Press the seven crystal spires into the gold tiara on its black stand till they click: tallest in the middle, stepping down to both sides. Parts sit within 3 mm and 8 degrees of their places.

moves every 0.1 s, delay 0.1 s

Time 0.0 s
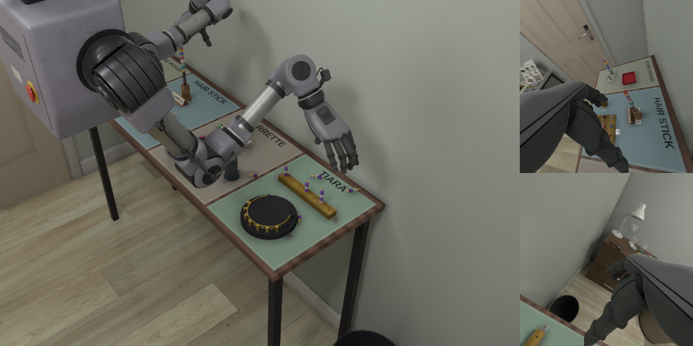C540 R546701515510599508565500424096t515488623i526605624m505606625r484606622l460602603e465698499 L443711678513599505592490462096t515512623i526395624m505394625r484394622l460398603e413680601

hold
Rm500498500
Rm500481499r501490501l500498501
Rm500456485r504458494l505476507
Rm500445462r505437467l511447495
Ri500499500m500460457r503450447l512440467
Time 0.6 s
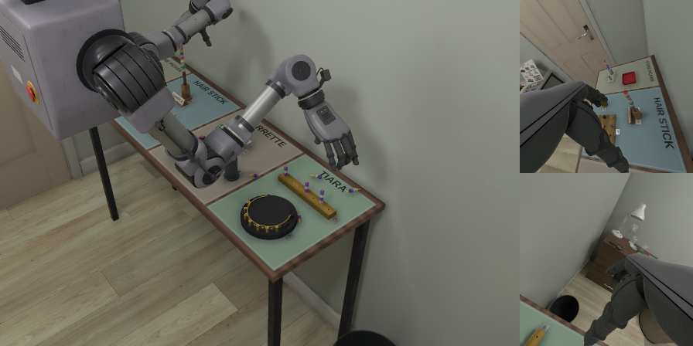C540 R546701515510599508565500424080t515488623i526605624m505560608r488561613l466573609e465698499 L443711678513599505592490462096t515512623i526395624m505394625r484394622l460398603e413680601

Rm500483470r501479458l507463454
Rr500498478l501491467
Ri500501500m500499494r500500492l499502485
Rm500500495r500500496l500501494
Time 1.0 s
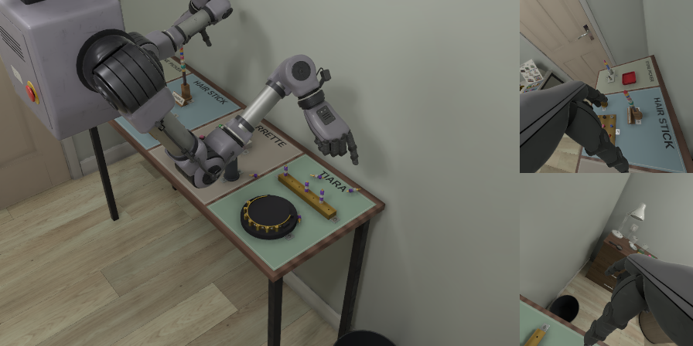C540 R546701515510599508565500424071t515488623i526605624m505543578r489540568l473538563e465698499 L443711678513599505592490462096t515512623i526395624m505394625r484394622l460398603e413680601

Rr500500498 B500500503
B500500513
Rl500500499 B501500526
B501501538
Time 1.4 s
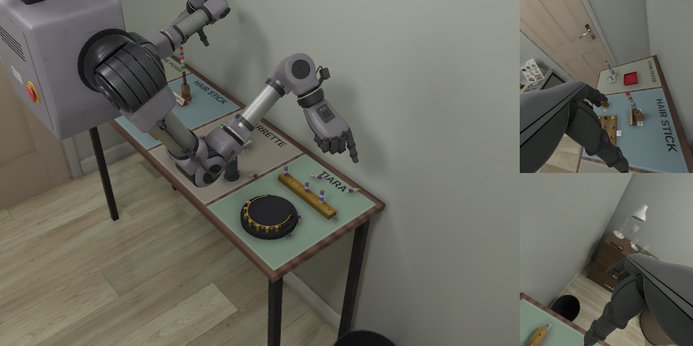C540 R546701521509599508567500426071t515488623i526605625m505543574r489540566l473537560e465698502 L436711679512599506593490466096t515512623i526395624m505394625r484394622l460398603e410680601

B501501549
B501501560
B502501567
B502502573
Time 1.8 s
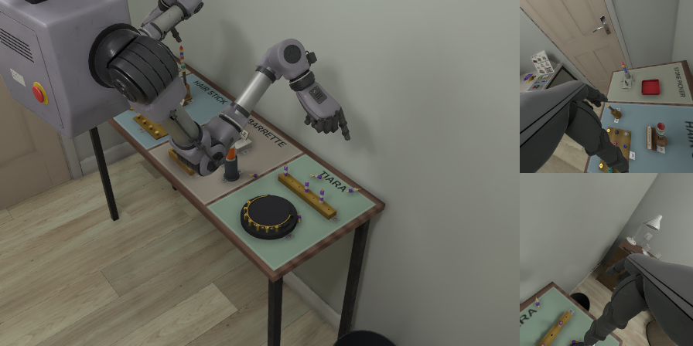C540 R541701546508599509579500438071t515488623i526605625m505543574r489540566l473538559e464698514 L407711684511599508598490482096t515512623i526395624m505394625r484394622l460398603e394680603

B502502577
B502501580
B502501578
B502501574
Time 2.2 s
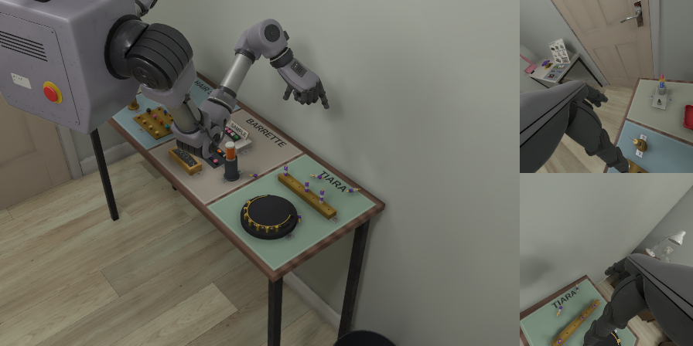C540 R528701578505599511591500458071t515488623i526605625m505543574r489540566l473538559e461698530 L365711682510599510599490505096t515512623i526395624m505394625r484394622l460398603e371680600

B501502569
B501502563
B501501554
B501500542
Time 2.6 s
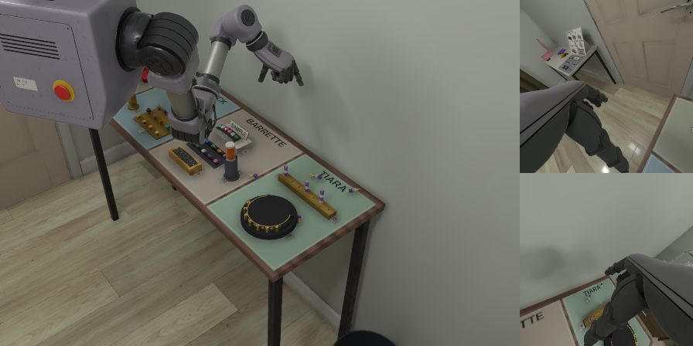C540 R511702602503599512597500476071t515488623i526605625m505543574r489540566l473538559e455698541 L332711673507599512597490523096t515512623i526395624m505394625r484394622l460398603e354680594

B501500530
B501500517
hold
hold
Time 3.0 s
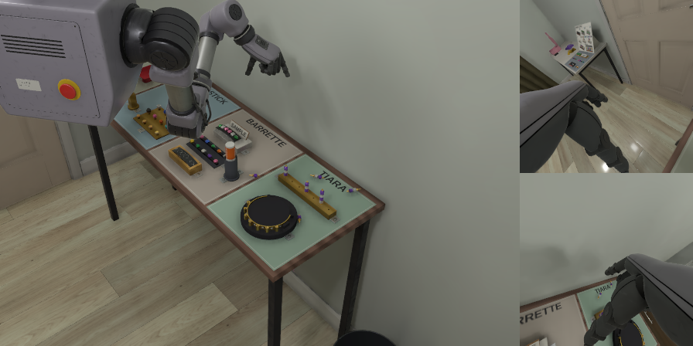C540 R505701609503599512598500482071t515488623i526605625m505543574r489540566l473538559e452698545 L323711669507599512595490529096t515512623i526395624m505394625r484394622l460398603e349680591

hold
hold
hold
R502505495500496500500t500503501i500497501
R504510489499492499500t500506501i499494501
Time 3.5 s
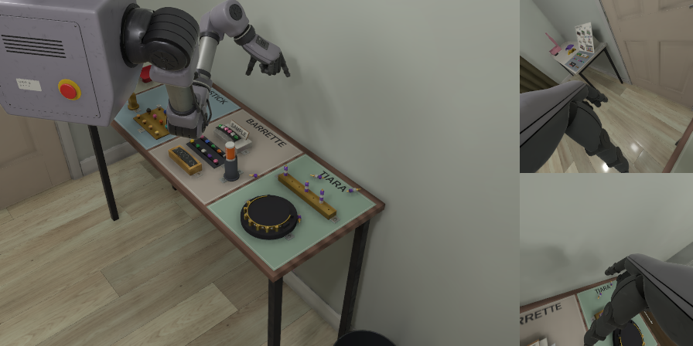C540 R506702608502599512598500482071t515488623i526605625m505543574r489540566l473538559e453699544 L323711669506599512595490529096t515512623i526395624m505394625r484394622l460398603e349680591

R506515483498488498500t500509501i499491501
R507517480498485498500t500510500i499490500
R508518477498483499500t500510500i499490500
R508519475498482499500t500510500i499490500
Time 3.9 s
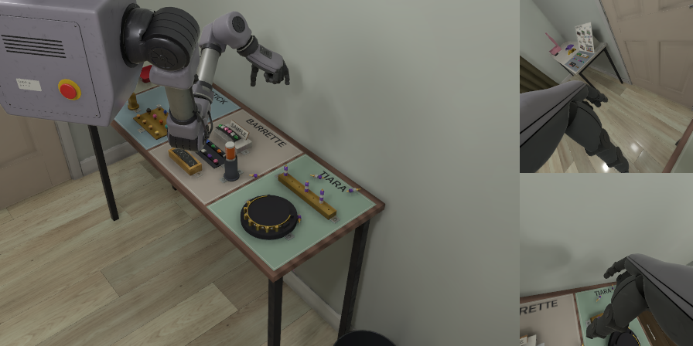C540 R508708601502599510600498501054t515499624i525593626m505543574r489540566l473538559e455704530 L323711669506599512595490529096t515512623i526395624m505394625r484394622l460398603e349680591

R509520475499481498500t500510500i499490500
R509520475499481498500t500511500i499490500
R510521473498482498500t500501500i500498500
R510521473498482498500t500505500i500496500m500500499r500500499l500500499
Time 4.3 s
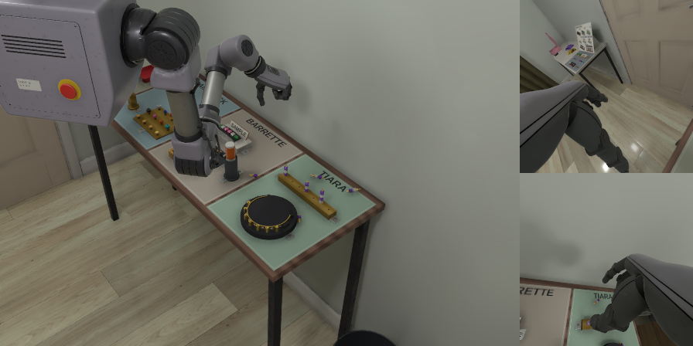C540 R512716590502600508596495528035t515511624i524580626m505543574r489540566l473538559e464708508 L323711669506599512595490529096t515512623i526395624m505394625r484394622l460398603e349680591

R509522472498482498500t500499500i500498500m500501500r500501500l500500501
R509522472498482498500t500503500i500495500r500500501l500500501
R510524472498482499500t500503500m500500501r500500501
R510525472499482499500t500504500
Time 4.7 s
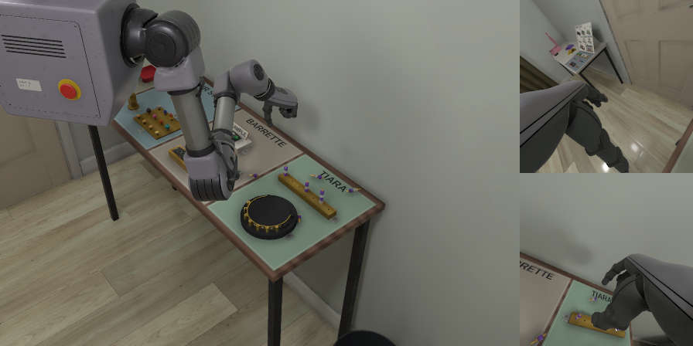C540 R516726578504600505585494553033t515513624i523577626m505544574r489540566l473538560e478702483 L323711669506599512595490529096t515512623i526395624m505394625r484394622l460398603e349680591

R510526471499482498500t500499500l500500499
R509527470498482498500t500504500i500495499m500500499r500500499
R510529469498482499500t500501500i500499500m500500499
R510529470499483499500t500502500i500499500
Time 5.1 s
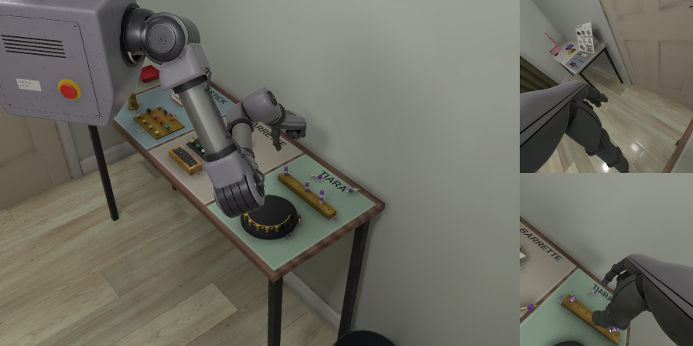C540 R520737566505600504567494574028t515516624i523573625m505544574r489540566l473538559e495685462 L323711669506599512595490529096t515512623i526395624m505394625r484394622l460398603e349680591

R510531469499482499500i500502500
R510534469498482498500m500500501
R511536468498482498500
R510537468498482499500i500501500
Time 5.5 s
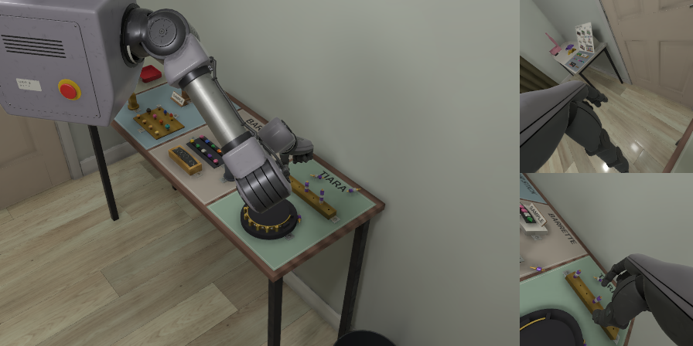C540 R525751553507600502546495589028t515517624i523575625m505544574r489540566l473538559e503673454 L323711669507599512595490529096t515512623i526395624m505394625r484394622l460398603e349680591

R510538469499483499500
R509537473499485499500
R506534478499488499500
R504527486500492499500
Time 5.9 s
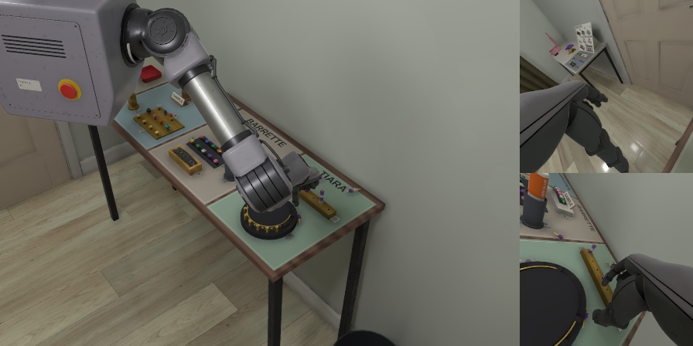C540 R529767540508600502524497597028t515517624i523576625m505544575r489540566l473538559e500674453 L323711669506599512595490529096t515512623i526395624m505394625r484394622l460398603e349680591

R503521493500496499500
R501516497
R500508500499499500500
R500503500
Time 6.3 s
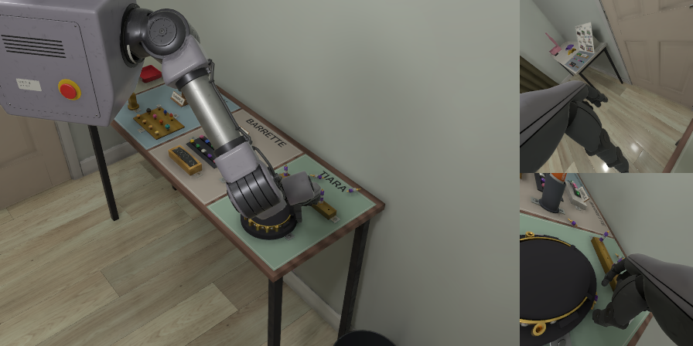C540 R530775537509600502518496598028t515517624i523576625m505544575r489540566l473538559e497678454 L323711669506599512595490529096t515512623i526395624m505394625r484394622l460398603e349680591

hold
hold
hold
R500506500
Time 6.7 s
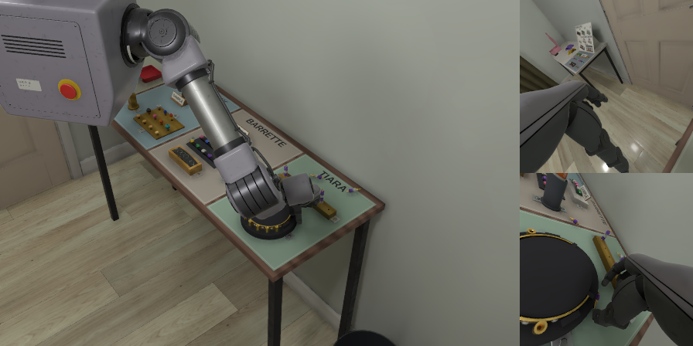C540 R530776537509600502518497598028t515517624i523576625m505544575r489540566l473538559e497678454 L323711669506599512595490529096t515512623i526395624m505394625r484394622l460398603e349680591

R500511500500499500500
R499511500500498500500
R500506500
R500503500
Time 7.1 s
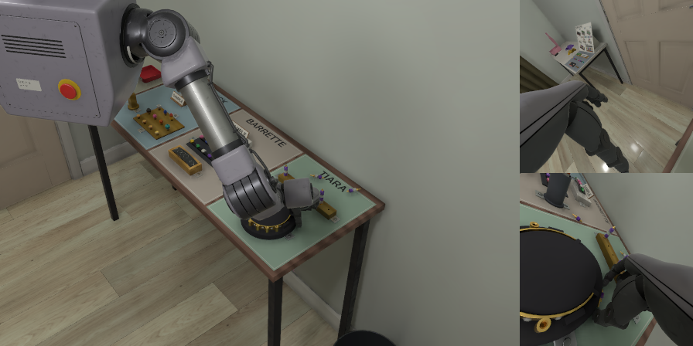C540 R530779537509600502516497599028t515517624i523576625m505544575r489540566l473538559e495681456 L323711669506599512595490529096t515512623i526395624m505394625r484394622l460398603e349680591

hold
Rt500501500
hold
Rt500502500i500499500
R500501500501500500500t500505500i500495500
hold
Ri500496500
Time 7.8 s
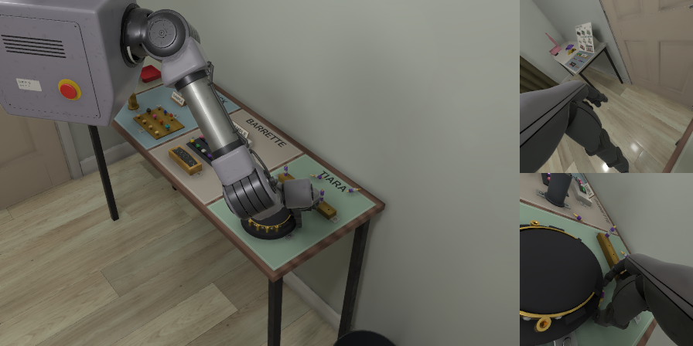C540 R530779537509600502516497599026t515517624i523573625m505544575r489540566l473538559e495681456 L323711669506599512595490529096t515512623i526395624m505394625r484394622l460398603e349680591

Rt500505500i500496500
Rt500505500i500496500
Rt500506500i499496500
Rt500506500i499496500
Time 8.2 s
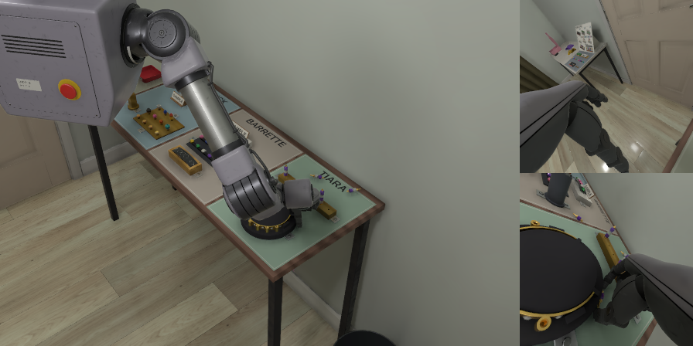C540 R530779537509600502516497599022t515519625i522568625m505544575r489540566l473538559e495681456 L323711669506599512595490529096t515512623i526395624m505394625r484394622l460398603e349680591

Rt500507500i499495500
Rt501505499i500497499m500500499
R500501500m500500497r500500498l500500498
Rt501505499r500500497
Rm500500497l500500498
Rm500500497r500501498l500501498
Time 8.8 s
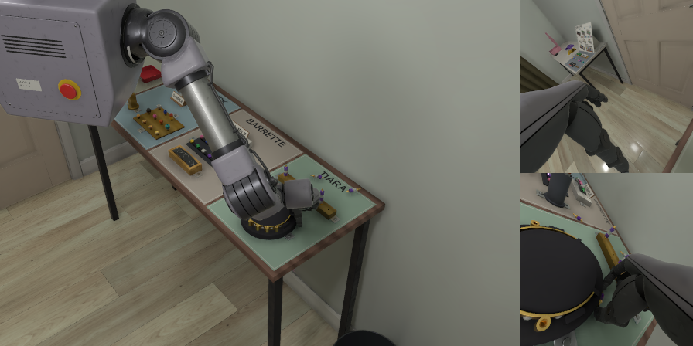C540 R530779537509600502516497599020t514520625i522566625m505544571r489540563l473538557e495681456 L323711669506599512595490529096t515512623i526395624m505394625r484394622l460398603e349680591

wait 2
R500500500
hold
R501500500500501500500
R503500500500503500500
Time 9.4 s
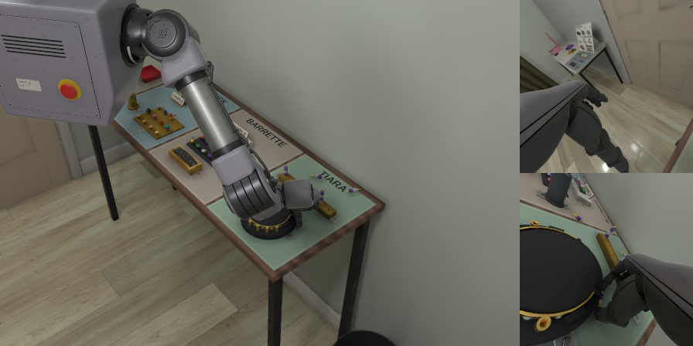C540 R530779537509600502516496599019t515521625i522567625m505544569r489541562l473539556e495681456 L323711669506599512595490529096t515512623i526395624m505394625r484394622l460398603e349680591

R505500499500505500500
R506500499500508500500
R506500498500510500500
R507500498500512500500
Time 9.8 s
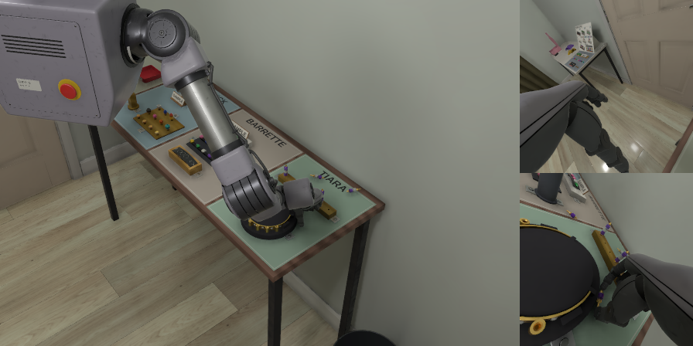C540 R532779537509600501525497597019t515521625i522567625m505544569r489541562l473539556e494682456 L323711669506599512595490529096t515512623i526395624m505394625r484394622l460398603e349680591

R507500498500514499500i500496499
R507500499500514499500
R506501499500514500500
R506500499500513500500
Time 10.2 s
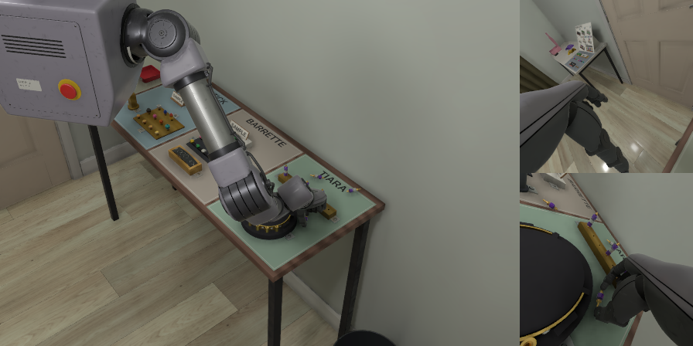C540 R535779536509600499543497590018t515521625i522566625m505544569r489541562l473539556e493683457 L323711669506599512595490529096t515512623i526395624m505394625r484394622l460398603e349680591

R505500499500511500500
R503500500501508500500
R502500500501505500500
R501500500500502500500
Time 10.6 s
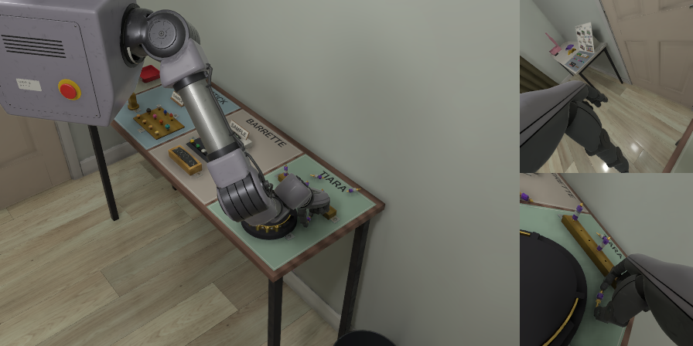C540 R537779536509600499556496583018t515521625i522566625m505544569r489541562l473539556e492684457 L323711669506599512595490529096t515512623i526395624m505394625r484394622l460398603e349680591

hold
hold
hold
Rt500502500i500499500
R500501500t500499500i500499500
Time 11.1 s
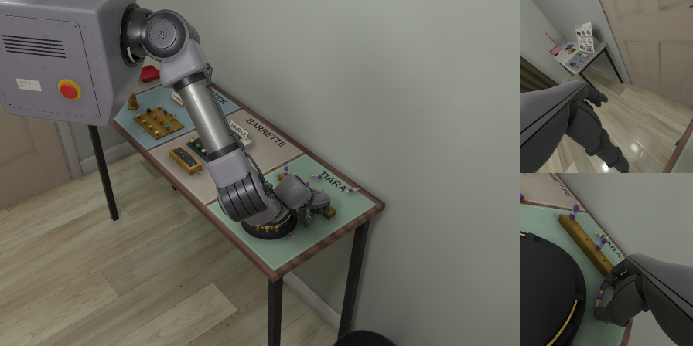C540 R537779535509600498557496582018t515521625i522566625m505544569r489541562l473539556e492684457 L323711669506599512595490529096t515512623i526395624m505394625r484394622l460398603e349680591

Ri500501500
Rt500499500
Rt500499500i500502500
Rt500499500
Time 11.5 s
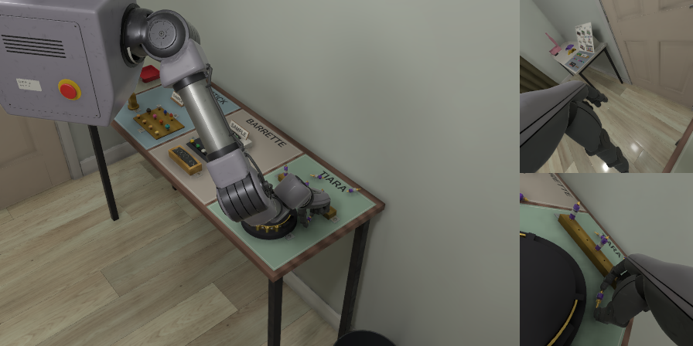C540 R537779535509600498557496582020t515520625i522567625m505544569r489541562l473539556e492684457 L323711669506599512595490529096t515512623i526395624m505394625r484394622l460398603e349680591

Rt500495500i500505500
Rt501491499i501509500m500500502r500499502l500499502
Rt501491499i501509500m500500504r500499503l500499503
Rt500495500r500499503
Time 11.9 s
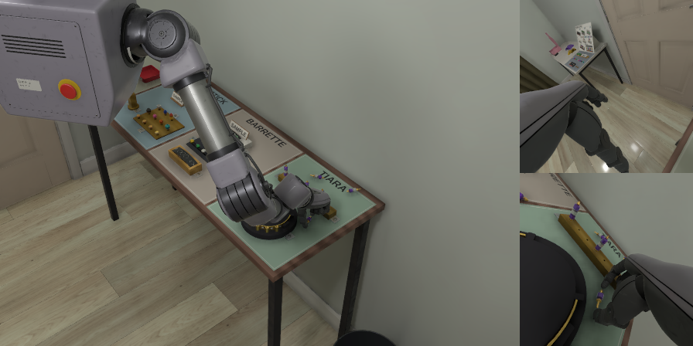C540 R537779535509600498557497582030t515514624i523574625m505544570r489540563l473538557e492684457 L323711669506599512595490529096t515512623i526395624m505394625r484394622l460398603e349680591

Rt500501500m500500503r500500502l500500502
Rt500504500
hold
hold
hold
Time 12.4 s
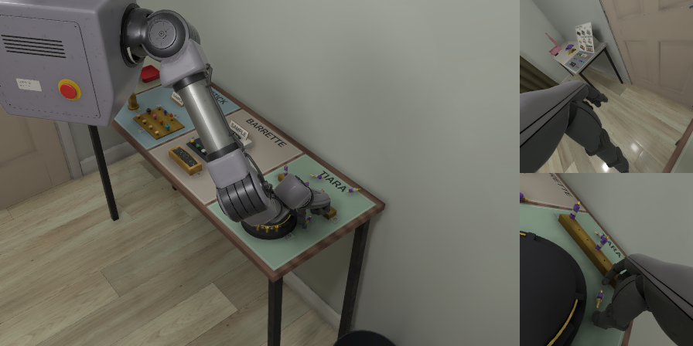C540 R537779535509600498557496582031t515515624i523578625m505544574r489540566l473538559e492684457 L323711669506599512595490529096t515512623i526395624m505394625r484394622l460398603e349680591

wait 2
R500499500
R500496500
R501492500
R501488500
R500486500
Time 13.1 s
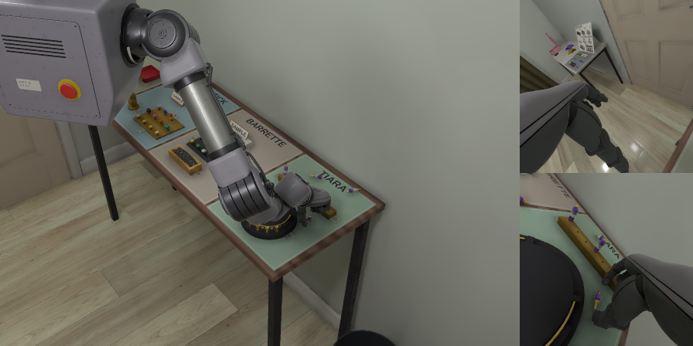C540 R537776535509600498557496582031t515515624i523578625m505544574r489540566l473538559e494682456 L323711669506599512595490529096t515512623i526395624m505394625r484394622l460398603e349680591

R499487500
R500490500
R500494500
hold
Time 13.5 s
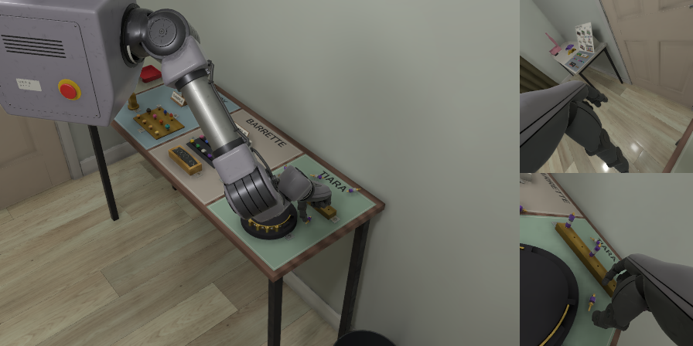C540 R537772536509600498557496582031t515515624i523578625m505544574r489540566l473538559e497678454 L323711669506599512595490529096t515512623i526395624m505394625r484394622l460398603e349680591

hold
R500500500
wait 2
R500500500499505499500t500503500i500497500
R500500500498511499500t500504500i500496500
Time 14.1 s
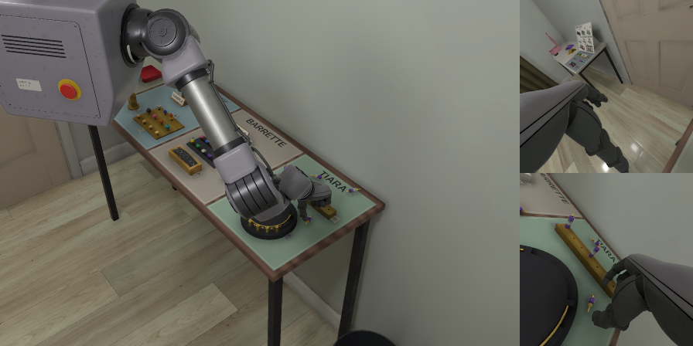C540 R537772535509600497559497581030t515515624i523577625m505544574r489540566l473538559e496678454 L323711669506599512595490529096t515512623i526395624m505394625r484394622l460398603e349680591

R499501501497514499500t500504500i500496500
R500501501496517498500t500501500i500499500
R499500501496518498500t500505500i500495500m500500498r500500498l500500498
R499500502496518498500t500501500i500499500m500500501r500500501l500499500
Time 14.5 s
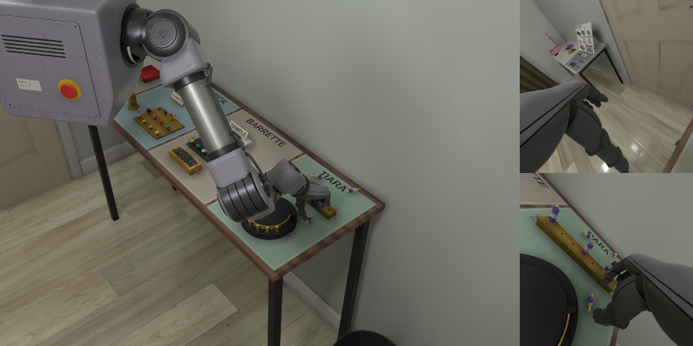C540 R537772536510599490576499565024t515519624i523573625m505544574r489540565l473538559e491684457 L323711669506599512595490529096t515512623i526395624m505394625r484394622l460398603e349680591

R500500501496518498500t500502500i500498500m500499500r500500501l500500501
R500500501496518498500t500499500i500501500m500500501l500500501
R500499501496518498500
R500499501496518498500
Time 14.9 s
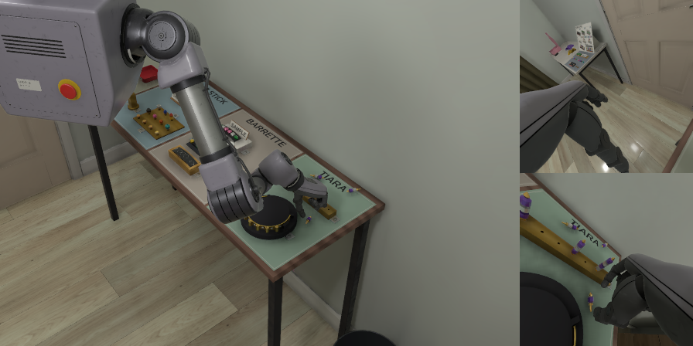C540 R537772536509598483591500542023t515520624i523572625m505543574r489540566l473537560e485691463 L323711669506599512595490529096t515512623i526395624m505394625r484394622l460398603e349680591

R500499501495518498500
R500499501495518498500
R500499501496518498500
R500499501496518498500
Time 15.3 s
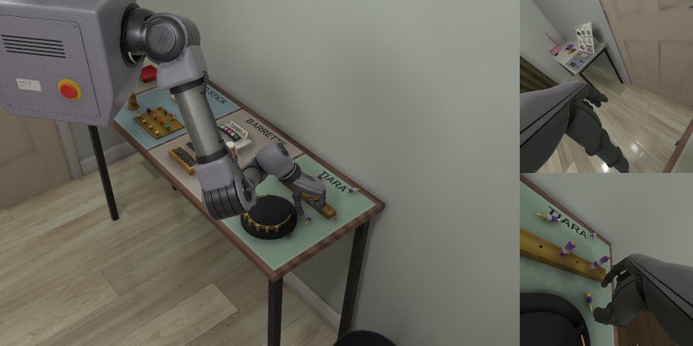C540 R537771536505597475599499517023t515520624i523572625m505543574r489540566l473537560e482697471 L323711669506599512595490529096t515512623i526395624m505394625r484394622l460398603e349680591

R500498501496518498500
R500498502496518498500
R500498501495518498500
R500498501495518498500
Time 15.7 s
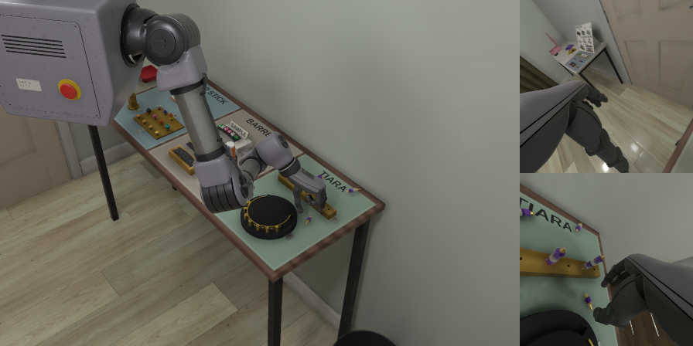C540 R537771536501595468599496490023t515520624i523572625m505543574r489540566l473537560e480701481 L323711669506599512595490529096t515512623i526395624m505394625r484394622l460398603e349680591

R500498501496518498500
R501499500496518498500
R501499501496517498500
R501499501496518498500
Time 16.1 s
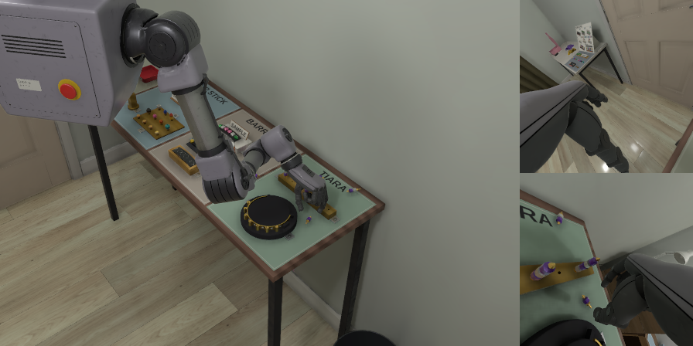C540 R536770536494593464593492465023t515520624i523572625m505543574r489540566l473537560e481703491 L323711669506599512595490529096t515512623i526395624m505394625r484394622l460398603e349680591

R500500501496518498500
R501502501496518498500
R500505501496517499500
R501507501496514499500
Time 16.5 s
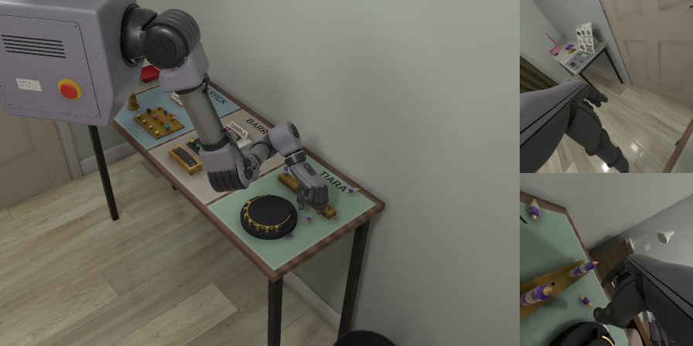C540 R536771536487591461581487442023t515520624i523572625m505543574r489540566l473537560e483704502 L323711669506599512595490529096t515512623i526395624m505394625r484394622l460398603e349680591

R500511500498509499500
R500514500499505500500
R500511499
R500505500500500500500
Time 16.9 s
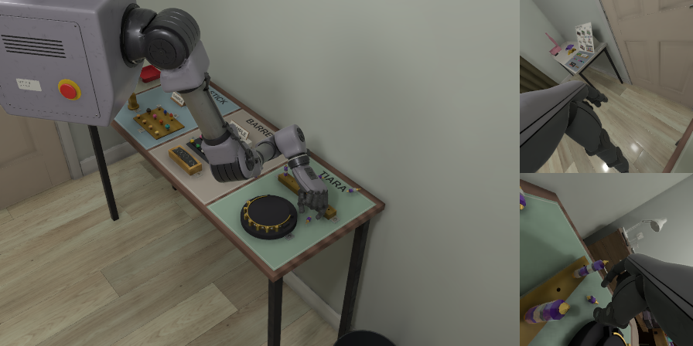C540 R536775536483590460575485435023t515520624i523572625m505543574r489540566l473537560e483704508 L323711669506599512595490529096t515512623i526395624m505394625r484394622l460398603e349680591

R500501500
hold
hold
R500505500t500501500i500499500
R499511500t500504500i500496500
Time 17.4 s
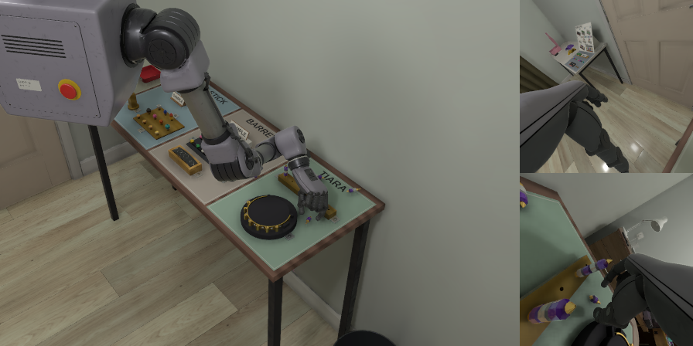C540 R536776536484590460575485436023t515520624i523572625m505543574r489540566l473537560e483704509 L323711669506599512595490529096t515512623i526395624m505394625r484394622l460398603e349680591

R499511501
R500507501t500504500i500496500
Rt501503500i500496500
Ri500496500
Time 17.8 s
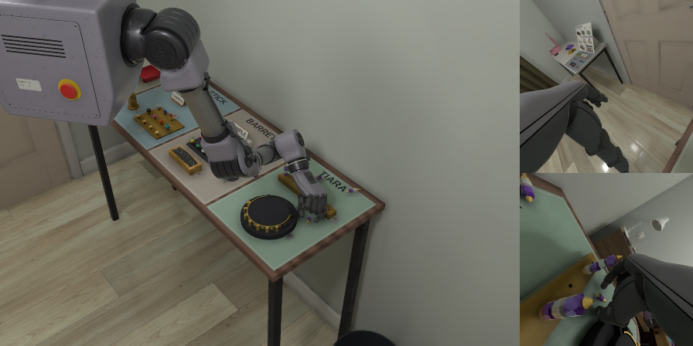C540 R536779537484590461575486436018t512523624i522568625m505543574r489540566l473537560e482704511 L323711669506599512595490529096t515512623i526395624m505394625r484394622l460398603e349680591

Rt503503500i500496500
Rt503504500i500496500
Ri500496500
R500502497500500499500i500496500
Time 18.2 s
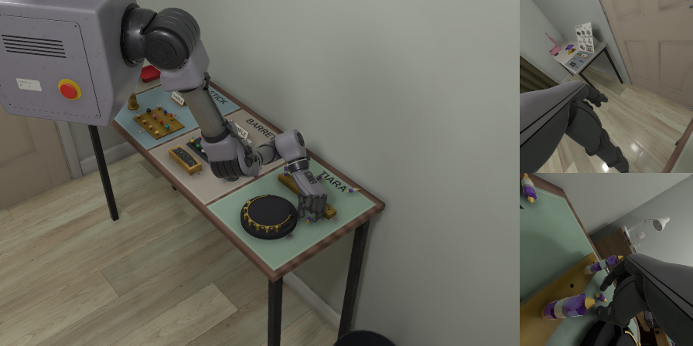C540 R536779537483591461575486436014t512524624i522563625m505543574r489540566l473537560e482704511 L323711669506599512595490529096t515512623i526395624m505394625r484394622l460398603e349680591

Rt503504500i500496500
Rt503505500i500496500
R500499498i500496500
R500494497t503505500i500495500
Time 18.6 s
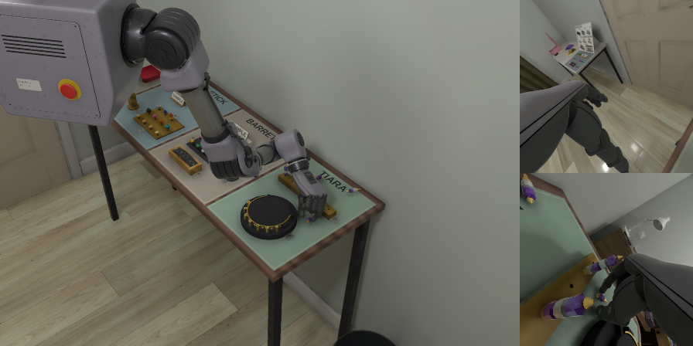C540 R536779537484591461575486435010t513526624i521558625m505543574r489540566l473537560e482704510 L323711669506599512595490529096t515512623i526395624m505394625r484394622l460398603e349680591

R500486498501498500500t501504500i499495500
R499481499504496501500t500504500i499495500
R498482497508492502500t500504501i500495500
R497485495511489503500t500504501
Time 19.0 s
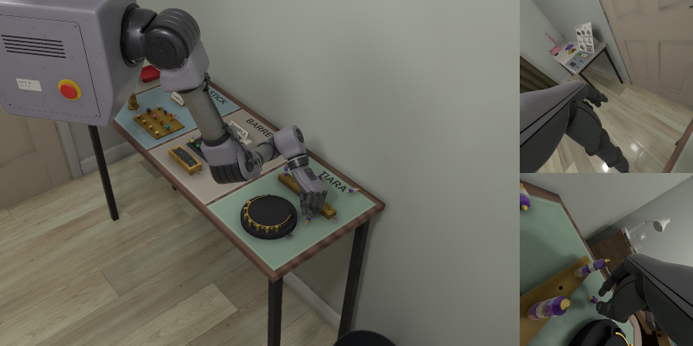C540 R536773536485592464578489438001t515532624i521552626m505543574r489540566l473537560e483703501 L323711669506599512595490529096t515512623i526395624m505394625r484394622l460398603e349680591

R497488495512486505500t500505500
R497491496511485506500t500507500
R497492496510485506500t500507500
R496493496510484506500t500506500
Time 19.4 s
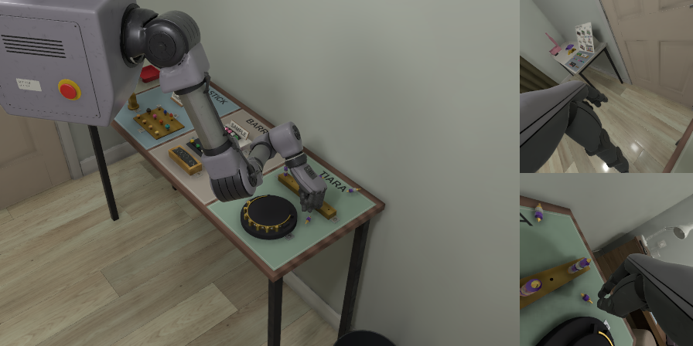C540 R535769535484596476589504455000t515538625i521550625m505543574r489540566l473537560e486699483 L323711669507599512595490529096t515512623i526395624m505394625r484394622l460398603e349680591

R496495496509483506500t501505498i500496498m500500499
R496496496508483507500t501505498i500495498m500500497r500500498l500500498
R496496496508484507500i500495498r500500497
R497496496507484507500m500500497r500500497l500500497
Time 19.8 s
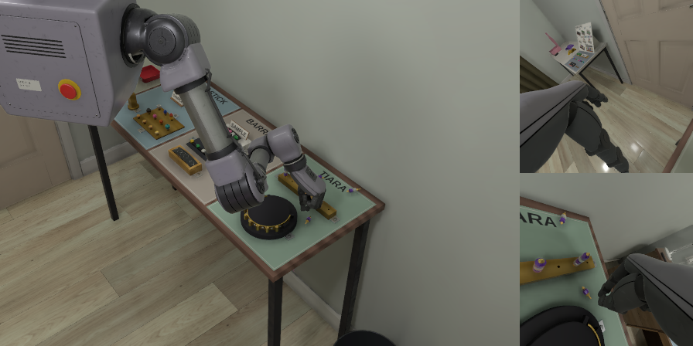C540 R533767533480597484596517479000t515540625i521550625m505544572r489540565l473537558e492692470 L323711669506599512595490529096t515512623i526395624m505394625r484394622l460398603e349680591

R496497496506483508500m500500497r500500497
R496497497506483508500r500501498l500501498
R496497497506484508500m500500498r500501498
R496497497505483508500l500501499
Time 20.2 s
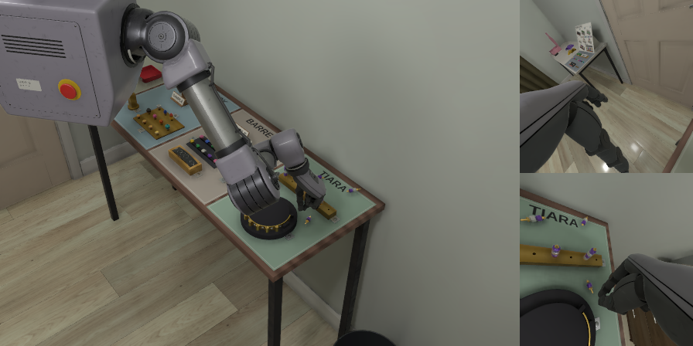C540 R531765532473595487596528505000t515540625i521550625m505544569r489541561l473538556e500681461 L323711669506599512595490529096t515512623i526395624m505394625r484394622l460398603e349680591

R496497496505483509500
R496498496506484509500
R495498496507484510500
R494498495507485510500
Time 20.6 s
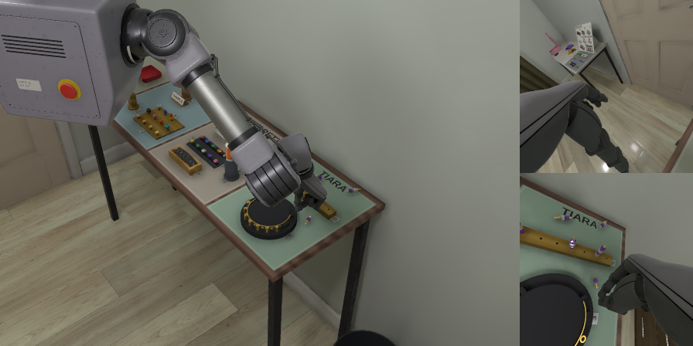C540 R528764530464592487587538530000t515540625i521550625m505544568r488541561l473539555e510668457 L323711669506599512595490529096t515512623i526395624m505394625r484394622l460398603e349680591

R494499495508486511500
R493499494509488512500
R493499493511491512500t500504498
R492499493513494511500
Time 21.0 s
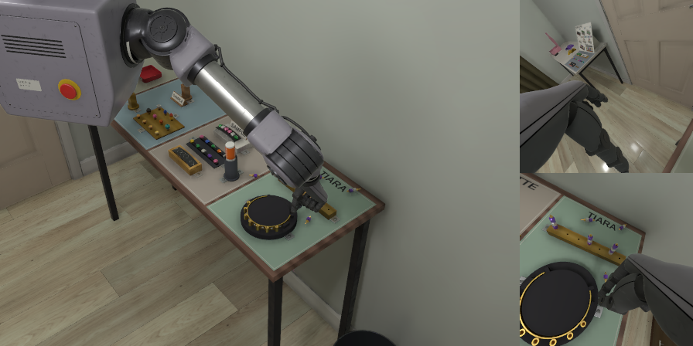C540 R525763528452587489572546552000t515540624i521550625m505544568r488541561l473539555e520655458 L323711669506599512595490529096t515512623i526395624m505394625r484394622l460398603e349680591

R492500492515499510500i500496499
R493500491517503510500
R493500491517507508500
R494501492516511506500
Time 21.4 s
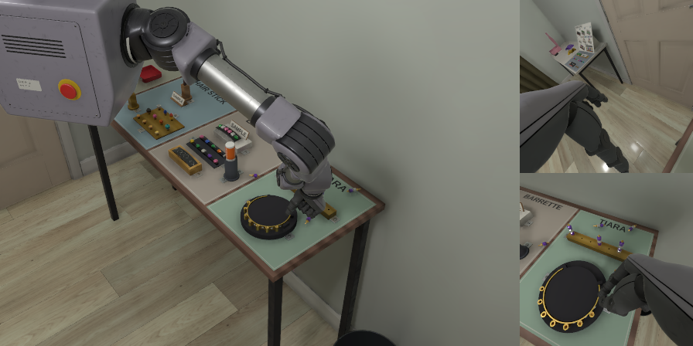C540 R521763525440579508565544562000t514540624i521550625m505544568r488541561l473539555e520650456 L323711669506599512595490529096t515512623i526395624m505394625r484394622l460398603e349680591

R493501493514513504500t501504499
R494501493513514503500
R494502494513515503500
R494502494512515502500t501504499
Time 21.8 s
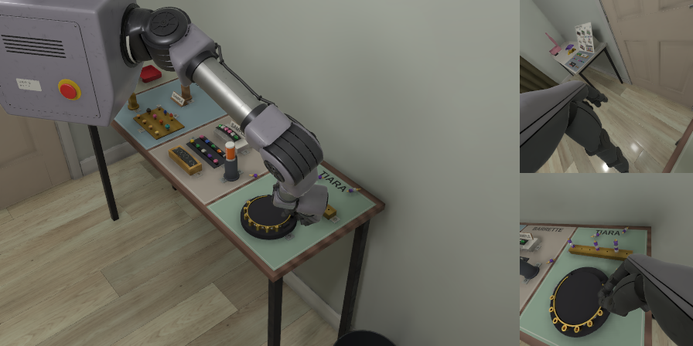C540 R519763523439571535574535557000t514540624i521549625m505544568r488541561l473539555e511655448 L323711669507599512595490529096t515512623i526395624m505394625r484394622l460398603e349680591

R496501496509511501500e486508491
R497500498506508500500e501498499
R498500499504506500500
R498501498503505501500
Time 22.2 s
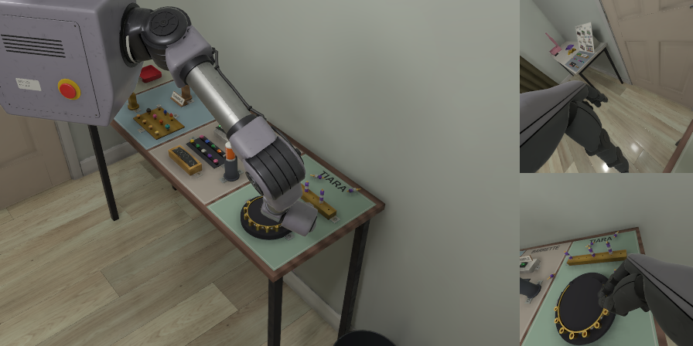C540 R517763523445565553582529549000t514540624i521549625m505544568r488541561l473539555e507656445 L323711669506599512595490529096t515512623i526395624m505394625r484394622l460398603e349680591

R497501497503505501500
R497501498504507500500
R496501497506511500500
R495502496509514500500
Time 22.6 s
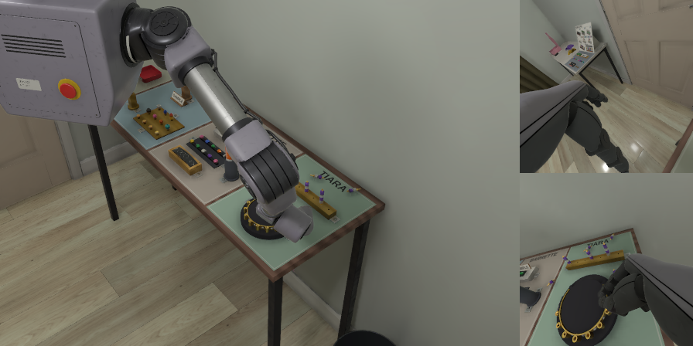C540 R516763522450562561586527542000t514540624i521549625m505544568r488541561l473539555e502659443 L323711669506599512595490529096t515512623i526395624m505394625r484394622l460398603e349680591

R494503495510516500500
R493503495509518500500i500498499
R493502496509518500500
R494503496508517499500
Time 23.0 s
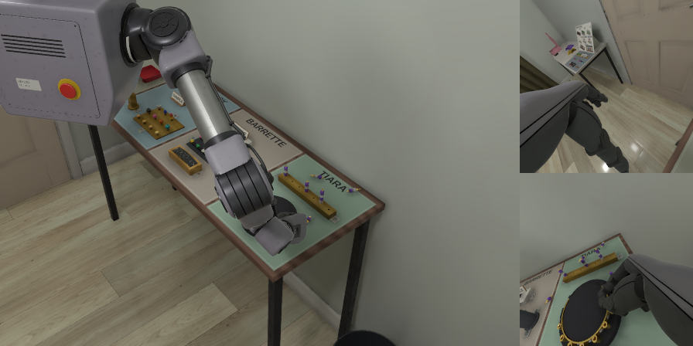C540 R514764521468552579594523524000t514539624i521549625m505544568r488541561l473539555e488666438 L323711669506599512595490529096t515512623i526395624m505394625r484394622l460398603e349680591

R493505496507516499500t501502499i500501500m500500501r500499501l500500501
R495505497506514499500m500500502r500499502l500499502
R496507498504510500500m500500503r500499502
R498508499503506500500t501504499i500501500m500500502
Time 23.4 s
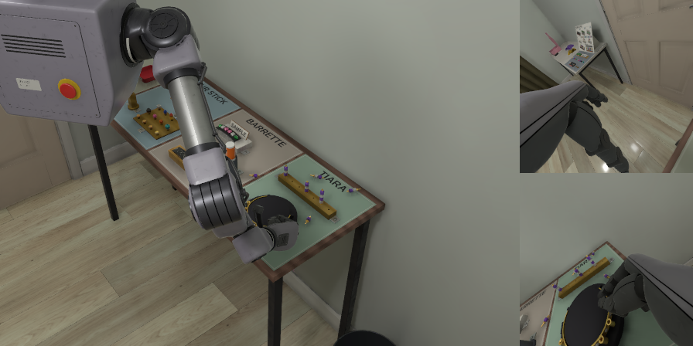C540 R513766519486544589598520505000t514538624i520548625m505543570r489540562l473538556e477672438 L323711669506599512595490529096t515512623i526395624m505394625r484394622l460398603e349680591

R499507500502503500500
Rm500500499
R500501500
R500501500
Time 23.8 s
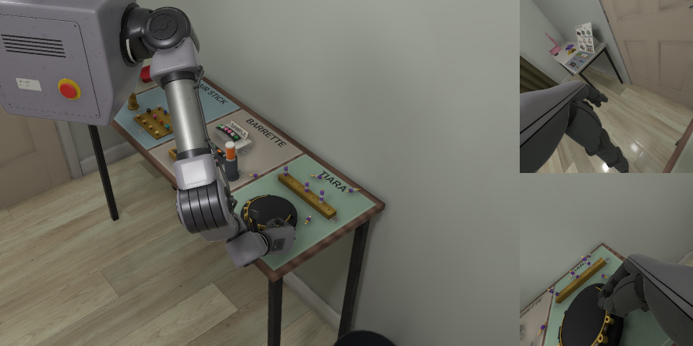C540 R512768519490542590598520501000t514538624i520548625m505544571r489540563l473538557e474674439 L323711669506599512595490529096t515512623i526395624m505394625r484394622l460398603e349680591

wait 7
Ri500502500
hold
hold
hold
hold
hold
Rt500503498
hold
Rt500504498
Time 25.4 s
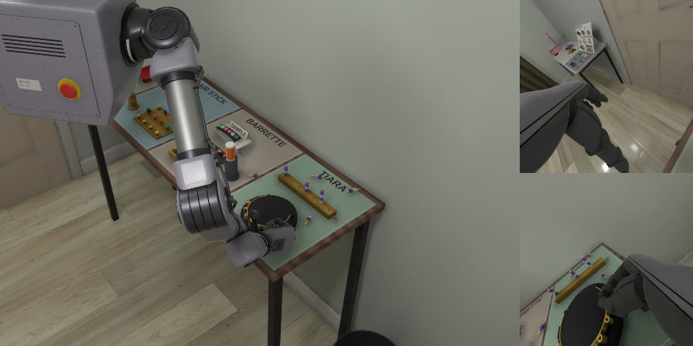C540 R512768519490542590598520501000t513538624i520548625m505543570r489540563l473538557e474674439 L323711669506599512595490529096t515512623i526395624m505394625r484394622l460398603e349680591

R501499501500499499500t501504499i500501500r500501499l500500499
R504498503499496497500t501498500i501508502m500500501r500501500l500501500
R507496505497492494500t501487501i502520503m500500503r500500502l500500502
R511494507496489492500t500480500i502526502m500500504r500499504l500500503
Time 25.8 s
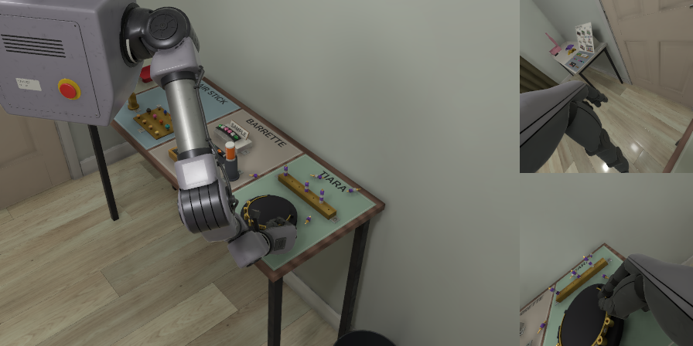C540 R514767520487544589598516507000t514534624i521554627m505543571r489541563l473538557e476674440 L323711669506599512595490529096t515512623i526395624m505394625r484394622l460398603e349680591

R513493509496486490500t500483500i502522499
R514493510496485489500i501511499
R513493510496485489500t501498500i500503499
R513493510496485489500
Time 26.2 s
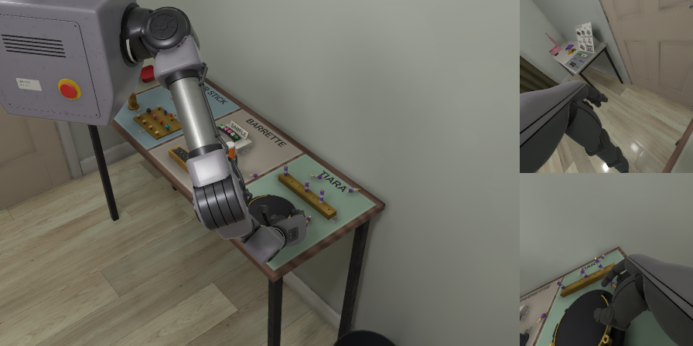C540 R519765524476552582596502527026t514518624i523575626m505543574r489540566l473538559e484672441 L323711669506599512595490529096t515512623i526395624m505394625r484394622l460398603e349680591

R513493510496485490500
R513494510495485489500
R513493511495486489500i500499500
R513493512495486489500t500501500
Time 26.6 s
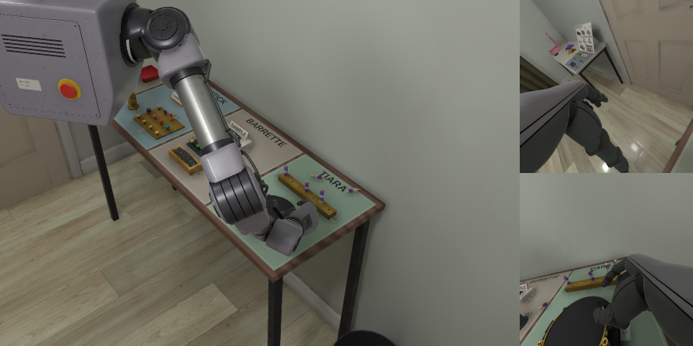C540 R524762528468562571587490548025t514519624i523574626m505543574r489540566l473538559e492670444 L323711669506599512595490529096t515512623i526395624m505394625r484394622l460398603e349680591

R513494511495486489500
R513494511495486489500
R513494511495485489500
R513494512495486489500
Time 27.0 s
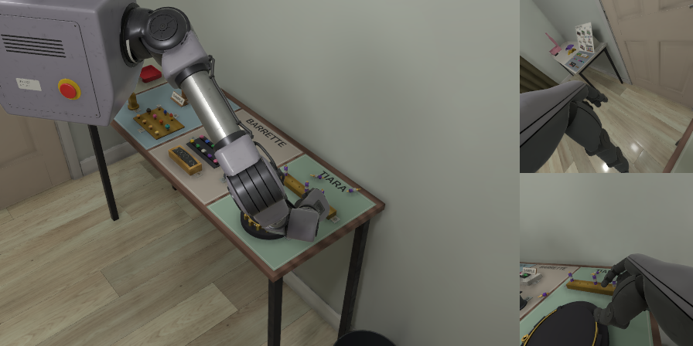C540 R529760533465573559573482566024t514520624i523573626m505543574r489540566l473538559e500667447 L323711669506599512595490529096t515512623i526395624m505394625r484394622l460398603e349680591

R512494512495486489500
R513494513495486488500
R513495512495487488500
R513495512495487488500
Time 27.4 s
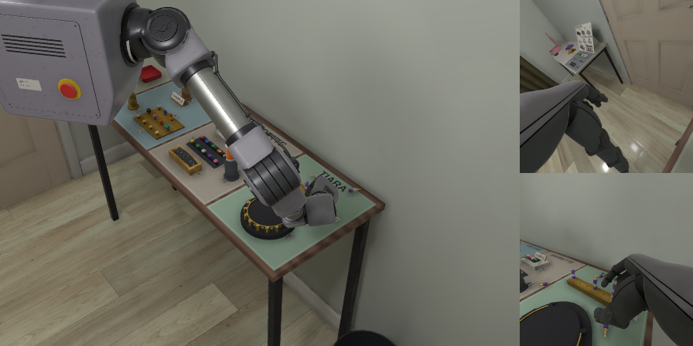C540 R535758537468583546554476581024t514520624i523573626m505543574r489540566l473538559e507665452 L323711669506599512595490529096t515512623i526395624m505394625r484394622l460398603e349680591

R514494513495487487500
R515495514496487487500
R515495514496488487500
R515496515495488486500
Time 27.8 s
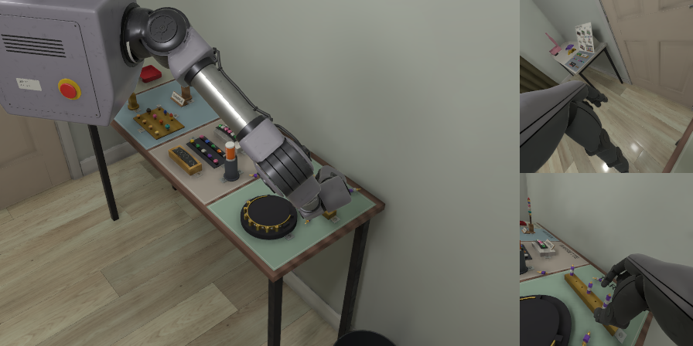C540 R541756543477591535533473591024t514520624i523573626m505543574r489540566l473538559e513664457 L323711669506599512595490529096t515512623i526395624m505394625r484394622l460398603e349680591

R516496515495489485500
R517496516496490485500
R518497516496490485500
R519498518496491484500
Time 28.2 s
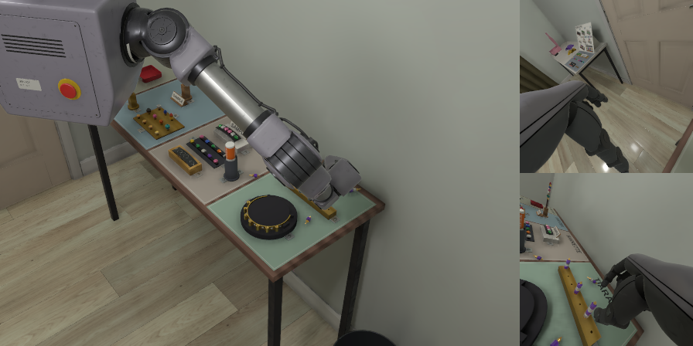C540 R549755549493596526512475596024t514520624i523573626m505543574r489540566l473538559e517664462 L323711669506599512595490529096t515512623i526395624m505394625r484394622l460398603e349680591

R520499519497492483500
R522501520497494483500
R524503521497495482500
R526507524497497481500
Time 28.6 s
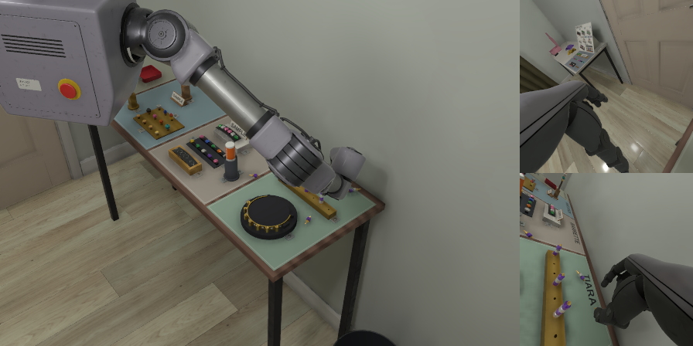C540 R559755557515596522497479598024t514520624i523573626m505543574r489540566l473538559e517670469 L323711669506599512595490529096t515512623i526395624m505394625r484394622l460398603e349680591

R527512525497500482500
R528521525497502484500
R525529521497504488500
R516533514498504493500
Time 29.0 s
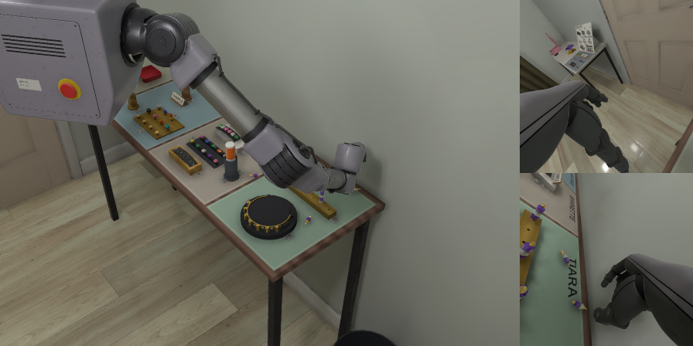C540 R572763567537591517495484599024t514520624i523573626m505543574r489540566l473538559e512683484 L323711669506599512595490529096t515512623i526395624m505394625r484394622l460398603e349680591

R507533507
R502527502499501499500
R502518502l500500501
R502510501
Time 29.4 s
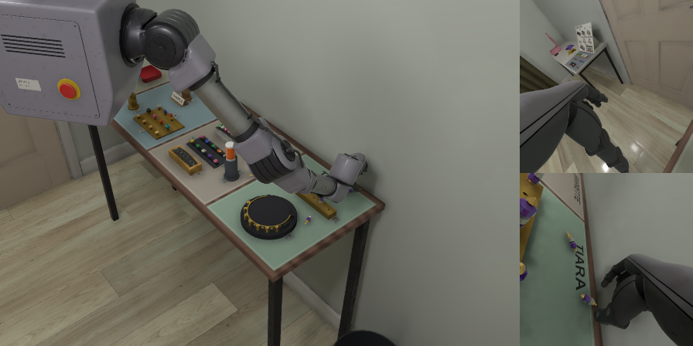C540 R573775569540590515496485599024t514520624i523573626m505543574r489540566l473537559e506691495 L323711669506599512595490529096t515512623i526395624m505394625r484394622l460398603e349680591

R502504501
hold
hold
R503506500499500502500t501503501i500496500
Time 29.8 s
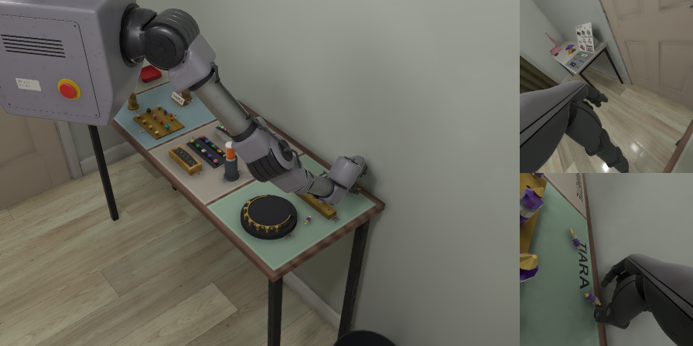C540 R573776569541590515496485599024t514520624i523573626m505543574r489540566l473537559e505691496 L323711669506599512595490529096t515512623i526395624m505394625r484394622l460398603e349680591

R503512500499499502500t501504501i500494500
R503512501499499502500t500504500i499494500
R503507501t500505500i500494500
R503505500498500502500t501505500i499494500
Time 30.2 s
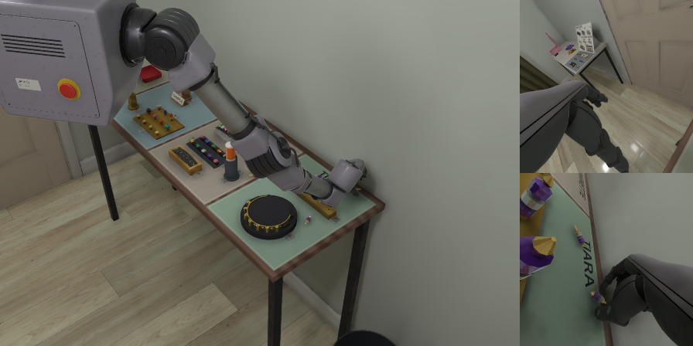C540 R573779569540590515496485599015t513524624i522566626m505543574r489540566l473537559e505692501 L323711669506599512595490529096t515512623i526395624m505394625r484394622l460398603e349680591

Ri499494500
R503504501t503504501i500494500
Rt503504500i500494499
Rt503505500i499494499
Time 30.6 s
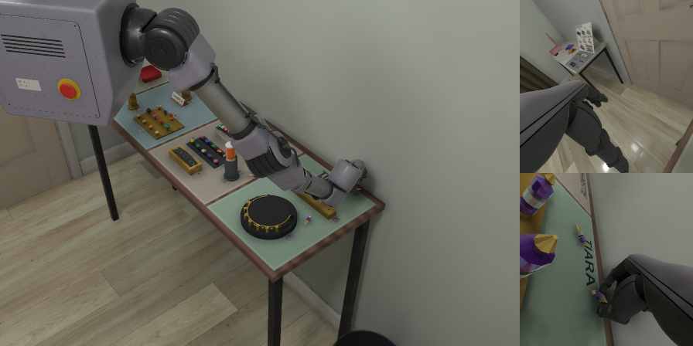C540 R573779568541590514496486599008t512528624i521559626m505543574r489540566l473537559e505692501 L323711669506599512595490529096t515512623i526395624m505394625r484394622l460398603e349680591

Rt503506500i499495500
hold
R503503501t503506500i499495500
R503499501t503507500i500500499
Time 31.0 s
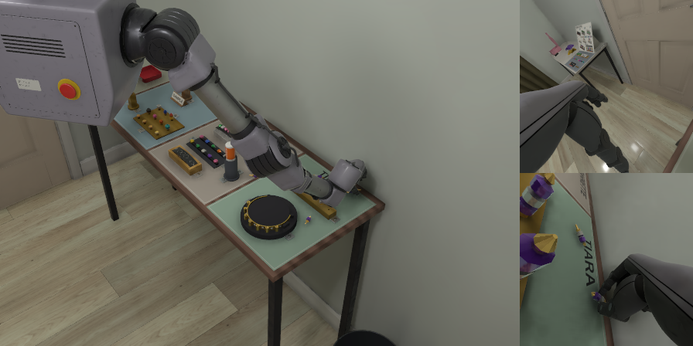C540 R573779569540590515496486599003t512531625i521554626m505543574r489540566l473537558e505692501 L323711669506599512595490529096t515512623i526395624m505394625r484394622l460398603e349680591

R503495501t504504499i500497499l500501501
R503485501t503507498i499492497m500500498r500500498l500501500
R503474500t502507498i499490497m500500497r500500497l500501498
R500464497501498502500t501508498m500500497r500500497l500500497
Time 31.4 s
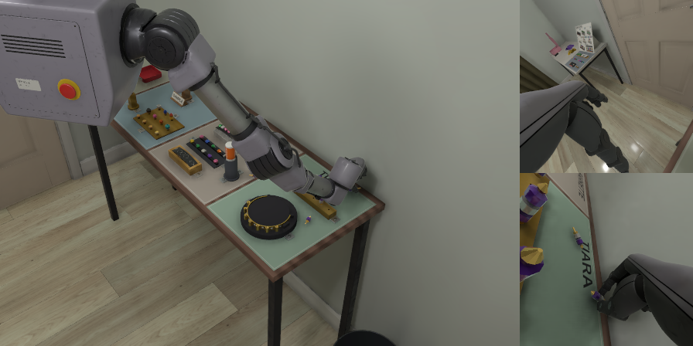C540 R573775568539591514496486599000t514534624i521551625m505544572r489540564l473537557e507690495 L323711669506599512595490529096t515512623i526395624m505394625r484394622l460398603e349680591

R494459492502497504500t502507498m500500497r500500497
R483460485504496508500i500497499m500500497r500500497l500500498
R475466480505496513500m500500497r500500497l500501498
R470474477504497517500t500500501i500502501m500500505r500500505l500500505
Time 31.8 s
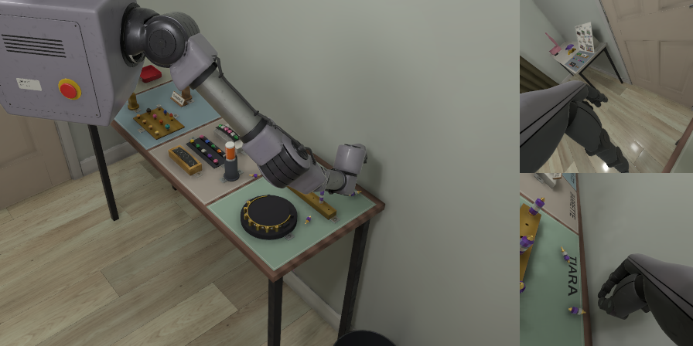C540 R567759563529593520493481598000t515538623i520548624m505544569r489540561l473538554e514678477 L323711669506599512595490529096t515512623i526395624m505394625r484394622l460398603e349680591

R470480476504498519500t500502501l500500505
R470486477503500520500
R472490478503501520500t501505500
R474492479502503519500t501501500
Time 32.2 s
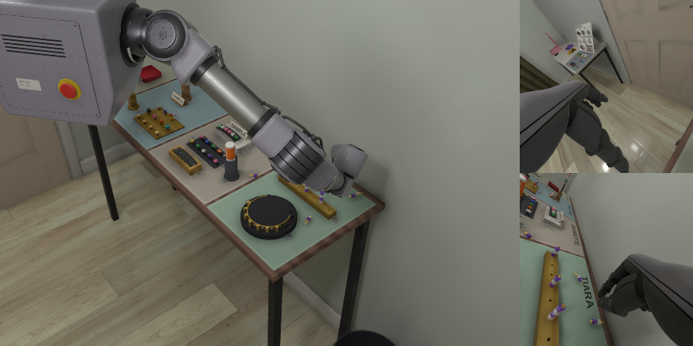C540 R554752554503597524499476597000t515539625i521551625m505544574r489540566l473538559e519664466 L323711669507599512595490529096t515512623i526395624m505394625r484394622l460398603e349680591

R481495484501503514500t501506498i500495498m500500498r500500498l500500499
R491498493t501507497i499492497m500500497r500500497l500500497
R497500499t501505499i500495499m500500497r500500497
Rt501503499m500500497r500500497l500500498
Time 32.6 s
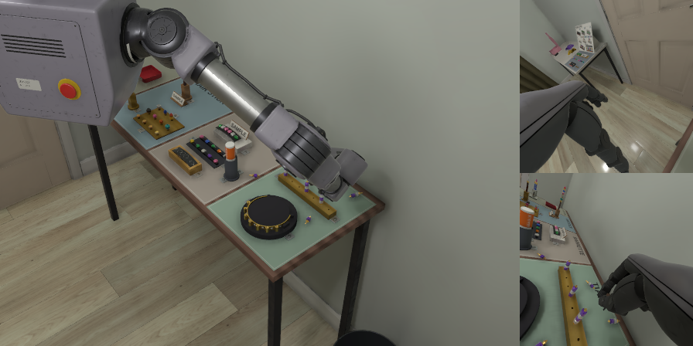C540 R549751550492596525504475597000t514540624i521550625m505544572r489540564l473538557e521660463 L323711669506599512595490529096t515512623i526395624m505394625r484394622l460398603e349680591

Rm500500497r500500497l500501498
Rt501504499m500500497r500501498
R500501502500501501500t501503499i500498499
R500504506499503502500t501495500i501507501m500500502r500500502l500500502
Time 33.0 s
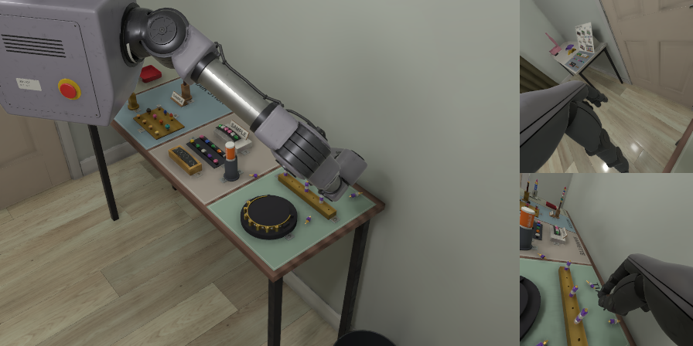C540 R549751550492596525505475597000t514539624i521549625m505544568r489541561l473538555e520660463 L323711669506599512595490529096t515512623i526395624m505394625r484394622l460398603e349680591

R500507511497506503500t501485500i502522502m500500505r500499504l500499504
R501509517496509504500t500481500i502524501m500500506r500499505l500499504
R501510520496510504500t500486500i502516499r500500503
R501510521496510504500
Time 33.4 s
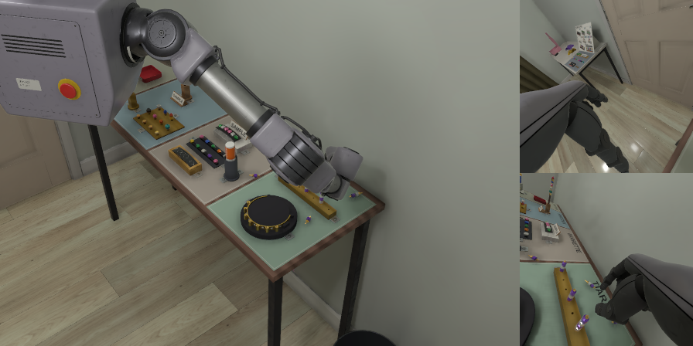C540 R549755556489597522517480597020t515522624i523572626m505544574r489540566l473537559e517668467 L323711669506599512595490529096t515512623i526395624m505394625r484394622l460398603e349680591

R501510522496510505500i500501499
R501510524496510506500
R501511525496511506500
R501512526495511505500
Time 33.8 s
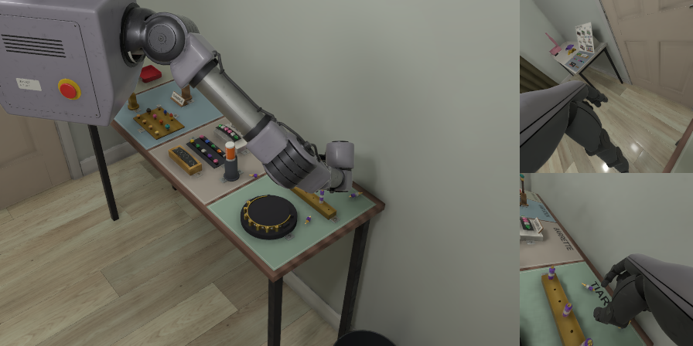C540 R549759566485597518533488594023t515520624i523573625m505544575r489540566l473537559e515677475 L323711669506599512595490529096t515512623i526395624m505394625r484394622l460398603e349680591

R501515527495511505500
R501518531495512506500
R501522530495512506500
R501525526496510505500
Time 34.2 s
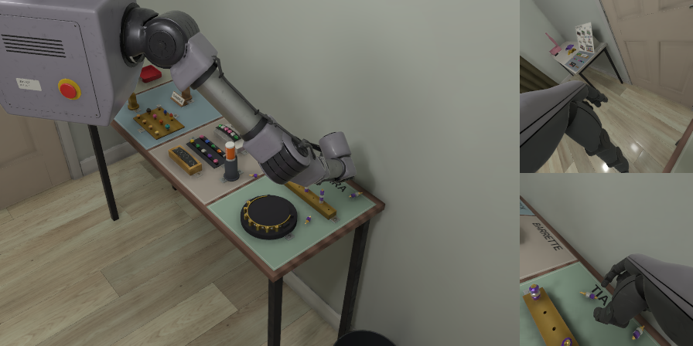C540 R549767578479597514549498587023t515520624i523573625m505544575r489540566l473538559e512685490 L323711669506599512595490529096t515512623i526395624m505394625r484394622l460398603e349680591

R501525518497507503500
R499521509498504501500
R500514503
R501507500
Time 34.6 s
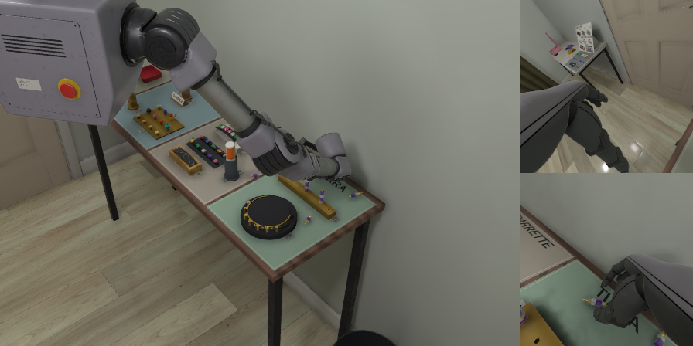C540 R549775583477597513555502584023t515520624i523573625m505544575r489540566l473538559e508690500 L323711669506599512595490529096t515512623i526395624m505394625r484394622l460398603e349680591

R501503500500500500500
hold
hold
hold
R500505500t500503500i500498500
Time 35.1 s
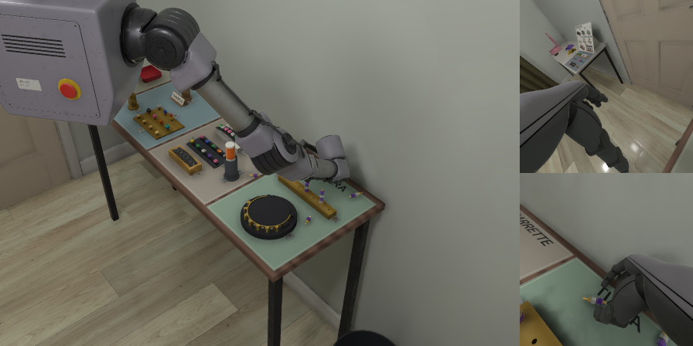C540 R549776584477596513555502584023t515520624i523573625m505544575r489540566l473538559e508690501 L323711669506599512595490529096t515512623i526395624m505394625r484394622l460398603e349680591

R500510500t500505500i500496500
R499511500t500505500
R499508499t500504500i500496500
Rt500504500i500496500
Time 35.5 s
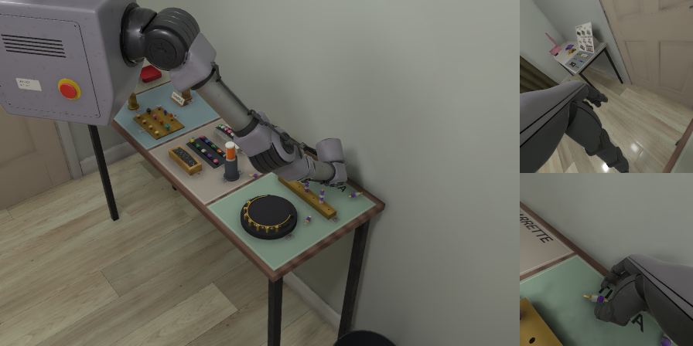C540 R549780583477596513555502584016t515525624i522569625m505544575r489540566l473538559e506692504 L323711669506599512595490529096t515512623i526395624m505394625r484394622l460398603e349680591

Rt500504500i500496500
R500501500i500496500
Rt500505500i500496500
Rt499506499i499496500
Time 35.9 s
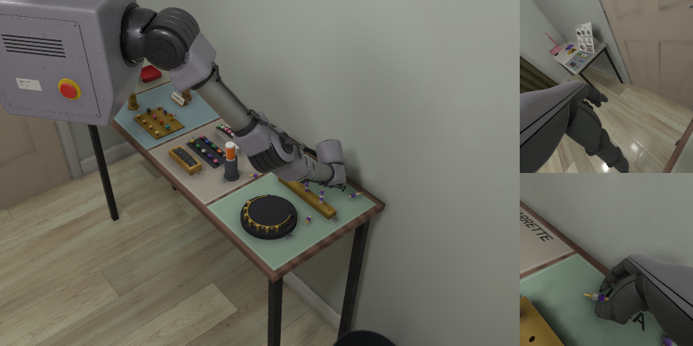C540 R549780583477596513555502584013t516526625i522564625m505544575r489540566l473538559e506691504 L323711669506599512595490529096t515512623i526395624m505394625r484394622l460398603e349680591

Ri499496500
Rt499506499i499496500
Ri500496500
R499497500i500496500
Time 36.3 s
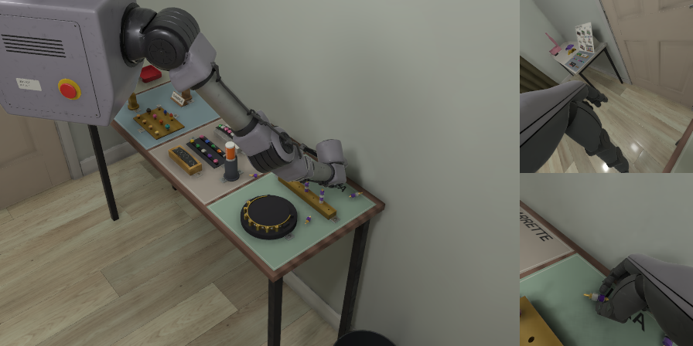C540 R549780583477596513555502584006t515530624i522559625m505544575r489540566l473538559e506692504 L323711669506599512595490529096t515512623i526395624m505394625r484394622l460398603e349680591

R499492500500499500500t500504500i500495500
R499484499500497498500t500503500i500495500
R497478498500495495500t501500500i500499499
R493478495500492491500t501504499i500495498m500500498r500500499l500500499
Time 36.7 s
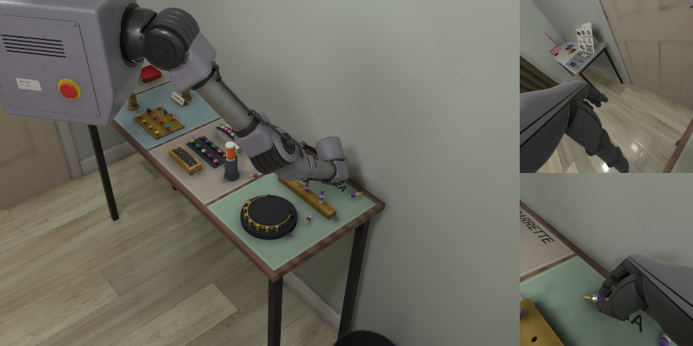C540 R549775583479597512552501585002t515533624i521556626m505544575r489540566l473538559e509689498 L323711669506599512595490529096t515512623i526395624m505394625r484394622l460398603e349680591

R488481493501489488500t501507498i500494497m500500497r500500497l500500497
R484484492502487486500t500508498i499493498m500500497
R484488491502488487500m500500497r500500497l500500498
R483491490502488486500t501507498m500500497r500500497l500500498
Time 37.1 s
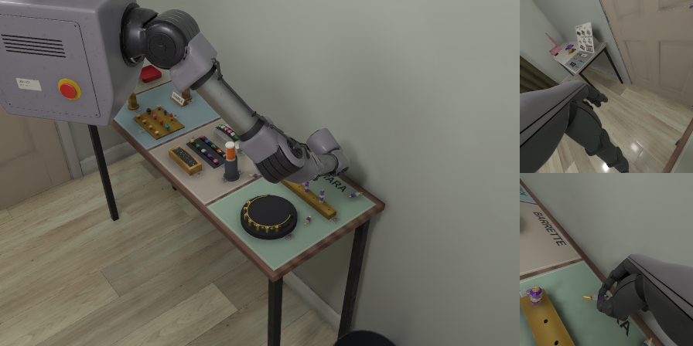C540 R544768580495599511538491592000t514534624i521555625m505544571r489540563l473538557e511685486 L323711669506599512595490529096t515512623i526395624m505394625r484394622l460398603e349680591

R482492489502487486500t502507498m500500497l500500498
R481493489502487486500i499493497m500500497r500500497l500500498
R481493489502488486500
R481494487503489486500m500500497r500501498l500501498
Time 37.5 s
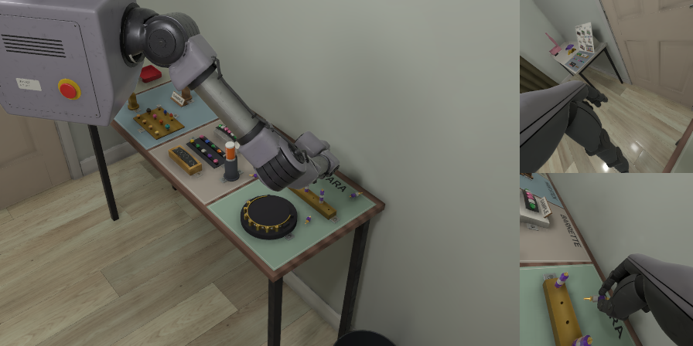C540 R537764576514598515517483597000t514534624i521554625m505544568r489540560l473538554e511681477 L323711669506599512595490529096t515512623i526395624m505394625r484394622l460398603e349680591

R479495486504488486500
R477496485504489486500e488499478
R476496484504490485500m500501499r500501499l500501499
R475496483505491484500
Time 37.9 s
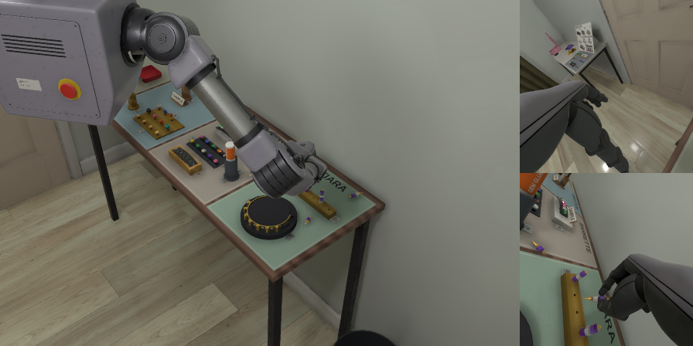C540 R529762570531592524497476597000t514534624i521554625m505544565r488541558l473538553e507680467 L323711669506599512595490529096t515512623i526395624m505394625r484394622l460398603e349680591

R474496482506492484500
R471497480507494483500
R470498479507497483500
R469498479507501484500
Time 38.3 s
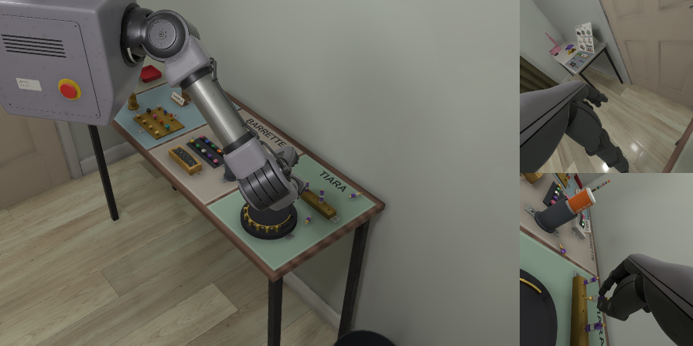C540 R519760562550579536480470593000t514534624i521554625m505545564r488542557l472539552e497680458 L323711669506599512595490529096t515512623i526395624m505394625r484394622l460398603e349680591

R468499479507503483500
R469500480507506484500
R470501480506508484500
R471502481504509484500
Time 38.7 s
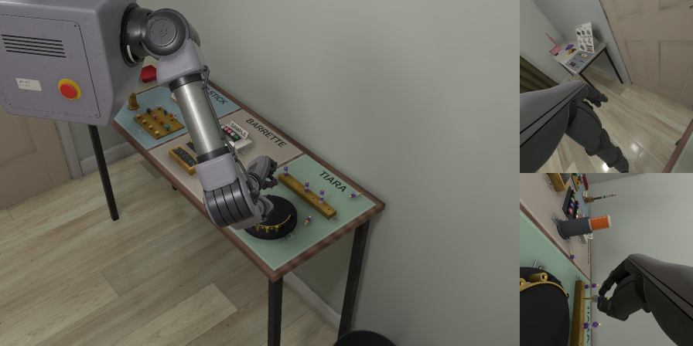C540 R506759553569561539478466591000t514534624i521554625m505545564r488542557l472539552e477685451 L323711669506599512595490529096t515512623i526395624m505394625r484394622l460398603e349680591

R471502482502510484500
R472503483500510484500
R473504484498510484500
R476506486497508485500
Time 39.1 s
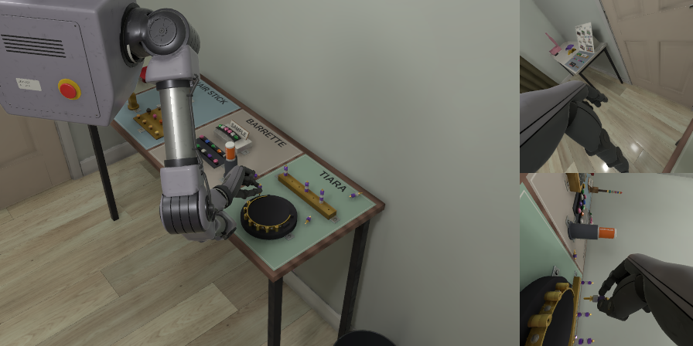C540 R495759545586541529484468593000t514534624i521554625m505545564r488542557l472539552e456689451 L323711669506599512595490529096t515512623i526395624m505394625r484394622l460398603e349680591

R480507488497506487500
R486509491497504491500
R492510494498502495500
R497508497499501497500
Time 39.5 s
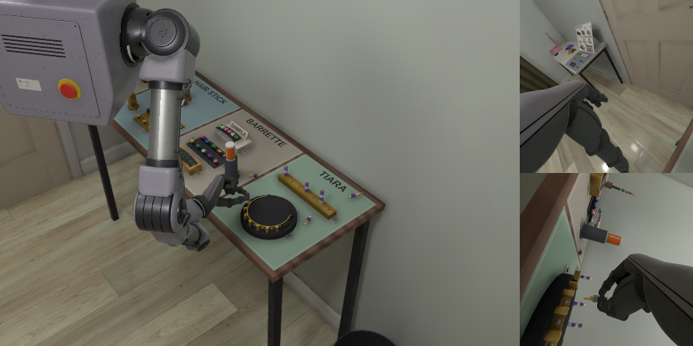C540 R487762540594527521486475596000t514534624i521554625m505545564r488542557l472539552e448692455 L323711669506599512595490529096t515512623i526395624m505394625r484394622l460398603e349680591

R499504499
R500502501
hold
hold
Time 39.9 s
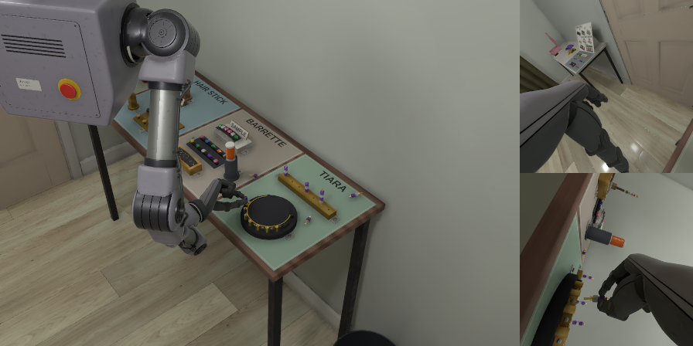C540 R487764540595526520487475596000t514534624i521554625m505545564r488542557l472539552e448692456 L323711669506599512595490529096t515512623i526395624m505394625r484394622l460398603e349680591

hold
R500500500502500503500
R500501500503500507500
R500501499504500508500
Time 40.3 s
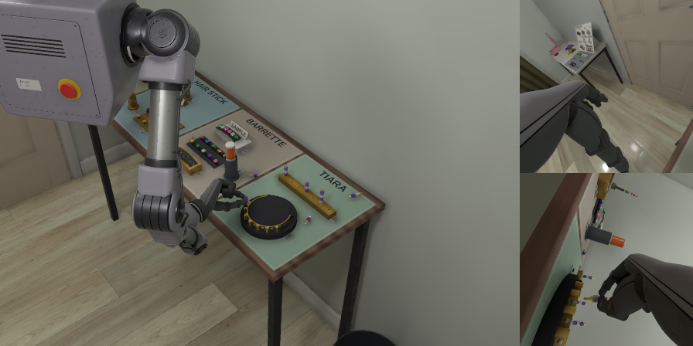C540 R487764540594528520487473596000t514534624i521554625m505545564r488542557l472539552e448692456 L323711669506599512595490529096t515512623i526395624m505394625r484394622l460398603e349680591

R500501499504500508500
R500501500504500508500
R500501500504500507500
hold
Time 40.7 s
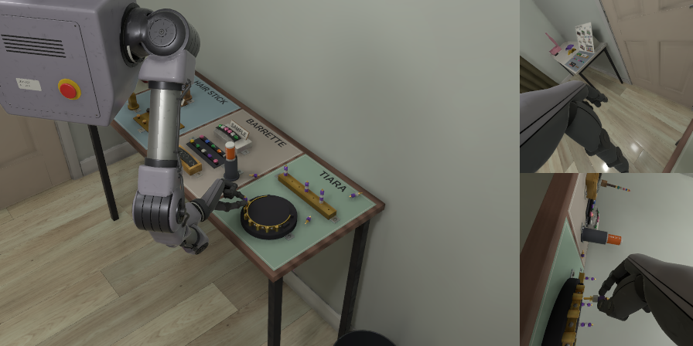C540 R487764540590538522491467594000t514534624i521554625m505545564r488542557l472539552e448691454 L323711669506599512595490529096t515512623i526395624m505394625r484394622l460398603e349680591

R500502500
R500503500t503508498i500494498
R500503500
R500502500500500501500
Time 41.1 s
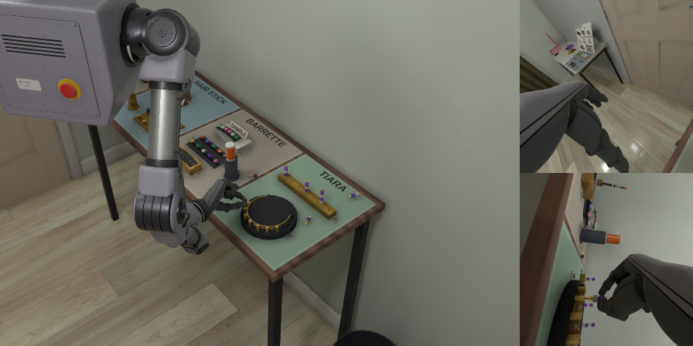C540 R487765540589539523492465593000t515534624i521555625m505545564r488542557l472539552e449691455 L323711669506599512595490529096t515512623i526395624m505394625r484394622l460398603e349680591

hold
R500501500
hold
hold
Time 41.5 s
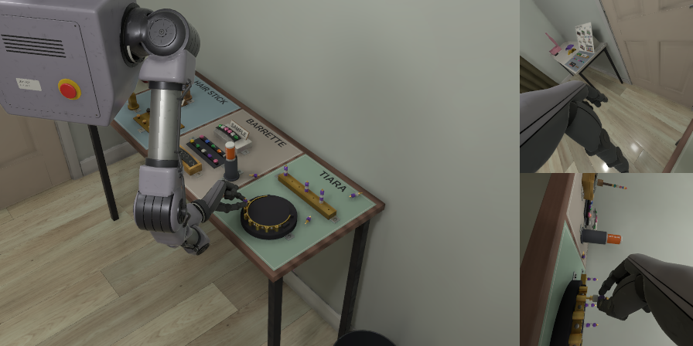C540 R487766540589540523492465593000t515535624i521555626m505545564r488542557l472539552e449691455 L323711669506599512595490529096t515512623i526395624m505394625r484394622l460398603e349680591

hold
R500503500t501504499i500496499
R500505500t501500500i500499500
R500504501t500499500i500501500
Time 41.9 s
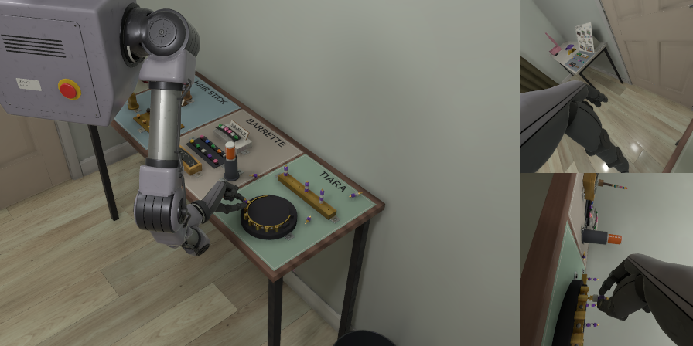C540 R487767540589540523492465593001t515534624i521556626m505545564r488542557l472539552e449692455 L323711669506599512595490529096t515512623i526395624m505394625r484394622l460398603e349680591

R500502501t500499500
R500501500t500499500i500501500
Rt500498500i500501500
R500498500t501495500i501505500
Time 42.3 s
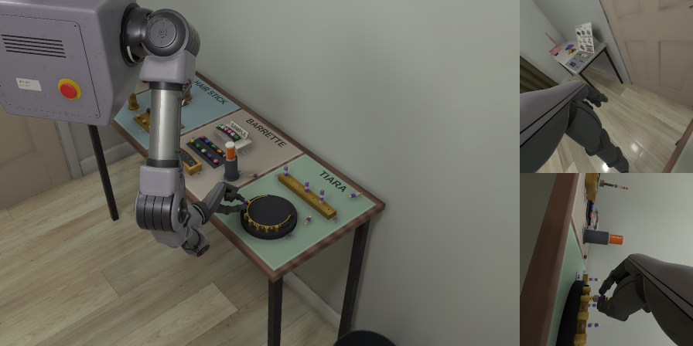C540 R487768540589540523492465593003t515533624i521557626m505545564r488542557l472539552e449692456 L323711669506599512595490529096t515512623i526395624m505394625r484394622l460398603e349680591

R500497500t501492500i501510500m500499505r500499504l500499504
R500494500t500490500i501512500m500499507r500499505
R501491500t500490500i501511500m500499507r500499506l500499505
R503483503t500494500m500500505r500499505l500499504
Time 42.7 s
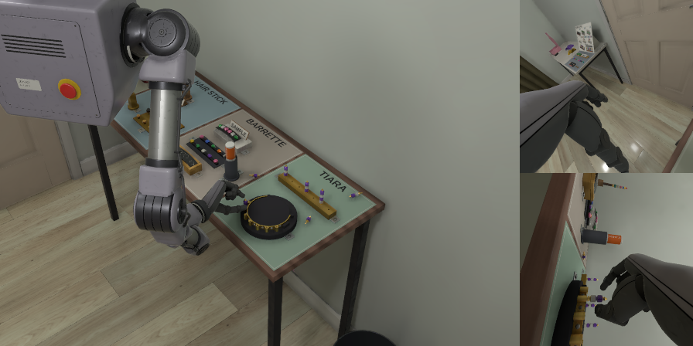C540 R487765540589540523492465593019t515522624i522569626m505543571r489541562l473538556e449691454 L323711669506599512595490529096t515512623i526395624m505394625r484394622l460398603e349680591

R506476508499501501500t500498500
R515477520498503502500l500500502
R524484531498505504500
R530491539498506505500
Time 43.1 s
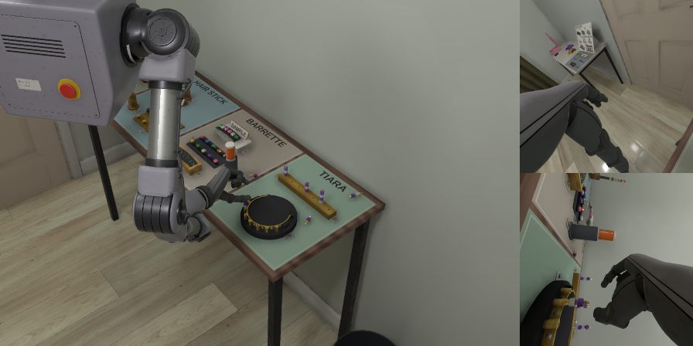C540 R493757548588543518497467594023t515520624i523572626m505544574r489540566l473538559e450691454 L323711669506599512595490529096t515512623i526395624m505394625r484394622l460398603e349680591

R531496540497507505500
R531499540497507505500
R531501540497507505500
R530504540497506505500
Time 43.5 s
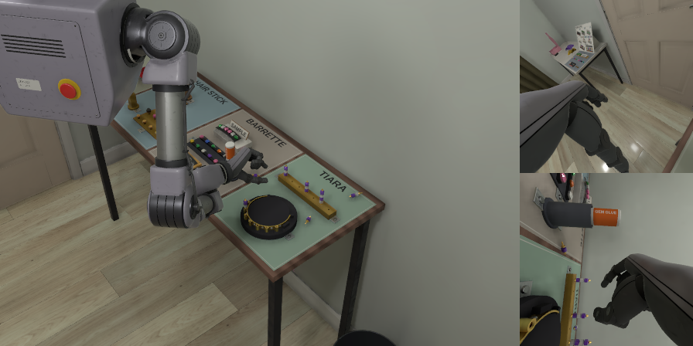C540 R506756564586550508508471595023t515520624i523573626m505544574r489540566l473538560e455699467 L323711669506599512595490529096t515512623i526395624m505394625r484394622l460398603e349680591

R530507540497506505500
R526509534497506505500
R521512528497505504500
R514515518498504502500
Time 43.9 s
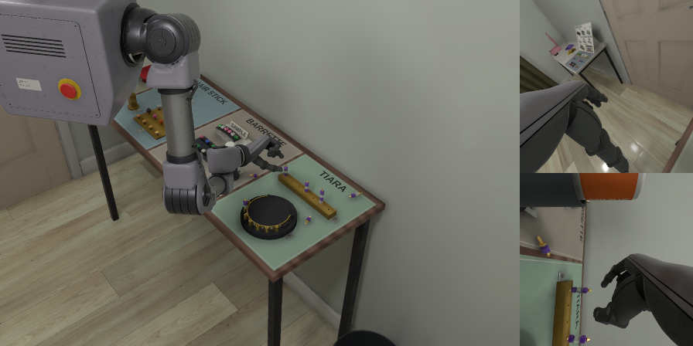C540 R517760579583556499518476596023t515520624i523573626m505544574r489540566l473538560e460705483 L323711669506599512595490529096t515512623i526395624m505394625r484394622l460398603e349680591

R508515509499502501500
R503511503
hold
R500501500
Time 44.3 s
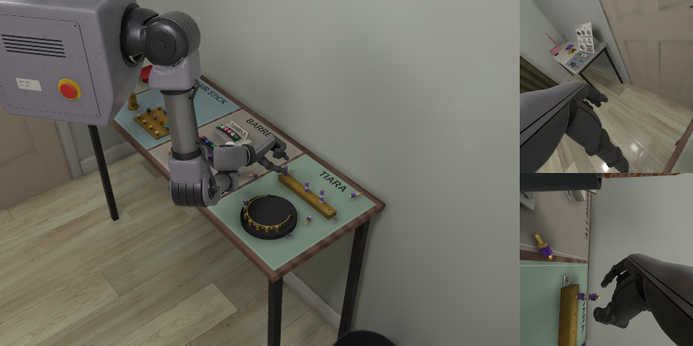C540 R519765581582557497520477595023t515520624i523573626m505544574r489540566l473538560e461706488 L323711669506599512595490529096t515512623i526395624m505394625r484394622l460398603e349680591

hold
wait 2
R500505500t500503500i500495500
R500509500t500505500i500494500
R501509500i500494500
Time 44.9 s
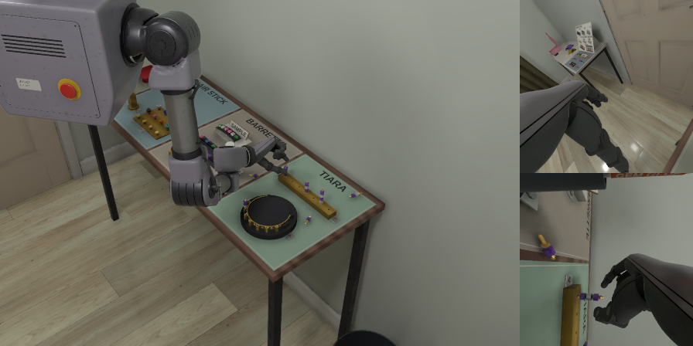C540 R519767581582557497520477595019t515522624i522569626m505544574r489540566l473538560e461706489 L323711669506599512595490529096t515512623i526395624m505394625r484394622l460398603e349680591

R501506500t500504500i500494500
R500503500500501501500t500503500i500494500
Rt500504500i500494499
Rt500504500i500494499
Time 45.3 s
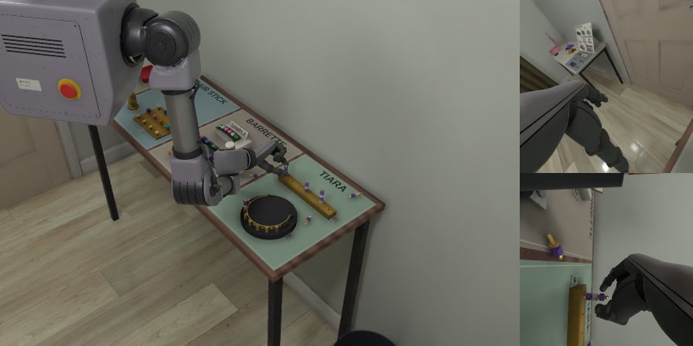C540 R519768581582558496521477595011t515527624i522561626m505544574r489540566l473538560e462706490 L323711669506599512595490529096t515512623i526395624m505394625r484394622l460398603e349680591

Rt500504500i500495500
Rt500504500i500496500
Rt500504500i500496500
Rt500504500i500495500
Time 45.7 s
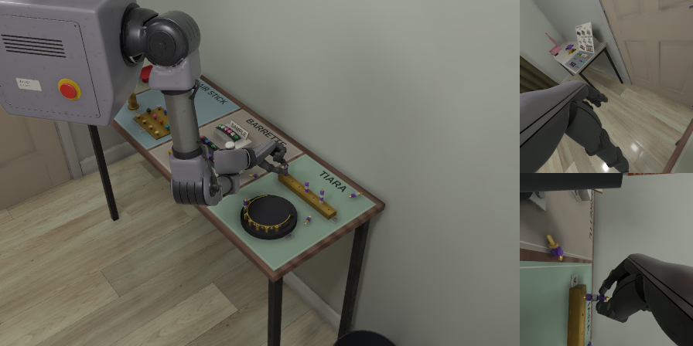C540 R519768581582558496521478595004t515531624i521556626m505544574r489540566l473538560e462706490 L323711669506599512595490529096t515512623i526395624m505394625r484394622l460398603e349680591

Rt500502499i500498499
R500498500t501506498i500494497m500500498r500500499l500500498
R500495500t501507498i500494497m500500497r500500497
R500491500t501507498i500493497m500500497l500500497
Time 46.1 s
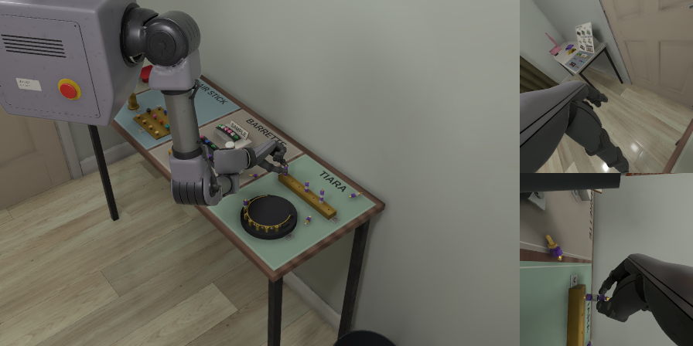C540 R519767581582558496521478595002t515532624i521555625m505544572r489540564l473538558e461706490 L323711669506599512595490529096t515512623i526395624m505394625r484394622l460398603e349680591

R500488499m500500497r500500497
R498481496500498500500m500500497r500500497l500500498
R495476492500496500500i499494498m500500497l500500498
R488479480500491499500m500500497r500500497l500500498
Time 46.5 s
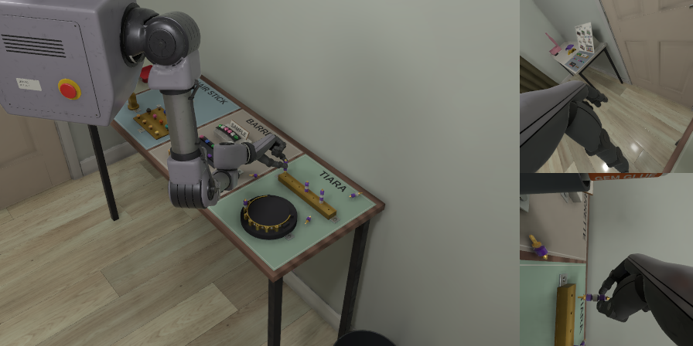C540 R518760579581558498518478596002t515532624i521555625m505544568r489540561l473538555e460705484 L323711669506599512595490529096t515512623i526395624m505394625r484394622l460398603e349680591

R481485468500486499500
R478491460500483500500m500500497r500501498l500501498
R478495461501482500500
R477497461501482500500
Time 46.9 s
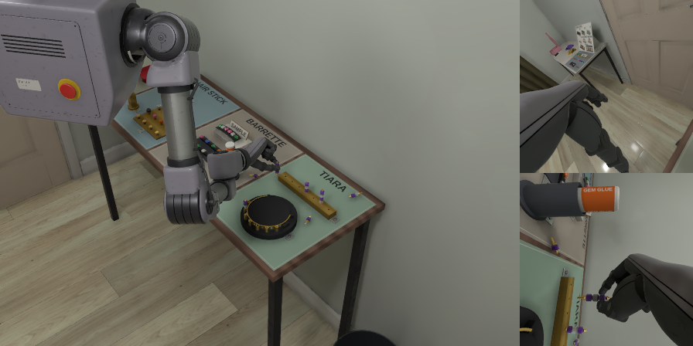C540 R510755566580557517496477597002t515533624i521555625m505544565r488541558l473539553e464696462 L323711669506599512595490529096t515512623i526395624m505394625r484394622l460398603e349680591

R477499460500482500500m500501500r500501499l500501499
R476501459500482500500
R477502460500482500500
R477503461500482501500
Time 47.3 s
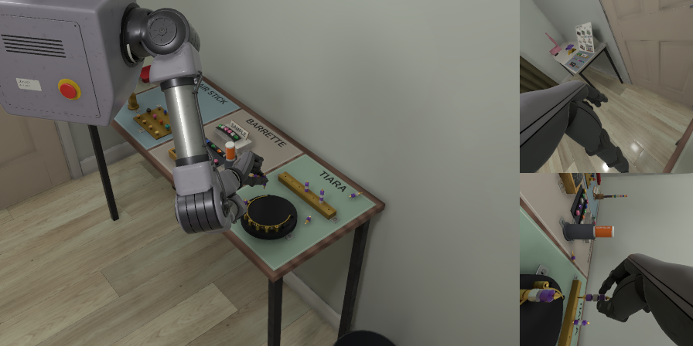C540 R499754550574557536472477593002t515533624i521555625m505545565r488542557l472540552e474682446 L323711669506599512595490529096t515512623i526395624m505394625r484394622l460398603e349680591

R478504462500482501500
R481505465500483501500
R484507470500486500500
R490511481499491500500
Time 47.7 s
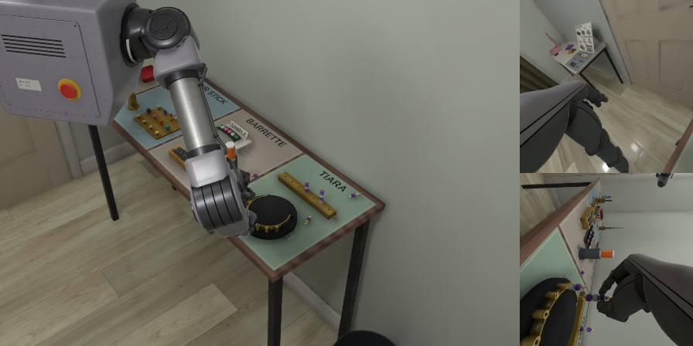C540 R491756536563557552451477584002t515533624i521555625m505545565r488542557l472540552e482671439 L323711669506599512595490529096t515512623i526395624m505394625r484394622l460398603e349680591

R493513489499495501500
R498509496500497501500
R500505498500499500500
hold
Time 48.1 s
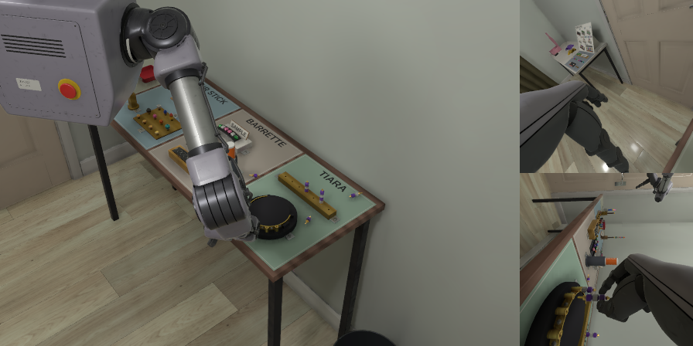C540 R489760533560557555447477582002t515533624i521555625m505545565r488542557l472540552e482671440 L323711669506599512595490529096t515512623i526395624m505394625r484394622l460398603e349680591

R499501500
hold
hold
hold
R500503500501500501500
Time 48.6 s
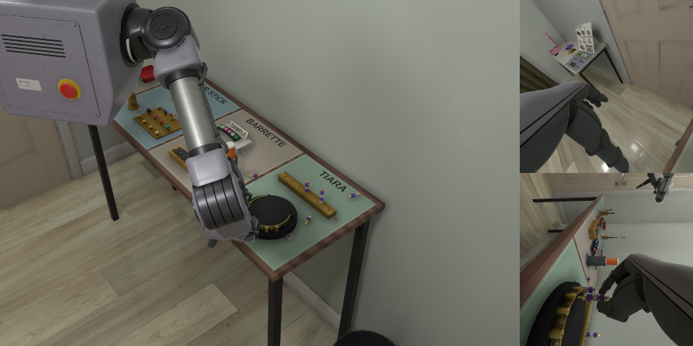C540 R489760533561557555447477582002t515533624i521555625m505545565r488542557l472540552e482672440 L323711669506599512595490529096t515512623i526395624m505394625r484394622l460398603e349680591

R499505500
R499505500
hold
R501502500
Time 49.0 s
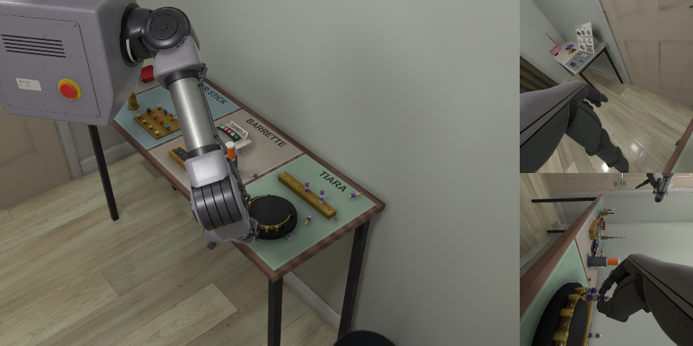C540 R489762533560557556447476582002t515533624i521555625m505545565r488542557l472540552e481673440 L323711669506599512595490529096t515512623i526395624m505394625r484394622l460398603e349680591

R501503500
R500503500
R499502500
R500501500
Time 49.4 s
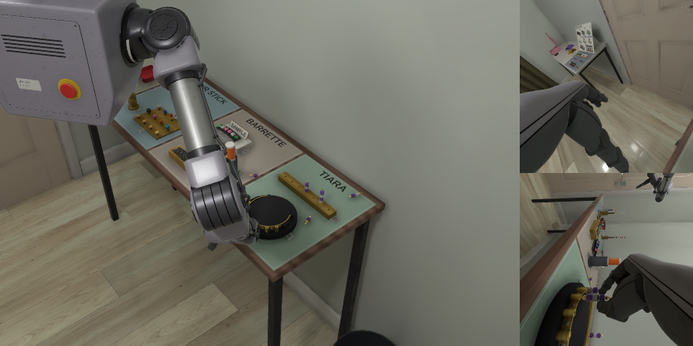C540 R489763533560557556447476582002t515533624i521555625m505545565r488542557l472540552e480674441 L323711669506599512595490529096t515512623i526395624m505394625r484394622l460398603e349680591

hold
hold
hold
R500503500t501503500i500496499
R500506500t501500500i500499500
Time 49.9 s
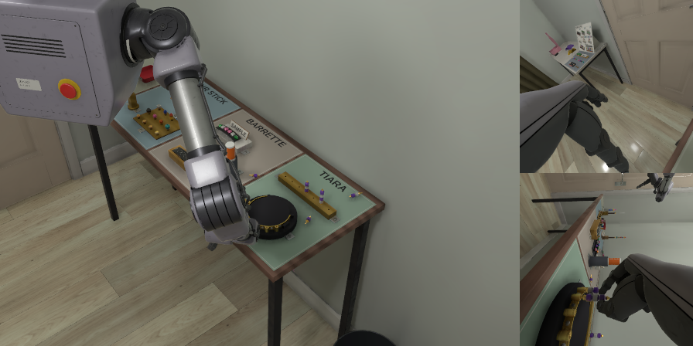C540 R489763533560557556447476582002t515533624i521555625m505545565r488542557l472540552e480674441 L323711669506599512595490529096t515512623i526395624m505394625r484394622l460398603e349680591

Rt500499500i500501500
hold
Rt500499500i500501500
Rt500499500i500502500
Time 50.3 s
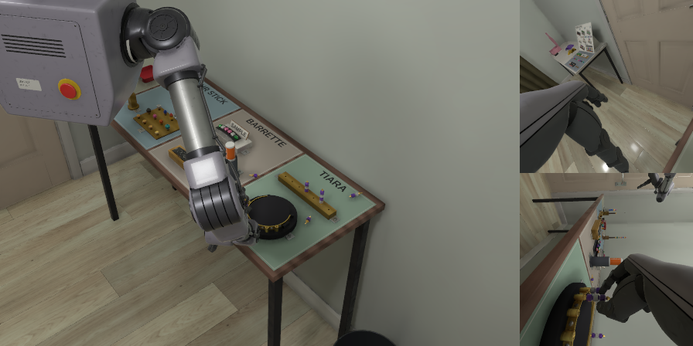C540 R489764533560557556447476582005t514531624i521557625m505545565r488542557l472540552e480675441 L323711669506599512595490529096t515512623i526395624m505394625r484394622l460398603e349680591

R500499500t500495500i500505500
R500497500t500492500i501511500m500499504r500499504l500499503
R500494500t500489500i501513500m500500506r500499505l500498505
R500491500i501511500m500500506r500499506l500498505
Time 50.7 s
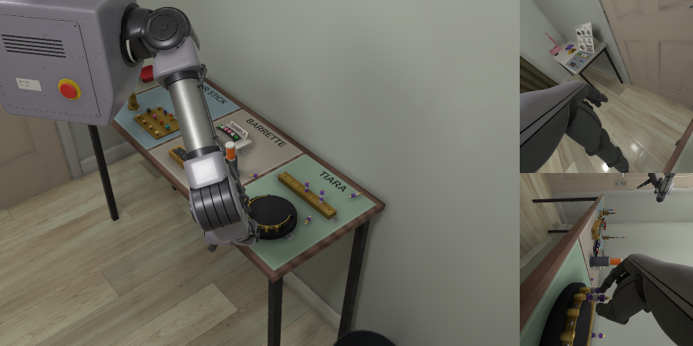C540 R489764533560557556447476582014t514525624i522565625m505544567r488541559l473539554e480674441 L323711669506599512595490529096t515512623i526395624m505394625r484394622l460398603e349680591

R504483501500501500500t501496500m500500505r500499505l500499504
R510477503500504501500t501500500
R522479508500509502500m500499502r500500502l500500502
R534485512499514503500
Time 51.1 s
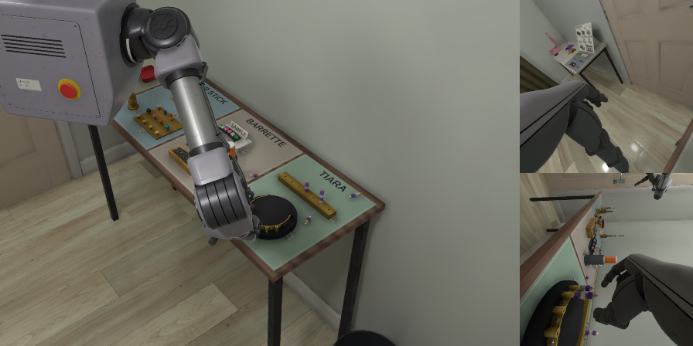C540 R492756534562558553451476584024t515520624i523573625m505544573r489540565l473537559e485669439 L323711669506599512595490529096t515512623i526395624m505394625r484394622l460398603e349680591

R541491514499517503500m500500501
R544496514499518503500
R544500514499518503500
R544502515499518503500
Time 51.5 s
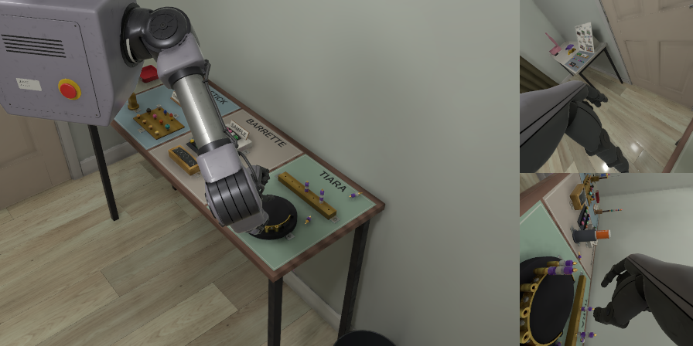C540 R509753539569563536473476593023t515520624i523573625m505544574r489540566l473537560e489671443 L323711669506599512595490529096t515512623i526395624m505394625r484394622l460398603e349680591

R545503515499519503500
R544505514498519503500
R544507514498518503500
R544510514499518503500
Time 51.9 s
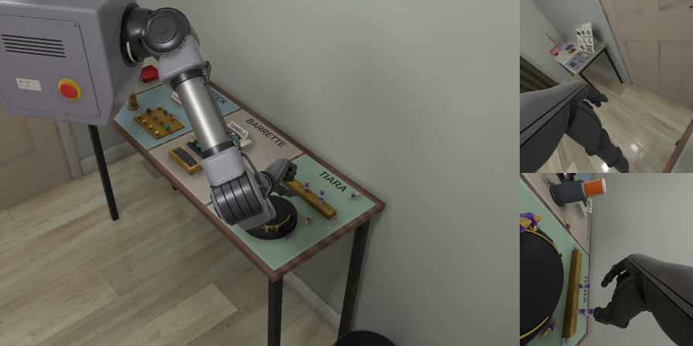C540 R528755544572568516500477597023t515520624i523573625m505544574r489540566l473537560e490679450 L323711669506599512595490529096t515512623i526395624m505394625r484394622l460398603e349680591

R540513513499517502500
R533516511499514502500
R521518507499509501500
R511516503499505501500
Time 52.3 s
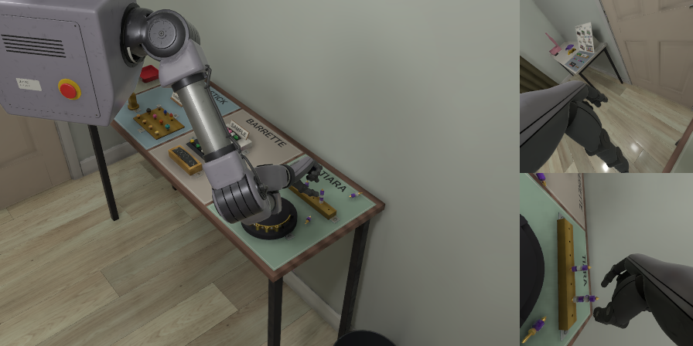C540 R543761549571571500521479595023t515520624i523573625m505544574r489540566l473537560e489688461 L323711669506599512595490529096t515512623i526395624m505394625r484394622l460398603e349680591

R504511501
R501505501
hold
hold
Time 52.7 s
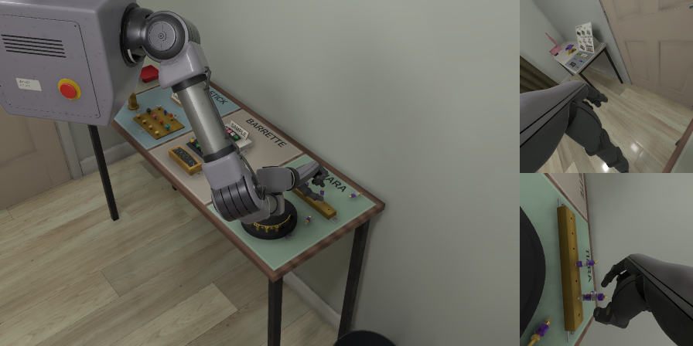C540 R545765549570571498524480595023t515520624i523573625m505544574r489540566l473537560e488690463 L323711669506599512595490529096t515512623i526395624m505394625r484394622l460398603e349680591

hold
R500505500t500503500i500497500
R500509500500500499500t500504500i500496500
R500509500t500504500i500496500
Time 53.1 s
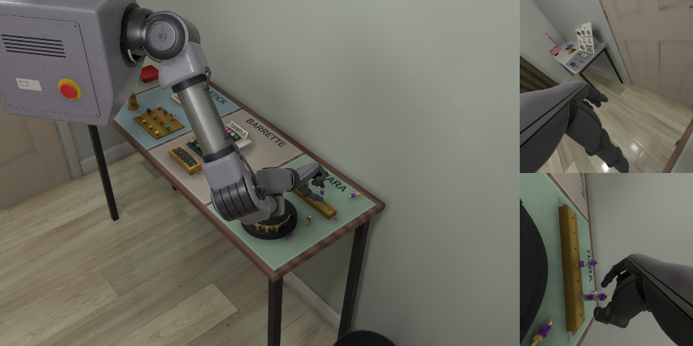C540 R545767549571571498524480595020t515522624i523571625m505544574r489540566l473537560e488690464 L323711669506599512595490529096t515512623i526395624m505394625r484394622l460398603e349680591

R500506500t500504500i500496500
R500503501i500496500
R500501501t500503500i500496500
Rt500503500i500496500
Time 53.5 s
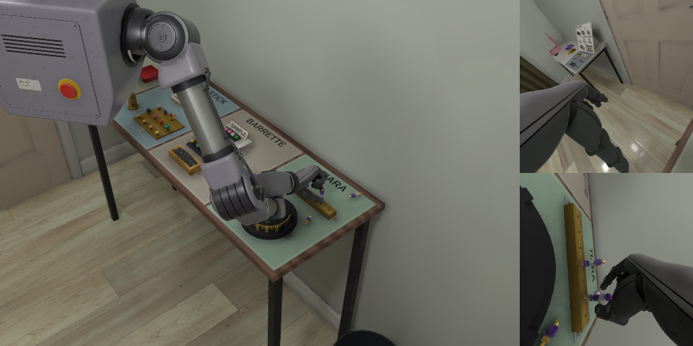C540 R545768550571570498524479595013t515526624i522566625m505544574r489540566l473537560e487691465 L323711669506599512595490529096t515512623i526395624m505394625r484394622l460398603e349680591

Rt500503500i500496500
Rt500503500i500496500
Rt500504500i500495500
Ri500495500
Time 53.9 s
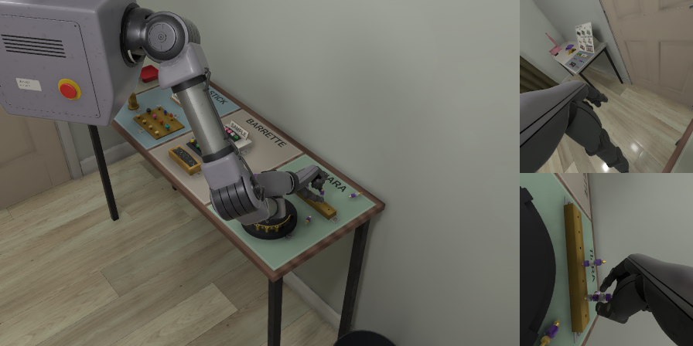C540 R545768550571570498524479595007t516530624i522561626m505544574r489540566l473537560e487691465 L323711669506599512595490529096t515512623i526395624m505394625r484394622l460398603e349680591

Rt500504500i500495500
R500498500t499504500i499495500
R500495500t500501500
R500491500t501503499i500496498m500500499l500500499
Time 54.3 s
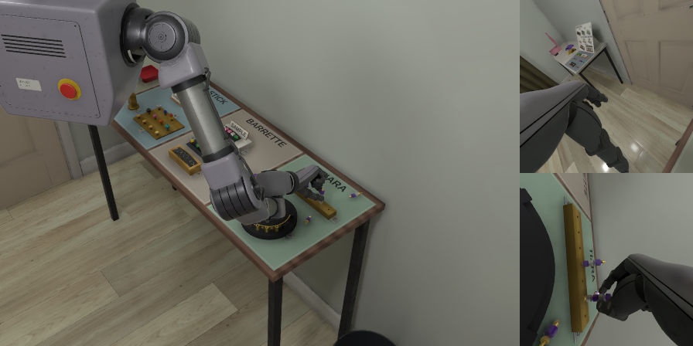C540 R545767550571570498524479595003t515532625i521557626m505544574r489540566l473537560e487691464 L323711669506599512595490529096t515512623i526395624m505394625r484394622l460398603e349680591

R500487500t501507498i499493497m500500497r500500497l500500497
R499481498500502500500i500494497
R496476494500503500500t501508498i500493498m500500497r500500497l500500497
R487478486500508500500m500500497r500500497l500500498
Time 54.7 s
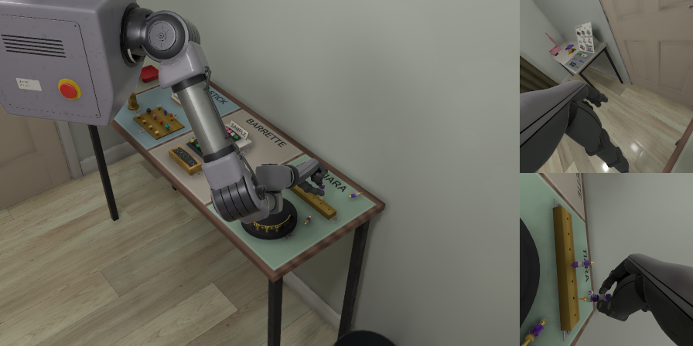C540 R544760549571571496526479594002t515533624i521556625m505544571r489540563l473537556e488688460 L323711669506599512595490529096t515512623i526395624m505394625r484394622l460398603e349680591

R479483477500513500500m500500497l500500498
R477491475500514499500m500500497r500500497l500500498
R480496478500512499500
R485498483500509499500m500500497r500501498l500501498
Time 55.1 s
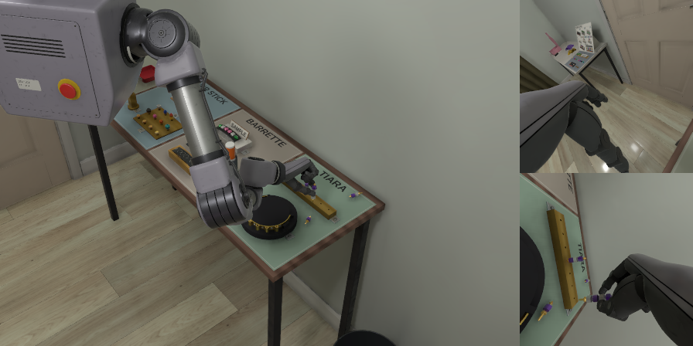C540 R536755539569570484542479588002t515533624i521556626m505544567r489540559l473537554e479687454 L323711669506599512595490529096t515512623i526395624m505394625r484394622l460398603e349680591

R489499487500507500500
R495500494500504500500
Rm500501499r500501499l500501499
R500500500
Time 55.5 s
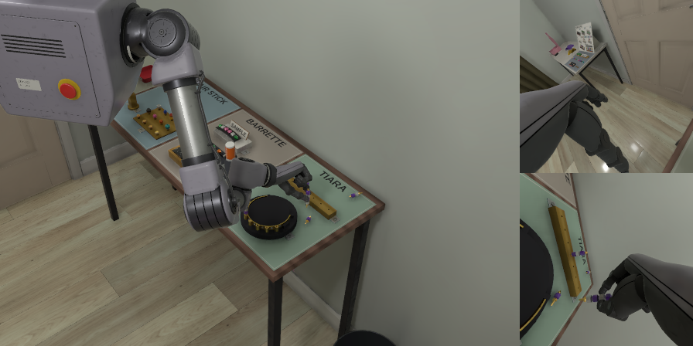C540 R533755535568570479548479585002t515533624i521556626m505544565r488541558l473539552e475688453 L323711669506599512595490529096t515512623i526395624m505394625r484394622l460398603e349680591

hold
B500501500
B500509500
B501524500
B502539500
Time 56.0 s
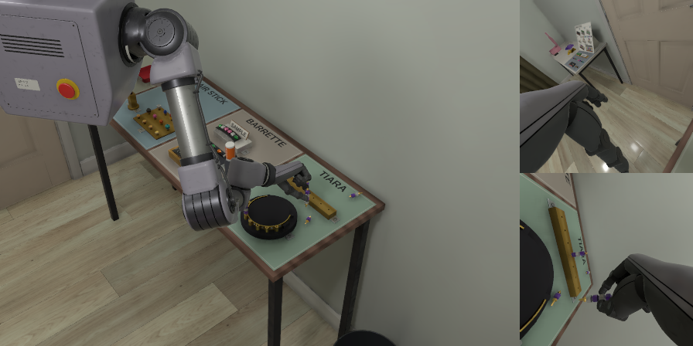C540 R530754536568570479548479585002t515533624i521556626m505545565r488542558l472539552e471688454 L320712670507599512595490529096t515512623i526395624m505394625r484394622l460398603e345680592

B503549500
B503552500
B502548500
R500500500 B501536500
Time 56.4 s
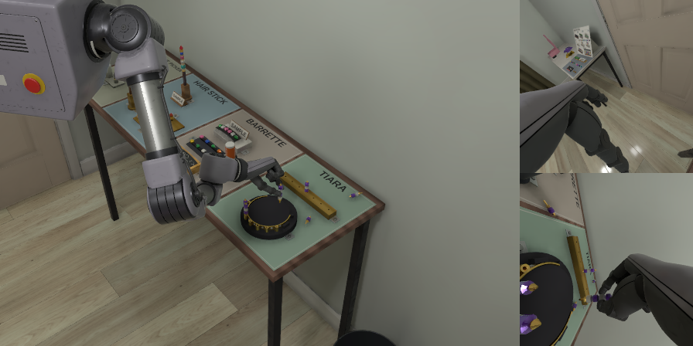C540 R508755541568571479548479585002t515533624i521556626m505545565r488542558l472539552e451688459 L299711676506599512595490529096t515512623i526395624m505394625r484394622l460398603e325680598

B501518500
hold
hold
hold
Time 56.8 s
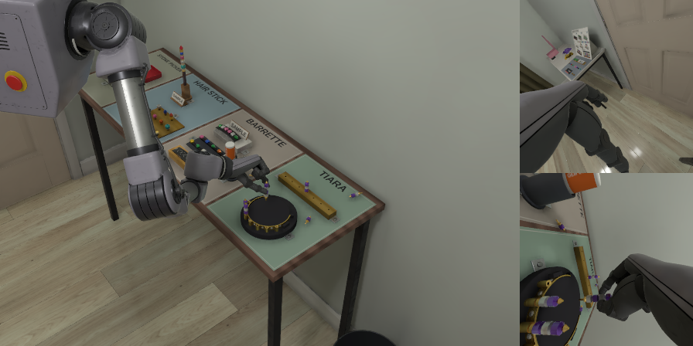C540 R505754542568570479548479585002t515533624i521556626m505545565r488542558l472539552e446688461 L295711677507599512595490529096t515512623i526395624m505394625r484394622l460398603e320680599

hold
hold
R495501494500504500500t503508498
R489501488500508500500
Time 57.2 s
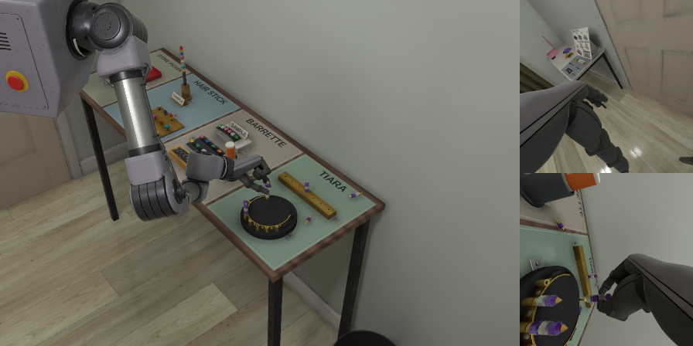C540 R504755541568570478549479584002t515533624i521556626m505545565r488542558l472539552e445688460 L295711677507599512595490529096t515512623i526395624m505394625r484394622l460398603e321680599

R482500480500511500500
R479498475500514500500
R479502474499514500500
R482507478499511500500
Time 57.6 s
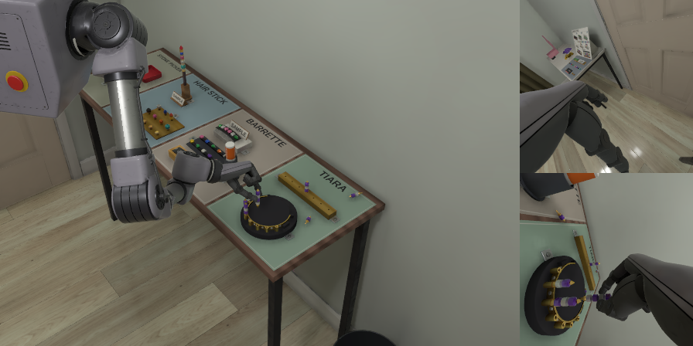C540 R496755531562571466564479574002t516533624i521556626m505545565r488542558l472539552e434689459 L295711677506599512595490529096t515512623i526395624m505394625r484394622l460398603e320680599

R489512486500506500500
R495515493500503500500
R500510500
R500505501
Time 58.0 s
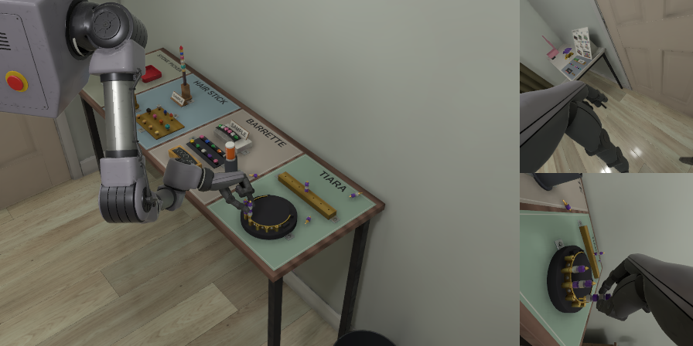C540 R493760528560570462568479570002t516533624i521556626m505545565r488542558l472539552e430690460 L295711677506599512595490529096t515512623i526395624m505394625r484394622l460398603e320680599

R500502500
hold
hold
hold
R500502501
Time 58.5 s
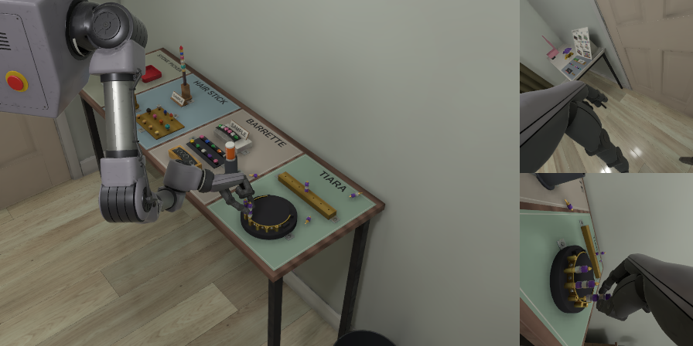C540 R493760528560570462568479570002t516533624i521556626m505545565r488542558l472539552e430690460 L295711677506599512595490529096t515512623i526395624m505394625r484394622l460398603e320680599

R500503502500500499500
R499503501
R499502500
R500503499
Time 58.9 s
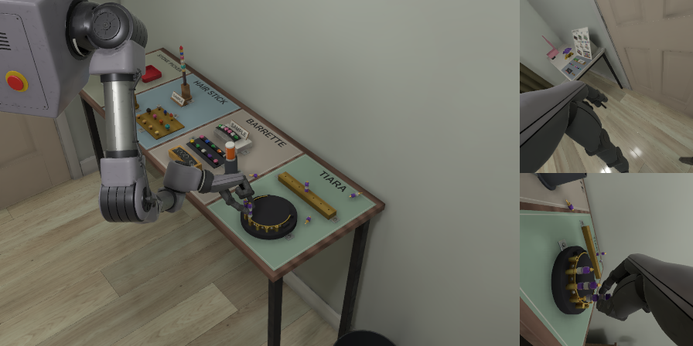C540 R492761528561570462568479570002t516533624i521556626m505545565r488542558l472539552e430691461 L295711677506599512595490529096t515512623i526395624m505394625r484394622l460398603e320680599

R501503500
R500503500
hold
R500501500
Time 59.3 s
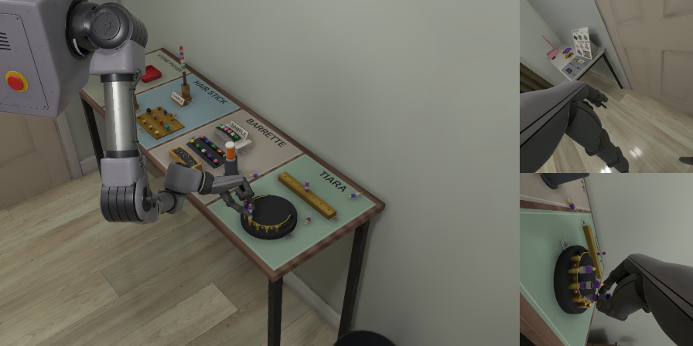C540 R492762528561570462568479570002t516533624i521556626m505545565r488542558l472539552e430691461 L295711677506599512595490529096t515512623i526395624m505394625r484394622l460398603e320680599

hold
hold
hold
R500503500t500504499i499496499
R500505500t500501500i500499500
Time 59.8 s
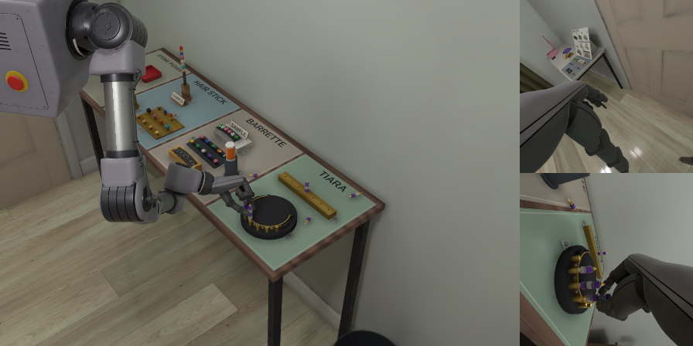C540 R492763528561570462568479570002t516533624i521556626m505545565r488542558l472539552e430691462 L295711677506599512595490529096t515512623i526395624m505394625r484394622l460398603e320680599

R500504500t500499500i500501500
hold
R500501500t500499500i500501500
Rt501498500i500501500
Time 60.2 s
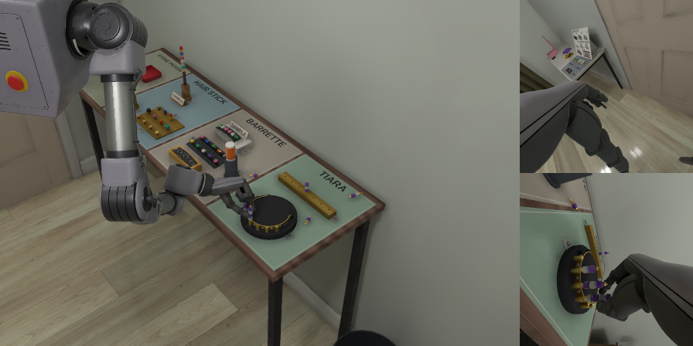C540 R493764528561570462568479570004t515532624i521558626m505545565r488542558l472539552e430692462 L295711677506599512595490529096t515512623i526395624m505394625r484394622l460398603e320680599

R500499500t501494500i501505500
R500497500t500492500i501510500m500499505r500499504l500499504
R500494500t499490500i501512500m500499507r500499505l500499505
R500490501t499491500i501511500m500499507r500498506l500499505
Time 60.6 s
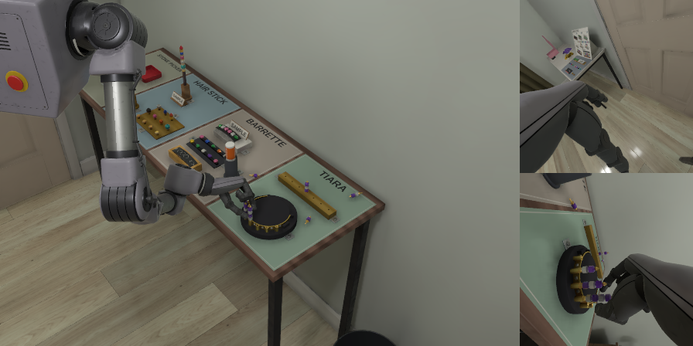C540 R492763528561570462568479570017t515524625i522567626m505544569r488541561l473538555e430691462 L295711677506599512595490529096t515512623i526395624m505394625r484394622l460398603e320680599

R500483504501499502500t500495500m500500504r500499504l500499504
R501477508502498505500t500499500m500500503r500499503
R503480516503496510500t500501500r500500502
R505486523505494514500
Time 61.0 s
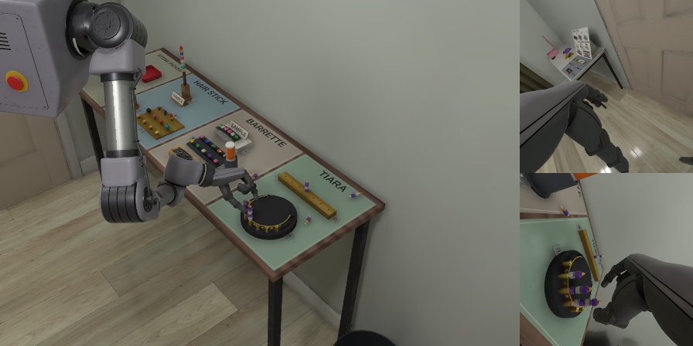C540 R493755532556576466567482572024t515519624i523573626m505543574r489540565l473537559e432689458 L295711677506599512595490529096t515512623i526395624m505394625r484394622l460398603e320680599

R505492527506493516500
R504496527506493517500
R504499528506493517500
R504500528507493517500
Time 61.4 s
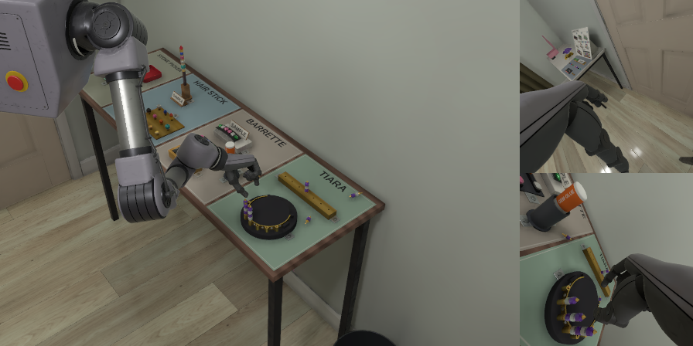C540 R494754544539590478563492577024t515520624i523573626m505543574r489540566l473537559e444687459 L295711677506599512595490529096t515512623i526395624m505394625r484394622l460398603e320680599

R504502527507493516500
R504503527506493517500
R505504527506493517500
R505505528506494517500
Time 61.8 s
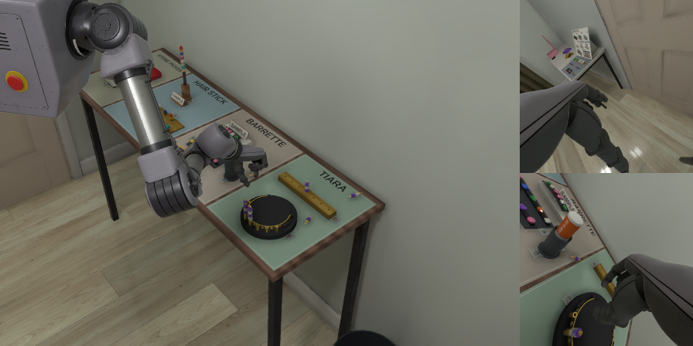C540 R495755556518598490556499583024t515520624i523573626m505543574r489540566l473537559e459685463 L295711677506599512595490529096t515512623i526395624m505394625r484394622l460398603e320680599

R505507527506494517500
R504508527506493517500
R505509526506493517500
R505511527506494517500
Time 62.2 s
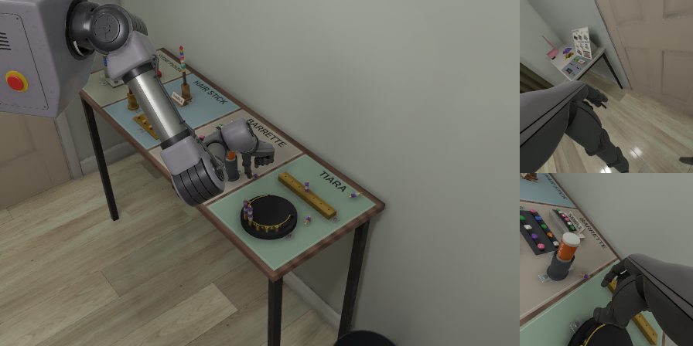C540 R496759568494600498547504588024t515520624i523573626m505544574r489540566l473537559e470684471 L295711677506599512595490529096t515512623i526395624m505394625r484394622l460398603e320680599

R504512526506494516500
R504513525506494515500
R504516523505495514500
R503518521505495513500
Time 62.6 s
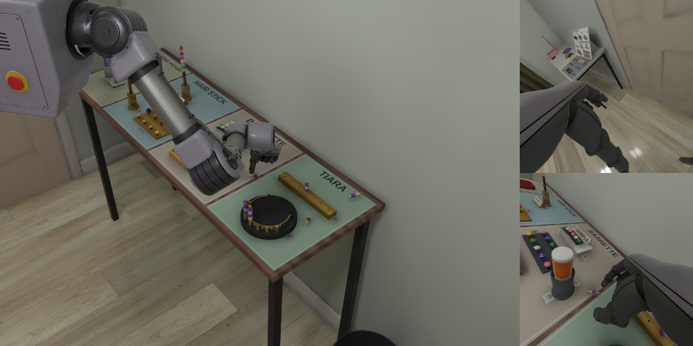C540 R497765578472596505538507592024t515520624i523573626m505544574r489540566l473537559e475686482 L295711677506599512595490529096t515512623i526395624m505394625r484394622l460398603e321680599

R502521519505495512500
R502522516504496510500
R500521510502498506500
R499518505501499503500
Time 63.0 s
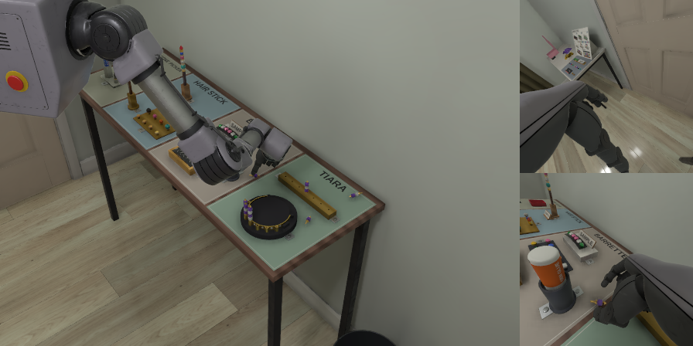C540 R497773585459591508532506595024t515520624i523573626m505544574r489540566l473537559e475691495 L295711677506599512595490529096t515512623i526395624m505394625r484394622l460398603e321680599

R500512501
hold
hold
hold
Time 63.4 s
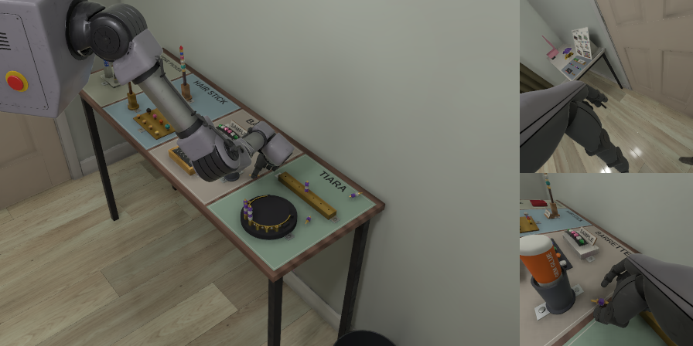C540 R497776586458590508531506595024t515520624i523573626m505544574r489540566l473537559e474692498 L295711677506599512595490529096t515512623i526395624m505394625r484394622l460398603e320680599

R500501500
hold
hold
R500505500500500499500t500502500i500496500
R500510499t500505500i499493500
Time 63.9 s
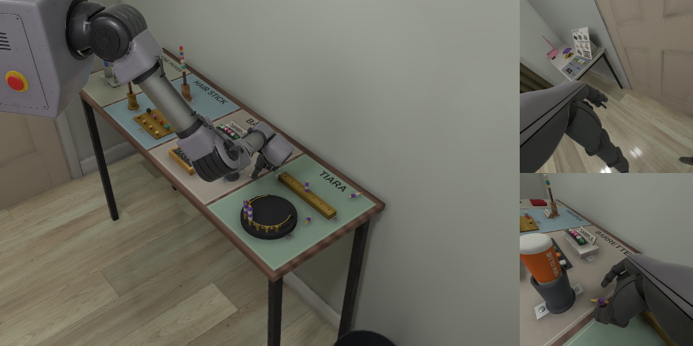C540 R497777586458590508531506595023t515520624i523573626m505544574r489540566l473537559e474693498 L295711677506599512595490529096t515512623i526395624m505394625r484394622l460398603e320680599

R499510500t500505500i499493500
R500506500t500505500i499493500
Rt500504500i499493500
Rt500504500i499493499
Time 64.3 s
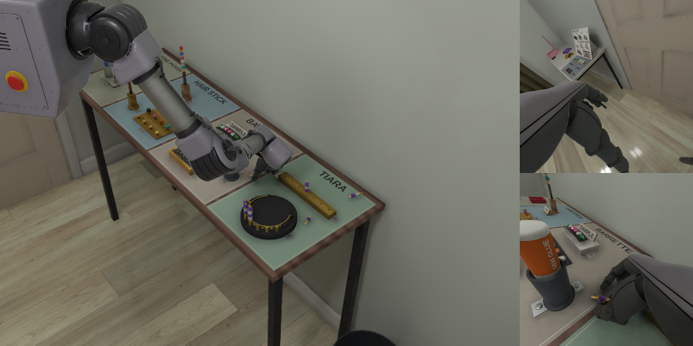C540 R497780586458591508531506595013t515526625i522564626m505544574r489540566l473537559e473694500 L295711677506599512595490529096t515512623i526395624m505394625r484394622l460398603e320680599

Rt500505500i499492499
Rt500505500i500494500
Rt500505500i500495500
Rt499506500i499494500
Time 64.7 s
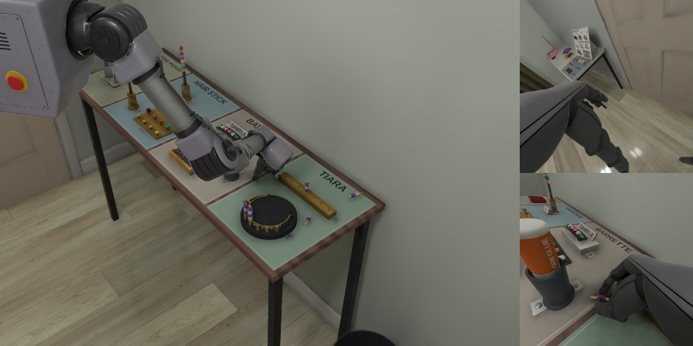C540 R497780585458591508531506595004t516530625i521556626m505544574r489540566l473537559e473694500 L295711677506599512595490529096t515512623i526395624m505394625r484394622l460398603e320680599

Rt499504500i499496500
Rt500505498i500495497m500500499r500500499
Rt500508497i499492496m500500497r500500497l500500498
R500498499t501508497
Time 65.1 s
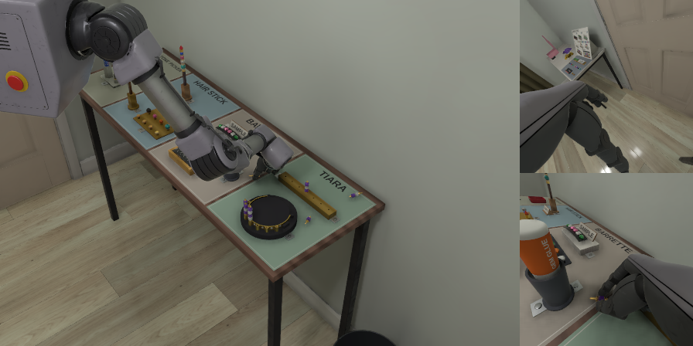C540 R498780585458591508531506595002t515532625i521554626m505544574r489540565l473537559e473694500 L295711677506599512595490529096t515512623i526395624m505394625r484394622l460398603e320680599

R500492500t501506498i500495498m500500497r500500497l500500497
R500483499499501498500t502504499i500496499m500500497r500500497
R499476497497502496500m500500497r500501498l500501498
R497477493495504494500
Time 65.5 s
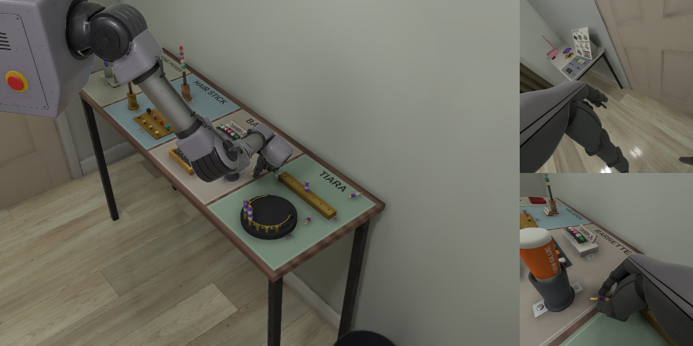C540 R498775585460592507532507594002t515532624i521554626m505544569r489540561l473537556e474692494 L295711677506599512595490529096t515512623i526395624m505394625r484394622l460398603e320680599

R496482491493506491500i500495498
R495487490492507489500
R495489489492508487500t501506499i500494498r500500499
R496491488491508486500m500500499l500501499
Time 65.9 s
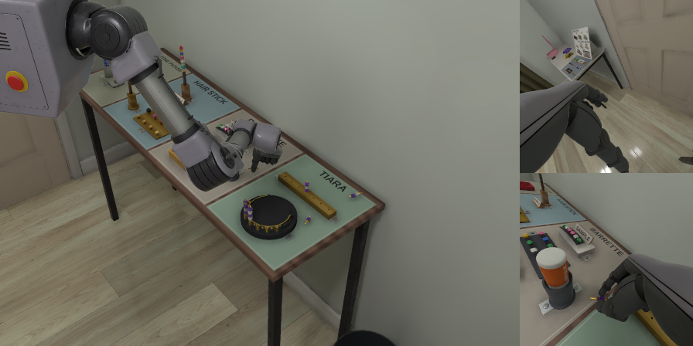C540 R497768581474597500542511590002t515532624i521554626m505544568r489541561l473538555e470692486 L295711677506599512595490529096t515512623i526395624m505394625r484394622l460398603e320680599

R496493488490509486500t501508498i499492497m500501498r500501498
R496494489490509486500t501508498i499491497r500501498l500501498
R496495488490509486500m500501498r500501498
R496497487490508486500
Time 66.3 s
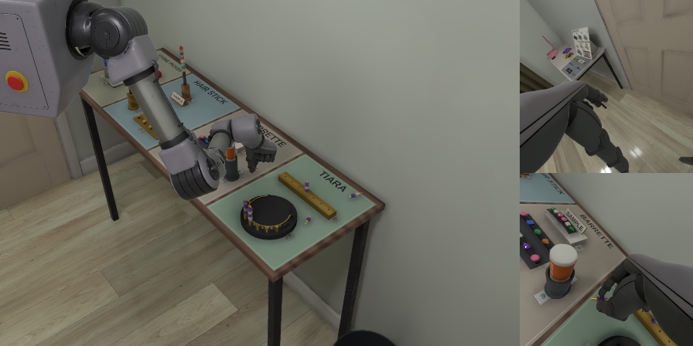C540 R496765575493599489556513582002t515532624i521554626m505545566r488542559l472539553e459697484 L295711677506599512595490529096t515512623i526395624m505394625r484394622l460398603e320680599

R496497488490508486500t502508498l500500499
R496498489489509486500
R496498489489509486500
R496498489490508486500
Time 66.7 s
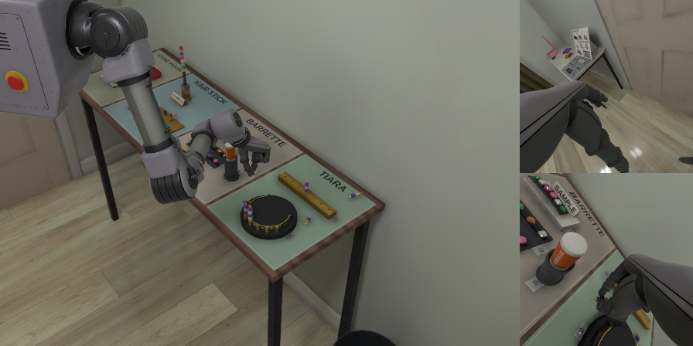C540 R495763570511596474568512572002t515532624i521553626m505545565r488542558l472539552e446702488 L295711677506599512595490529096t515512623i526395624m505394625r484394622l460398603e320680599

R496499487490508485500
R496500488489509485500
R496500489489509486500
R497500489490508486500
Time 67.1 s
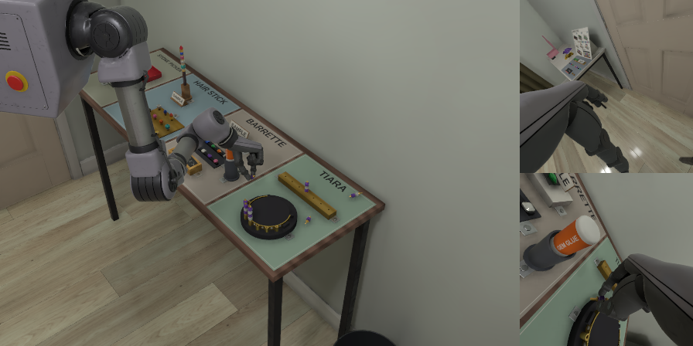C540 R494762564526587458579506561002t515532624i521553626m505545565r488542558l472539552e435705494 L295711677506599512595490529096t515512623i526395624m505394625r484394622l460398603e320680599

R497500488490508486500t502506499i499494498
R496501487489509486500m500499501r500500501l500500501
R497501489490509486500m500499502r500499502l500500502
R497501489490509485500
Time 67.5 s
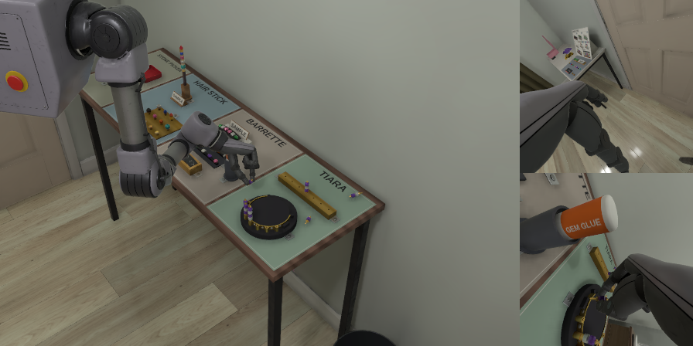C540 R492762558536574442586497550002t515532625i521554626m505544566r488542558l472539553e429707499 L295711677506599512595490529096t515512623i526395624m505394625r484394622l460398603e320680599

R497502488489509485500l500499501
R497503488490508486500
R498504488490508487500
R498506488491508488500m500500501
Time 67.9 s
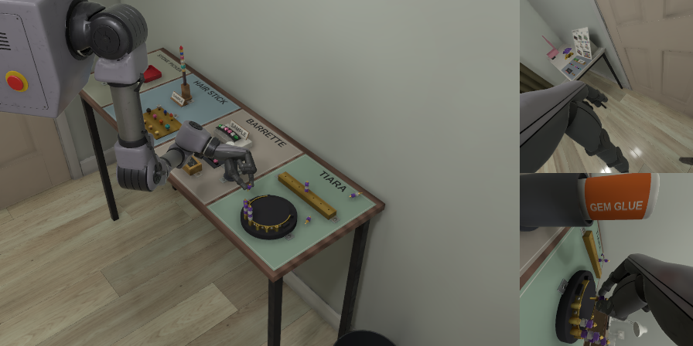C540 R491762553542556428590485541002t515532625i521554626m505544567r488541560l473538554e427708506 L295711677506599512595490529096t515512623i526395624m505394625r484394622l460398603e320680599

R499507491492507489500t501507498i499492497
R499508494494505493500t501508498m500500499r500500499
R499509496497503496500i499491496r500501499l500501499
R500507499t502508498m500500498r500501498
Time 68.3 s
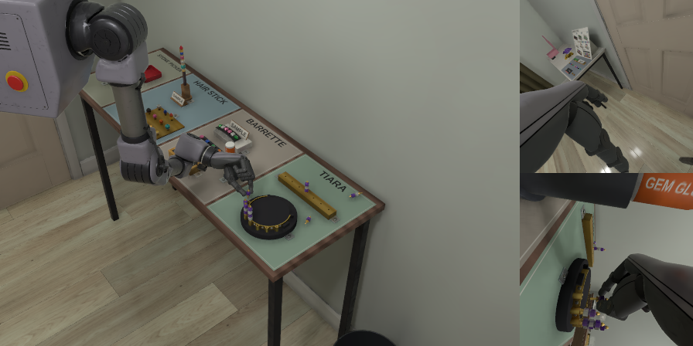C540 R491765549542542420591477535001t515532625i521553626m505544567r488541559l473538554e428708513 L295711677506599512595490529096t515512623i526395624m505394625r484394622l460398603e320680599

R500505499t502506498i499494497r500500499
R500502500500500500500i499495498m500500501r500500501
Rr500499502l500500501
Rt502506499l500499501
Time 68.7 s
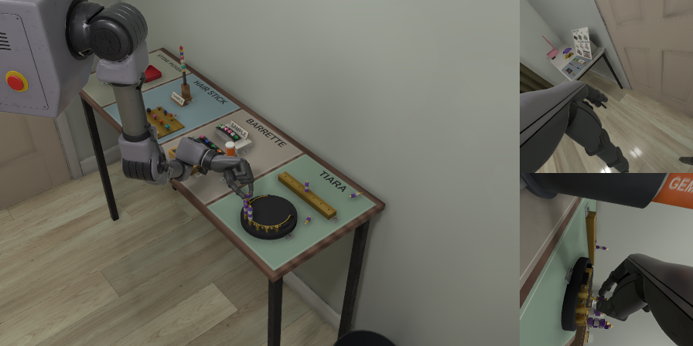C540 R491766548542542419591476534002t515532624i521554626m505544566r488542559l472539553e428708514 L295711677506599512595490529096t515512623i526395624m505394625r484394622l460398603e320680599

Rt502505499m500500501
hold
hold
R501502501500500499500
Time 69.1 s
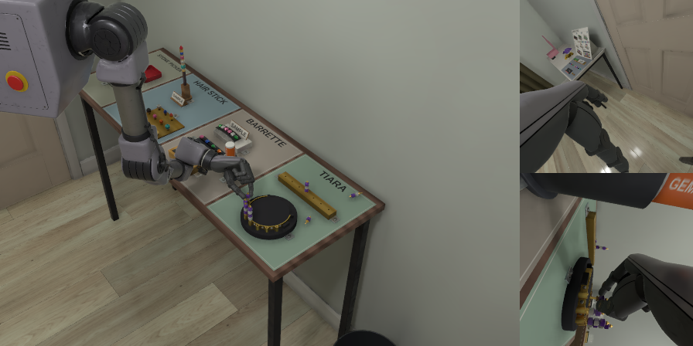C540 R491766548542542419591476534002t516532625i521554626m505544568r488541560l473538554e428708514 L295711677506599512595490529096t515512623i526395624m505394625r484394622l460398603e320680599

R502503502
R501503502500500499500
R500503501
R500503500
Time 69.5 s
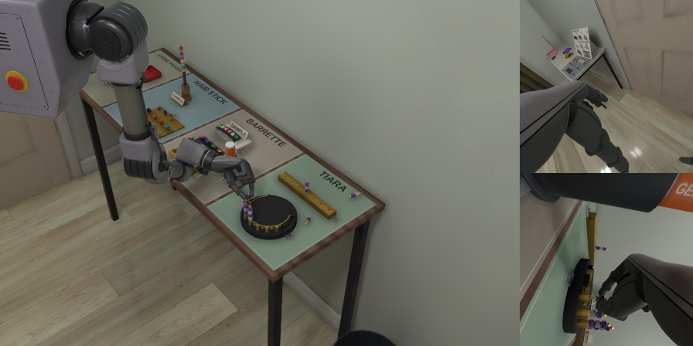C540 R491767549542541419590475534002t516532625i521554626m505544568r488541560l473538554e429708516 L295711677506599512595490529096t515512623i526395624m505394625r484394622l460398603e320680599

R500503500
R500503500
hold
hold
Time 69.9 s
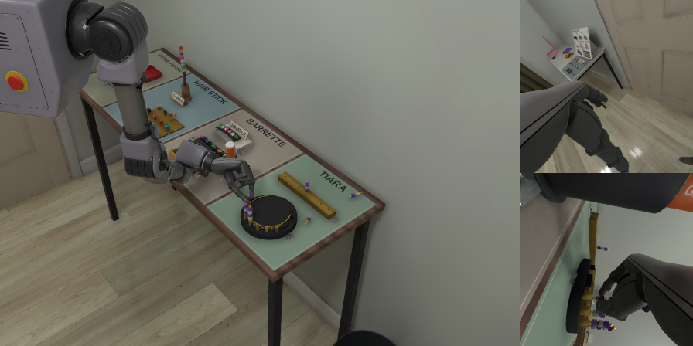C540 R491769549542541419590475534002t516532625i521554626m505544568r488541560l473538554e429708516 L295711677506599512595490529096t515512623i526395624m505394625r484394622l460398603e320680599

hold
R500503500t500503499i500497499
R500506500t501500500i500499500
Rt500499500i500501500
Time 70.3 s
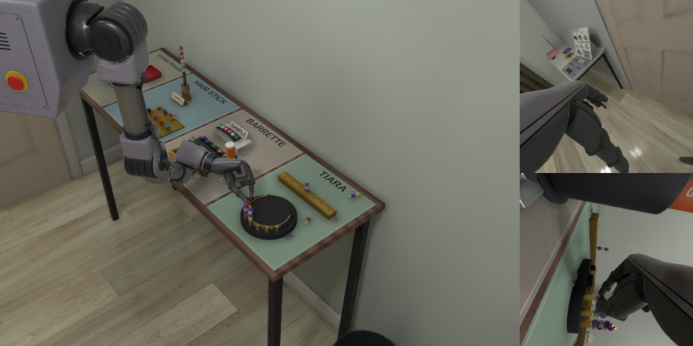C540 R491770549542541419590475534002t516532625i521554626m505544568r488541560l473538554e429708517 L295711677506599512595490529096t515512623i526395624m505394625r484394622l460398603e320680599

R500502500
Rt500499500i500501500
R500500500t500499500i500501500
R500498500t500495500i500505500
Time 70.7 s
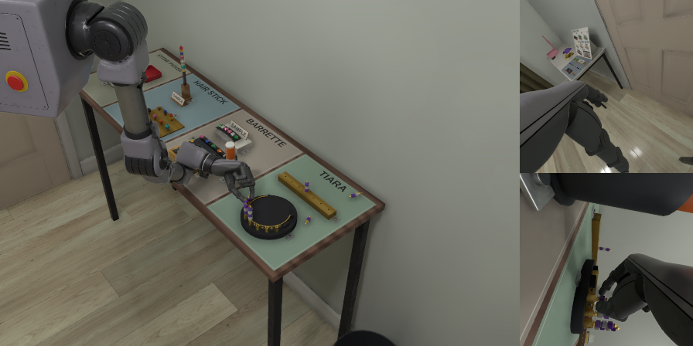C540 R491770549542541419590475534004t516530625i521556626m505544568r488541560l473538554e429708518 L295711677506599512595490529096t515512623i526395624m505394625r484394622l460398603e320680599

R500497500t500493500i501511500m500500503r500499503l500499503
R500494499t499491500i501513500m500500505r500499504l500499504
R500491500t499490500i501512500m500500505r500499505
R501483500t500494500r500500503l500500502
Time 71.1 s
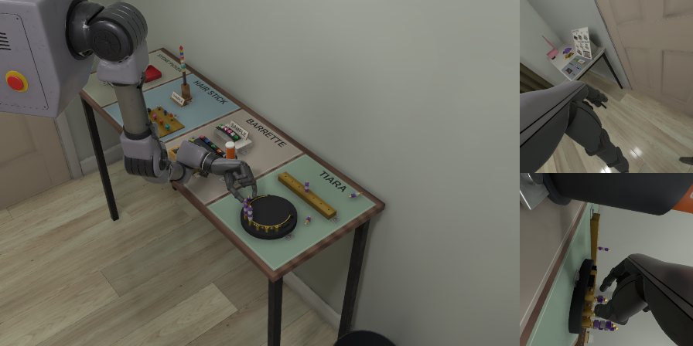C540 R491768549542541419590475534018t515522625i522567626m505544572r489540563l473537557e429708516 L295711677506599512595490529096t515512623i526395624m505394625r484394622l460398603e320680599

R501475500501501500500t500498500m500500502r500500502
R504468498505502500500t500501500l500500501
R508465497510503499500t500502500l500500501
R513469495514505499500
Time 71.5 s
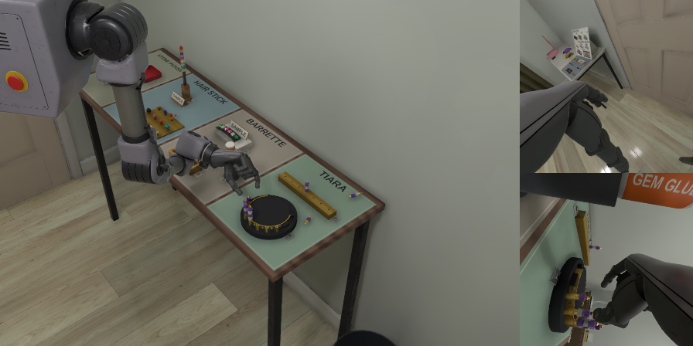C540 R492758549541546421591473531024t515519625i523572626m505544574r489540566l473538559e429708508 L295711677506599512595490529096t515512623i526395624m505394625r484394622l460398603e320680599

R515476494516506500500
R518481493517506500500
R520485493517506500500
R523489492517506501500
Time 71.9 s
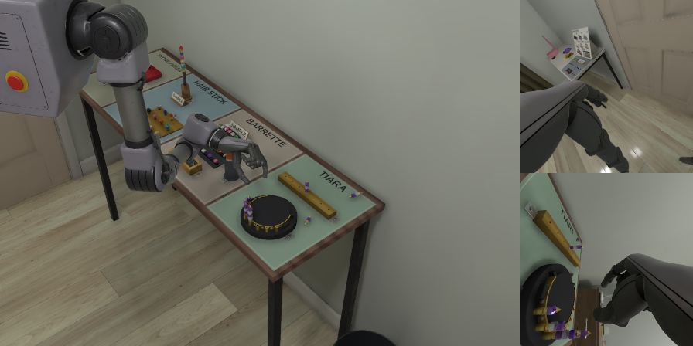C540 R499748546534564431593467516023t515520625i523573626m505544574r489540566l473538559e436707500 L295711677506599512595490529096t515512623i526395624m505394625r484394622l460398603e320680599

R526492491517507502500
R530496490516508502500
R534499490515510503500
R535503490512512504500
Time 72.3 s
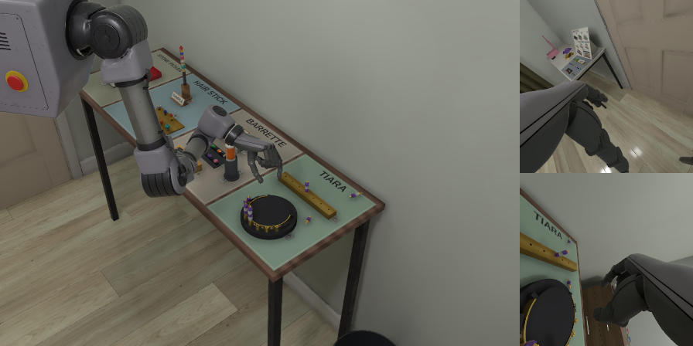C540 R510746543525580446595469498023t515520625i523573626m505544574r489540566l473538559e450702493 L295711677506599512595490529096t515512623i526395624m505394625r484394622l460398603e320680599

R535507490510513504500
R532512491508515504500
R529515492506517504500
R525516494504517504500
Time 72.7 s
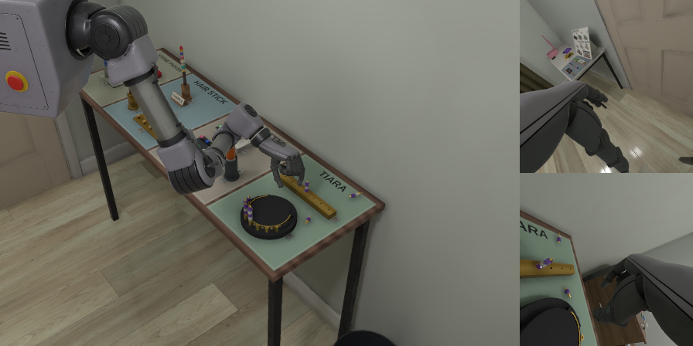C540 R524751539510588454594476474023t515520625i523573626m505544574r489540566l473538559e465697495 L295711677506599512595490529096t515512623i526395624m505394625r484394622l460398603e320680599

R522518494503517503500
R519521495503517503500
R517523496502518503500
R513525497501516503500
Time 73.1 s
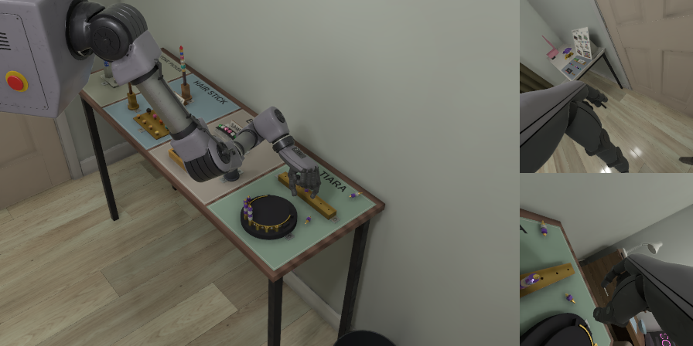C540 R532759537493590458585483450023t515520625i523573626m505544574r489540566l473538559e471696506 L295711677506599512595490529096t515512623i526395624m505394625r484394622l460398603e320680599

R509527498500513502500
R505527498500508501500
R503526499501504500500
R501520499
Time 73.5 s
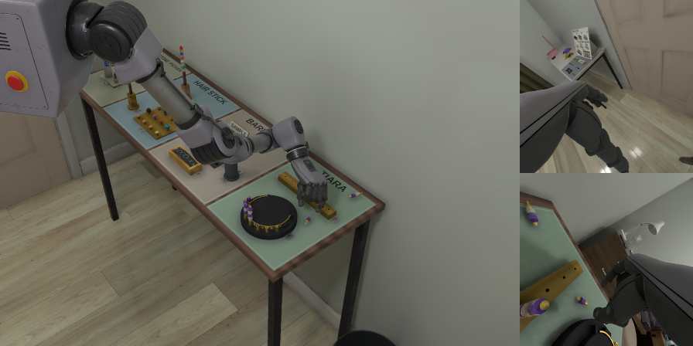C540 R536770536484590460575485436023t515520625i523573626m505544574r489540566l473538559e471696520 L295711677506599512595490529096t515512623i526395624m505394625r484394622l460398603e320680599

R500514499
R500507499500500500500
R500503500
hold
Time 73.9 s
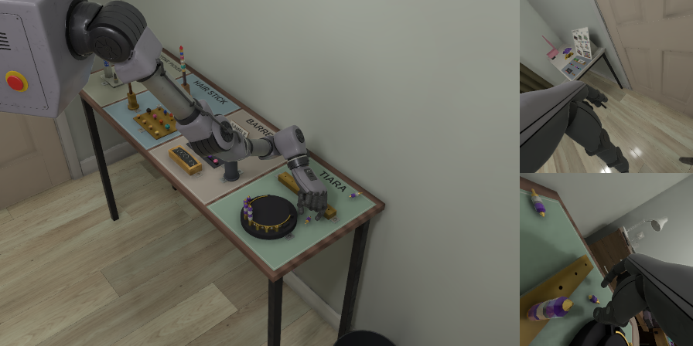C540 R536776536483591461575486435023t515520625i523573626m505544574r489540566l473538559e470696524 L295711677506599512595490529096t515512623i526395624m505394625r484394622l460398603e320680599

hold
hold
R501506500t500504500i500495500
R500511500t500506500i500494500
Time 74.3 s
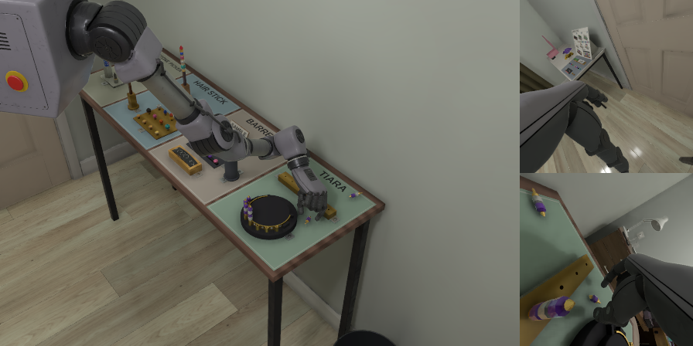C540 R536777536483591461575486435022t515521625i523571626m505544574r489540566l473538559e470696525 L295711677506599512595490529096t515512623i526395624m505394625r484394622l460398603e320680599

R499509501t500506500i500494500
R500504500500499499500t500506500i500493500
R501502500t500505500i499494500
R500503499t500506500i499493500
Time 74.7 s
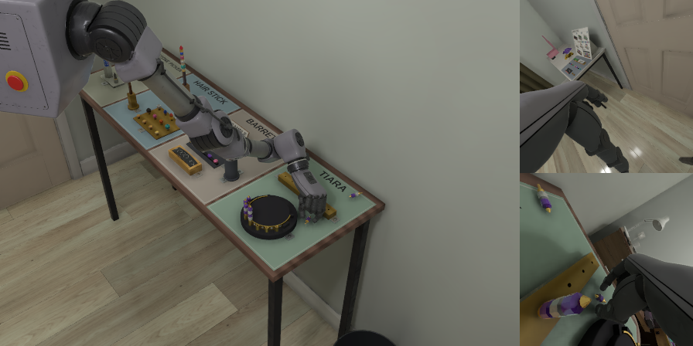C540 R536779536484591461575486436011t514527625i522563626m505544574r489540566l473538559e469695528 L295711677506599512595490529096t515512623i526395624m505394625r484394622l460398603e320680599

Rt501506500i499493500
R499503498t502507499i499493499
Rt502508499i499493499
Ri500494500
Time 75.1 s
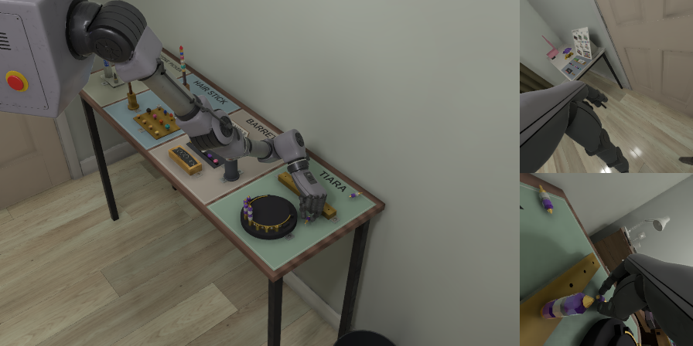C540 R536779537484591461575486436002t512532625i521555626m505544574r489540566l473538559e469695529 L295711677506599512595490529096t515512623i526395624m505394625r484394622l460398603e320680599

Rt503503499i500498499
Rt503506498i499494497m500500498r500500499l500500499
Rt503508498i499493497m500500497r500500497l500500497
R499498499t503509498m500500497
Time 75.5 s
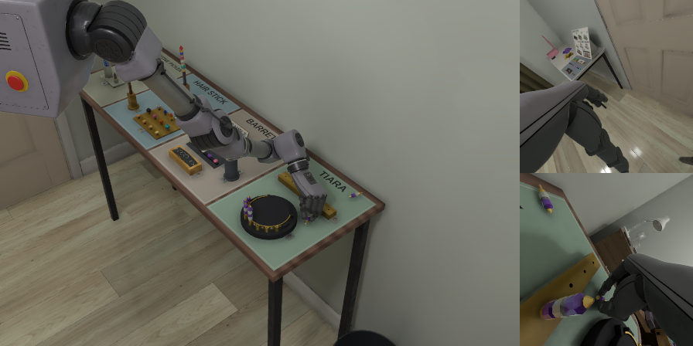C540 R536779536484591461575486436001t513533624i521554626m505544572r489540565l473538558e469695529 L295711677506599512595490529096t515512623i526395624m505394625r484394622l460398603e320680599

R499494499m500500497r500500497l500500497
R500492499t502507498m500500497r500500497l500500498
R500491499501498500500t502504499i500495498m500500497l500501498
R499489499503495499500r500501498
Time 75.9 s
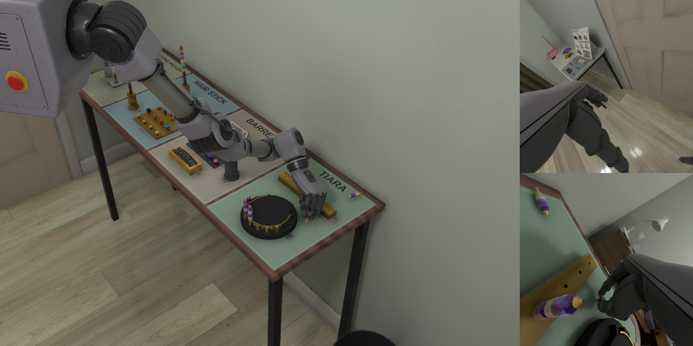C540 R536776536485591461576486437001t513533624i521554626m505544569r489540561l473538555e469696523 L295711677506599512595490529096t515512623i526395624m505394625r484394622l460398603e320680599

R498486497504493499500
R498485497507489501500t501505499r500501500
R498486497508486502500
R496489496509484503500t501506499i500494498
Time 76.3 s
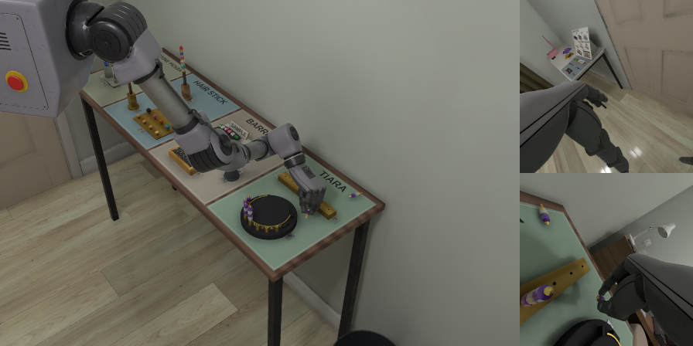C540 R535771535490594467585491448001t513533624i521554626m505544568r488541560l473538554e471696504 L295711677507599512595490529096t515512623i526395624m505394625r484394622l460398603e320680599

R495491496509483503500
R495492496508483504500
R496494495508483505500m500500499r500500499
R496495496507483506500
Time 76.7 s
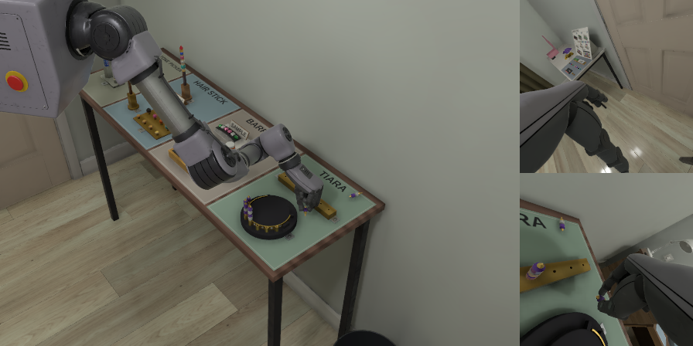C540 R533767534492597477595501470001t513533625i521554626m505544567r488541560l473538554e474689486 L295711677506599512595490529096t515512623i526395624m505394625r484394622l460398603e320680599

R495495495506483507500t501505499i499495498
R495495496506483508500
R495496495506483508500m500500501r500500501
R495496495506483509500
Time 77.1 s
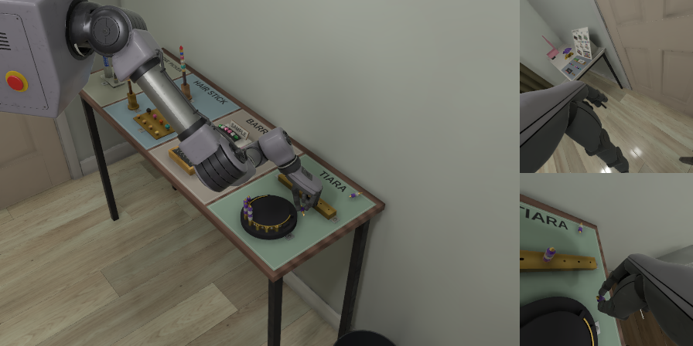C540 R531765532487598482599513496001t512533625i521554626m505544567r488541559l473538554e481677475 L295711677507599512595490529096t515512623i526395624m505394625r484394622l460398603e320680599

R494497495505484509500t502506498
R495497495505484510500t502505498
R494497495506485510500
R494497495507485511500
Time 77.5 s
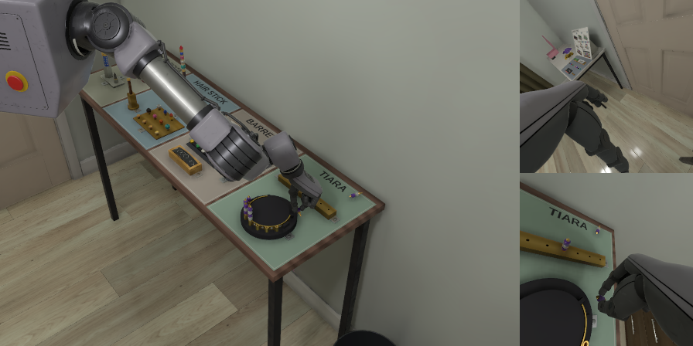C540 R528764530477596485595525520001t513533624i521554626m505544568r488541560l473538554e490663470 L295711677506599512595490529096t515512623i526395624m505394625r484394622l460398603e320680599

R493497494507486512500t501505499
R493498493509488512500t501506499
R493499492511491512500i499494498m500500499
R492499491513495512500
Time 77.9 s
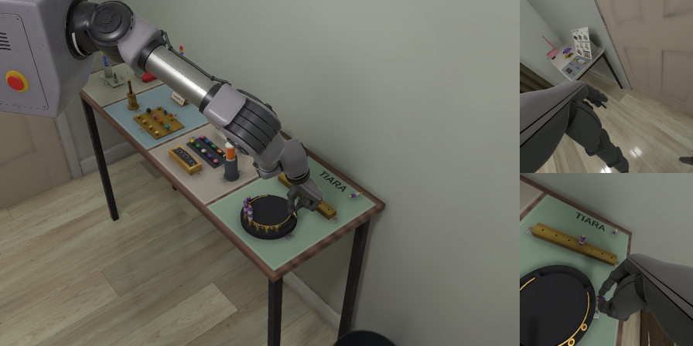C540 R524763528463593492584537541001t512533624i521554626m505544568r488541560l473538554e498649471 L295711677506599512595490529096t515512623i526395624m505394625r484394622l460398603e320680599

R492499492515499511500r500500499
R492500491516503509500t502507498i500493497l500501499
R493500491516507507500t502506499i500494498m500500499
R493501491517510506500i500495498
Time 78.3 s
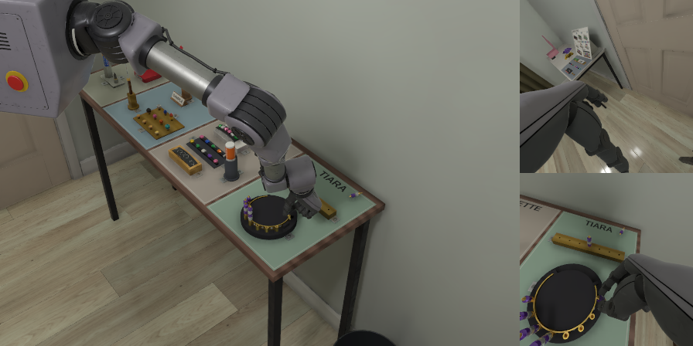C540 R520763525451586514580538547001t512533624i521554625m505544567r488541559l472539554e497645468 L295711677506599512595490529096t515512623i526395624m505394625r484394622l460398603e320680599

R494501493516510504500t502505499m500501500
R496501495511508502500m500500501l500499501
R497501497507506502500r500500501
R498501499505505501500m500500501
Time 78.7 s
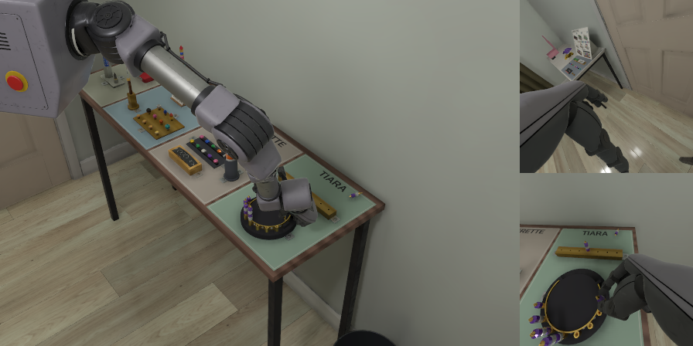C540 R518763523450580534584534543001t512533625i521554625m505544567r488541560l473539554e492649462 L295711677506599512595490529096t515512623i526395624m505394625r484394622l460398603e320680599

R498501499506505501500
R499500498506504501500e499500499
R498500497506505500500e504495502
R496501496508509500500
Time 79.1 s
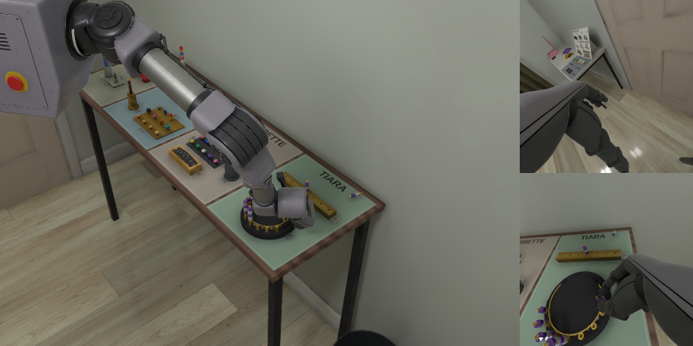C540 R518763523452576545586531540001t512533625i521554625m505544568r488541560l473538554e491650461 L295711677506599512595490529096t515512623i526395624m505394625r484394622l460398603e320680599

R493502494511512501500
R493503493513514501500
R494503495514514500500
R494503496514515500500
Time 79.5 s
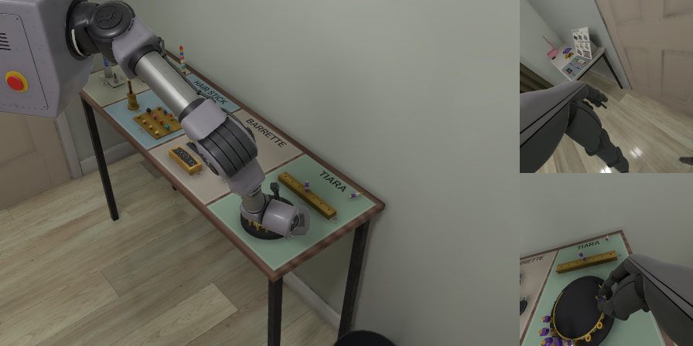C540 R516763521462565565592526528001t512533625i521554625m505544568r488541560l473538554e482656456 L295711677506599512595490529096t515512623i526395624m505394625r484394622l460398603e320680599

R493504495513515500500
R494504495512515499500
R494504496512514499500
R494505496511513499500
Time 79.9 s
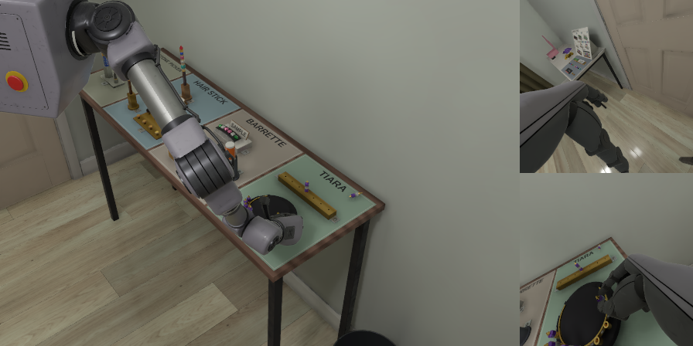C540 R514764520478552583597521512001t512533625i521554625m505544568r488541560l473538554e471665452 L295711677506599512595490529096t515512623i526395624m505394625r484394622l460398603e320680599

R495506497509511499500
R496508498507509500500
R498508499504506500500
R499506500502503500500
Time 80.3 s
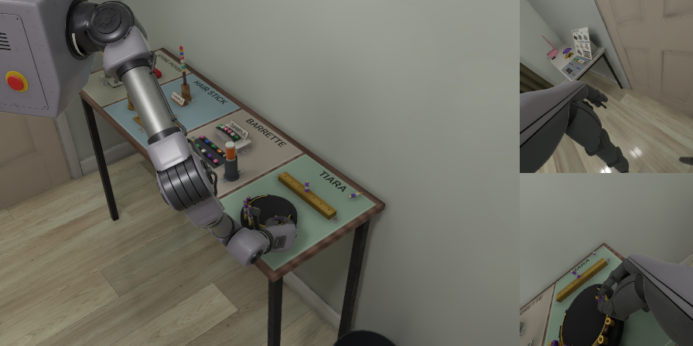C540 R512767520490543590598520502001t512533625i521554625m505544568r488541560l473538554e463672452 L295711677506599512595490529096t515512623i526395624m505394625r484394622l460398603e320680599

R500503500
R500501500
hold
hold
R501501500499500503500
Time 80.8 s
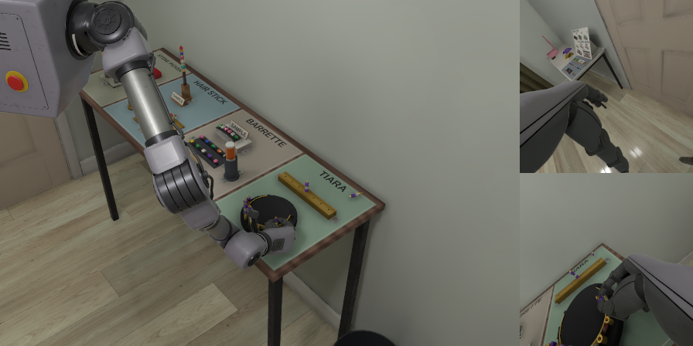C540 R512768519491542590598520501001t512533625i521554625m505544568r488541560l473538554e462673453 L295711677506599512595490529096t515512623i526395624m505394625r484394622l460398603e320680599

R501501499498500506500
R502501499498500507500
R501501499499500507500
R501501500499500505500
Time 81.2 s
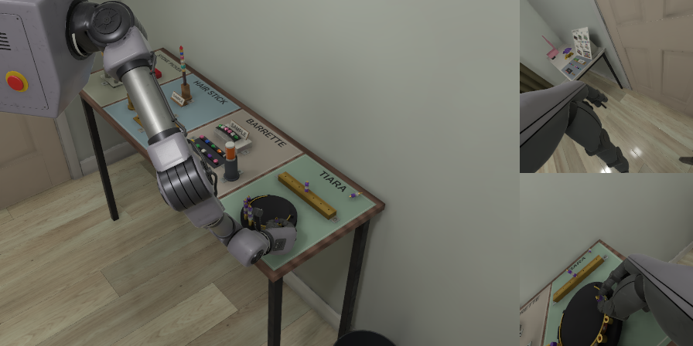C540 R513768519487543589596529500001t512533625i521554625m505544568r488541560l473538554e464671452 L295711677506599512595490529096t515512623i526395624m505394625r484394622l460398603e320680599

R500502500
R500502500
R500503500
R500503500
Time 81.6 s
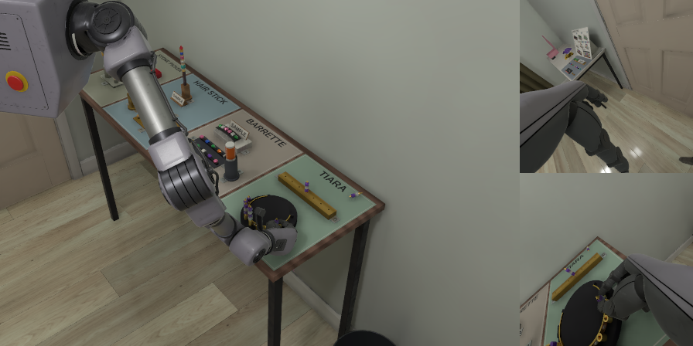C540 R513769519486544589595531500001t512533625i521554625m505544568r488541560l473538554e464672453 L295711677506599512595490529096t515512623i526395624m505394625r484394622l460398603e320680599

R500502500
hold
hold
R500503500t501504499i500497499
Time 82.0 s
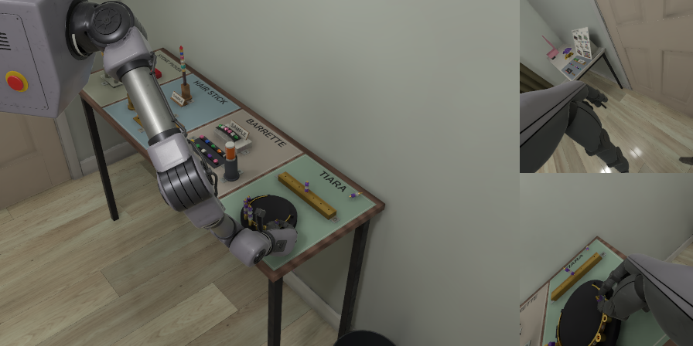C540 R513770519486544589595531500001t513533625i521554625m505544568r488541560l473538554e464672453 L295711677506599512595490529096t515512623i526395624m505394625r484394622l460398603e320680599

R500506500t500501500i500499500
R500505500t500499500i500501500
hold
Rt500499500i500501500
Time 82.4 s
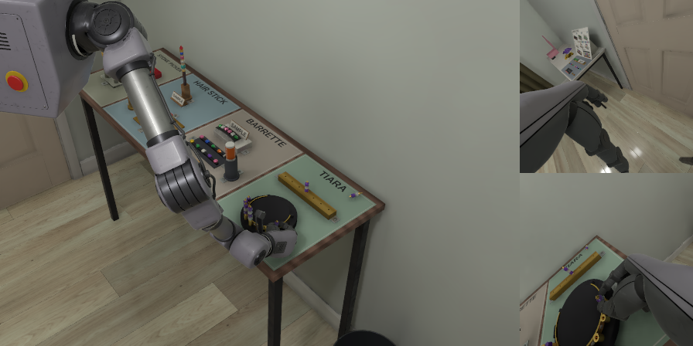C540 R513771519486544589595531500003t512531625i521555626m505544568r488541560l473538554e463674454 L295711677506599512595490529096t515512623i526395624m505394625r484394622l460398603e320680599

Rt500499500i500501500
R500499500t500497500i500503500
R500497500t501494500i501508500m500500502r500500502l500500502
R500494500t502492500i501511500m500499504r500499504l500499503
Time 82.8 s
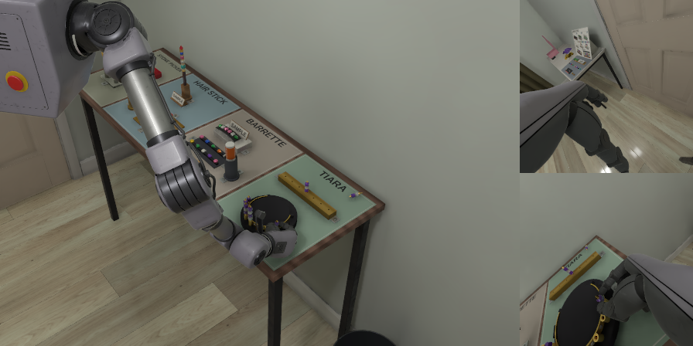C540 R513771519486544589595531500008t513528625i521559626m505544568r488541561l473538555e463674454 L295711677506599512595490529096t515512623i526395624m505394625r484394622l460398603e320680599

R500491501501500499500t502491500i501512500m500499505r500499504l500499504
R501483509503499496500t501493500i501510500m500500504r500499503
R501476519506499492500t501497500r500500502
R502469528508502488500l500500501
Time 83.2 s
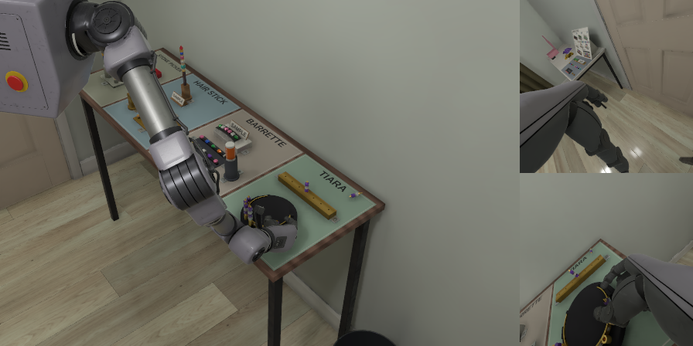C540 R513764523488541591597525502023t515520625i523572626m505544573r489540565l473537559e466669452 L295711677506599512595490529096t515512623i526395624m505394625r484394622l460398603e320680599

R501465533510505486500m500500501
R500465536510508487500
R500467538510511488500
R500471539508514490500
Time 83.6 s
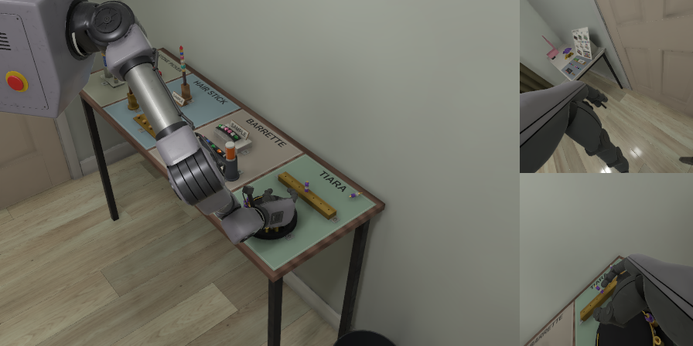C540 R514749538505528596600506493023t515520625i523573626m505544574r489540566l473537559e470668454 L295711677506599512595490529096t515512623i526395624m505394625r484394622l460398603e320680599

R500475538507516492500
R500477539506518495500
R499480540505518498500
R500482542502518500500
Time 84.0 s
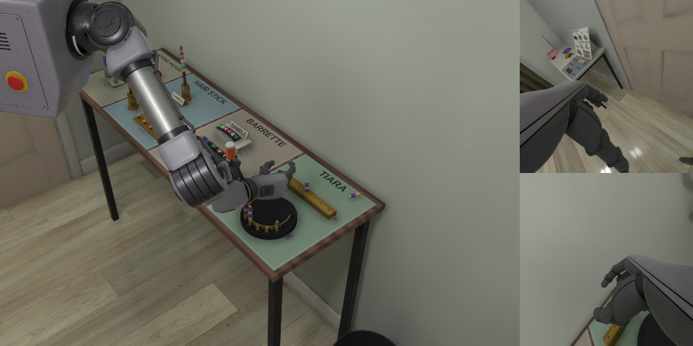C540 R515739554531519593595500468023t515520625i523573626m505544574r489540566l473537559e469676460 L295711677506599512595490529096t515512623i526395624m505394625r484394622l460398603e320680599

R500485543500518502500
R500488541498516505500
R500491537497514506500
R501495529497510506500
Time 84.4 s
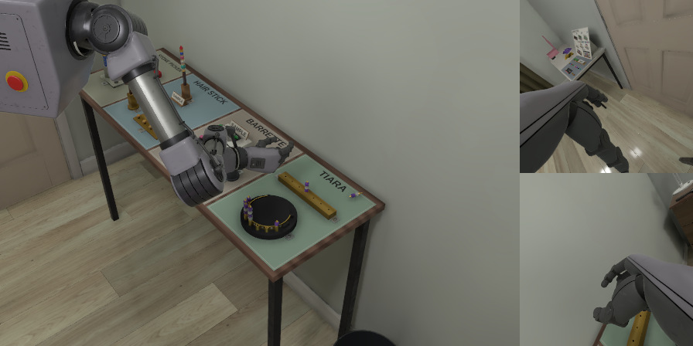C540 R516734571552523582584504446023t515520625i523573626m505544574r489540566l473537559e467687473 L295711677506599512595490529096t515512623i526395624m505394625r484394622l460398603e320680599

R501498520497506505500
R501499510498503503500
hold
R500500500
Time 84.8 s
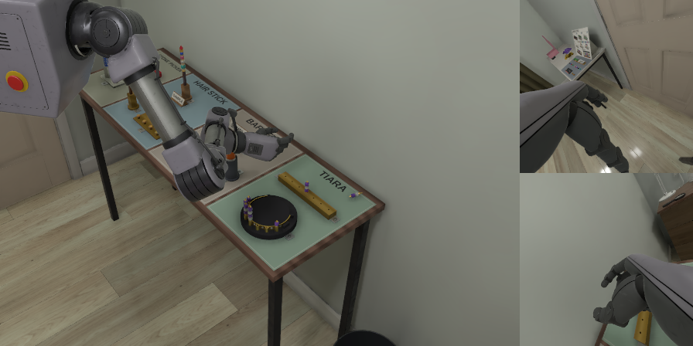C540 R516733576555528578580507441023t515520625i523573626m505544574r489540566l473537559e467690479 L295711677506599512595490529096t515512623i526395624m505394625r484394622l460398603e320680599

hold
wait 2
B502497496
B508490483
B516481466
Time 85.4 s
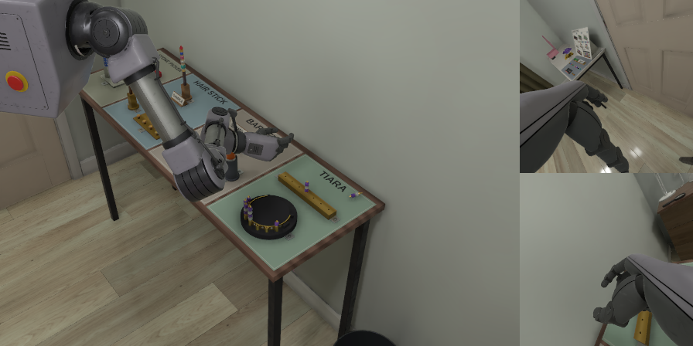C540 R517734575556528578580507440023t515520625i523573626m505544574r489540566l473537559e468690478 L296711678506599512596491528096t515512623i526395624m505394625r484394622l460398603e324680601

B523472450
B528465438
B530462433
B529463435
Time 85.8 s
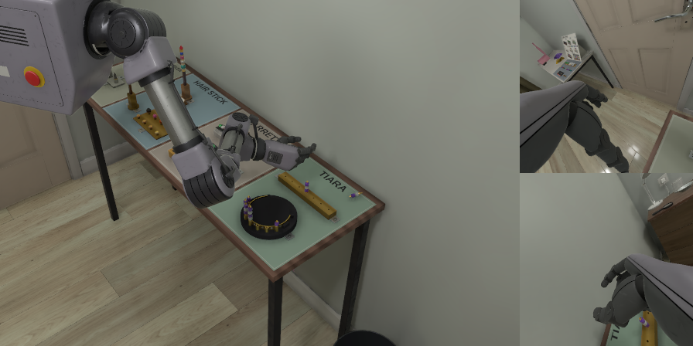C540 R540733559567528569570507429023t515520625i523573626m505544574r489540566l473537559e477690469 L337711694508599511599490513096t515512623i526395624m505394625r484394622l460398603e355680615

B526467442
B521474453
B513484471
B505493487
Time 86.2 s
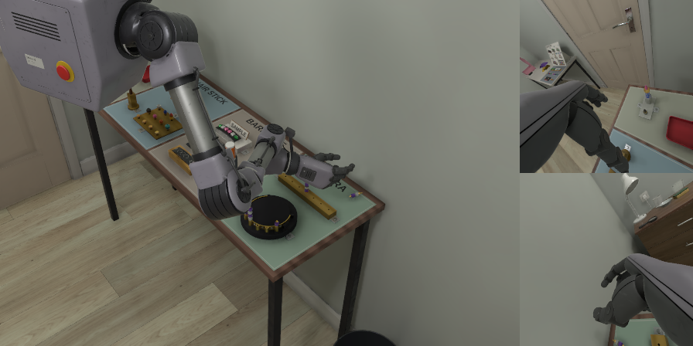C540 R560733539577528557558507419023t515520625i523573626m505544574r489540566l473537559e483690461 L381711704510599509600490497096t515512623i526395624m505394625r484394622l460398603e382680622

hold
hold
hold
hold
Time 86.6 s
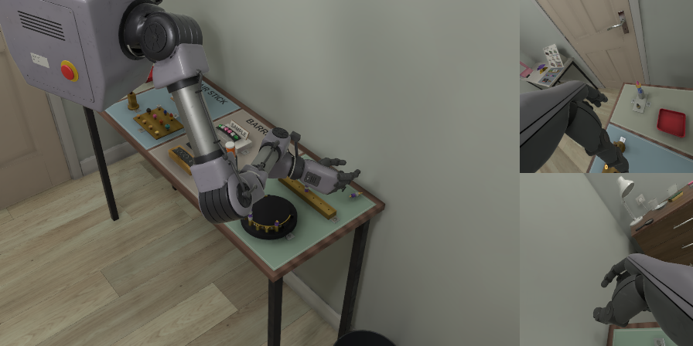C540 R560733537578528557557507418023t515520625i523573626m505544574r489540566l473537559e482690461 L383711704510599509599490496096t515512623i526395624m505394625r484394622l460398603e383680622

hold
R500501501
R501505504499502504500
R503511508497504508500
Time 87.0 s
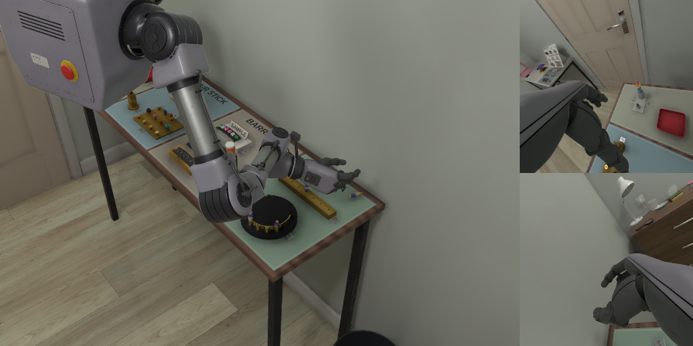C540 R560734537578528556557507418023t515520625i523573626m505544574r489540566l473537559e483691462 L383711704510599509599490496096t515512623i526395624m505394625r484394622l460398603e383680622

R506516513496506511500
R507519517495508513500
R508521520494509516500
R509523522494509517500
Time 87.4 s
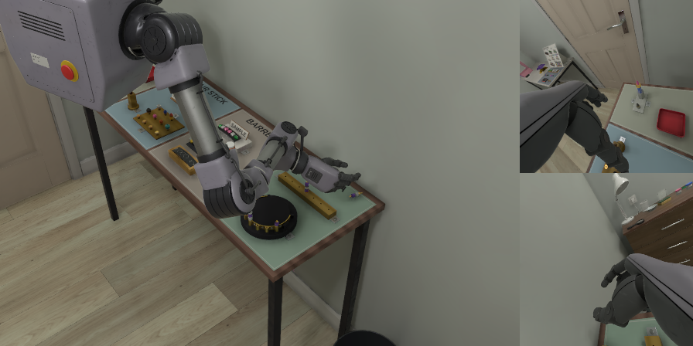C540 R563742543577545546547510412023t515520625i523573626m505544574r489540566l473537559e485696474 L384711704510599509599490496096t515512623i526395624m505394625r484394622l460398603e383680622

R510525522494508517500
R510528523494509517500
R510531523494509516500
R510533524495508516500
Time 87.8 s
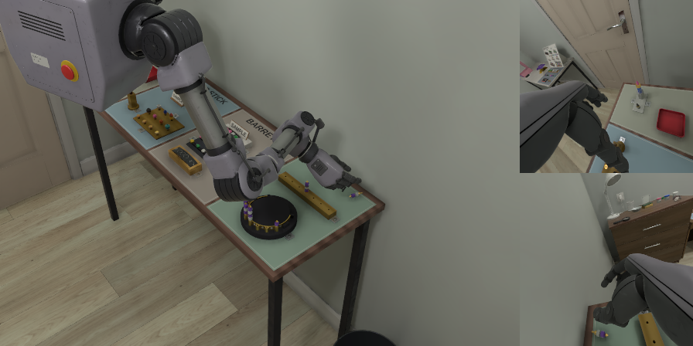C540 R567754551568566532532512406023t515520625i523573626m505544574r489540566l473537559e490700494 L384711704510599509599490496096t515512623i526395624m505394625r484394622l460398603e383680622

R510534521496507514500
R508532517496506512500
R505529512497504509500
R503526509498503506500
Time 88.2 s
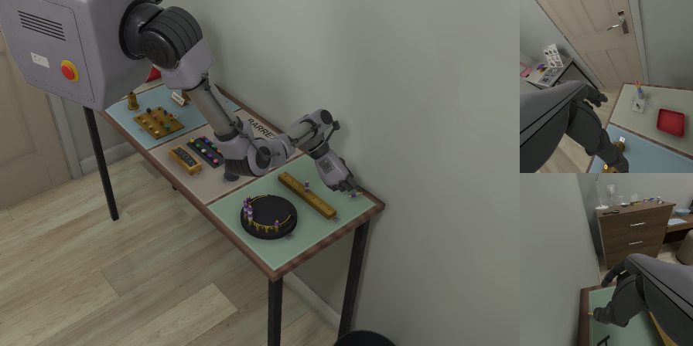C540 R570768560557579521520511403023t515520625i523573626m505544574r489540566l473537559e495698514 L384711704510599510599490496096t515512623i526395624m505394625r484394622l460398603e383680622

R502521503
R500515501
R500509500500500501500
hold
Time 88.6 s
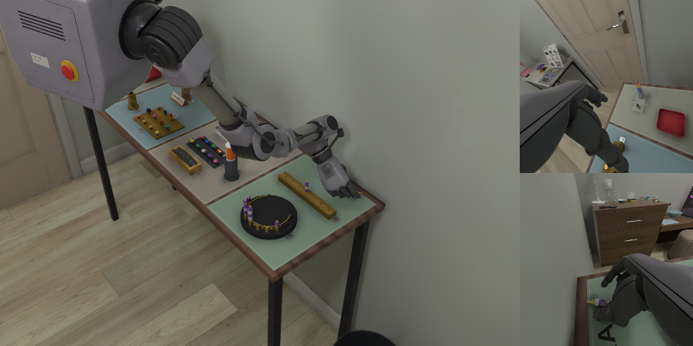C540 R570776561555582519518511402023t515520625i523573626m505544574r489540566l473537559e496696521 L384711704510599509599490496096t515512623i526395624m505394625r484394622l460398603e383680622

hold
R500500499
hold
hold
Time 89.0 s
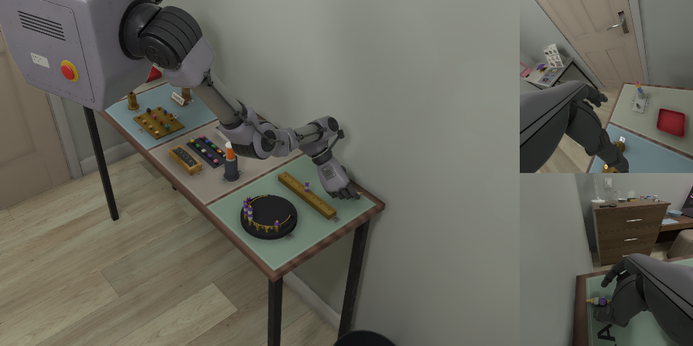C540 R571777561554582519518511402023t515520625i523573626m505544574r489540566l473537559e496696521 L384711704510599509599490496096t515512623i526395624m505394625r484394622l460398603e383680622

R500505500t500503500i500498500
R500509500t500506500i500495500
R500508500t500506500
R500504500499500500500t500506500i500495500
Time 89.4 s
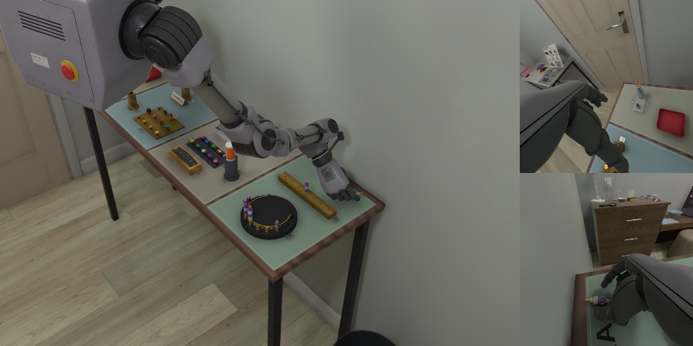C540 R571779561554582519518511402018t515524625i522569626m505544574r489540566l473537559e497696523 L384711704510599509599490496096t515512623i526395624m505394625r484394622l460398603e383680622

R499502500t500505500i500495500
R499502501t500505500i500495500
Rt500505500i500495500
R500501500t500505500i500495500
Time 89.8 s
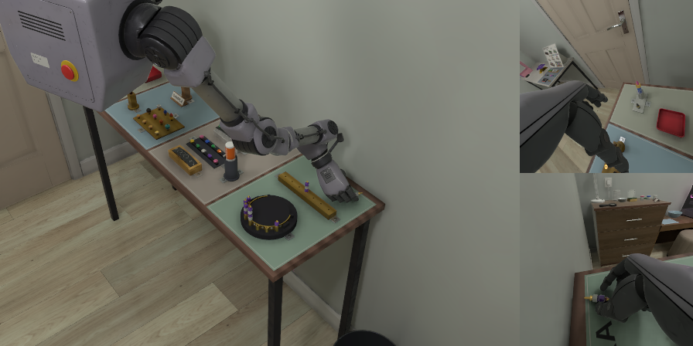C540 R570780561554582518518510402009t515530625i522563626m505544574r489540566l473537559e497695524 L384711704510599509599490496096t515512623i526395624m505394625r484394622l460398603e383680622

Rt500506500i500495500
Rt500506500i500495500
R500501499t499506499i499495500
Rt500503499i500498500
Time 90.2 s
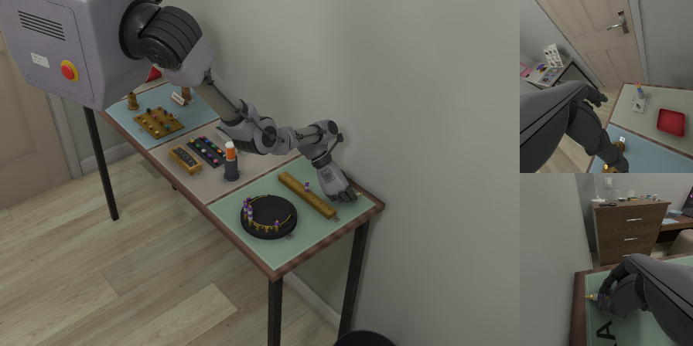C540 R571780561554582519518510402001t516535625i521558626m505544574r489540566l473537559e497695524 L384711704510599509599490496096t515512623i526395624m505394625r484394622l460398603e383680622

Rt500507498i500494498m500500499r500500499l500500499
R500500499t500509497i499492497m500500497r500500497l500500497
hold
R500499499m500500497r500500497l500500497
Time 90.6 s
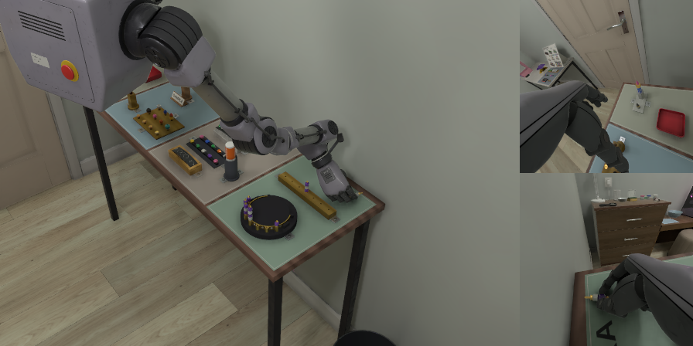C540 R571780561554582518518510402000t515536625i521557626m505544572r489540564l473538557e497695524 L384711704510599509599490496096t515512623i526395624m505394625r484394622l460398603e383680622

R500498500t501506498i499495498m500500497r500500497
R500496500t502506499m500500497l500501498
R500493500r500501499
R499486499499499499500
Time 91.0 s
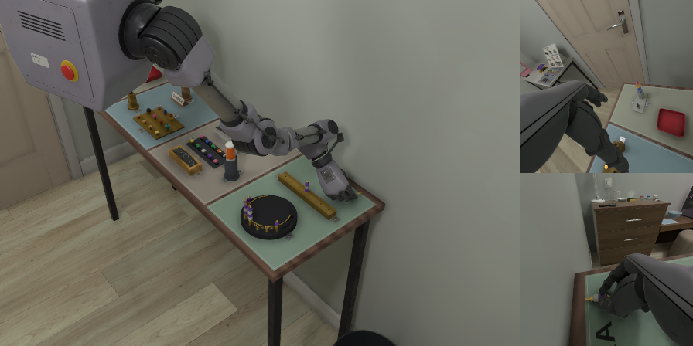C540 R571779561554582518518510402000t514536625i521557626m505544569r489540561l473538555e497696522 L384711704510599509599490496096t515512623i526395624m505394625r484394622l460398603e383680622

R497480498497498499500
R492478495493494500500
R487480492489490500500
R483484490486487500500
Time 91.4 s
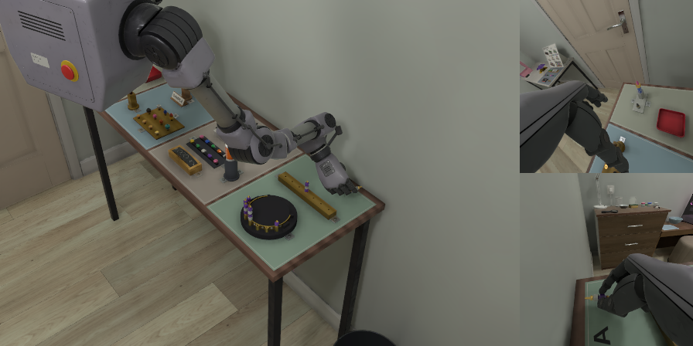C540 R568770559553583516524503403000t514536625i521557626m505544568r488541561l473538554e492699514 L384711704510599509599490496096t515512623i526395624m505394625r484394622l460398603e383680622

R483488490486487499500t502507498i499493498
R483491490485487499500t502508497i499492497m500500499r500500499
R483493490485487499500i499491497m500500498r500500498l500501499
R483494491486487499500t502509498m500501498r500501498
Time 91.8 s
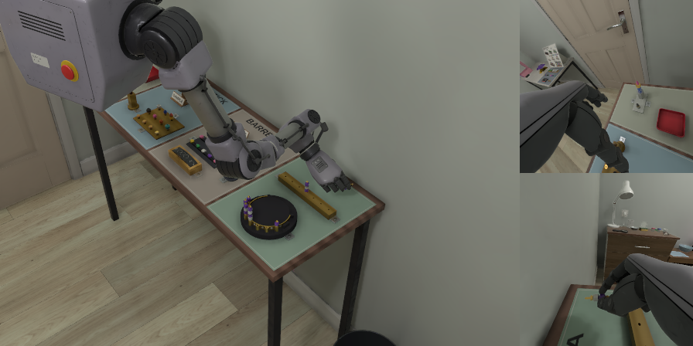C540 R561766555551585508542483411000t515536625i521557626m505544568r488541560l473538554e484703506 L384711704510599509599490496096t515512623i526395624m505394625r484394622l460398603e383680622

R483495490486487499500t503509498m500501498r500501498l500501498
R482496490485487500500
R482496491485487500500m500500499
R482496491486487499500
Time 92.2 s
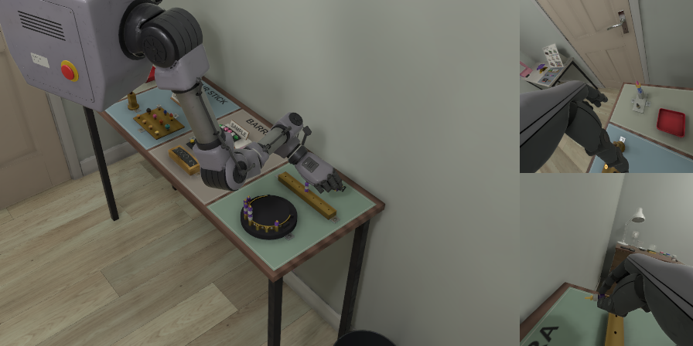C540 R553763550551586500558466426000t515536625i521557626m505545565r488542558l472540552e475705499 L384711704510599509599490496096t515512623i526395624m505394625r484394622l460398603e383680622

R483496490486486499500
R483497490486487500500
R483497490486487500500t502508497i499492497
R483498491486487499500t502509497
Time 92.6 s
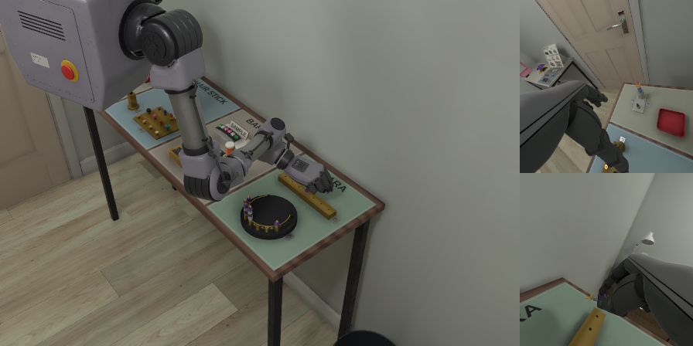C540 R546762546552585492570452447000t515536625i521557626m505545565r488542558l472540552e466706492 L384711704510599509599490496096t515512623i526395624m505394625r484394622l460398603e383680622

R482498491486487499500t502508497
R482498491486487499500t502509498
R483498491486487499500
R483499490486487500500
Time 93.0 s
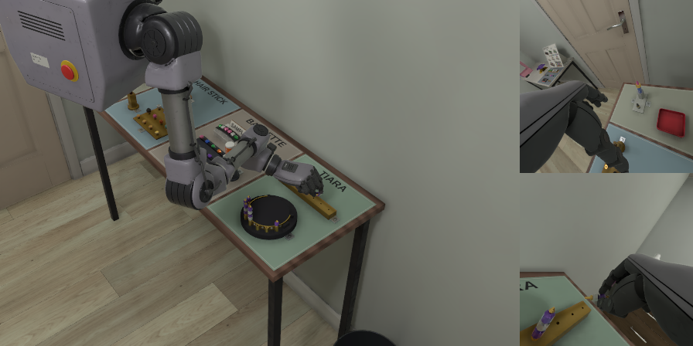C540 R539760542555582485578443473000t515536625i521557626m505545565r488542558l472540552e456705485 L384711704510599509599490496096t515512623i526395624m505394625r484394622l460398603e383680622

R483499490486487500500
R482499490485487499500t502507498i499494498
R481499491486487499500t502506498m500500501r500499501l500499501
R482499491487487500500t502507498i499493498m500500502l500499502
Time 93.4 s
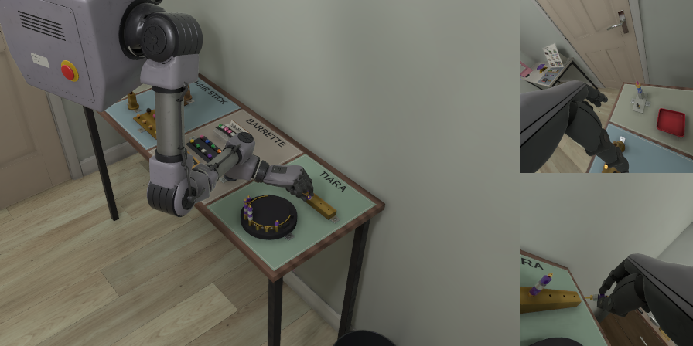C540 R531760537559578478580440501000t515536625i521557626m505545565r488542558l472540552e447703478 L384711704510599509599490496096t515512623i526395624m505394625r484394622l460398603e383680622

R482499490486486500500t502506498i499494498r500500502
R483499490486487499500
R482500491486487499500m500499501r500500501
R482500490486487500500t502507498
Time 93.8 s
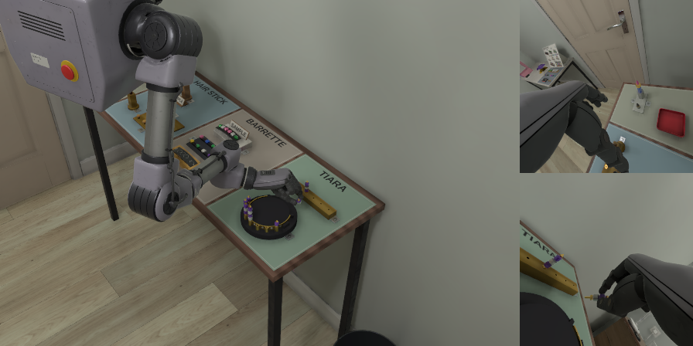C540 R524759533564573475577442528000t516536625i521557626m505544567r488542560l473539554e439699471 L384711704510599509599490496096t515512623i526395624m505394625r484394622l460398603e383680622

R482500489486487500500t502508498i500493497
R482500490486487500500t501507498m500500499
R481501491486487500500t501506498i499494498
R482501490486486500500m500501500
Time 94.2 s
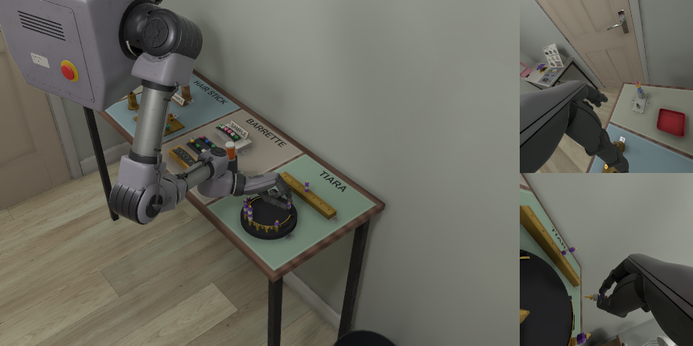C540 R516759529569567473569451554000t515536625i521557625m505544567r488542560l473539554e432694465 L384711704510599509599490496096t515512623i526395624m505394625r484394622l460398603e383680622

R482502490486487499500m500500501
R482502490486487499500
R482503491486487500500
R485503490487488500500
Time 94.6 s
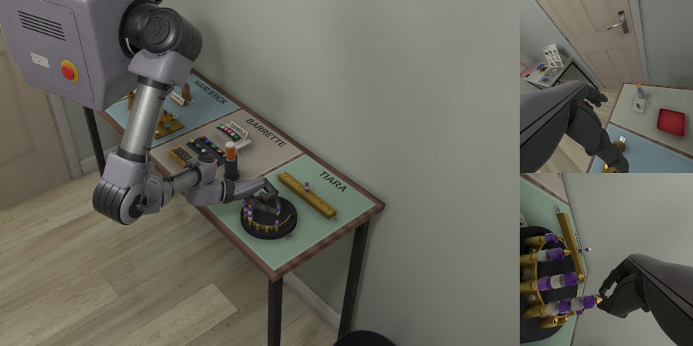C540 R509759525575561473556464575000t515536625i521557626m505544568r488542560l473539554e426688459 L383711704510599509599490496096t515512623i526395624m505394625r484394622l460398603e383680622

R487504491489490500500
R489507494492493500500
R493510497495495500500
R497508499
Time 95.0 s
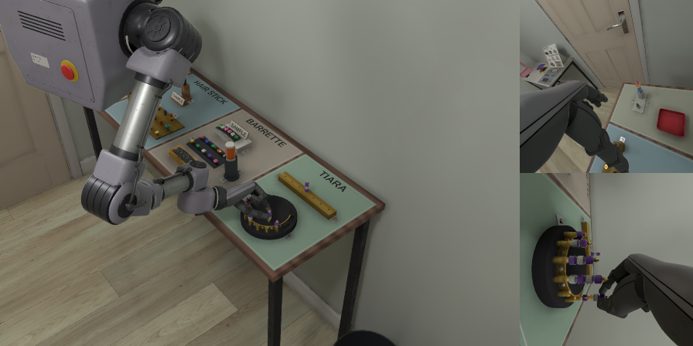C540 R504761522578557475545476586000t515536625i521557626m505544568r488542560l473539554e423685457 L384711704510599509599490496096t515512623i526395624m505394625r484394622l460398603e383680622

hold
R500501500
R500501500
hold
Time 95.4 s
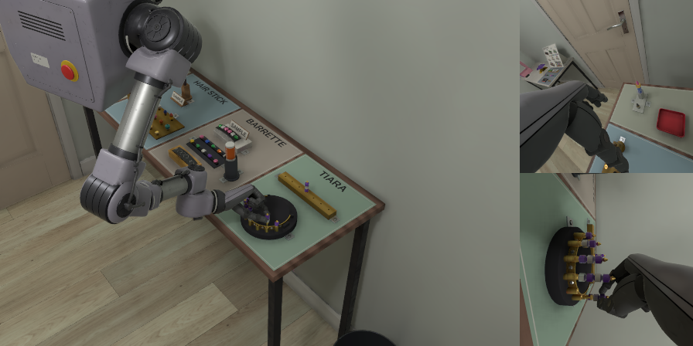C540 R503763522579556475544477587000t515536625i521557626m505544568r488542560l473539554e423686458 L384711704510599509599490496096t515512623i526395624m505394625r484394622l460398603e383680622

hold
R500503498502500499500
R499505498504500498500
R499504499
R499502500501500499500
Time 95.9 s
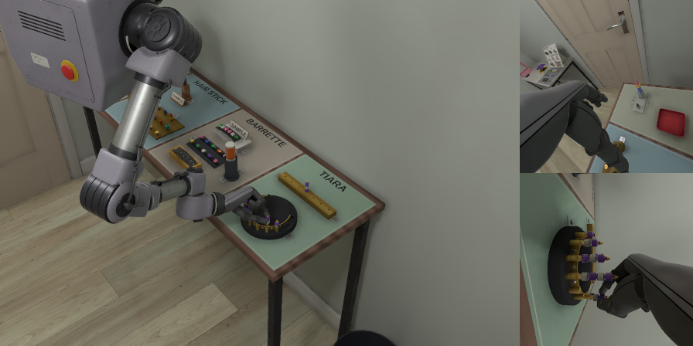C540 R503764521580556477543474586000t515536625i521557626m505544568r488542560l473539554e422686459 L384711704510599509599490496096t515512623i526395624m505394625r484394622l460398603e383680622

R500502500
R500503500
R500503500
hold
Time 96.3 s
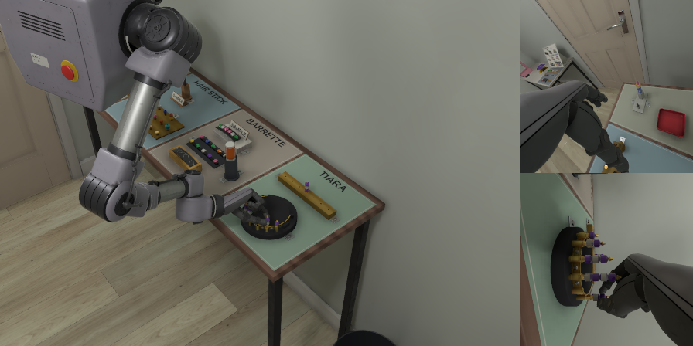C540 R503765521580556477543473586000t515536625i521557626m505544568r488542560l473539554e422687460 L384711704510599509599490496096t515512623i526395624m505394625r484394622l460398603e383680622

R500501500
hold
R500500500
hold
Rt501505499i499495499
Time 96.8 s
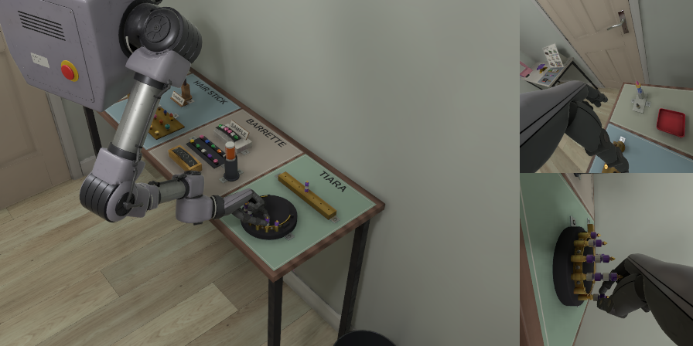C540 R503766521580556477543473586000t515536625i521557626m505544568r488542560l473539554e422687460 L384711704510599509599490496096t515512623i526395624m505394625r484394622l460398603e383680622

R500503500t500502500i500498500
R500505500t500499500i500500499
R500504500i500501500
R500502500t500499500i500501500
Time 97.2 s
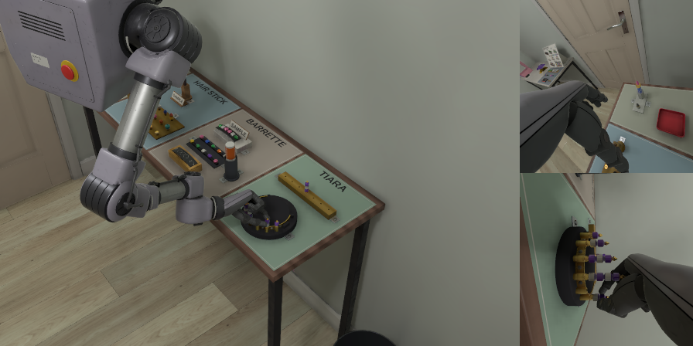C540 R503767521580555477543473586001t515534625i521558626m505544568r488542560l473539554e422687461 L384711704510599509599490496096t515512623i526395624m505394625r484394622l460398603e383680622

Ri500501500
R500500500t500497500i500503500
R500499500t500494500i500506500m500500502r500499502l500500502
R500497500t500491500i501509500m500500504r500499504l500499503
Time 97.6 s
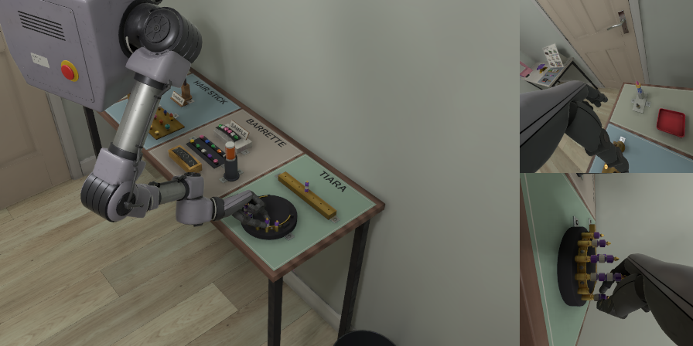C540 R503767521580556477543473586004t515533625i522561626m505544568r488541560l473539554e422687461 L384711704510599509599490496096t515512623i526395624m505394625r484394622l460398603e383680622

R500494500t500490500i501510500m500500505r500499504l500499504
R500490500t500491500i501508500m500500504r500500504l500499503
R502483503t500495499l500500502
R506477507500500501500
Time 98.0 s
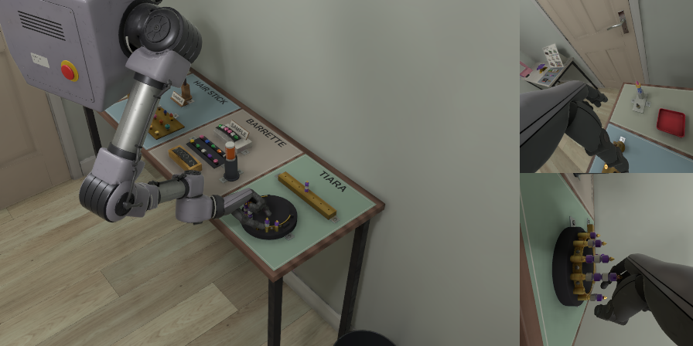C540 R503764521580556477543473586021t515521625i523572626m505544573r489540565l473538558e422686459 L384711704510599509599490496096t515512623i526395624m505394625r484394622l460398603e383680622

R515478517501500503500m500500501l500500501
R523484527501500504500
R529491537501500505500
R531496540501500505500
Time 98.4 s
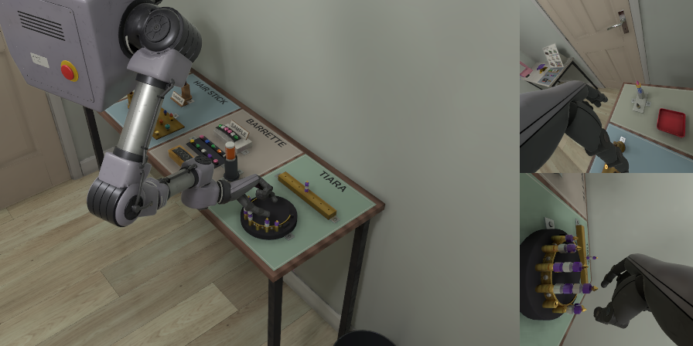C540 R510756530578559478544474586022t515521624i523573626m505544574r489541566l473538560e434689457 L384711704510599509599490496096t515512623i526395624m505394625r484394622l460398603e383680622

R532499540501499506500
R532501540501499506500
R532504539501500506500
R530506538501500506500
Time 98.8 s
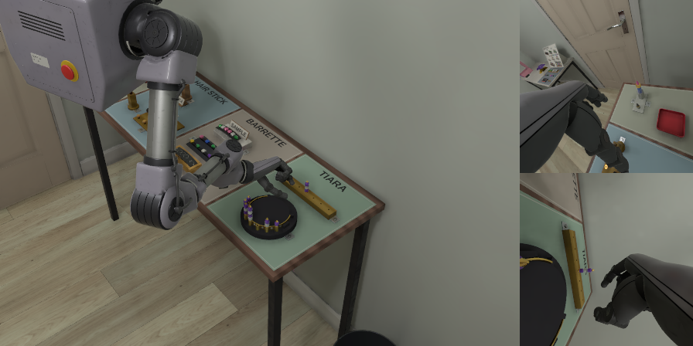C540 R523756547573565479546477586023t515521624i523573626m505544574r489541566l473538560e453698466 L384711704510599509599490496096t515512623i526395624m505394625r484394622l460398603e383680622

R527509534501500505500
R523511528501500504500
R514514518
R507516509500499502500
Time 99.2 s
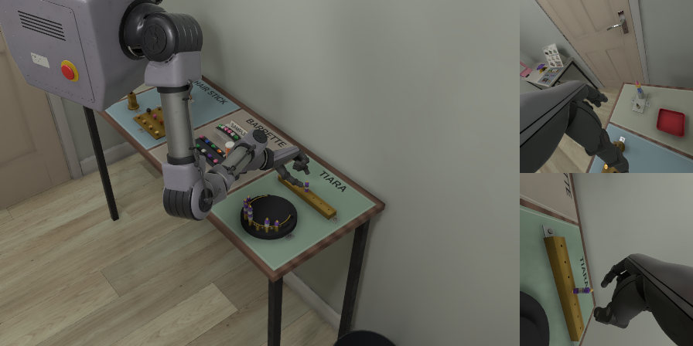C540 R534761560568570479548479585023t515521624i523573626m505544574r489541566l473538560e462703477 L384711704510599510599490496096t515512623i526395624m505394625r484394622l460398603e383680622

R502512503
hold
R500500500501500500500
hold
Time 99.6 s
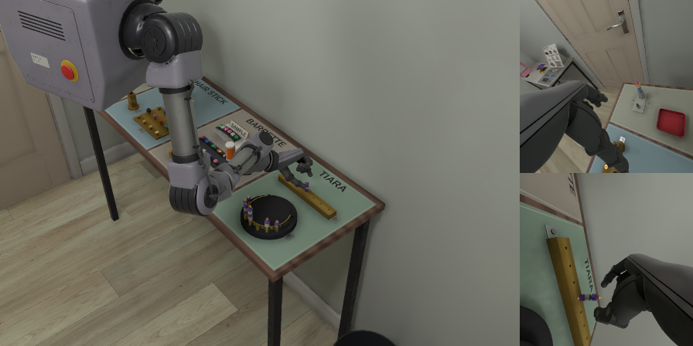C540 R535764562568571479547480586023t515521624i523573626m505544574r489541566l473538560e463703479 L384711704510599509599490496096t515512623i526395624m505394625r484394622l460398603e383680622

hold
hold
R500505500t500503500i499495499
R500510501t500504500i499493499
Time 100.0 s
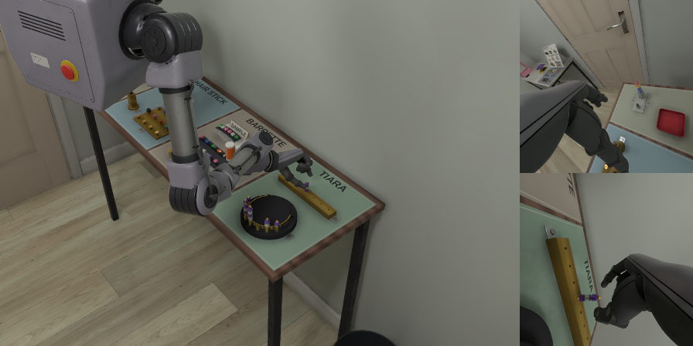C540 R535765562568571480547479586021t515521624i523571626m505544574r489541566l473538560e463703479 L384711704510599509599490496096t515512623i526395624m505394625r484394622l460398603e383680622

R500510501
R500506500t500503500i500496500
R500503500t500503500i500497500
R500501500t500503500i500497500
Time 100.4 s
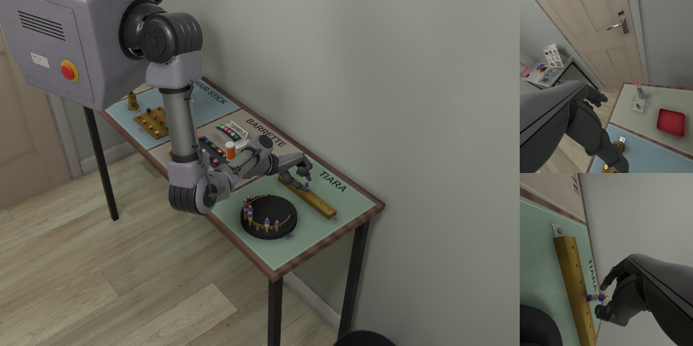C540 R535768562568571480547479586014t515525624i522565625m505544574r489541566l473538560e462704481 L384711704510599509599490496096t515512623i526395624m505394625r484394622l460398603e383680622

Rt500503500i500496500
Rt500504500
Ri500496500
Rt500504500i500496500
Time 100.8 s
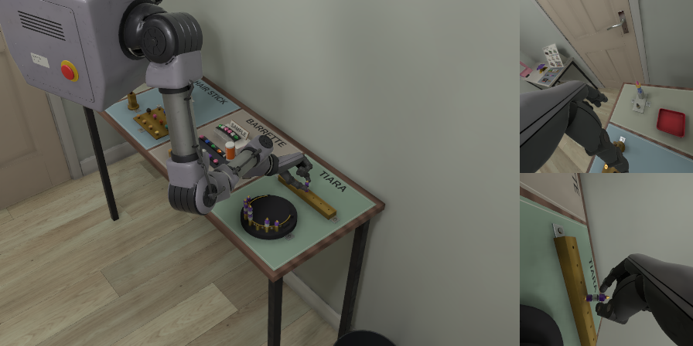C540 R535768562568571480547479586007t515530624i522560625m505544574r489541566l473538560e462704481 L384711704510599509599490496096t515512623i526395624m505394625r484394622l460398603e383680622

Rt500504500i500496500
Ri500496500
R500498500t500504500i500496500
R500495500t500501499i500498499
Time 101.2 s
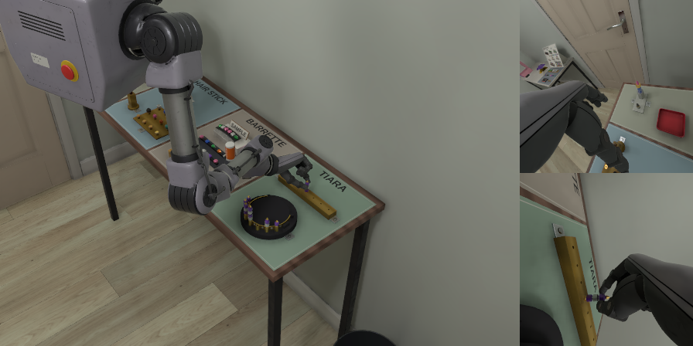C540 R535768562568571480547479586003t515532624i521557626m505544574r489541566l473538560e462704481 L384711704510599509599490496096t515512623i526395624m505394625r484394622l460398603e383680622

R500491500t501506498i500494497m500500498r500500498l500500498
R499487500m500500497r500500497
R497480497t501507498m500500497l500500497
R493475492m500500497r500500497
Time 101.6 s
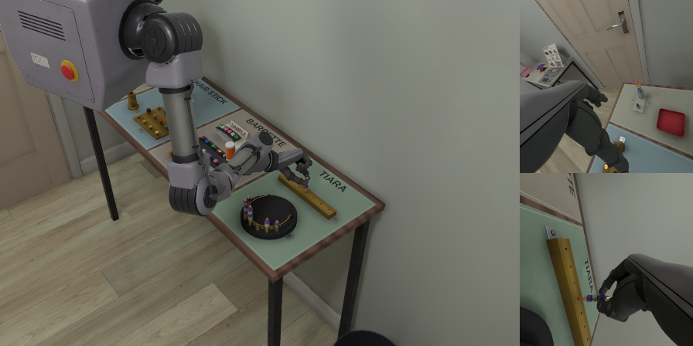C540 R534762562568571480547479586002t515533624i521556625m505544572r489541563l473538557e463703478 L384711704510599509599490496096t515512623i526395624m505394625r484394622l460398603e383680622

R483478481m500500497r500500497l500500498
R473485471t501506499m500500497l500500498
R466492465m500500497r500500497l500500498
R465495463
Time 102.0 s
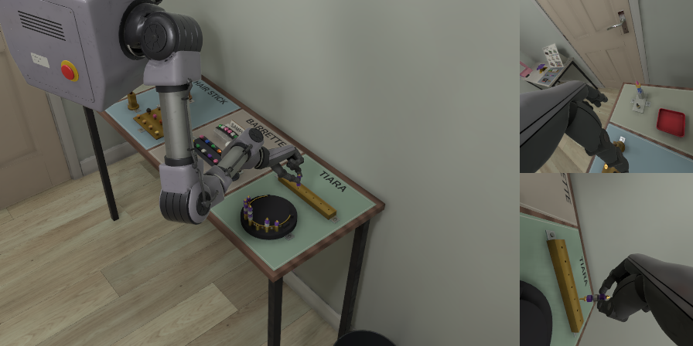C540 R524755551567571480547479586001t514533624i521556625m505544568r489541560l473538555e457698465 L384711704510599509599490496096t515512623i526395624m505394625r484394622l460398603e383680622

R464498463m500500497r500501498l500501498
R465500463499501499500
R465502464
R466503465
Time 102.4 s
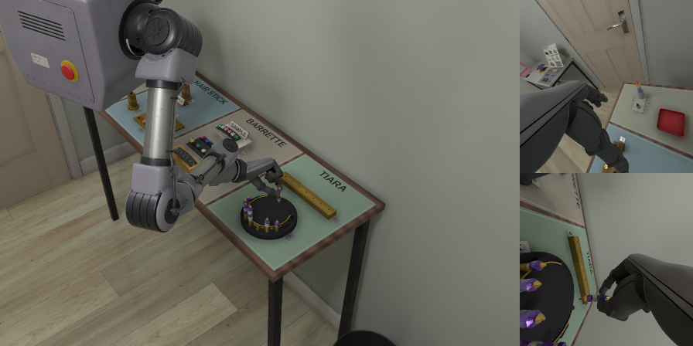C540 R510755536568570479548479585001t514534624i521556625m505544565r488542558l473539553e441689454 L384711704510599509599490496096t515512623i526395624m505394625r484394622l460398603e383680622

R469504468500500500500m500501499r500501499l500501499
R474506473
R483510482
R491513491
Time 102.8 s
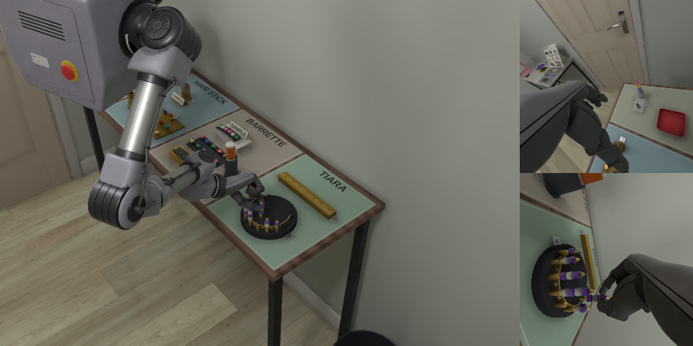C540 R499757524568571479548479585002t514534624i521556625m505545564r488543557l472539552e428681449 L383711704510599509599490496096t515512623i526395624m505394625r484394622l460398603e383680622

R497509497
R499505499
hold
hold
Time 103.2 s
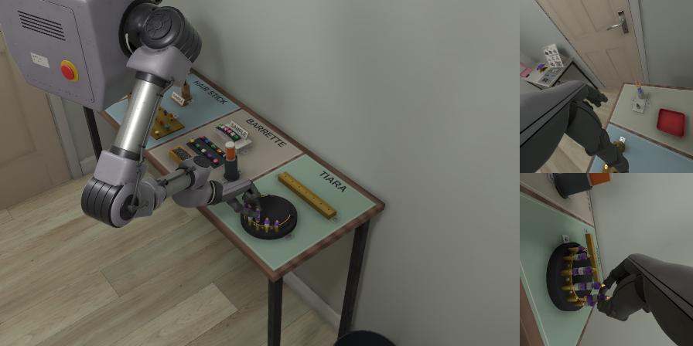C540 R498760523568570479548479585002t514534624i521556625m505545564r488543557l472539552e426681451 L384711704510599509599490496096t515512623i526395624m505394625r484394622l460398603e383680622

hold
R500502500501500500500
R500505500502500500500
R500505500502500500500
R500503500
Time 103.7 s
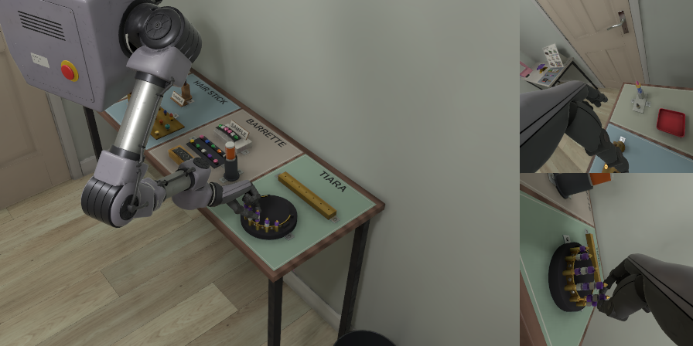C540 R498762523568571481548478585002t514534624i521556625m505545564r488543557l472539552e426682451 L384711704510599509599490496096t515512623i526395624m505394625r484394622l460398603e383680622

R500502500
R500503500
hold
R500502500
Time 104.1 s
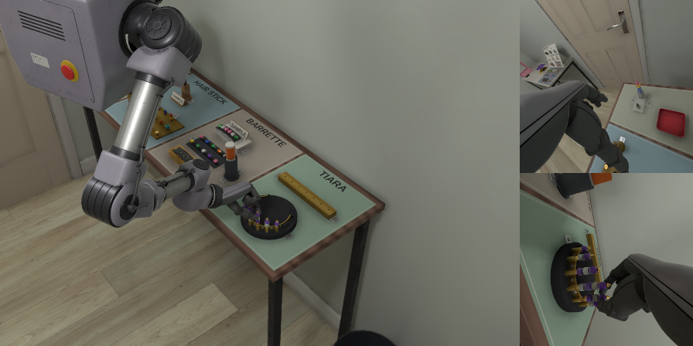C540 R498763523568571481548477585002t514534624i521556625m505545564r488543557l472539552e426682452 L384711704510599509599490496096t515512623i526395624m505394625r484394622l460398603e383680622

hold
Rt502506498
hold
hold
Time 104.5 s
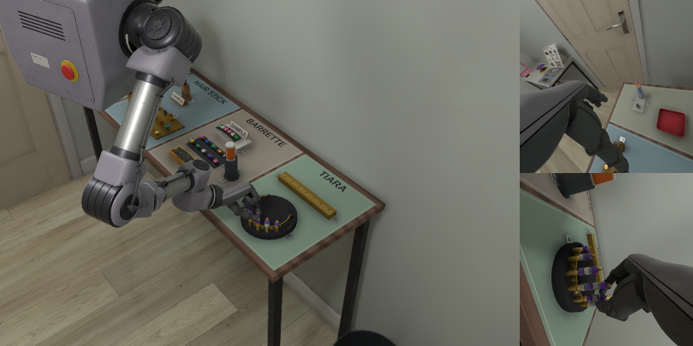C540 R498763523568571481548477585002t515534624i521556625m505545564r488543557l472539552e426682452 L384711704510599509599490496096t515512623i526395624m505394625r484394622l460398603e383680622

R500503500t501503499i500497499
R500505500t499500500i500499500
R500505500t500499500i500501500
hold
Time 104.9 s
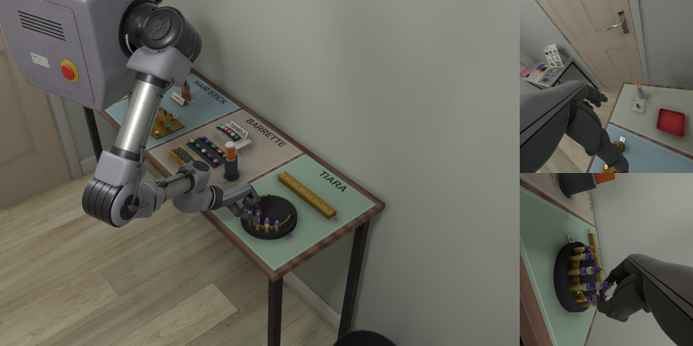C540 R498764523568571481548477585003t514533624i521557625m505545564r488543557l472539552e426683453 L384711704510599509599490496096t515512623i526395624m505394625r484394622l460398603e383680622

Rt500499500i500501500
R500500500t500498500i500501500
R500498500t500495500i500505500m500500501
R500496500t501492500i501510500m500499505r500498504l500499504
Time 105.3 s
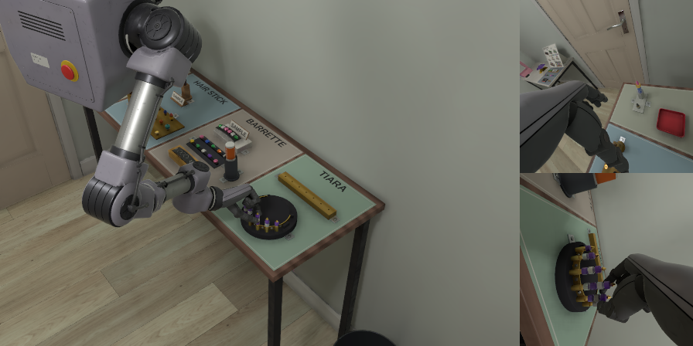C540 R498764523568571481548477585007t514530624i522559625m505545564r488543557l472539552e426683453 L384711704510599509599490496096t515512623i526395624m505394625r484394622l460398603e383680622

R500494500t501489501i501513501m500499507r500499505l500498505
R500492500t501493501m500499507r500499505l500499505
R500485500t500496500m500500505r500499505l500499504
R500479500i500502500r500499504
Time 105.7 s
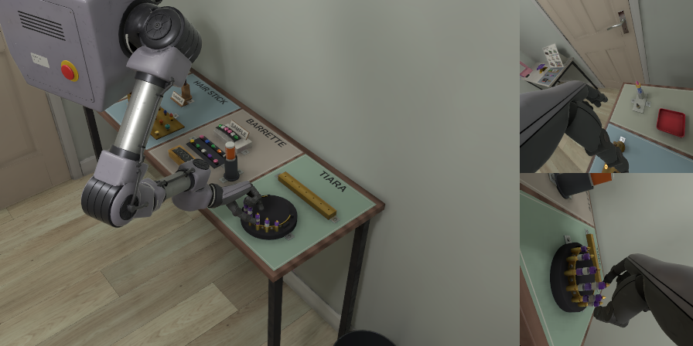C540 R498760523568571481548478585022t515521625i523572626m505543573r489541563l473538558e426681450 L384711704510599509599490496096t515512623i526395624m505394625r484394622l460398603e383680622

R500477500
R500477500m500500501
R501486500
hold
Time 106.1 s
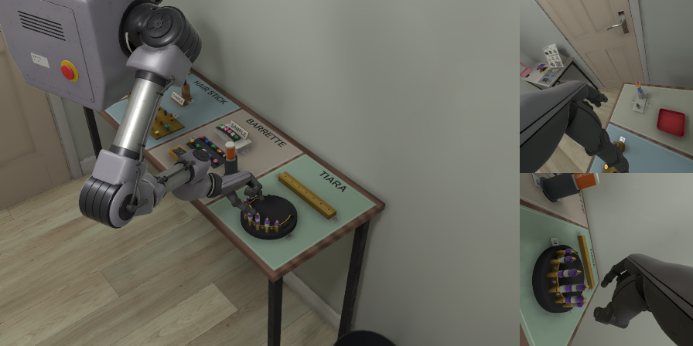C540 R498752523568571481548478585023t515520624i523573626m505543574r489540566l473537559e427677446 L384711704510599509599490496096t515512623i526395624m505394625r484394622l460398603e383680622

hold
R500500500
Rt504490501i500496500m500498500
Rt504489501i500497500
Rt504492501i499495499m500498500
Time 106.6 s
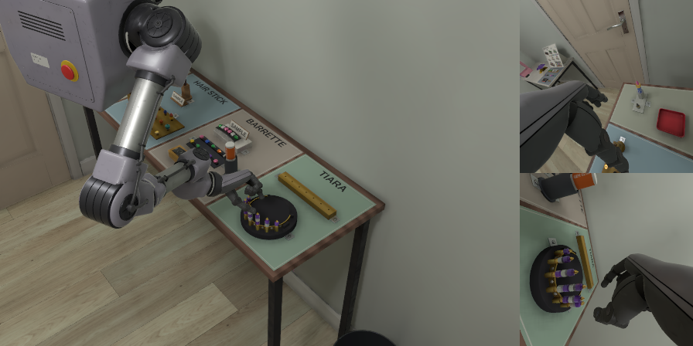C540 R498752523568571481548477585026t517515625i523571626m505542574r489540566l473537559e427677446 L384711704510599509599490496096t515512623i526395624m505394625r484394622l460398603e383680622

Rt505494501i500495499m500498499
Rt505495501i500495499m500498499
Rt505494500i500495498m500498499
Rt505493500i500495499m500498499
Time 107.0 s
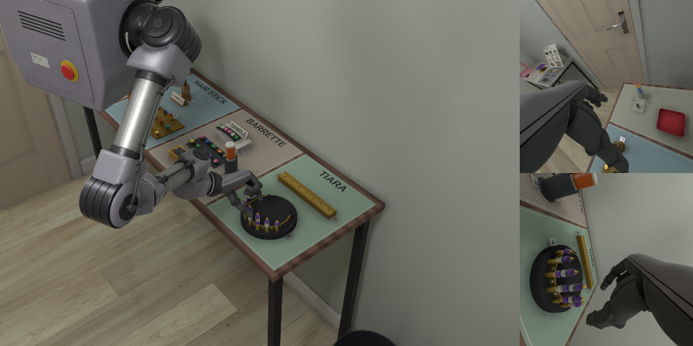C540 R498752523568571481548477585031t523506626i522565625m505540573r489540566l473537559e427677446 L384711704510599509599490496096t515512623i526395624m505394625r484394622l460398603e383680622

Rt505493499i500495498m500498499
Rt505493499i499495498m500498499
Rt505493498i499495498m500498500
Rt505494499i499495498
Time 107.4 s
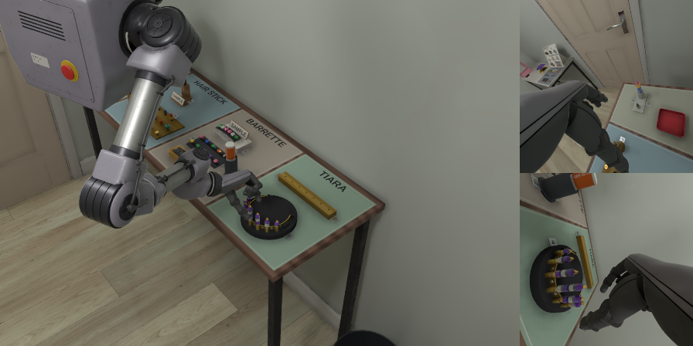C540 R498752523568571481548477585035t529498625i522558622m505537572r489540566l473537559e427677446 L384711704510599509599490496096t515512623i526395624m505394625r484394622l460398603e383680622

Rt505495499i499495498m500499501
Rt506495498i500495498m500499501
R500498500t519494494i499485492m500498503
R500489500t519495494i499485491
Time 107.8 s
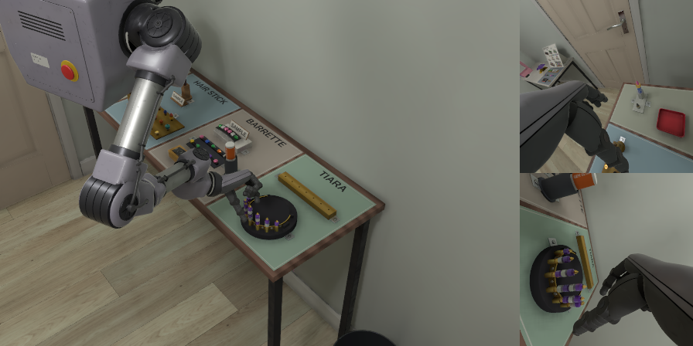C540 R498752523568571481548477585038t537491623i521551619m505536574r489540566l473537559e427677446 L384711704510599509599490496096t515512623i526395624m505394625r484394622l460398603e383680622

R500480500t519497493i499486490
R500475499t518500492i499492492
R500476500t518501492i500495494
R500485500t518502491i500497494
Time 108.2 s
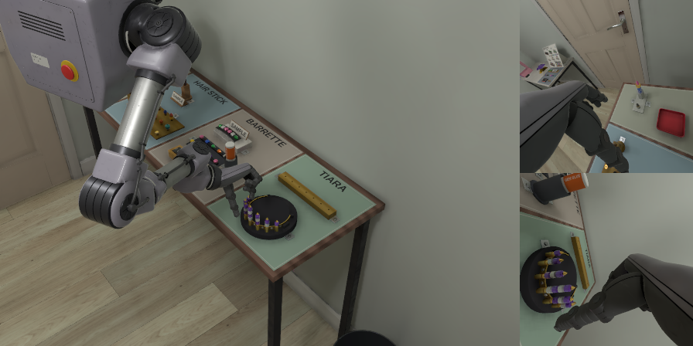C540 R498743523568571481548478585032t564487613i520534607m505534576r489540566l473537559e429674442 L384711704510599509599490496096t515512623i526395624m505394625r484394622l460398603e383680622

Rt517503491i500498495
R500499500t516505490i500498495
Rt516505489i500498495
R501499501501500500500t515505488i500499495
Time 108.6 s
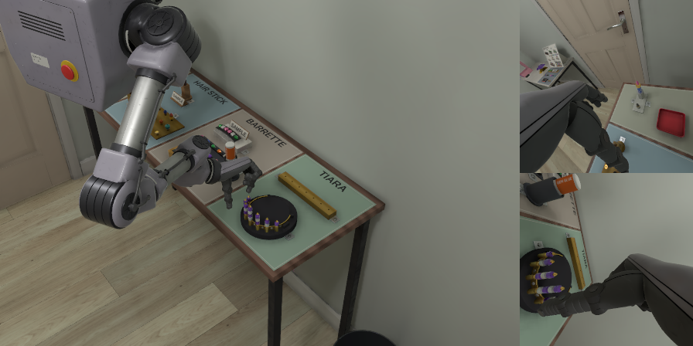C540 R498741523568571481548478585026t586491601i520531600m505534576r489540566l473537559e429673441 L384711704510599509599490496096t515512623i526395624m505394625r484394622l460398603e383680622

R503497506504498499500t514505487i500499495
R505494512507497497500t513506486i500500495
R507490518510495496500t512506485i500500495
R507487523513493495500t511507485i500500495
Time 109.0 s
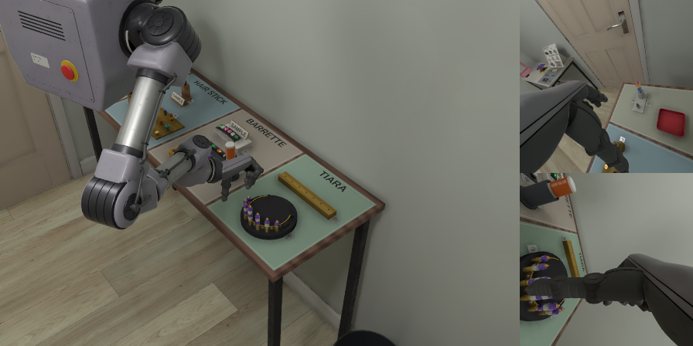C540 R499739527570570488545470584019t604499584i520530593m505534576r489540566l473537559e430674442 L384711704510599509599490496096t515512623i526395624m505394625r484394622l460398603e383680622

R506485525515490496500t510507484i500500495
R504485527515489497500t509508484i500500495
R502485527514488497500t507508484i500501495
R499486528513487498500t506508483i500501495
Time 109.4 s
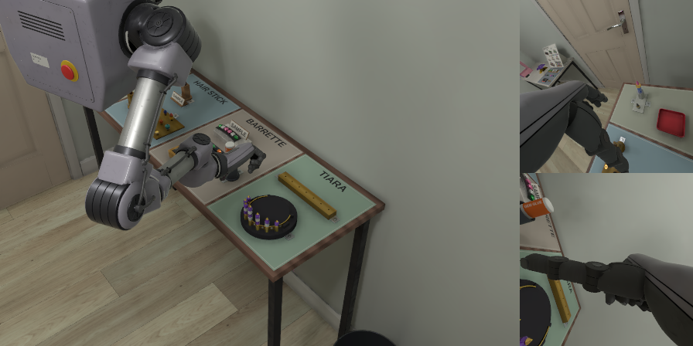C540 R502732539574566513530451581009t617508563i520530586m505534576r489540566l473537559e432676443 L384711704510599509599490496096t515512623i526395624m505394625r484394622l460398603e383680622

R496487526512486500500t505508482i500501495
R495488526511485501500t503507486i500501495
R492490524509484502500t502504492i500501495
R490492523508484503500i500502496
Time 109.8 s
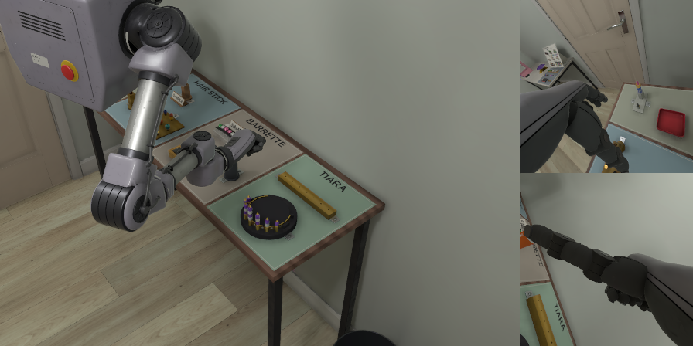C540 R500727551568562539514437577000t623518543i520532580m505534576r489540566l473537559e435678444 L384711704510599509599490496096t515512623i526395624m505394625r484394622l460398603e383680622

R488494521506483505500
R486497520504483506500
R488498515502484506500e502506506
R488502511499486507500e489507510
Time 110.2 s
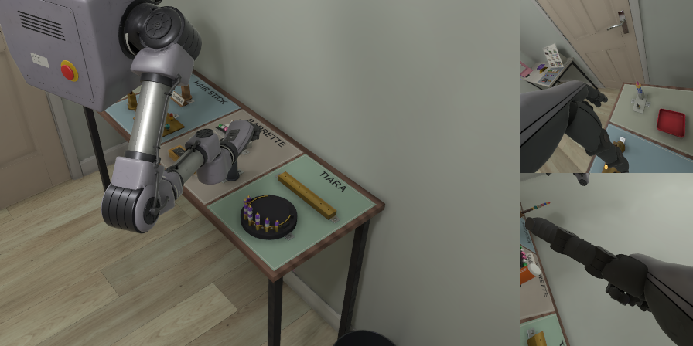C540 R494725560552563558500432573000t623519541i520533577m505534576r489540566l473537559e438681445 L384711704510599509599490496096t515512623i526395624m505394625r484394622l460398603e383680622

R486505509496488508500
R488507507495488508500
R488510504492488510500
R490513500489489510500
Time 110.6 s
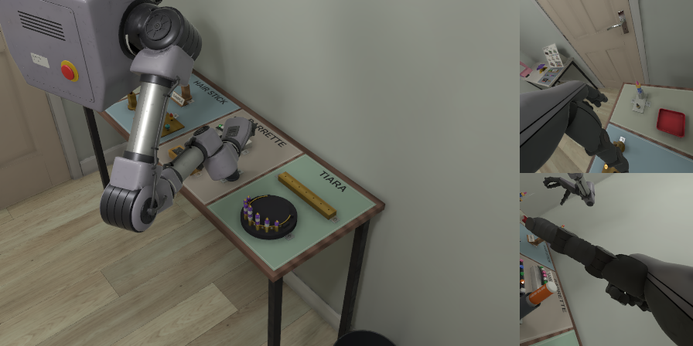C540 R487728564533571562494436577000t623519541i521533577m505534576r489540566l473537559e437683448 L384711704510599509599490496096t515512623i526395624m505394625r484394622l460398603e383680622

R492514497487491511500
R495515494486494511500
R499515491485497510500
R501515489484499509500
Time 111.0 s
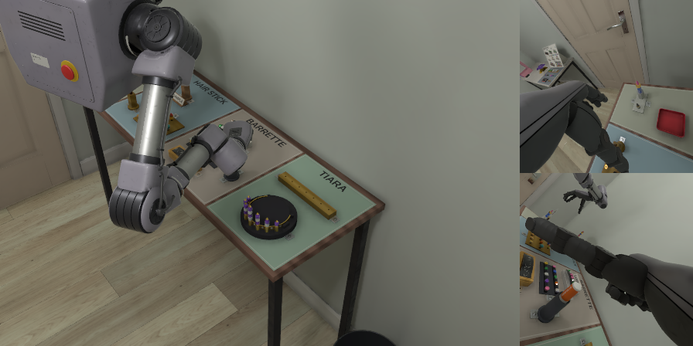C540 R484734562514586549493451587000t623519541i520533577m505534576r489540566l473537559e441686450 L384711704510599509599490496096t515512623i526395624m505394625r484394622l460398603e383680622

R503514487483501508500
R506513485483504507500
R508512484484506506500
R510510483484508505500
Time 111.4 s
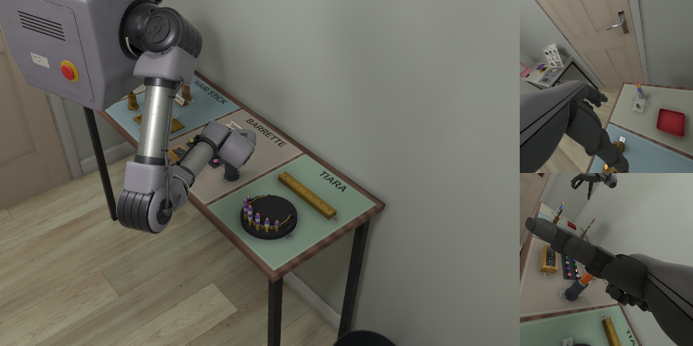C540 R485741555504596527501473596000t623519541i521533577m505534576r489540566l473537559e443688451 L384711704510599509599490496096t515512623i526395624m505394625r484394622l460398603e383680622

R510507485485508504500
R510506486486509503500
R509504488489508502500
R507503490492506501500
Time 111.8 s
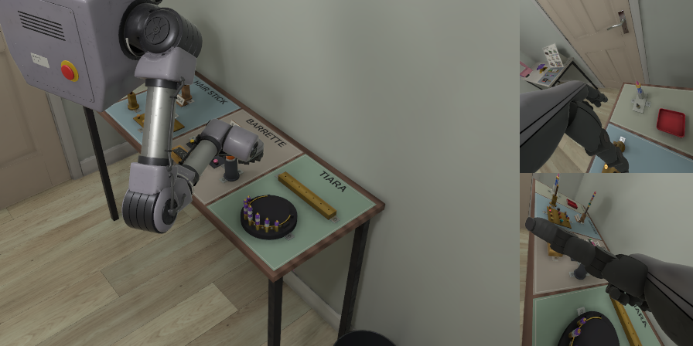C540 R489744548500600506514494599000t623519541i521533577m505534576r489540566l473537559e445689453 L384711704510599509599490496096t515512623i526395624m505394625r484394622l460398603e383680622

R505501493495504500500
hold
R500500500
hold
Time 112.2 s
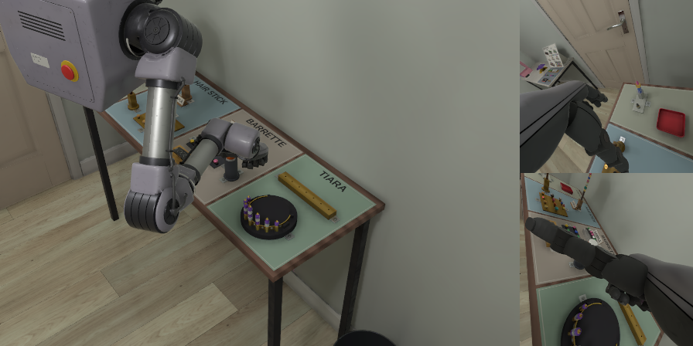C540 R491745545500600500519500598000t623519541i521533577m505534576r489540566l473537559e445689453 L384711704510599509599490496096t515512623i526395624m505394625r484394622l460398603e383680622

hold
R500509500
R500519500
R499523500
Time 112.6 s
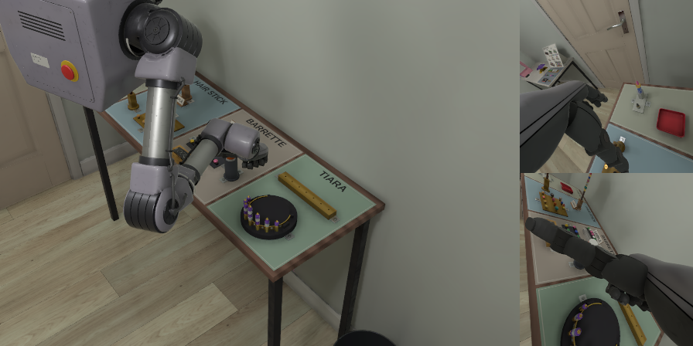C540 R491747545500600500518500598000t623519541i521533577m505534576r489540566l473537559e444690454 L384711704510599509599490496096t515512623i526395624m505394625r484394622l460398603e383680622

R499522500
R500519500
R501515500
R500508500
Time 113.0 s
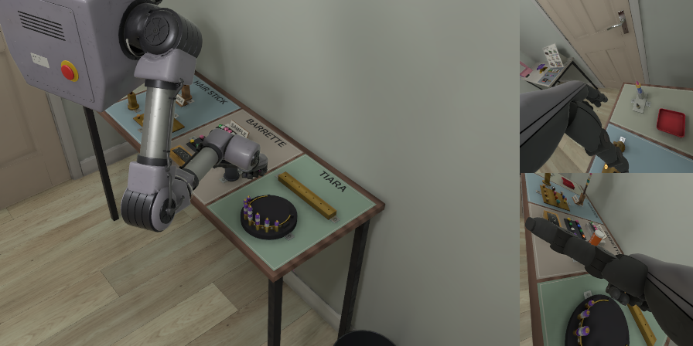C540 R491756545500600500518500598000t623519541i521533577m505534576r489540566l473537559e443692457 L384711704510599509599490496096t515512623i526395624m505394625r484394622l460398603e383680622

hold
hold
hold
R500509500499500500500
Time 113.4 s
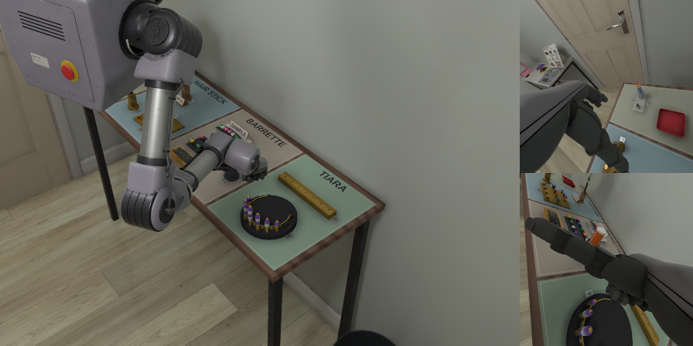C540 R491757545500600500518500598000t623519541i521533577m505534576r489540566l473537559e442692457 L384711704510599509599490496096t515512623i526395624m505394625r484394622l460398603e383680622

R500519500499501500500
R500531500
R500537500
R500533500
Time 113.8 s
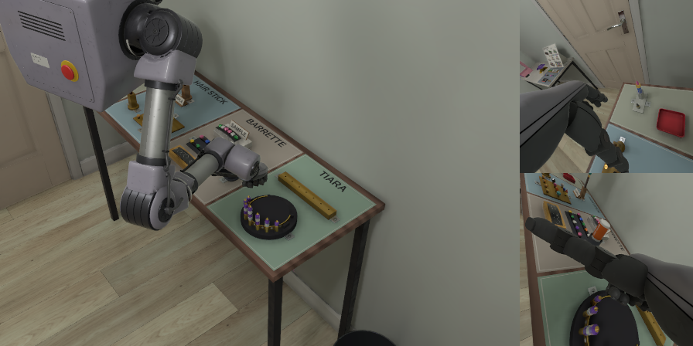C540 R491767545500600499519501598000t623519541i521533577m505534576r489540566l473537559e442694461 L384711704510599509599490496096t515512623i526395624m505394625r484394622l460398603e383680622

R500524500
R499516499
R498512497
R496513495i500500501
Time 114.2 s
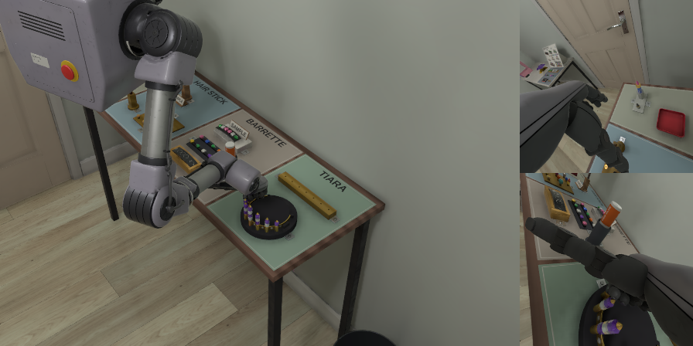C540 R491775546501600500519500598000t623519541i520533575m505534574r489540566l473537559e441696464 L384711704510599509599490496096t515512623i526395624m505394625r484394622l460398603e383680622

R494516494i500500503m500501504
Ri500501506m500502507
R494514493i500502509m500503511
R496508495i500504511m500504512
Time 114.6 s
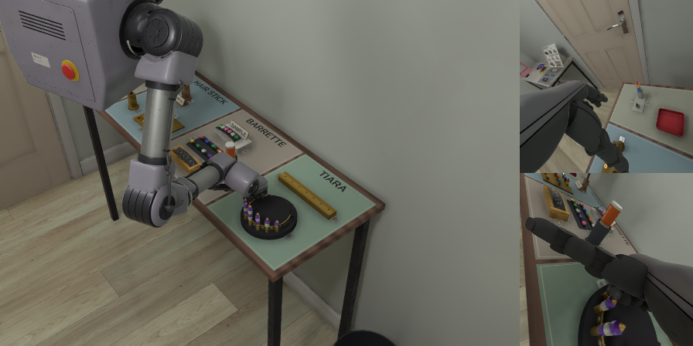C540 R491776546502600501519498598000t623519541i520532573m505533573r489540566l473537559e441695464 L384711704510599509599490496096t515512623i526395624m505394625r484394622l460398603e383680622

R498501497498499502500i500505511m500504512
R498491496498497502500i500505509m500505511
R498482494499494501500i500503505m500503506
R497482489500491500500i500498497m500500497
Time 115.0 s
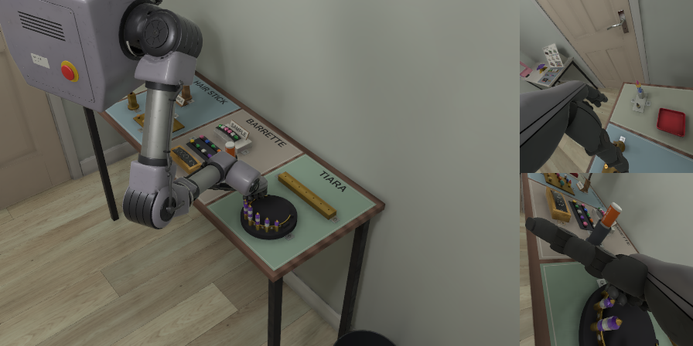C540 R490773544500600500516500599003t623519541i521537584m505537585r489540566l473537559e443694460 L384711704510599509599490496096t515512623i526395624m505394625r484394622l460398603e383680622

R496491485500489500500i500497493m500497492
R496502488500491500500i500497493m500497492
R497510493500494500500
R498513496i500499498
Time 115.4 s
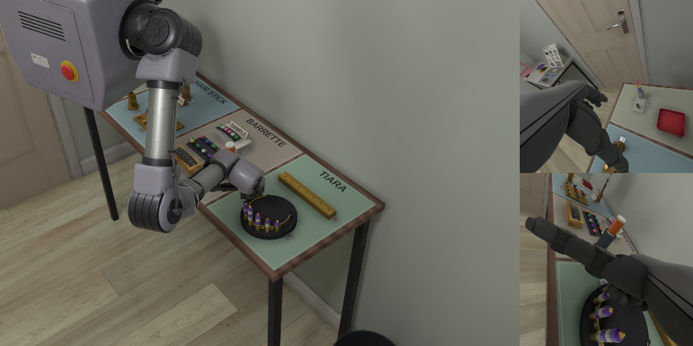C540 R489770539500600500503500600001t623519541i521534577m505535577r489540566l473537559e447691455 L384711704510599509599490496096t515512623i526395624m505394625r484394622l460398603e383680622

R498513496
R496514495
R495516494i500500503m500500504
R495515492i500501506m500501507
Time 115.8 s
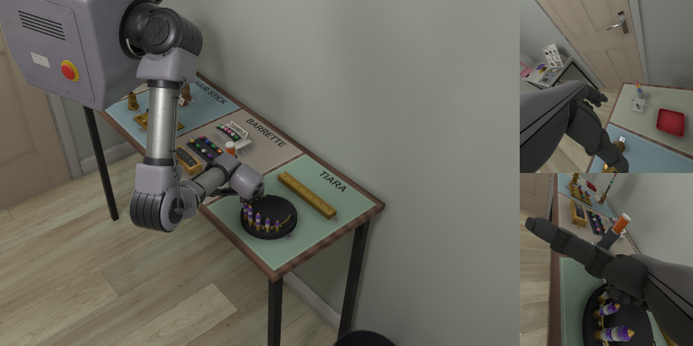C540 R489773539501600501502499600000t623519541i521533572m505534572r489540566l473537559e447691455 L384711704510599509599490496096t515512623i526395624m505394625r484394622l460398603e383680622

R495514492i500502509m500502511
R497508495i500504511m500504512
R499500497498499502500i500504511m500504512
R500491496499497501500i500505511m500505511
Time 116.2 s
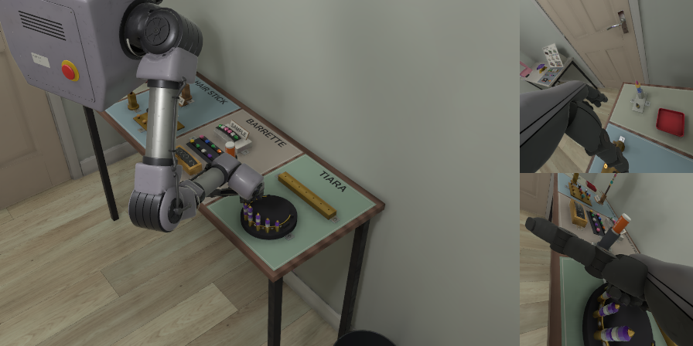C540 R489772539501600500502500600000t623519541i520533577m505534577r489540566l473537559e447691454 L384711704510599509599490496096t515512623i526395624m505394625r484394622l460398603e383680622

R501482493499495501500i500503506m500503506
R502483488500491500500i500499497m500500497
R502492485500489500500i500497492m500497492
R502503487500491500500i500497493m500497493
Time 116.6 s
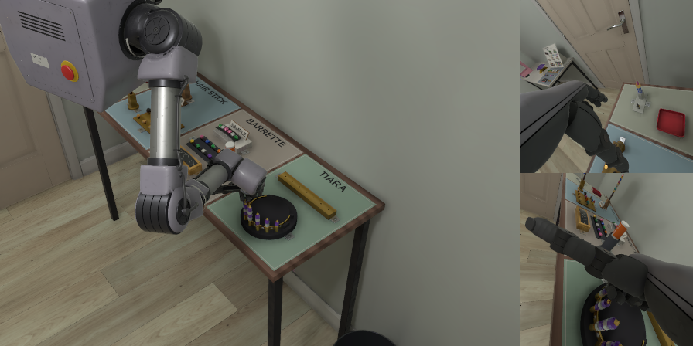C540 R489766535500600500491501600002t623519541i521536582m505537582r489540566l473537559e456685447 L384711704510599509599490496096t515512623i526395624m505394625r484394622l460398603e383680622

R501510492500494500500i500498496m500498495
R499513496i500499498
R498512497
R496514495m500500501
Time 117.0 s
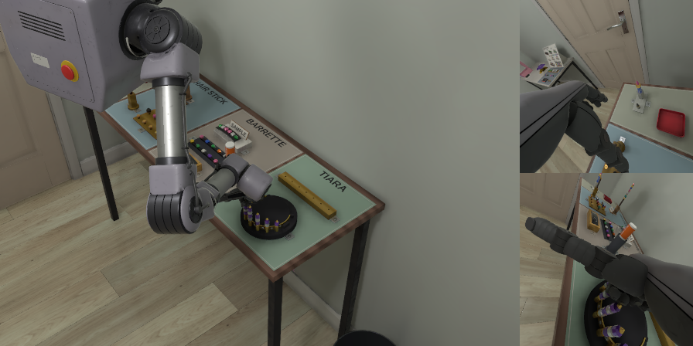C540 R490769532501600500484500599000t623519541i520533575m505534574r489540566l473537559e458685447 L384711704510599509599490496096t515512623i526395624m505394625r484394622l460398603e383680622

R496516494i500501503m500501504
R496515493i500502506m500501507
R496514493i500503510m500502511
R498508495i500504511m500504512
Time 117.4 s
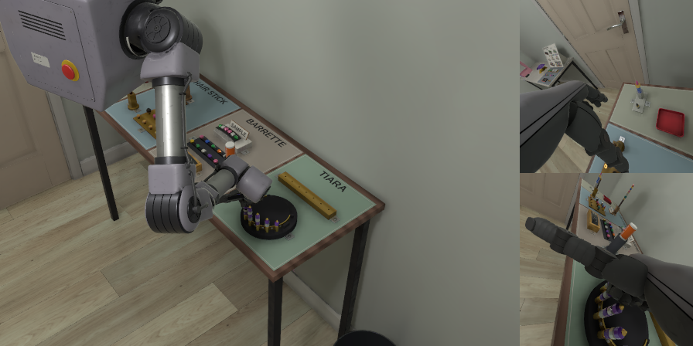C540 R490770532501600501484499599000t623519541i521533573m505534572r489540566l473537559e457685447 L384711704510599509599490496096t515512623i526395624m505394625r484394622l460398603e383680622

R500501497i500504511m500504512
R501493498498503501500i500505510m500504511
R501486499499506501500i500503505m500502506
R502485496500509501500i500499496m500499497
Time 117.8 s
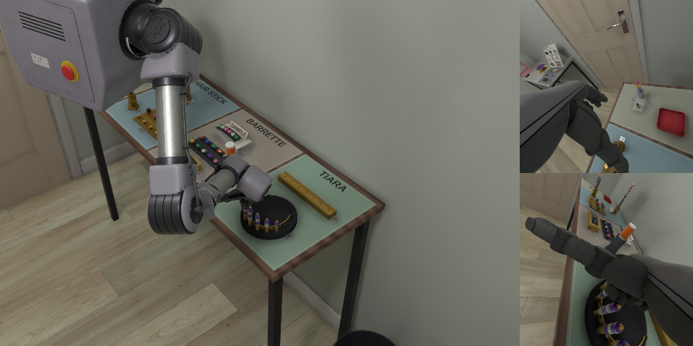C540 R490767531500600499487501599003t623519541i521537585m505537585r489540566l473537559e459683445 L384711704510599509599490496096t515512623i526395624m505394625r484394622l460398603e383680622

R503488491500512500500i500496492m500497492
R504494490500514500500m500498493
R503497491500514500500i500498496m500499496
R503500492500513499500
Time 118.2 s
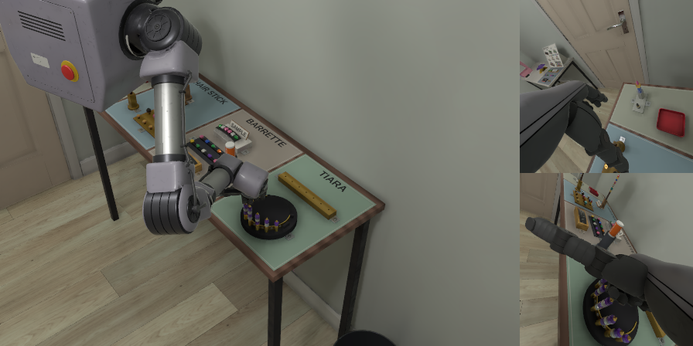C540 R491763528499600499504501600000t623519541i520533577m505535578r489540566l473537559e456678441 L384711704510599509599490496096t515512623i526395624m505394625r484394622l460398603e383680622

R502503494500511499500
R501507496500507500500m500500499
R501510497500504500500
R500512497
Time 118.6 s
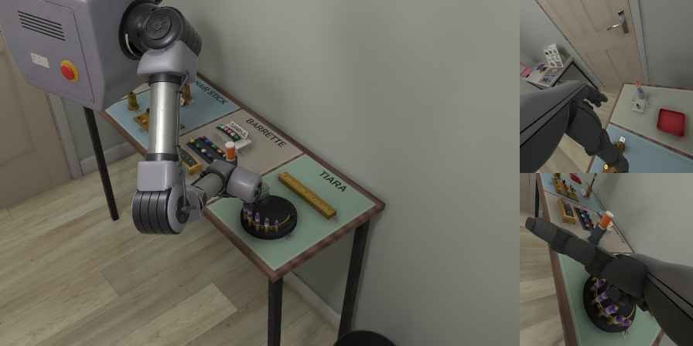C540 R492765526499600499518501598000t623519541i520533576m505535576r489540566l473537559e452679441 L384711704510599509599490496096t515512623i526395624m505394625r484394622l460398603e383680622

R498512497
R497514496m500499501
R495516495i500501503m500499503
R495516494i500503507m500500506
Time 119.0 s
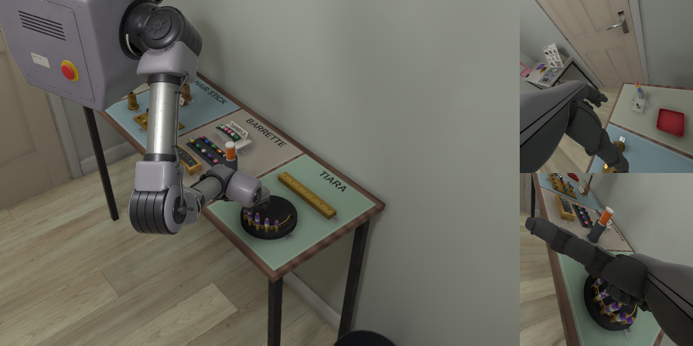C540 R492767526501600501519499598000t623519541i520532572m505534573r489540566l473537559e450679442 L384711704510599509599490496096t515512623i526395624m505394625r484394622l460398603e383680622

R495514494i500504510m500502510
R497508496i500504511m500504512
R500501498i500504511m500504512
R501495500498503501500i500505509m500505509
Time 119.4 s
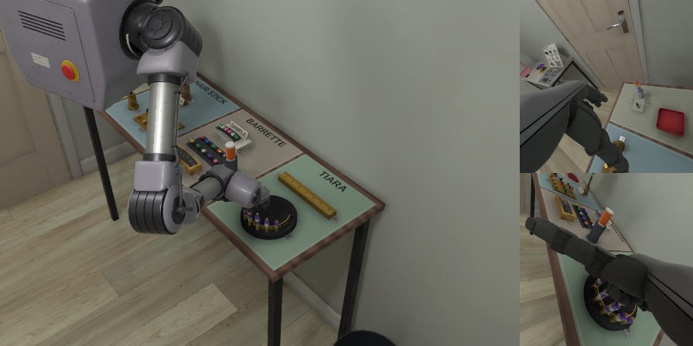C540 R492766525500600501519499598000t623519541i520533578m505534579r489540566l473537559e452678441 L384712704510599509599490496096t515512623i526395624m505394625r484394622l460398603e383680622

R503490500499506501500i500503504m500503503
R506491499499510500500i500501496m500501494
R507496495499512500500i500498492m500498492
R505502494500514500500i500497493m500497494
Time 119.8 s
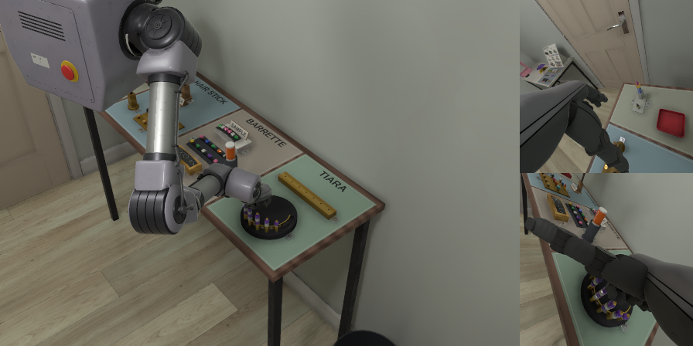C540 R494763524500600499529501596003t623519541i521536581m505537580r489540566l473537559e450677440 L384711704510599509599490496096t515512623i526395624m505394625r484394622l460398603e383680622

R506504494500514500500
R506506495500512500500
R505508496500510499500
R503511497500507499500
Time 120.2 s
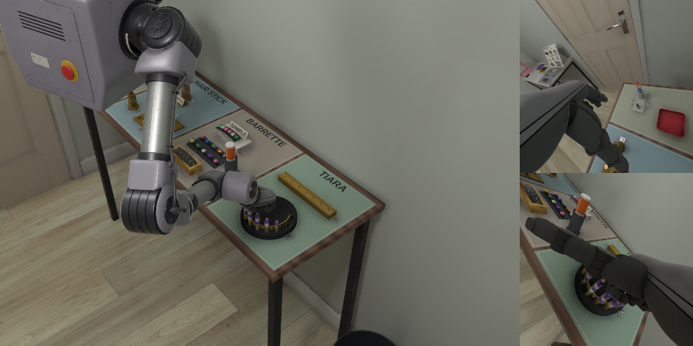C540 R496765522499600500547501588000t623519541i521534576m505535576r489540566l473537559e446678441 L384711704510599509599490496096t515512623i526395624m505394625r484394622l460398603e383680622

R501514498500504500500
R500514498
R498513498
R496513496i500500501
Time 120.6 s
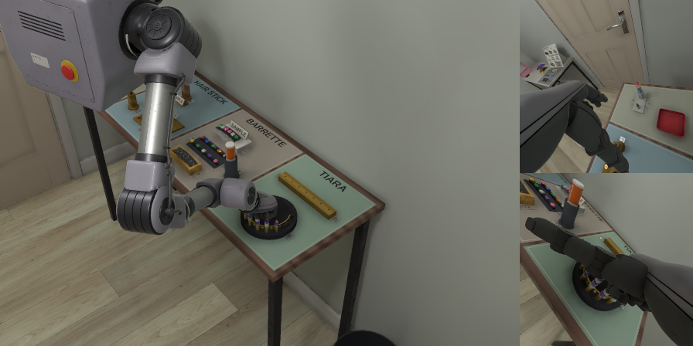C540 R497769521500600500551500586000t623519541i521533575m505534575r489540566l473537559e444680443 L384711704510599509599490496096t515512623i526395624m505394625r484394622l460398603e383680622

R494516495i500500503
R495516495i500501507m500501505
R495514495i500503509m500501507
R497508496i500504511m500503510
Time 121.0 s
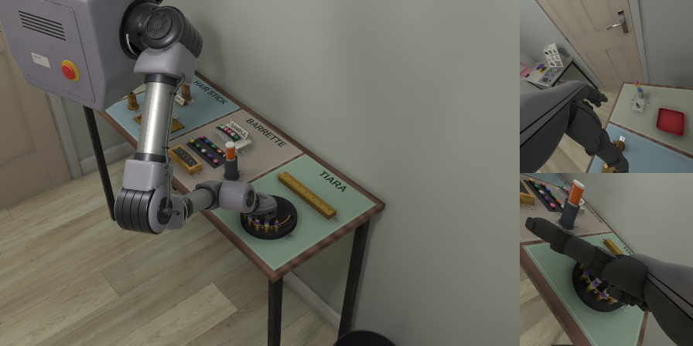C540 R497770521501600502551498586000t623519541i520532574m505533573r489540566l473537559e443680444 L384711704510599509599490496096t515512623i526395624m505394625r484394622l460398603e383680622

R500501499i500505511m500504511
R503495500498498501500i500505509m500504509
R505490502499495501500i500504504m500503504
R505490503i500502496m500500497
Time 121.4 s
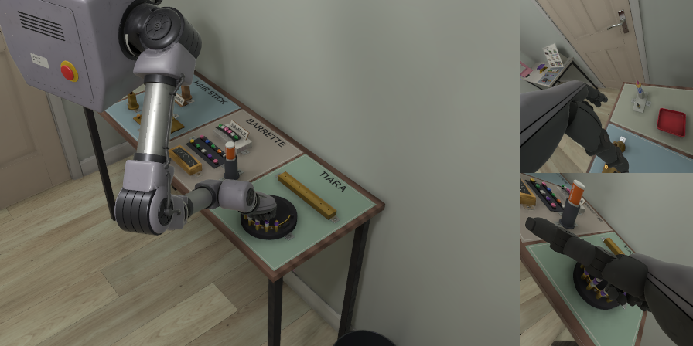C540 R497768521500600500550500587002t623519541i521536584m505537584r489540566l473537559e447679441 L383711704510599509599490496096t515512623i526395624m505394625r484394622l460398603e383680622

Ri500498491m500498493
R499500499i500497493m500497494
Ri500497497m500498496
hold
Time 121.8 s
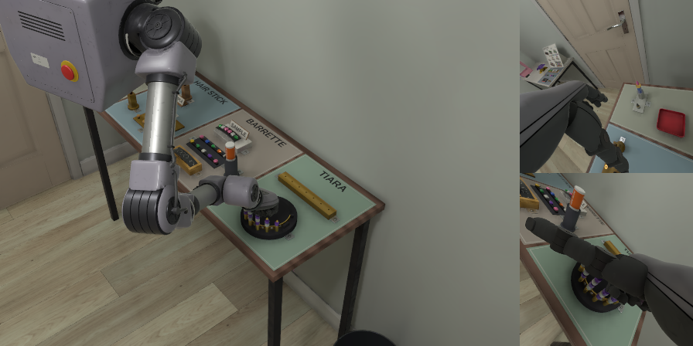C540 R498766521499600500548500588001t623519541i521535576m505535577r489540566l473537559e449678441 L384711704510599509599490496096t515512623i526395624m505394625r484394622l460398603e383680622

hold
R505500499500494500500
R509500497500488499500
R512501496500485499500
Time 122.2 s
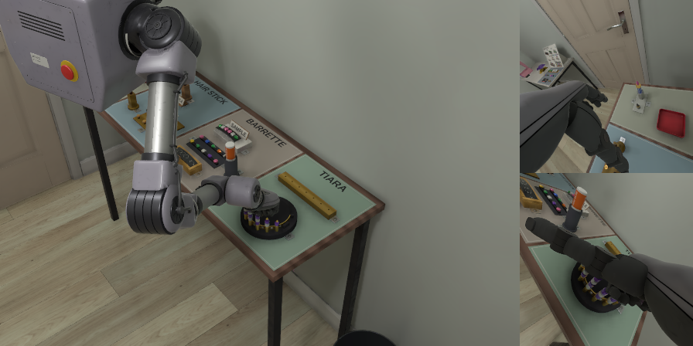C540 R500766521500600500540500592000t623519541i521533576m505534576r489540566l473537559e454677439 L384711704510599509599490496096t515512623i526395624m505394625r484394622l460398603e383680622

R510504496500486500500
R509506498500487501500
R508508498500490500500
R505512498500493500500
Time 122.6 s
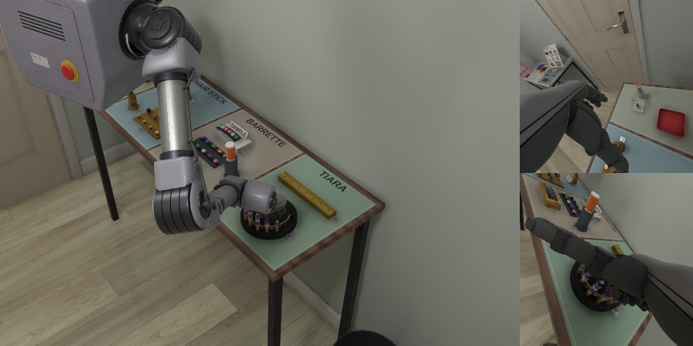C540 R504768519500600500522500598000t623519541i521533576m505534576r489540566l473537559e465674438 L384711704510599509599490496096t515512623i526395624m505394625r484394622l460398603e383680622

R502514499
R499513499500499500500
R497512498
R496514495m500501502
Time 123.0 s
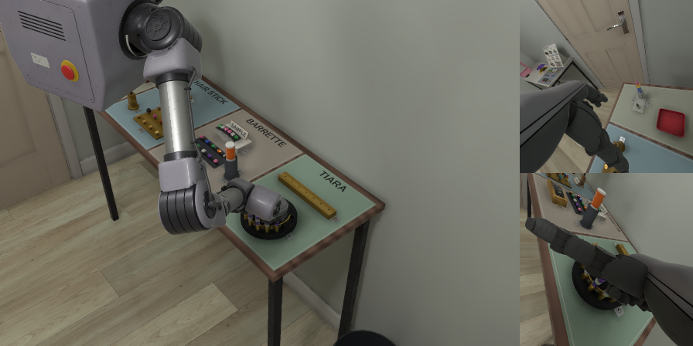C540 R504772519501600501519499598000t623519541i520533574m505534574r489540566l473537559e465677440 L384711704510599509599490496096t515512623i526395624m505394625r484394622l460398603e383680622

R495516494498500501500i500501504m500501504
R494516494i500502507m500502507
R495514494i500503510m500503511
R497508496i500504511m500504512
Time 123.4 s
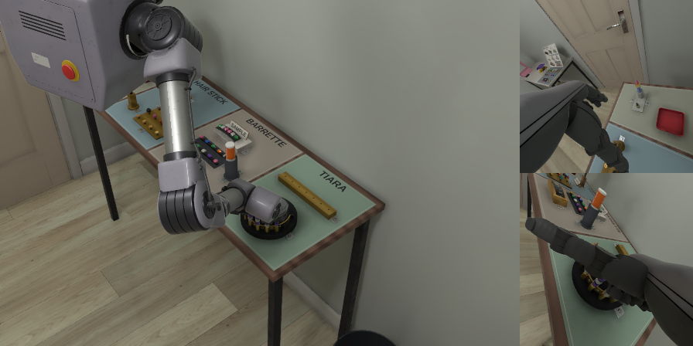C540 R505773519501600502519498598000t623519541i520532574m505533574r489540566l473537559e465677440 L384711704510599509599490496096t515512623i526395624m505394625r484394622l460398603e383680622

R500501499i500505511m500504512
R504495501m500504510
R510491504i500503503m500503505
R517496506i500500495m500501497
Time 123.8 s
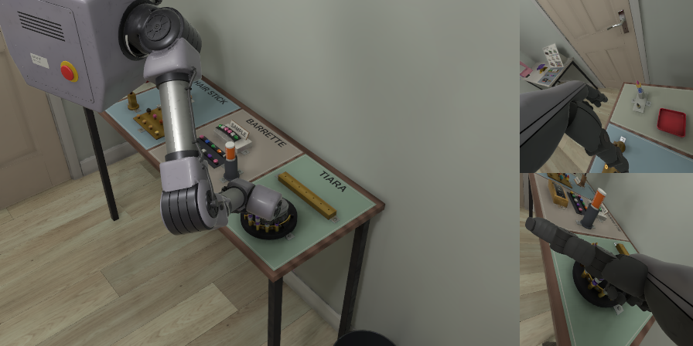C540 R506770519500600500519500598003t623519541i521536583m505537585r489540566l473537559e469675439 L383711704510599509599490496096t515512623i526395624m505394625r484394622l460398603e383680622

R520506503i500497490m500498492
R513513501i500497489m500497493
R504514500i500498496
R499514499i500499501m500499498
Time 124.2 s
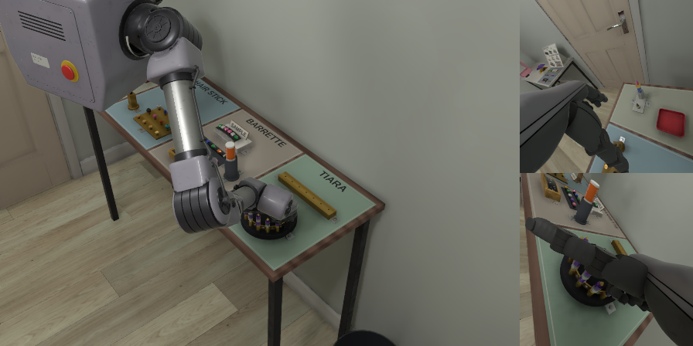C540 R511774520500600499519501598000t623519541i521533572m505535577r489540566l473537559e472678442 L384711704510599509599490496096t515512623i526395624m505394625r484394622l460398603e383680622

R498513498i500500504
R496513496i500501506
R494515494i500503509m500500502
R494515493i500504511m500500505
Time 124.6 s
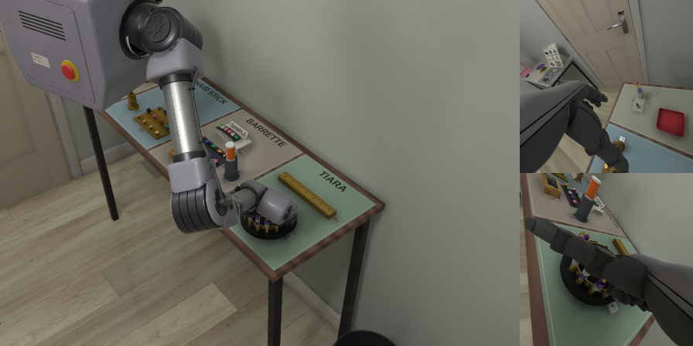C540 R511776520501600501519499598000t623519541i520532572m505534573r489540566l473537559e470679443 L384711704510599509599490496096t515512623i526395624m505394625r484394622l460398603e383680622

R494514494m500501507
R497508496i500504511m500501509
R499501498i500505511m500502509
R499490500i500505510
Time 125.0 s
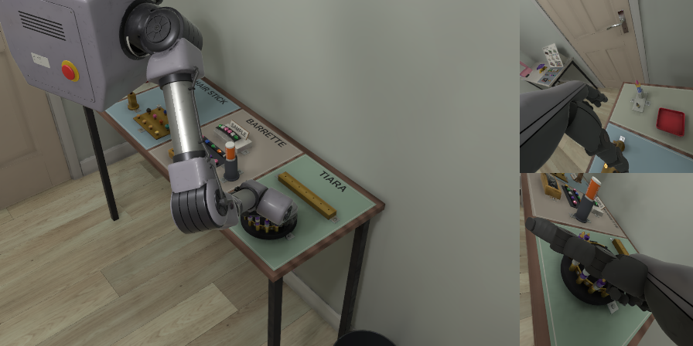C540 R511775519500600500519500598000t623519541i520533579m505534580r489540566l473537559e471678442 L384712704510599509599490496096t515512623i526395624m505394625r484394622l460398603e383680622

R500480502i500505506m500501501
R501474502i500500497m500499494
R501476499i500497493
R499486499i500497493m500499496
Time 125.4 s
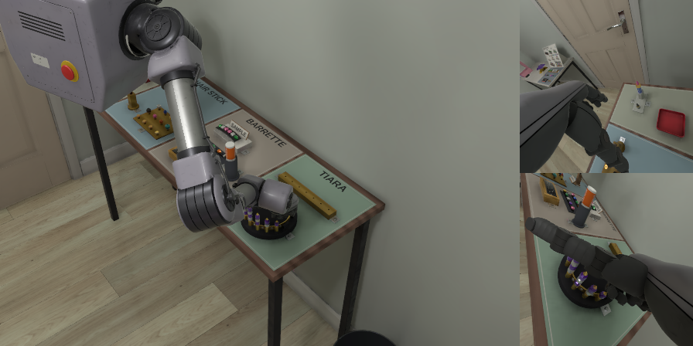C540 R512766520500600499519501598001t623519541i521535581m505535578r489540566l473537559e476671438 L384711704510599509599490496096t515512623i526395624m505394625r484394622l460398603e383680622

R499495500i500498496
Rm500500499
hold
R500499500t496492515i500501515m500509498
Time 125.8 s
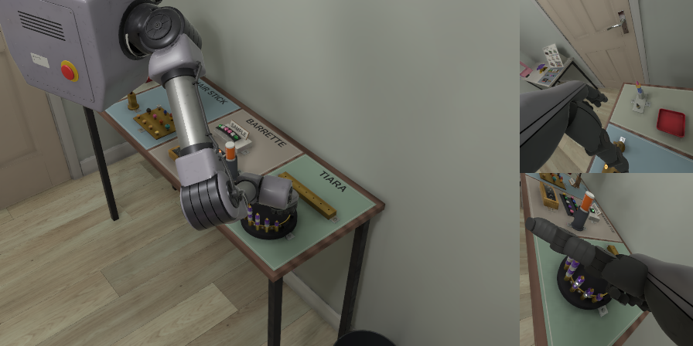C540 R511765520500600499519501598000t623519541i521534577m505534576r489540566l473537559e477670437 L384711704510599509599490496096t515512623i526395624m505394625r484394622l460398603e383680622

R500490500t479480544i501525543
R501479500t454475563i502540545
R501474499t427484561
R500476500t413503539
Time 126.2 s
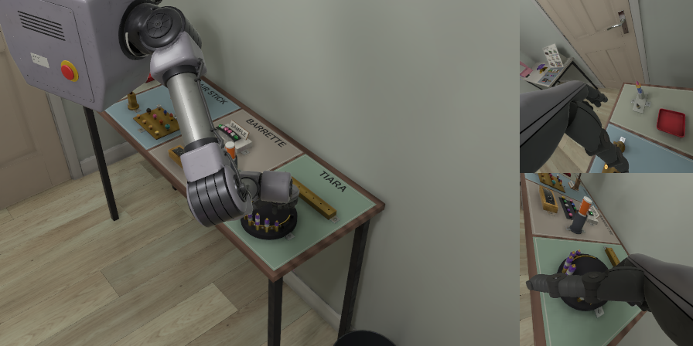C540 R512757520500600499519501598048t577492607i522568624m505543574r489540566l473537559e483662435 L384711704510599509599490496096t515512623i526395624m505394625r484394622l460398603e383680622

R499485500t438513517
Rt468513503
R499500500t491510500
Rt498507500
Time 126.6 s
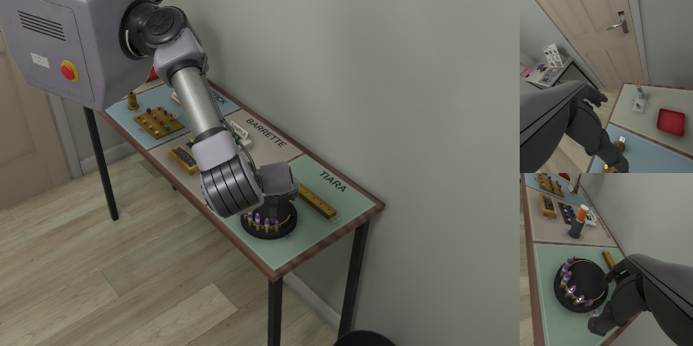C540 R511753520500600499519501598036t515507625i523573626m505543575r489540566l473537559e488657434 L384711704510599509599490496096t515512623i526395624m505394625r484394622l460398603e383680622

Rt500506500
Rt500506500
Rt500508500
Rt500501500i500497500
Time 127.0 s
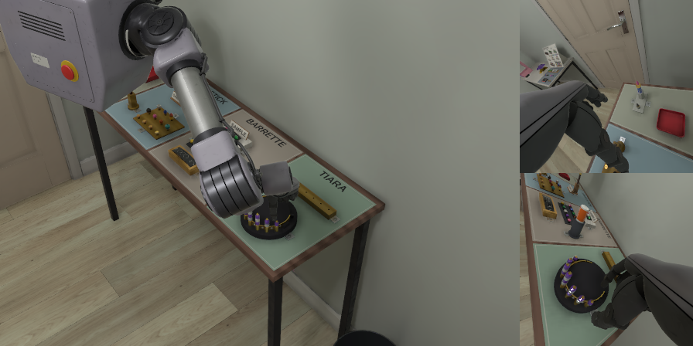C540 R511753520500600499519501598028t515515625i523573626m505543575r489540566l473537559e487657434 L384711704510599509599490496096t515512623i526395624m505394625r484394622l460398603e383680622

Rt500505499i499493499m500500498r500500499l500500499
R500499500t500500499i500504500m500501500r500500501l500500501
R498497501t500497500i501510500m500500501r500500501l500500501
R494494502t500491500i501514500m500500501
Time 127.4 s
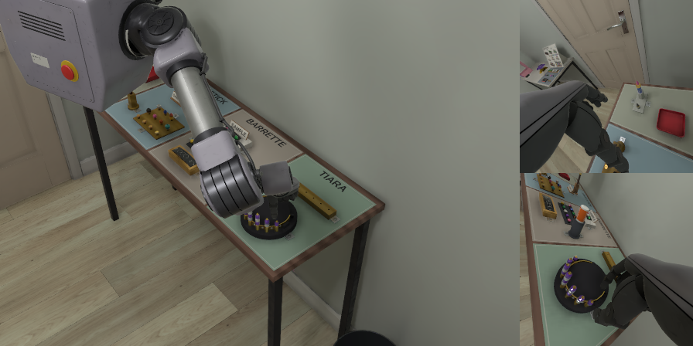C540 R511753520500600499519501598028t515517624i523575625m505544574r489540566l473537560e488657434 L384711704510599509599490496096t515512623i526395624m505394625r484394622l460398603e383680622

R486493505t500489500i501512500
R476492509t500489500i501511500
R466493514t500489500i501511500
R460495516t500489500i501511500
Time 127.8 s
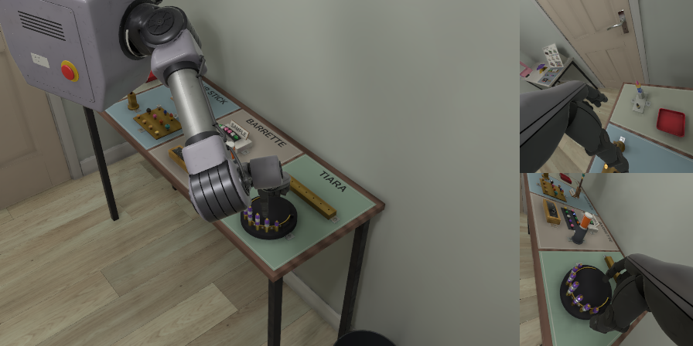C540 R502750523500600499519501598049t515503624i524590626m505544575r489540566l473537560e476662432 L384711704510599509599490496096t515512623i526395624m505394625r484394622l460398603e383680622

R458496516t500489500i501511500
R463497514t500489499i501510499
R471498512t500492499i501507499
R479499509
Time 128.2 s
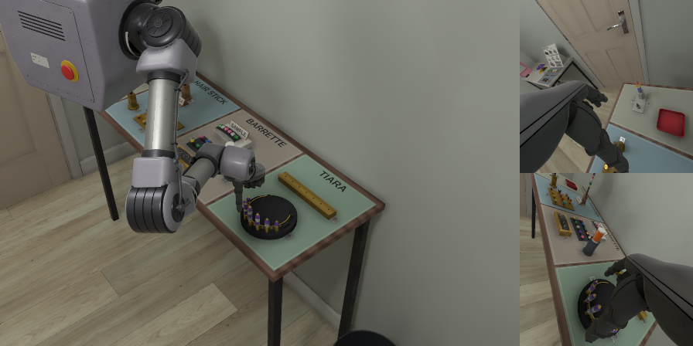C540 R486749529500600499519501598070t515489623i526604625m505544575r489540566l473537560e446675439 L383711704510599510599490496096t515512623i526395624m505394625r484394622l460398603e383680622

R489499505
hold
hold
hold
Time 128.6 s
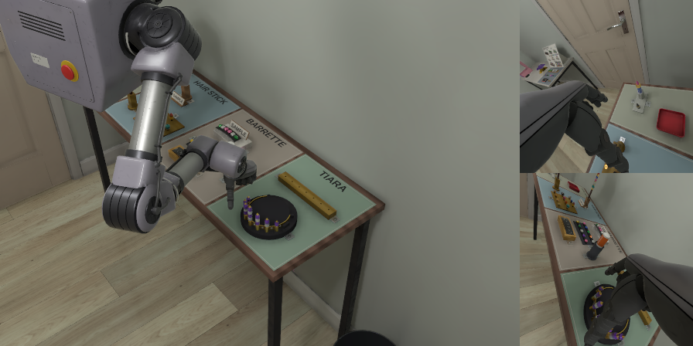C540 R483748531500600499519501598072t515487623i526605625m505544575r489540566l473537560e439677441 L384711704510599509599490496096t515512623i526395624m505394625r484394622l460398603e383680622

hold
hold
hold
hold
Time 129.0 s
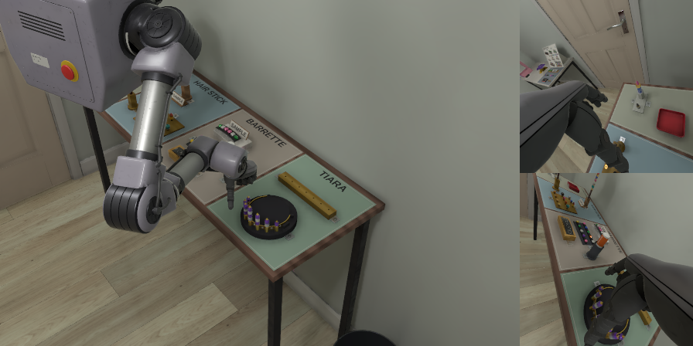C540 R483748531500600499519501598072t515487623i526605625m505544575r489540566l473537560e440677441 L384711704510599509599490496096t515512623i526395624m505394625r484394622l460398603e383680622

hold
hold
hold
hold
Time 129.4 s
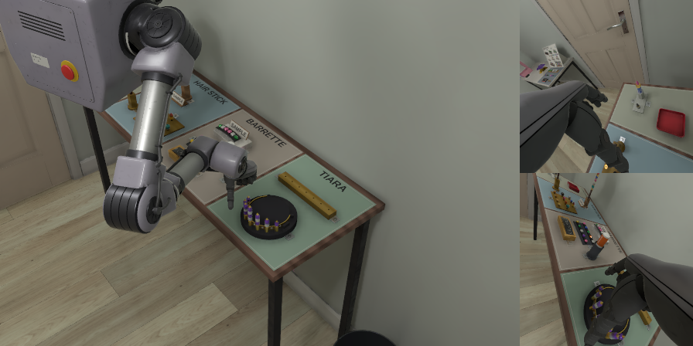C540 R483748531500600499519501598072t515487623i526605625m505544575r489540566l473537560e440677441 L384711704510599509599490496096t515512623i526395624m505394625r484394622l460398603e383680622

done
